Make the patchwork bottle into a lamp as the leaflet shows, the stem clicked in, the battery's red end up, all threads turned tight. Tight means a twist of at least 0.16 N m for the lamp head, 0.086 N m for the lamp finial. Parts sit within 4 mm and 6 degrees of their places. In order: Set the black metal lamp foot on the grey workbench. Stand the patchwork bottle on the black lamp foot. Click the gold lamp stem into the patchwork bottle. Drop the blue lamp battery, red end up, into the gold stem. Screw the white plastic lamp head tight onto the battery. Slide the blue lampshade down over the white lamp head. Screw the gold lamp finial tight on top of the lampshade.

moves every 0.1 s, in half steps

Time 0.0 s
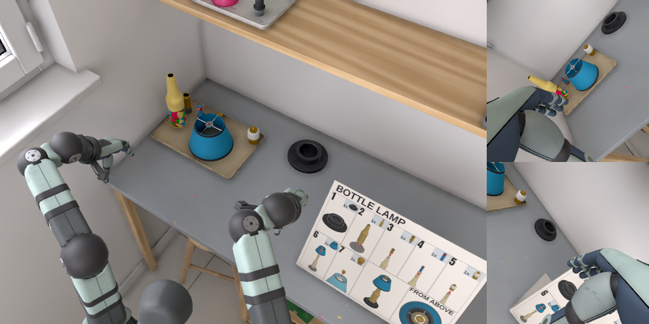C554 R525731380499600500549500587081t513490603i518589604m503590605r489590602e516711298 L419736419500600500452500413081t513510603i518411604m503411605r489410602e421709343

R501500496 L502498498
hold
Li501500500r500509501
R500498498 Lm501500500r500536496
L499498496i502500500m502500500r502553473
Lr502543457
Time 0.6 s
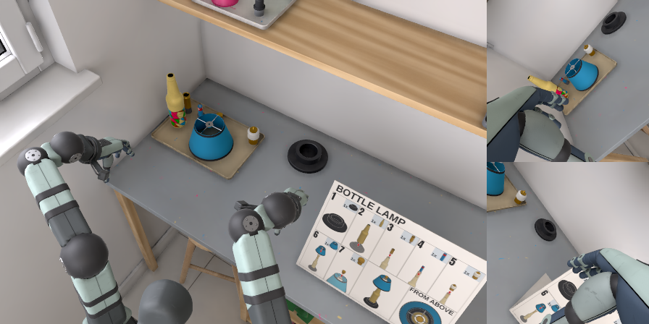C554 R525731380499600500549500587081t513490603i518589604m503590605r489590602e516711298 L419736419500600500452500413081t513510603i519411604m504411605r489436601e421709343

Lr502519463
hold
Lr500501494
Lr500499496
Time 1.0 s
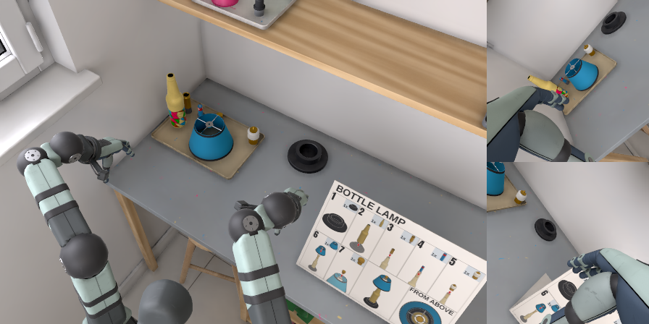C554 R525731380499600500549500587081t513490603i518589604m503590605r489590602e516711298 L419736419500600500452500413081t513511603i520411604m505411605r491467559e420709343

hold
Ri501500500r500491501
Rm501500500r500464495
Ri502500500m502500500r502447472
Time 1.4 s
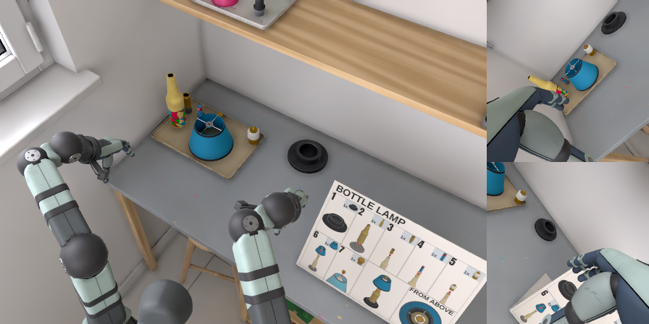C554 R525731380499600500549500587081t513490603i518589604m504590605r489575603e516711298 L419736419500600500452500413081t513511603i520411604m505411605r491466556e420709343

Rr502458456
Rr502482465
Rr501497483
Rr500499494
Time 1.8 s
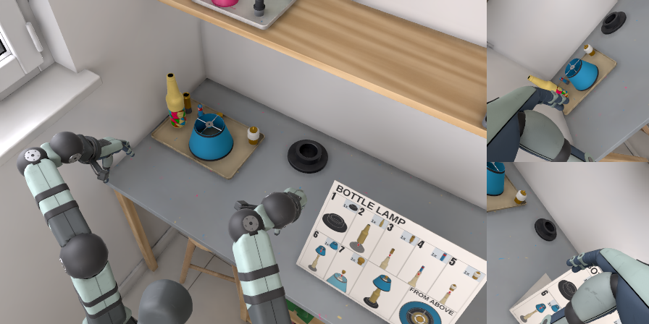C554 R525731380499600500549500587081t513489603i520589604m505590605r492533560e516711298 L419736419500600500452500413081t513511603i520411604m505411605r491466556e420709343

Rr500500495
R501496496 L502496498
R501490496e502492502 L502490498e502492502
R502482498e502482502 L501482496e502482502
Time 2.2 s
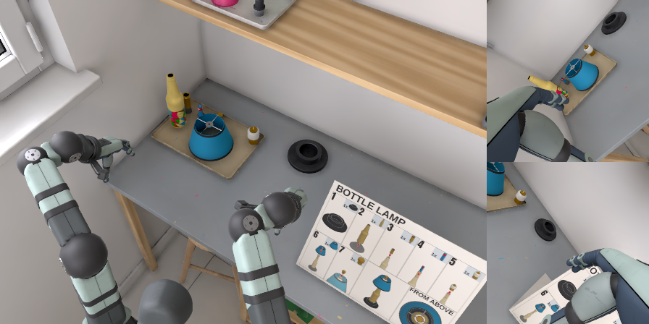C554 R525730380499600500549500587081t513489603i520589604m505590605r491533556e515710298 L419736419500600499452500413081t513511603i520411604m505411605r491466556e420708343

R502474498e504472501 L501472496e504472501
R501464496e502464502 L501464496e502464502
R499456496e500458502 L500456498e500458502
R500450498e494458503 L500448498e494456503
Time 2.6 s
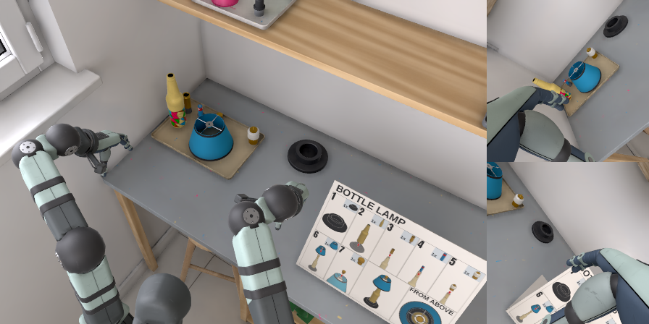C554 R525723379499600500549500587081t513489603i520589604m505590605r491533555e516703298 L419728418500600500452500413081t513511603i520411604m505411605r491466556e421701343

R502444498e487458508 L500442498e486456502
R501446496e489458508 L499446496e490458502
R501452496e497458505 L501452496e498458502
R501458496e500458502 L501456496e502458502
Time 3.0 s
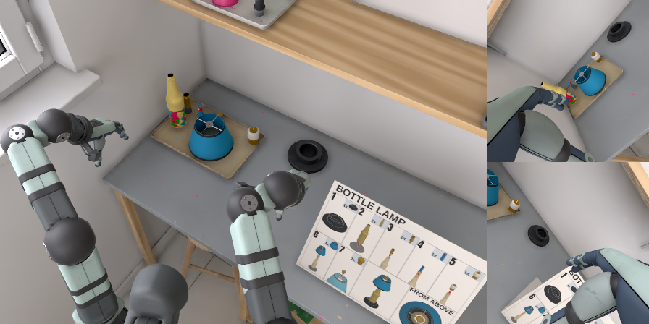C554 R525712379500600500549500587081t513489603i520589604m505590605r491533555e514694299 L419717419500600499452500413081t513511603i520411604m505411605r491466556e419692343

R502458498e500458502 L504456497e500458502
R500460498e502458502 L502458498e502458502
R500456498e502458502 L500456498e502458502
R501454496e500458502 L499454496e500458502
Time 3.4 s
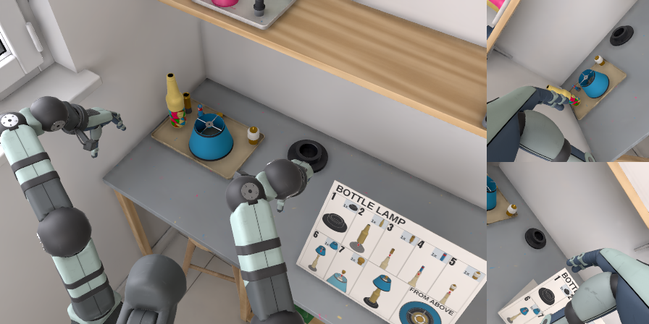C554 R525703380499600500549500587081t513489603i520589604m505590605r491533555e514685299 L419708419500600499452500412081t513511603i520411604m505411605r491466556e419682343

R501456496e500458502 L501454496e500458502
R501456496e498458502 L501454496e500458502
R501458496e500458502 L501456496e502458502
R502454498e498458502 L502454498e500458502
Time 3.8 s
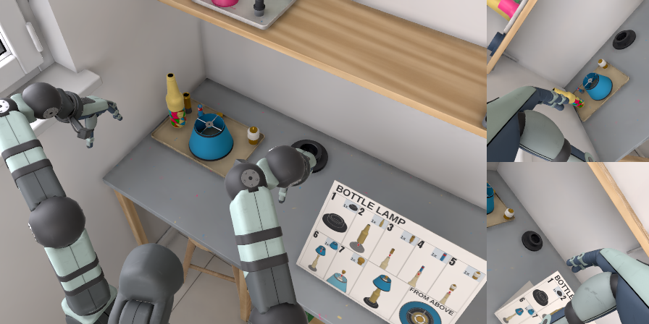C554 R525694380500600500549500587081t513489603i520589604m505590605r491533555e514676299 L419699418500600500452500413081t513511603i520411604m505411605r491466556e419673343

R500458498e502458502 L502458498e502458502
R499456496e500458502 L502456498e500458500
R501456496e500458502 L499454496e498458500
R501456496e502458502 L499456496e502458502
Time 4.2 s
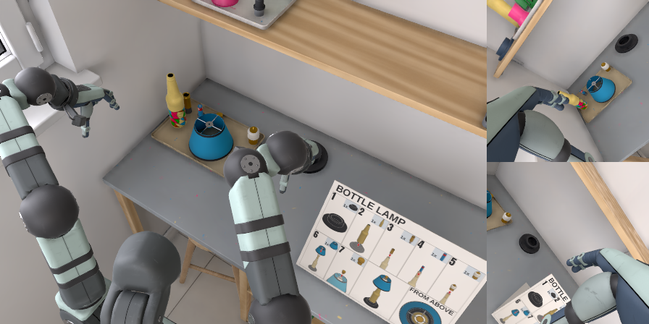C554 R525685380500600500549500587081t513489603i520589604m505590605r491533555e514666299 L419690419500600500452500413081t513511603i520411604m505411605r491466556e419664343

R501456496e500458502 L499456496e500458502
R501456496e500458502 L501454496e500458502
R501458496e502458502 L501456496e502458502
R501458496e502458502 L501458496e502458502
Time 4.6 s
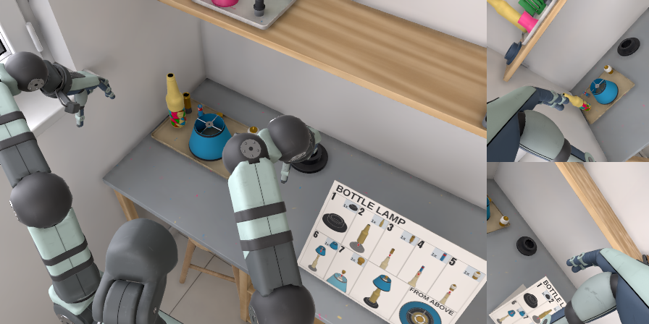C554 R525677380500600500549500587081t513489603i520589604m505590605r491533555e514657299 L419682419500600500452500413081t513511603i520411604m505411605r491466556e419655343

R502458498e500458502 L502456498e502458502
R502456498e498458502 L502454498e500458502
R499456496e500458502 L501456496e500458502
R499456496e502458502 L501458496e502458502
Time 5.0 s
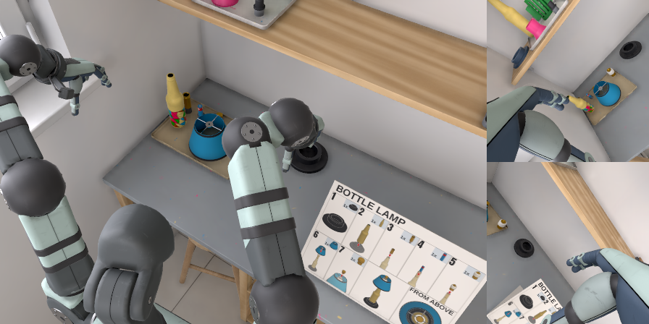C554 R525668380499600500549500587081t513489603i520589604m505590605r491533555e514648299 L419673419500600500452500413081t513511603i520411604m505411605r491466556e419646343

R501464496e510456498 L501462496e508458501
R503474495e515460496 L501470496e512462500
R503482495e510474498 L501480496e508476501
R501490496e500490502 L501490496e502490502
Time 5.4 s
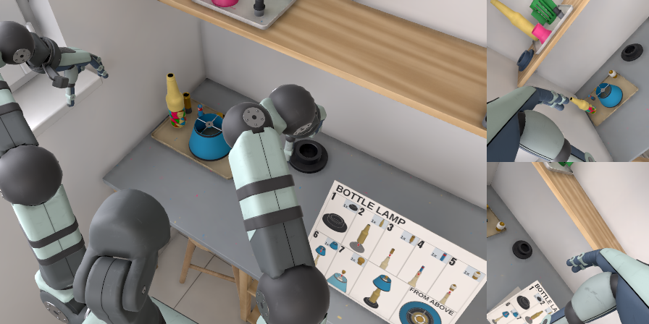C554 R525661380500600500549500587081t513489603i520589604m505590605r491533555e516640298 L419666419500600500452500413081t513511603i520411604m505411605r491466556e421638343

hold
L500498498
hold
hold
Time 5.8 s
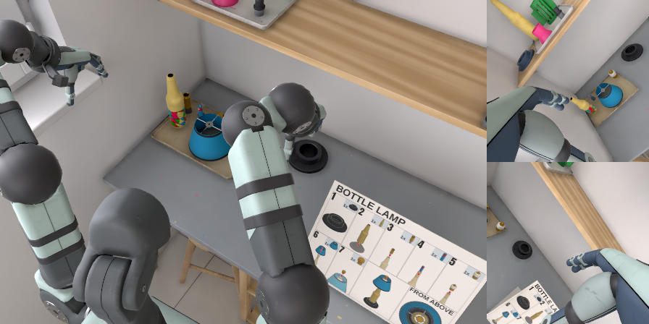C554 R525661380500600500549500587081t513489603i520589604m505590605r491533555e516640298 L419666419500600499452500413081t513511603i520411604m505411605r491466556e421638343

R517514491500498500500
R532532487500496500500e556496469
R551552480502494500500e582498457
R562564472502492500500
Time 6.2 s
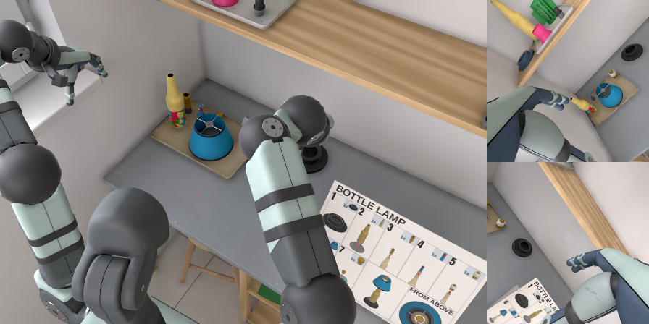C554 R531667378500600500547500588081t513489603i520589604m505590605r491533555e526639292 L419666419500600499452500413081t513511603i520411604m505411605r491466556e421638343

R570576467
R569578463500496500500e601530462
R570580459500500500500
R570576457500504500500
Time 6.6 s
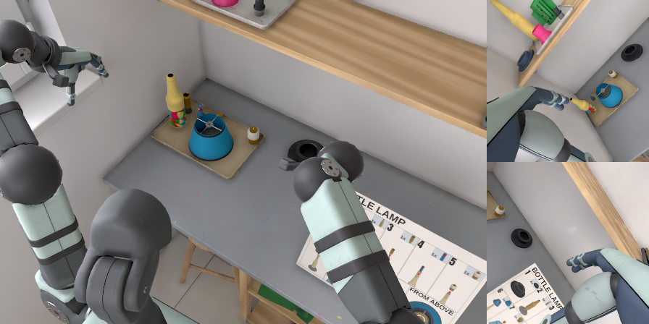C554 R544682372500600500544500590081t513489603i520589604m505590605r491533555e547645283 L419665419500600499452500413081t513511603i520411604m505411605r491466556e420638343

R569576451500510500500
R566576445500516500500
R565574439500522500500
R563570436500524500500
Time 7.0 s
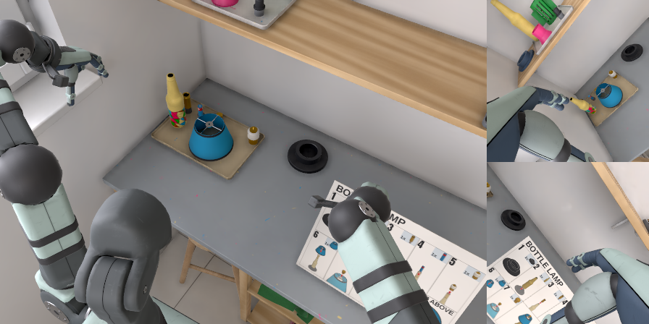C554 R560700360499600500554500584081t513489603i520589604m505590605r491533555e560653273 L419665418500600500452500413081t513511603i520411604m505411605r491466556e420638343

R560568430500528498500
R557564424500532498500
R550556419500534500500
R542548421500532500500
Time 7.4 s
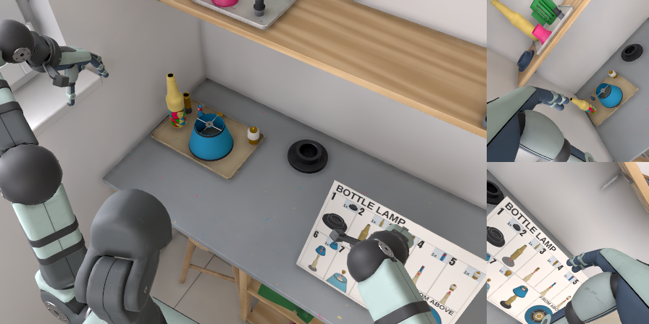C554 R573714345500600501571500571081t513489603i520589604m505590605r491533555e567660263 L419665419500600499452500413081t513511603i520411604m505411605r491466556e420638343

R528536431498526500500
R516522447498520498500e515524479
R506510471
R501502492500504500500
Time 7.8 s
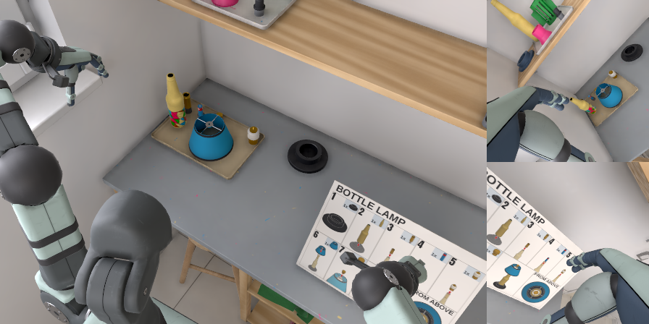C554 R577720334500600500580500560081t513489603i520589604m505590605r491533555e571666257 L419665418500600500452500413081t513511603i520411604m505411605r491466556e420638343

hold
hold
hold
hold
R497498496
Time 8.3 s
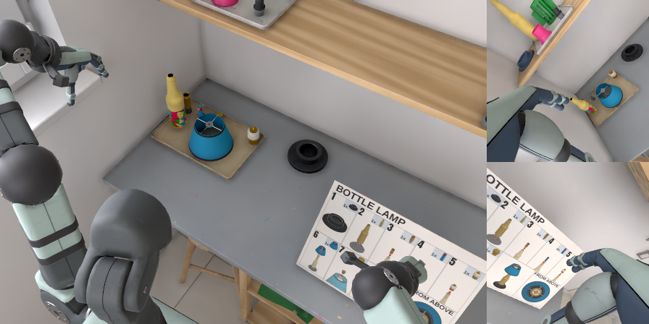C554 R577720334500600500581500559081t513489603i520589604m505590605r491533555e571666257 L419665418500600500452500413081t513511603i520411604m505411605r491466556e420638343

R497496494
hold
R498498498
hold
hold
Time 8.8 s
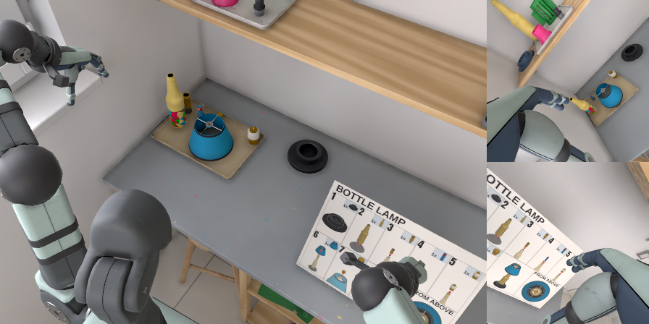C554 R577719333500600500581500559081t513489603i520589604m505590605r491533555e570666257 L419665418500600500452500413081t513511603i520411604m505411605r491466556e420638343

B502502497
B508509490
B516520479
B524530468
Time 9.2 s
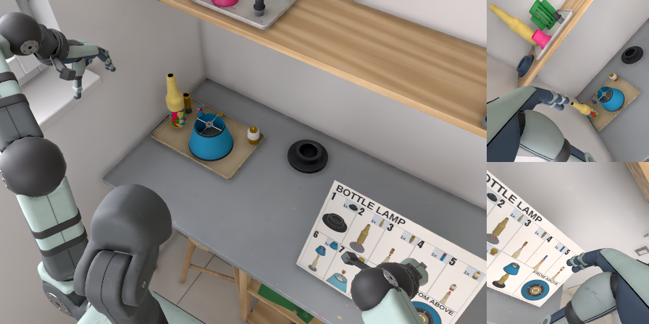C554 R577719333499600501583500555081t513489603i520589604m505590605r491533555e568666258 L423664424500600500448500415081t513511603i520411604m505411605r491466556e420638349

B532538458
B537543452
B541547448
B542549445
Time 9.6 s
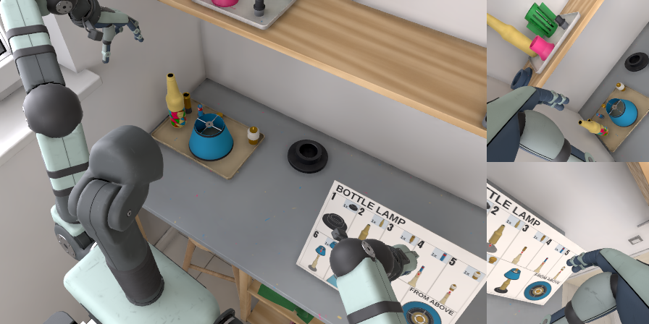C554 R574719341500600500590500543081t513489603i520589604m505590605r491533555e556666266 L435666454500600499436500423081t513511603i520411604m505411605r491466556e422638375

B542548446
B538544451
B534539456
B527532464
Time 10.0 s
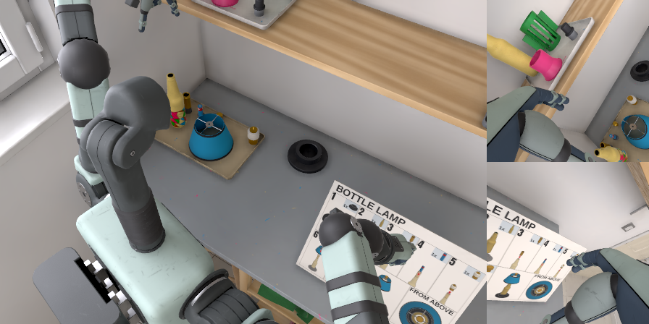C554 R573719347500600500595500530081t513489603i520589604m505590605r491533555e544666275 L452666479500600499426499433081t513511603i520411604m505411605r491466556e428638403

B520523474
B511513485
hold
hold
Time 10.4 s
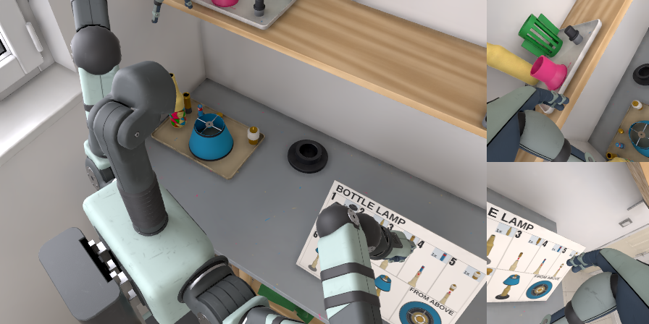C554 R574719348500600500597500526081t513489603i520589604m505590605r491533555e540666278 L457665484500600499423499436081t513511603i520411604m505411605r491466556e431638412

hold
hold
hold
hold
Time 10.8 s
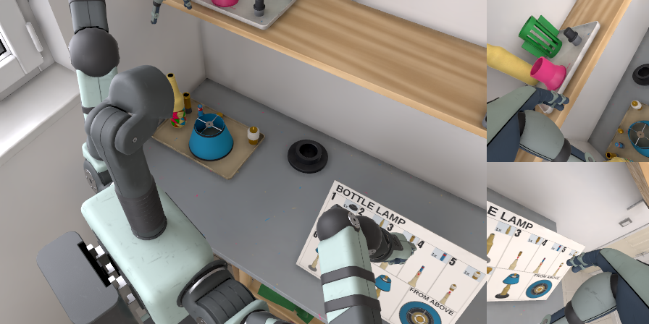C554 R574719348500600500597500526081t513489603i520589604m505590605r491533555e540666278 L457665483500600500423500436081t513511603i520411604m505411605r491466556e431638412

hold
hold
hold
L498514497500508500500t500497501i500506501m500503500
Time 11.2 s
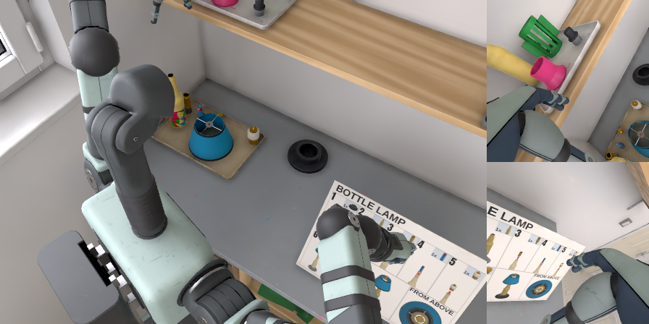C554 R573719347500600500597500526081t513489603i520589604m505590605r491533555e540666278 L457665483500600500423500436081t513511603i520411604m505411605r491466556e431638412

L502534499498516501500t500494501i500509501m500507500e501500502
L504556500498526501500t500491501i500511500m500509500e498500501
L503568498499534503500t500490500i500510500m500510500e496502505
L504574495499538503500t500489500i500510500m500511500e498504513
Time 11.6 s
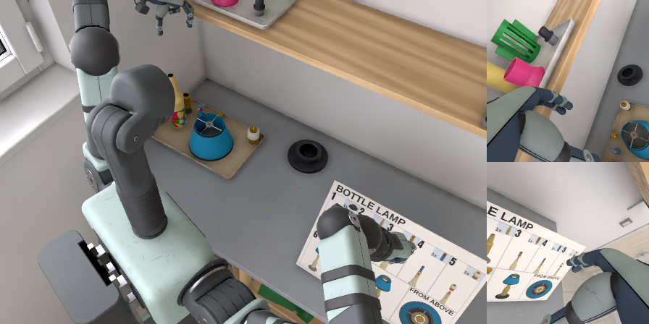C554 R574719348500600500597500526081t513489603i520589604m505590605r491533555e540666278 L458676483499600499413498450066t513501605i520424605m505420605r491466556e431638413

L506576494499538503500t500489500i500506500m500511500e498504520
L509578495499538503500t500494500i500505500m500511500e501506525
L510580497499538503500t500495500i500505500m500505500e502510531
L511580496499538503500t500496500m500504500e510514538
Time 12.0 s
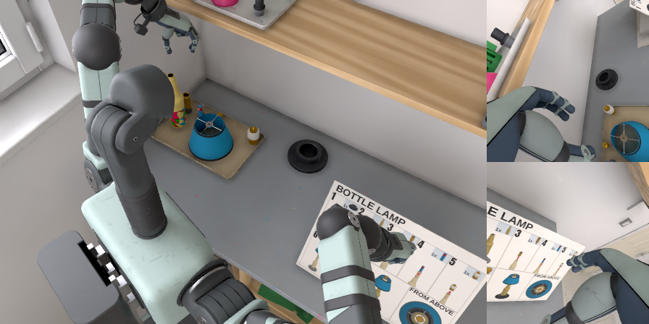C554 R573719347500600500597500526081t513489603i520589604m505590605r491533555e540666278 L460693482496600499403496476047t513492604i520432605m505433605r491466556e431639418

L516582496499540503500t500496500e519516542
L518584495500538504500t500494500i500503500m500504500r500500499e517518541
L520588495500538504500t500499500i500501500m500501500e522522543
L523590496500538504500t500499500m500499500
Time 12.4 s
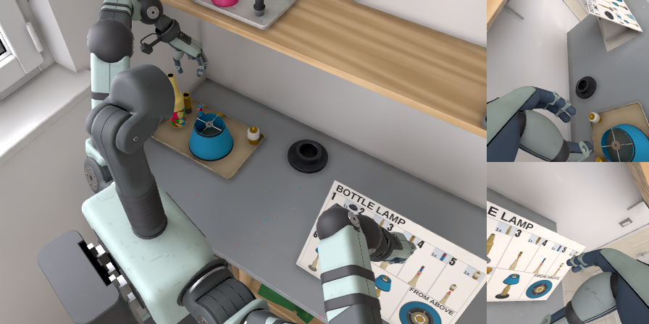C554 R573719347500600500597500526081t513489603i520589604m505590605r491533555e540666278 L464713482493600500401493508039t513487605i520435605m505436605r491466555e435643426

L528594496502538503500t500501500i500499500
L532600495503536505500r500500501e545536546
L536602495503534505500e541538543
L543600494503530505500
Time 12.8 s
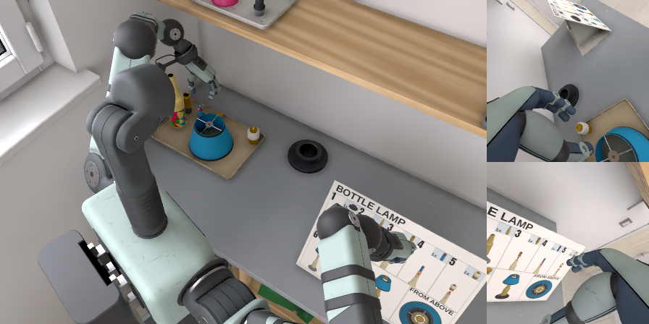C554 R574719348500600500597500526081t513489603i520589604m505590605r491533555e540666278 L470732481490599503405489530040t513487605i520435605m505434605r491466556e443651436

L545600495503526505500
L551596496503520505500
L556594498502516503500
L564590498502510503500
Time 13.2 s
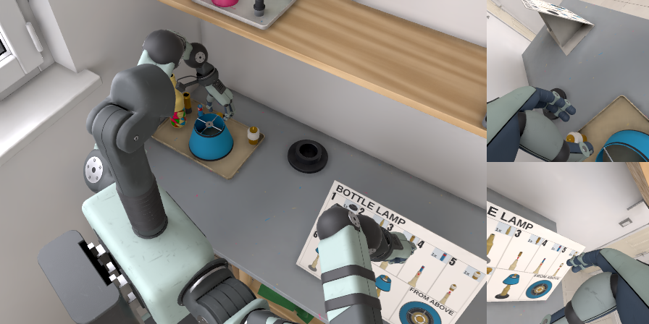C554 R574719347500600500597500526081t513489603i520589604m505590605r491533555e540666278 L483756481487599506412485546040t513487605i520435605m505434605r491466556e455662443

L568586498503506505500
L573578499505500504500
L580572498504496502500
L587566499504492502500
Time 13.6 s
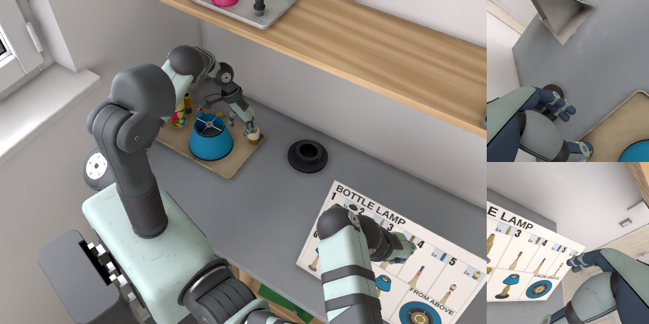C554 R574719347500600500597500526081t513489603i520589604m505590605r491533555e540666278 L499773480483598508413481545040t513487605i520435605m505434605r491466556e466675446

L592560503504488502500
L597550504504484502500
L601540504502482503500
L604528505502478503500
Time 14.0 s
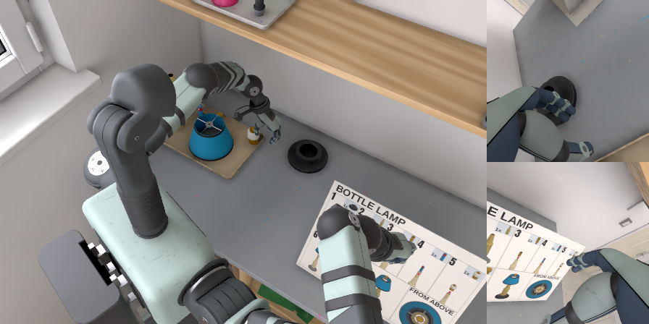C554 R574719347500600500597500526081t513489603i520589604m505590605r491533555e540666278 L518783481479598508410478537040t513487605i520435605m505434605r491466556e473689447

L604520505502474503500
L604512505502474503500
L594508506504476502500
L573512507503480501500e508598498
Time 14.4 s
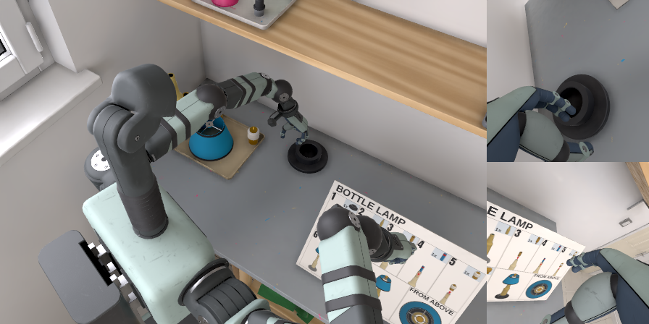C554 R574719347500600500597500526081t513489603i520589604m505590605r491533555e540666278 L542787481475597505405474518040t513487605i520435605m505434605r491466556e477706447

L544516505503484501500e502596492
L516510504500490500500e500564493
Le500526496
hold
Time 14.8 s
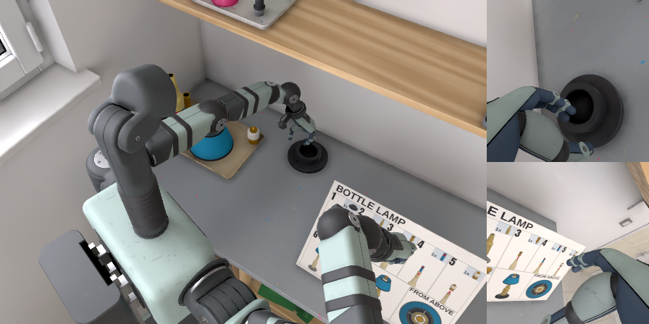C554 R574720347500600500597500526081t513489603i520589604m505590605r491533555e540666278 L547789482474596503404474513040t513487605i520435605m505434605r491466556e478719446

L496496498502500499500
hold
L495500496t500498500i500502500m500502500
L498516492t500495500i500505500m500505500
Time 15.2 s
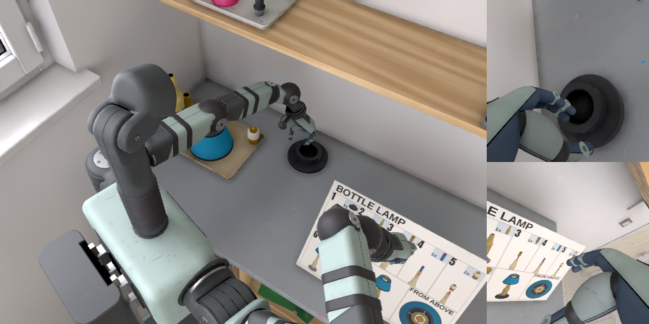C554 R574719347500600500597500526081t513489603i520589604m505590605r491533555e540666278 L547789482474597504404474512038t513486605i520436605m505435605r491466556e478718446

L501534490t500490499m500504499r500500499
L499548491t500499500i500501500m500501500
L493546492t499500500i500501500m500501500e509550476
L492530493t501490498i500506499m500506499r500500499e508522482
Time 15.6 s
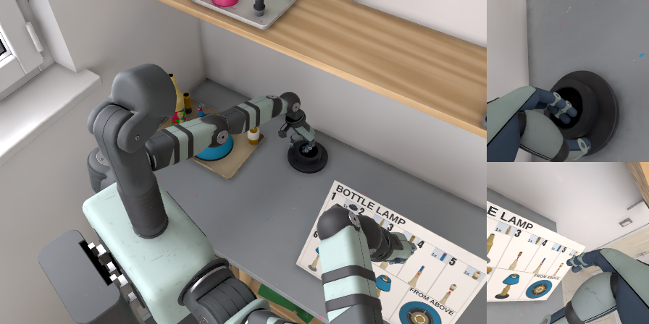C554 R574719347500600500597500526081t513489603i520589604m505590605r491533555e540666278 L548799481474597503404474513031t513482604i520439605m505438605r491466555e479729442

Lt500499500i500501500m500501500r500500501
L494498497t500502500r500500501
hold
hold
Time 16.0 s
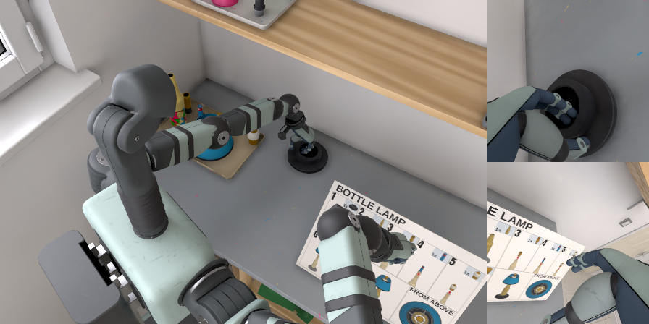C554 R574719347500600500597500526081t513489603i520589604m505590605r491533555e540666278 L547800481474597504404474513029t513481604i520440605m505439605r491466556e479729441

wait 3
Lt500497500i500503500m500503500
Lt500496500i500505500m500505500
Li500505500
Lt500497500i500505500m500505500
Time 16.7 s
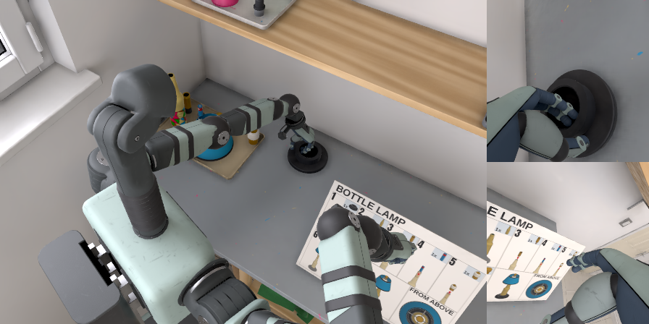C554 R574719347500600500597500526081t513489603i520589604m505590605r491533555e540666278 L548800481474597504404474513022t513478604i520444605m505443605r491466556e479729441

Lt500497500i500505500m500505500
Lt500497500i500505500m500505500
Lt500497500i500500499m500499500
Lt500497501i500499500m500499500
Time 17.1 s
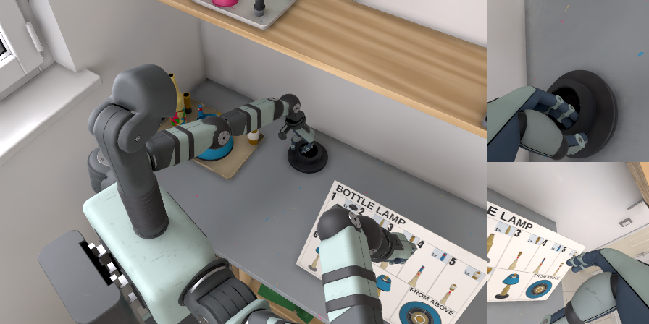C554 R574720347500600500597500526081t513489603i520589604m505590605r491533555e540666278 L548800480474597504404474513016t513475604i520447606m505447606r491466556e479729441

R496498500 Lt500497501i500499500
Lt500496500
Lt500494500
Lt500494500
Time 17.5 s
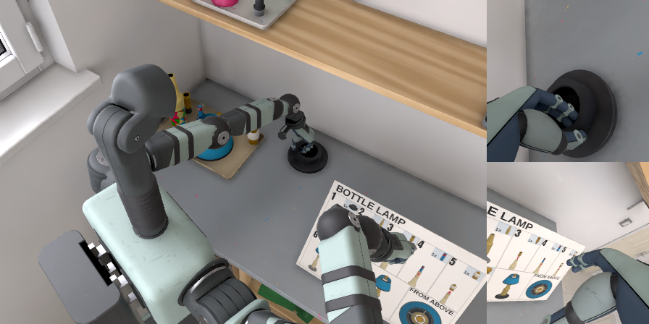C554 R574719347500600500597500526081t513489603i520589604m505590605r491533555e540666278 L548799481474597504404474513014t513472605i520446606m505445606r491466556e479729441

Lt500496500
Lt501487495i499508498m500507497r500500499
Lt503474487i498515495m499514494r500500497
Lt505466479i497520492m499519491
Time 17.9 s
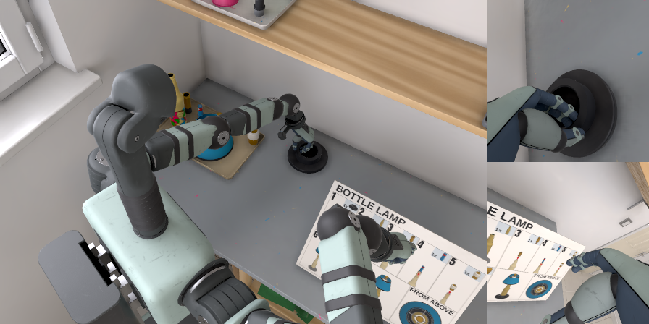C554 R574719347500600500597500526081t513489603i520589604m505590605r491533555e540666278 L547800481474597504404474513009t513468605i520448605m505446605r491466554e479729441

L495496496m499518491r500500498
L495492496t505466479i497519492m498518491r500500498e501488506
L497490495r500500498e501482506
L496488498r500500498e505488504
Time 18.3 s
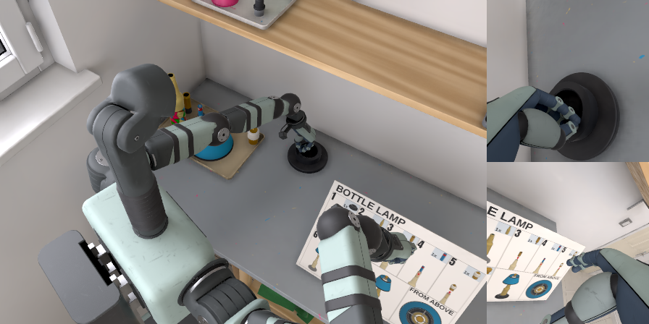C554 R574719347500600500597500526081t513489603i520589604m505590605r491533555e540666278 L549798480475597504404475513000t512451597i519453604m502451604r491466551e480727442

L493492500t504479486r500500498
L489490502t504490494i498512494m503513493r500500498
L488488500t504493496i498511495m502503499r500499498
L494488497t504491494i498510496m501503500r500499498
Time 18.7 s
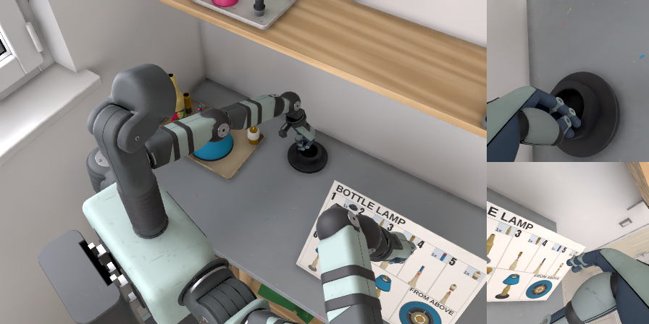C554 R573719348500600500596500526081t513489603i520589604m505590605r491533555e540666278 L548797481474597504404474512000t513446595i518457602m504461599r491465549e480724443

L500488496t500519510i502493504m501490507r500501506
L501490495t499517510i502497503m501493507
L497492495i501500502m501495506
L494494497i500503500m501497504
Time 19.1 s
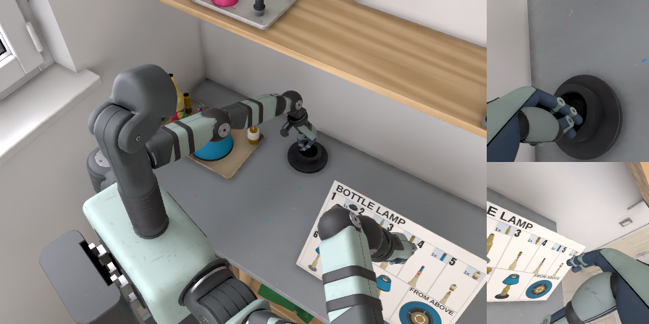C554 R574720347500600500597500526081t513489603i520589604m505590605r491533555e540666278 L549795480474597504404474512000t514449599i521454606m504462602r491467555e480723443

Lt498512504m500496502
Lt497510503r500499499
Lt497510503i500502500r500500498
Lt497511503i500501500
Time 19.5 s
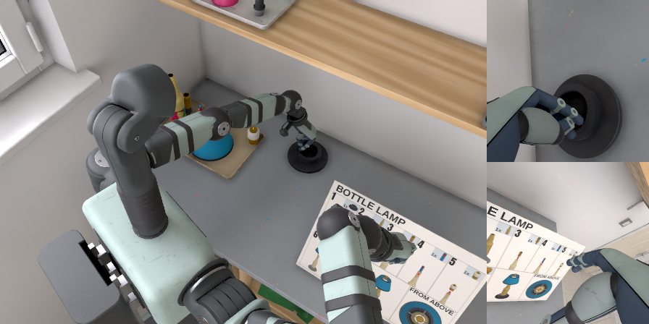C554 R574719347500600500597500526081t513489603i520589604m505590605r491533555e540666278 L549795480474597504404474512000t514451598i522455606m504463601r491466554e480722443

L495496499t497517505i501496502m500489504
L494494497500498500500t496528505i501487502m500481504r500500501
L494494494500490500500t497534505i501481502m500478503r500500502
L494494494500484500500i501486500m501481501
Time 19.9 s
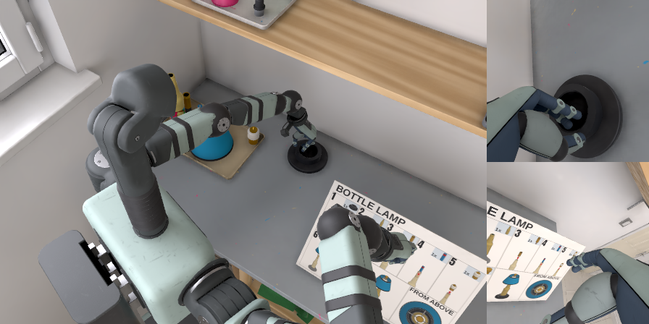C554 R574719347500600500597500526081t513489603i520589604m505590605r491533555e540666278 L548795480474596503404474508023t511479603i522443609m504443605r491467555e480719444

L493496492499480498500t500512500i499490498
L494498494499480498500i498496498
L496498493500480500500i498497497m500499500
L496498493500480500500t501500501i499498499
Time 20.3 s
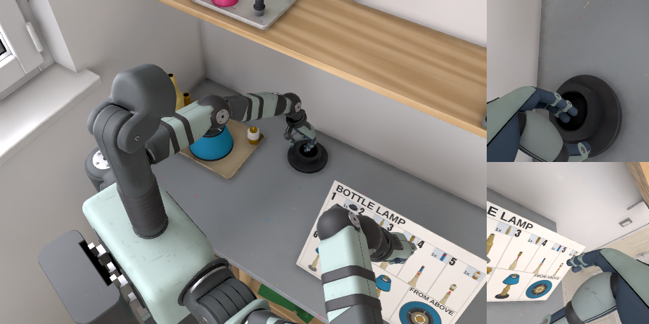C554 R574719347500600500597500526081t513489603i520589604m505590605r491533555e540666278 L548795479474597499404474496037t511486603i521437607m505436605r491467555e480713445

L496496493500480500500i500499499
L494498494500480500500t501499501i499500499
L496498493500478500500
L495496496500480500500
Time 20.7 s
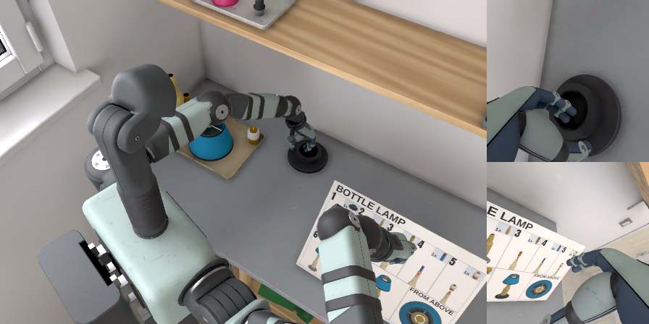C554 R574719347500600500597500526081t513489603i520589604m505590605r491533555e540666278 L548794478475597495406474479036t512485604i520436605m505436605r491467555e480709445

L495498496
hold
hold
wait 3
L495496499
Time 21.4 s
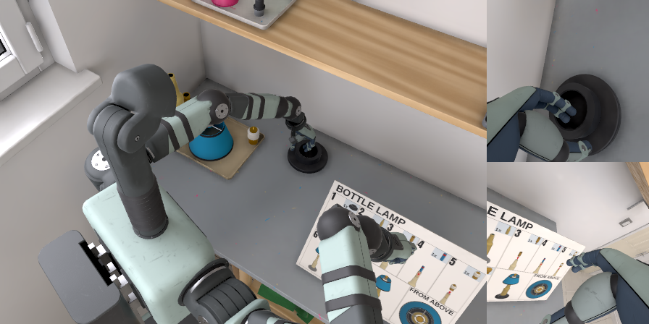C554 R574719347500600500597500526081t513489603i520589604m505590605r491533555e540666278 L548795477474596494406474477036t512485604i520436605m505436605r491467555e480708445

hold
hold
hold
L497506499t501498500i500502500m500502500
L496514500t501497500i500501500m500501500
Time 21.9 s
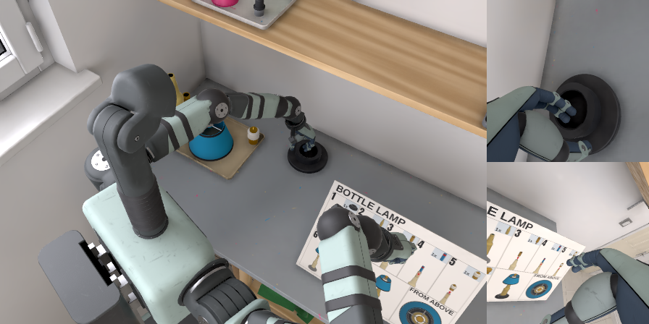C554 R574719347500600500597500526081t513489603i520589604m505590605r491533555e540666278 L548795477474597494406474477036t512485604i520437605m505437605r491467555e480708445

L496524500t501487498i500506499m500506499r500499499
L497530502t500498500i500502500m500502500r500500501
L497532499t500494499i500504500m500504499r501500500
L496524500t500505501i500499501m500499501r500500501
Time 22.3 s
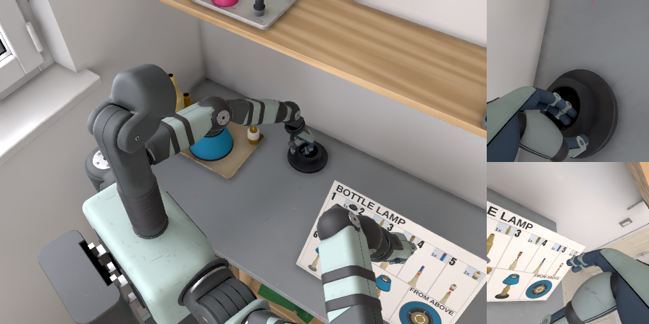C554 R574719347500600500597500526081t513489603i520589604m505590605r491533555e540666278 L548801477474596494406474477025t513478604i520440605m505440605r492466555e480714444

L495514499t500504501
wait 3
Li501499500
hold
Lt500495500i501504500m500504500
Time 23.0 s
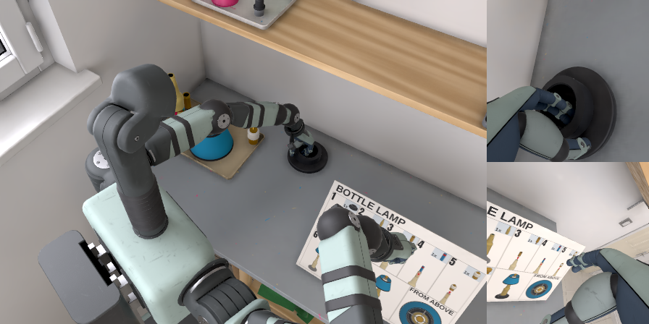C554 R574719347500600500597500526081t513489603i520589604m505590605r491533555e540666278 L548803478475597494406474477029t513482605i520440605m505439606r491466556e480716444

Lt500494500i500505500m500506500
Lt500494500i500506500
Lt500495500i500506500m500506500
Lt500495500i500506500m500506500
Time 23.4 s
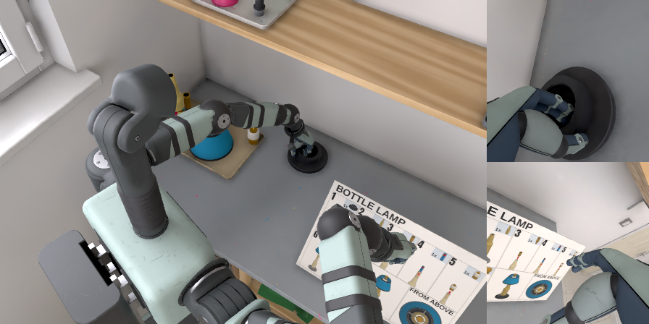C554 R574720347500600500597500526081t513489603i520589604m505590605r491533555e540666278 L548803477474596494406474477017t513475605i520446606m505445606r491466556e480716444

Lt500495500i500506500m500501500
Lt500495500i500501500m500500499
Lt500498499i499503499m500503499
Lt501486494i498510496m500510496r500500499
Lt503474487i497517493m499517492r500500497
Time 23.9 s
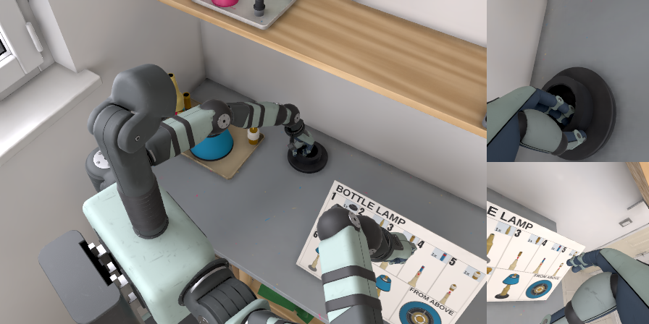C554 R574719347500600500597500526081t513489603i520589604m505590605r491533555e540666278 L548803477475597494406474477011t513471605i520448606m505447606r491466556e480716444

Lt505466481i496521491m499520490
Lr500500498
L495494499i496518492r500500498
L495492499r500500498
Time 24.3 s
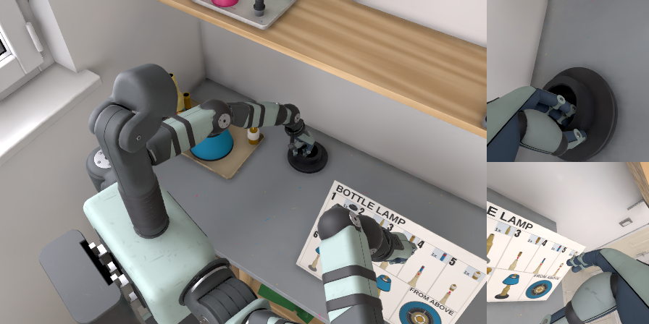C554 R574720348500600500597500526081t513489603i520589604m505590605r491533555e540666278 L548803478475597494406474477009t514472604i523451605m505449606r491466552e480716444

L495490496t504465480r500500498
L495486496500500500500
L495484496i492518491r500500498
L496482498
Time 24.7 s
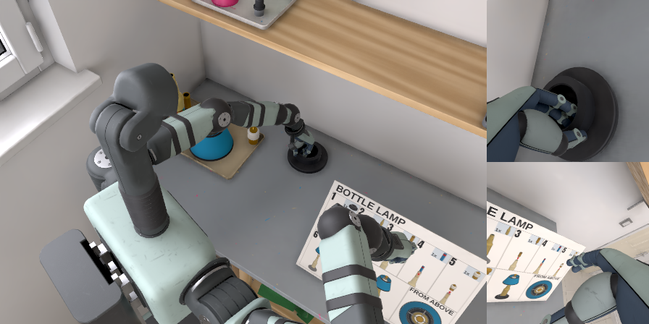C554 R574720348500600500597500526081t513489603i520589604m505590605r491533555e540666278 L548803478475597494406474476009t514472605i524451605m505449606r491466550e480715444

L499478498
L499476498i492519491r500499498
L500474500
L500474500
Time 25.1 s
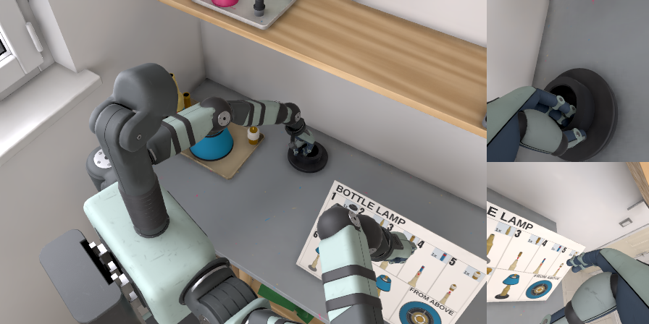C554 R574719348500600500597500526081t513489603i520589604m505590605r491533555e540666278 L548801477475597494406474477009t513471604i521451605m504448606r491465548e480714444

L501470502
L500466500m500519489r500499499
L497456499
L494444497499504498500t505468482i496520490
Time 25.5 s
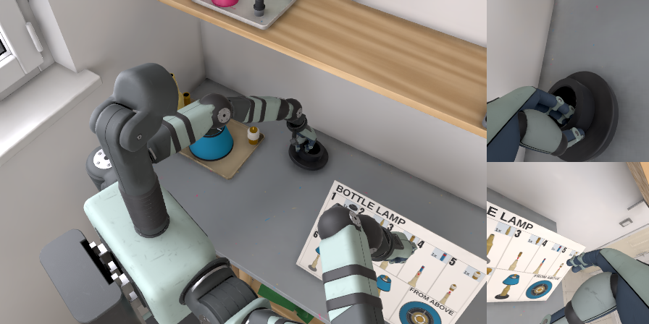C554 R574720348500600500597500526081t513489603i520589604m505590605r491533555e540666278 L549796478475597494406474477007t513468603i520449606m505448606r491464547e480710444

L488428491500512496500
L481410483502520492500t505471483i495523489
L471394470503528489500t504470482i494521491
L457398458502530487500
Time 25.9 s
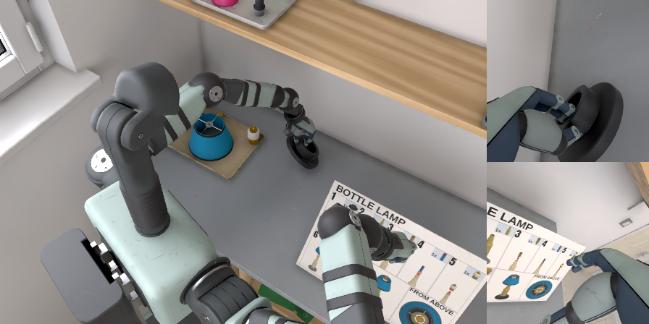C554 R574720348500600500597500526081t513489603i520589604m505590605r491533555e540666278 L545783475477597497403477489007t513466602i523447607m507446608r491464547e474693448

L449412446501532486500
L440436435499532487500e432428518
L434452434498530485500e432444518
L433464432497528483500t508473484i491519491
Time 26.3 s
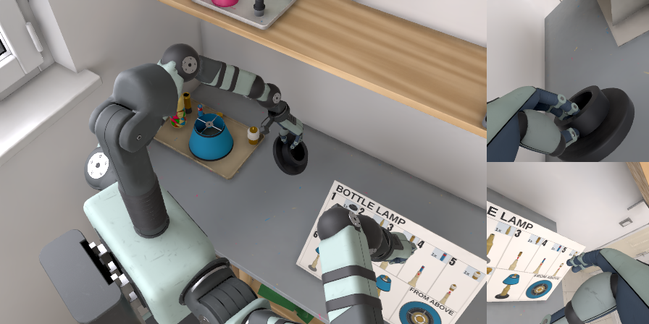C554 R574720348500600500597500526081t513489603i520589604m505590605r491533555e540666278 L535772465484599502402483509005t508465602i526449606m508444608r491464547e460676451

L431478429498526485500
L429488428497524486500
L430498427494520485500
L431504429494518485500
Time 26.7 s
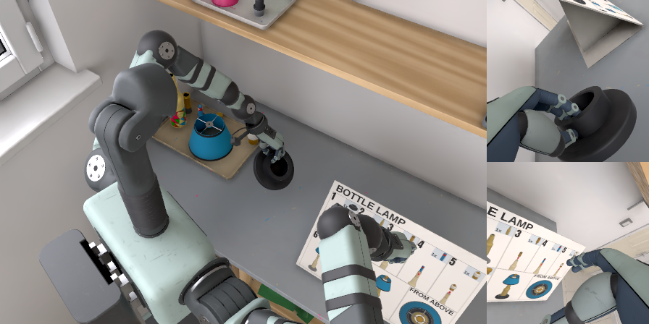C554 R574719348500600500597500526081t513489603i520589604m505590605r491533555e540666278 L518771449494600502404494528004t506464601i526451606m508444608r491464547e448669453

L432512430495516487500
L433518432495514487500
L436526433495512487500
L437532435493510488500e468540532
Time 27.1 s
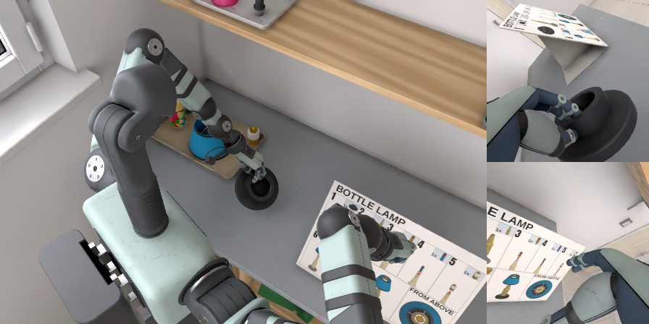C554 R574719348500600500597500526081t513489603i520589604m505590605r491533555e540666278 L506776437501600500407501537004t505465601i526451605m508444608r491464547e441672457

L448540445491506489500e478552534
L463544464492504491500e489556529
L480542481496502493500e499552522
L492534491e504540516
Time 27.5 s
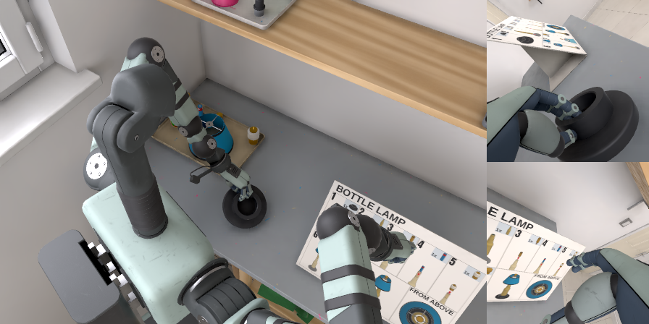C554 R573719348500600500597500526081t513489603i520589604m505590605r491533555e540666278 L496787428507600497409507541004t504465601i525452605m508444608r491464547e440684463

L499526494e506532510
L499526494i492513494e509530508
L499526494e508530507
L499526494t514470483m497519490e510528506
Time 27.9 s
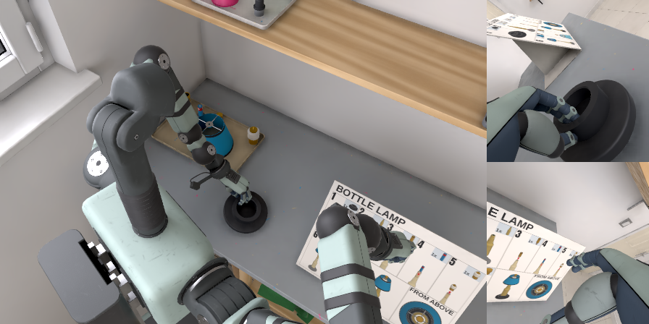C554 R573719348500600500597500526081t513489603i520589604m505590605r491533555e540666278 L496795428508600496409509540003t503467602i521454604m507448607r491464547e442691465

L499520494e511520503
L499506494t514468482m497516491e507506500
Le502498499
hold
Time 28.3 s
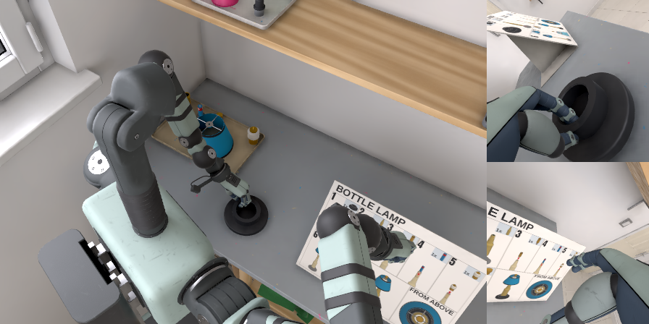C554 R574719348500600500597500526081t513489603i520589604m505590605r491533555e540666278 L496800428509600496409510540003t504468602i518455604m509449606r491464547e443695466

hold
L500484493
L501478495
L505474497
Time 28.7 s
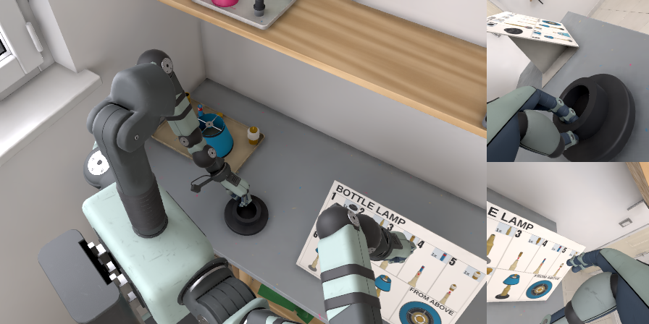C554 R574719348500600500597500526081t513489603i520589604m505590605r491533555e540666278 L497798427509600496409510540003t504468602i518455604m509449606r491464547e443693466

L509476499t512468481i499511495m495516491
L514482504
L517488506
L515496505t513470483i498510496m495519490
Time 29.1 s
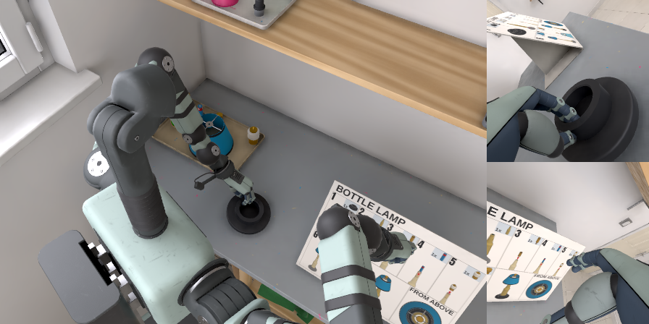C554 R574719348500600500597500526081t513489603i520589604m505590605r491533555e540666278 L500796428508600496409509541002t502466601i520455604m509448606r491464547e444691465

L511500503
L502506499i498508496m495519489
L500508496502500499500
L498508497t515471483i498506497
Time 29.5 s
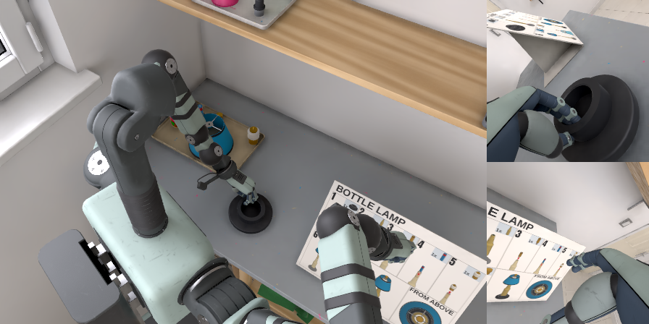C554 R574719348500600500597500526081t513489603i520589604m505590605r491533555e540666278 L501798429508600495409509540001t499465600i520457603m506448606r491464547e446693465

L499506498i498503499m499518491
L500504500
L503502501
Lt522468484i500503498m503515492
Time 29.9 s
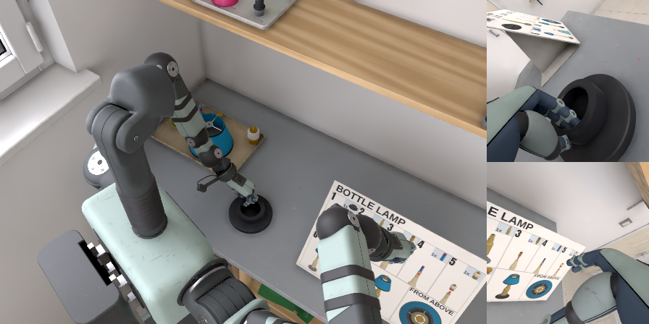C554 R573719348500600500597500526081t513489603i520589604m505590605r491533555e540666278 L501801428508600495409510541001t494468600i518459603m501448606r491464547e447696465

hold
Lt522467482i500502499m501515492
L499494494t521468482i499502500m499516492
L499502494t517474489i499501500m499513494
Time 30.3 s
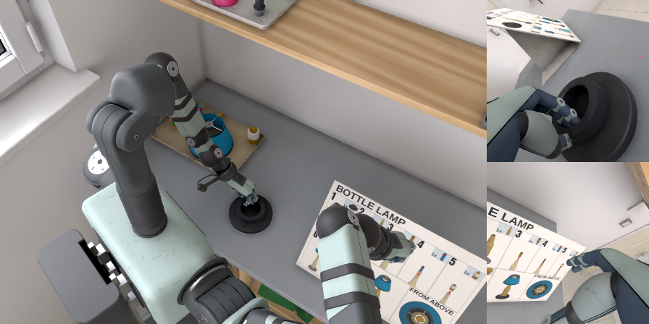C554 R573719348500600500597500526081t513489603i520589604m505590605r491533555e540666278 L501801429509600495409510541001t496467600i519459603m505449606r491464547e447696465

Lt506491498i500501499m500505498
L500500496t501500500i501500499m500499500
L500500496502500503500t501500500i501499500
Lt501500500m500498500
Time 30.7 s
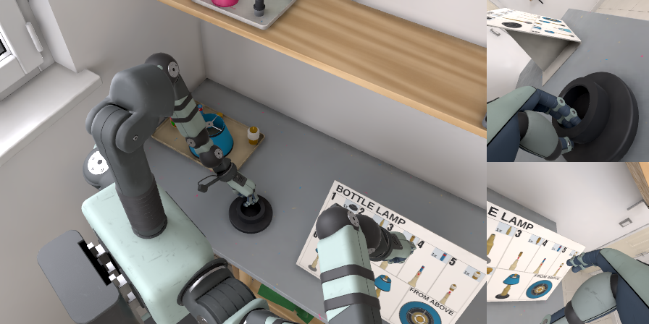C554 R573719348500600500597500526081t513489603i520589604m505590605r491533555e540666278 L501801429509599496409510540003t495470601i520459602m505449605r491464547e447696465

Lt502499500i500498500m500498500
Lt502500499i500496500m500496500
Lt508506501i500491501m500493500r500501502
Lt512510502i501487502m500491500r500502505
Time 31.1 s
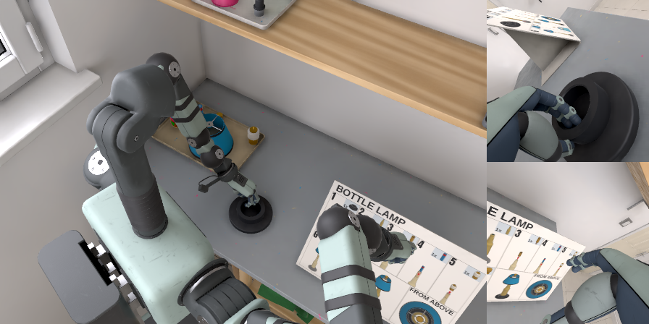C554 R574719348500600500597500526081t513489603i520589604m505590605r491533555e540666278 L502801429508600496409509541012t496473601i520453603m505444605r491464547e448695465

Lt516514503i500485502m500490500r500502507
Lt516516502i500485502m500490500r500501505
Lt509513501i500486501m500490500r500500504
Lt502507501
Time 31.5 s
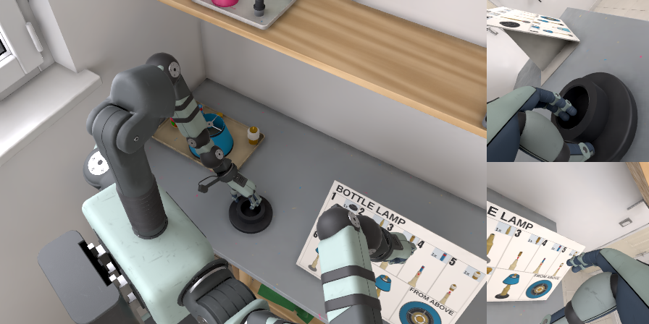C554 R574719347500600500597500526081t513489603i520589604m505590605r491533555e540666278 L501801429508600496409508541045t515491604i520435606m505432606r491466554e448695465

Lt498501501i500495500
Lm500497500
Lt499499500m500497500
hold
Lm500497500
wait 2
L499496498m499497500
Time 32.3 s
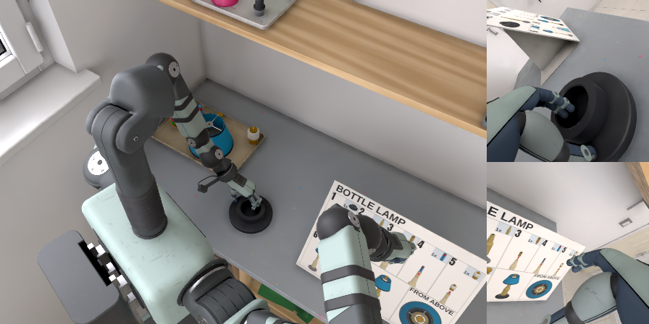C554 R573719348500600500597500526081t513489603i520589604m505590605r491533555e540666278 L501801429508600496409509541050t513492605i520430606m506429605r491466555e448695465

L499482498
L500468500e484476500
L501452509500494500500m500502500e476462498
L502440520500486500500m500503500
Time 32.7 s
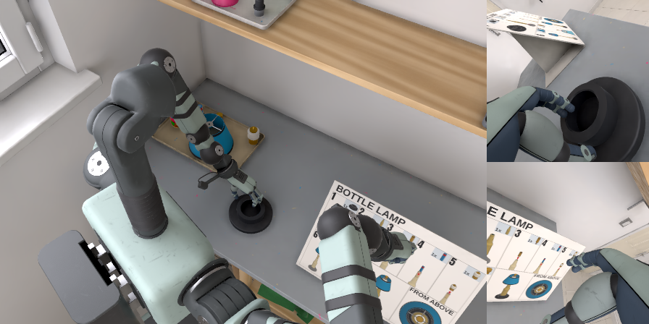C554 R574719348500600500597500526081t513489603i520589604m505590605r491533555e540666278 L502795429508600497408509539051t513492605i520430606m505426605r491466555e445690464

L503440545500474500500
L502446564500466500500
L499452570498462501500
L493454568499460503500
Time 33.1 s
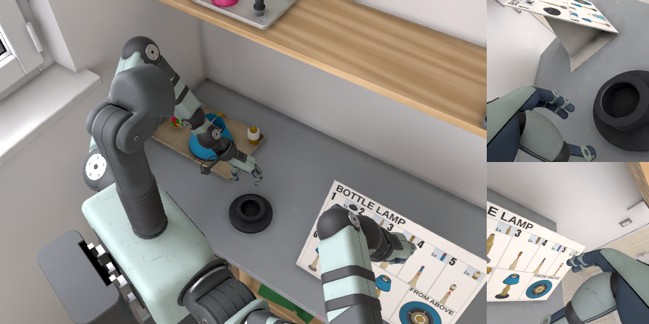C554 R574719347500600500597500526081t513489603i520589604m505590605r491533555e540666278 L502784441508600498402508518050t513492605i520430606m505429605r491466555e436681463

L488456567501460502500
L483456563501462502500
L479458560501462502500
L478458559500460500500
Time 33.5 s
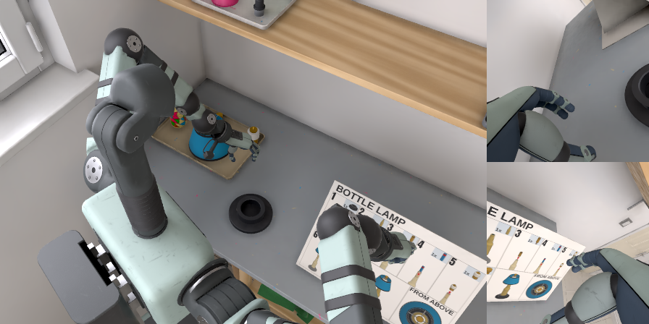C554 R574719348500600500597500526081t513489603i520589604m505590605r491533555e540666278 L499775455507600501401507489050t513492605i520430606m505429605r491466555e428673460

L476460558498460501500
L473462557499460503500
L471462554501462502500
L468462553501462502500
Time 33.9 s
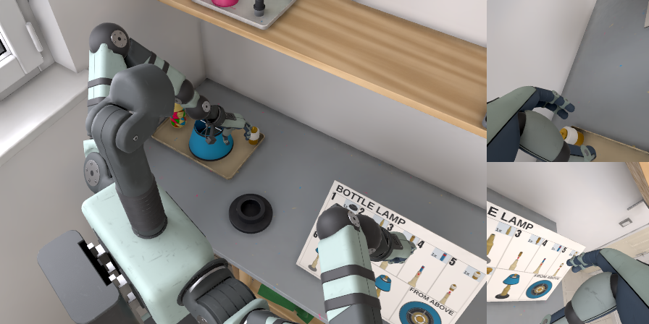C554 R574719348500600500597500526081t513489603i520589604m505590605r491533555e540666278 L494767468505600502408506461050t513492605i520430606m505429605r491466555e422667456

L467462551498462501500
L464464550498460501500
L462464550499460503500
L462464550499460503500e490478478
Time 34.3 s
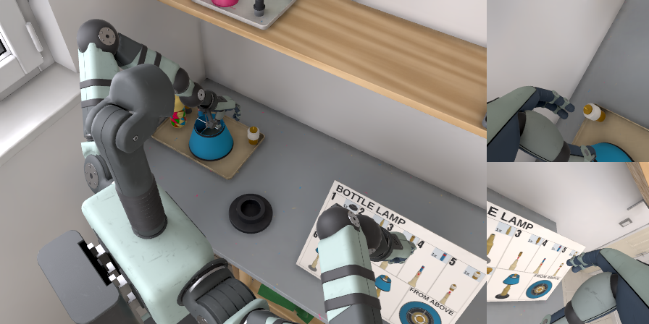C554 R573719348500600500597500526081t513489603i520589604m505590605r491533555e540666278 L488760478504600502421505439050t513492605i520430606m505429605r491466555e418661451

L461464548501462502500
L457464545498462501500
L455464546498462501500
L453466547498460501500
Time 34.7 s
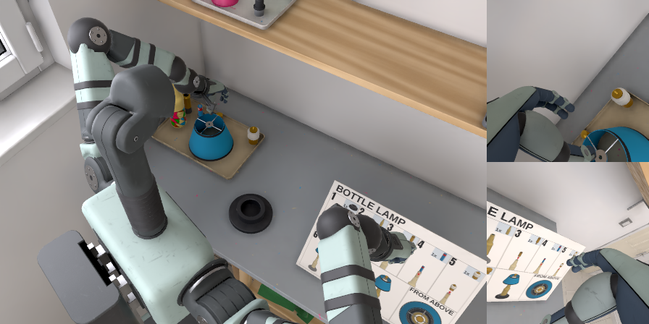C554 R573719348500600500597500526081t513489603i520589604m505590605r491533555e540666278 L479752490502600502444503417050t513492605i520430606m505429605r491466555e415657447

L452468546499460503500
L451466547498460501500
L445466545498460501500
L444468543498462501500
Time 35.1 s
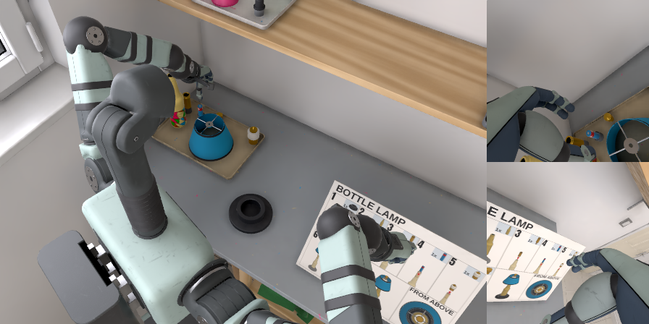C554 R574719348500600500597500526081t513489603i520589604m505590605r491533555e540666278 L468745500501600502471502404050t513492605i520430606m505429605r491466555e415654443

L441470545498462501500
L437470547498460501500
L433472548498462501500
L430476547500462500500e497504506
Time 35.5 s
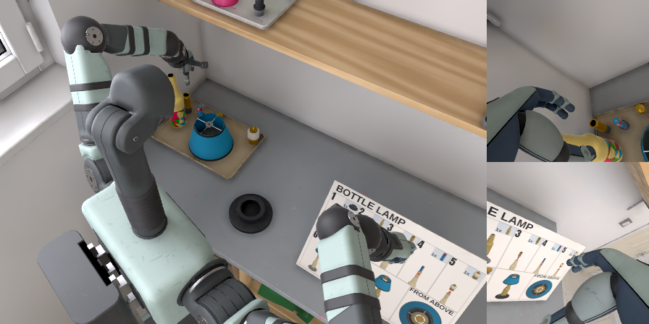C554 R573719348500600500597500526081t513489603i520589604m505590605r491533555e540666278 L455739510500600501499501400050t513492605i520430606m505429605r491466555e415653442

L425486546500462500500e495510512
L425498543498464501500e498514517
L443514533498472501500
L464526518500480500500
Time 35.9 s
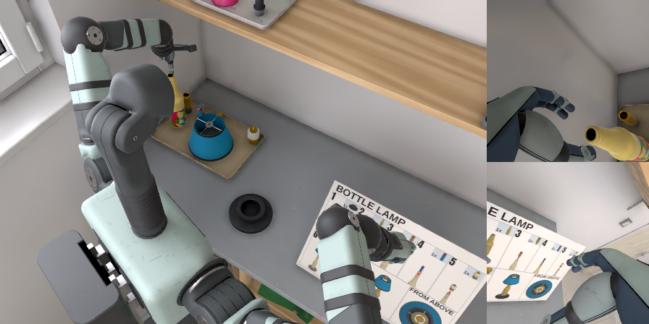C554 R573719348500600500597500526081t513489603i520589604m505590605r491533555e540666278 L441738520500600500524500403050t513492605i520430606m505429605r491466555e414655445

L482522505500488500500
hold
hold
hold
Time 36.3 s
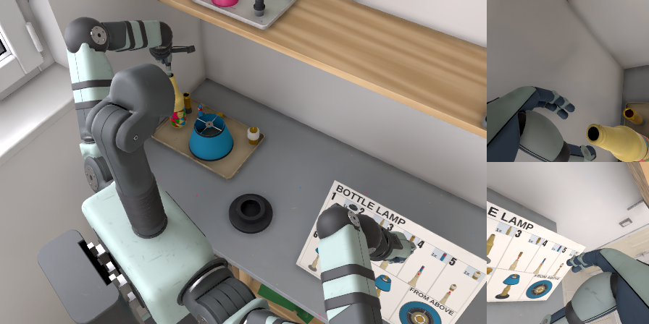C554 R573719348500600500597500526081t513489603i520589604m505590605r491533555e540666278 L439741521500600500529500404050t513492605i520430606m505429605r491466555e414657447

L499498498
hold
L499510498t500497500i500503500m500504500
L499526494t500495500i500505500m500505500
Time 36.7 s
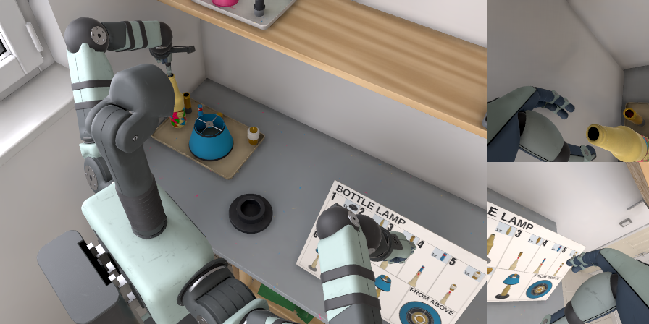C554 R573719348500600500597500526081t513489603i520589604m505590605r491533555e540666278 L439741521500600500529500404050t513492605i520430606m505429605r491466555e414657447

L499540494501500502500t500499500i499500500m500501500
L498548497t500490499i499504499m500504499r500500499
L499544498t500499500i500502500m500502500r500500501
L497536499t500497500m500503500r500500501
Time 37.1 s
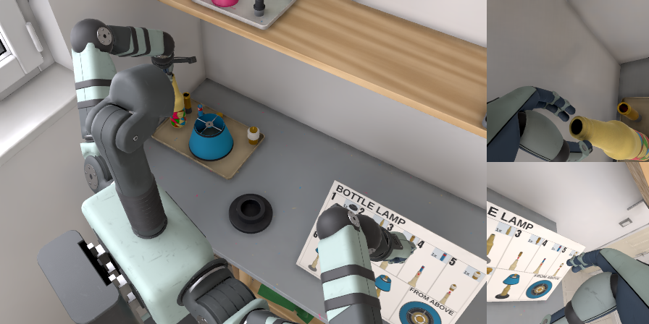C554 R573719348500600500597500526081t513489603i520589604m505590605r491533555e540666278 L439751520499600500528500404038t513485604i520435605m505434605r491466555e416661450

L496522498t500502500m501500500
L498508497
hold
hold
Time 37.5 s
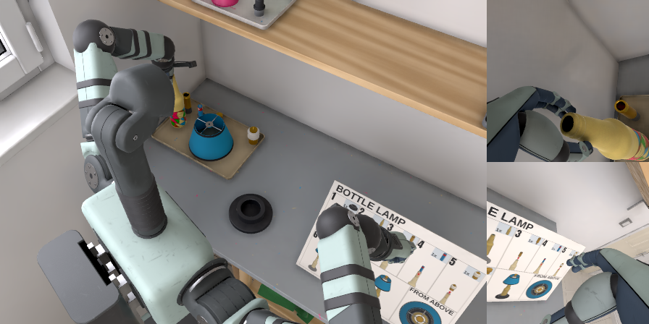C554 R573719348500600500597500526081t513489603i520589604m505590605r491533555e540666278 L439754520500600500529500404039t513486604i520435606m506434605r491466556e416662452

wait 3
L499500498
hold
L501498497
hold
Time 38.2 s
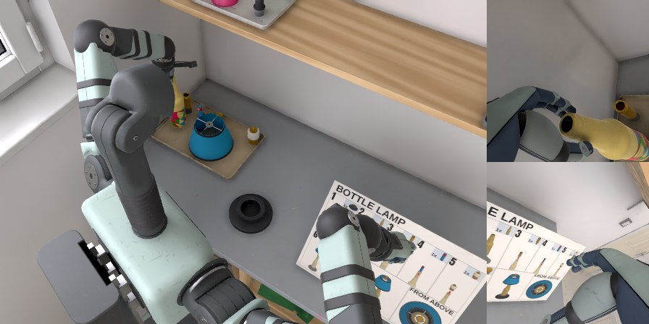C554 R573719348500600500597500526081t513489603i520589604m505590605r491533555e540666278 L439754520500600500529500404039t513487604i520435606m506434605r491466556e416662452

L499498498
Lt500499500i500502500m500501500
Lt500495500i500506500m500505500
Lt500492500i500509500m500508500
Lt500490500i500506500m500510500
Lt500496500i500506500m500505500
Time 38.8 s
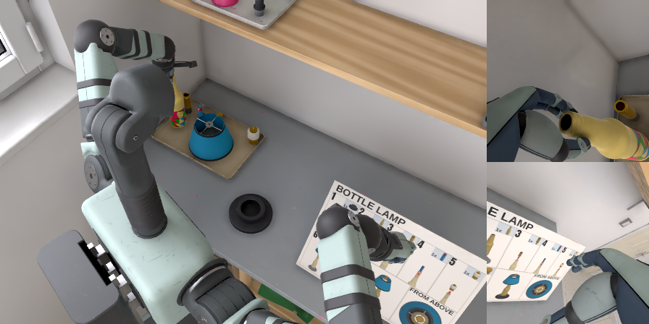C554 R573719348500600500597500526081t513489603i520589604m505590605r491533555e540666278 L439754520500600500529500404026t513480604i520442606m506442605r491466556e416662452

Lt500501500i500502500
Lt500495498i499505498m499501499r500500499
Lt501487497i499507498m499504498r500500497
L499496498t502482495i499509497m499506497
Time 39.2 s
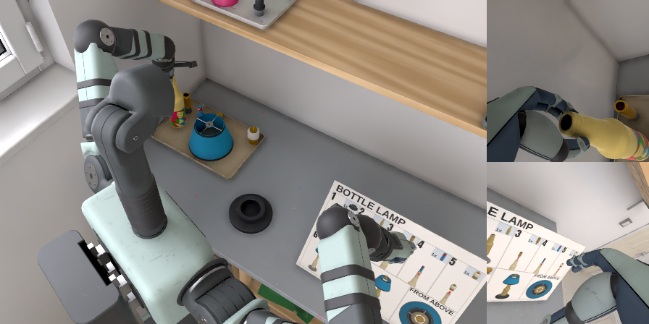C554 R573719348500600500597500526081t513489603i520589604m505590605r491533555e540666278 L439754520500600500529500404023t512480604i520443605m505446604r491466555e416662452

L499484498t502484496r500500498
L499468498t502485496i498511497m500504499r500500498
L500448496502498499500t502485496i498512497r500500498
L502432492502494499500r500500498
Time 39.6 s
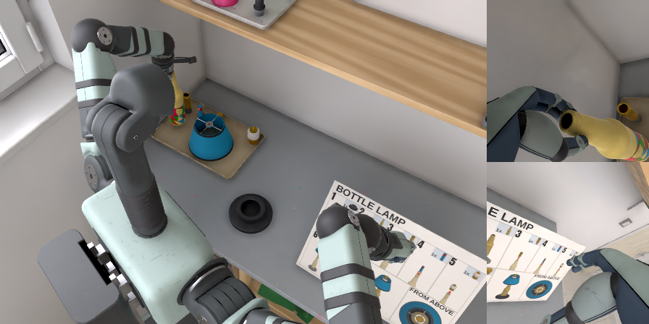C554 R573719348500600500597500526081t513489603i520589604m505590605r491533555e540666278 L439749520500600500529500404020t512478604i520443605m505447603r491466552e416659449

L510420481500492500500r500500498
L515414470500492500500
L525414456500492500500r500499498
L534422443500492500500
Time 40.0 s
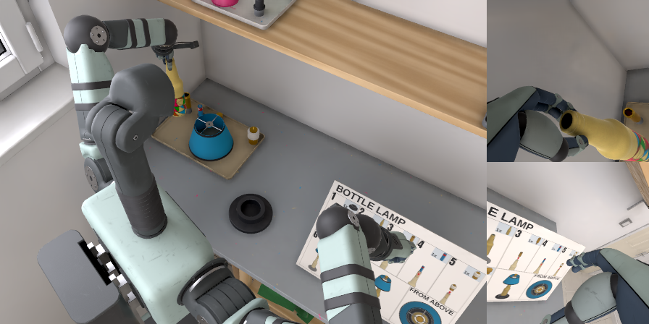C554 R573719348500600500597500526081t513489603i520589604m505590605r491533555e540666278 L442734516500600501534501406020t512478604i521443606m505448604r491466550e417651440

L542436432500492500500
L547446425r500499498
L551458420497496499500e513478463
L552468417e494498494
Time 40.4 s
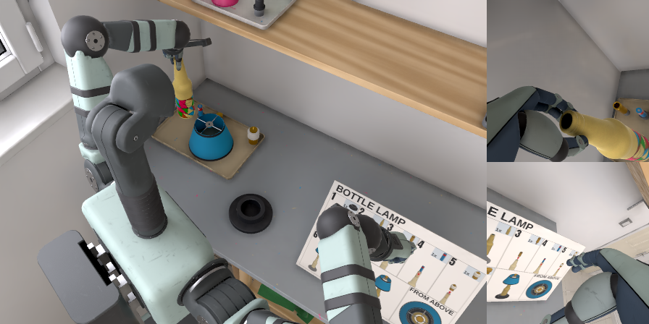C554 R574719348500600500597500526081t513489603i520589604m505590605r491533555e540666278 L452720499500600501539501408020t512478604i521443606m505448604r491464547e420644430

L552476417e493504504
L552480417e509496492
L553484416500504500500e525488479
L555488415500506500500
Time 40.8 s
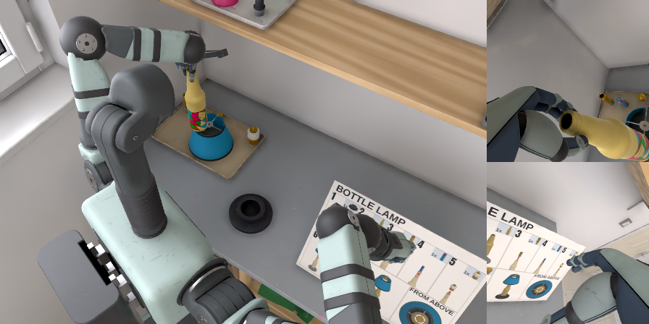C554 R573719348500600500597500526081t513489603i520589604m505590605r491533555e540666278 L464717482500600501538501408020t512478604i521443606m505448604r491464547e421643428

L557490414500508500500
L557494414500508500500
L556498417497512499500t503485496i498512497
L557502419497514499500
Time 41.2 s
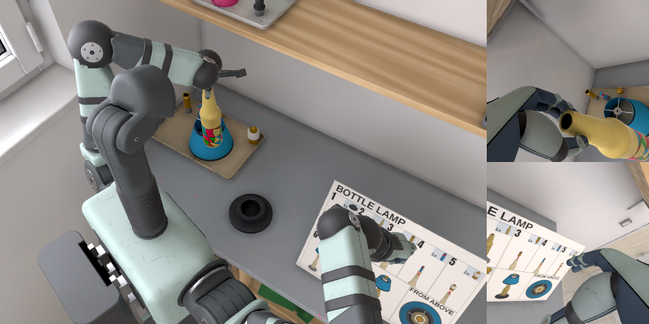C554 R574719347500600500597500526081t513489603i520589604m505590605r491533555e540666278 L476716464500600501532501405020t512478604i521443606m505448604r491464547e428640420

L557504419499516498500
L557506419500516500500
L557512419500518500500e542498476
L558516421499520498500
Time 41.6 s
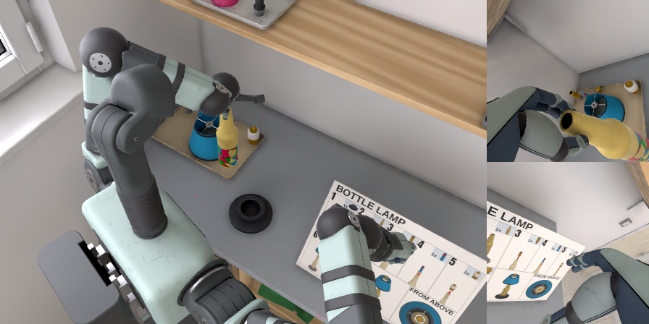C554 R574719347500600500597500526081t513489603i520589604m505590605r491533555e540666278 L489718447499600501520501402020t513478604i520443606m505448604r491464547e436639413

L556524424499520498500
L552532426500522500500
L550544430500522500500e557516495
L546554439497522499500e563524513
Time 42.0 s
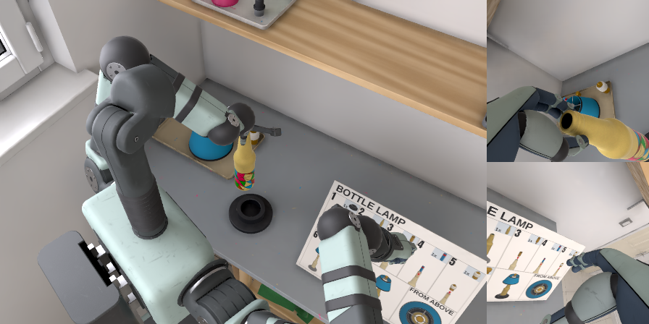C554 R574720347500600500597500526081t513489603i520589604m505590605r491533555e540666278 L499724433499600501506501400020t513478604i520443606m505448604r491464547e447641409

L534564455497522499500e561526514
L523568471500520500500e554524506
L509558483502516499500
L502544492501512497500
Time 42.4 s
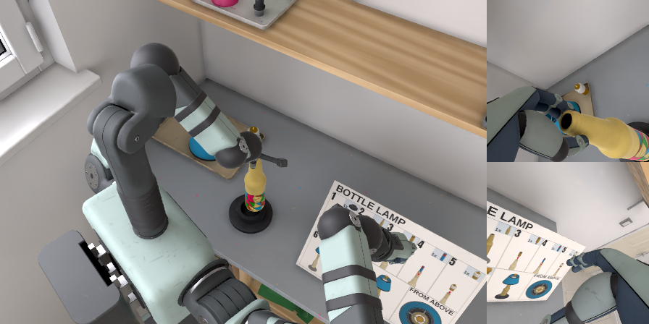C554 R574720348500600500597500526081t513489603i520589604m505590605r491533555e540666278 L507739424499600501490500400020t513478604i520443606m505448604r491464547e458646411

L498524497499506498500
hold
hold
hold
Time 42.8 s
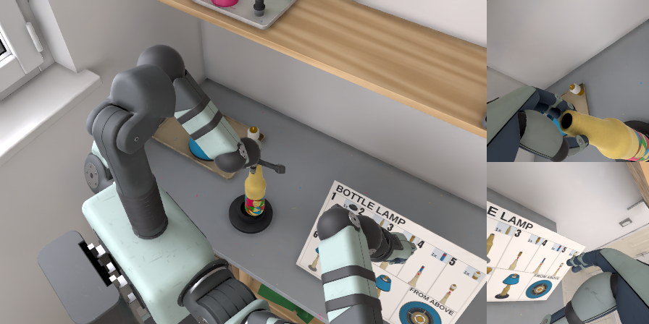C554 R574719347500600500597500526081t513489603i520589604m505590605r491533555e540666278 L507742423500600500488500401020t513478604i520443606m505448604r491464547e460647411

hold
hold
L495498503
hold
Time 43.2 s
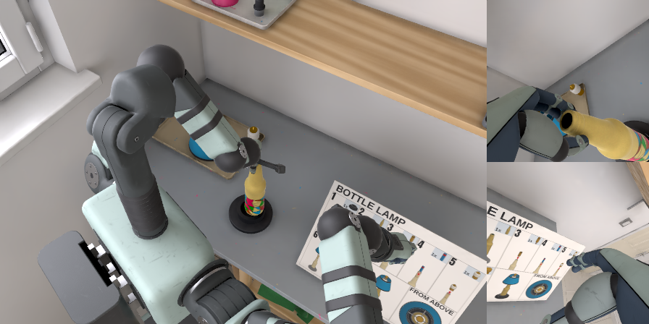C554 R574720347500600500597500526081t513489603i520589604m505590605r491533555e540666278 L507742423500600500488500401020t513478604i520443606m505448604r491464547e460647411

hold
hold
L490500499502500499500
L482502501503500498500
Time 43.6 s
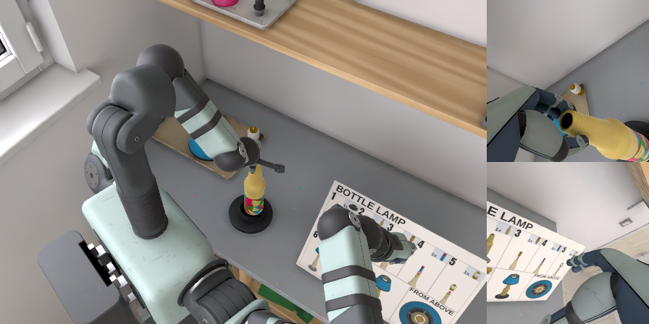C554 R574720347500600500597500526081t513489603i520589604m505590605r491533555e540666278 L506743423500600500488500401020t513478604i520443606m505448604r491464547e460647411

L479504503503500498500
L480504502503500498500
hold
L494500501
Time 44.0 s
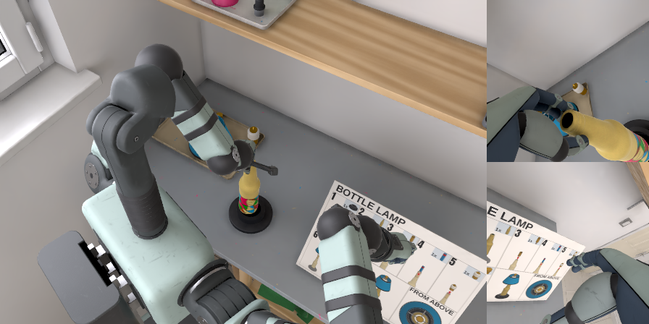C554 R574719347500600500597500526081t513489603i520589604m505590605r491533555e540666278 L503744424501600503488503401020t513478604i520443606m505448604r491464547e459646411

hold
Li498513496
hold
L496500500
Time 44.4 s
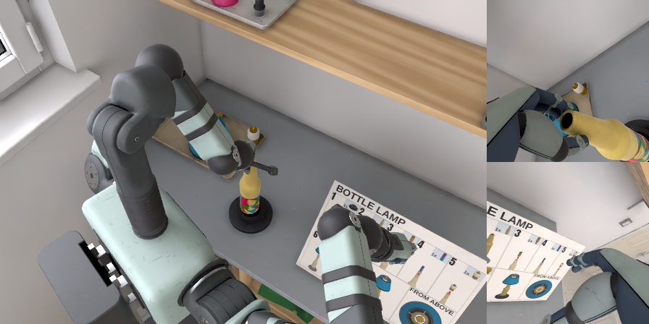C554 R574720347500600500597500526081t513489603i520589604m505590605r491533555e540666278 L503744424501600503488503401020t513478604i520443606m505448604r491464547e459646411

L496502500502500499500
L496502500
hold
L497502499
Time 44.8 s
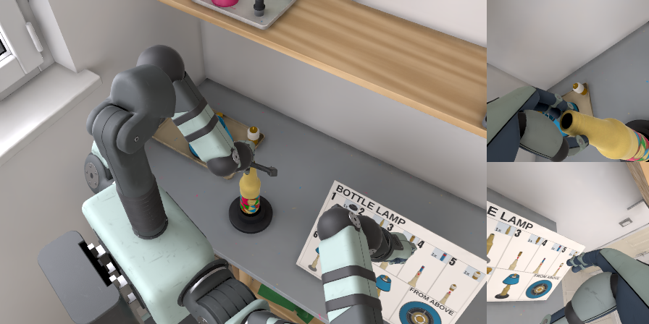C554 R574720347500600500597500526081t513489603i520589604m505590605r491533555e540666278 L503745424501600504488504401020t513478604i520443606m505448604r491464547e460647411

L498506501
L497510502
L497510499
L497508499
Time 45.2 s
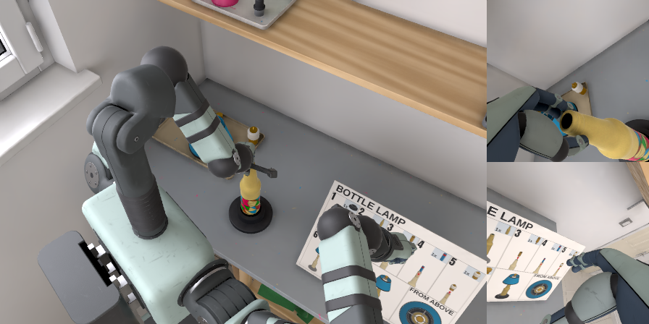C554 R574719347500600500597500526081t513489603i520589604m505590605r491533555e540666278 L503747424501600504488504401020t513478604i520443606m505448604r491464547e462648411

L497506499
L496504500
hold
hold
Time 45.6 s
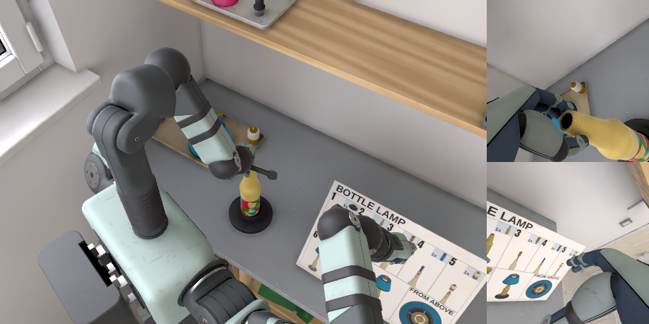C554 R574720347500600500597500526081t513489603i520589604m505590605r491533555e540666278 L503748424501600503488504401020t513478604i520443606m505448604r491464547e463648411

hold
L497508499
L497518499
L497518499
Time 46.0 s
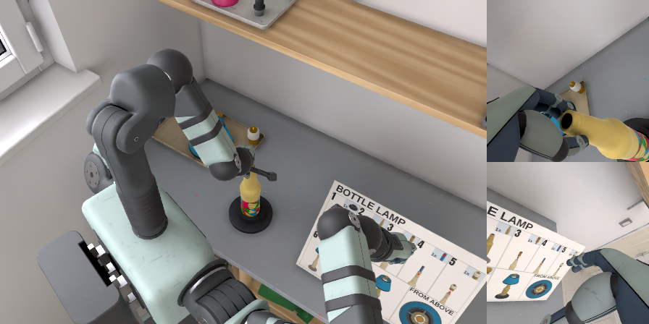C554 R574719347500600500597500526081t513489603i520589604m505590605r491533555e540666278 L503750424501600503488504401020t513478604i520443606m505448604r491464547e464649411

L498512501
L497506502
hold
hold
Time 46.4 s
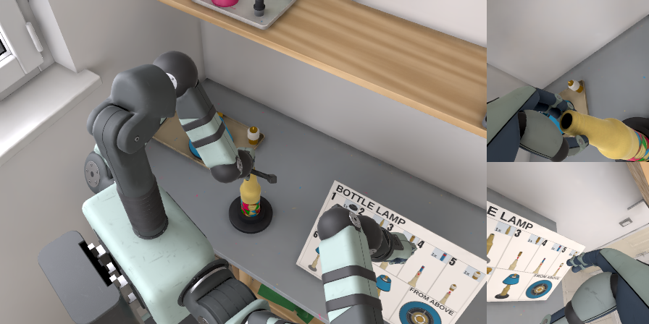C554 R574720347500600500597500526081t513489603i520589604m505590605r491533555e540666278 L503752424501600503488504401020t513478604i520443606m505448604r491464547e466650411

hold
L497500499t502488497i498510497m500502499
Lt501496499i499503499m500501500
L497498499t500501500i500499500m500499500
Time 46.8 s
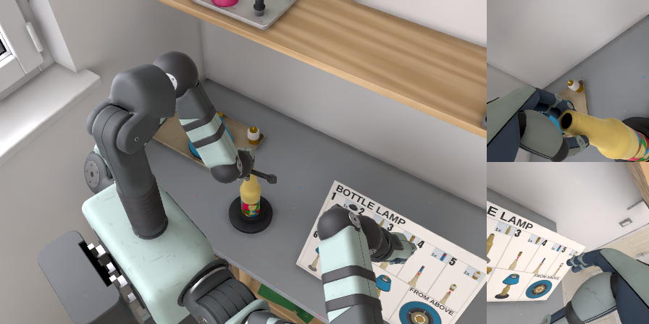C554 R574719347500600500597500526081t513489603i520589604m505590605r491533555e540666278 L503752424501600503488504401021t513478604i520442606m505448604r491464547e466651411

hold
Lt500501500m500499500
Li500499500m500499500
Lt500503500i500497500m500497500
Lt500506500i500493500m500492501r500501502
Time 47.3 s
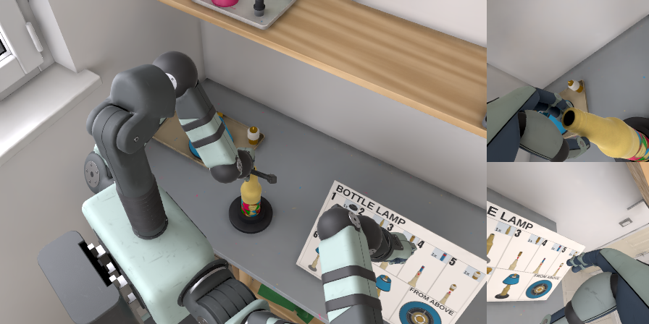C554 R574719347500600500597500526081t513489603i520589604m505590605r491533555e540666278 L503752424501600503488504401027t513482604i520439606m505445604r491464547e466650411

Lt500509500i500492499m500488501r500501504
Li500493499m500489501r500501504
Lr500501505
Li500499500r500501504
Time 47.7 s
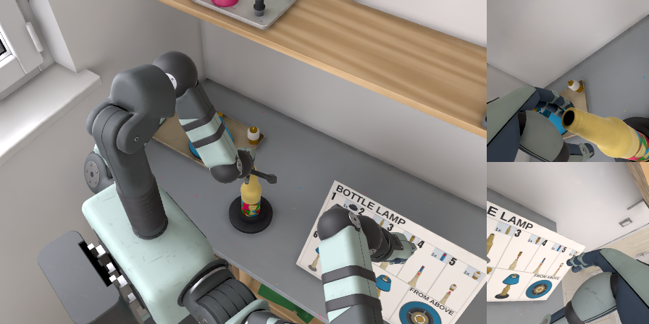C554 R574719347500600500597500526081t513489603i520589604m505590605r491533555e540666278 L503752424501600503488504401045t513489604i520431605m505433605r491466553e466650411

Lm500498500r500500503
Lr500500502
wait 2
L496496500
L496484500
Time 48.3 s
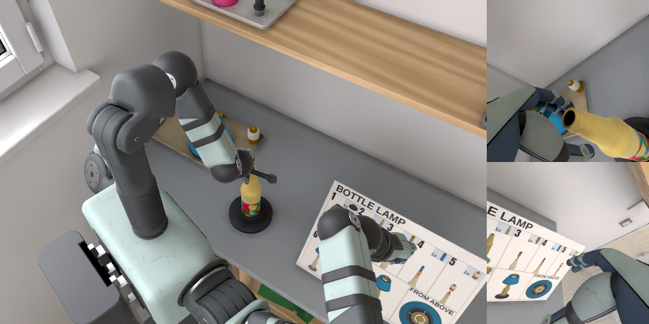C554 R574720347500600500597500526081t513489603i520589604m505590605r491533555e540666278 L503752424501600503488504401046t513490604i520432605m505431605r491466555e466650411

L497470502
L497454506
L495444515
L488452548
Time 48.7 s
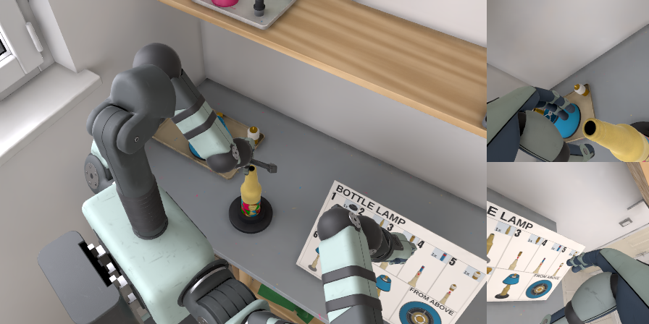C554 R574719347500600501597500526081t513489603i520589604m505590605r491533555e540666278 L503742427501600504487504401046t513490604i520432605m505431605r491466555e458646412

L481470583
L474488603e451504572
L469500610498502501500
L465510608
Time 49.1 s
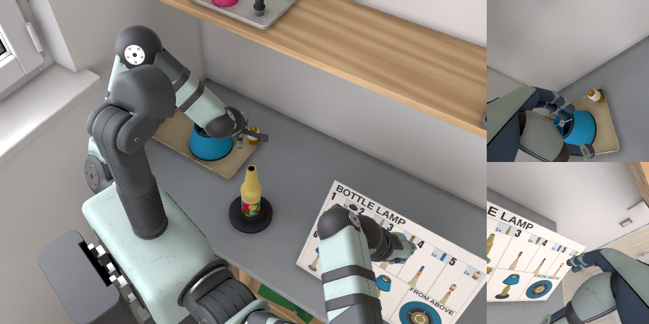C554 R574720348500600500597500526081t513489603i520589604m505590605r491533555e540666279 L498740448501600502487502401046t513490604i520432605m505431605r491466555e448646425

L462514603500502500500
L459520597
L455524599500502500500
L454526600
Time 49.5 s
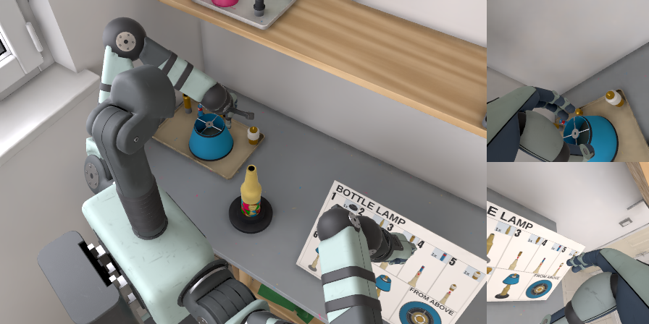C554 R574719347500600501597500526081t513489603i520589604m505590605r491533555e540666278 L490744470500600502485502401046t513490604i520432605m505431605r491466555e438651439

L455528598500504500500
L451532595
L448534594500504500500e442546552
L446534591500504500500e442548547
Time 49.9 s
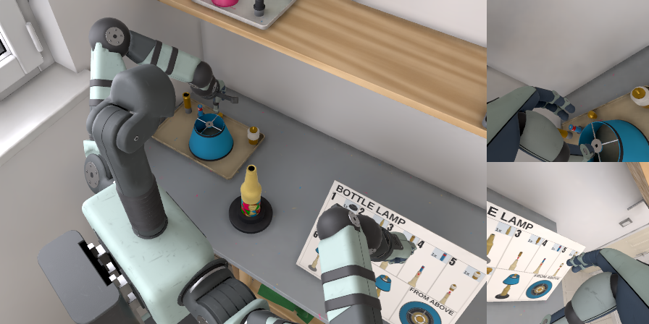C554 R574719348500600500597500526081t513489603i520589604m505590605r491533555e540666278 L480751490500600501483501402046t513490604i520432605m505431605r491466555e426659450

L445536589500506500500
L446536586500506500500
L443538586500506500500
L442540584500506500500
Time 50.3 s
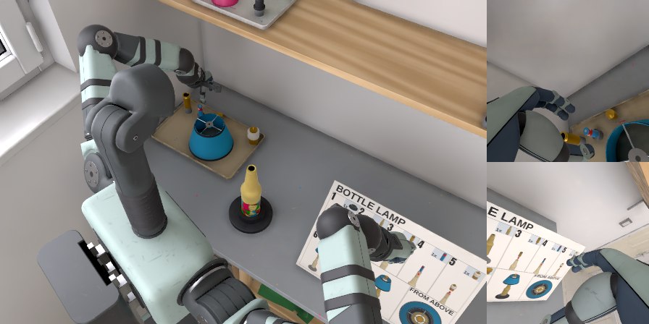C554 R573719348500600500597500526081t513489603i520589604m505590605r491533555e540666278 L469759509500600500479500402046t513490604i520432605m505431605r491466555e415669457

L441544582502506499500
L441544578502506499500
L437546575500506500500
L440544572500506500500
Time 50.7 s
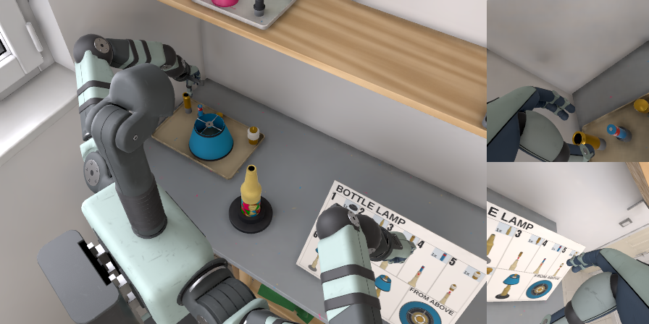C554 R573719348500600500597500526081t513489603i520589604m505590605r491533555e540666278 L456769526500600500474500403046t513490604i520432605m505431605r491466555e409679461

L445542561
L455538546501504502500
L469530530
L484516512502502499500
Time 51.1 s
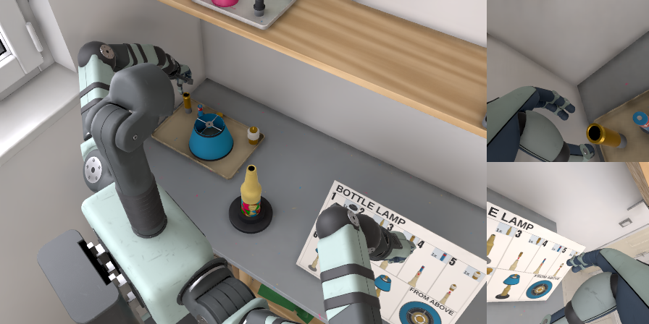C554 R573719348500600500597500526081t513489603i520589604m505590605r491533555e540666278 L448777536499600500472499404046t513490604i520432605m505431605r491466555e408686464

Le492512502
L501496497
hold
L501500497t500498500i500502500m500501500
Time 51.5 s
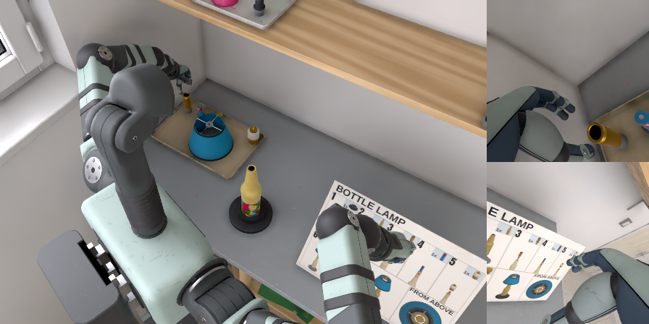C554 R573719348500600500597500526081t513489603i520589604m505590605r491533555e540666278 L448777536500600500472500404046t513490604i520432605m505431605r491466555e407688464

L501516495t500495500i500505500m500505500
L504534491
L503544494t500497500i499501500m500501500
L501544497t500492499i499504499m500503499r500500499
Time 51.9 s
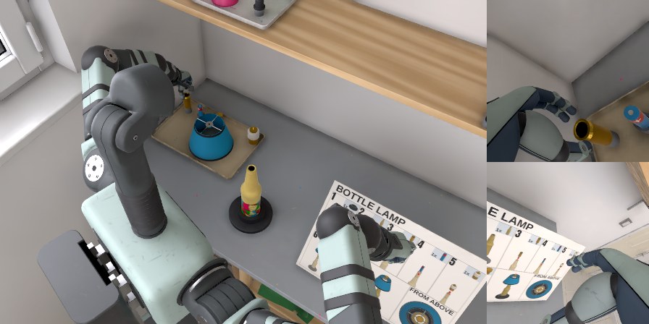C554 R573719348500600500597500526081t513489603i520589604m505590605r491533555e540666278 L449785535500600500472500404037t513485604i520436605m505435605r491466555e409691466

L499538498t500501500i500501500m501500500r501500500
L498528497t500496500i500503500m500503500r500500499
L498514497t500503501i500499501m500500501r500500501
Li500499500
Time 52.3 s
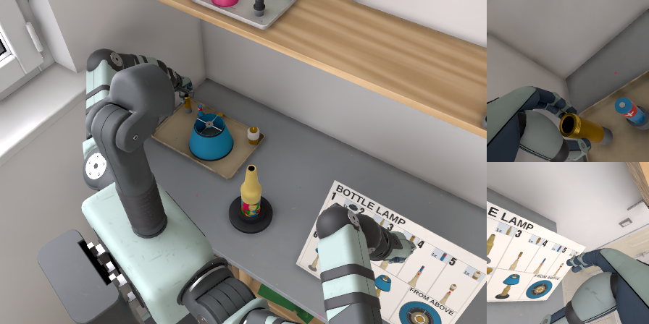C554 R573719348500600500597500526081t513489603i520589604m505590605r491533555e540666278 L449790535500600500471500404034t513484605i520437605m505437605r492466555e411694467

hold
Lt500501500
hold
hold
L501498497
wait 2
L500496496
hold
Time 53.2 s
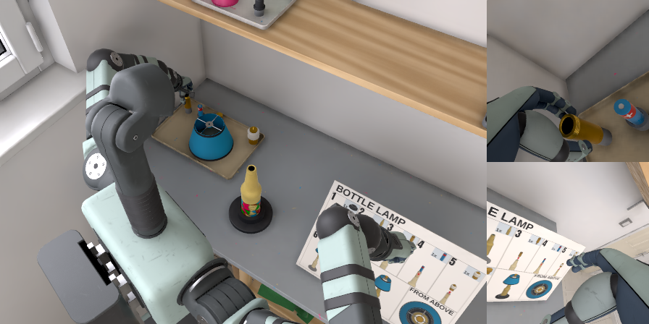C554 R573719348500600500597500526081t513489603i520589604m505590605r491533555e540666278 L449790535500600500471500404036t513485605i520437605m505436605r492466556e411694467

hold
Lt500496500i500503500m500504500
Lt500492500i500506500m500507500
Lt500494500i500509500m500505500
Lt500495500i500504500m500506500
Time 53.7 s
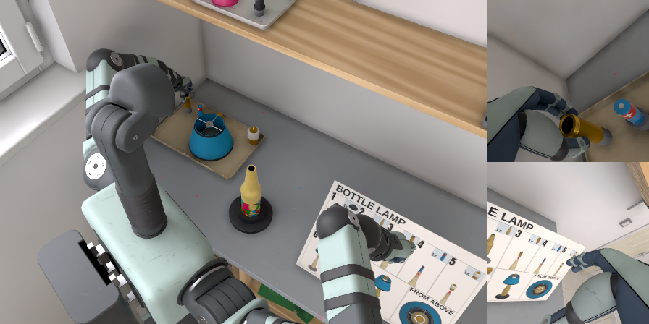C554 R573719348500600500597500526081t513489603i520589604m505590605r491533555e540666278 L449790534500600500472500404026t513480605i520441605m505441606r492466556e411694467

Li500504500m500505500
Lt500495499i500501500m500502499r500500499
Lt501487497i499505499m500504498r500500498
Lt502480493i499508497m500507496r500500497
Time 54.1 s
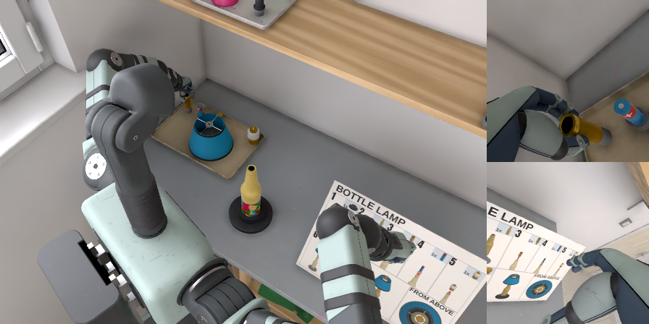C554 R573719348500600500597500526081t513489603i520589604m505590605r491533555e540666278 L449790534500600500472500404021t513478605i520444606m505445605r492466555e411694467

L499490498i499510497
L499476498t502481494i499512497m500509497r500500498
L501462497i498512497r500500498
L500454496r500500498
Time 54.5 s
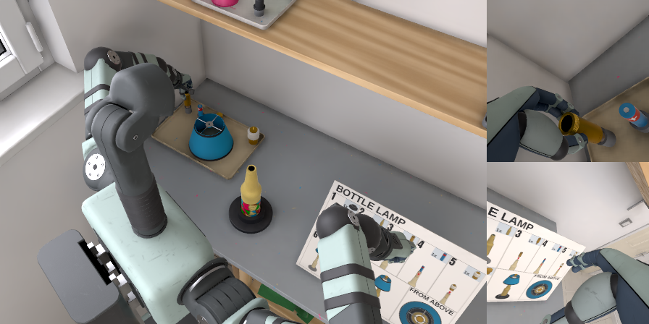C554 R573719348500600500597500526081t513489603i520589604m505590605r491533555e540666278 L449786535500600500472500404019t513476604i521444605m505446605r492466552e410692466

L507446489500498500500r500500498
L517438481500496500500
L531428466500494500500r500500498
L546424448498492501500
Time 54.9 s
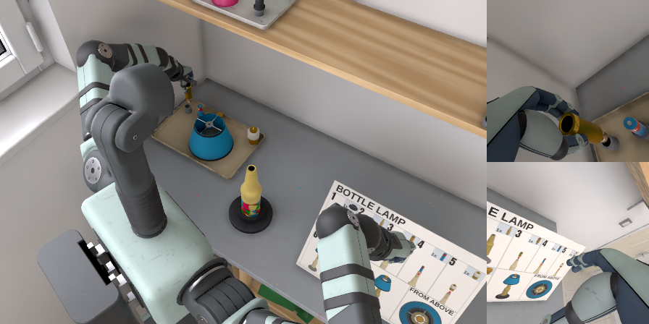C554 R573719348500600500597500526081t513489603i520589604m505590605r491533555e540666278 L451775532500600500474501404019t513476604i520444605m505446605r492466550e408684463

L554424434498492501500e514448480
L558428428500492500500r500499498e518450478
L559432422500490500500e527448478
L555438420500490500500
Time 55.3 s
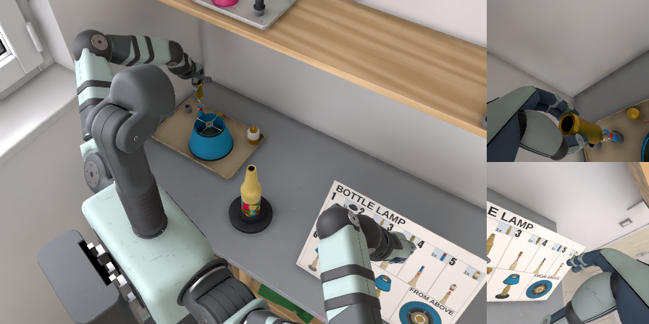C554 R573719348500600500597500526081t513489603i520589604m505590605r491533555e540666278 L464759517500600500480500402019t513476604i520444605m505446605r492465548e411673459

L557440414500492500500
L554446414498494501500r500499500
L554446409498494501500
L551448408500494500500
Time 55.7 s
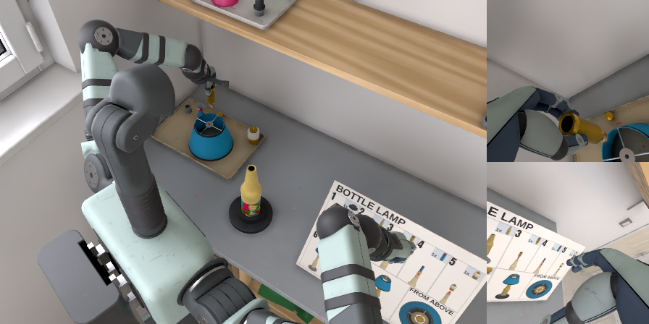C554 R573719348500600500597500526081t513489603i520589604m505590605r491533555e540666278 L476747499500600500486500401019t513476604i520444605m505446605r492464547e419661452

L548450408500494500500
L547454406498494501500
L546454404
L546456402500496500500e544466452
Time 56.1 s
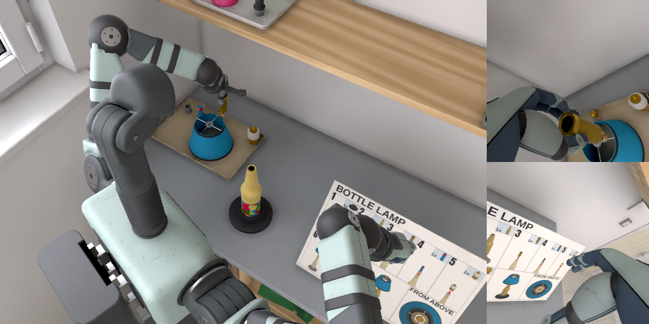C554 R573719348500600500597500526081t513489603i520589604m505590605r491533555e540666278 L485739481500600500489500401019t513476604i520444605m505446605r492464547e429652442

L542460400
L541462398
L538462397498498501500
L537464396
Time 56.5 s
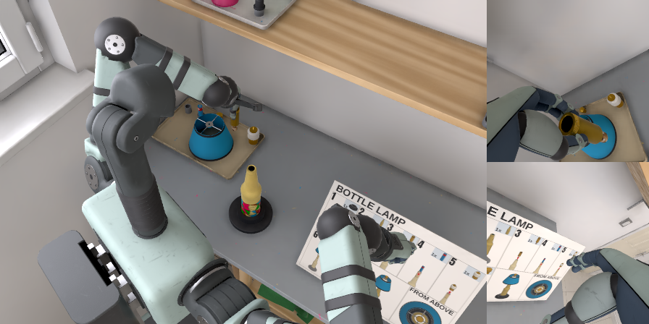C554 R574719347500600500597500526081t513489603i520589604m505590605r491533555e540666278 L494731460500600501491501400019t513476604i520444605m505446605r492464547e437645429

L535470397
L532474394
L527478399499502498500
L523486408
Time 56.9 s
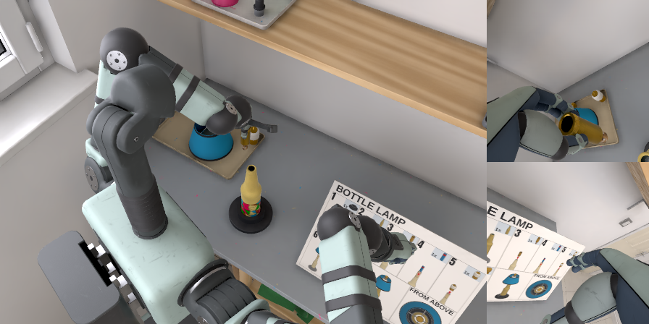C554 R574719347500600500597500526081t513489603i520589604m505590605r491533555e540666278 L501725438499600501492501400019t513476604i520444605m505446605r492464547e444641415

L517498428
L509510451
L504514470
hold
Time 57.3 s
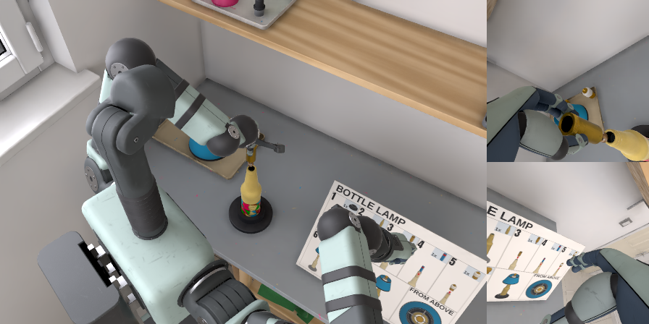C554 R574719347500600500597500526081t513489603i520589604m505590605r491533555e540666279 L505725424500600501491501400019t513476604i520444605m505446605r492464547e448641408

hold
hold
hold
hold
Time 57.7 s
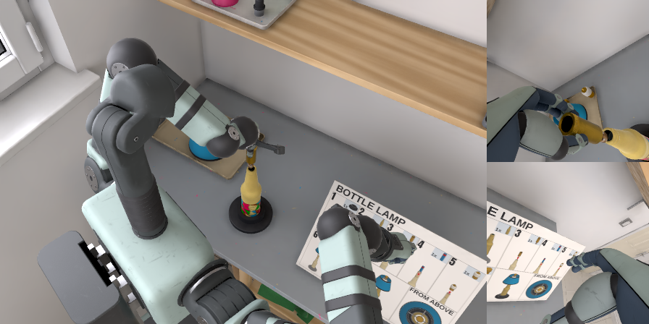C554 R574719347500600500597500526081t513489603i520589604m505590605r491533555e540666278 L505726424500600500491500400019t513476604i520444605m505446605r492464547e448641408

hold
L497500502
hold
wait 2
L496504500501500497500
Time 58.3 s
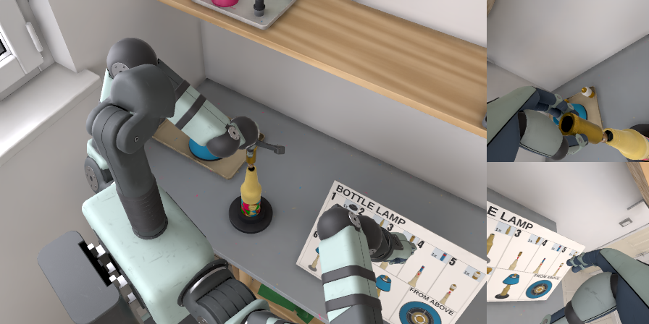C554 R574719347500600500597500526081t513489603i520589604m505590605r491533555e540666278 L505726424500600500491500400019t513476604i520444605m505446605r492464547e448641409

L495508503502500496500
L495510503502500496500
L495508503502500496500
hold
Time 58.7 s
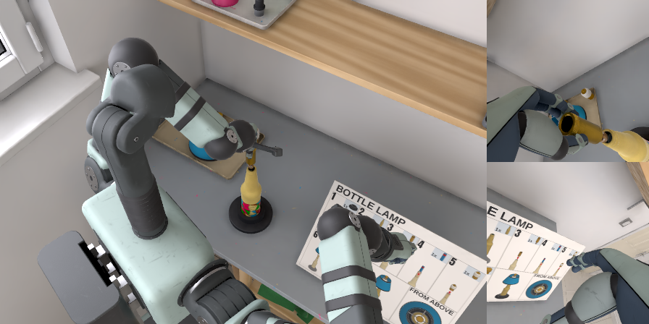C554 R574719347500600500597500526081t513489603i520589604m505590605r491533555e540666278 L504728424502600502491502400019t513476604i520444605m505446605r492464547e449641409

L496502500
L497502499502500499500
L498506501
L498508501
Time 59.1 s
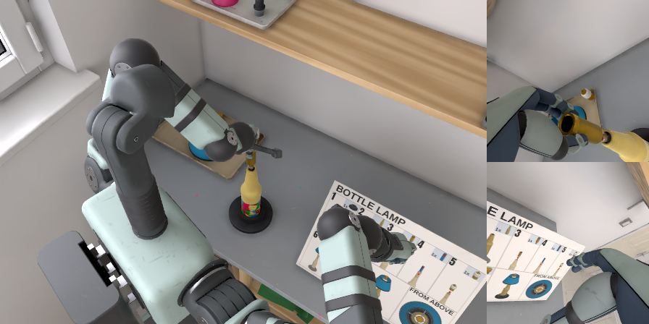C554 R574719347500600500597500526081t513489603i520589604m505590605r491533555e540666278 L504729425503600503491503400019t513476604i520444605m505446605r492464547e449641409

L496508500
L496506500e508506509
L496506500t503481494i498512496m500507497
hold
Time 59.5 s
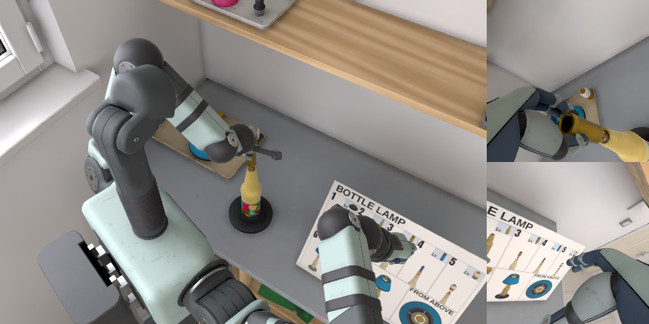C554 R574720347500600500597500526081t513489603i520589604m505590605r491533555e540666278 L504731424503600503491503400019t513476604i520444605m505446605r492464547e451642410

hold
hold
L497508499
L497518499
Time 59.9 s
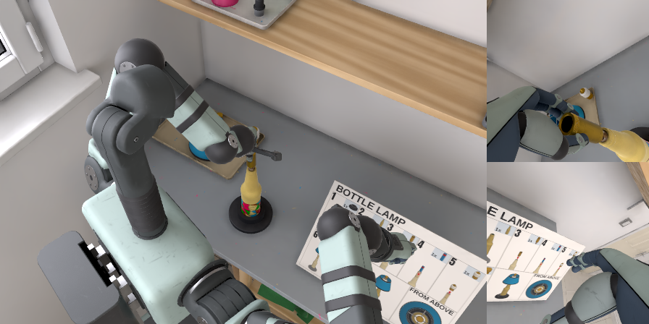C554 R574719347500600500597500526081t513489603i520589604m505590605r491533555e540666278 L504732424503600503491503400019t514477604i520444605m506446605r492464547e451642410

L497522502
L497520502
L497516499
L497512499
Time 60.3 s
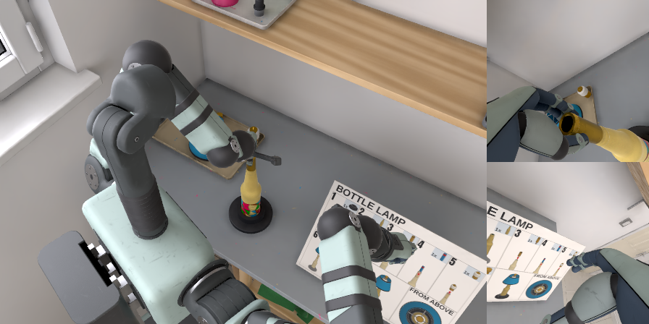C554 R574720347500600500597500526081t513489603i520589604m505590605r491533555e540666278 L504736424503600503491503400019t514477604i520445605m506446605r492464547e454644411

L497508499
L496508500
L496510500
L497510502
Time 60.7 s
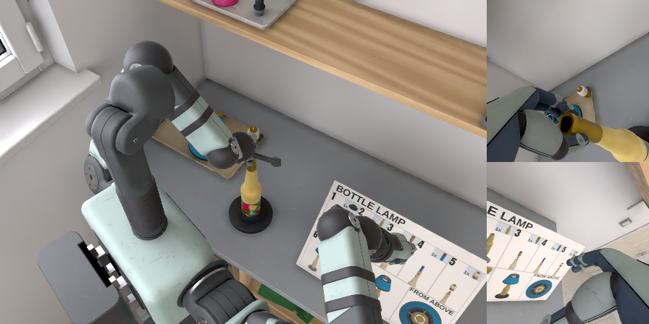C554 R574719347500600501597500526081t513489603i520589604m505590605r491533555e540666278 L504737424503600503491503400019t514477604i520445605m506446605r492464547e455644411

L497510502
hold
L496504500
L496498500t501480493m499506498
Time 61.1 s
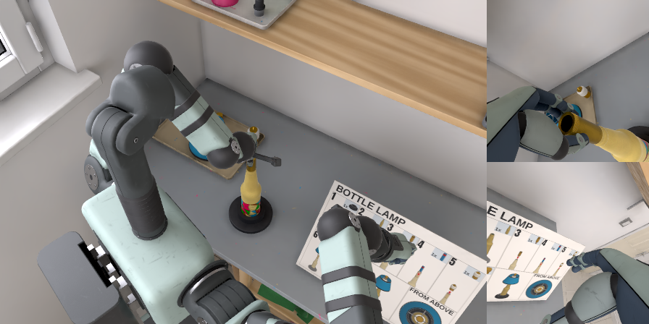C554 R574720347500600501597500526081t513489603i520589604m505590605r491533555e540666279 L505737424503600503491503400019t514477604i520445605m506446604r492464547e455644411

L496494500
L496492500
L496490500
L496488498
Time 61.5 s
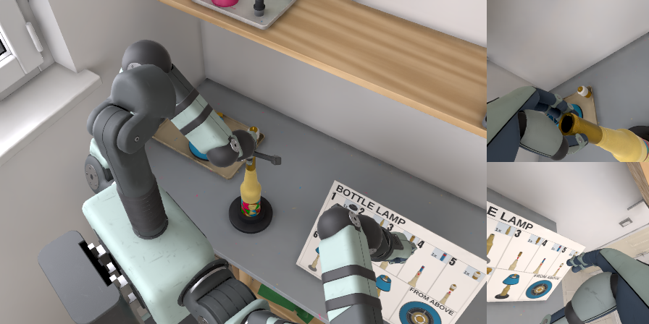C554 R574719348500600500597500526081t513489603i520589604m505590605r491533555e540666279 L504735425503600503491503400018t513476604i520444605m504446605r492464547e454644411

hold
hold
hold
L497498502
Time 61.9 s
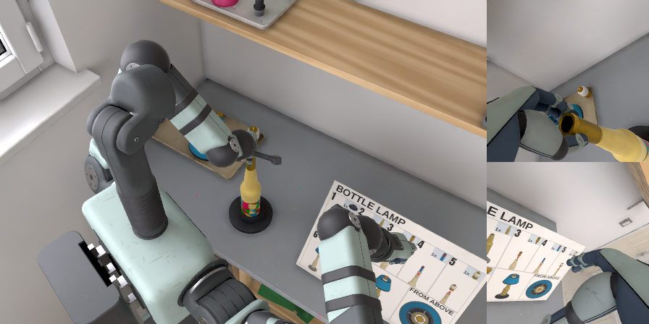C554 R574719347500600500597500526081t513489603i520589604m505590605r491533555e540666278 L504735424503600503491503400018t513476604i520444605m504446605r492464547e453643411

hold
L496500500
L497502499
L497504499
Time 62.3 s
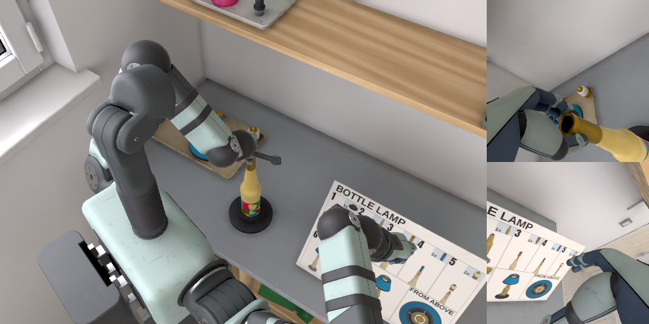C554 R574719347500600500597500526081t513489603i520589604m505590605r491533555e540666278 L504736424503600503491503400018t513476604i520444605m504446605r492464547e454644411

hold
L496500500
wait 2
L497498499
Lt501485496i499510497m500505499
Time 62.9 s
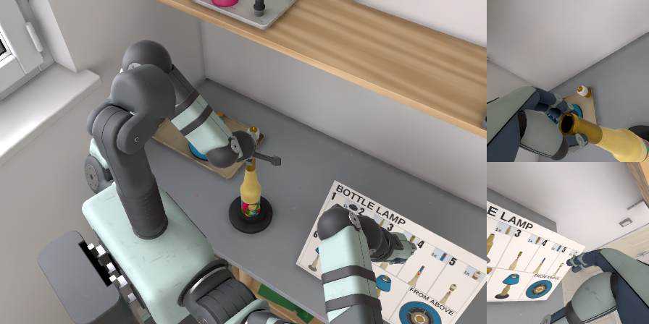C554 R574719347500600500597500526081t513489603i520589604m505590605r491533555e540666278 L504736424503600503491503400018t513476604i520444605m504446605r492464547e454644411

Lt500495499i500503499m500502500
Lt500501500i500499500m500500499
Lm500499500
Li499499500
Lt501500500m500499500
Lt500502500i500497500m500497500
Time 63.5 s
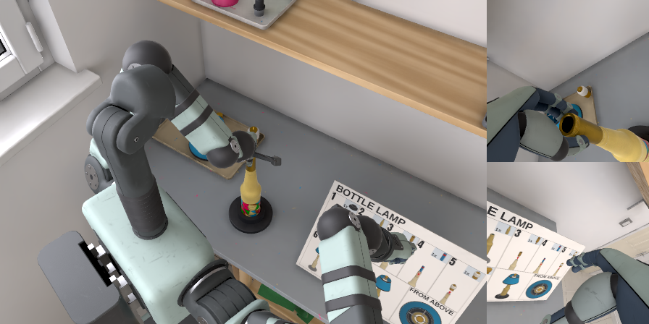C554 R574719347500600500597500526081t513489603i520589604m505590605r491533555e540666278 L504736424503600503491503400023t513479605i520442605m504444605r492464547e454644411

Lt500507500i500493500m500493500r500501502
Lt500509500i500491500m500491500r500501504
Lt500506500i500495500r500502505
Lm501497500r500501505
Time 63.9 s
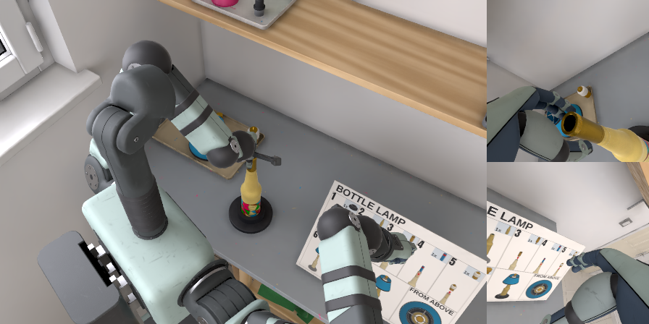C554 R574719347500600500597500526081t513489603i520589604m505590605r491533555e540666278 L504736424503600503491503400039t513486605i520434605m505435605r492466551e454644411

Lr500500504
Lr500500503
hold
L496496500
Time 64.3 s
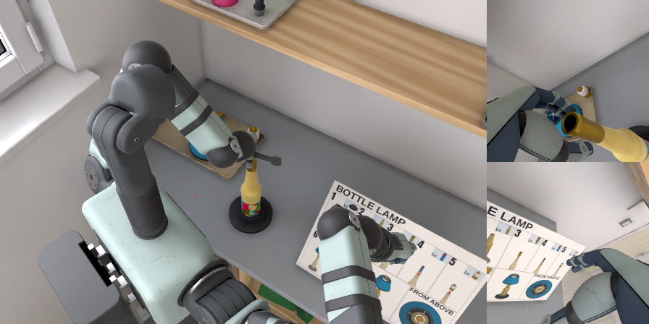C554 R574719347500600500597500526081t513489603i520589604m505590605r491533555e540666278 L504736424503600503491503400040t513487605i520434605m505435605r492466555e454644411

L496484500
L497466502
L493448508
L485438522
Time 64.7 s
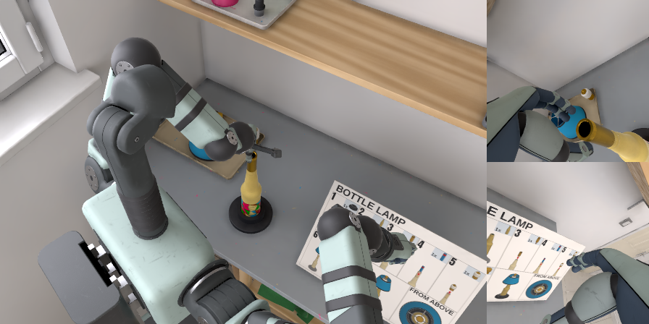C554 R574720347500600500597500526081t513489603i520589604m505590605r491533555e540666278 L504729425503600503491503400040t513487605i520434605m505435605r492466555e449642410

L472450555500498500500
L460472587
L456498604498498501500
L453516607
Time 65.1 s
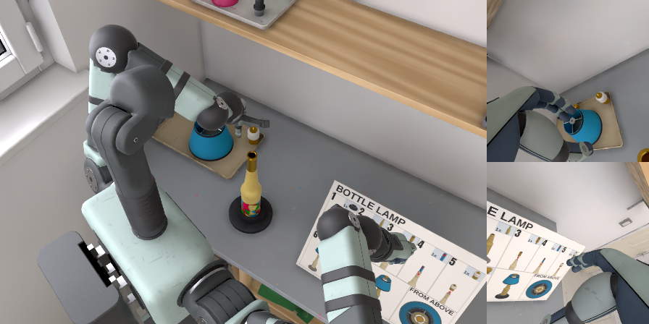C554 R574719347500600500597500526081t513489603i520589604m505590605r491533555e540666279 L496723444502600502492502400040t513487605i520434605m505435605r492466555e438641418

L454530605500498500500e468524573
L454536600500496500500
L454542598
L455544598501498502500
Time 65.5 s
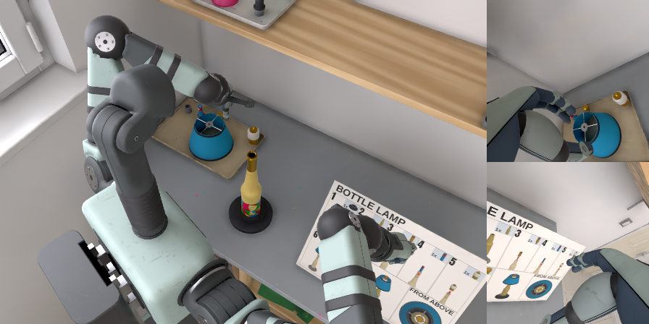C554 R574719347500600500597500526081t513489603i520589604m505590605r491533555e540666278 L489730463502600501494501400040t513487605i520434605m505435605r492466555e431646433

L455550598
L456552592
L458556591
L457558589500500500500e473552557
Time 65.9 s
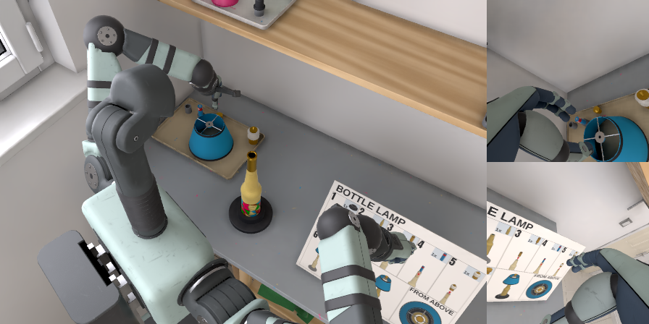C554 R574719348500600500597500526081t513489603i520589604m505590605r491533555e540666278 L479743485501600501494501400040t513487605i520434605m505435605r492466555e425655445

L457560589e474556554
L457562587e477554545
L459568586501500502500e483556542
L462568582e487556537
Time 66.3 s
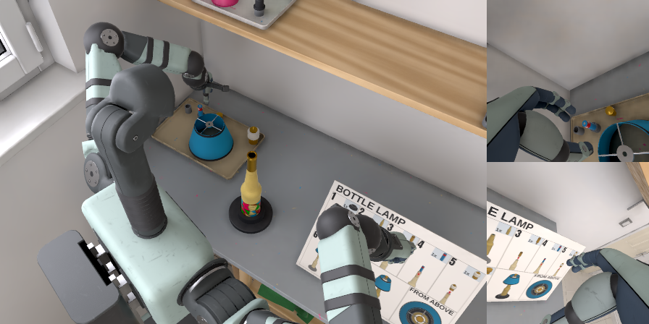C554 R573719348500600500597500526081t513489603i520589604m505590605r491533555e540666278 L471757504500600500494500400040t513487605i520434605m505435605r492466555e420666456

L462570582500502500500e490556535
L461570577
L463570572
L466570566500502500500
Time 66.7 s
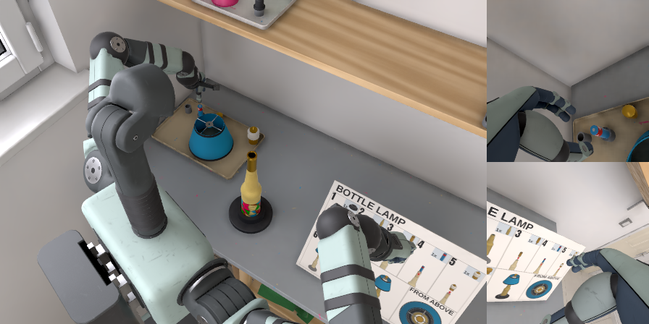C554 R573719348500600500597500526081t513489603i520589604m505590605r491533555e540666278 L463772521500600500493500400040t513487605i520434605m505435605r492466555e418678463

L475558549
L484542532
L493520516
L498504504502500499500
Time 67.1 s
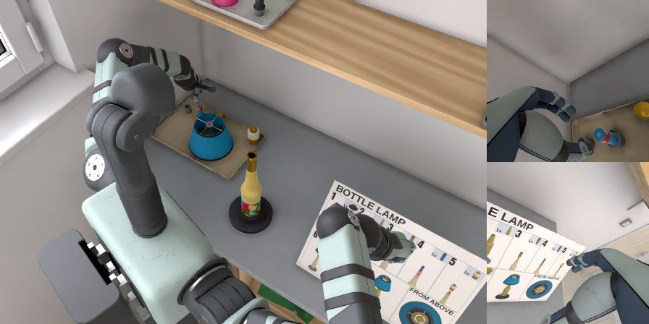C554 R573719348500600500597500526081t513489603i520589604m505590605r491533555e540666278 L460780527500600500492500400040t513487605i520434605m505435605r492466555e420685466

hold
hold
hold
hold
L502498496
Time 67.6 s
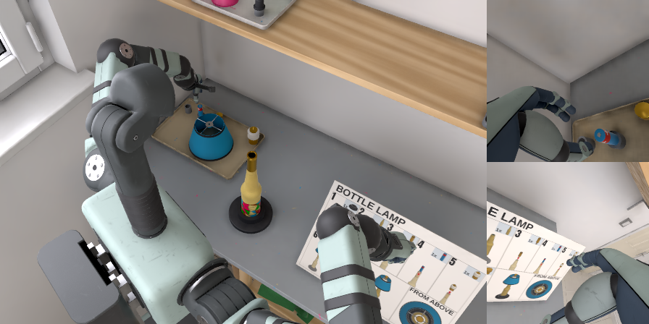C554 R573719348500600500597500526081t513489603i520589604m505590605r491533555e540666278 L461780527500600500492500400040t513487605i520434605m505435605r492466555e420685466

hold
hold
hold
L500516493t500496500i500504500m500504500
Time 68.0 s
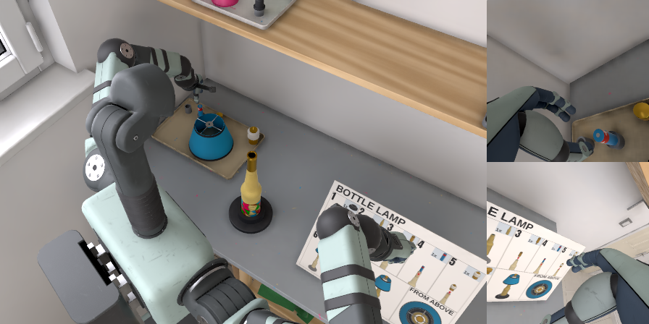C554 R573719348500600500597500526081t513489603i520589604m505590605r491533555e540666278 L461780527500600500492500400040t513487605i520434605m505435605r492466555e420685466

L501534490t500495500i500505500m500505500
L500546493t500495500i500505500m500505500
L499544498t500495499m500502499
L497540499t500499500m500501500
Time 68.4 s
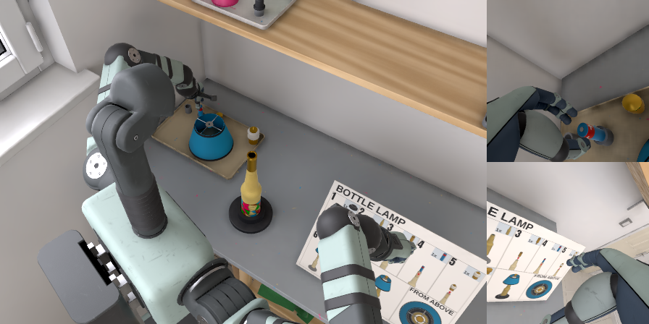C554 R573719348500600500597500526081t513489603i520589604m505590605r491533555e540666278 L461790526500600500492500400028t513481604i520440605m505440605r492466555e423690467

L499530498t500499500i500501500
L499514498
L498502497
hold
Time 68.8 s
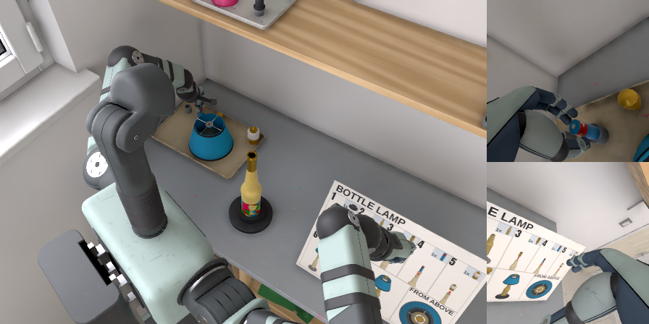C554 R573719348500600500597500526081t513489603i520589604m505590605r491533555e540666278 L461793526500600500492500400028t513481605i520440605m505440605r492466555e425693468

hold
Lt500498500i500502500m500502500
Lt500495500i500505500m500505500
Li500505500m500505500
Lt500495500i500506500m500505500
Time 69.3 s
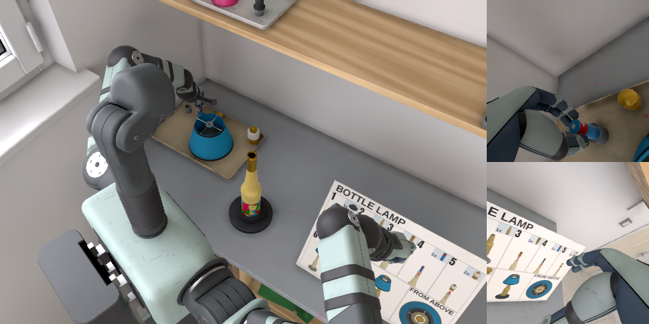C554 R573719348500600500597500526081t513489603i520589604m505590605r491533555e540666278 L461793526500600500492500400020t513477605i520445605m505444605r492466555e424692468

Lt500496500i500506500m500505500
Lt500496500m500505500
Lt500498499i500502499m500501499
Lt500494498i499503499m500501499r500500499
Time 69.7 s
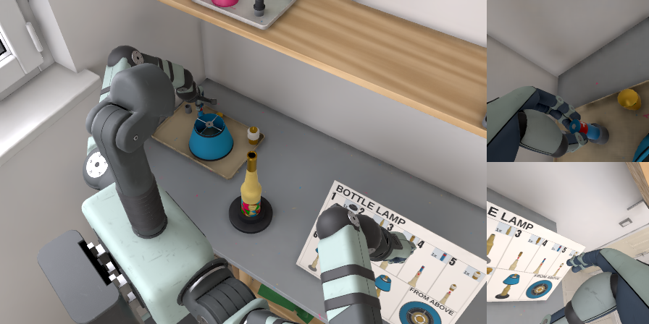C554 R573719348500600500597500526081t513489603i520589604m505590605r491533555e540666278 L461793526500600500492500400013t513475605i520448606m505449605r492466555e424692468

L499496498t501490497i499505498m500502498r500500497
L499484498
L501468497i499507498m500504499r500500498
L500456496t501494498i499505498m500503499r500500498
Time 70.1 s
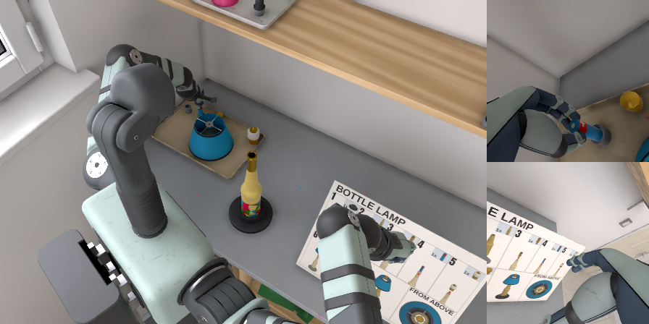C554 R573719348500600500597500526081t513489603i520589604m505590605r491533555e540666278 L461790526500600500492500400011t512473604i520448605m506450604r492466553e424690467

L500446493r500500498
L507432484r500500498e483464487
L516418475i499505499m500502500r500500498e483456482
L524412461t502492498r500500498
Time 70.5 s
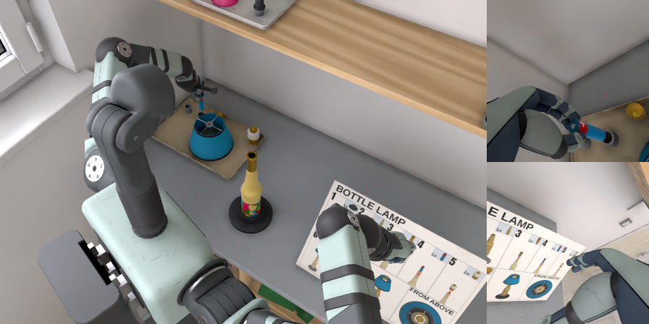C554 R573719348500600500597500526081t513489603i520589604m505590605r491533555e540666278 L463776523500600500492500400012t512473604i520448605m506450604r492466550e419682464

L529408451
L533412442
L538412437t502491498i499506498m499503498r500499499
L537418432t501490497i499507498m499504498
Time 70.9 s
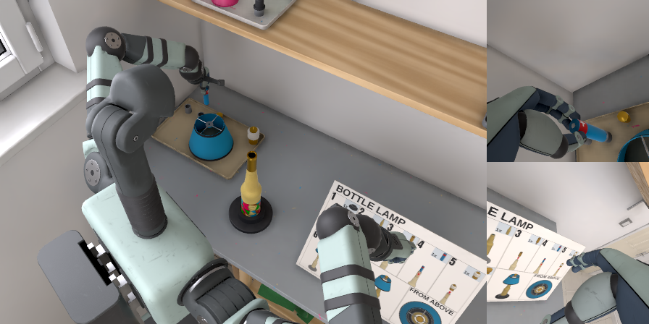C554 R573719348500600500597500526081t513489603i520589604m505590605r491533555e540666278 L470758512500600500492501400011t513473604i520448606m505450605r492466549e419670458

L538420430r500499499
L541426426t501490497i498508498r500499499
L541428423
L540432422t502492498i499507498m500502499r500499499
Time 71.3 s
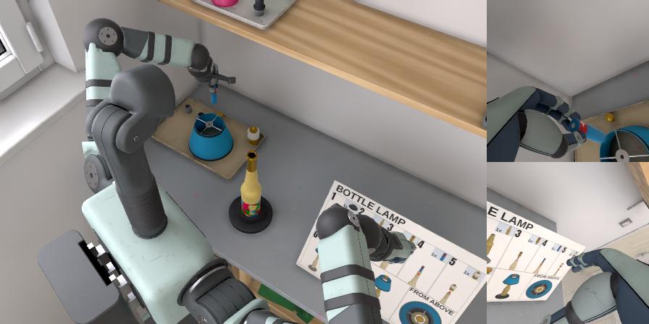C554 R573719348500600500597500526081t513489603i520589604m505590605r491533555e540666278 L477744499500600501493501400010t513473604i520448606m505451604r492465548e422659450

L539434420t502493498e525460460
L542436416i499506498m500501500e526462457
L539442415t501492498i498507498
L540444413t501493498i498506498
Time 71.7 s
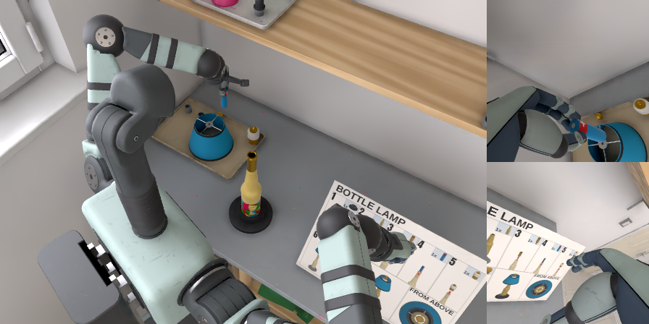C554 R574719348500600500597500526081t513489603i520589604m505590605r491533555e540666278 L487729479500600501493501400011t513473604i520448606m505450605r492464547e427650440

L541444410i499506498
L538450409497502499500
L539454406
L535460404
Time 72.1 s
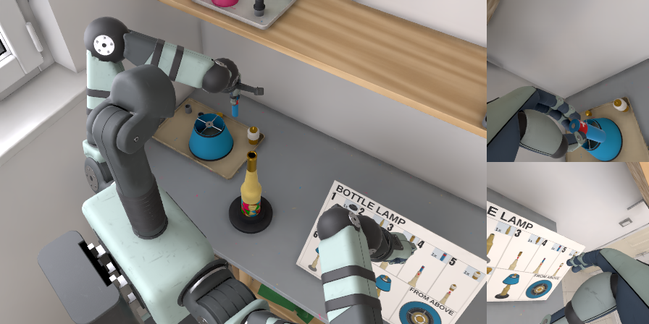C554 R574719347500600500597500526081t513489603i520589604m505590605r491533555e540666278 L494720463500600500492500400011t513473604i520448606m505450605r492464547e433644428

L536464401500502500500
L532470399
L528476401e528490449
L522486406
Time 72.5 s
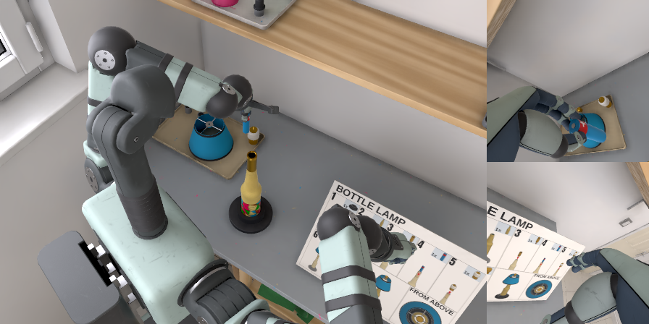C554 R574719347500600500597500526081t513489603i520589604m505590605r491533555e540666278 L502712439500600501491501400011t513473604i520448606m505450605r492464547e439640415

L515498422498502501500
L506506439
L501510458
L499508478
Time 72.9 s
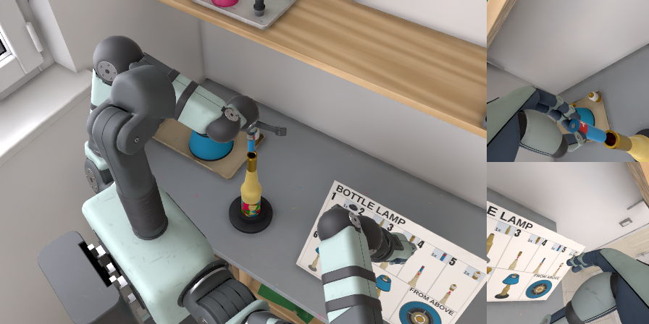C554 R574719347500600500597500526081t513489603i520589604m505590605r491533555e540666279 L505713426499600500490500400011t513473604i520449606m505450605r492464547e443639408

hold
hold
hold
hold
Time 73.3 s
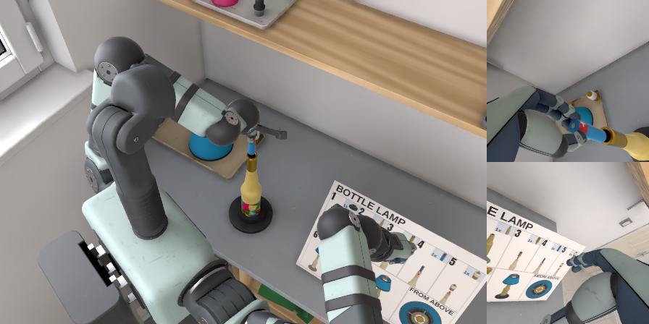C554 R574719347500600500597500526081t513489603i520589604m505590605r491533555e540666279 L505714424499600500490500400011t513473604i520448606m505450605r492464547e443639408

L496498500
L494498501
hold
L495500503
hold
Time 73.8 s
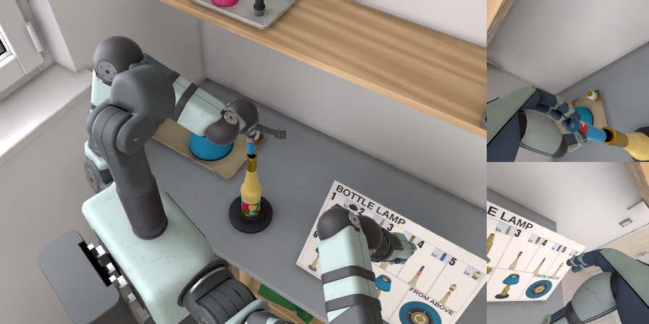C554 R574719347500600500597500526081t513489603i520589604m505590605r491533555e540666278 L505714425499600500490500400011t513473604i520448606m505450605r492464547e443639408

hold
L497502499502500496500
L496506498504500495500
L496510498504500495500
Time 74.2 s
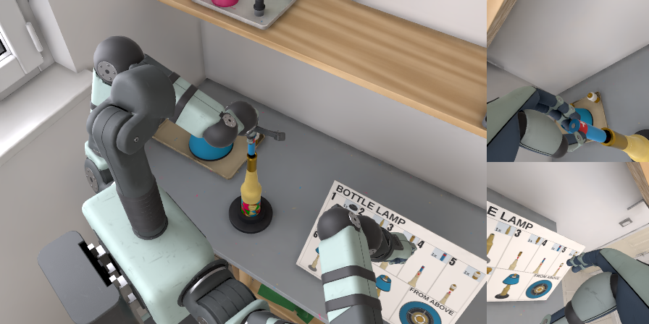C554 R574719347500600500597500526081t513489603i520589604m505590605r491533555e540666278 L505715424501600502490502400011t513473604i520449606m505450605r492464547e443639408

L497510499504500495500
hold
L496502500
L496502500
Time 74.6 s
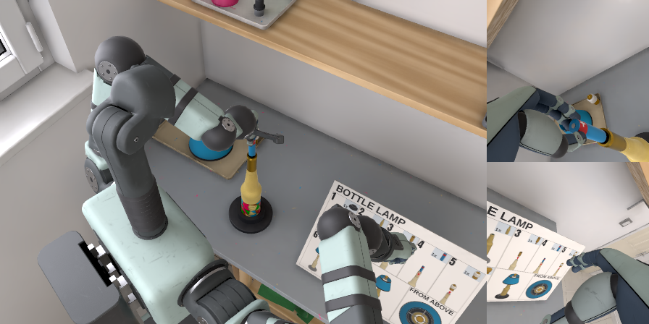C554 R574719347500600500597500526081t513489603i520589604m505590605r491533555e540666278 L505716424503600503490504401011t513473604i520449606m505450605r492464547e443639408

L496504500
L497506499
L497508499
L498508501
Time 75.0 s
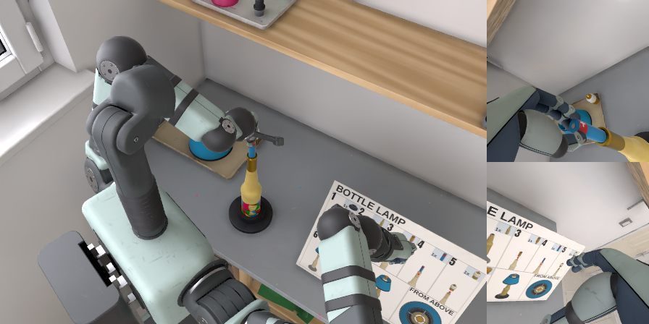C554 R574719347500600500597500526081t513489603i520589604m505590605r491533555e540666278 L505718424503600503490504401011t513473604i520449606m505450605r492464547e444640408

L497508502
L496504500
hold
hold
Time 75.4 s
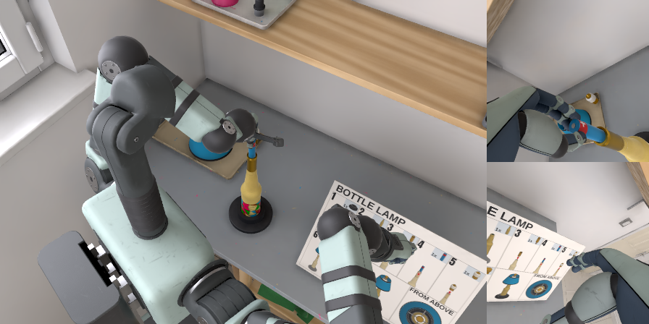C554 R574719347500600500597500526081t513489603i520589604m505590605r491533555e540666278 L505719425503600503490504401011t513473604i520449606m505450605r492464547e444640409

L496510500
L496520500
L498526501
L498526501
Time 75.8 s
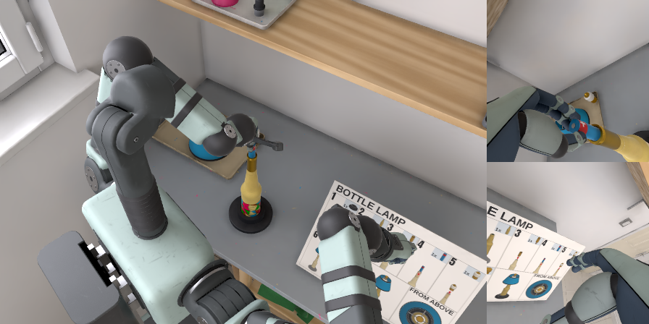C554 R574719347500600500597500526081t513489603i520589604m505590605r491533555e540666278 L505722424503600503490504401011t513473604i520449606m505450605r492464547e446641410

L496526500
L496524500
L497520499
L497516499
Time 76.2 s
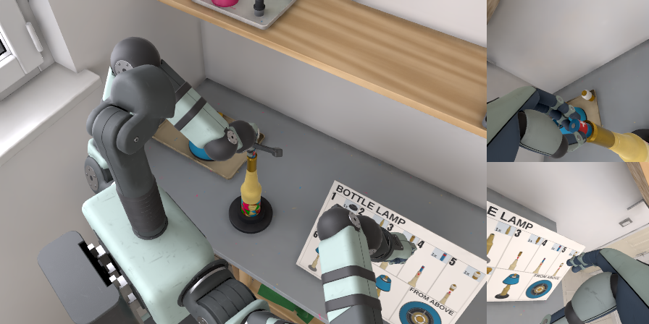C554 R574719347500600500597500526081t513489603i520589604m505590605r491533555e540666278 L505727424503600503490504401011t513473604i520449606m505450605r492464547e449642411

L498514501
L497512502
hold
hold
hold
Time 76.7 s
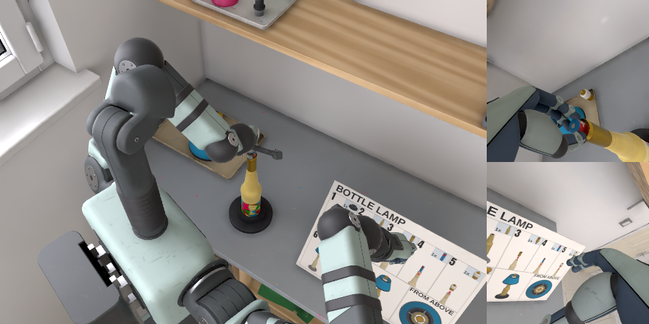C554 R574719347500600500597500526081t513489603i520589604m505590605r491533555e540666278 L505730425503600503490503401011t513473604i520449606m505451605r492464547e451642411

R490500519503498505500 Lt501497499i499503499
R483506539508494509500 Lt500501500i500501500m500501500
R475516561514492517500 Li500499500m500499500
R467528574519490521500 L497496499
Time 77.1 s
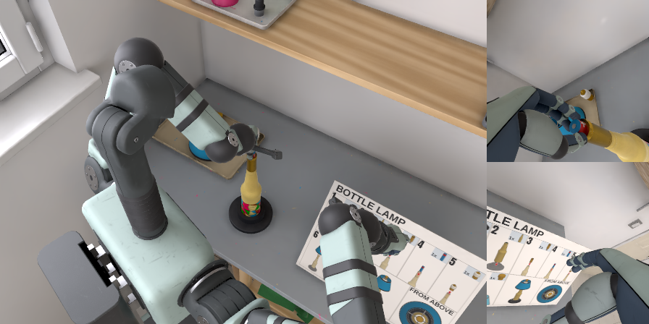C554 R571721355493600506595505530081t513489603i520589604m505590605r491533555e542665282 L505730425503600503490503401013t512475604i520448606m505451605r492464547e451643411

R458538579524488526500 L497482499t500501500i500499500m500498500
R453544575525488527500 L498466501i500499500m500498500
R452548569527490526500 L500446512t500505500i500495500m500494500
R451550563528490525500 L504440528500498500500t500508500i500491499m500490500r500501504
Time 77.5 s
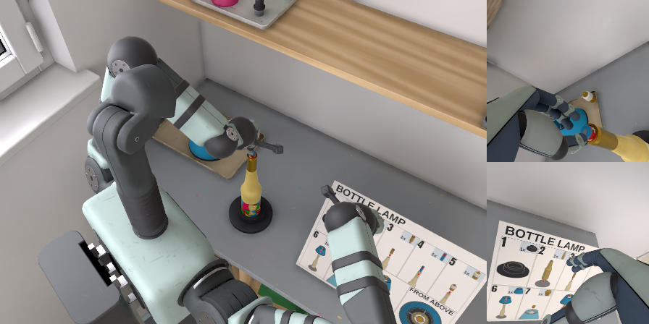C554 R563729370476595519591516538081t513489603i520589604m505590605r491533555e547669286 L505725425503600503490504401016t512476604i520446606m505448605r492464547e447641410

R449554559533492525500 L513462562498496501500t500511500i500489499m500488500r500502505
R448558555532494523500 L520498592498496501500t500511500i500489500m500488501r500502506
R449560552531494522500 L520532604500496500500t500512500i500489500m500488500r500501505
R447562549534494522500 L516552604500494500500t500512500i500489500m500489500e538532561
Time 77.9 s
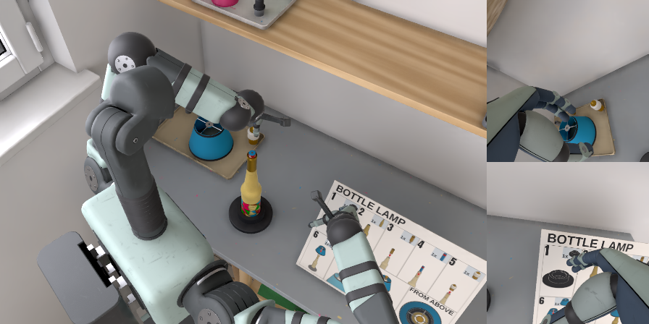C554 R551742384457581539585522549081t513489603i520589604m505590605r491533555e554678288 L510721442502600502493503400045t512490604i520432605m505432605r492466553e448643416

R445560545536496519500e533576502 L511562595i499492500m500491500e539538563
R442562540538496518500 L508568590500496500500r500500501
R441564538537496516500 L503574586500496500500i500498500
R443568537536498514500 L500578585500496500500
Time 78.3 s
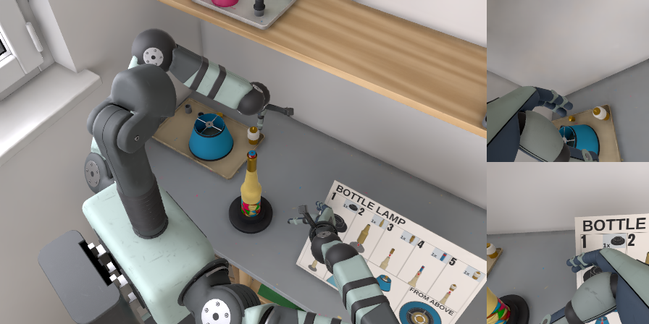C554 R539755394445563555580520557081t513489603i520589604m505590605r491533555e561694290 L512736461501600502496502400062t512498604i520424605m505423605r492466555e455651429

R441570538537498513500 L499582583500496500500
R439572538538498510500 L497586583
R437572539537498509500 L494586577500498500500
R434570542538498506500 L490588575
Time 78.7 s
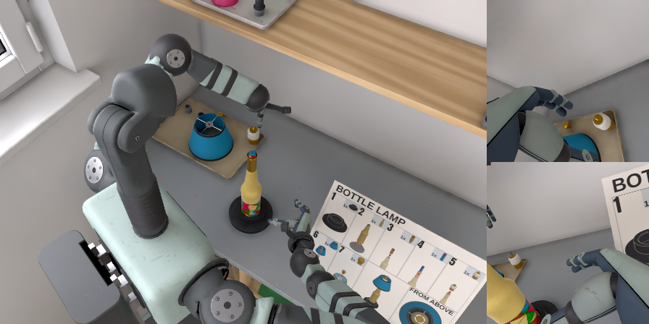C554 R528767402440544567578512562081t513489603i520589604m505590605r491533555e565716300 L513751476501600501498501400062t512498604i520423605m505423605r492466555e461663440

R435558544533498504500 L488590571500500500500
R441544545525500504500 L486590568500500500500
R451528544514500501500 L485586562
R459518542e480546550 L484584553500500500500
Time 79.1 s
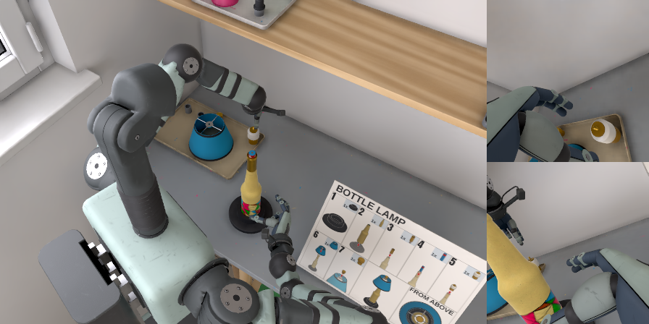C554 R516778412438527574577501564081t513489603i520589604m505590605r491533555e562736316 L511770491500600500499500400062t512498604i520423605m505423605r492466555e465677448

R466512538 L485570538
R471512530 L490550522
R482506517 L493526508
hold
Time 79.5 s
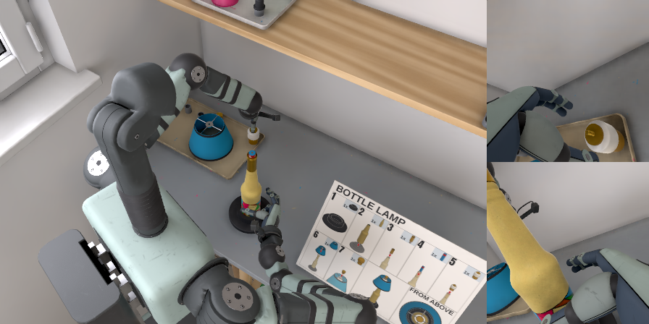C554 R510781420438526574576500564081t513489603i520589604m505590605r491533555e559742323 L509784499500600500498500400062t512498604i520423605m505423605r492466555e466686452

hold
R498498497
hold
hold
L501498497
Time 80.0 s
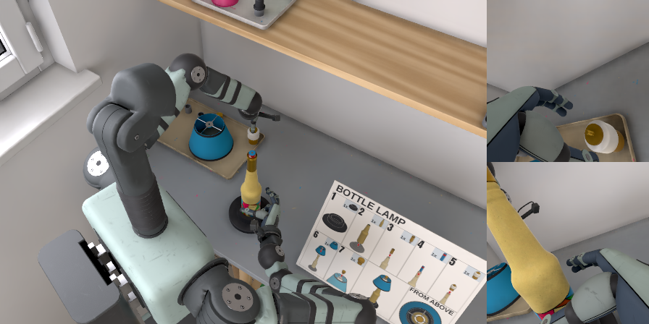C554 R509781420438526574577500564081t513489603i520589604m505590605r491533555e559742323 L509784499500600500498500400062t512498604i520423605m505423605r492466555e466686452

hold
hold
L499498498
L499498498
hold
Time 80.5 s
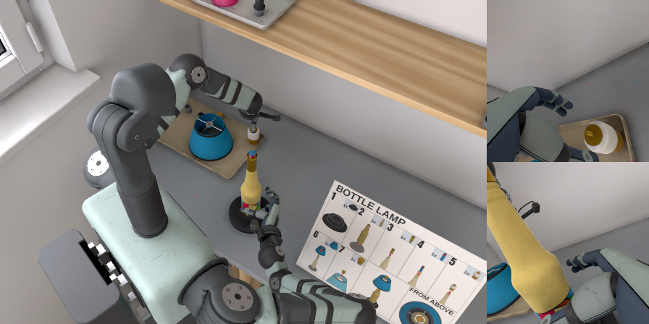C554 R509781420438526574577500564081t513489603i520589604m505590605r491533555e559742323 L509784499500600500498500400062t512498604i520423605m505423605r492466555e466686452

R497498502t500503501i500494501m500497500 L498508497t500496500i500503500m500503500
R493498508t500505501i500492501m500495500 L499526491t500495500i500505500m500505500
R491498512m500495500 L499542491t500497500i500501500m500501500
R492498514t500504500i500495500m500495500 L499548494t501493500i500503500m500503500r500500499
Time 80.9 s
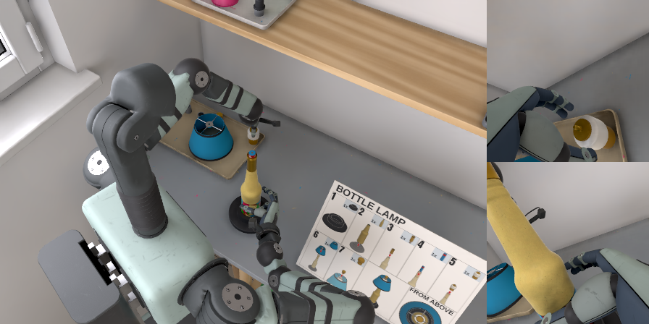C554 R508780422438526574577500564076t513494604i520581605m505585605r491533555e559742325 L509791497500600500498500400055t512494604i520427605m505426605r492466555e468689452

R490496515t500506500i500495500m500495500 L497544499t500499500i500501500m501500500r499500500
R489496513t500506500i500495500m500495500 L497536499t500495500i500503500m500503500r500500499
R492496509t500506500i500495500m500495500 L499522498t500501500i500501500m500501500r500500501
Rt500506500i500495500m500495500 L498508497
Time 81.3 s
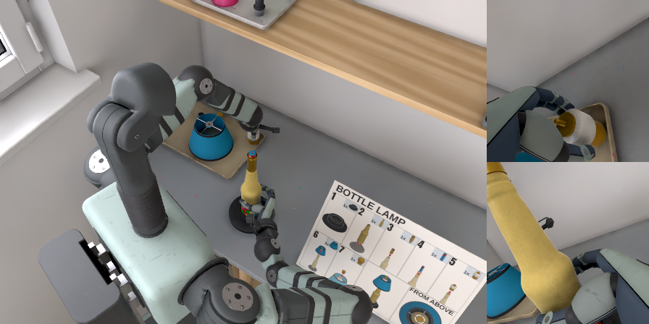C554 R507780425438526574577500564062t513501604i520574605m505578605r491533555e558742328 L509798497500600500498500400050t513491604i520429605m505428605r492466555e470695452

R497498499t500506500i500495500m500495500
Rt500501500i500495500m500495500
Rt500499500i501500500m500495500 Lt500501500
Ri500501500m500495500
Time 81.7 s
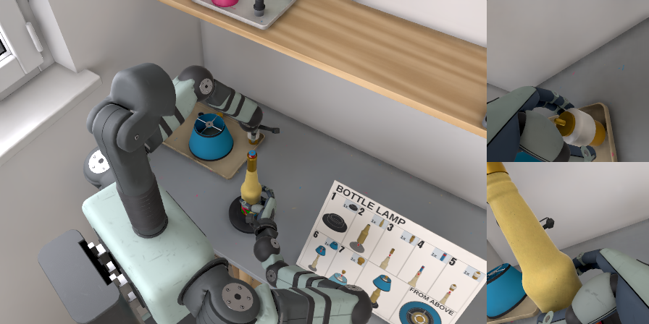C554 R506780425438526574577500564057t513502604i520571605m505572605r491533555e558742328 L509798497500600500498500400051t513492604i520429605m505428605r492466556e470695452

Rm500495500
Rm500495500
Rt500510500i500496500m500497499
Rt501525498i499488499m500491498r500500498
Rt502538493i499482498m500484496
Rt503540491i499482497m500481495r500500497
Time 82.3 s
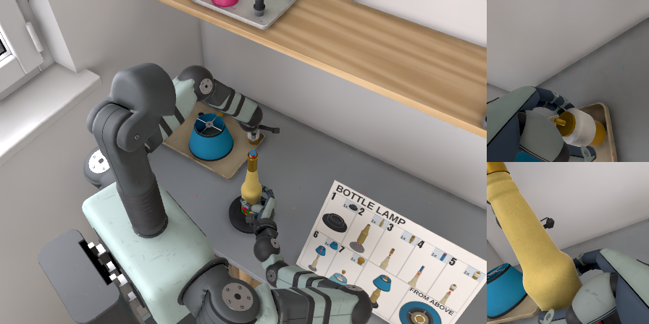C554 R506780425438526574577500564052t513505604i520570605m505570605r491534554e558742328 L509798497500600500498500400051t513493604i520429605m505428605r492466556e470695452

Rt503540490i498479496m499479494
Rr500500498
Rr500500498
R502500499r500500498
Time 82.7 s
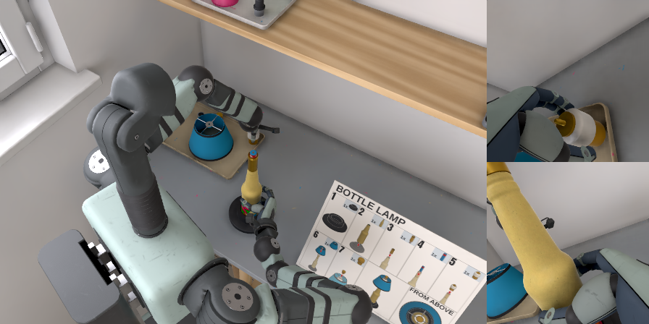C554 R506780425438526574576500564051t513506605i519569605m504570605r492534551e558742328 L509798497500600500498500400051t513493604i520429605m505428605r492466556e470695452

hold
Rr500501498
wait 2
Rr500501498 Lt500496500i500503500m500504500
Lt500495500i500505500m500505500
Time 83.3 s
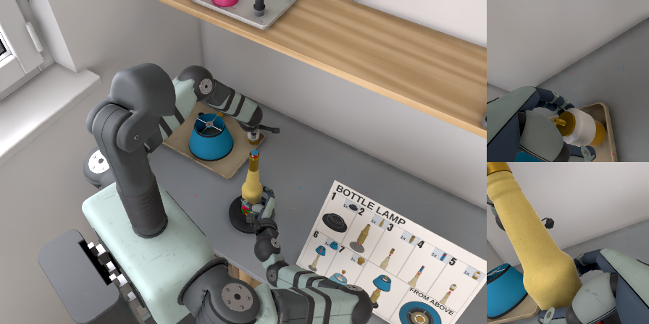C554 R507780425438526574576500565051t513506605i519569605m504570605r491535548e558742328 L509798497500600500498500400048t513491604i520430605m505430605r492466556e470695452

Lt500495500i500505500m500505500
Lt500495500i500505500m500505500
Lt500496500i500505500m500505500
Lt500496500
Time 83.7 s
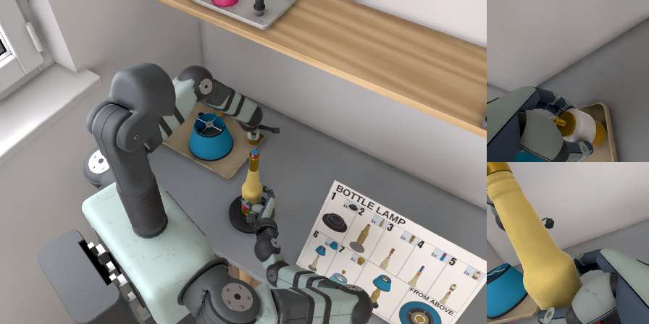C554 R507780425438526574576500565051t513506605i519569605m504570605r491535547e558742328 L509798497500600500498500400038t513487605i520436606m505437605r492466556e470695452

Lt500498500i500501500m500501500
Rt501540490r500501500 Lt500493499i499503499m500502499r500500498
Lt501489498i499505499m500504498
Lr500500497
L499490498t501488498i500507499m500506499
L499474498r500500498
L497456495i499507499r500500498
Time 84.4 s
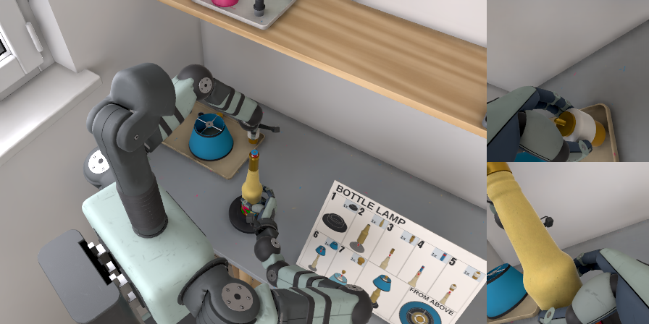C554 R507780425438526574576500565051t513506605i519569605m504569605r491536547e558742328 L509795497500600500498500400035t513485604i520436605m505437605r492466552e469694452

L496438489r500500498
L492422477e476442495
L489408465r500500498
R496500498502500499500 L485404453
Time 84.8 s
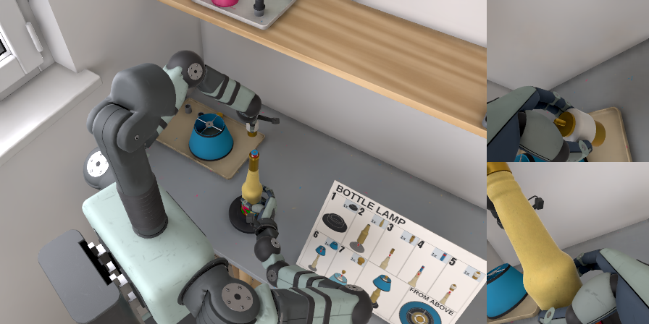C554 R507780425438526574576500565051t513506605i519569605m504569605r491536547e558742328 L508783494500600500498500400035t513485604i520436605m505437605r492466550e464681451

L487402445
L486404439r500499498
L487406434
R499500498501500497500 L490410430
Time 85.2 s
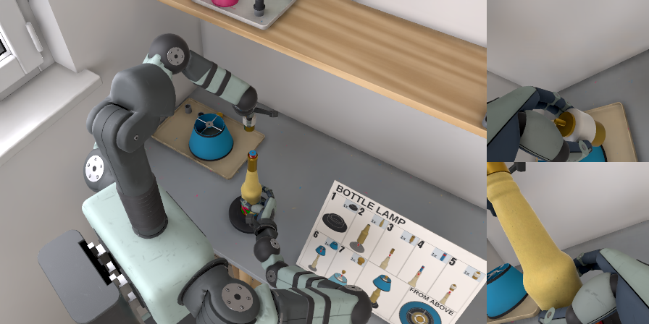C554 R506780425438526574576499565051t513506605i519569605m504570605r491536547e558743328 L504760481501600501498501400035t513485604i520436605m505437605r492465548e457664444

Rt500540490m501479495 L493410428
L494414425498498501500r500499499
L495414422
L496416421498498501500
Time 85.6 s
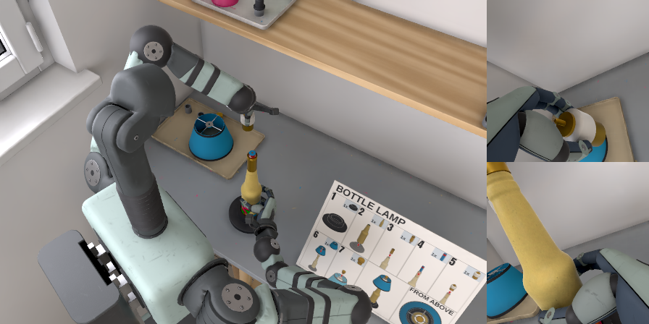C554 R506780425438527574576498565051t513506605i520569605m506569605r491536547e558743328 L503744468500600501499501400035t513485604i520436605m505437605r492465547e451652433

R497498499 L497418419498496501500
L500420415e483466445
L503426413498496501500
L507428411
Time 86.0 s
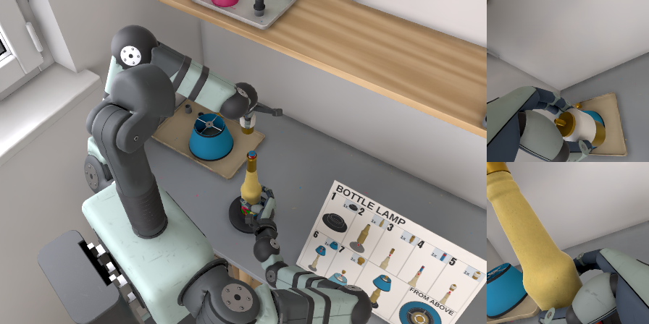C554 R506780425438527574576498565051t513506605i520569605m506570605r491536547e558743328 L503727451500600500501500400035t513485604i520436605m505437605r492464547e446644421

L506432409500496500500
L506442409500496500500
L507458415
L508482433497498499500
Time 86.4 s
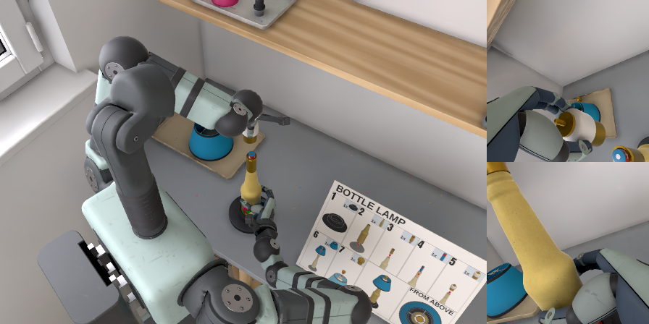C554 R506780424438527574576498565051t512506605i520569605m506570605r491536547e558743328 L504713430500600501505501400035t513485604i520436605m505437605r492464547e445640407

L506508458
L504518479498498501500
L500512493
hold
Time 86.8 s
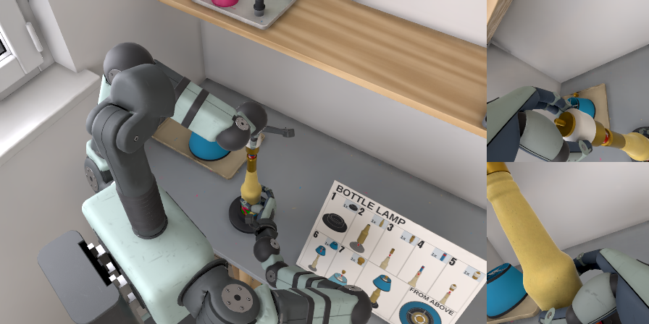C554 R506780425438527574576498565051t512506605i520569605m506570605r491536547e558743328 L506715424499600500506500400035t513485604i520436605m505437605r492464547e448640404

hold
hold
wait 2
R498500501 L497500502
hold
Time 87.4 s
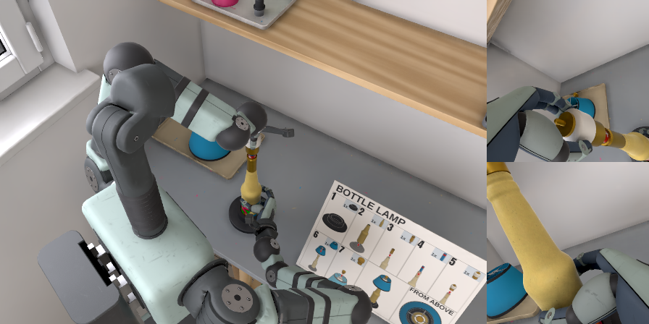C554 R506780425438527574576498565051t512506605i520569605m506570605r491536547e558743328 L505715424499600500506500400035t513485604i520436605m505437605r492464547e448640404

hold
hold
R498500501t502540489m499479494 L494506501501500497500
L491516501
L493522500501500497500
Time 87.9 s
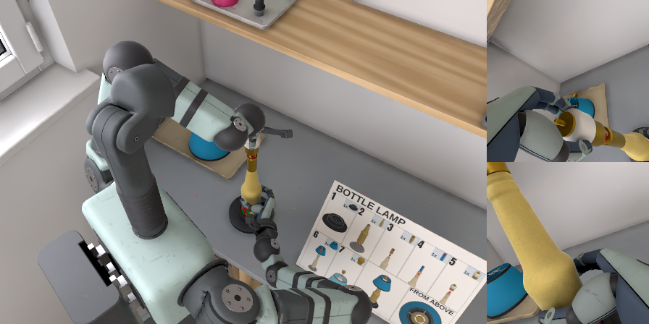C554 R506780425438527574576498565051t513506605i520569605m505570605r491536547e558743328 L505717424501600500506500400035t513485604i520436605m505437605r492464547e447640406

L496522500
L497514499
hold
L497502499
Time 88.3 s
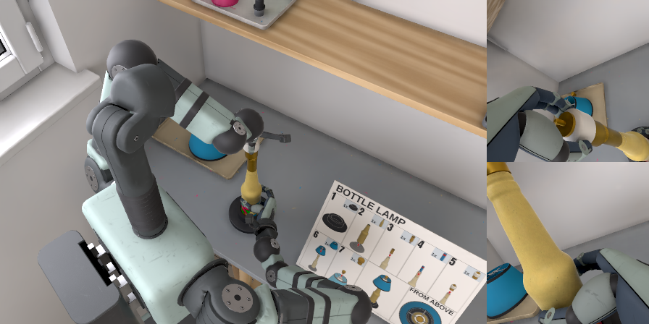C554 R506780425438527574576498565051t513506604i519569605m505569605r491536547e558743328 L505720424501600500506500400035t513485604i520436605m505437605r492464547e448641407

L497504499
L498506501
L498508501
L496508500
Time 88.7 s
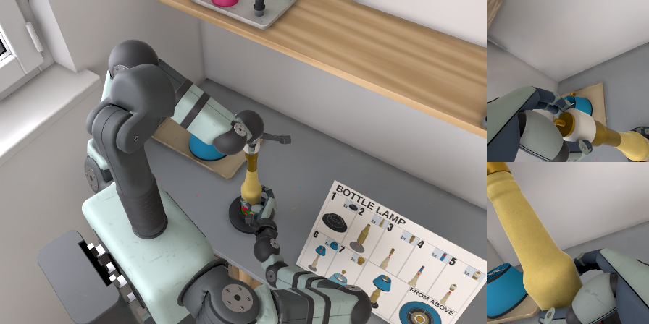C554 R506780425438527574576498565051t513506604i519569605m505569605r491536547e558743328 L505722424501600500506500400035t513485604i520436605m505437605r492464547e449641407

Rt501540490i499480497 L496506500
L497502499
Lt499489498i500506499
hold
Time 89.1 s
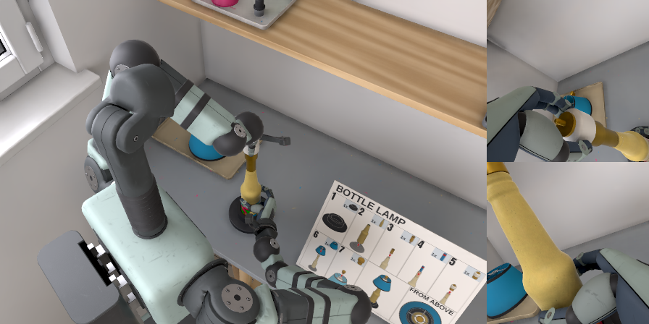C554 R506780425438527574576498565051t513505604i520569605m505569605r491536547e558743329 L505723424501600500506500400035t513485604i520437605m505438605r492464547e450641408

hold
L498500501500506500500t500483497i499509499m500508498
L498500501501512502500t500482496
L498500501501522502500t501481496i499510499m500509498
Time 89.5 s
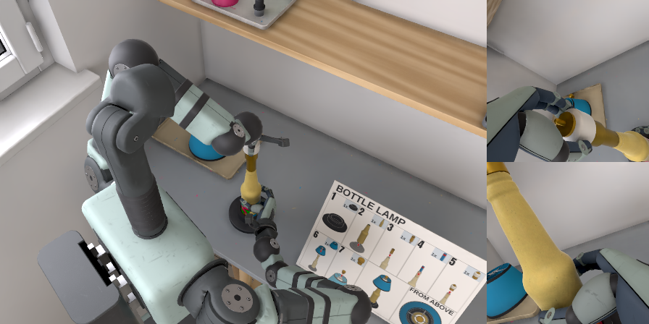C554 R506780425438527574576498565051t513505604i520569605m505569605r491536547e558743329 L505723425501600501502501400035t513485604i520437605m505438605r492464547e449641408

L498502501501534502500i499510498
L497504499498564501500t501483496i499509498e457502562
L496504500498594501500t500484497m500507498e434516607
L496504505500610500500t500485497i499508499e424536636
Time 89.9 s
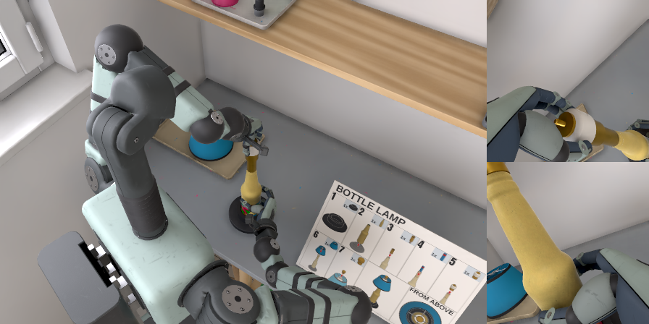C554 R506780425438527574576498565051t513506604i520569605m505569605r491536547e558743329 L505723424499600500449500414035t513485604i521437605m505438605r492464547e440642420

L494504506502612499500
L495504503502612499500m500506498e411568622
L496504500500612500500
L498504501500614500500
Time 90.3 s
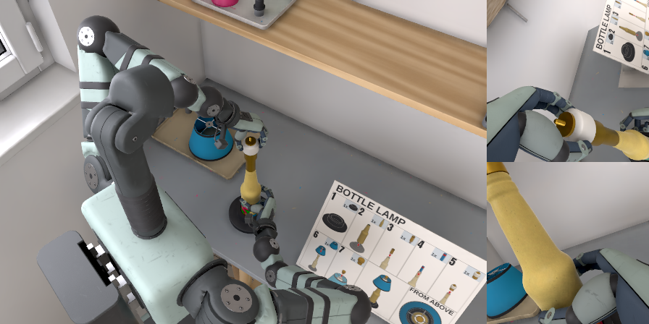C554 R506780425438527574576498565051t513505604i520569605m505569605r491536547e558743328 L505723424500600500405500468035t513485604i521437606m505438605r492464547e422654445

L499504503500612500500
L498504501500612500500
L497504499500612500500
L497504499500612500500
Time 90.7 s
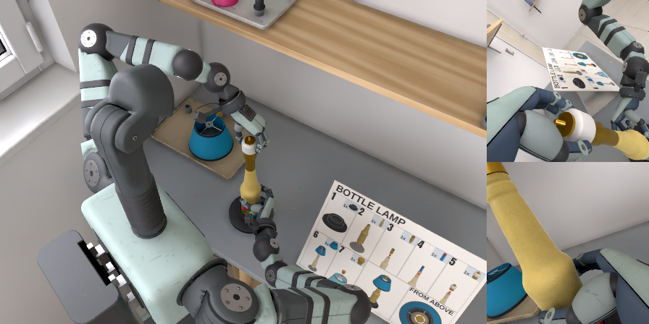C554 R506780425438527574576498565051t513505604i520569605m505569605r491536547e558743328 L505723425500600500416500555035t512485604i521437606m505438605r492464547e416667456

L500504500500614500500
L500504500501614502500
L499504498501612502500
L498504497501612502500t502485497
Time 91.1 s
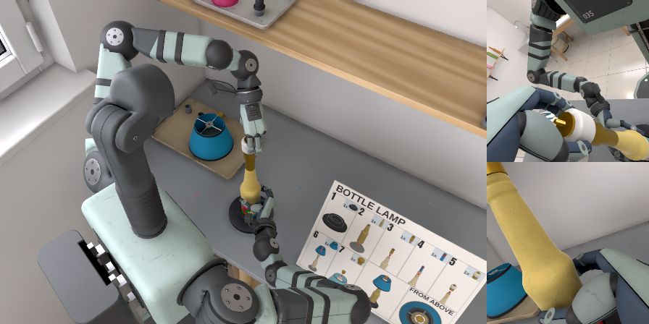C554 R506780425438527574576498565051t513505604i520569605m505569605r491536547e558743329 L505723425500600500483500599035t512485604i521437606m505438605r492464547e430664454

L500504496500612500500
L501504497502612499500
L501504497503612501500
L499504498503614501500
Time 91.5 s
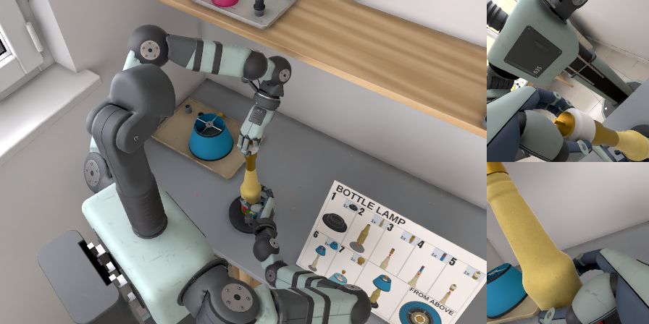C554 R506780425438527574576498565051t513505604i520569606m505569605r491536547e558743329 L505723425501600500560500580035t513485604i521437606m505438605r492464547e451653435

L497504499503604501500t501484497m500507498e573476387
L496502500503568501500
L495502503501526502500
hold
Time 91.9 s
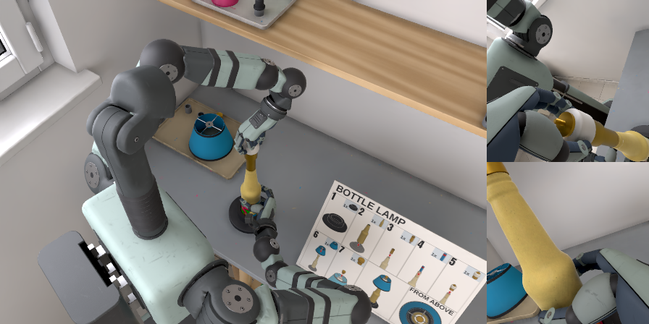C554 R506780425438527574576498565051t513506604i520569606m505569605r491536547e558743329 L505723424500600500587500550035t513485604i521437606m505438605r492464547e460649419

hold
Lt501488498i499507499m500505499
L497504499502498499500t500496500i500502500m500502500
L497504499500490500500t500501500i500499500m500499500
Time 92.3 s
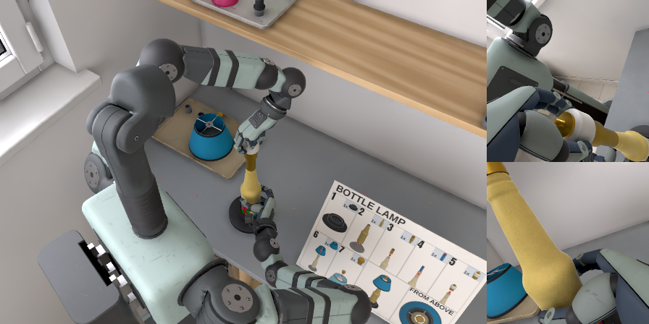C554 R506780425438527574576498565051t513506604i520569606m505569605r491536547e558743329 L505723424501600500586499551036t512486604i521437606m505437605r492464547e460649419

L497504502501478502500
L497504502501446502500t501500500i500499500m500499500
L497500502500414500500t501500500i500499500m500499500
L497498502497398499500t501502500i500497500m500497500
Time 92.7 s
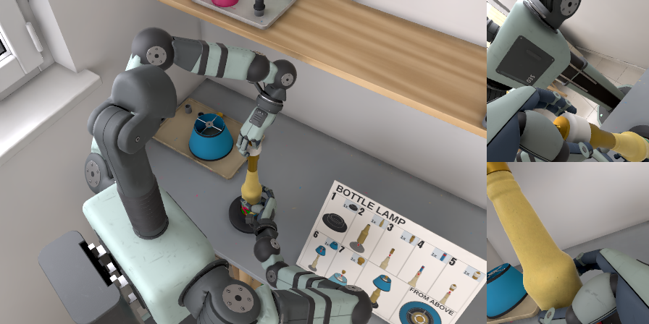C554 R507780425438527574576498565051t513505604i520569606m505569605r491536547e558743328 L505724425500600501555500584040t512487604i521435606m505435605r492464547e453651431

L495500503497396499500t501506500i500493500m500494500r500501502
L496498500500396500500t500505500m500493500r500501504
L497498499500398500500t500503500i499497500m500496500r500501504
L498498497498396501500m500499500r500501505
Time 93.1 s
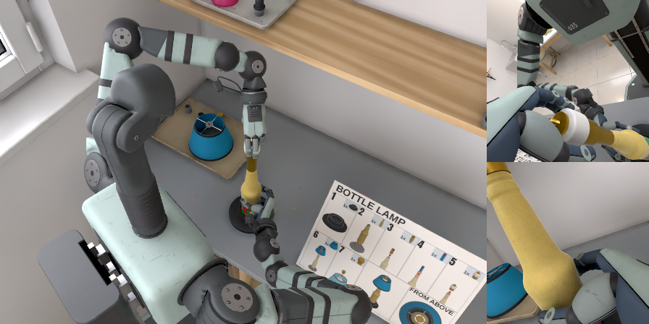C554 R506780425438527574576498565051t513506604i520569606m505569605r491536547e558743328 L505724425500600501482499598051t513492604i520429606m505428605r492466551e434658447

L499498498498396501500m500501500r500501505
L499498498500396500500
L499498498499396498500
L500498496499396498500
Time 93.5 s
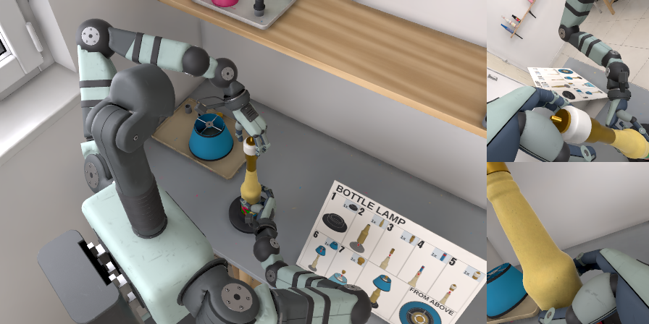C554 R506780425438527574576498565051t513505604i520569606m505569605r491536547e558743328 L504724425500600500419500558050t513492604i520429606m505429605r492466555e418661451

L501498497500394500500e475486484
L501500497500396500500e501484486
L501500497500394500500e528474480
L501500497500394500500e555460464
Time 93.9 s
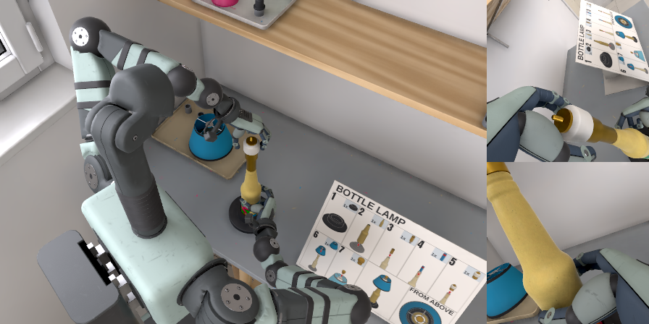C554 R506780425438527574576498565051t513505604i520569606m505569605r491536547e558743328 L504724425499600500401499486050t513492604i520429606m505429605r492466555e417657447

L501498497500396500500e576446443
L500498496499394498500e591446429
L500498496499396498500
L500500496498396501500
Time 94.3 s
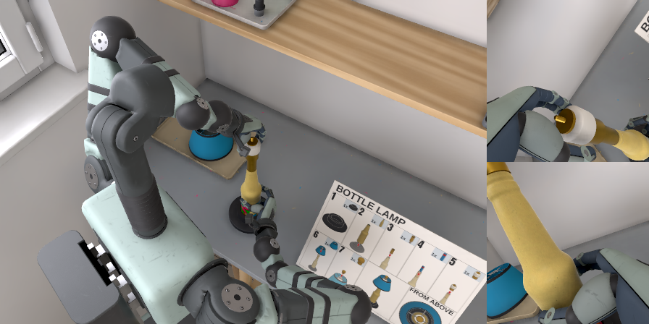C554 R506780425438527574576498565051t513505604i520569606m505569605r491536547e558743328 L505724425500600500438500422050t513492604i520429606m505429605r492466555e434646433

L498500497498394501500e589470394
L498500497500394500500e581484391
L499500498500394500500e574494391
L499500498500396500500e569506396
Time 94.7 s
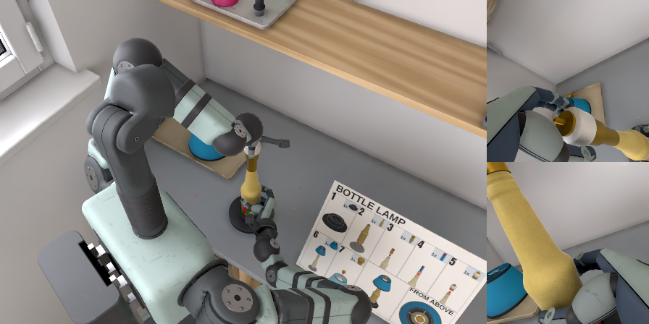C554 R506780425438527574576498565051t513505604i520569606m505569605r491536547e558743328 L505724425500600500511500401050t513492604i520429606m505429605r492466555e450642410

L497498499500404500500
L497500499500440500500
hold
hold
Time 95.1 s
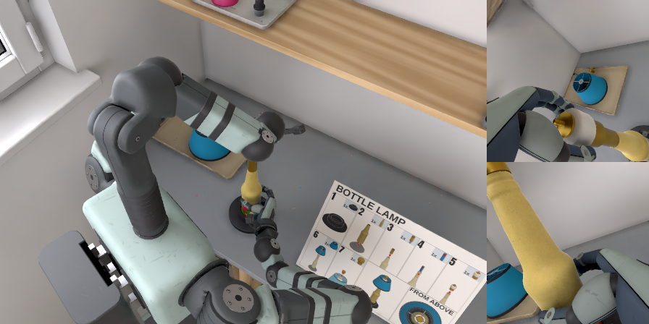C554 R506780425438527574576498565051t513505604i520569606m505569605r491536547e558743329 L505724425500600501546501411050t513492604i520429606m505429605r492466555e460645400

L496498500499500498500
hold
hold
L499498498t500498500i500501500m500502500
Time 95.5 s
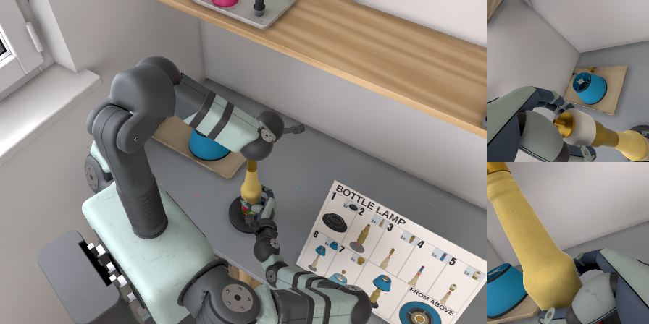C554 R506780425438527574576498565051t513505604i520569606m505569605r491536547e558743328 L505723424500600500546500411050t513492604i520429606m505429605r492466555e460645401

L501494497500502500500t500495500i500505500m500505500
L501494497t500495500m500505500
L501496497500504500500t500495500i500504500m500505500
L499498498500508500500t500496500i500505500m500505500
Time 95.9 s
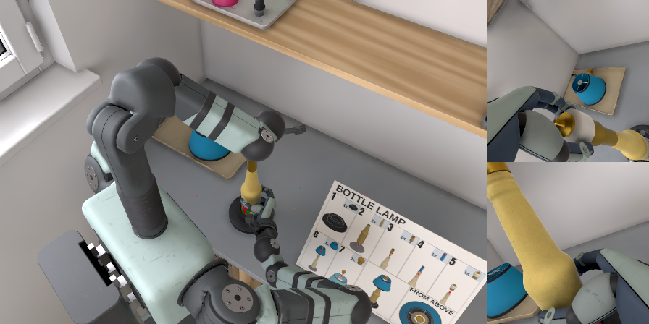C554 R506780425438527574576498565051t513505604i520569606m505569605r491536547e558743328 L506723424500600500544500410040t513487604i520434606m505435605r492466555e460645400

L497500499500518500500t500496500i500505500m500504500
Rt502540489m499480495 L497502502500550500500t500501500i500501500m500501500
L497502502500584500500t500493499i500503499m500502499
L494502501502600499500t500485497i499506498m500505498r500500498e424480564
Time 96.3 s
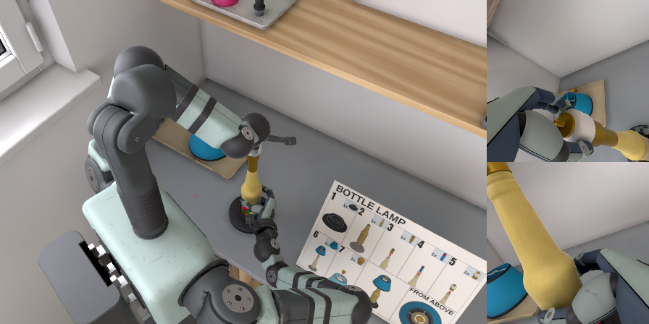C554 R506780425438527574576498565051t513506604i520569606m504569605r491536547e558743329 L506723424499600500502500400037t513486604i520436605m505437605r492466555e452641404

L496500500502604499500t501480496i499509498m500508498e428498599
L498500501500604500500t501482496r500500497e431516625
L498500504500604500500t501482496i499510498m500509498e427532630
L497500502502604499500r500500498e425556635
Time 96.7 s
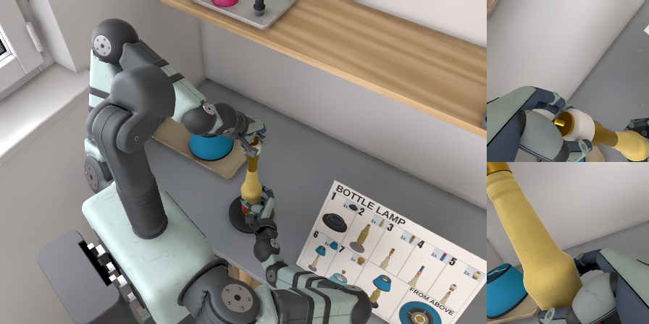C554 R506780425438527574576498565051t513506604i520569606m504569605r491536547e558743328 L506723424499600500431500427035t513484604i520436605m505437605r492466552e436644427

L496500500502602499500r500500498
L497498502500604500500e425582610
L498500501500604500500t500482496r500500498
L499500503502604499500
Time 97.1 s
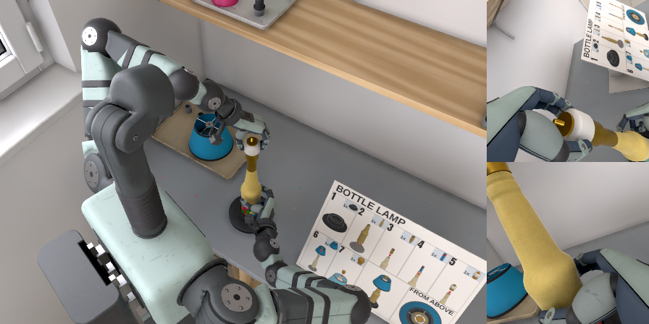C554 R506780425438527574576498565051t513506604i520569606m504569605r491536547e558743328 L506723424499600500401499485035t513484604i520437605m505437605r492466550e421660450

L498500501502604499500
L499500498500606500500r500499498
L499500498500606500500
L499500498502606499500
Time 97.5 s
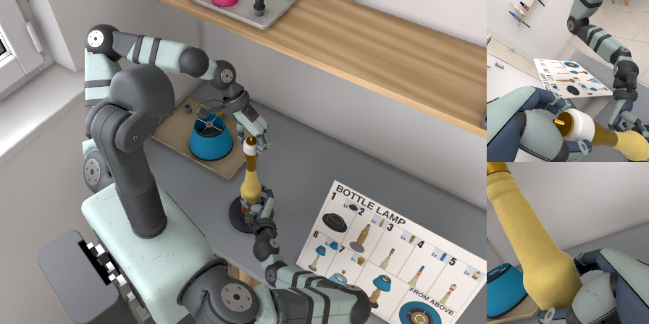C554 R506780425438527574576498565051t513506604i520569606m504569605r491536547e558743328 L505723424499600500424499565035t513484604i520437605m505437605r492465548e419669457

L499500498501604497500
L499500498500606500500r500499499
L499500498500606500500
L500500496502606499500
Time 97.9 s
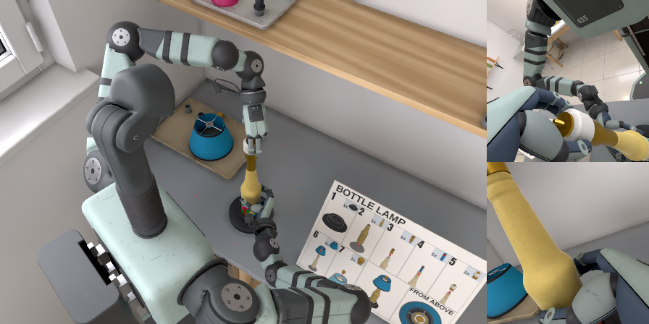C554 R506780425438527574576498565051t513506604i520569606m504569605r491536547e558743328 L506723424500600500491500600035t513484604i520437605m505437605r492464547e433664453

L499500494502606499500
L499500494502604499500
L500498496500604500500
L498498497502606499500
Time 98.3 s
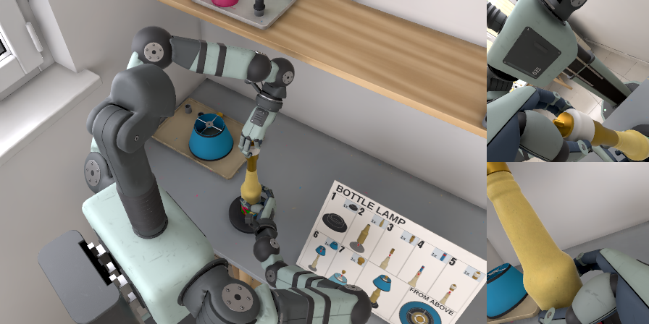C554 R506780425438527574576498565051t513506604i520569606m504569605r491536547e558743328 L506723424500600500562500578035t512484604i520437605m505437605r492464547e453653434

L496500498502598499500e563476392
Rt501540490m501480495 L495498499501564502500
hold
L497500502
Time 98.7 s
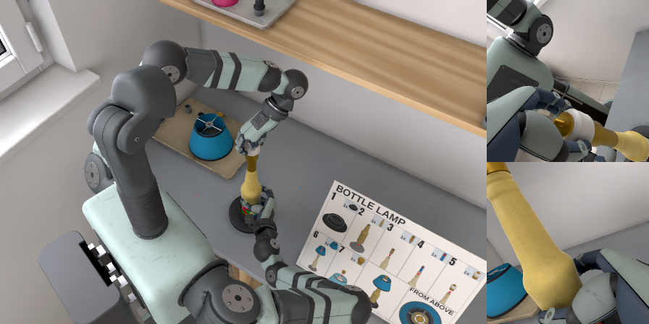C554 R506780425438527574576498565051t513506604i520569606m506569605r491536547e558743329 L506723424499600500587501550035t512484604i520437605m505437605r492464547e461650418

hold
Lt501486497i499508499m500507498
Lt500495500i500503500m500502500
L499498498500498500500t500501500i500499500m500499500
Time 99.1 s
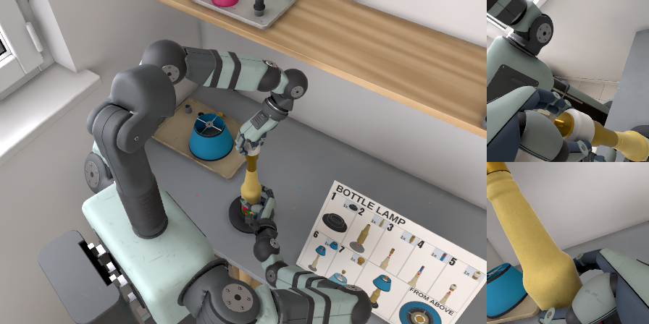C554 R506780425438527574576498565051t513506604i520569606m506569605r491536547e558743328 L506723424499600500587501550036t512485604i520436605m505437605r492464547e461650419

L497498499500492500500e497506518
L497500499500480500500i500499500m500499500e489508534
L497500502499446498500t500501500i500499500m500499500
L497500502499414498500t500503500i500497500m500497500
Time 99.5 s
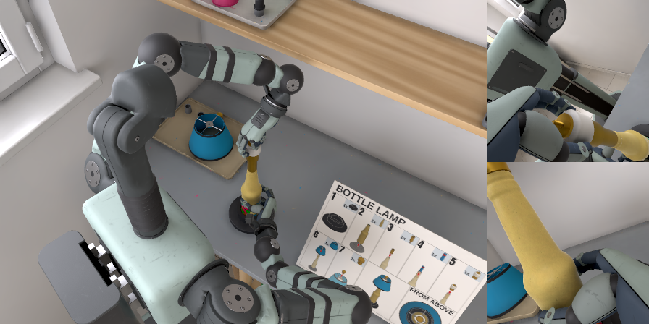C554 R506780425438527574576498565051t513506604i520569606m506569605r491536547e558743328 L506723424500600500576500565039t512487604i520435605m505435605r492464547e458651426

L495500503499398498500t501507500i500494500m500494500r500501503
L495498503498396501500t501505500i500495500r500501504
L496498500498396501500r500500505
L498498497498394501500m500499500r500501505e408532564
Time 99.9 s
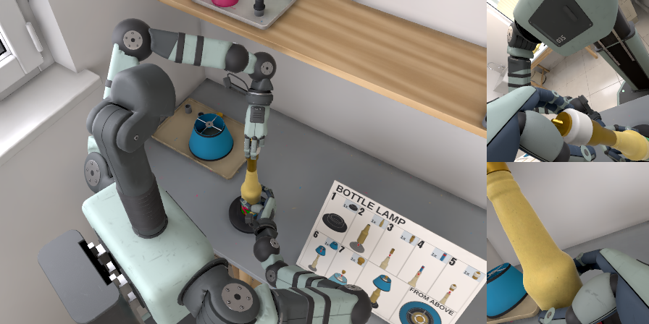C554 R506780425438527574576498565051t513506604i520569606m506569605r491536547e558743328 L506724424500600500510500599050t513492604i520429605m505429605r492465550e440656444

L498498497500396500500r500501504
L497498499500396500500r500501503e416528534
L499498498499396498500
L499500498499394498500r500500501
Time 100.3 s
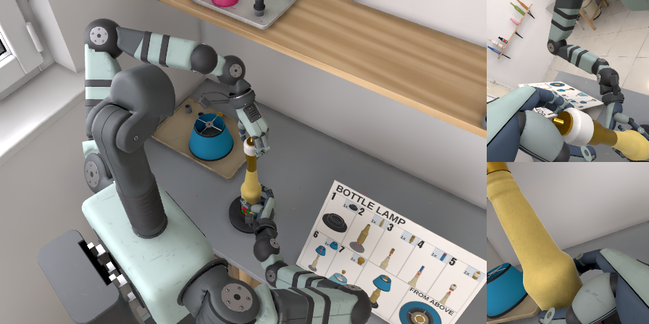C554 R506780425438527574576498565051t513506604i520569606m506569605r491536547e558743328 L505723424500600500431500573051t513492604i520429605m505429605r492466555e422661452

L501498497500396500500
L501498497500396500500
L501498497500396500500e500476477
L501498497500394500500e529474479
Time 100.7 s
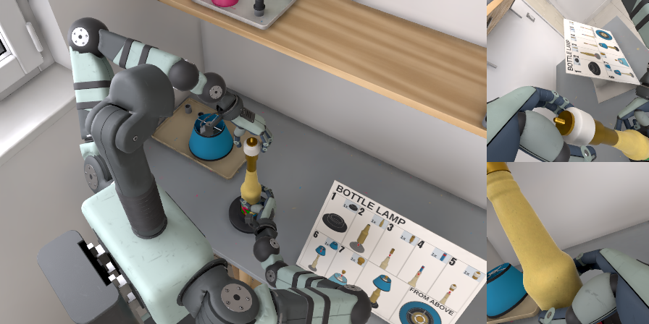C554 R506780425438527574576498565051t513506604i520569606m506569605r491536547e558743328 L505723424499600501400499505051t513492604i520429605m505429605r492466555e416658448

L501500497497394499500e555462464
L500500496497394499500e577450445
L500498496500396500500
L500498496500396500500e592448403
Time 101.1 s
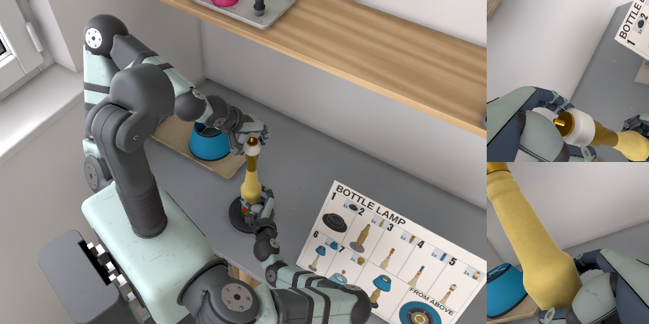C554 R506780425438527574576498565051t513506604i520569606m506569605r491536547e558743328 L505723424500600500424500435051t513492604i520429605m505429605r492466555e429648436

L500498496500394500500
L500500496500396500500
L498500497500396500500e579488397
L497500499497394499500e575500397
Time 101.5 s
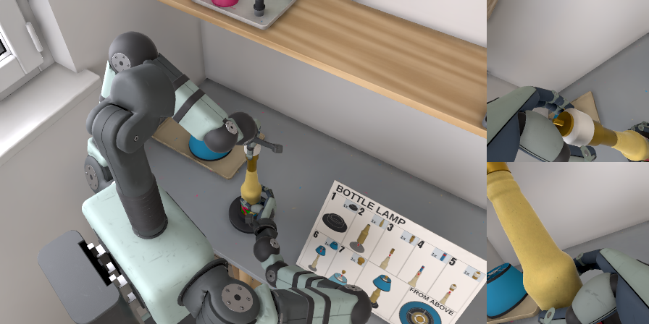C554 R506780425438527574576498565051t513506604i520569606m506569605r491536547e558743329 L506723424500600500492500400051t513492604i520429605m505429605r492466555e447642414

L499500498497396499500e571512406
L499500498500404500500e569522424
L497500499500438500500
L497500499
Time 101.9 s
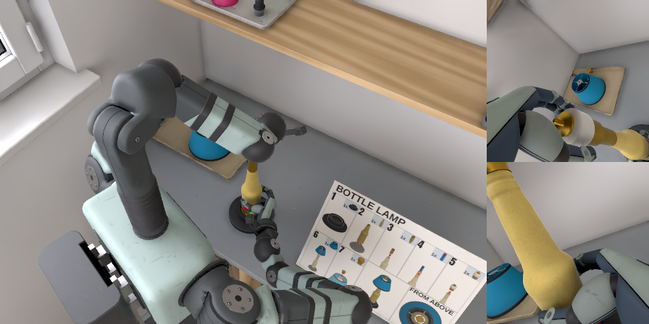C554 R506780425438527574576498565051t513505604i520569606m506569605r491536547e558743329 L506723424500600500545500411051t513492604i520429605m505429605r492466555e460645399

hold
hold
L496500500500500500500
hold
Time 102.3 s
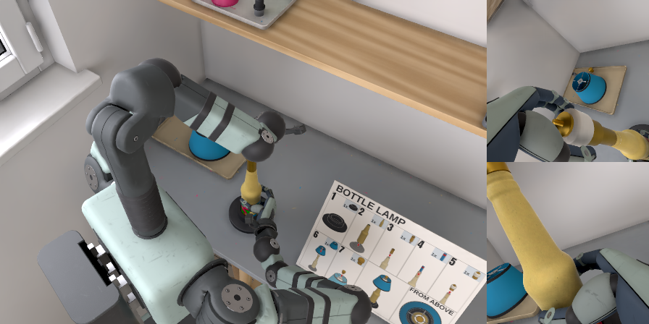C554 R506780425438527574576498565051t513506604i520569606m506569605r491536547e558743328 L506723424500600500546500411051t513492604i520429605m505429605r492466555e460645399

L497498499t500496500i500504500m500504500
L498496501t500494500i500505500m500505500
L497496502500502500500i500505500m500505500
L496496500t500495500i500505500m500505500
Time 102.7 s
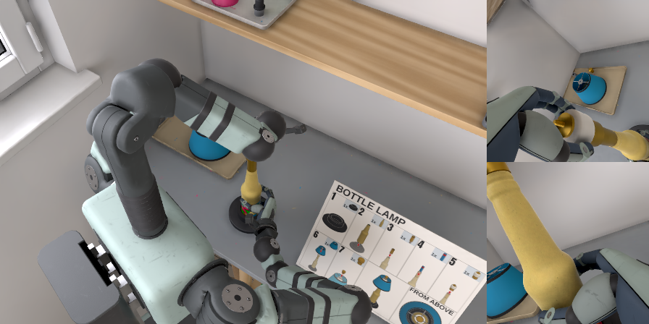C554 R506780425438527574576498565051t513506604i520569606m506569605r491536547e558743328 L506723424500600500545500411040t513487604i520434605m505434605r492466555e460645399

L496498500500506500500t500496500i500505500m500505500
L497500499500510500500t500496500
L497500499500534500500t500494499i500502500m500502499
L497502502502570499500t500487498i499505499m500505498r500500498
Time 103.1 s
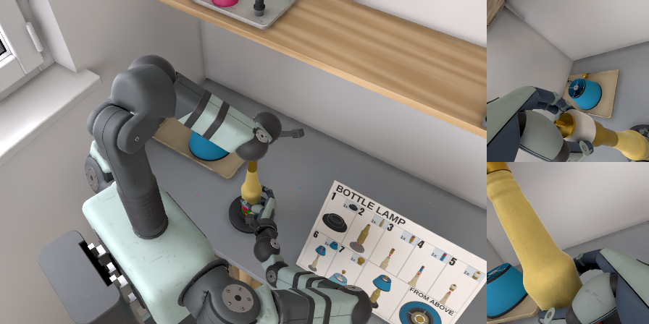C554 R506780425438527574576498565051t513506604i520569606m506569605r491536547e558743328 L506723424499600500528500404037t513486604i520436605m505437605r492466555e457644400

L494502501502596499500t501481496i499508498m500508497e430476559
L494500501500602500500r500500497e428490587
L497500502500602500500t500481496i499510499m500509498e429506610
L499500503499604498500r500500498e428526627
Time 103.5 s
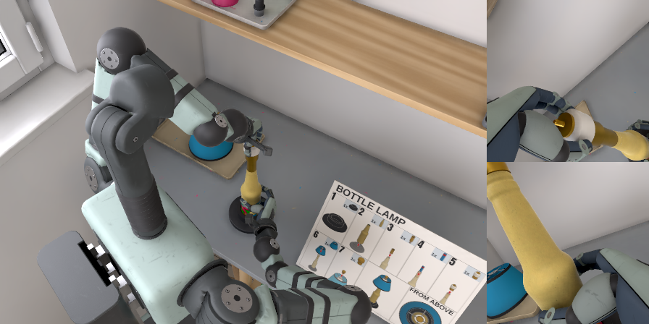C554 R506780425438527574576498565051t513506604i520569606m506569605r491536547e558743328 L505723424499600500456500410035t513485604i520437605m505437605r492466552e442641417

L499500503501604497500r500500498e427544634
L497500502502606499500e425566635
L497500502502604499500t501482496i499509498r500500498
L497500502500604500500
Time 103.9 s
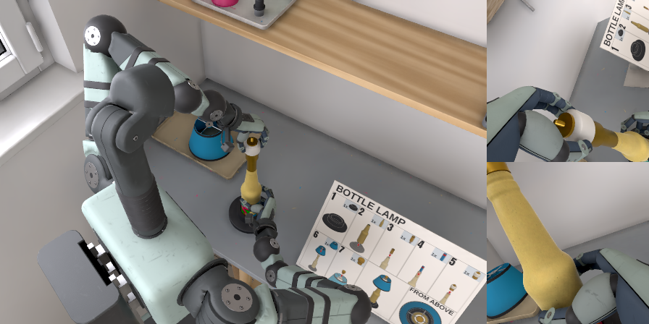C554 R506780425438527574576498565051t513506604i520569606m506569605r491536547e558743328 L506723424500600500406500467035t513485604i520437606m505437605r492466550e426653444

Rt502540490 L497500502502604499500t501484497m500508498r500499498
L498502501502604499500
L500502500503604501500
L499500498501606502500r500499499
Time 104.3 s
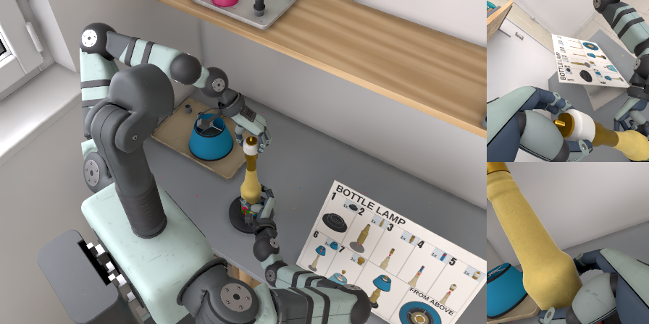C554 R506780425438527574576498565051t513506604i520569606m506569605r491536547e558743328 L505723424500600500405500532035t513485604i520437605m505437605r492465548e417667456

L499500498500606500500
L499502498500608500500
L499502498502606499500
L500500496502606499500
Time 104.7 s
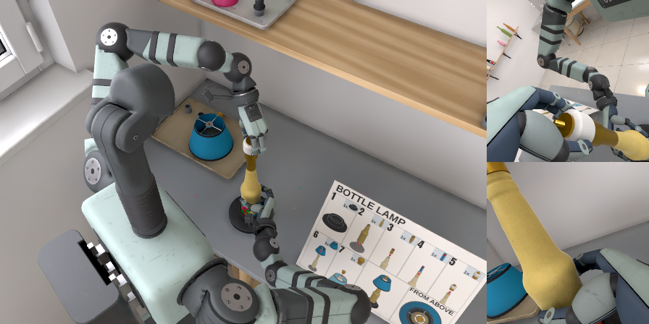C554 R506780425438527574576498565051t513506604i520569606m506569605r491536547e558743328 L505723424501600500463500593035t513485604i520437605m505437605r492465547e426667456

L500500496501604502500
L500500496501604502500
L500500496502606499500
L500500496502606499500
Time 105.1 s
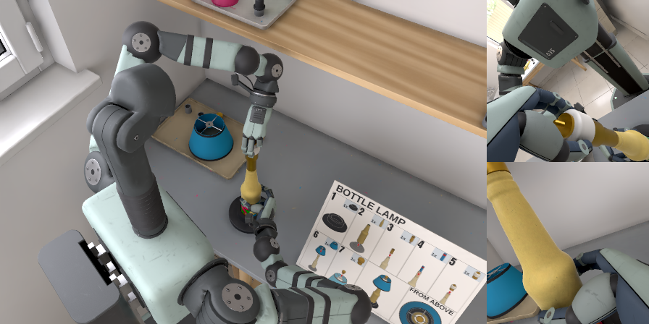C554 R506780425438527574576498565051t513505604i521569606m506569605r491536547e558743328 L506723424501600499538500592035t513485604i520437605m505437605r492465547e445657443

L500500496503604501500
L498500497503604501500e576470383
L497500499503582501500
L496500500503542501500t499484497r500499499
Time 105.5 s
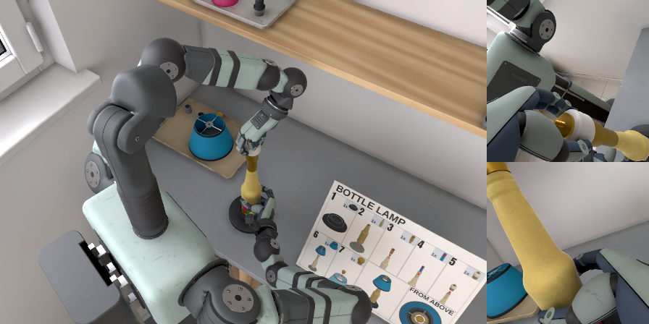C554 R506780425438527574576498565051t513506604i521569606m506569605r491536547e558743329 L506723424500600500586500551035t513485604i520437605m505437605r492464547e460650420

hold
hold
L497500502
Lt501492499i500504499m500504499
Lt501500500i500500501m500501500
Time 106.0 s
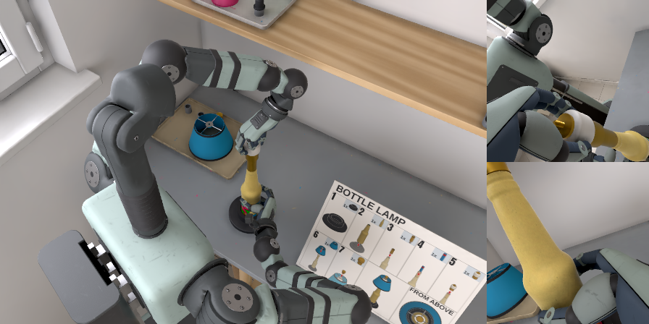C554 R506780425438527574576498565051t513506604i520569606m506569605r491536547e558743328 L506723424500600500587500550035t512485604i520437605m505437605r492464547e461650418

L497500499500494500500i500499500m500499500e499506514
L497500499500488500500t500501500e495508524
L498500501500464500500i500499500m500499500
L497500499499428498500t500501500i500498500m500499500
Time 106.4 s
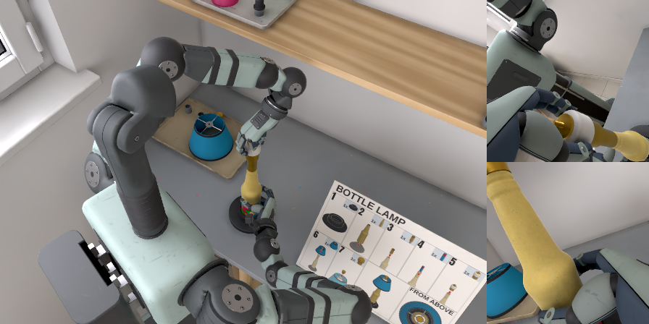C554 R506780425438527574576498565051t513506604i520569606m506569605r491536547e558743328 L506723424499600500580500560039t512487604i520436605m505435605r492464547e459651423

L496500500499404498500t500504500i500495500m500495500r500500501
L495498503498398501500t500505500i500494500m500493500r500501504
L494498501498396501500i500496500m500495500r500501504
L497498499500394500500t501502500m500498500r500501504
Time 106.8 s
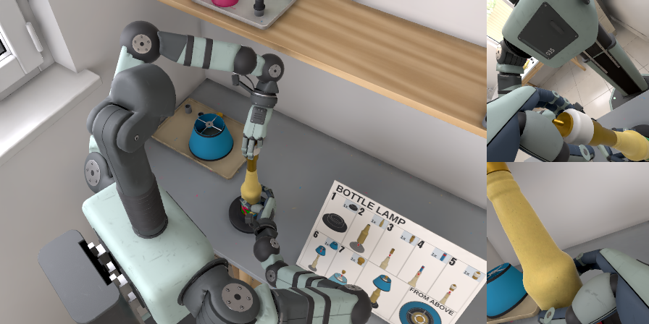C554 R506780425438527574576498565051t513506604i520569606m506569605r491536547e558743328 L506724424499600500519500598049t512491604i520430606m505429606r492464550e443655442

L499498498500396500500r500501504
L497498499499396498500r500501504e412530544
L497498499499398498500r500501503
L499498498500398500500
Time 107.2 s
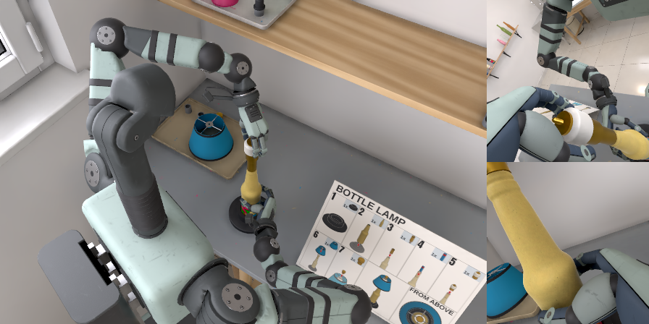C554 R506780425438527574576498565051t513506604i520569606m506569605r491536547e558743328 L505724424500600500446500584050t513492604i520430606m505429606r492466554e424661451

L500498496498396501500
L500498496500396500500
L501498497499396498500e484480477
L501500497500396500500e513478479
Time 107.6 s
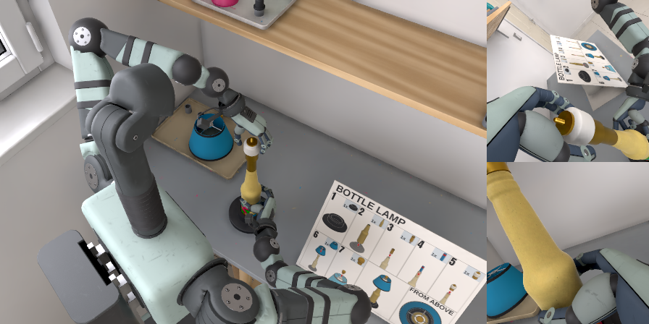C554 R506780425438527574576498565051t513506604i520569606m506569605r491536547e558743328 L505724424499600500406499533050t513492604i520430606m505429606r492466555e415658448

L501500497500396500500e541468472
L501498497500396500500e567456457
L500498496499394498500e584446433
L500498496499394498500
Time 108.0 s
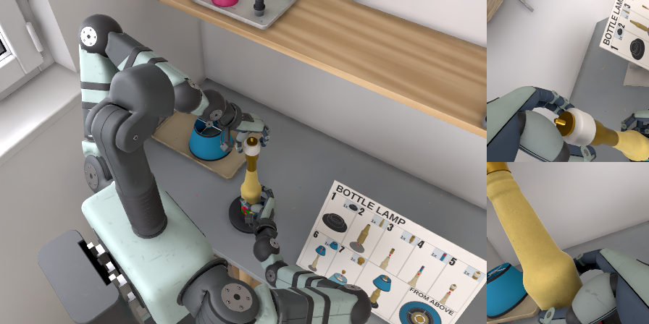C554 R506780425438527574576498565051t513505604i520569606m506569605r491536547e558743328 L505724425500600500413500450050t513492604i520430606m505429606r492466555e427650439

L500498496500396500500
L500500496498396501500
L498500497498394501500
L499500498498394501500e580496399
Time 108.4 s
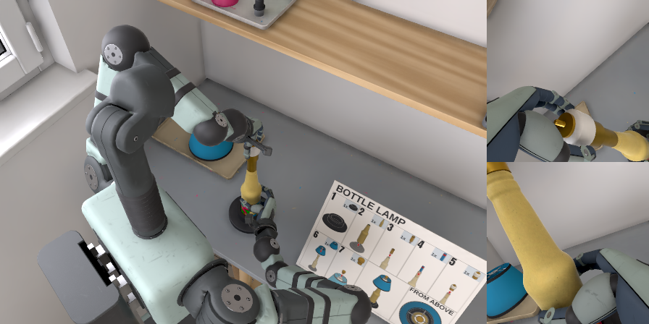C554 R506780425438527574576498565051t513506604i520569606m506569605r491536547e558743329 L506723424499600500472500404050t513492604i520430606m505429606r492466555e445642418

L499500498500396500500e571504395
L498500497500396500500e570516409
L496500498500418500500
L497500499500460500500
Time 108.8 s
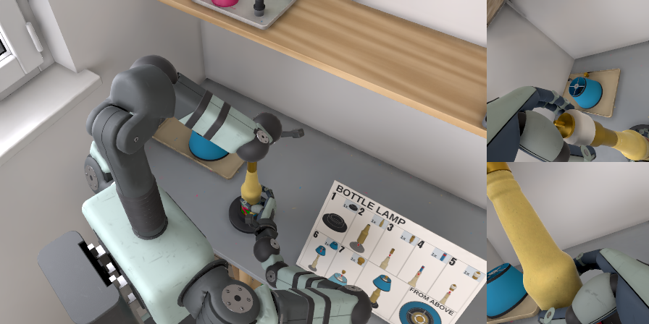C554 R506780425438527574576498565051t513506604i520569606m506569605r491536547e558743329 L506723424500600500542500409050t513492604i520430606m505429606r492466555e459645400

hold
hold
hold
hold
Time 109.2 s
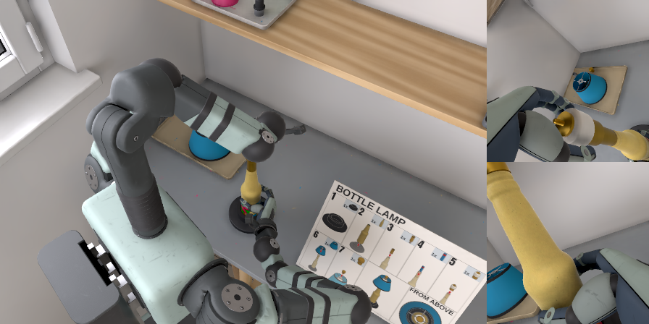C554 R506780425438527574576498565051t513506604i520569606m506569605r491536547e558743328 L505723424500600500546500411050t513492604i520430606m505429606r492466555e460645399

L500498500t500498500i500501500m501502500
Lt500495500i500505500m501505500
L498496501500502500500m500505500
L496496500500504500500t500495500i500505500m500505500
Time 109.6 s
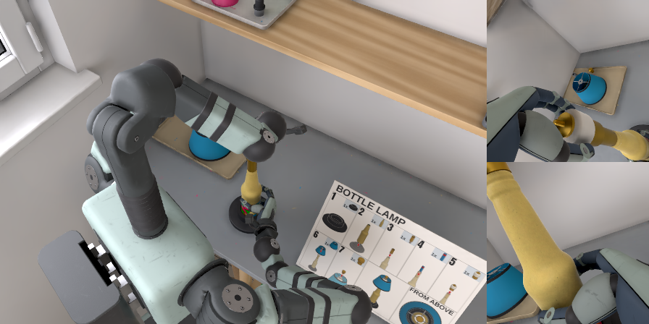C554 R506780425438527574576498565051t513505604i520569606m506569605r491536547e558743328 L506723424500600500546500411044t513489605i520433606m506432606r492466555e460645399

L497500499500508500500t500496500i500505500m500506500
L497502499499518498500t500496500
L498502501499550498500i500502499m500501499
L497502502502584499500t500489498i499504499m500503498r500500499
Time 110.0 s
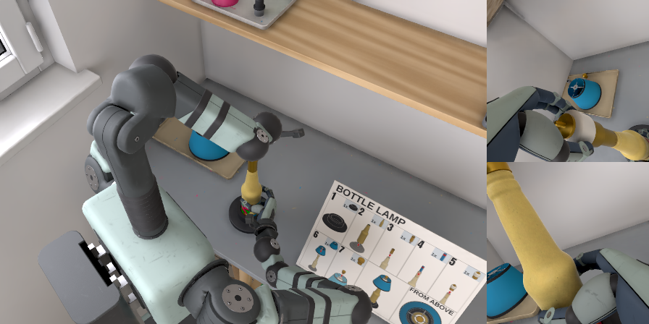C554 R506780425438527574576498565051t513506604i520569606m506569605r491536547e558743328 L506723424500600500529500404038t513487605i520437605m505437605r492466555e456643401

L494500501502602499500t501482497i499507499m500506498r500500497e425480566
L494500501502606499500t501481496i499509499m500508498e427496602
L497500502500604500500i499511498m500510498r500500498e430516623
L499500503500602500500t500482496r500500498e430536632
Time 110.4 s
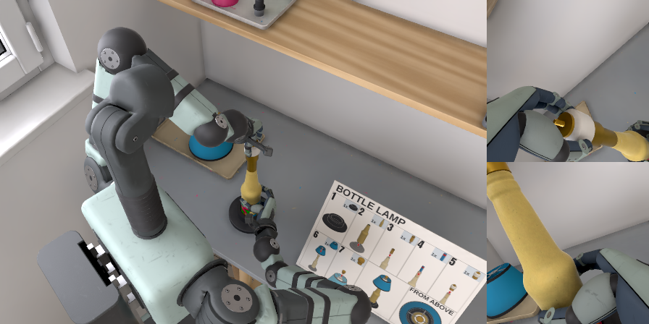C554 R506780425438527574576498565051t513506604i520569606m506569605r491536547e558743328 L506724424499600500455500411035t514484604i520437605m505437605r492466552e440642420

L498500501502604499500r500500498e427558639
L497500502502606499500r500500498
L497500502500604500500
L497500502500604500500i499510498m500508498r500499498
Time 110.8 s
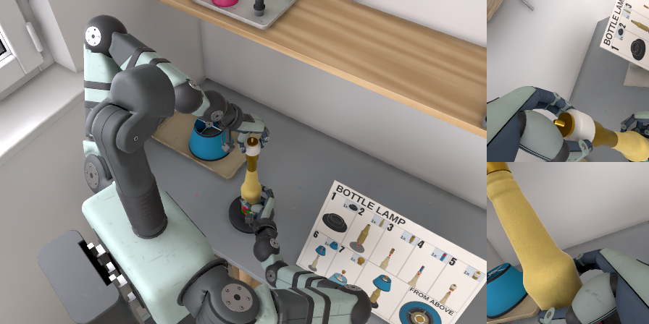C554 R506780425438527574576498565051t513506604i520569606m506569605r491536547e558743328 L506724424499600500406499466035t513485604i520437605m505437605r492466550e424655445

L498500501502606499500e451580572
L498500501502604499500t500483496i499509498r500499498
L500500500502606499500
Rm499481496 L499500498500604500500t500484497r500499499
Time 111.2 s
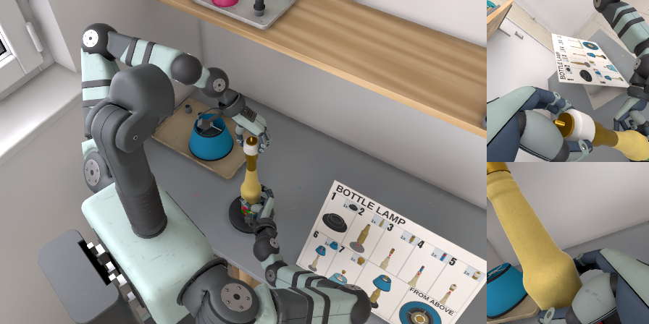C554 R506780425438527574576498565051t513506604i520569606m506569605r491536547e558743328 L506724424500600500405500532035t513485604i520437605m505437605r492465548e418668457

L499500498500606500500i499509499
L499500498502606499500t499483496
L501500497502606499500
L500500496500606500500
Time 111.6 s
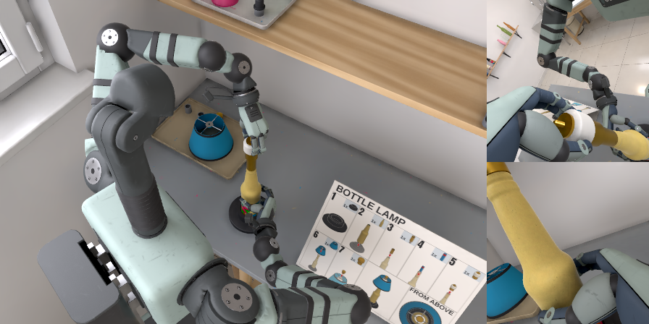C554 R506780425438527574576498565051t513506604i520569606m505569605r491536547e558743328 L506724425500600500463500593035t513485604i520437606m505437605r492464547e429666456

L500500496500604500500t500484497
L500500496502604499500t500485497i499508498m500507498
L500500496502604499500t500486497
L500500496502606499500
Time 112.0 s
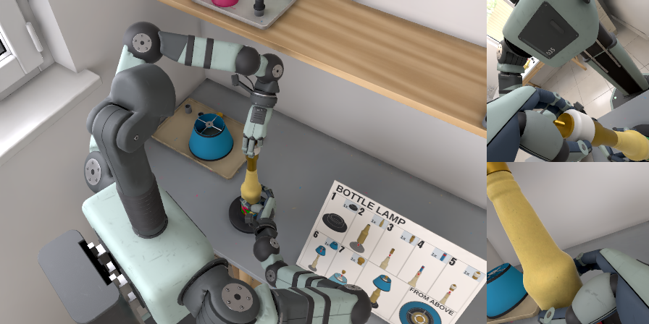C554 R506780425438527574576498565051t513506604i520569606m505570605r491536547e558743328 L506724424500600500538500593035t512485604i520437605m505437605r492464547e448656440

L498500497502606499500t501485497
L496500498502600499500t501483497i499509499m500508498e565476391
L497500499503562501500t501482496m500509498
hold
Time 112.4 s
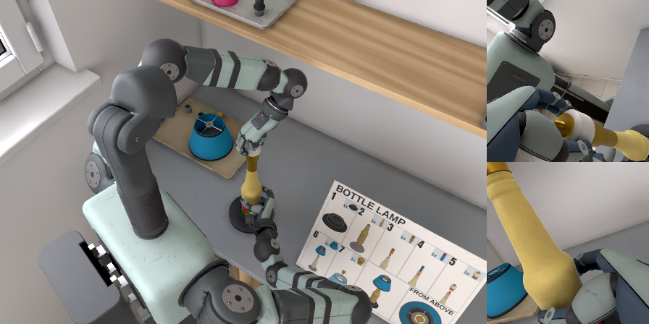C554 R506780425438527574576498565051t513506604i520569606m505570605r491536547e558743329 L506724424499600501586500551035t513485604i520437605m505437605r492464547e461650419

L497500502
L496500500499500498500t501483497m500508498
Lt501484497
Lt500488498i499506499m500506499
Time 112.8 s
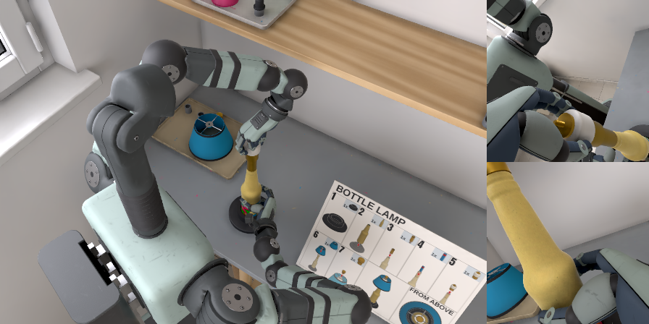C554 R506780425438527574576498565051t513506604i520569606m505570605r491536547e558743328 L506724424500600500587500550035t513485604i520437606m506437605r492464547e461650419

Lt500496500i500502500m500502500
L498500501500498500500t500500499i500499500m500499500
L498500501500492500500t500500499
L497500499500478500500t500501500i500499500m500499500
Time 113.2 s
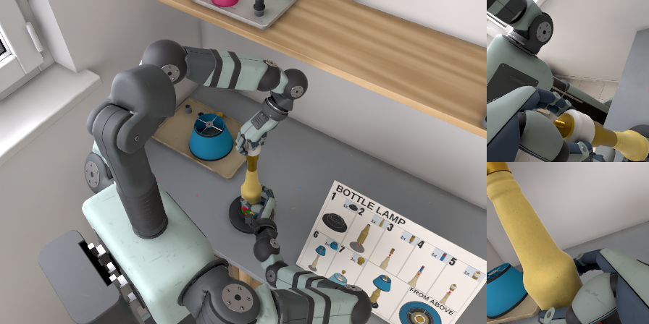C554 R506780425438527574576498565051t513506604i520569606m505570605r491536547e558743329 L506724424500600500585500552038t512487604i520436606m505436606r492464547e461650420

L497500499499446498500i500499500m500499500
L496500500499414498500t500503501i500497500m500497500
L495500503498398501500t500505500i500493500m500493500r500501502
L495498503498396501500i500495500m500495500r500501504
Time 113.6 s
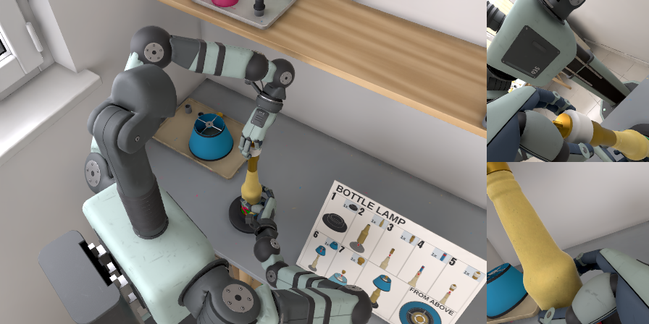C554 R506780425438527574576498565051t513506604i520569606m505570605r491536547e558743328 L506724424500600500546500589045t512490605i520432606m506432606r492464548e450653436

L496498500500398500500r500501504e412526571
L498498497500396500500r500501505
L498498497497396499500r500501504
L497498499497396499500r500501503
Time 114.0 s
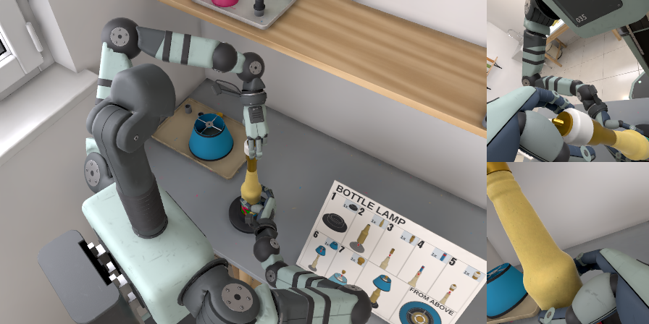C554 R506780425438527574576498565051t513506604i520569606m505570605r491536547e558743328 L506724424500600500472500596050t512492604i520430606m506429606r492466554e431659449

L498498501500396500500r500500502e425518518
L501498497500396500500
L501498497500396500500
L501498497500396500500
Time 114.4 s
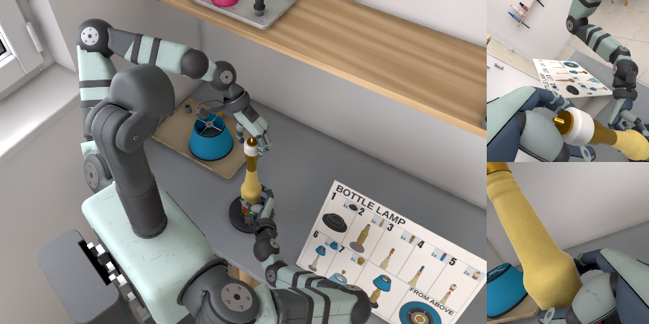C554 R506780425438527574576498565051t513506604i520569606m505570605r491536547e558743328 L505724424499600500414499550050t512492604i520430606m506429606r492466555e417660450

L500498496500396500500e499476478
L500498496500396500500e528476480
L501500497499396498500e554462465
L501500497499396498500e577450445
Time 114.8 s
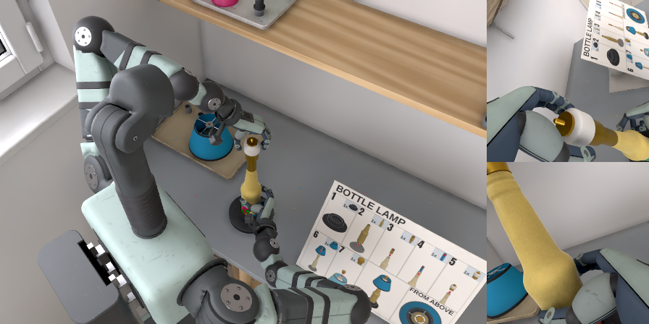C554 R506780425438527574576498565051t513506604i520569606m505570605r491536547e558743328 L505724424499600500403500476050t512492604i520430606m506429606r492466555e421654444

L500498496500396500500
L500498496498394501500
L500498496500394500500
L498500497500394500500
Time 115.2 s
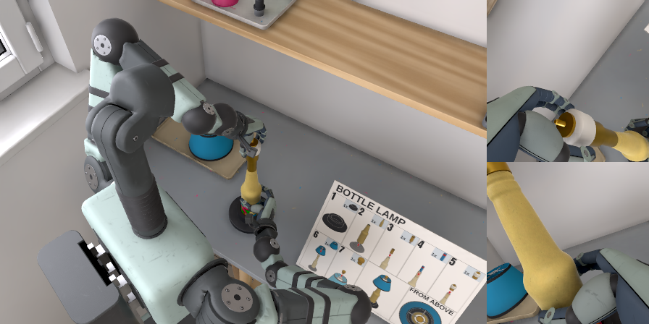C554 R506780425438527574576498565051t513506604i520569606m505570605r491536547e558743329 L506724424499600500438499421050t512492604i520430606m506429606r492466555e439643425

L499500498500396500500e582492402
L499502498497394499500e578502402
L499500498499396498500e572512408
L499498498500404500500e567522425
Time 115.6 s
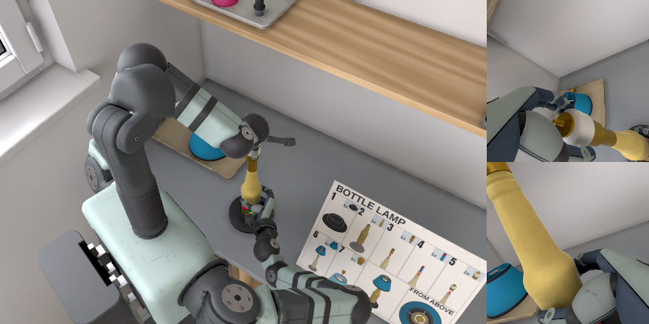C554 R506780425438527574576498565051t513506604i520569606m505570605r491536547e558743329 L506724424500600500520500402050t512492604i520430606m506429606r492466555e455643405

L497498499500438500500
L497500499
hold
hold
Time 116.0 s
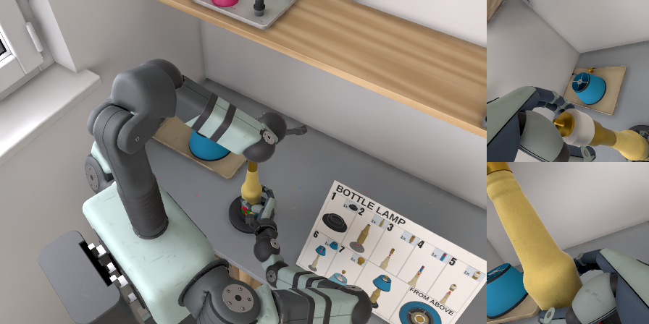C554 R506780425438527574576498565051t513506604i520569606m505570605r491536547e558743329 L506724424500600501546500411050t512492604i520430606m506429606r492466555e460645399

hold
L497500499500500500500
L497498499t500496500i500503500m500504500
Rt501540490i498480496 Lt500492500i500506500m500507500
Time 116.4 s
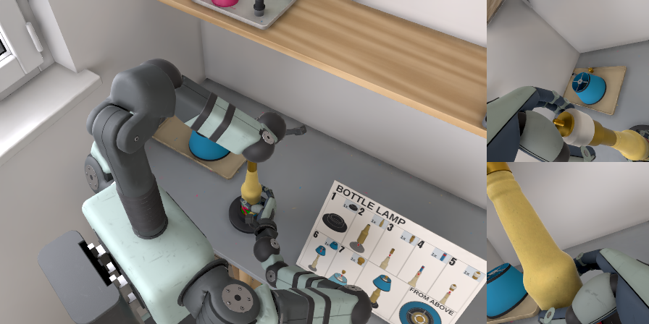C554 R506780425438527574576498565051t513506604i520569606m505570605r491536547e558743328 L506724424500600500546500411049t512492604i520430606m506430606r492466555e460645399

L496496500t500490500i500509500m500510500
L496496500500502500500t500496500i500505500m500506500
L498498501500506500500t500501500i500501499m500501499
L498500501500510500500t501491499i499505499m500504498r500500499
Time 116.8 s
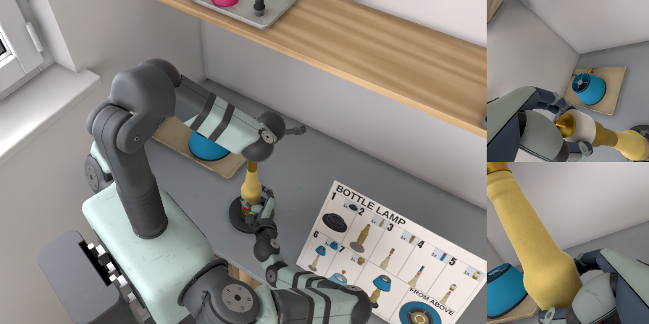C554 R506780425438527574576498565051t513506604i520569606m505570605r491536547e558743328 L506723424500600500544500410038t512487605i520436606m506436606r492466555e460645399

L497500499500534500500t502480496i499509498m499508497r500500497
L496500500500570500500t502473493i499512498m499512497
L494500501500596500500m500512497r500500498e428478560
L494500501502606499500i498514497m500513496r500500498e425488591
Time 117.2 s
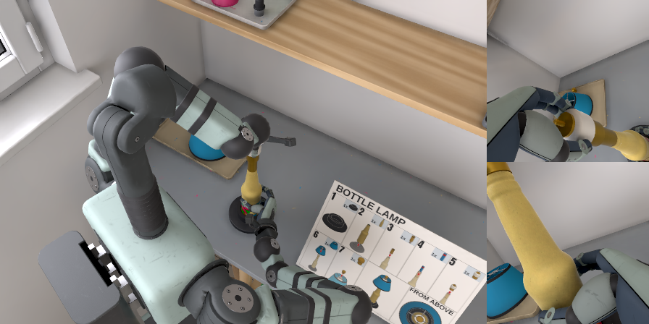C554 R506780425438527574576498565051t513506604i520569606m505570605r491536547e558743329 L506724424499600500501500400034t513484604i520437605m505437605r492466553e450641405

L497500502501608497500r500500498e428508620
L499500503499606498500r500500498e428528631
L499500503500606500500e427550639
L497500502502606499500t500476493i499513497m500512496r500500498e424568633
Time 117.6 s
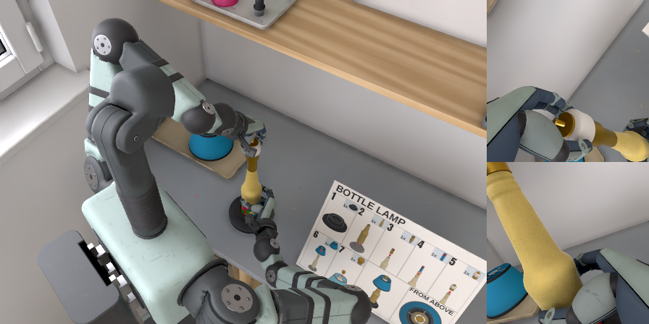C554 R506780425438527574576498565051t513506604i520569606m505570605r491536547e558743328 L506724424499600500430499429034t513484604i519437605m505438605r492466550e434646432

L497500502502606499500
L497500502502608499500
L498500501502608499500t499477494i499512498m501511497r500499498
L498500501502608499500t496478494
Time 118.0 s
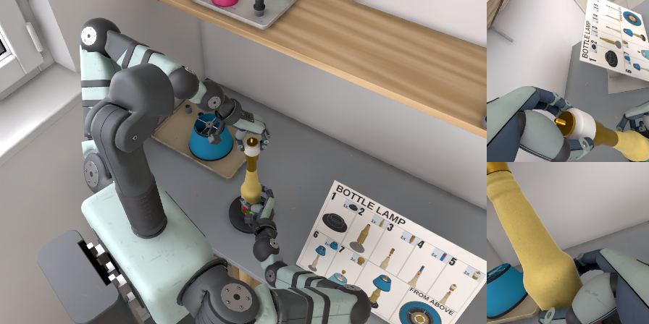C554 R506780425438527574577498564051t513506604i520569606m505570605r491536547e558743328 L506724424500600500401500488034t516484604i519437605m504438605r492466549e419662452

L500500500502586499500e487552537
L499500498502546499500t491478494i500513497m501509497r500499499
hold
L497500495500504500500t488478494
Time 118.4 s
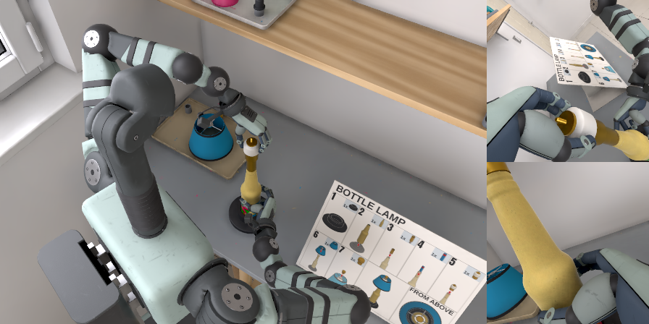C554 R506780425439527574577498564051t513505604i520568605m505569605r491536547e557743328 L506724425500600500406500535034t520484604i519436605m505439605r492464547e418668457

R499500498500498500500
Lt495489498i500507499m500504499
Lt501500500i499500500m500501500
L499500498500498500500t501500500i500499500m500499500
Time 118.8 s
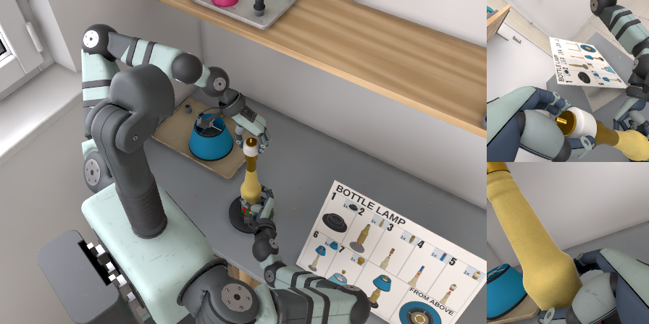C554 R506780425439527575577498564051t513505604i520568605m505569605r491536547e557743328 L506724424500600500406500535035t520485604i519436605m504438605r492464547e417669457

L499500498500490500500t500501500
L499500498500466500500i500499500m500499500
L498500497500430500500t499501500m500499500
L500500496500406500500t499505500i500495500m500495500r500500501
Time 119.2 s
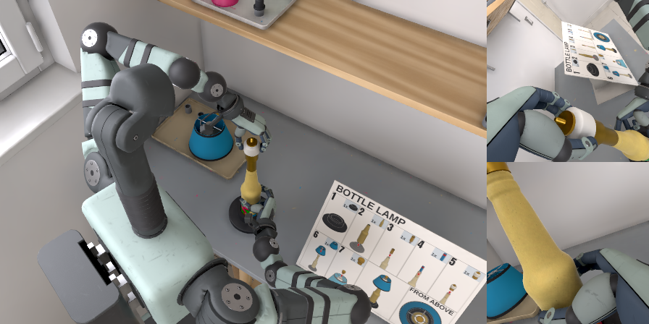C554 R506780425439527574577498564051t513505604i520568605m505569605r491536547e558743328 L506724425500600500402500518038t520486604i519434605m504437605r492464547e418665454

L500498496500398500500t496508500i500494500m501492500r500501504
L501498495500398500500t495505500r500501504
L501498495500396500500t495502500i501499500m501497500r500501505e585432407
L501498497500398500500t496500500r500501505
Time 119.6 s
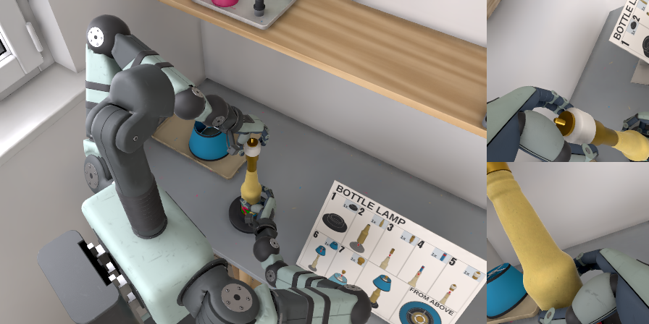C554 R506780425438527574576498564051t513505604i520568605m505569605r491536547e558743328 L506724424499600500420500440051t515492605i519428605m505429605r492465551e432649438

L500498496499396498500e587458395
L498500497499396498500e580468387
L498500497498396501500r500500501e573482387
L499498498500418500500
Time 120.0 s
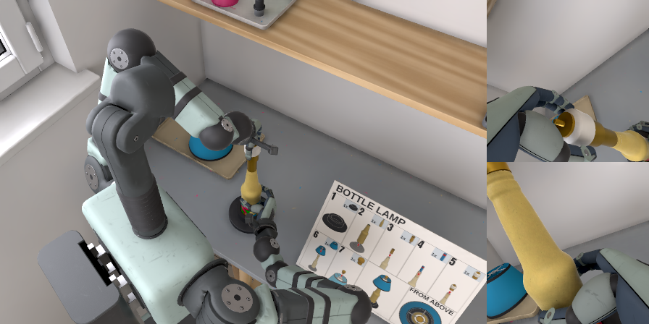C554 R506780425438527574576498564051t513505604i520568605m505569605r491536547e558743329 L506724424499600500484500401051t513492605i520429605m506429605r492466555e448642415

L499498498500458500500
hold
hold
hold
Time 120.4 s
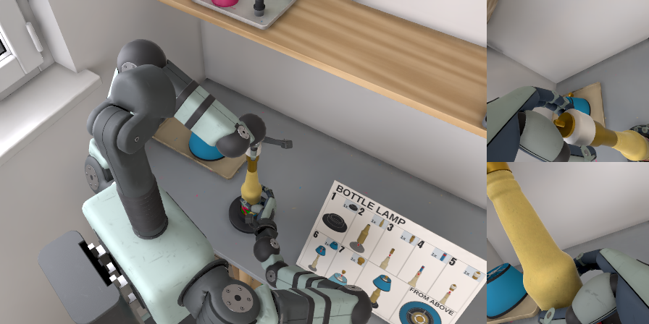C554 R506780425438527574576498564051t513505604i520568605m505569605r491536547e558743328 L506724424499600500503500400051t513492605i520429605m506429605r492466555e452643410

hold
hold
L499500498
L499500498
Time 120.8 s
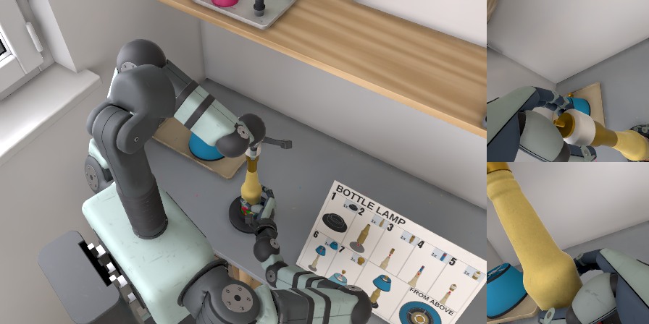C554 R506780425438527574576498564051t513505604i520568605m505569605r491536547e558743328 L506724424499600500502500400051t513492605i520429605m506429605r492466555e452643410

hold
hold
Lt500502500i500498500m500498500
L497498499t500505500i500495500m500495500
Lt500506500i500494500m500494500
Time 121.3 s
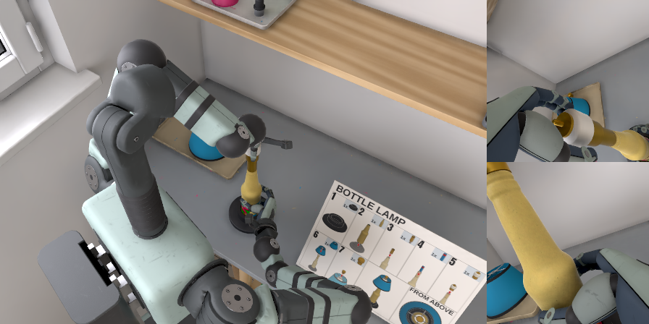C554 R506780425438527574576498564051t513505604i520568605m505569605r491536547e558743328 L506724424499600500502500400057t513495605i520425605m506426605r492466555e452643410

hold
hold
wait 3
L497496499
L497484499e488490484
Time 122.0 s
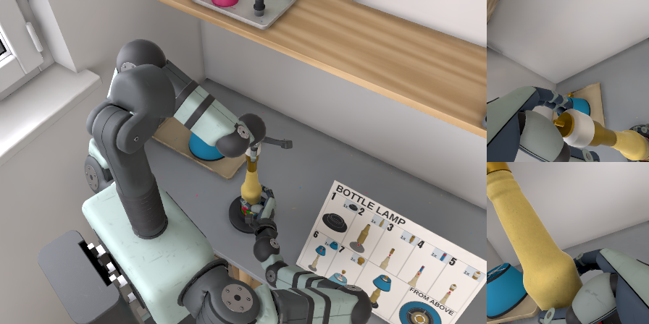C554 R506780425438527574576498564051t513505604i520568605m505569605r491536547e558743328 L506723424499600500502500400063t513498605i520423605m506423605r492466555e452643410

L497468499e478484469
L496450498e471484466
L495438503
L491446533502502499500
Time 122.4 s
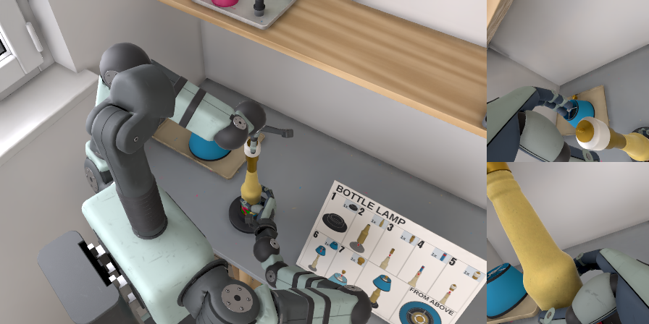C554 R506780425438527574576498564051t513505604i520568605m505569605r491536547e558743328 L506714424499600500502500400063t513498605i520423605m506423605r492466555e446640403

L488464567502504499500
L483500591500506500500
L478530598
L473548598502504499500
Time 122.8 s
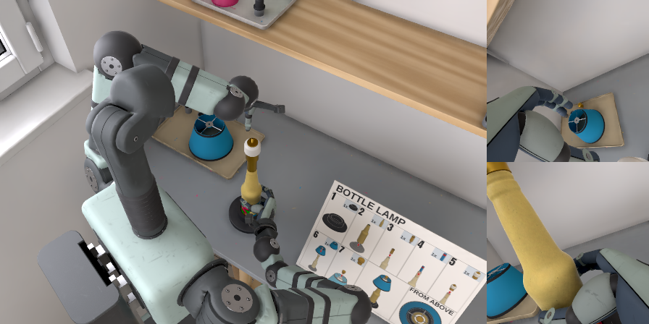C554 R506780425438527574576498564051t513505604i520568605m505569605r491536547e558743328 L503713441499600500499500400063t513498605i520423605m506423605r492466555e442640412

L472552592e492522578
L472554588e495528579
L471558586503500501500e496530569
L470560584
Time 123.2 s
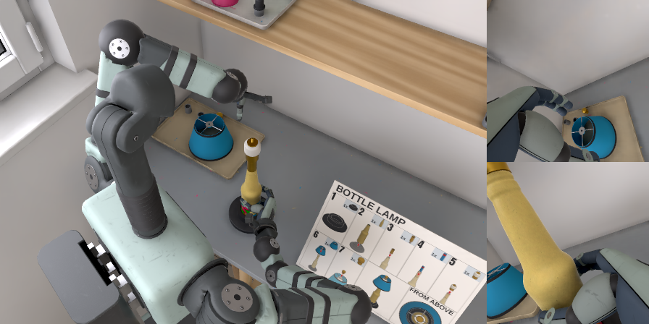C554 R506780425438527574576498564051t513505604i520568605m505569605r491536547e558743328 L497726463499600501497501400063t513498605i520423605m506423605r492466555e440645428

L468562585502498499500
L466562582502496499500
L462566582503494501500
L461566577503494501500
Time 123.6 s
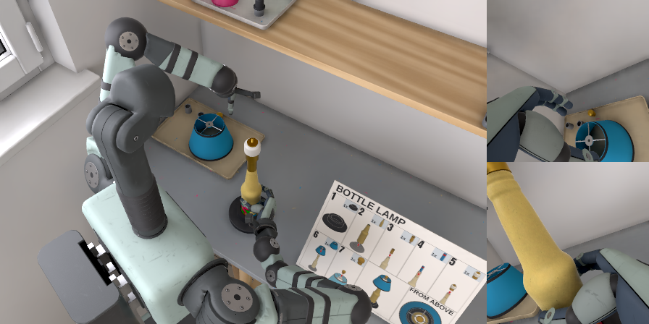C554 R506780425438527574576498564051t513505604i520568605m505569605r491536547e558743328 L490740480499600502500502400063t513498605i520423605m506423605r492466555e438652440

L460566576502494499500
L457566573502492499500
L454568573502490499500
L454568568502490499500
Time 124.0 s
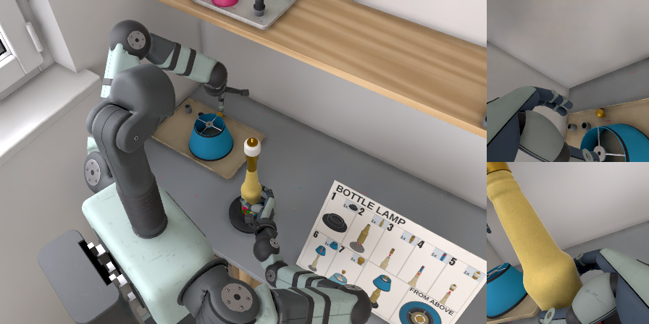C554 R506780425438527574576498564051t513505604i520568605m505569605r491536547e558743328 L483753494500600502505502400063t513498605i520423605m506423605r492466555e437661450

L449570564503490501500
L449566557503490501500
L452564548502490499500
L462552531502492499500
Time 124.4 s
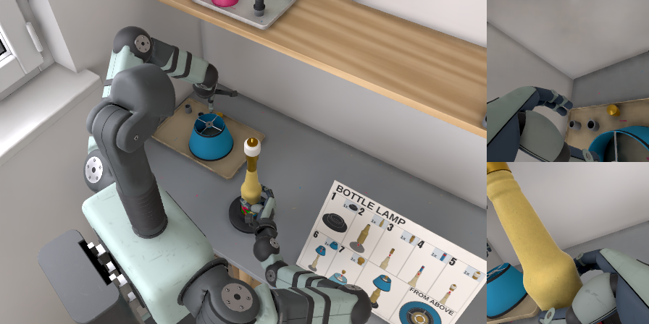C554 R506780425438527574576498564051t513505604i520568605m505569605r491536547e558743328 L473767507499600503513503401063t513498605i520423605m506423605r492466555e435671458

L473540518502494499500
L485522506
L496506500
hold
hold
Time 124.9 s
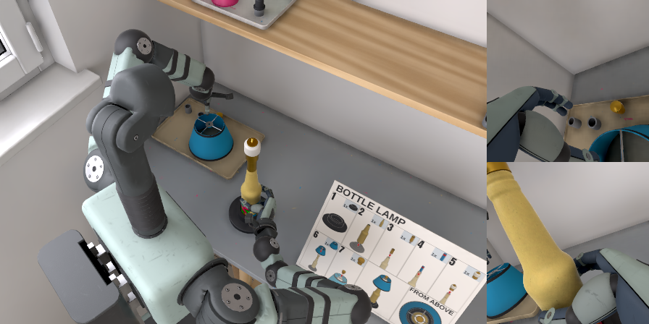C554 R506780425438527574576498564051t513505604i520568605m505569605r491536547e558743328 L469773510500600504515504401063t513498605i520423605m506423605r492466555e435674460

hold
hold
L501496497
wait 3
Lt500497500i500503500m500503500
Lt500493500i500507500m500507500
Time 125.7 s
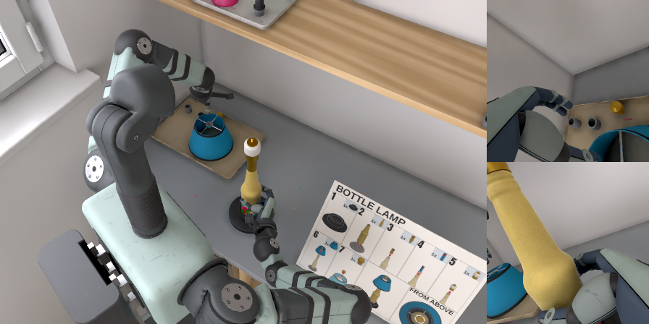C554 R506780425438527574576498564051t513505604i520568605m505569605r491536547e558743328 L469773510500600504515504401063t513498605i520423605m506423605r492466555e435674460

Lt500490500i500509500m500510500
Lt500489500i500510500m500511500
Lt500489500i500511500m500511500
Lt500490500i500511500m500510500
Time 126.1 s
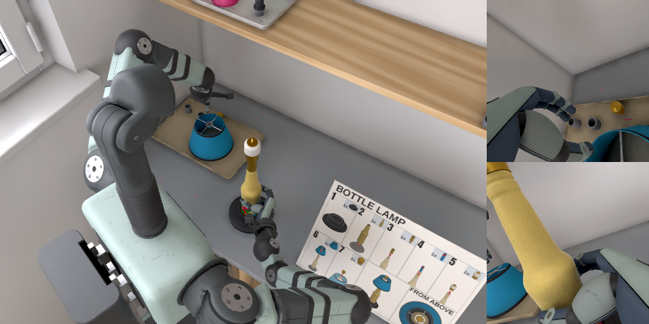C554 R506780425438527574576498564051t513505604i520568605m505569605r491536547e558743328 L469773510500600504515504401037t513486605i520436606m506437605r492466555e435674460

Lt500495500i500505500m500505500
Lt500497500i500504500m500504500
hold
Lt500491498i499506499m499505499r500500499
Lt500498500i500501500m499500500r500500501
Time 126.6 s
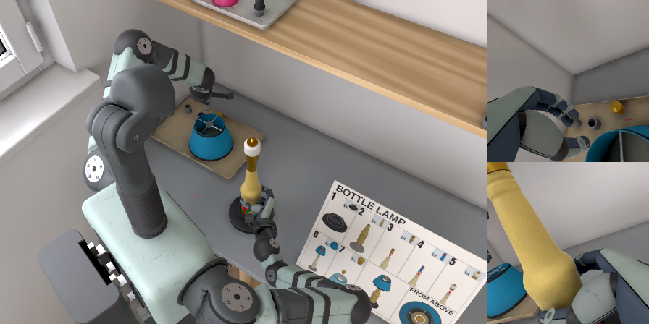C554 R506780425438527574576498564051t513505604i520568605m505569605r491536547e558743328 L469773510500600504515504401021t513478604i520444605m505444605r492466555e435674460

Lm500499500r500500501
Li500498500
hold
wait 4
L499508494
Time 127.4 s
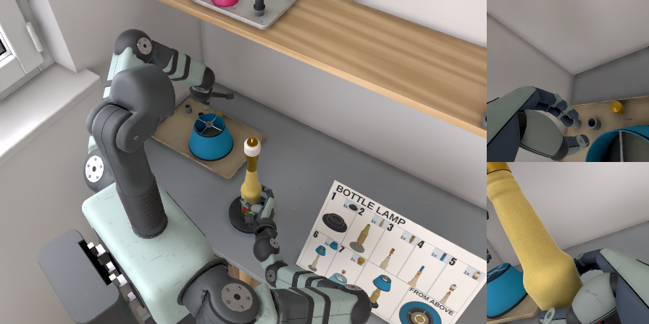C554 R506780425438527574576498564051t513505604i520568605m505569605r491536547e558743328 L469773510500600504515504401022t513478605i520444605m505443605r492466556e435674460

L498526489
L498540489
L499546494
L499544498
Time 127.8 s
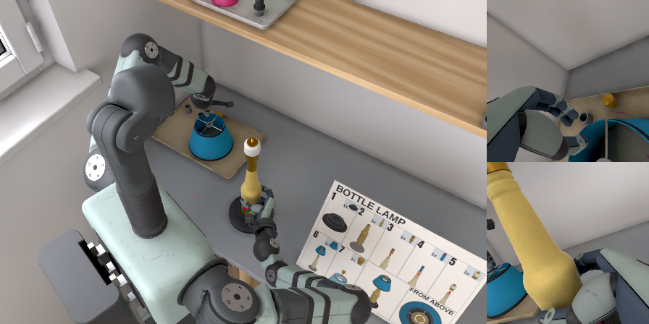C554 R506780425438527574576498564051t513505604i520568605m505569605r491536547e558743328 L469780508500600503515503401022t513478605i520444605m505443605r492466556e437678462

L499536498
L499522498
hold
L499500498
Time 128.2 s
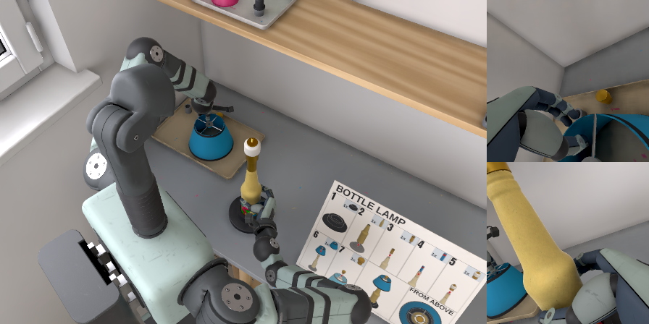C554 R506780425438527574576498564051t513505604i520568605m505569605r491536547e558743328 L469786508500600503515503401022t513478605i520444605m505443605r492466556e439682463

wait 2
Lt500495500i500503500m500504500
Lt500494500i500504500m500505500
Lt500494500i500504500m500505500
Lt500495500i500504500m500505500
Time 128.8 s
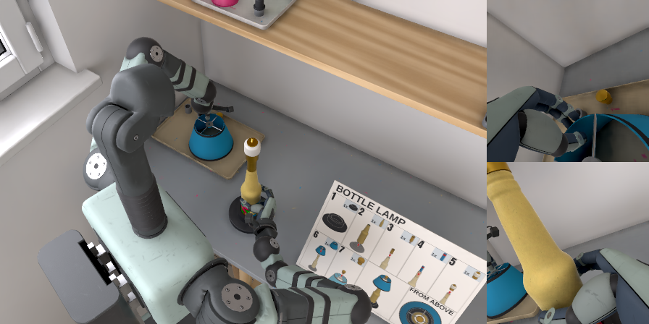C554 R506780425438527574576498564051t513505604i520568605m505569605r491536547e558743328 L469786508500600503515503401013t513473605i520447605m505448605r492466556e439682463

Lt500495500i500504500m500505500
Lt500495500i500505500m500505500
Lt500495500i500505500m500505500
Lt499495500i500505500m500505500
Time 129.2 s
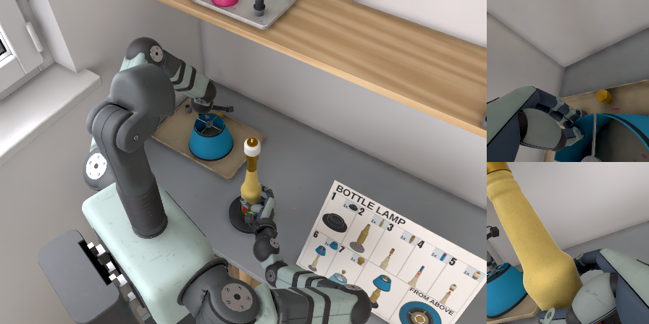C554 R506780425438527574576498564051t513505604i520568605m505569605r491536547e558743328 L469786508500600503515503401002t513467605i520452605m505454606r492466556e439682463

L501490497i500505500m500504500
Ri497480496m501481497 L501474497501502502500t500497499i500501500m500502499
L500454496501506502500t501491496i499502498m499504497r500500499
L499438491500512500500t501486494i498504497m499506496r500500497
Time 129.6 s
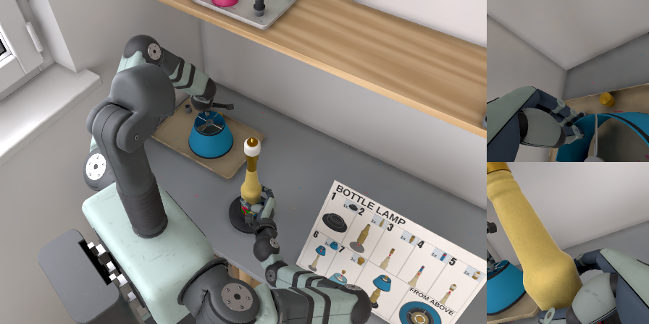C554 R506780425438527574576498564051t513505604i520568605m506569606r491536547e558743328 L469781508499600504513504401000t513466605i520454605m505455606r492466556e438679462

L503422485499518498500t501485494i498505497
L506406478500524500500t501487495i499506498m500506497r500500498
L509396472500526500500r500500498
L511394464498528501500r500500498
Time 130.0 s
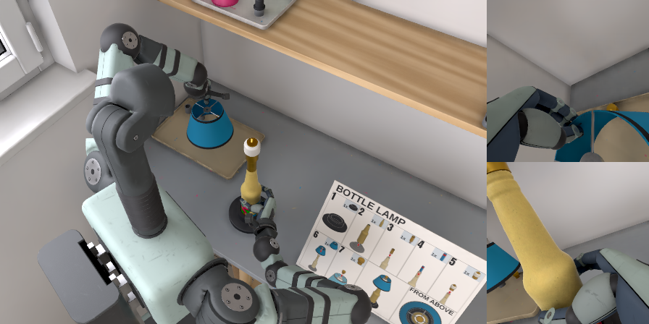C554 R506780425438527574576498564051t513505604i519569605m506569606r491536547e558743328 L470763505500600504498504400000t513465604i520455605m505455605r492466552e427666456

L516394459498530501500
L518396455500530500500i499505498r500500498e445456456
L521398451500530500500
L523402448500530500500r500500498
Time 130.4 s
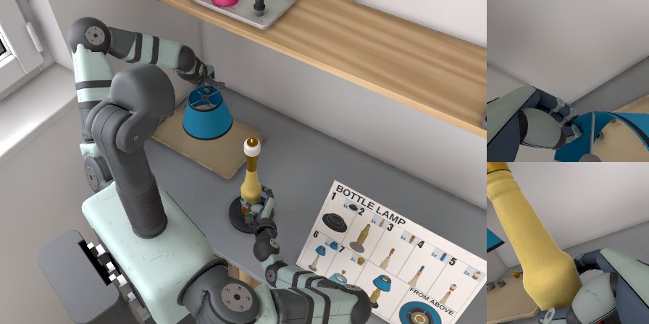C554 R506780425438527574576498564051t513505604i519569605m506569606r491536547e558743328 L473743497501600504479504402000t513465604i520455605m506455605r492466550e415656446

L526402446500530500500e459478464
L528408445498528501500r500499498e451514503
L527410443498528501500e457532522
L529412442497528499500e477520516
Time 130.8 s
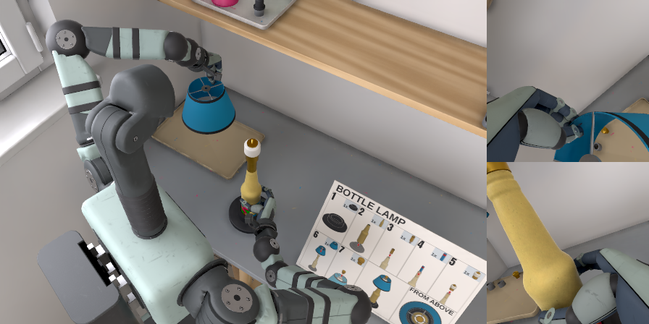C554 R506780425438527574576498564051t513505604i519569605m506569606r491536547e558743328 L480721484501600504456504410000t513465604i520455605m506455605r492465548e405656443

L533412437499526498500e497500499
L539412431500526500500m499507496r499499499e510486490
L540418429500526500500e521478481
L544420428500524500500e527472475
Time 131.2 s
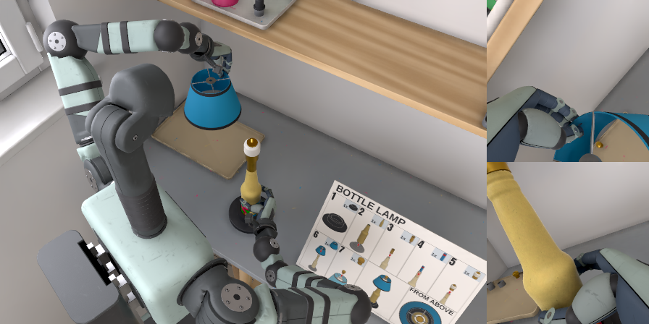C554 R506780425438527574576498565051t513505604i519569605m506569606r491536547e558743328 L488703471502600503439504420000t513465604i520455605m505456605r491464547e405655441

L546426427500522500500e533468469
L550430426500522500500
L553436424500522500500
L555440420500520500500e549472469
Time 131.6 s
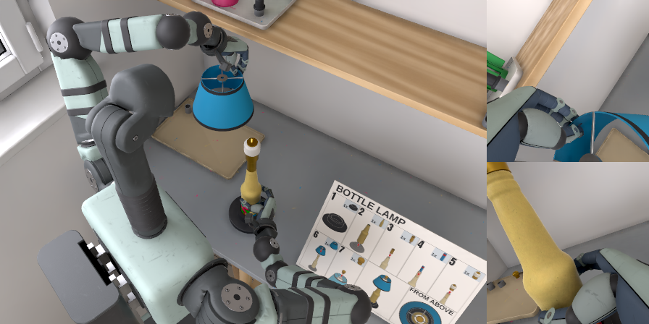C554 R506780425438527574576498564051t513505604i519569605m506569606r491536547e558743328 L498689455502600503427504431000t513465604i520455605m505456605r491464547e412647434

L559450418500518500500
L563462418497516499500
L561480421499514498500
Ri498481496m499481495 L555504431500512500500
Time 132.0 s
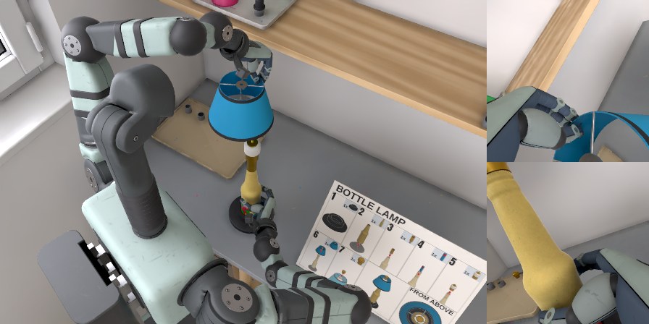C554 R506780425438527574576498564051t513505604i519569605m506569606r491536547e558743328 L511681438503600502420504441000t513465604i520455605m505456605r491464547e423643427

L540524449500510500500
L524536473e525508516
L507532489499504498500e514512524
L499516498e507508517
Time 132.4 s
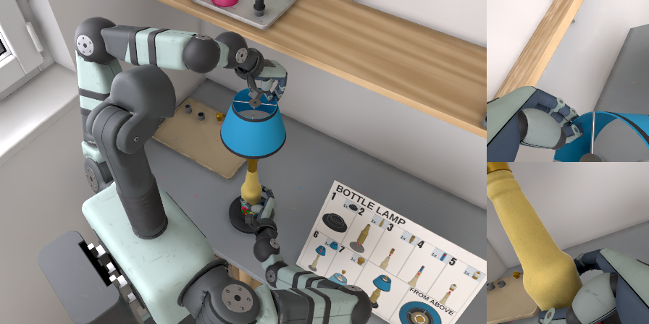C554 R506780425438527574576498564051t513505604i519569605m506569606r491536547e558743329 L518687431503600502417503444000t513465604i520455605m505456605r491464547e428643428

hold
hold
hold
hold
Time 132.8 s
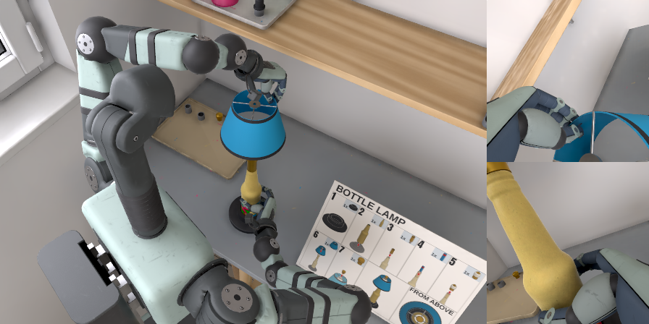C554 R506780425438527574576498564051t513505604i519569605m506569606r491536547e558743328 L517688431503600502416504445000t513465604i520455605m505456605r491464547e428643428

hold
L497500502
hold
L496500500
hold
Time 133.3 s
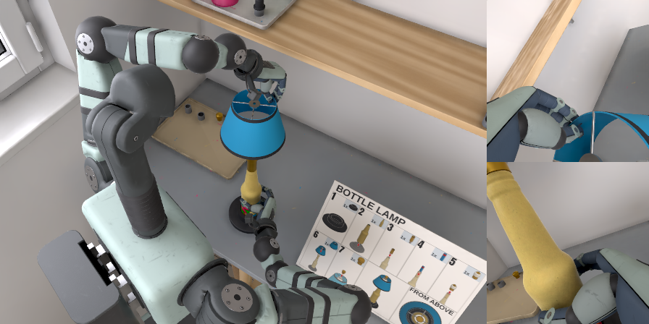C554 R506780425438527574576498564051t513505604i519569605m506569606r491536547e558743328 L517688431503600502416504445000t513465604i520455605m505456605r491464547e428644429

hold
L496506498502500499500
L495512499501500497500
L495514499502500496500
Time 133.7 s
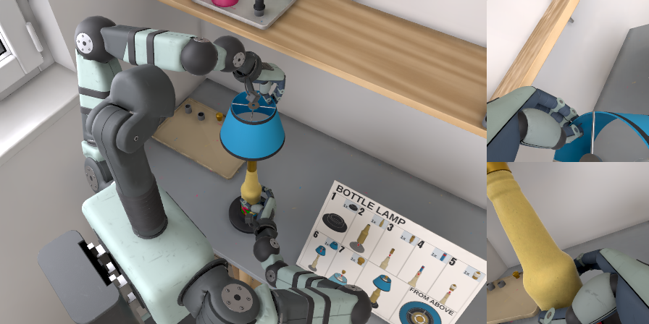C554 R506780425438527574576498564051t513505604i519569605m506569606r491536547e558743328 L517689431504600502416505445000t513465604i520455605m505456605r491464547e427644430

L496516500501500495500
L496524500
L497536499
L499550498
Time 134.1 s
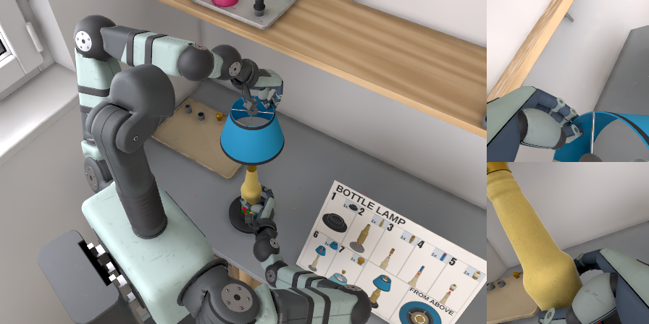C554 R506780425438527574576498564051t513505604i519569605m506569606r491536547e558743328 L516694432507600503417507445000t513465604i520455605m505456605r491464547e426646432

L499558498
L499560498
L497558499
L497550499
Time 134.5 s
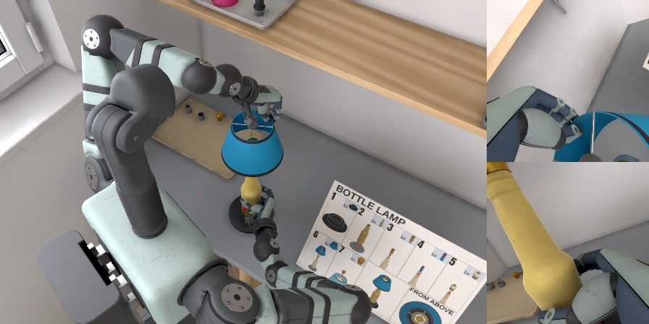C554 R506780425438527574576498564051t513505604i519569605m506569606r491536547e558743328 L516708432506600503417507445000t513465604i520455605m505456605r491464547e428648436

L499540498
L499528498
L499524498
hold
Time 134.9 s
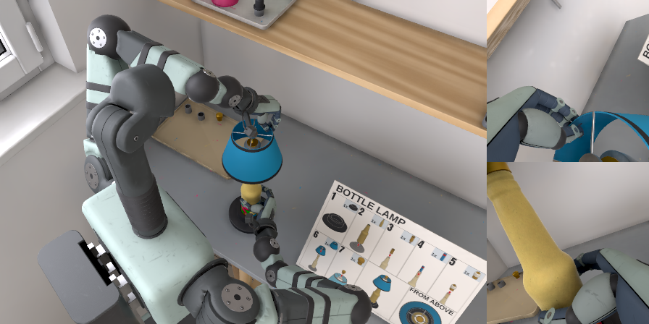C554 R506780425438527574576498564051t513505604i519569605m506569606r491536547e558743328 L516714432507600503416507445000t513465604i520455605m505456605r491464547e430649438

L497504499
hold
hold
L499504498
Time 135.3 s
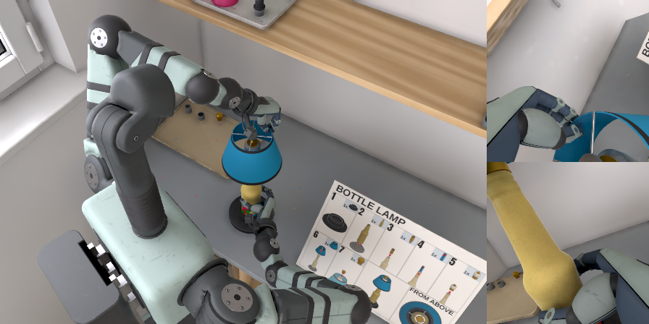C554 R506780425438527574576498564051t513505604i519569605m506569606r491536547e558743328 L516716432507600503416507445000t513465604i520455605m505456605r491464547e431650438

L501508497503498501500
L501510497
L499508498e509508508
L497506499e504508511
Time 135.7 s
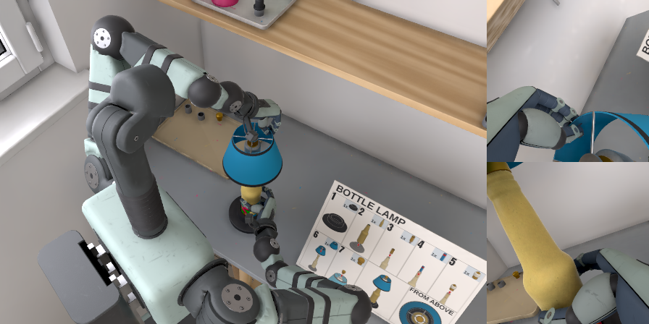C554 R506780425438527574576498564051t513505604i519569605m506569606r491536547e558743328 L517717431506600504417507445000t513465604i520455605m505456605r491464547e432650438

L498506501
Ri499481496m499480495 L499506498
L498506497
hold
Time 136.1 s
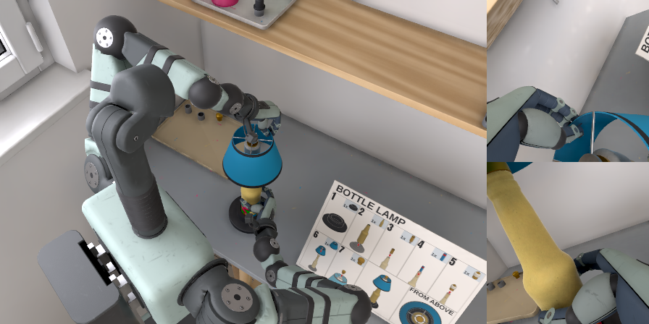C554 R506780425438527574576498564051t513505604i520569605m506569606r491536547e558743328 L517719431506600504417507445000t513465604i520455605m505456605r491464547e433650439

hold
hold
L499504498
L499510498
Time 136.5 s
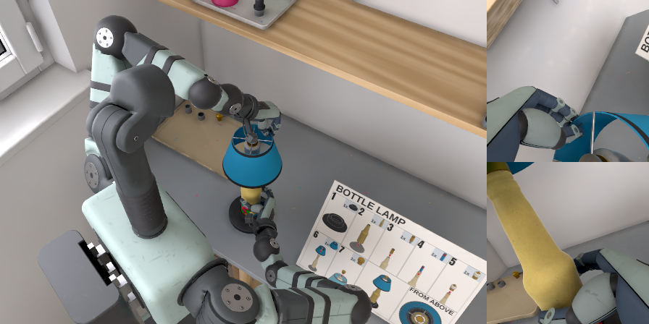C554 R506780425438527574576498564051t513505604i520569605m506569606r491536547e558743328 L517719432506600504417507445000t513465604i520455605m505456605r491464547e433651439

L499512498
L499510498
hold
L497500499
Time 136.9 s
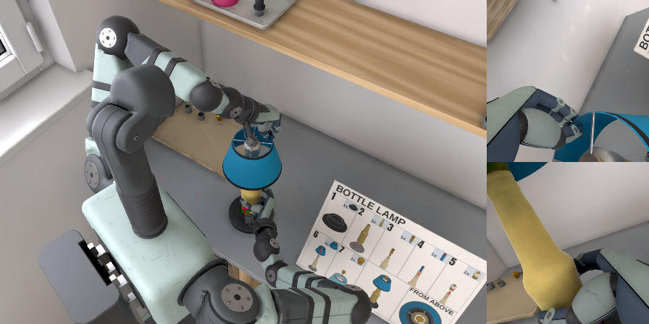C554 R506780425438527574576498564051t513505604i520569605m506569606r491536547e558743328 L517722431506600504417507445000t513465604i520455605m505456605r491464547e434651440

hold
hold
Lt501490497i499504499m500505498
Lt500497499i500501499m500502499
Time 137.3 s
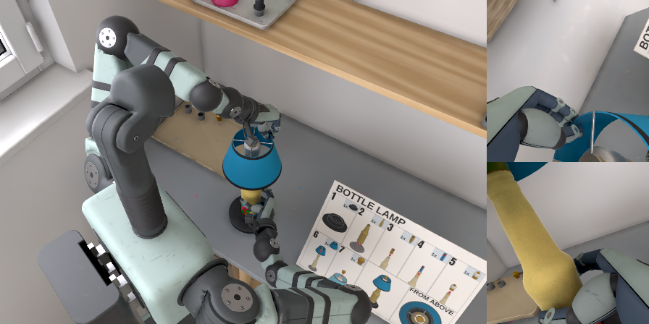C554 R506780425438527574576498564051t513505604i520569605m506569606r491536547e558743328 L516722432506600504417507445000t513465604i520455605m506456605r491464547e434651440

Lt500501500i500499500m500499500
hold
Li500499500m500499500
Lt500501500i500499500m500499500
Lt500503500i500497500m500497500
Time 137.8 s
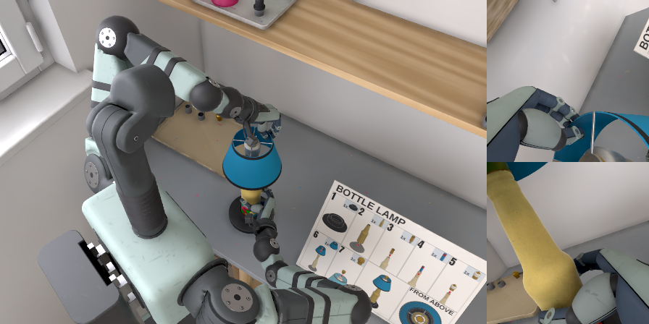C554 R506780425438527574576498564051t513505604i520569605m506569606r491536547e558743328 L517722432506600504417507445002t513468605i520453605m506454605r491464547e434651440

Lt500508500i500493500m500493500r500501502
Lt500510500i500490500m500490500r501502505
Lt500511500i500489500m500489500r501502505
Lt500511500i500488501m500489500r500501505
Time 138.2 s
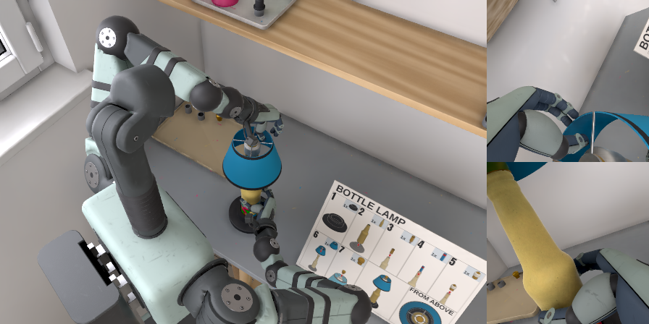C554 R506780425438527574576498564051t513505604i520569605m506569606r491536547e558743328 L517722432506600504417507445021t513477605i520443605m506444605r492466551e434651440

Li500493501r500500504
Li500497500
hold
Lt500502500
hold
Lt499502500
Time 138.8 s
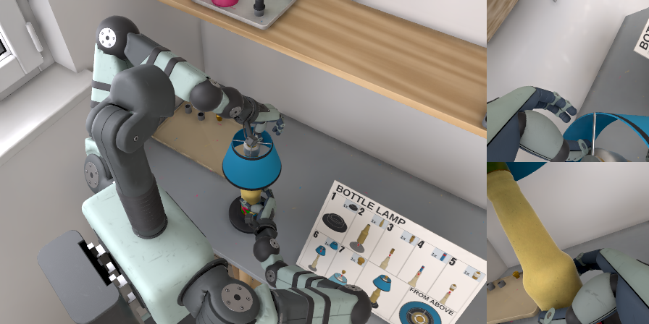C554 R506780425438527574576498565051t513505604i520569605m506569606r491536547e558743328 L517722432506600504417507445035t513484605i520437605m506437605r492466555e434651440

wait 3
L499496498
L499484498t500502499
L497470499
L497450499499498498500t500501500
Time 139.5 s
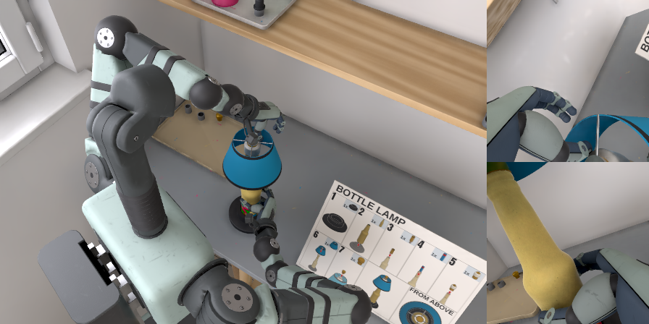C554 R506780425438527574576498564051t513505604i520569605m506569606r491536547e558743328 L517719432506600504417507445037t512486604i520437605m506437605r492466555e433650439

L496440505499494498500t500499500
L489456536500482500500
L481484571499472503500t500499500
L477518589499466503500
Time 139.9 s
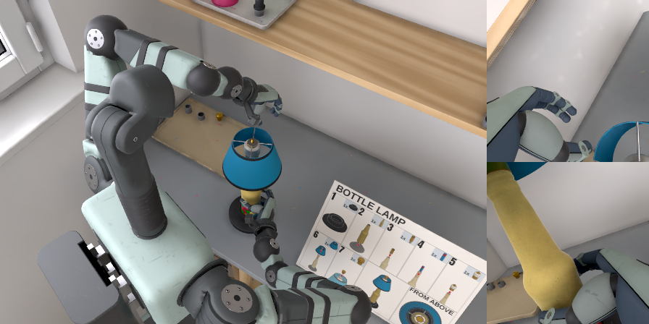C554 R506780425438527574576498564051t513505604i520569605m506569606r491536547e558743328 L515710439506600504424507435036t512485604i520437605m506437605r492466555e429649437

L475544593498464501500
L473558589500464500500e511528535
L471564586500466500500
L471566581499468503500
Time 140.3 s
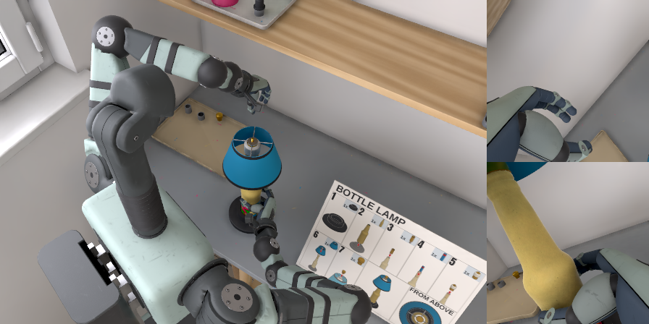C554 R506780425438527574576498564051t513505604i520569605m506569606r491536547e558743328 L510721459504600504443506418036t512485604i520437605m506437605r492466555e431654444

L471570581499468503500
L471570579500470500500
L467572579500472500500
L466572577498474501500
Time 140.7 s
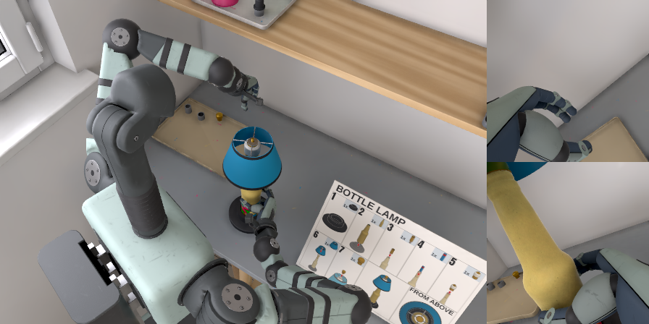C554 R506780425438527574576498564051t513505604i520569605m506569606r491536547e558743328 L504736476502600504462504407036t512485604i520437605m506437605r492466555e433661451

L467572574498478501500
L466572573498482501500
L464574574500486500500e496552537
L461574573500488500500e493556536
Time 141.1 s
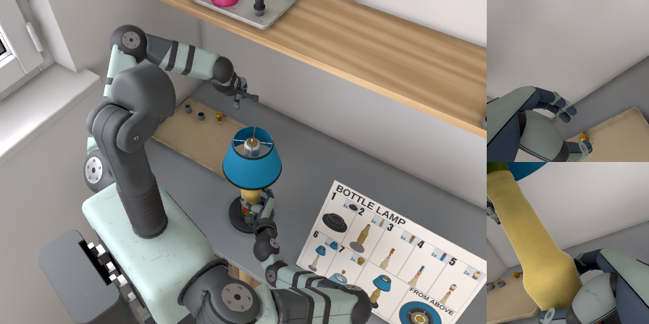C554 R506780425438527574576498564051t513505604i520569605m506569606r491536547e558743328 L497752492501600502476503403036t512485604i520437605m506437605r492466555e433671458

L462574570500490500500
L462574570498492501500
L461574569
L458574568
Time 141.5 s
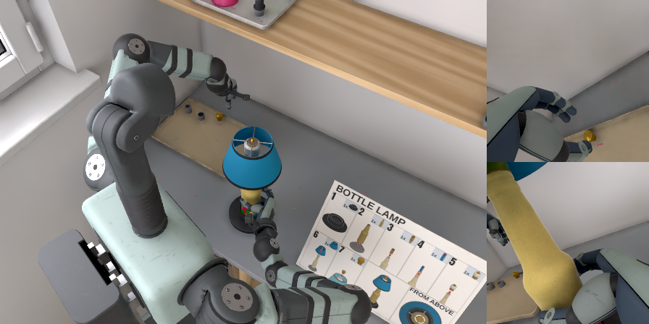C554 R506780425438527574576498564051t513505604i520569605m506569606r491536547e558743328 L489768508500600501481501402036t512485604i520437605m506437605r492466555e431681464

L456574564500500500500
L457572562500502500500
L460568555500504500500
L468554541
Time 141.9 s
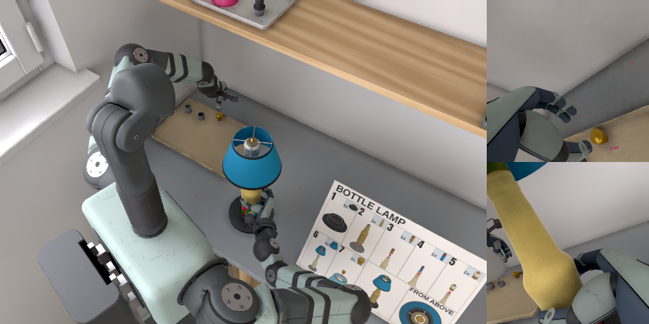C554 R506780425438527574576498564051t513505604i520569605m506569606r491536547e558743328 L481782520499600500480500402036t512485604i520437605m506437605r492466555e429692467

L477538525500502500500
L488518511
L497504502
hold
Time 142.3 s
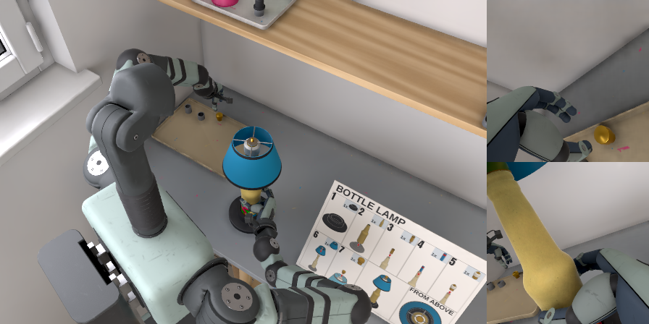C554 R506780425438527574576498564051t513505604i520569605m506569606r491536547e558743328 L478790525499600500479500402036t512485604i520437605m506437605r492466555e429695468

hold
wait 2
L501496495
hold
L502496496
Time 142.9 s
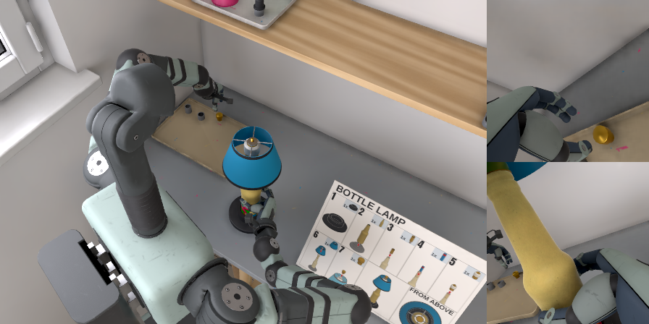C554 R506780425438527574576498564051t513505604i520569605m505569606r491536547e558743328 L478789525499600500479500402036t512485604i520437605m506437605r492466555e429695468

hold
hold
Rt503540490i499481497
L500506496t500499500
L502524492
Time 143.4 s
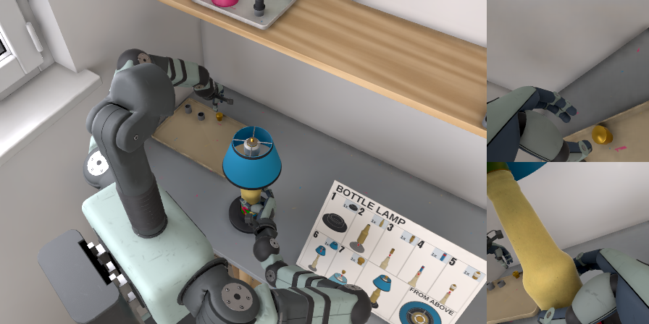C554 R506780425438527574576498564051t513505604i521569606m506569606r491536547e558743328 L478790525499600500479500402036t513485604i520437605m506437605r492466555e430696468

L504540491
L503548494
L501546497
L499538498
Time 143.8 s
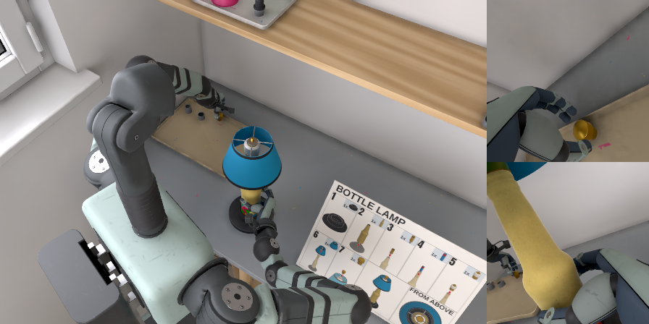C554 R506780425438527574576498564051t514505604i521569606m506569606r491536547e558743328 L479801524499600500479500402035t513484604i520437605m506437605r492466555e433701469

L499524498
hold
L499500498
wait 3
Li500501500m500502500
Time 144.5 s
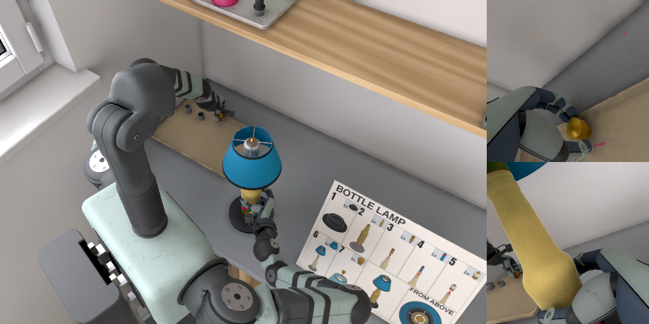C554 R506780425438527574576498564051t514505604i521569606m506569606r491536547e558743328 L479803524500600500479500402035t513484604i520437605m506437605r492466555e434704469

Lt500496500i500505500m500505500
hold
Lt500496500i500505500m500505500
Lt500496500i500505500m500505500
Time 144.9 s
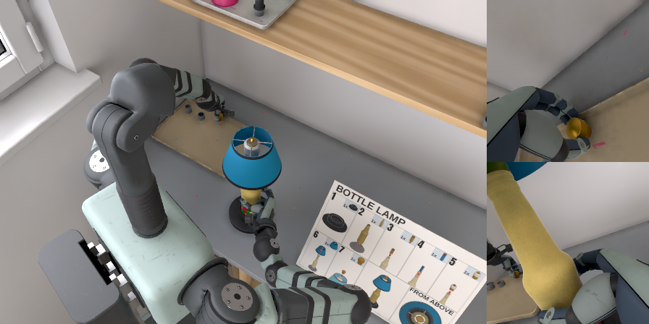C554 R506780425438527574576498564051t514505604i521569606m506569606r491536547e558743328 L479803524500600500479500402026t513481604i520442605m506442605r492466555e434704469

hold
Lt500496500
Lt500499500i499501500
Lt500494499i499503499m499503499r500500499
Lt501489497i499506498m499506497r500500497
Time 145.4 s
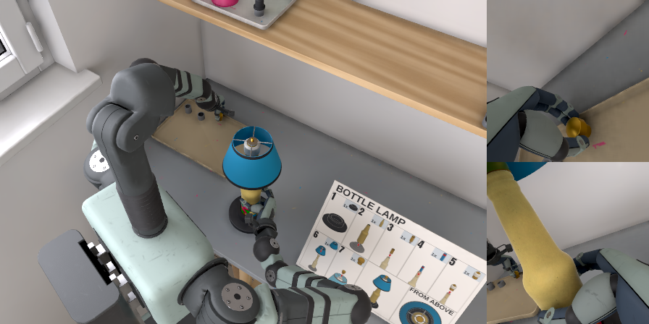C554 R506780425438527574576498564051t514505604i521568606m506569606r491536547e558743328 L479803524500600500479500402021t513478604i520445605m505445605r492466554e434704469

L499496498t501488497
L501484497500502500500t501488497i499507498m500506498r500500498
L500466496500504500500r500500498e484484500
L500446493502508499500r500500498
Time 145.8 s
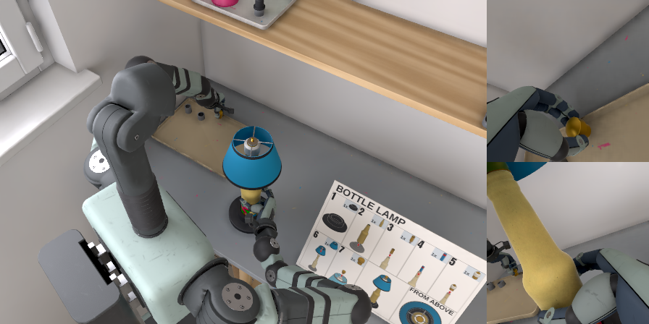C554 R506780425438527574576498565051t514505604i521568606m506569606r491536547e558743328 L479799524499600500477500403019t513478604i520446605m505446605r492466551e433702469

L501432486500512500500r500500498
L507418475500516500500
L510408465500520500500r500499498
L513400454500522500500
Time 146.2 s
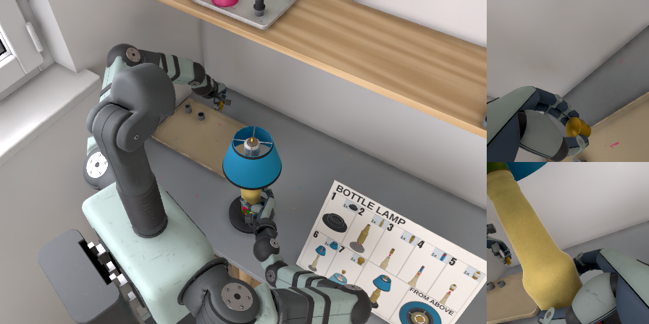C554 R506780425438527574576498565051t514505604i521568606m506569606r491536547e558743328 L480781518500600501465501406019t513478604i520446605m505446605r492465549e424691467

L513400446500520500500
L515404441497518499500r500499498
L515408438498518501500e465458479
L518410434500518500500
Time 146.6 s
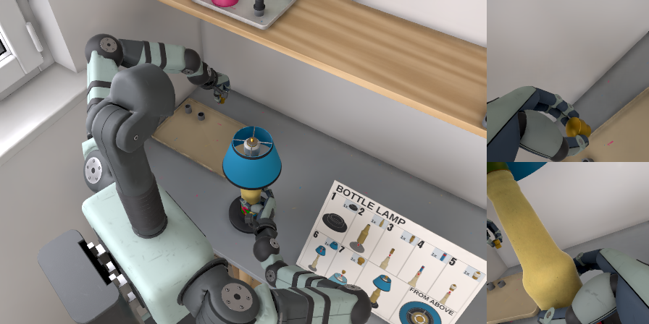C554 R506780425438527574576498564051t514505604i521569606m506569606r491536547e558743328 L483761507500600501452500412019t513478604i520446605m505446605r492464547e415680463

L519410429500516500500
L519412425498512501500
L520414422498510501500
L522420423500508500500
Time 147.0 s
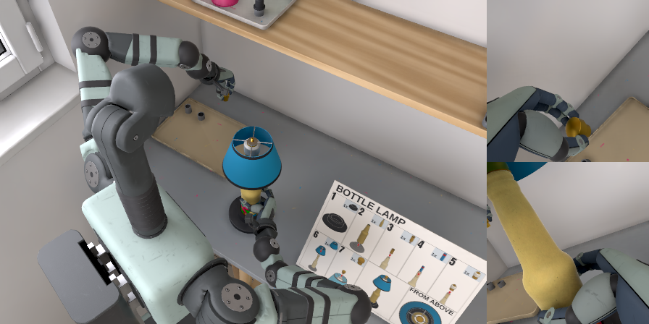C554 R506780425438527574576498565051t514505604i521569606m506569606r491536547e558743328 L487743491500600500445500417019t513478604i520446605m505446605r492464547e411671457

L523420420500506500500
L523422415
L523426415
L524428413500498500500
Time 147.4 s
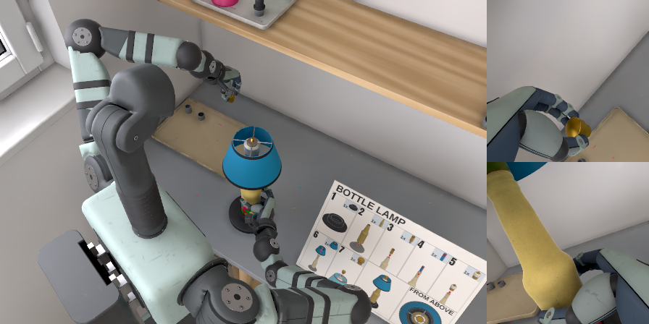C554 R506780425438527574576498564051t514505604i521569606m506569606r491536547e558743328 L492727474500600501443500418019t513478604i520446605m505446605r492464547e413660449

L524430410498496501500e529452454
L523436408498492501500e532454452
L527438406500490500500
L526440404500490500500
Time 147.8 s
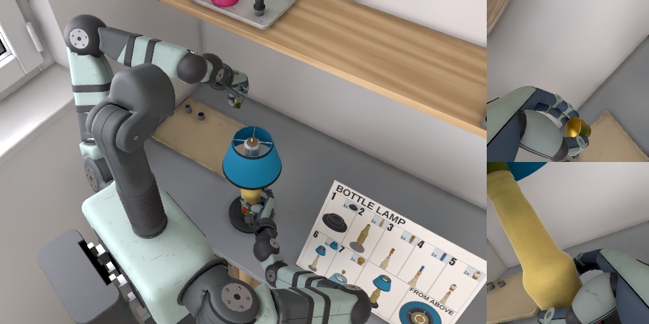C554 R506780425438527574576498565051t514505604i521569606m506569606r491536547e558743328 L497714455500600501448501414019t513478604i520446605m505446605r492464547e419649437

L525446403498488501500t500488497i499506499
L526452400497486499500
L528458401500486500500
L526472409500486500500
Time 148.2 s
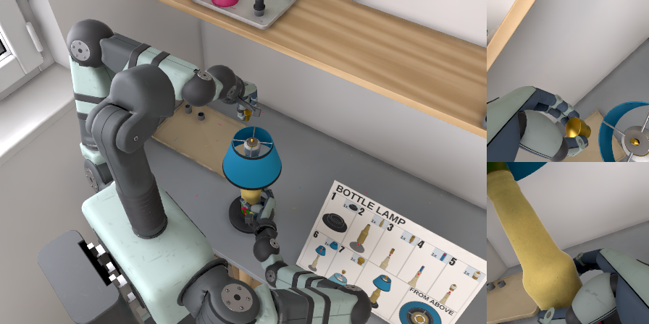C554 R506780425438527574576498564051t514505604i521569606m506569606r491536547e558743328 L502706437500600500456500410019t512478604i520446605m505446605r492464547e427641422

L524488417500488500500
L516506440500490500500t501489497m500505498
L508518466500492500500m500504499
L501516486t501490498i499505499
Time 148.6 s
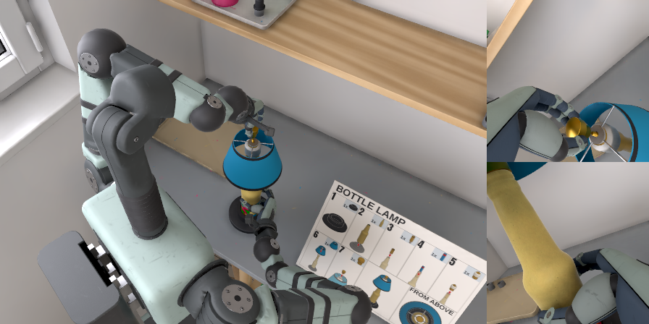C554 R506780425438527574576498564051t514505604i521569606m506569606r491536547e558743329 L506706424500600501463501407019t512478604i520446605m505446605r492464547e434638412

hold
Lt501491498
R497498499 L497500499t501492498
Lt501493499i500504499m500503499
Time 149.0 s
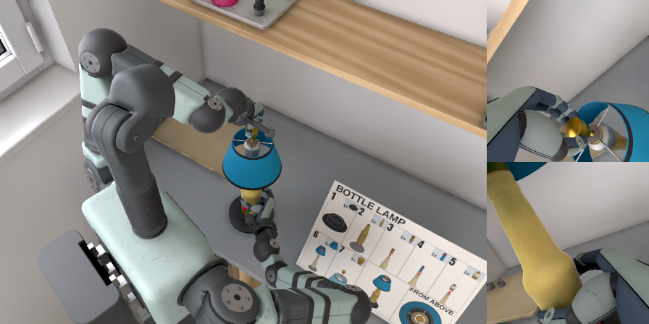C554 R506780425438527574576498564051t514505604i521569606m506569606r491536547e558743328 L506707424500600501464501407020t512478604i520445606m505446605r492464547e435638412

L497502502498500497500t501494499
L491504505497500495500r500500501
L491504505497500495500t501494499i499503499
Lt501495499m500502499r500500502
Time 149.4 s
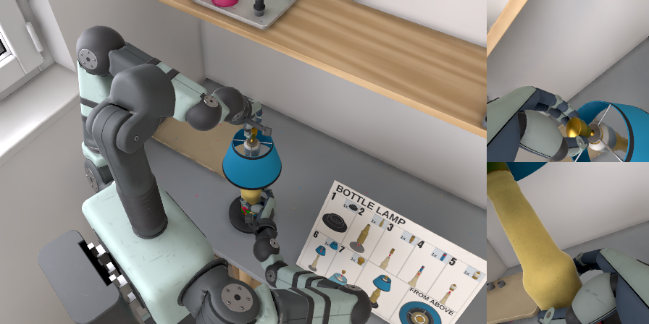C554 R506780425438527574576498564051t513505604i521569606m506569606r491536547e558743329 L505708424503600499464500407020t512478605i520446606m505446605r492464548e433639414

hold
hold
Lt501493498
Li500504499m500503499
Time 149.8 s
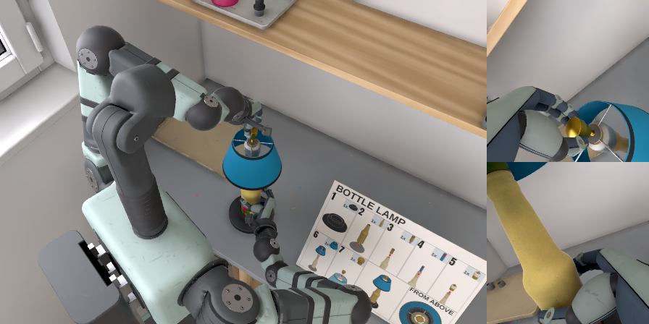C554 R506780425438527574576498564051t513505604i521569606m506569606r491536547e558743329 L506708424503600499464500407020t512478604i520445606m505446605r492464549e433639415

L494500501t501492498
Lt501490498i499506499m500505499r500500499
Lt501489497i499506498
Lr500500498
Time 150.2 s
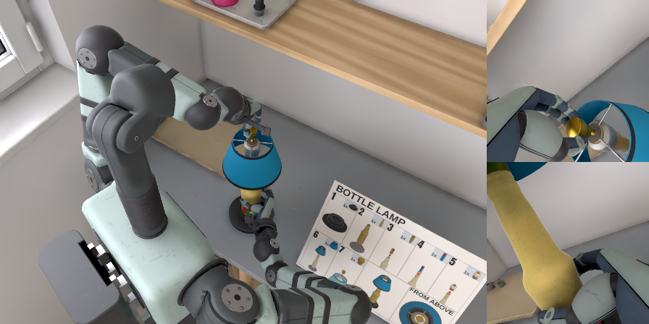C554 R506780425438527574576498564051t513505604i521569606m506569606r491536547e558743329 L505708425503600499464500407019t512478604i520446606m505446606r492464548e433639415

L497498499t501491498i499505498m500504498
Lt501492498
L497500499503500501500
L499502498505500501500t501490498
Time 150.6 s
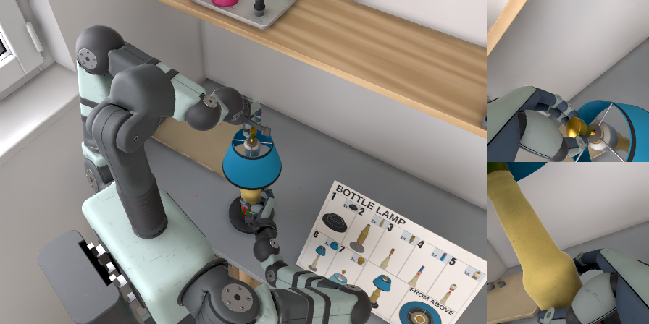C554 R506780425438527574576498564051t513505604i521569606m506569606r491536547e558743329 L505708425502600500464501407020t512478604i520446605m505446605r492464547e433639415

L501504497t502488497i499506498m500505498
L499506498
L497506499
L497506499
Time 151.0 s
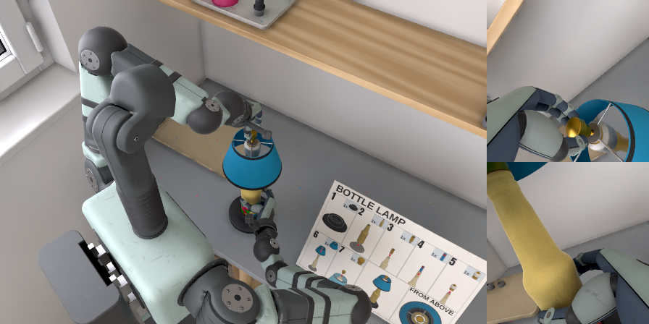C554 R506780425438527574576498564051t513505604i521569606m506569606r491536547e558743329 L505710425502600501464502407019t512478604i520446605m505446605r492464547e434639414

L497508499
L496508498
hold
L497500499t501488497
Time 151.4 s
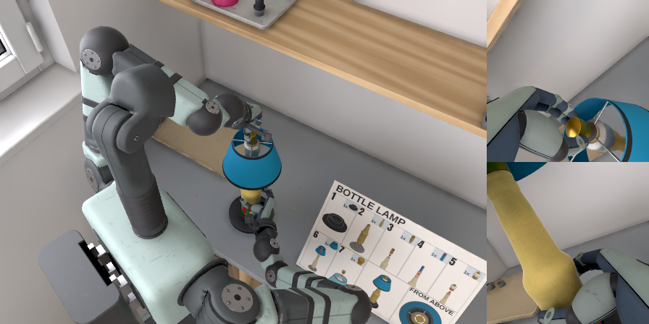C554 R506780425438527574576498564051t513505604i521569606m506569606r491536547e558743329 L505711425502600501464502407019t512478604i520446605m505446605r492464547e435639414

hold
hold
L497498499501506502500
L499498498499512503500t502484495i499508498m500507498e498504517
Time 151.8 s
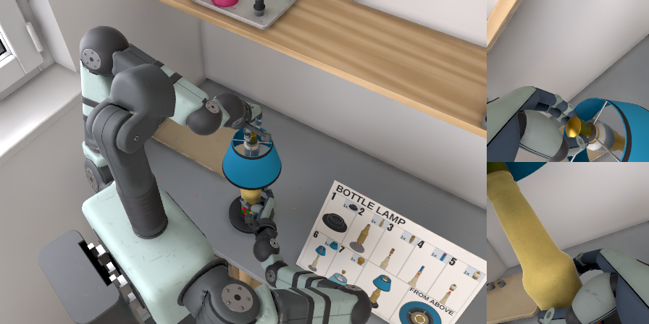C554 R506780425438527574576498564051t513505604i521569606m506569606r491536547e558743329 L505711425501600501461502408019t512478604i520446605m505446605r492464547e435639415

L497498499499522503500t502483495i499509498
L497500499498534501500m499508497
L496500500500562500500e463528584
L496500500500588500500t501485496m500507498e452556625
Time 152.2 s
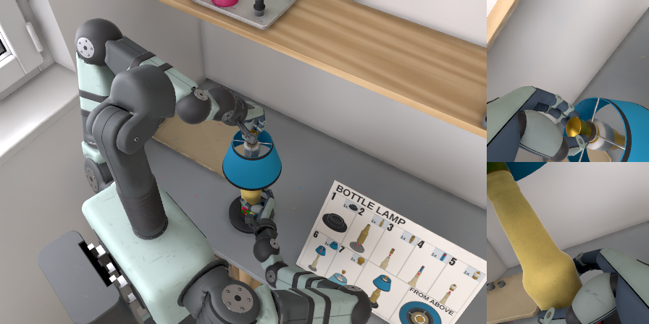C554 R506780424438527574576498564051t513505604i521569606m506569606r491536547e558743329 L506711424500600500431500427019t513477604i521446605m505447605r492464547e430642424

L496502505500602500500t501486496i498508498m500506498e448580638
L496502505500604500500t501487497i498507498m500505498e448586615
L497502502502606499500t501488497
L497502499502604499500t500489497i499506498m500504498
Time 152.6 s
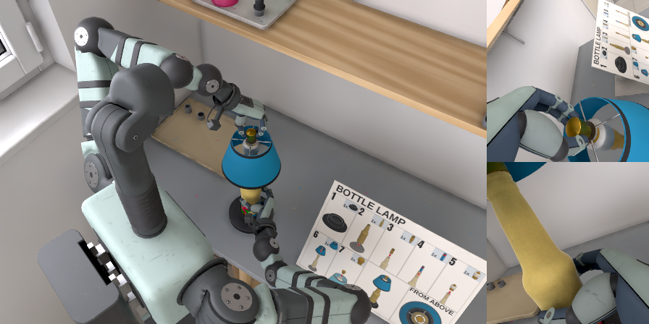C554 R506780425438527574576498564051t513505604i521569606m506569606r491536547e558743328 L505711425500600500401500484019t513478604i520446605m505447605r492464547e418658449

L498502497501606502500
L499502498501606502500
L499502498500606500500t501487496i499507498m500505498
L499502498500606500500t501485496i499508498m500506498
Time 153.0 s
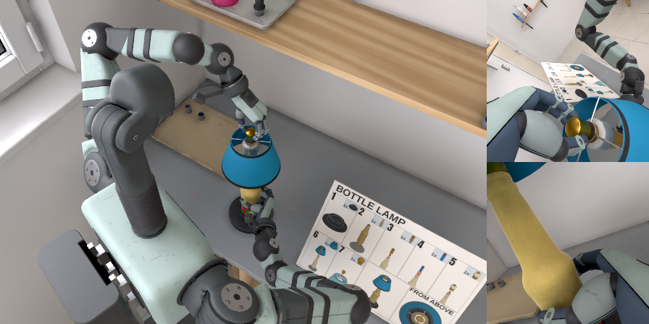C554 R506780425438527574576498564051t513505604i521569606m506569606r491536547e558743329 L505711425500600500424500565019t512477604i520445605m505446605r492464547e418666455

L498500497500606500500i499509498m500507498
L500500496501608502500t501484496
L501502495501606502500t501485496
Rm499480494 L501502495502606499500t501486496
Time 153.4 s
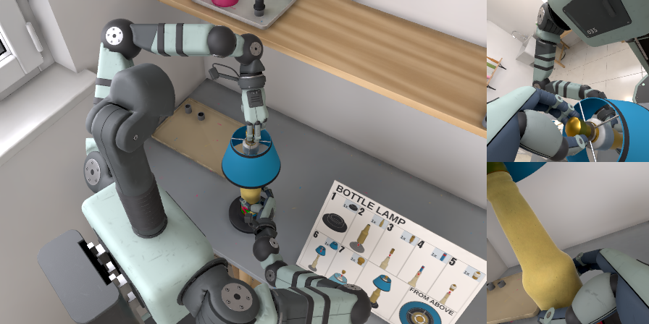C554 R506780425438527574576498564051t513505604i521569606m506569606r491536547e558743329 L505711425500600500481500598019t512477604i520446606m505446605r492464547e432661451

L500502496502606499500t501488497i499507498m500506498
L498502497503606501500t501489497i499506498m500505498
L498500497503606501500t501490497
L498500497503606501500t501491498m500504499e573474403
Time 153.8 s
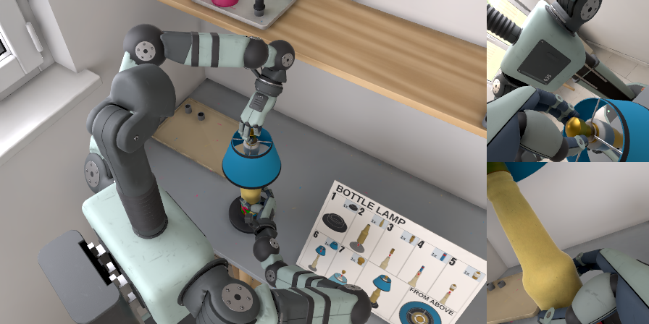C554 R506780425438527574576498564051t513505604i521569606m505569605r491536547e558743329 L506712424501600499562500578019t512478604i520446605m505446605r492464547e450650431

L497502499505604501500t501490498e558488421
L496502500505598501500t501487497m500505498e548496435
L496500500503562501500i499506498
hold
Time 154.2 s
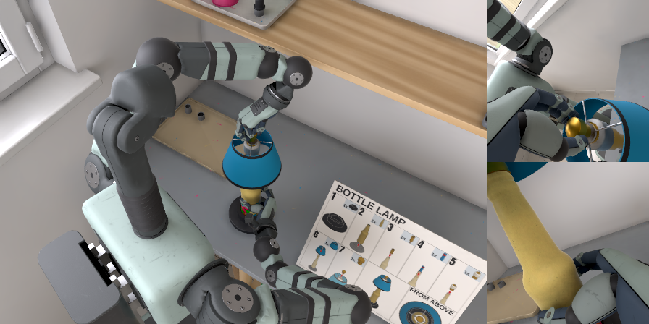C554 R506780425438527574576498564051t513505604i521569606m505569605r491536547e558743329 L505712424500600499594500533019t512478604i520446605m505446605r492464547e458648418

L497500502503504501500
hold
hold
Lt502490498i499505499m500504499
L497502499500496500500t501496500i500502500m500501500
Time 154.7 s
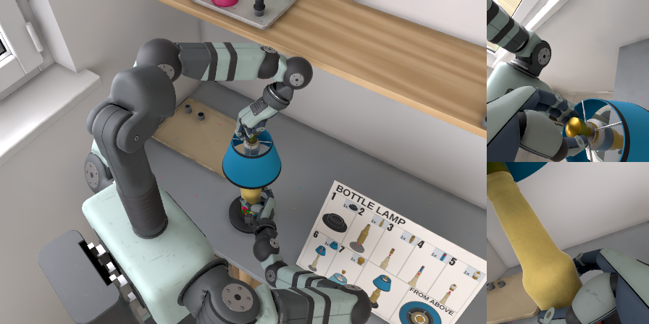C554 R506780425438527574576498564051t514505604i521569606m505569605r491536547e558743329 L505712424500600500595500532019t512478604i520446605m505446605r492464547e459648417

L497502499500490500500t500501500i500499500m500499500
L497502499500478500500
L497502499500446500500t500501500i500499500m500499500
L497500499500412500500i500499500m500499500
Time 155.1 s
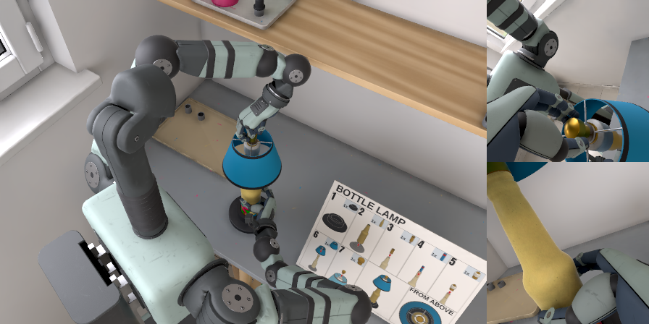C554 R506780425438527574576498564051t513505604i521569606m505569605r491536547e558743329 L506712424500600500586500551023t511480605i521445605m505444605r492464547e456649423

L495498503499394498500t500503500i500497500m500497500
L495498503499392498500t501506500i500493500m500492500r500501502
L496498500498392501500t501505500m500491499r500501504
L496498498498394501500t501502500m500495500r500500505
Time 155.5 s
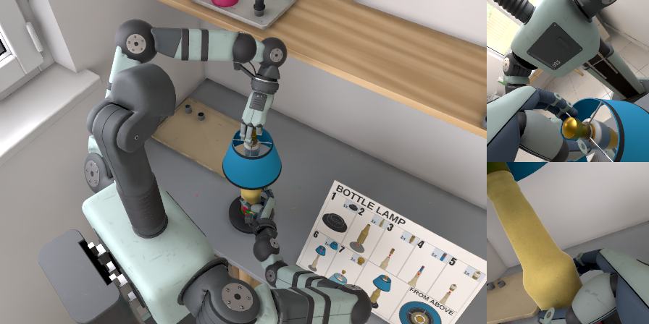C554 R506780425438527574576498564051t513505604i521569606m505569605r491536547e558743328 L505712425500600500525500597034t512485605i521439605m506437605r492465549e441653439

L498498497499392498500i499498500m500499500r500501505
L497498499499394498500m500501500r500501504
L497498499500394500500r500501503
L499498498498390501500
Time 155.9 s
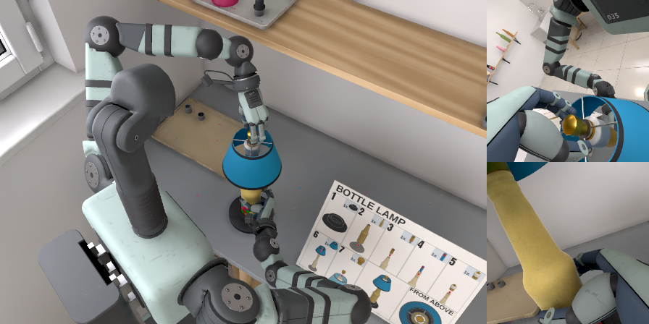C554 R506780425438527574576498564051t513505604i521569606m505569605r491536547e558743328 L505712425499600500449499586036t512485605i520437605m506436605r492466554e422657447

L500498496500390500500r500500501e441508502
L500498496500392500500e463512507
L501498497500394500500e489506504
Ri497481496m500480494 L501500497499390498500e514490492
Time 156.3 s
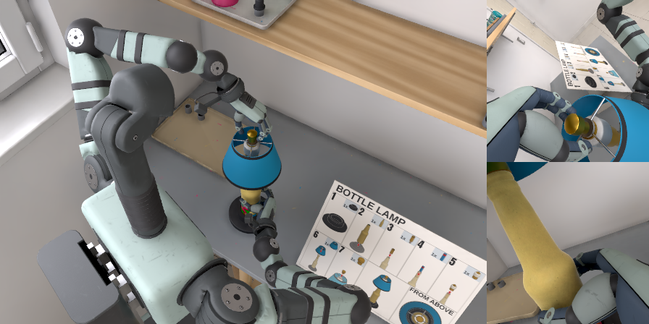C554 R506780425438527574576498564051t513505604i521569606m505569605r491536547e558743328 L505712425499600500403499524036t512485605i520437605m506436605r492466555e413659448

L501500497500390500500e542472476
L500498496500390500500e564452454
L500498496500392500500
L500498496500392500500
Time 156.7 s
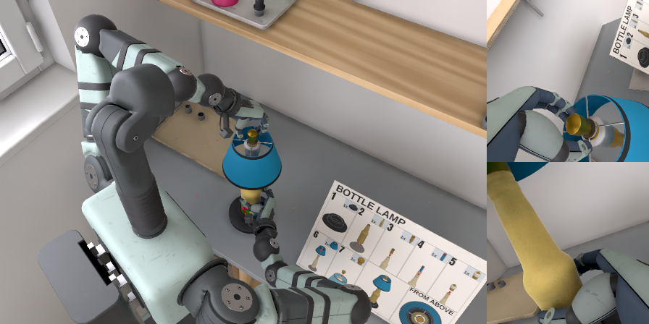C554 R506780425438527574576498565051t513505604i520568605m505569605r491536547e558743328 L505712425500600500414500448036t512485605i520437605m506436605r492466555e424650439

L500500496498390501500e583442383
L500500496498398501500e576456380
L498498497500434500500
L499498498502476499500
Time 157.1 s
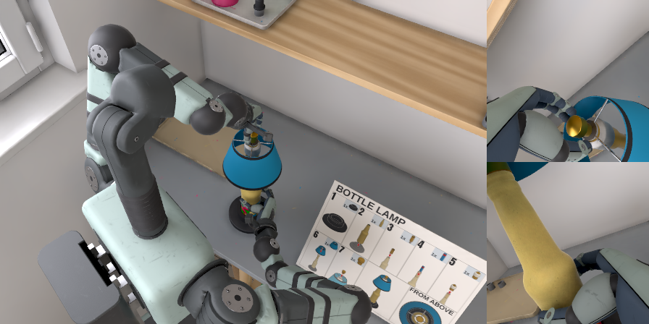C554 R506780425438527574576498565051t513505604i520568605m505569605r491536547e558743329 L505712424499600500466500406036t512485605i520437605m506436605r492466555e438640417

Rt501541489
L495500503
hold
hold
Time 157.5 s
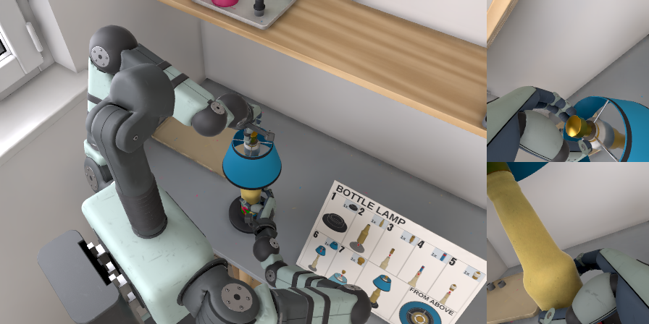C554 R506780425438527574576498564051t513505604i520568605m505569605r491536547e558743328 L505712425500600500468500405036t512485605i520437605m506436605r492466555e438640417

hold
L499500498
L499500498
hold
hold
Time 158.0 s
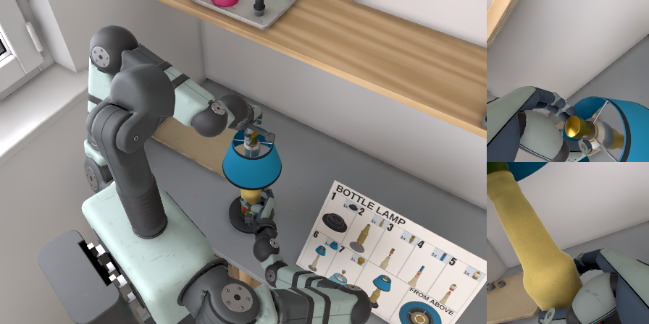C554 R506780425438527574576498564051t513505604i520568605m505569605r491536547e558743329 L505712424500600501467500406036t512485605i520437605m506436605r492466555e439640417

hold
L499496498t500496500i500503500m500503500
L502494499t500494500i500505500m500507500
L502494499500502500500m500505500
L500496500500504500500t500495500i500505500m500505500
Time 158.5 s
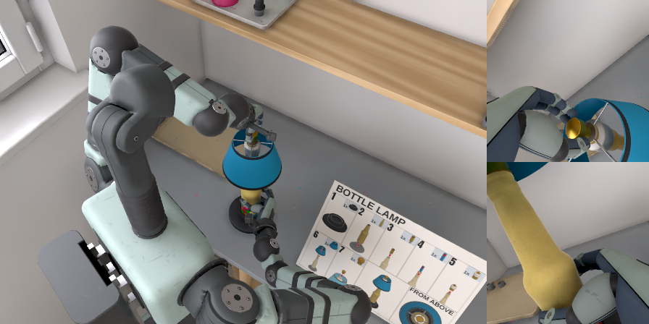C554 R506780425438527574576498564051t513505604i520568605m505569605r491536547e558743329 L506711424500600500467500406027t513481605i520441605m506441605r492466555e439640416

L497498499499508498500t500495500i500505500m500505500
L497500499499518498500t500497499i500501500m500501500
L497500499500552500500t501492498i500502499m500502499r500500499
L498500501500586500500t501485495i499505498m499505497r500500497e436530590
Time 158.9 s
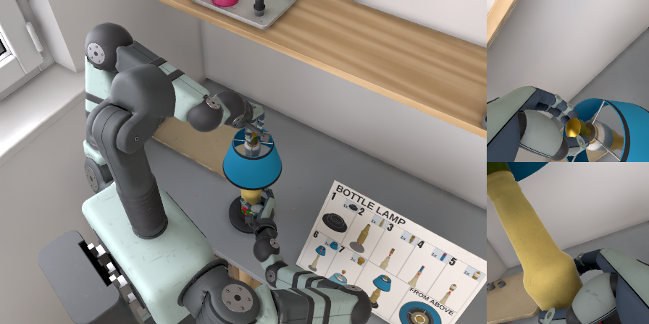C554 R506780425438527574576498564051t513505604i520569605m505569605r491536547e558743329 L506711424499600500450500414021t513478604i520444605m505444605r492466555e434641421

L495500503502604499500t501483495i499507498m499507497e430556623
L494500506502608499500r500500498e440580629
L497500502502610499500t500484495i499509498m500508497r500500498e445588612
L498500501500608500500r500500498
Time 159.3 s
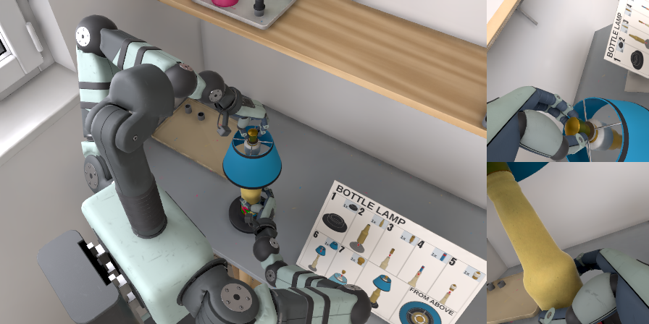C554 R506780425438527574577498564051t513505604i520569605m505569605r491536547e558743328 L506711424499600500407500464019t514476604i519444605m505444604r492466552e421655446

L499500498500610500500r500500498
L499500498502610499500
L500500500502610499500r500500498
L500500500500610500500
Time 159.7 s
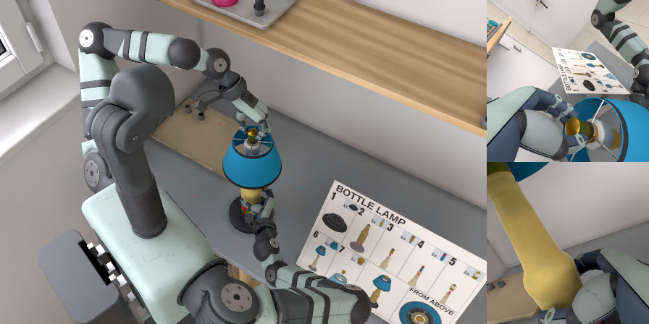C554 R506780425438527574577498564051t513505604i520569605m505569605r491536547e558743328 L506711424500600501409500541019t513476604i520445605m505445604r492466550e418666455

L501500497500612500500
L500500496500610500500r500499499
L500500496501610502500
L500500496503610501500
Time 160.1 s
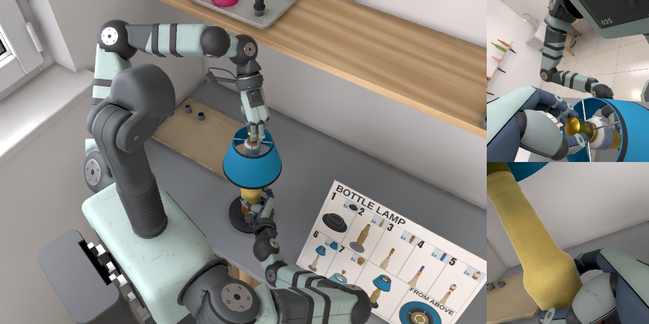C554 R506780425438527574577498564051t513505604i520569605m505569605r491536547e558743328 L506711425500600500475500597019t513476604i520445605m505445604r492465548e431661451

L500500496502610499500
L500500496502608499500t499484495r500499499
L500498496503608501500
L498498497503610501500e577474405
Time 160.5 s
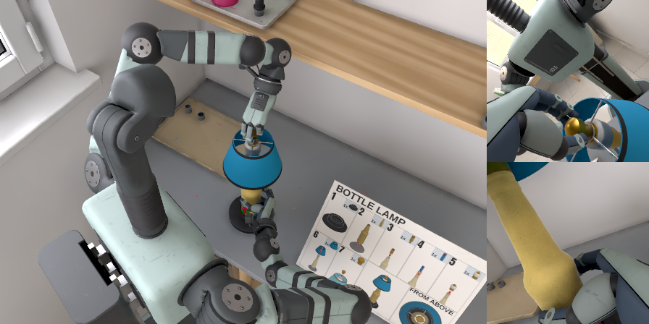C554 R506780425438527574576498564051t513505604i520569605m505569605r491536547e558743328 L506711424501600499552500585019t513476604i520445605m505444604r492464547e450651432

L498500497503610501500e562488423
L496500500504602500500e550496434
L497500502503564501500
L497500499500524500500
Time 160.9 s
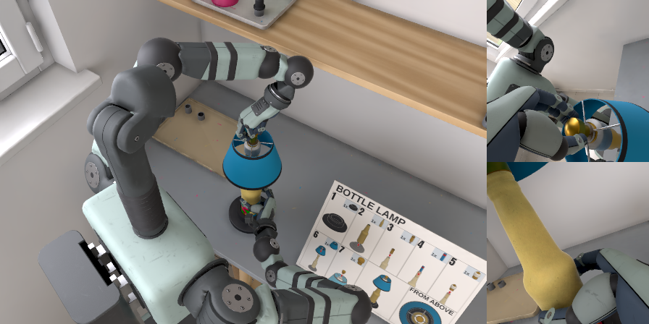C554 R506780425438527574576498564051t513505604i520569605m505569605r491536547e558743329 L506711424500600500594500534018t512476604i520445605m505444605r492464547e459649418

hold
hold
hold
hold
Lt500492498i500504499m500504499
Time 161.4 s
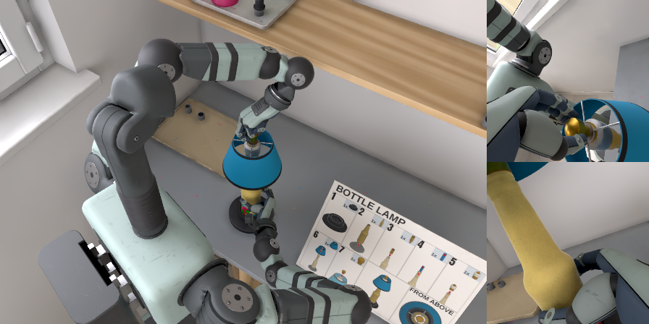C554 R506780425438527574576498564051t513505604i520569605m505569605r491536547e558743328 L506711424500600500594500533018t512476604i520445605m505444605r492464547e459649418

L497500499500498500500t501500500i500500501m500501500
L498500501500492500500t500501500i500499500m500499500
L498500501500478500500
L497500499500444500500t500500499i500499500m500499500
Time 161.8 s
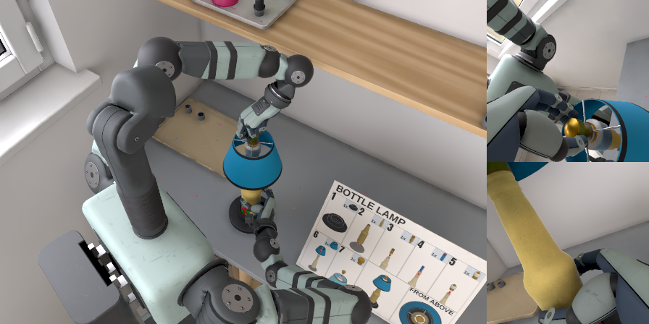C554 R506780425438527574576498564051t513505604i520569605m505569605r491536547e558743329 L506711424499600500590500544022t512478604i520444605m505443605r492464547e459649420

L497500499499412498500t500501500i500498500m500499500
L497500502499396498500t500505500i500495500m500495500
L495498503500394500500t501506501i500494500m500493500r500501504
L496498500498390501500t501505500m500495500r500502505
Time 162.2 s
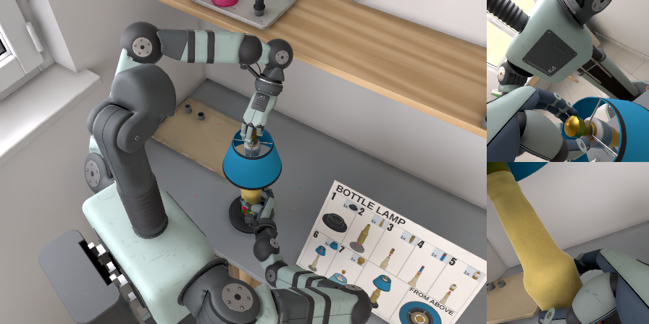C554 R506780425438527574576498564051t513505604i520569605m505569605r491536547e558743328 L506712424500600501535500594032t512483604i520438606m505437605r492465549e447652435

L496498498497392499500m500499500r500502506
L497498499499394498500t500501500r500501505
L497498499500392500500
L498498497500392500500e418520526
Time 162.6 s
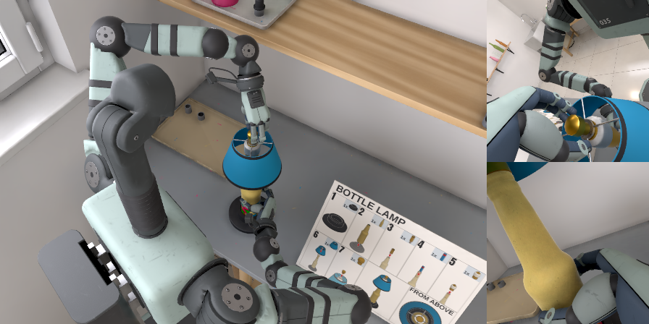C554 R506780425438527574576498564051t513505604i520569605m505569605r491536547e558743328 L506712424499600500458499591035t512484604i520437606m505437605r492467555e427656447

L498498497500394500500
L501498497500392500500
L501498497497392499500e460504498
L501498497499390498500e485504502
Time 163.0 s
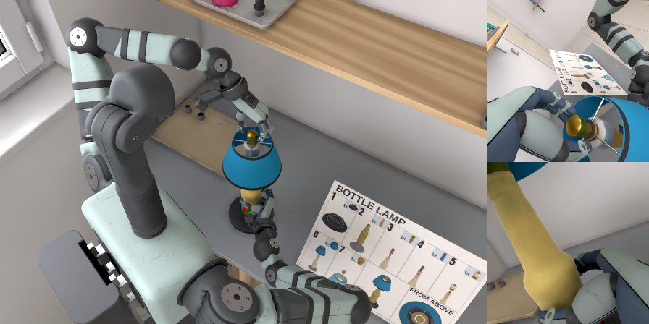C554 R506780425438527574576498564051t513505604i520569605m505569605r491536547e558743328 L506712424499600500406500534035t512484604i520437606m505437605r492466555e415658448

L499498498500390500500e513488490
L501498497500390500500e540468473
L501498495500392500500e560452452
L501500495498392501500
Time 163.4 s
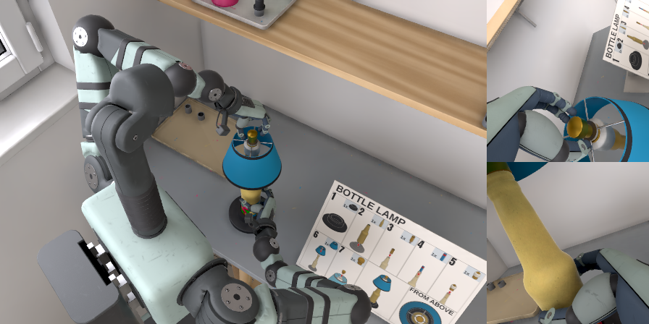C554 R506780425438527574576498565051t513505604i520569605m505569605r491536547e558743328 L506711425500600500406500466035t512484604i520437606m505437605r492466555e421653443

L500500496498392501500e583440408
L500500496500390500500e586446388
L500500496500398500500e576456380
L498498497500436500500
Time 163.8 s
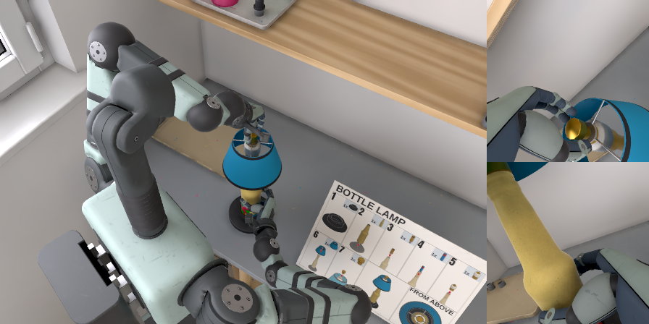C554 R506780425438527574576498565051t513505604i520569605m505569605r491536547e558743329 L506712424500600500462500407035t512484604i520437606m505437605r492466555e436641421

L497498499500474500500
hold
L495500503
Lt500498500i500502500m501501500
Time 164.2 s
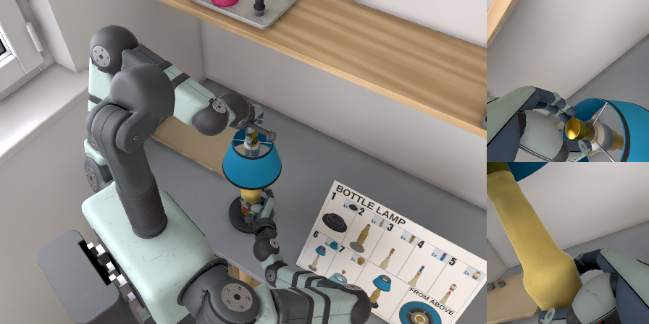C554 R506780425438527574576498564051t513505604i520569605m505569605r491536547e558743329 L506711425500600500467500406035t512484604i520437606m505437605r492466555e439640417

L500498496t500495500i500506500m501505500
L500498493500502500500t500495500
L501498495t500495500i500506500m500505500
L501498497500504500500t500496500i500504500m500505500
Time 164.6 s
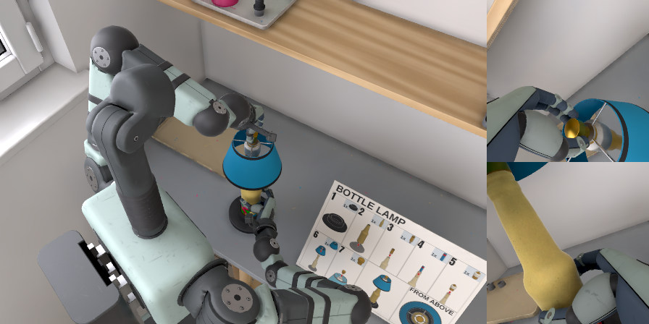C554 R506780425438527574576498564051t513505604i520569605m505569605r491536547e558743329 L507711424500600500466500406024t513479604i520443606m506442605r492466555e439640416

L499500498500508500500t500496500i500503500m500505500
L497500499502518499500t500495499i500503499m500502499
L497500499500552500500t501488497i499506498m499504498r500500498
L496502500500588500500t501483494i499508497m499506497e436532597
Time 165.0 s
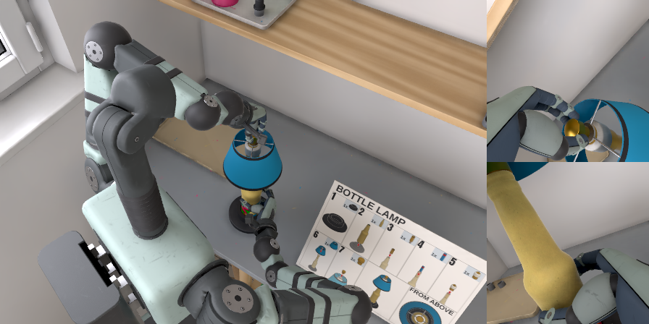C554 R506780425438527574576498564051t513505604i520569605m505569605r491536547e558743329 L507711423499600500442500419019t513477604i520446605m505444605r492466554e435641421

L495502503499604498500t501485496i499507498r500500497e434560630
L494500506499608498500t500488496i499505498m500505498e438580630
L498500504502608499500t500487496i499506498m500506498r500500498e444582604
L500500500502610499500t501485495i499507498m500507498r500500498
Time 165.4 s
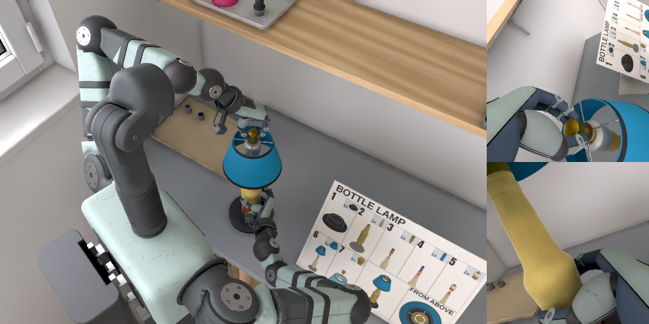C554 R506780425438527574577498564051t513505604i520569605m505569605r491536547e558743328 L506712424500600500401500485018t513476604i520447605m505444605r492466551e421655446

L499500498502608499500r500500498
L499500498502608499500t500485495r500500498
L499500498500608500500m500507497r500500498
L500500500500608500500
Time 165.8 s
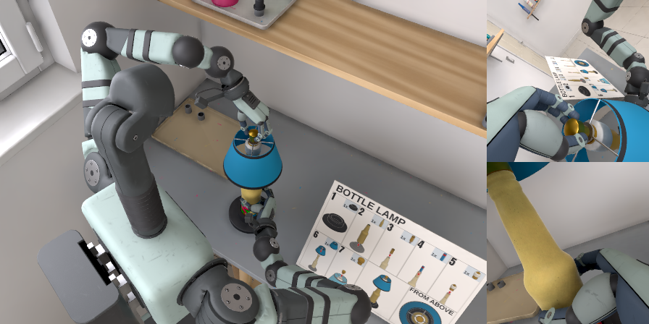C554 R506780425438527574577498564051t513506604i520569605m505569605r491536547e558743328 L506712424500600500414500551018t513476604i520446605m505444605r492466549e418665455

L501500497500610500500
L501500497500610500500r500499499
L500500496500610500500
L500500496503610501500
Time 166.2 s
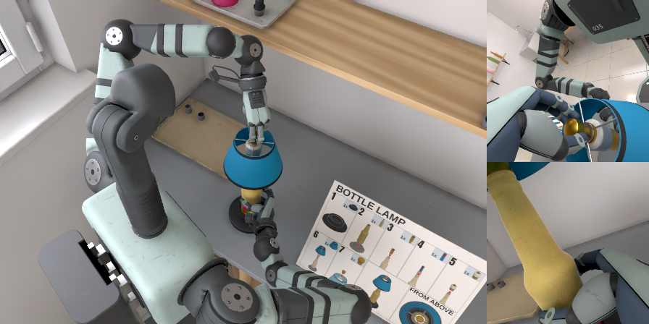C554 R506780425438527574577499564051t513506604i520569605m505569605r491536547e558743328 L506712424501600499486501599018t513476604i520446605m505444605r492465548e432661451

L501500495503608501500
L501500495503610501500r500499499
L500500496503610501500
L498500497503608501500e575474402
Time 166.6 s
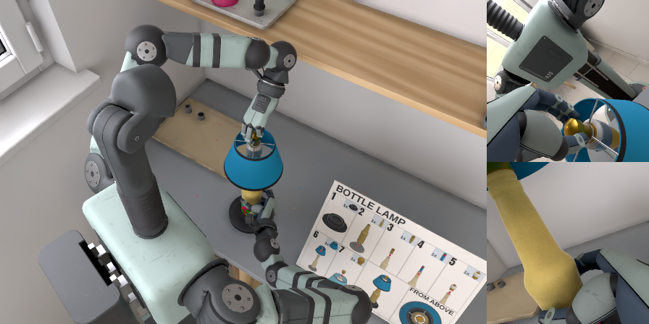C554 R506780425438527574576498564051t513506604i520569605m505569605r491536547e558743328 L507712423501600499560500580018t513476604i520446605m505444605r492465547e450651432

L496500498503608501500e562488419
L496500500505604501500e551494429
L497500502505566501500t499486496r500499500
hold
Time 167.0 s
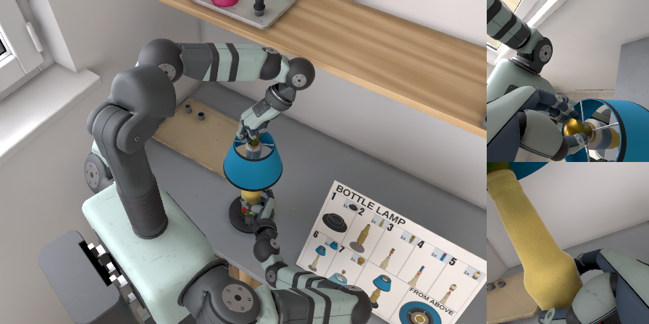C554 R506780425438527574576498564051t513506604i520569605m505569605r491536547e558743328 L507712423500600500594500533018t513476604i520447605m505444605r492464547e459649418

hold
L497500502500500500500t499487496i499506498
L496500500t499492498i499504499m500504499
Lt500497500i500501500m500501500
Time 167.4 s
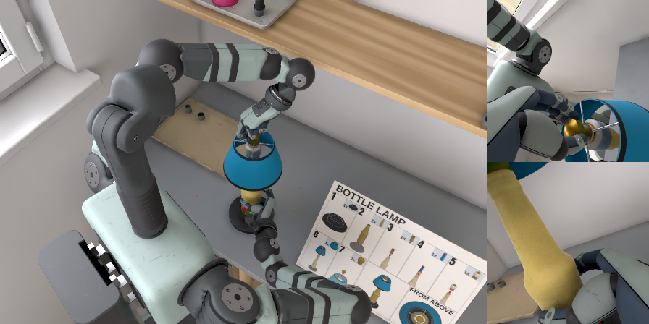C554 R506780425438527574576498564051t513505604i520569605m505569605r491536547e558743328 L507712424500600500595500533019t512477604i520447605m505444605r492464547e460649418

L497500499500498500500t501500500i500499500m500499500
L497500499500490500500t501500500
L497500499500478500500t500500499i500499500m500499500
L497500499500446500500t500501500i500499500m500499500
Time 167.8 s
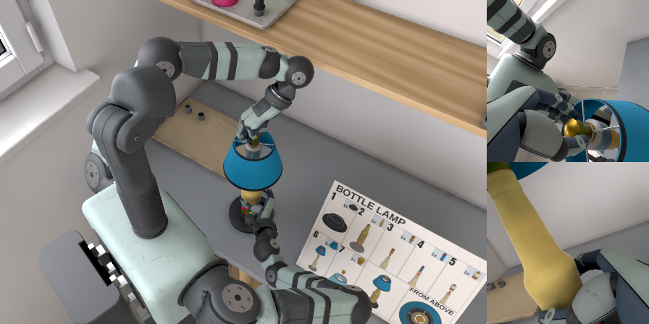C554 R506780425438527574576498564051t513506604i520569605m505569605r491536547e558743328 L507712423500600500590500544022t513478604i520445605m505442605r492464547e459649420

L498500501500412500500t500503500i500497500m500497500
L497500502500394500500t500506500i500492500m500494500r500501502
L495500503499392498500r500502505
L496498500497392499500m500498500r500502506
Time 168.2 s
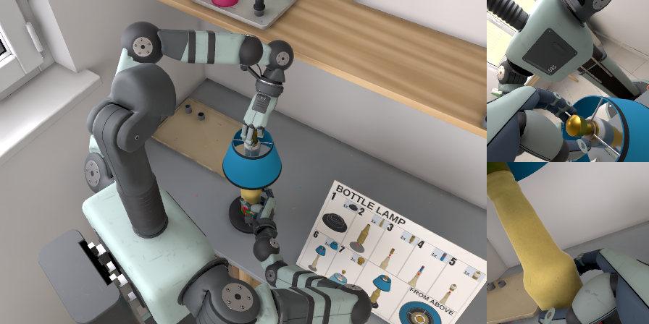C554 R506780425438527574576498565051t513505604i520569605m505569605r491536547e558743329 L507712424500600501535500594034t513483604i520438605m505436605r492465550e447652435

L496498498498392501500r500501505
L497498499500394500500r500501504
L499498498500394500500e414528543
L499498498499392498500
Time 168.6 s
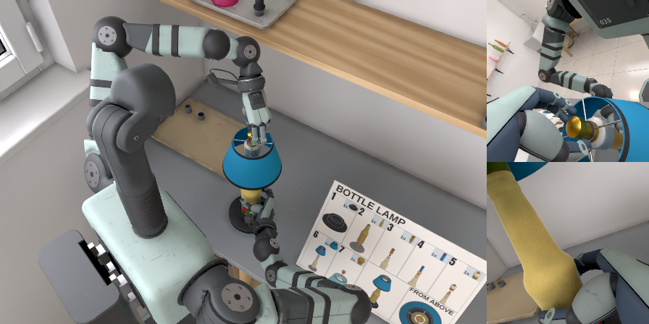C554 R506780425438527574576498564051t513506604i520569605m505569605r491536547e558743328 L506712424499600500458499591035t513484604i520437605m505437605r492467555e428657447

L499498498499394498500
L500498496500394500500
L500498496498392501500e459492489
L500498496500392500500e484494493
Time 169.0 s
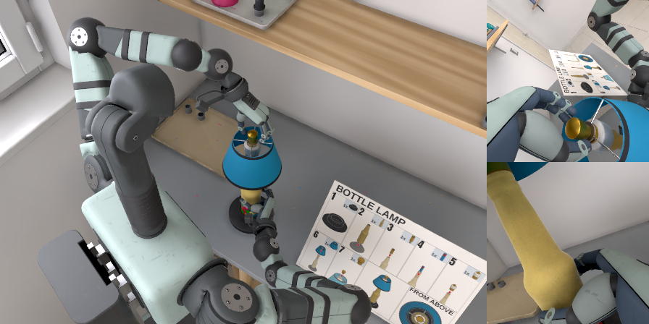C554 R506780425438527574576498564051t513506604i520569605m505569605r491536547e558743328 L506712424499600500406499535035t513484604i520437605m505437605r492467555e415658448

L501498497500392500500e514490492
L501500497500392500500e538472474
L501500497500390500500e559454455
L500498496500392500500
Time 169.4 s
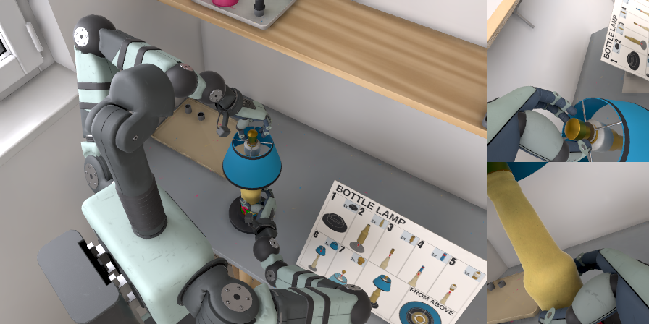C554 R506780425438527574576498565051t513505604i520569605m505569605r491536547e558743328 L506712424499600500405499467035t513484604i520437605m505437605r492467555e421653443

L501498495500392500500
L500498496500392500500
L500500496500398500500e574460384
L498500497499434498500
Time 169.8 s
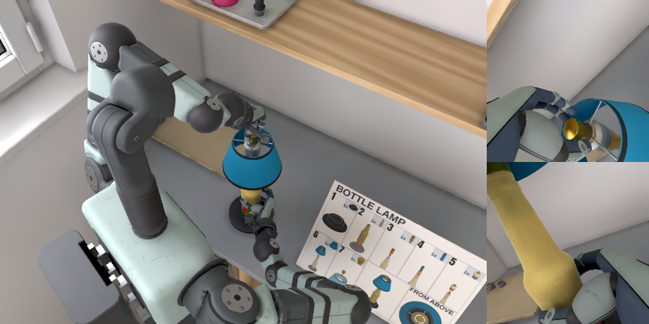C554 R506780425438527574576498565051t513506604i520569605m505569605r491536547e558743329 L507712424500600501461500408035t513484604i520437605m505437605r492467555e437641420

hold
hold
hold
hold
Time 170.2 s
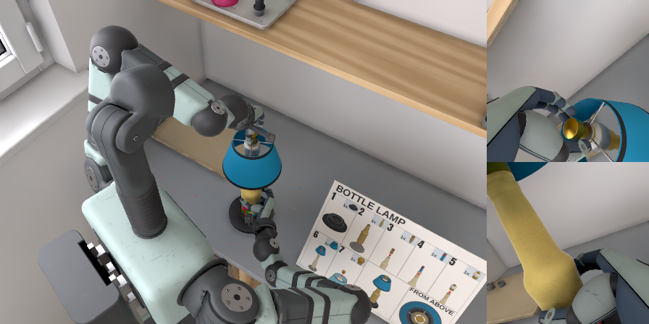C554 R506780425438527574576498564051t513506604i520569605m505569605r491536547e558743329 L506712424500600500465500406035t513484604i520437605m505437605r492467555e439641417

hold
L499498498t500497500i499503500m500503500
L497496502t500496500i499505500m500506500
Lm500504500
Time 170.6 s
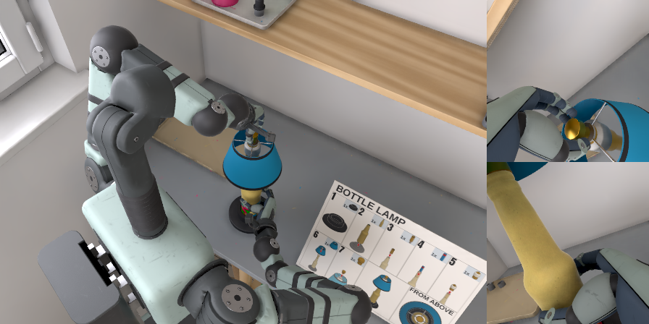C554 R506780425438527574576498564051t513506604i520569605m505569605r491536547e558743329 L507712424500600500465500406030t513482604i520439605m505440605r492467555e439641417

L497498502500502500500t500497500i500504500m500504500
L498500501500508500500t500497500i500504500m500504500
L497500499500518500500i500504500m500504500
L497500499500552500500t500501500i500501500m500501500
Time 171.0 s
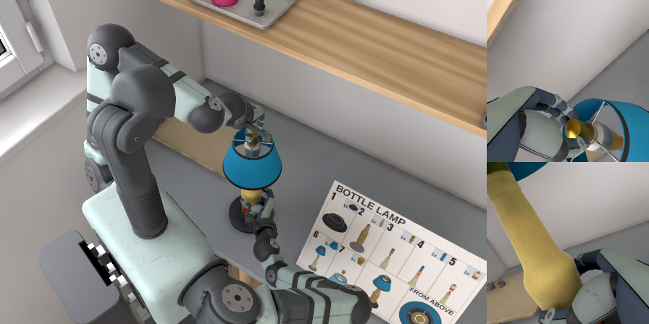C554 R506780425438527574576498564051t513506604i520569605m505569605r491536547e558743329 L507712424500600500455500411022t513479604i520445605m505444605r492467555e437641419

Rt502540490i499481497m499480495 L497500502502588499500t500495499i500502499m500502499e435530592
L495500503502606499500t501487497i500505498m500505498r500500498e434560626
L494500506500606500500t501482495i499507498m500507497e441580626
L498500504500608500500i499507498r500500497e444584604
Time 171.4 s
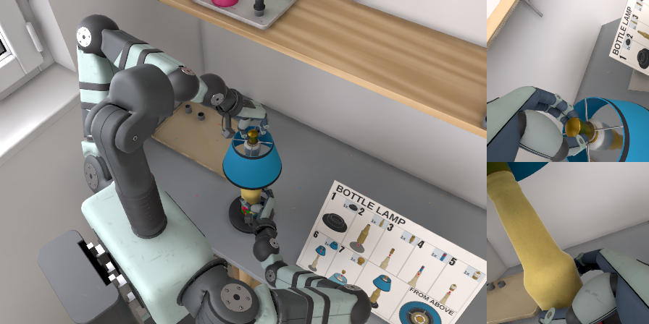C554 R506780425438527574576498564051t513506604i520569605m505569605r491536547e558743328 L506712424499600500406499466019t513477604i520445605m505445604r492467553e424651441

L500500500502608499500i499509498m500508497
L499500498502608499500r500500498
L499500498502610499500r500500498
L500500500500608500500r500500498
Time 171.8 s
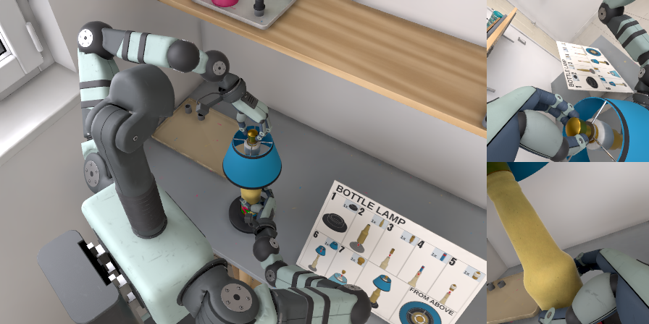C554 R506780425438527574577498564051t513506604i520569606m505569605r491536547e558743329 L506712424500600500406500534019t514477604i520446605m505446604r492467551e417664454

L499500498500608500500
L498500497502610499500t500484495r500500498
L500500496502610499500
L500500496500608500500
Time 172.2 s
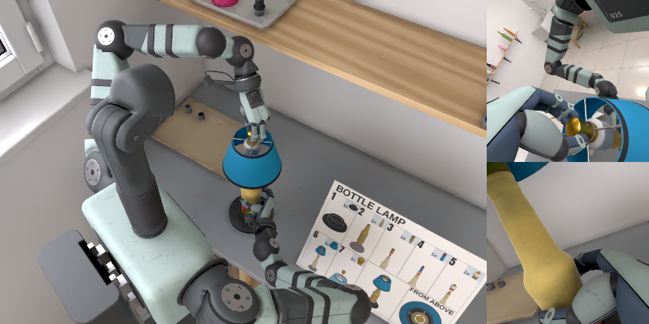C554 R506780425438527574576498564051t513506604i520569606m505569605r491536547e558743329 L506712424500600500457500590019t513477604i520446605m505446604r492467549e427663453

L500500496500610500500r500499499
L500500496502610499500
L500500496504610500500
L500500496504608500500
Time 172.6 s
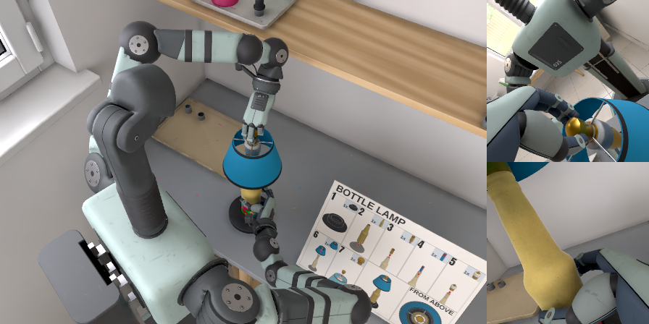C554 R506780425438527574576498564051t513506604i520569606m505569605r491536547e558743329 L506712424500600500544500590019t513477604i520446605m505446604r492466548e446653437

L501500497503606501500r500499499e575476406
L499500498502608499500e562488423
L497500502502602499500e549496437
L496500500502566499500
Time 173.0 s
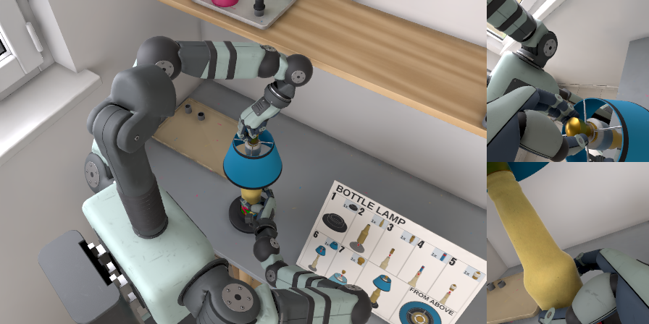C554 R506780425438527574576498564051t513506604i520569606m505569605r491536547e558743329 L506712424500600500590500543019t513477604i520446605m505446604r492465547e458649420

L497500499500524500500
L497500499500504500500
hold
Lt501488497i499506498m500506498r500499500
Lt500496499i500502499m500502499r500499500
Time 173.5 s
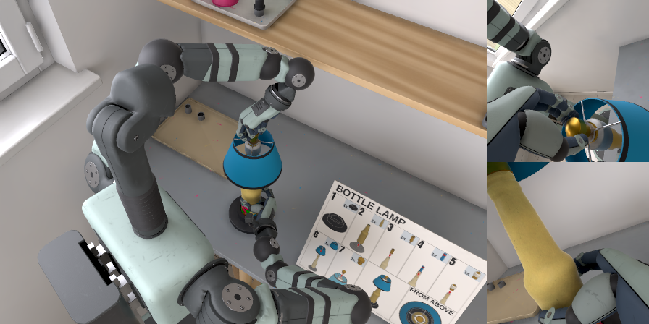C554 R506780425438527574576498564051t513506604i520569606m505569605r491536547e558743329 L506712424500600500595500533019t513477604i520446605m505446604r492464547e460649418

L497500499500498500500t500501500i500499500m500499500r500501500
L497500499500492500500r500501500
L497500499500478500500i500499500m500499500
L497500499499444498500t500501500i500499500m500499500
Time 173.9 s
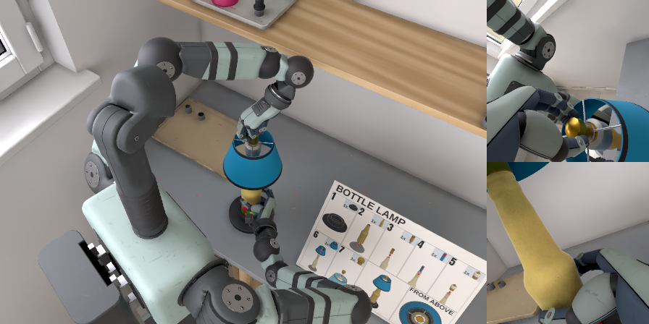C554 R506780425438527574576498564051t513506604i520569606m505569605r491536547e558743329 L506712424499600501590500544023t513479604i521444605m505443605r492465547e459649420

L497500502499412498500t500503500i500497500m500497500
L495500503497398499500t500506500i500494500m500494500r500501502
L497498502498394501500t500505500m500493500r500501504
L497498499500394500500i499496500m500496500r500502505
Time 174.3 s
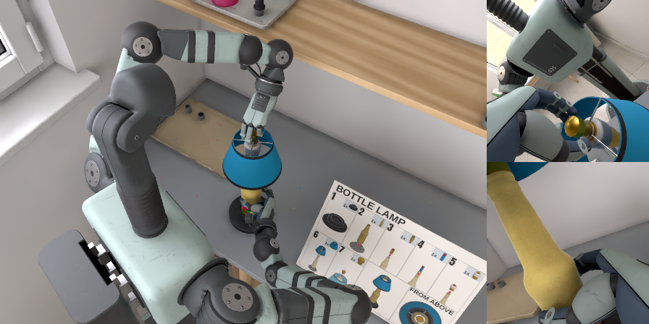C554 R506780425438527574576498564051t513506604i520569606m505569605r491536547e558743328 L506712424499600500536500593034t513484604i521438605m505437605r492466550e447652436

L496498498500394500500r500501505
L496498498499392498500r500500504
L497498499497392499500
L499498498498392501500
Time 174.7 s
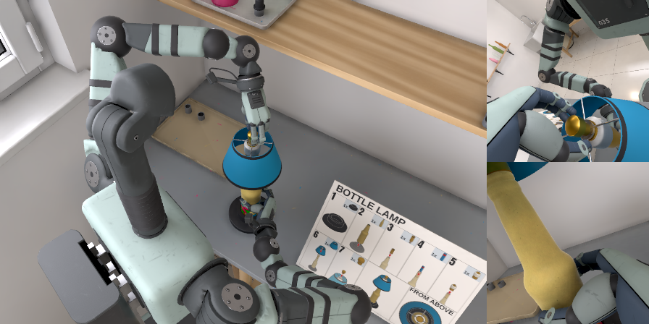C554 R506780425438527574576498564051t513506604i520569606m505569605r491536547e558743328 L506712424500600500468500595035t513485604i520437605m505436605r492466554e428656447

L499498498500394500500r500500501
L501498497500392500500e437504499
L500498496500392500500e458502494
L500498496500394500500e484504500
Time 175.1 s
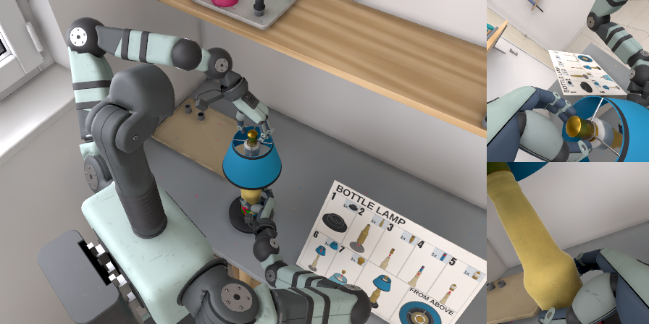C554 R506780425438527574576498564051t513506604i520569606m505569605r491536547e558743328 L506712424499600500410499544035t513485604i520437605m505436605r492466555e415658447

L501498497500394500500e510492494
L502500499500392500500e536474479
L501500497500392500500e559458459
L500500496500394500500e576448440
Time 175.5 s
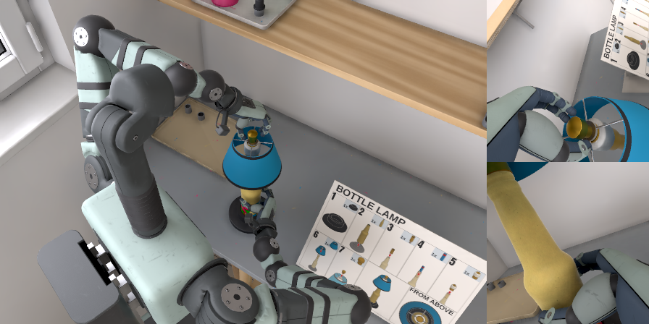C554 R506780425438527574576498565051t513506604i520569606m505569605r491536547e558743328 L506712425499600500405499468035t513485604i520437605m505436605r492466555e421653443

L500498496500394500500
L499498494500392500500e581442389
L499500494500398500500e574454379
L500500496500436500500
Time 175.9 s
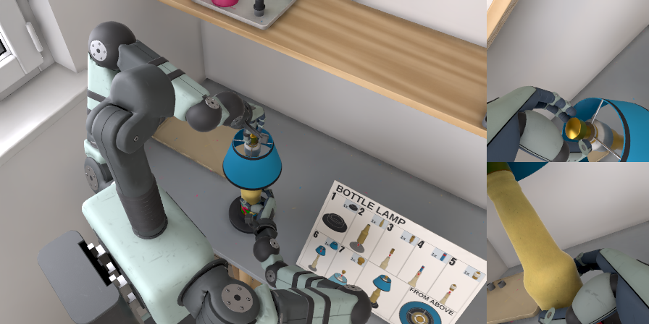C554 R506780425438527574576498565051t513506604i520569606m505569605r491536547e558743329 L506712424500600501459500409035t513485604i520437605m505436605r492466555e437642422

hold
hold
hold
hold
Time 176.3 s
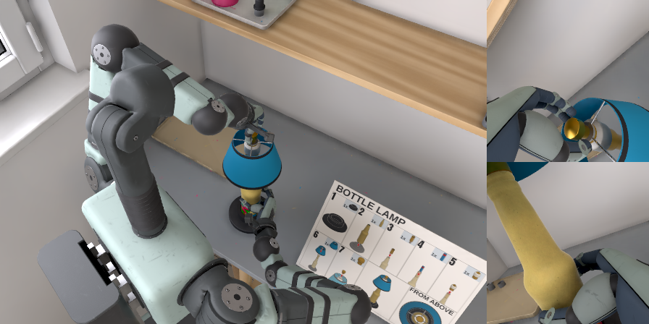C554 R506780425438527574576498564051t513506604i520569606m505569605r491536547e558743329 L506712424500600500463500407035t513485604i520437605m505436605r492466555e439641418

hold
L499496498t500497500i500503500m500503500
Lt500494500i500504500m500506500
L497496502t500496500i500504500m500509500
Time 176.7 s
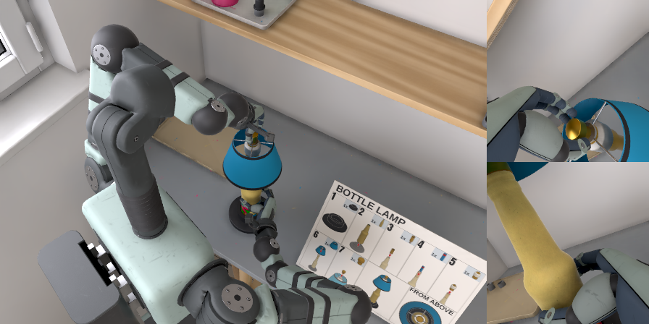C554 R506780425438527574576498564051t513506604i520569606m505569605r491536547e558743329 L506712424499600500463500407030t513482604i520440605m505439605r492466555e439641418

L497498502500502500500t500497500i500504500m500504500
L497498499500508500500t500497500i500504500m500504500
L497500499500518500500i500504500
L497500499499552498500t500499500i500499500m500501500
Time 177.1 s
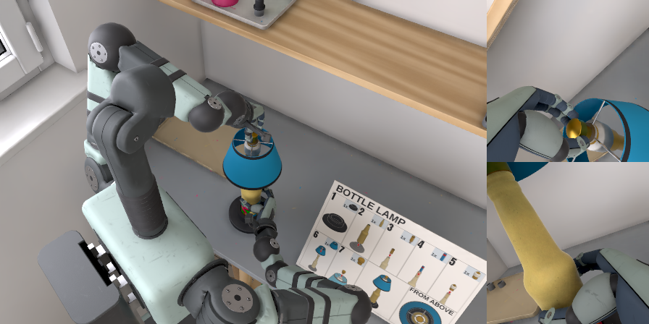C554 R506780425438527574576498564051t513506604i520569606m505569605r491536547e558743329 L506711424499600500454500411022t513480604i520445605m505445605r492466555e437641420

L497502499500588500500t500493499i500501500m500503499r500500499e433532592
L495500503502606499500t501486496i499505498m500506497r500500497e429556617
L496500505501608497500t501483495i499507498m500507497
L498500504499606498500t500485495r500500498
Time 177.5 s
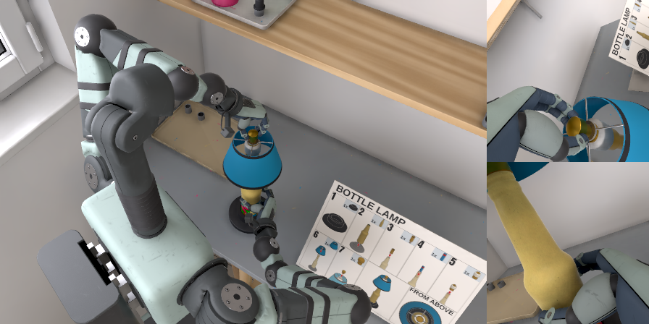C554 R506780425438527574576498564051t513506604i520569606m505569605r491536547e558743328 L506712425500600500409500458019t514477604i519444605m505446604r492466553e423651441

L499500498502608499500t500484495i499509498m500508497r500500498
L499500498502608499500r500500498
L499500498502610499500r500500498e500550544
L500500500500608500500
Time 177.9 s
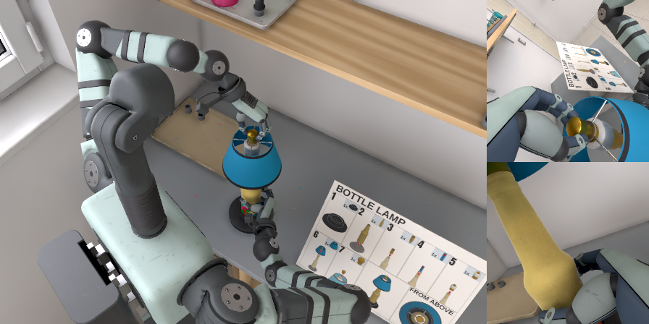C554 R506780425438527574577498564051t513506604i520569606m505569605r491536547e558743329 L506712425500600500410500544019t514477604i519445605m506446604r492466550e416664453

L499500498500610500500r500500498
L499500498503608501500
L500500496502608499500
L500500496500606500500r500499499
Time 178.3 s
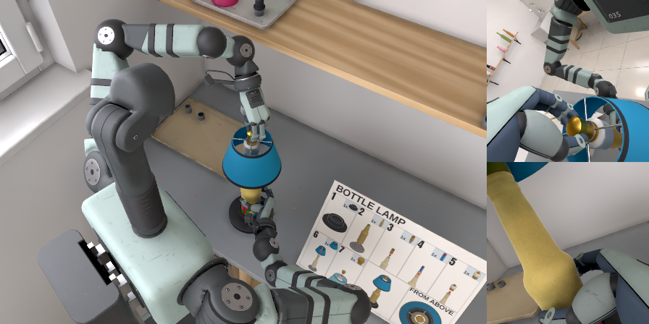C554 R506780425438527574576498564051t513506604i520569606m505569605r491536547e558743329 L506712425500600500467500594019t513477604i519445605m506446604r492466549e427663453

L500500496502608499500
L500500496502610499500
L500500496503608501500r499499499
L500500496503606501500
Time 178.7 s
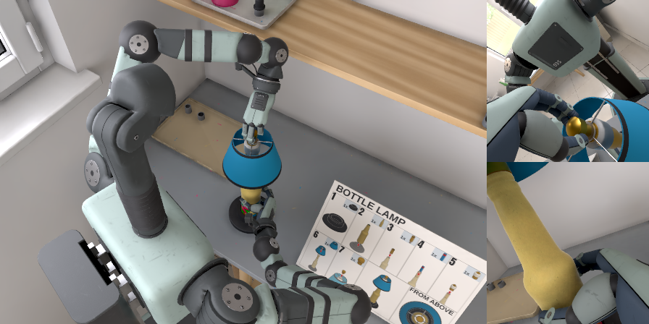C554 R506780425438527574576498564051t513506604i520569606m505569605r491536547e558743329 L506712425500600500544500590019t513477604i519445605m506446604r491465548e446652437

L500500496502608499500e575478409
L499500498502608499500e560492424
L497500502502600499500e549498437
L497500502502564499500
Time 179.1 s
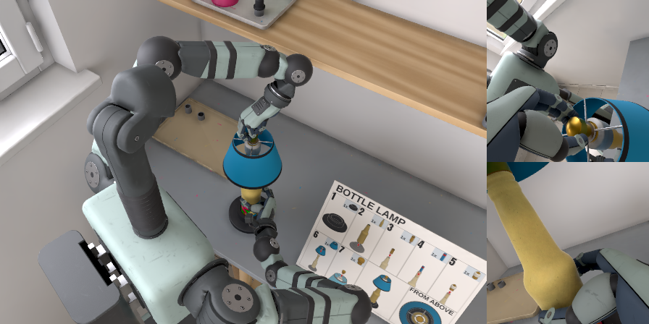C554 R506780425438527574576498564051t513506604i520569606m505569605r491536547e558743329 L506712425499600500593501537019t513477604i519445605m506446604r491465547e458649420

hold
hold
L497500499500500500500
Lt500488497i500506498m499506498r500499500
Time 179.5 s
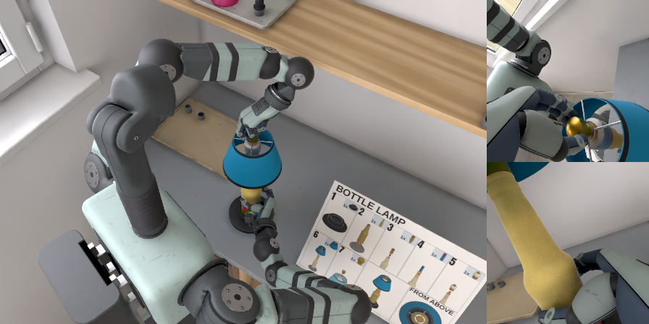C554 R506780425438527574576498564051t513506604i520569606m505569605r491536547e558743329 L506712425500600500595500533019t513477604i519445605m506446604r491465547e460649418

Lt500496499i500502499m500502499r500499500
Rt500540490i498480496m501480495 L497500499500496500500t500501500i500499500m501500500r500501500
L497500499500490500500m501499500r500501500
L497500499500480500500i500499500m500499500
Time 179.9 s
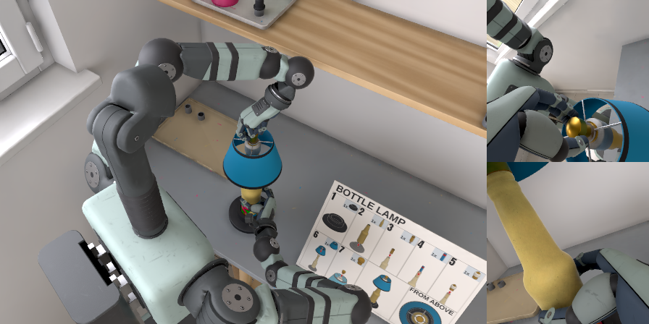C554 R506780425438527574576499564051t513506604i520569606m506569605r491536547e558743329 L506712424499600500593501537022t512479604i520444605m506444605r491465547e459649419

L497500499499446498500t500501500i500499500
L497500499499412498500t500503500i499497500m500498500
L495500503500396500500t500506500i500494500m500494500r500501502
L495500503500392500500m499493500r500501504
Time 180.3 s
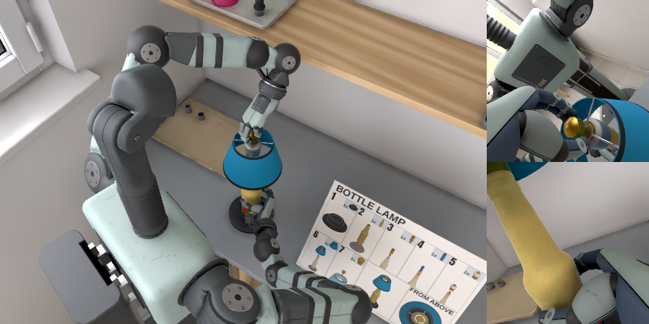C554 R506780425438527574576499565051t513505604i521569605m506569605r491536547e558743328 L506712425500600501553500585031t512482604i520439605m506439605r491466548e451651431

L496498500497392499500m499494500r500500505
L497498499497394499500m500498500r501501505
L497498499500396500500m500501500r501500504
L499498498500396500500
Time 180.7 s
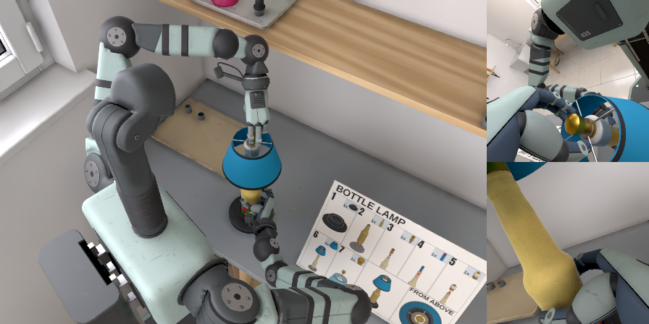C554 R506780425438527574576499565051t512506604i521569605m506569605r491536547e558743328 L506712425499600501478499598035t512485604i520437605m505436605r492466554e433655445

L498498497500394500500
L498498497499394498500r500500501
Rt502540490 L501498497499394498500
L501498497498394501500e459502496
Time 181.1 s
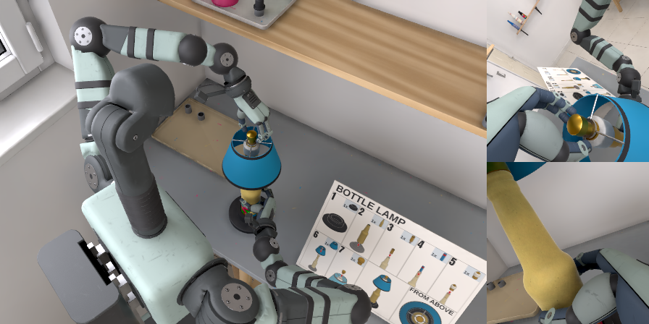C554 R506780425438527574576499565051t512506604i521569605m506569605r491536547e558743328 L506712425500600500422500562035t512485604i520437605m505437605r492466555e417657447

L501498497498394501500e484506504
L501498497500394500500e510500501
L499498498500394500500e533478481
L500500496500394500500e555458459
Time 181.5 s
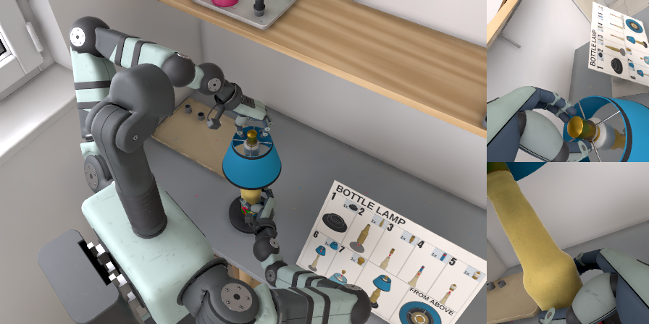C554 R506780425438527574576499565051t513505604i521569605m506569605r491536547e558743328 L506712425499600500402499480035t512485604i520437605m505437605r492466555e417656446

L500498496500394500500e573446438
L501500495500394500500
L500500496500392500500
L500500496500400500500e574452384
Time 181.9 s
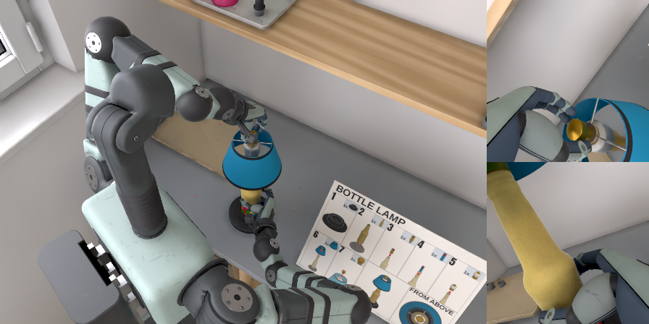C554 R506780425438527574576499565051t513505604i521569605m506569605r491536547e558743329 L506712425500600500436500423035t512485604i520437605m505437605r492466555e432645430

L498498497500436500500
L497498499500476500500
hold
L495500503
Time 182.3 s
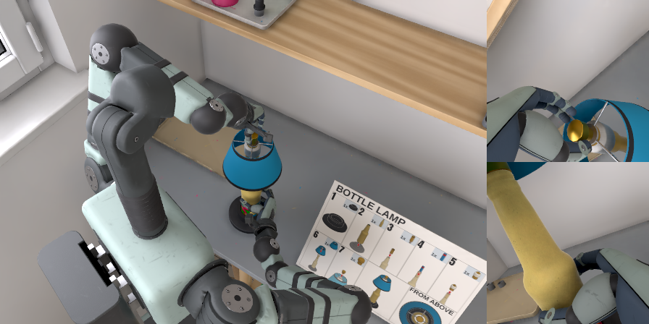C554 R506780425438527574576499564051t513505604i521569605m506569605r491536547e558743329 L506712425500600500461500408035t512485604i520437605m505437605r492466555e438641419

L497500499500500500500t500499500i500501500m500501500
Rt503540490 L500498493t500495500i500504500m500505500
L501498490t500492500
L500498493500502500500t500496500i500504500m500504500
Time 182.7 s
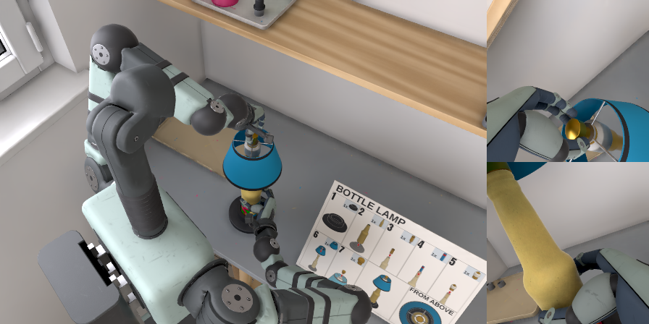C554 R506780425438527574576498564051t513505604i521569605m506569605r491536547e558743329 L507712424500600500461500408026t512479604i520441605m505441605r492466555e438641419

L498498497500504500500t500497500i500504500m500504500
L496498498500508500500t500497500i500504500m500504500
L496500498500518500500i500504500m500502500
L497502499500552500500t500499500i499500500
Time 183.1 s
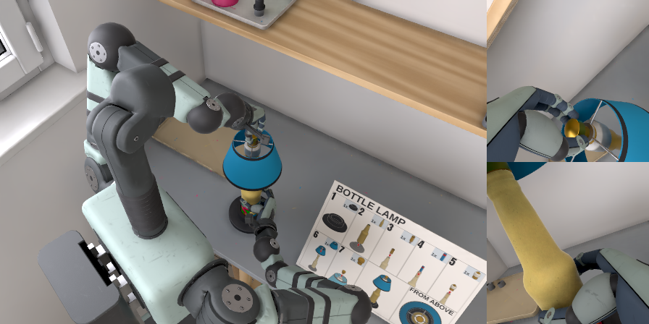C554 R506780425438527574576498564051t513505604i521569605m506569605r491536547e558743328 L507712423499600500455500411021t513478604i520445605m505443605r492466555e437641420

L498502501500586500500t501492498i499502499m500504498r500500499e437536596
L495502503499604498500t501485496i499506498m500507497r500500497
L494500506499606498500t501483495i500507498m500508497e432570611
L497500502502608499500i500507498m500509497r500500498e442574596
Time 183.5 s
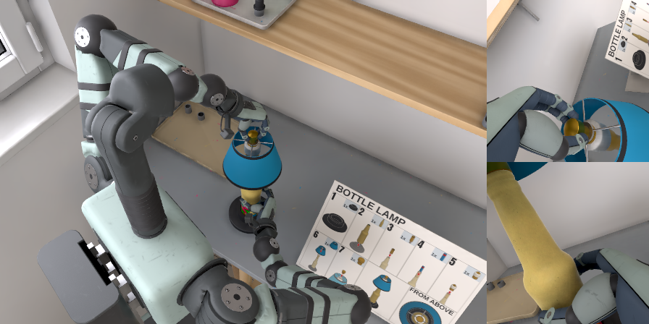C554 R506780425438527574577498564051t513505604i521569605m506569605r491536547e558743328 L506712423499600500405499469019t514476604i520446604m505444605r492466553e423651441

L499500498502608499500t500486496m500508498r500500498
L499500498502606499500t500484495m499509497r500500498
L500500500502606499500r500500498
L500500500500608500500r500500498
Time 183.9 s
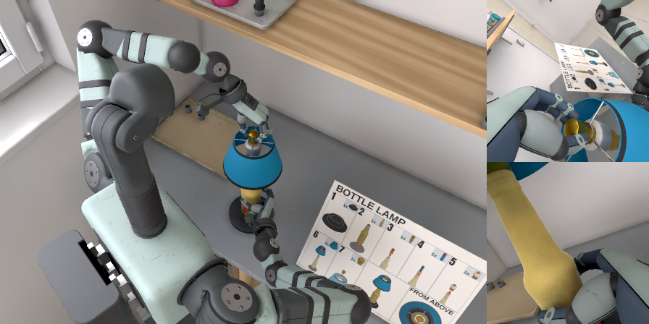C554 R506780425438527574577498564051t513506604i520569605m506569605r491536547e558743328 L506712423500600500411500545018t514476604i520446604m505444605r492466550e417663453

L499500498500608500500r500500498
L499500498500608500500
L500500496502608499500t499484495r500499498
L500500496502608499500
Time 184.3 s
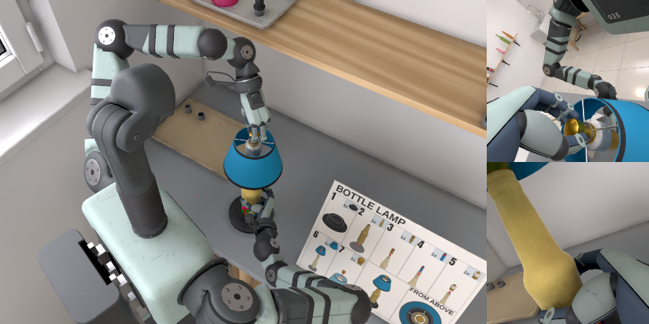C554 R506780425438527574577499564051t514505604i520569605m506569605r491536547e558743328 L506712424501600500468500595018t514476604i520446604m504444605r492465548e427662453

L500500496501608502500
L500500496501608502500
L500500493503606501500r499499499
L499500494503608501500
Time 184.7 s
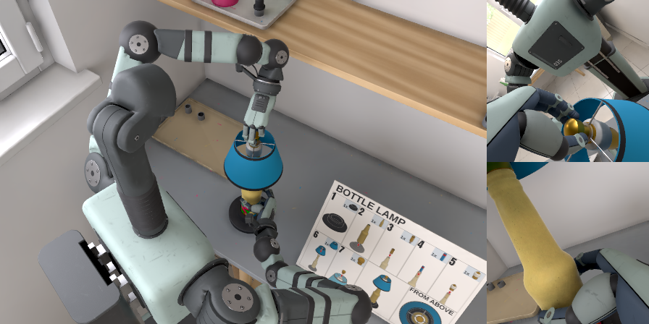C554 R506780425438527574576499564051t513505604i520569605m506569605r491536547e558743328 L507712423501600499535500594018t513476604i520446604m504444605r492465547e446653438

L498500497503608501500
L497500499503606501500e563488418
L497500499504600500500e549498437
L496500500504564500500
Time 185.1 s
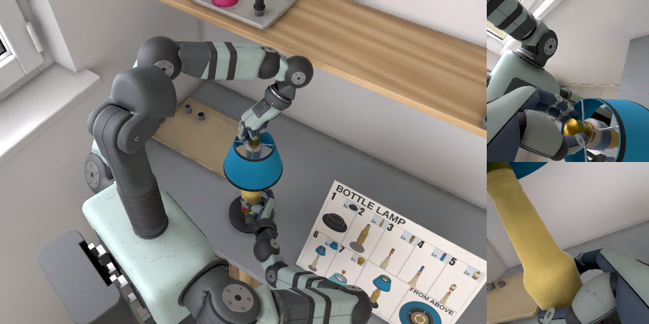C554 R506780425438527574576498564051t513505604i521568605m506569605r491536547e558743328 L507712423500600500593500537018t513476604i520446604m504444605r491464547e458649420

L496500500503524501500
Lt498487496i499504499m501508497
Lt498490497i499503500m501507498
hold
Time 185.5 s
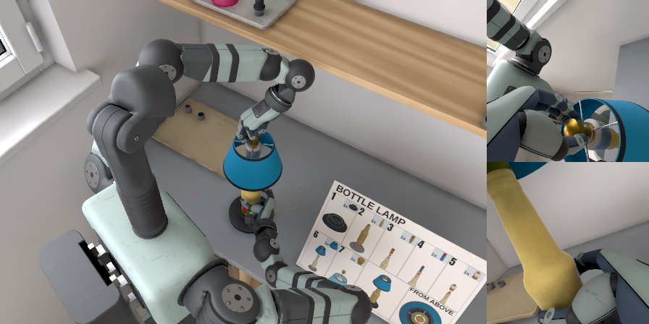C554 R506780425438527574576498564051t513505604i521568605m506569605r491536547e558743328 L506712423500600500595500533019t513476604i520446605m505444605r491464547e460649418

Lt498490497
Lt499495499i500502500m500504499
Lt501500500i500500499m500501500
L497500499500494500500t501500500i500499500m500499500
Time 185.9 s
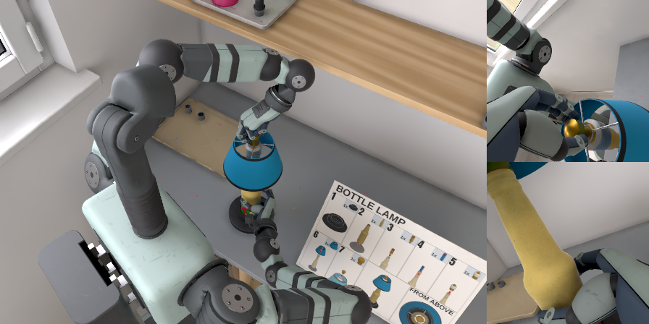C554 R506780425438527574576498564051t513505604i521568605m506569605r491536547e558743328 L507712423500600500594500533020t512477604i520446605m506444605r491464547e460649418

L497500499500488500500t501500500
L497500499499464498500i500498500m500499500
L497500499499428498500t500501500m500499500
L497500502500404500500t500505500i500495500m500495500
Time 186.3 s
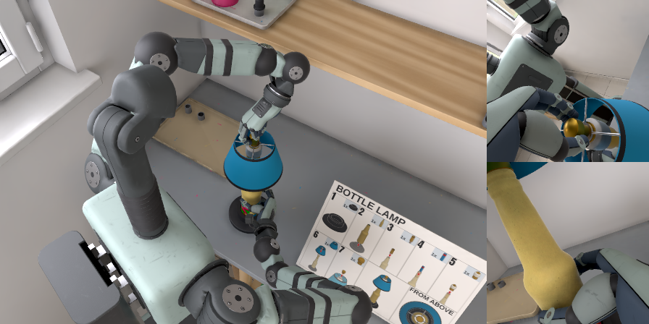C554 R506780425438527574576498564051t513505604i521569605m506569605r491536547e558743328 L507712423500600501576500565024t513479604i520444605m506441606r491464547e456650425

L495500503498396501500t500507500i500493500m500495500r500501504
L496498500497394499500t500505500r501502505
L495498499499396498500r501502506
L497498499500396500500r500501505
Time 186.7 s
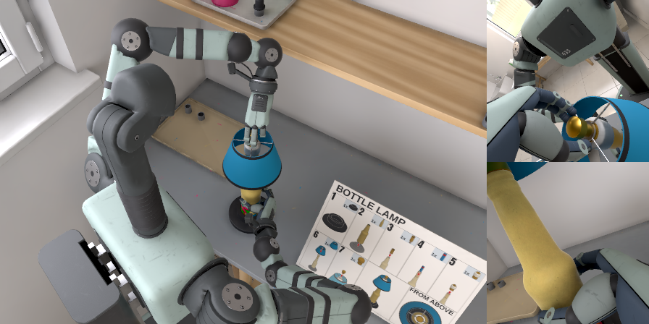C554 R506780425438527574576498564051t513505604i521569605m506569605r491536547e558743328 L506712423500600501509499600035t513484604i520437605m506437606r492466553e441653440

L499498498498394501500
L499498498497396499500r500500502
L498498497499394498500
L498498497500396500500e432508507
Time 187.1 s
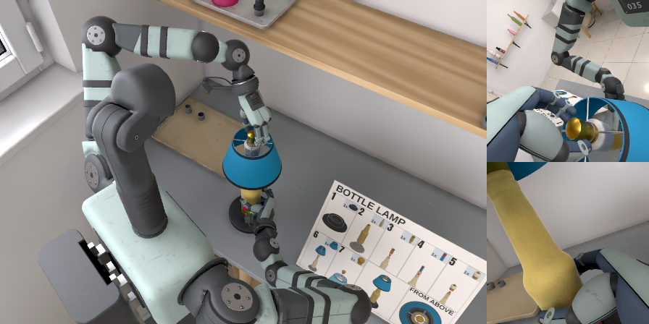C554 R506780425438527574576498564051t513505604i521568605m506569605r491536547e558743328 L506712423500600500445500583035t513484604i520437605m506437606r492466555e422657448

Rt504540489m498480495 L498498497500396500500
L501498497500396500500e468504497
L501498497500396500500e494502501
L501500497500394500500e519490494
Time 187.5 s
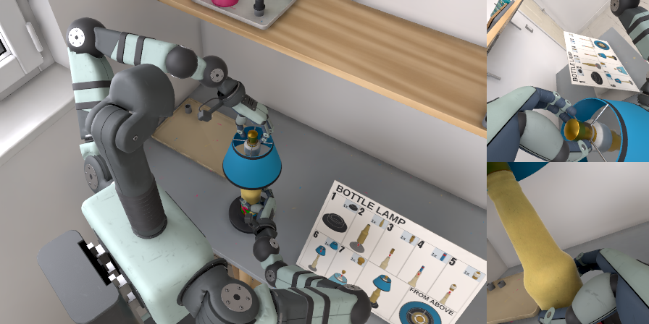C554 R506780425438527574576498564051t513506604i520569605m504569605r491536547e558743328 L506712423499600500401499513035t513484604i520437605m506437606r492466555e415658447

L501498497500394500500e541468472
L500498496500394500500e564456454
L500498496500396500500
L500500496498396501500
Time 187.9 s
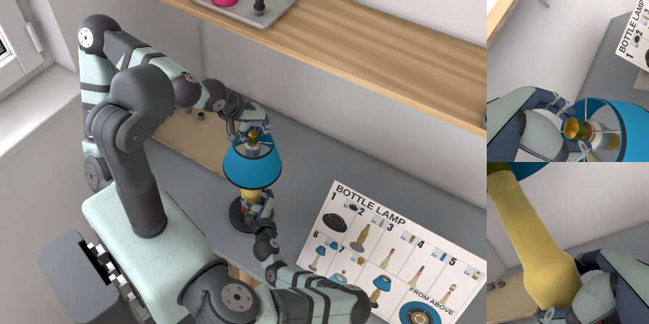C554 R506780425438527574576498564051t514506604i520569605m504569605r491536547e558743329 L506712424500600500420500440035t513484604i520437605m506437606r492466555e426649438

L500500496498394501500
L500500496500418500500e564466406
L498500497502458499500
Rt502540490 L497498499
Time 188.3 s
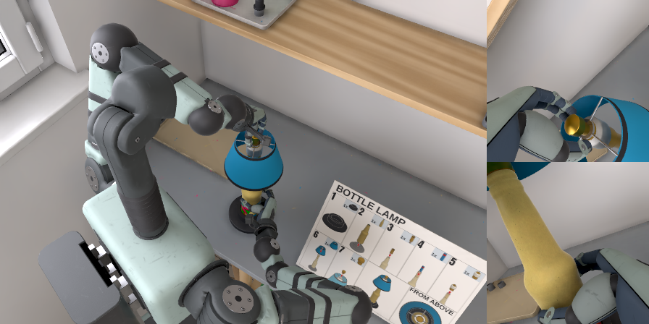C554 R507780425438527574576498564051t514506604i520569605m504569605r491536547e558743329 L507712423500600501457500410035t513484604i520437605m506437606r492466555e437641420

hold
hold
L497500499
Lt500499500i500501500m500503499
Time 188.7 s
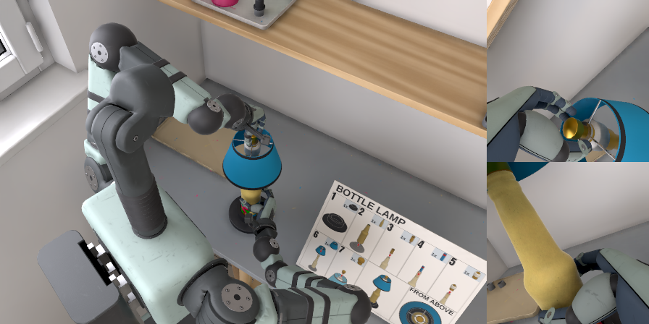C554 R506780425438527574576498564051t513506604i520569605m504569605r491536547e558743329 L507712423500600500456500410035t513484604i520437605m506437606r492466555e438641420

L498498501t500495500i500504500m500506499
L498496504t500492500i500508500m500509500
L498496504500502500500t500490500i500510500m500504500
L497498502500504500500t500496500i500504500m500505500
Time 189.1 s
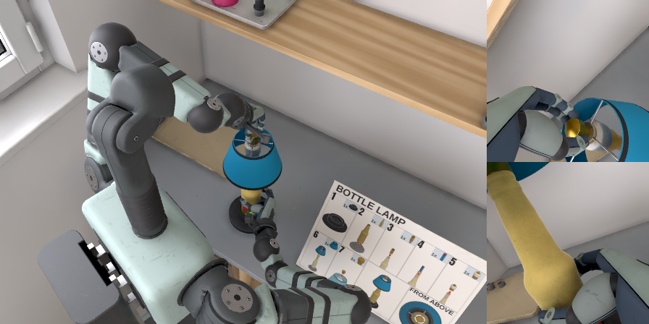C554 R506780425438527574576498564051t513506604i520569605m504569605r491536547e558743329 L507712424500600500455500410021t513478605i520445605m506443605r492466555e437641420

L498498501500508500500t500502500i500504500m499500500
L498500501500518500500t501491497i499503499m499506498r500500499
L498500501500552500500t502479493i498507498m499510496r500500498
L497500499500590500500t502471489i498511496m500513495r500500497e437542599
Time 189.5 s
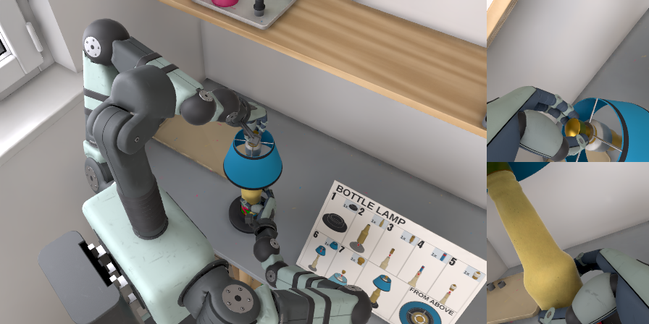C554 R506780425438527574576498564051t513506604i520569605m504569605r491536547e558743329 L507712424499600500440500420019t514477604i520446605m505445605r492466554e432643425

L494500501500608500500t502473490m500512495e430568623
L494500506499610498500i498513496m500513495r500500498
L498500504501612497500t501474489m500514494r500500498
L500500500502612499500t501475490i498512496r500500498
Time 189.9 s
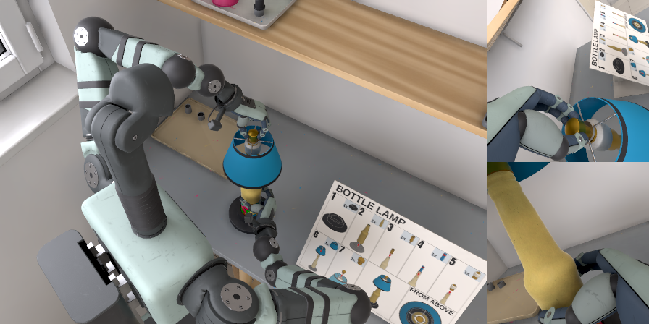C554 R506780425438527574577498564051t513506604i520569605m504569605r491536547e558743328 L506712424500600500401500487018t514476604i519446605m505445605r492466551e419657448

L501500497502612499500t500476491m500513495r500500498
L501500497500612500500t500477491i499511496m499512495r500500498
L499502498500612500500t500478492i499510496m499511495r500499498
L499502498500614500500t500480493i499509497
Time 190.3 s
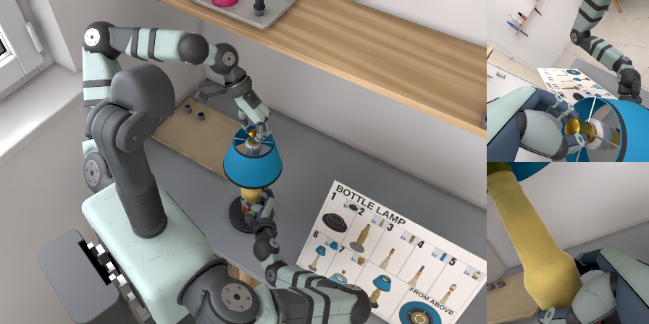C554 R506780425438527574577498564051t513506604i520569605m504569605r491536547e558743329 L506712424500600500429500570018t513476604i520446605m505445605r492466549e420665455

L499500498500612500500m500511496r500499499
L500500496500612500500r500499499
L501500495503614501500
Rt501540490i498480496m501480496 L500500496503606501500
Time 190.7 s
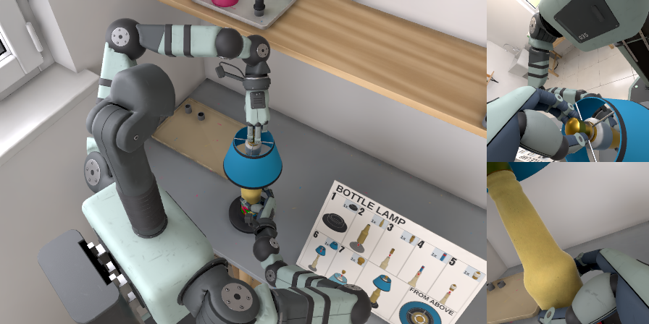C554 R506780425438527574577498564051t513506604i520569605m504569605r491536547e558743328 L507712425501600500503500600018t514476604i521446605m506445605r492465547e435658448

L500500496501568502500
hold
hold
L494500501t496480493r500499499
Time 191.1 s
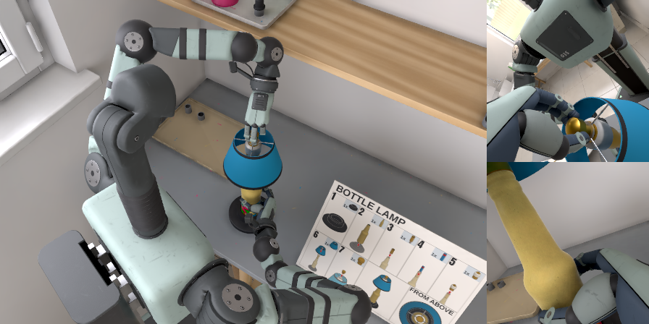C554 R506780425439527574577498564051t513506604i520569605m505570606r491536547e558743329 L507712424500600500522500598018t515476604i520446605m506445605r492464547e443654441

hold
hold
Lt498489497i499505499m500505498
Lt501500500i500500501m500501500r500501501
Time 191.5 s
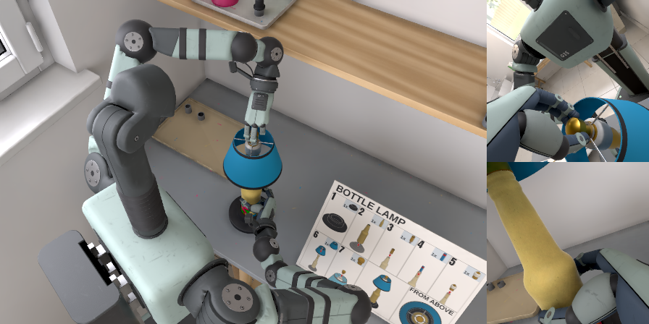C554 R506780425438527574577498564051t513506604i520569605m505570606r491536547e558743329 L507712424500600500522500598019t515477604i520445605m506445605r492464547e443654441

L499500498500492500500i500499500m500499500
L499500498500482500500t500501500
L497500499500464500500i500499500m500499500
L496500500500448500500t499501500i500499500m500499500
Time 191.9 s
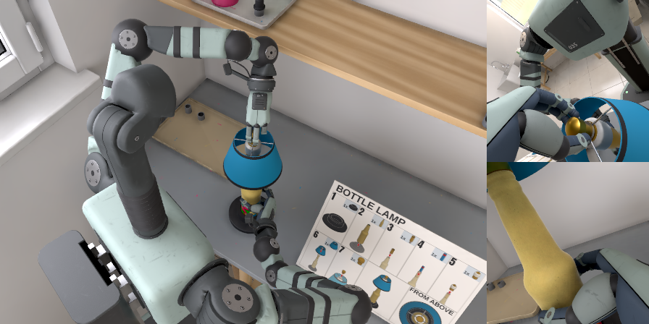C554 R506780425438527574576498564051t513506604i520569605m506569606r491536547e558743329 L507712424499600500503500600022t516478605i521443606m506443606r492465547e440656444

L496500500500440500500t499505500i500495500m500495500
L497500499500444500500t498507500i499492499m500492499r500501504
L499498498499464498500t498505500i499494500m500494500r500502505e477522525
Li499498500m500498500r500501505
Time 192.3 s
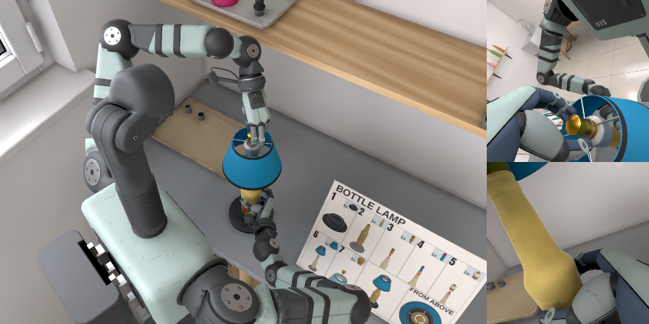C554 R506780425438527574576498564051t513506604i520569605m506570606r491536547e558743328 L506712424500600500470500596035t514484605i520436605m506436605r492466552e431662452

Lt499501500r500500504
Lr500500503
Lt499497500i500502500m500502500
L497498495t499494500i500505500m500505500
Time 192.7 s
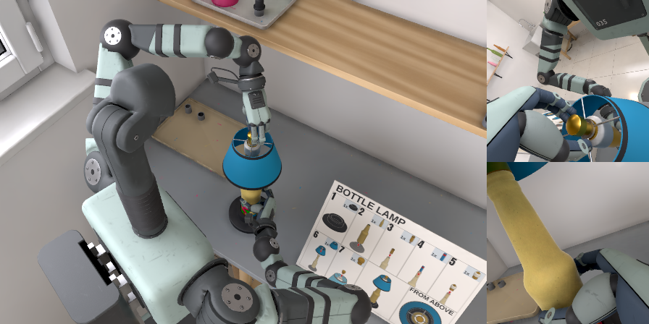C554 R506780425438527574576498564051t513506604i520569605m506569606r491536547e558743329 L507712424500600500471500596033t513483605i520438605m506438605r492466555e431662452

L499498494t499491500i500508500m500509500
L499498494500502500500t500495500i500505500m500506500
L499498494t500496500i500505500m500506500
Lt501495499i500503500m500502499
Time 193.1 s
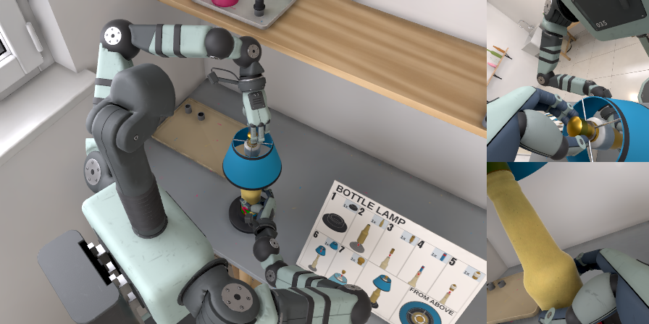C554 R506780425438527574576498564051t513506604i520569605m506569606r491536547e558743328 L507712423500600500472500596021t512478605i520444606m506445606r492466555e431662452

L499498498500504500500t502484495i499507498m499506497r500500498
L499498498500512500500t502480493i499509497m499507496
L499498498500522500500r500500497
L498498497502536499500t501481494i499512497m500509497
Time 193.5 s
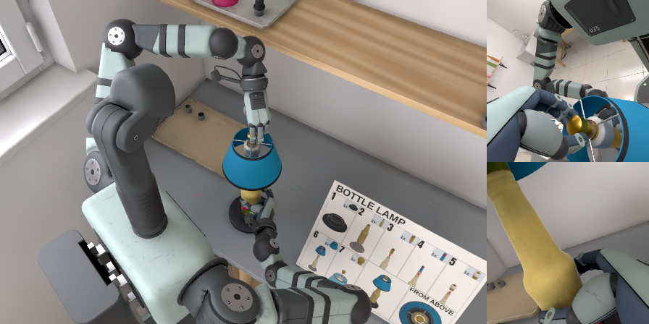C554 R506780425438527574576498564051t513505604i520569605m506569606r491536547e558743328 L507712424500600500480500598018t513475604i520443606m505446604r492466553e433661451

L498498497502550499500r500500498
L500498496500556500500t500479492i498514496m500509497r500500498
L501498497500552500500t498476491i498515495r500500498
L499498498500534500500r500500498
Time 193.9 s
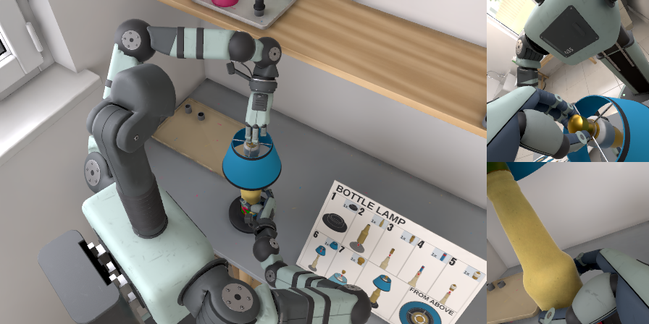C554 R506780425439527574577498564051t513505604i520568605m506569606r491536547e558743329 L507712423500600500520500598017t517476604i520444606m505448605r492466550e442655443

L496498498502514499500t496477491r500500498
Lt495479492i498514496m500507497r500499498
Lt494480493i498513496m500506498
Lt494481493m500505498
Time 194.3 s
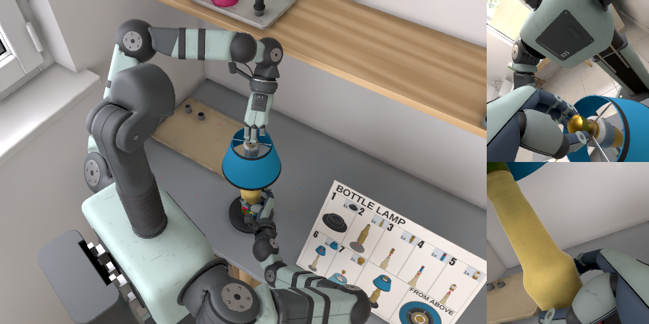C554 R506780425439527574577498564051t513505604i520568605m506569606r491536547e558743329 L506712423500600500522500598017t516476604i519443606m505448605r492465548e443654441

Lt493482493i499512496r500499499
Rt500521498i499490499m500490498 L499498498t497491498i500506499m500503499
Rt499500500i500499500m500499500 Lt501500500i501500500m500501500r500501500
Rt500499500i500501500m500501500 Lt501500500i500499500m500499500r500501501
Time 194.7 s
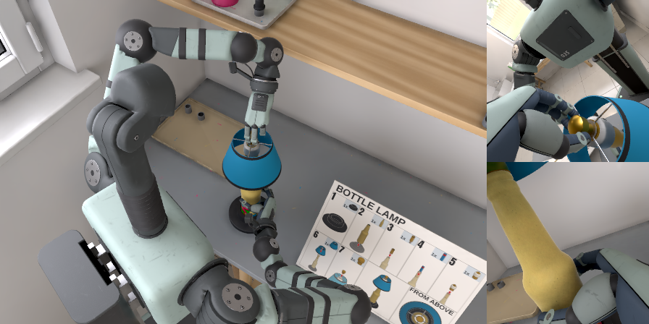C554 R506780425439527574577498564053t513504604i520569605m506570605r491536547e558743329 L507712423500600500522500598019t516477605i520443606m504448605r492465547e443654441

Lt500500499
Rt500501500i500501500m500501500 Lt499500500i499499500m500499500
Rt500501500i500501500m500501500 Lt499501500m500499500
Rt500497499i500505500m500505500 Lt499504500i500495500m500494500
Rt500494500i499509500m500509500r500499504 Lt498508500i500493500m500489500r500501503
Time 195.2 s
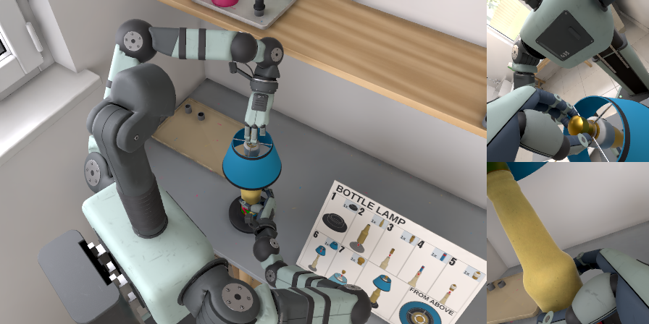C554 R506780425438527574576498564058t513502604i520572605m506573606r491536547e558743329 L507712423500600500522500598024t516480605i519440606m504445605r492465548e443654441

Rt500494500i499510500m500510500r500498505 Lt497510500i500491500m501488500r500501505
Rt500494501i500510500m500509500r500498506 Lt497510500i500491500m501489500r500501505
Rt500494500i500507500m500509500r500499504 Lr500500504
Rt500494499i500506499m500507500r500500503 Li500498499
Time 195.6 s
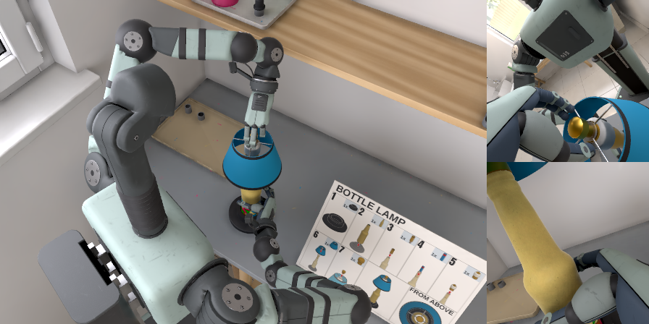C554 R506780425438527574576498564080t513493604i520586605m506585606r492534553e558743329 L507712423500600500522500597048t513491605i519429606m505431605r492467554e443654441

Rr500500502
Lr500500501
hold
hold
R501498495i500501500
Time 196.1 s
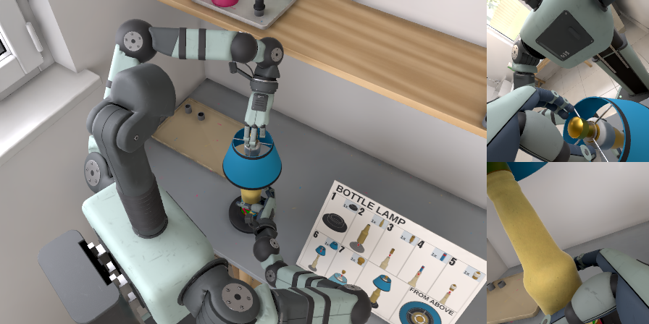C554 R506780425438527574576498564081t513489603i520588605m506589606r492534555e558743329 L507712423500600500522500597049t513492605i519430605m505430605r492467555e443654441

R508494486
R515490478 L499492498
R519490473 L498480497
R527488466 L495468496
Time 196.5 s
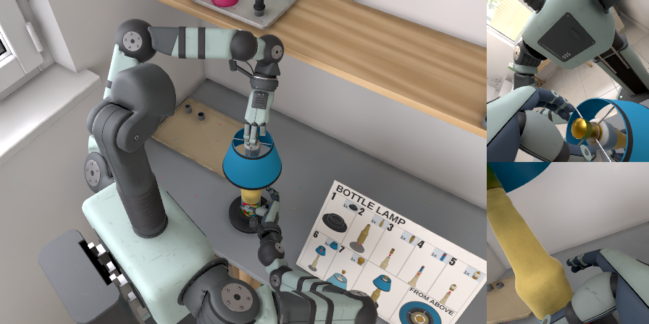C554 R509779421438527574577498564081t513489603i520589604m506589606r492534555e560740324 L507710423500600500522500597050t513492605i519430605m505430605r492467555e443654440

R532484456 L490458494
R544478445 L471456489
R552476433 L443460477
R549476437 L424462472
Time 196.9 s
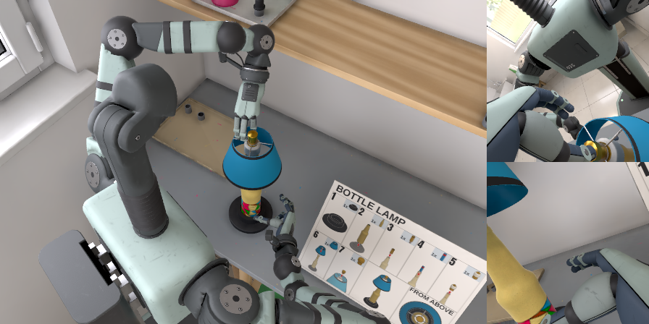C554 R520774408439527574577498564081t513489603i520589604m506589606r492534555e563732311 L499701420500600500522499598050t513492605i519430605m505430605r492467555e436651439

R537480449e501468430 L421464474
R523488468 L431470480
R511494487 L446476487
L467486494
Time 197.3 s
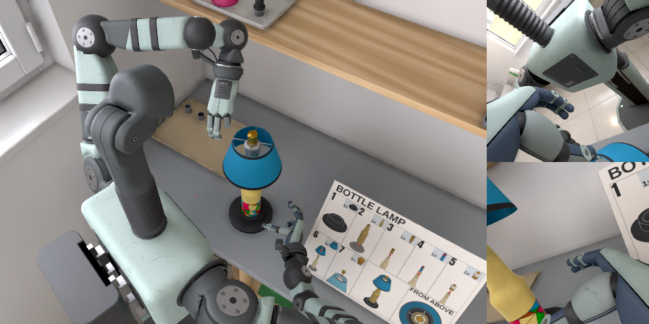C554 R524772402438527574576498564081t513489603i520589604m506589606r492534555e563727300 L486695417501600501522499598050t513492605i519430605m505430605r492467555e422650440

L485494497
hold
hold
hold
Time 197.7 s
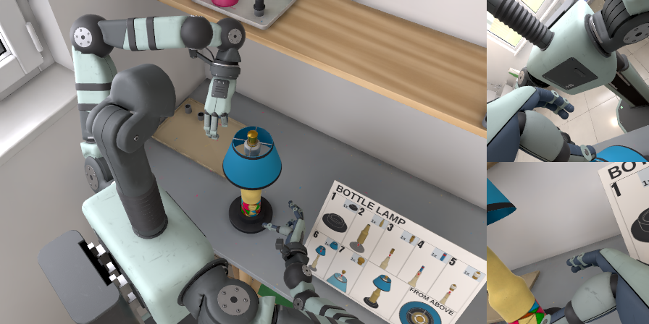C554 R525772403438527574576498564081t513489603i520589604m506589606r492534555e563727301 L485694417500600500522500598050t513492605i519430605m505430605r492467555e420651440

hold
hold
hold
hold
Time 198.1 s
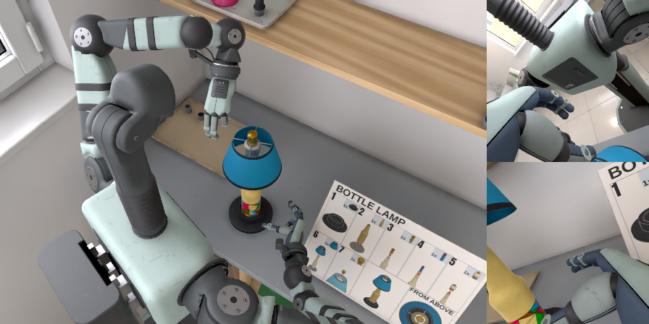C554 R525772403438527574576498564081t513489603i520589604m506589606r492534555e563727301 L485694417500600500522500598050t513492605i519430605m505430605r492467555e421651440

L497500499
hold
hold
hold
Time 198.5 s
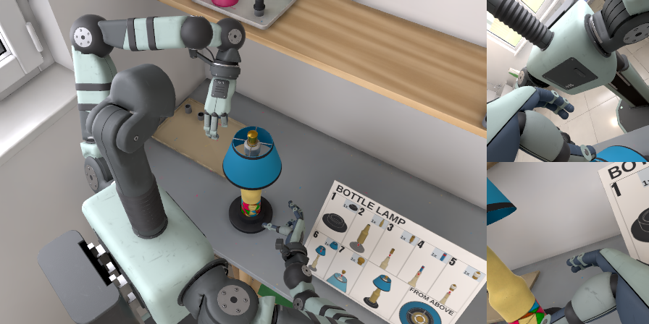C554 R525772403438527574576498564081t513489603i520589604m506589606r492534555e563727301 L485695417500600500522500598050t513492605i519430605m505430605r492467555e421651440

done
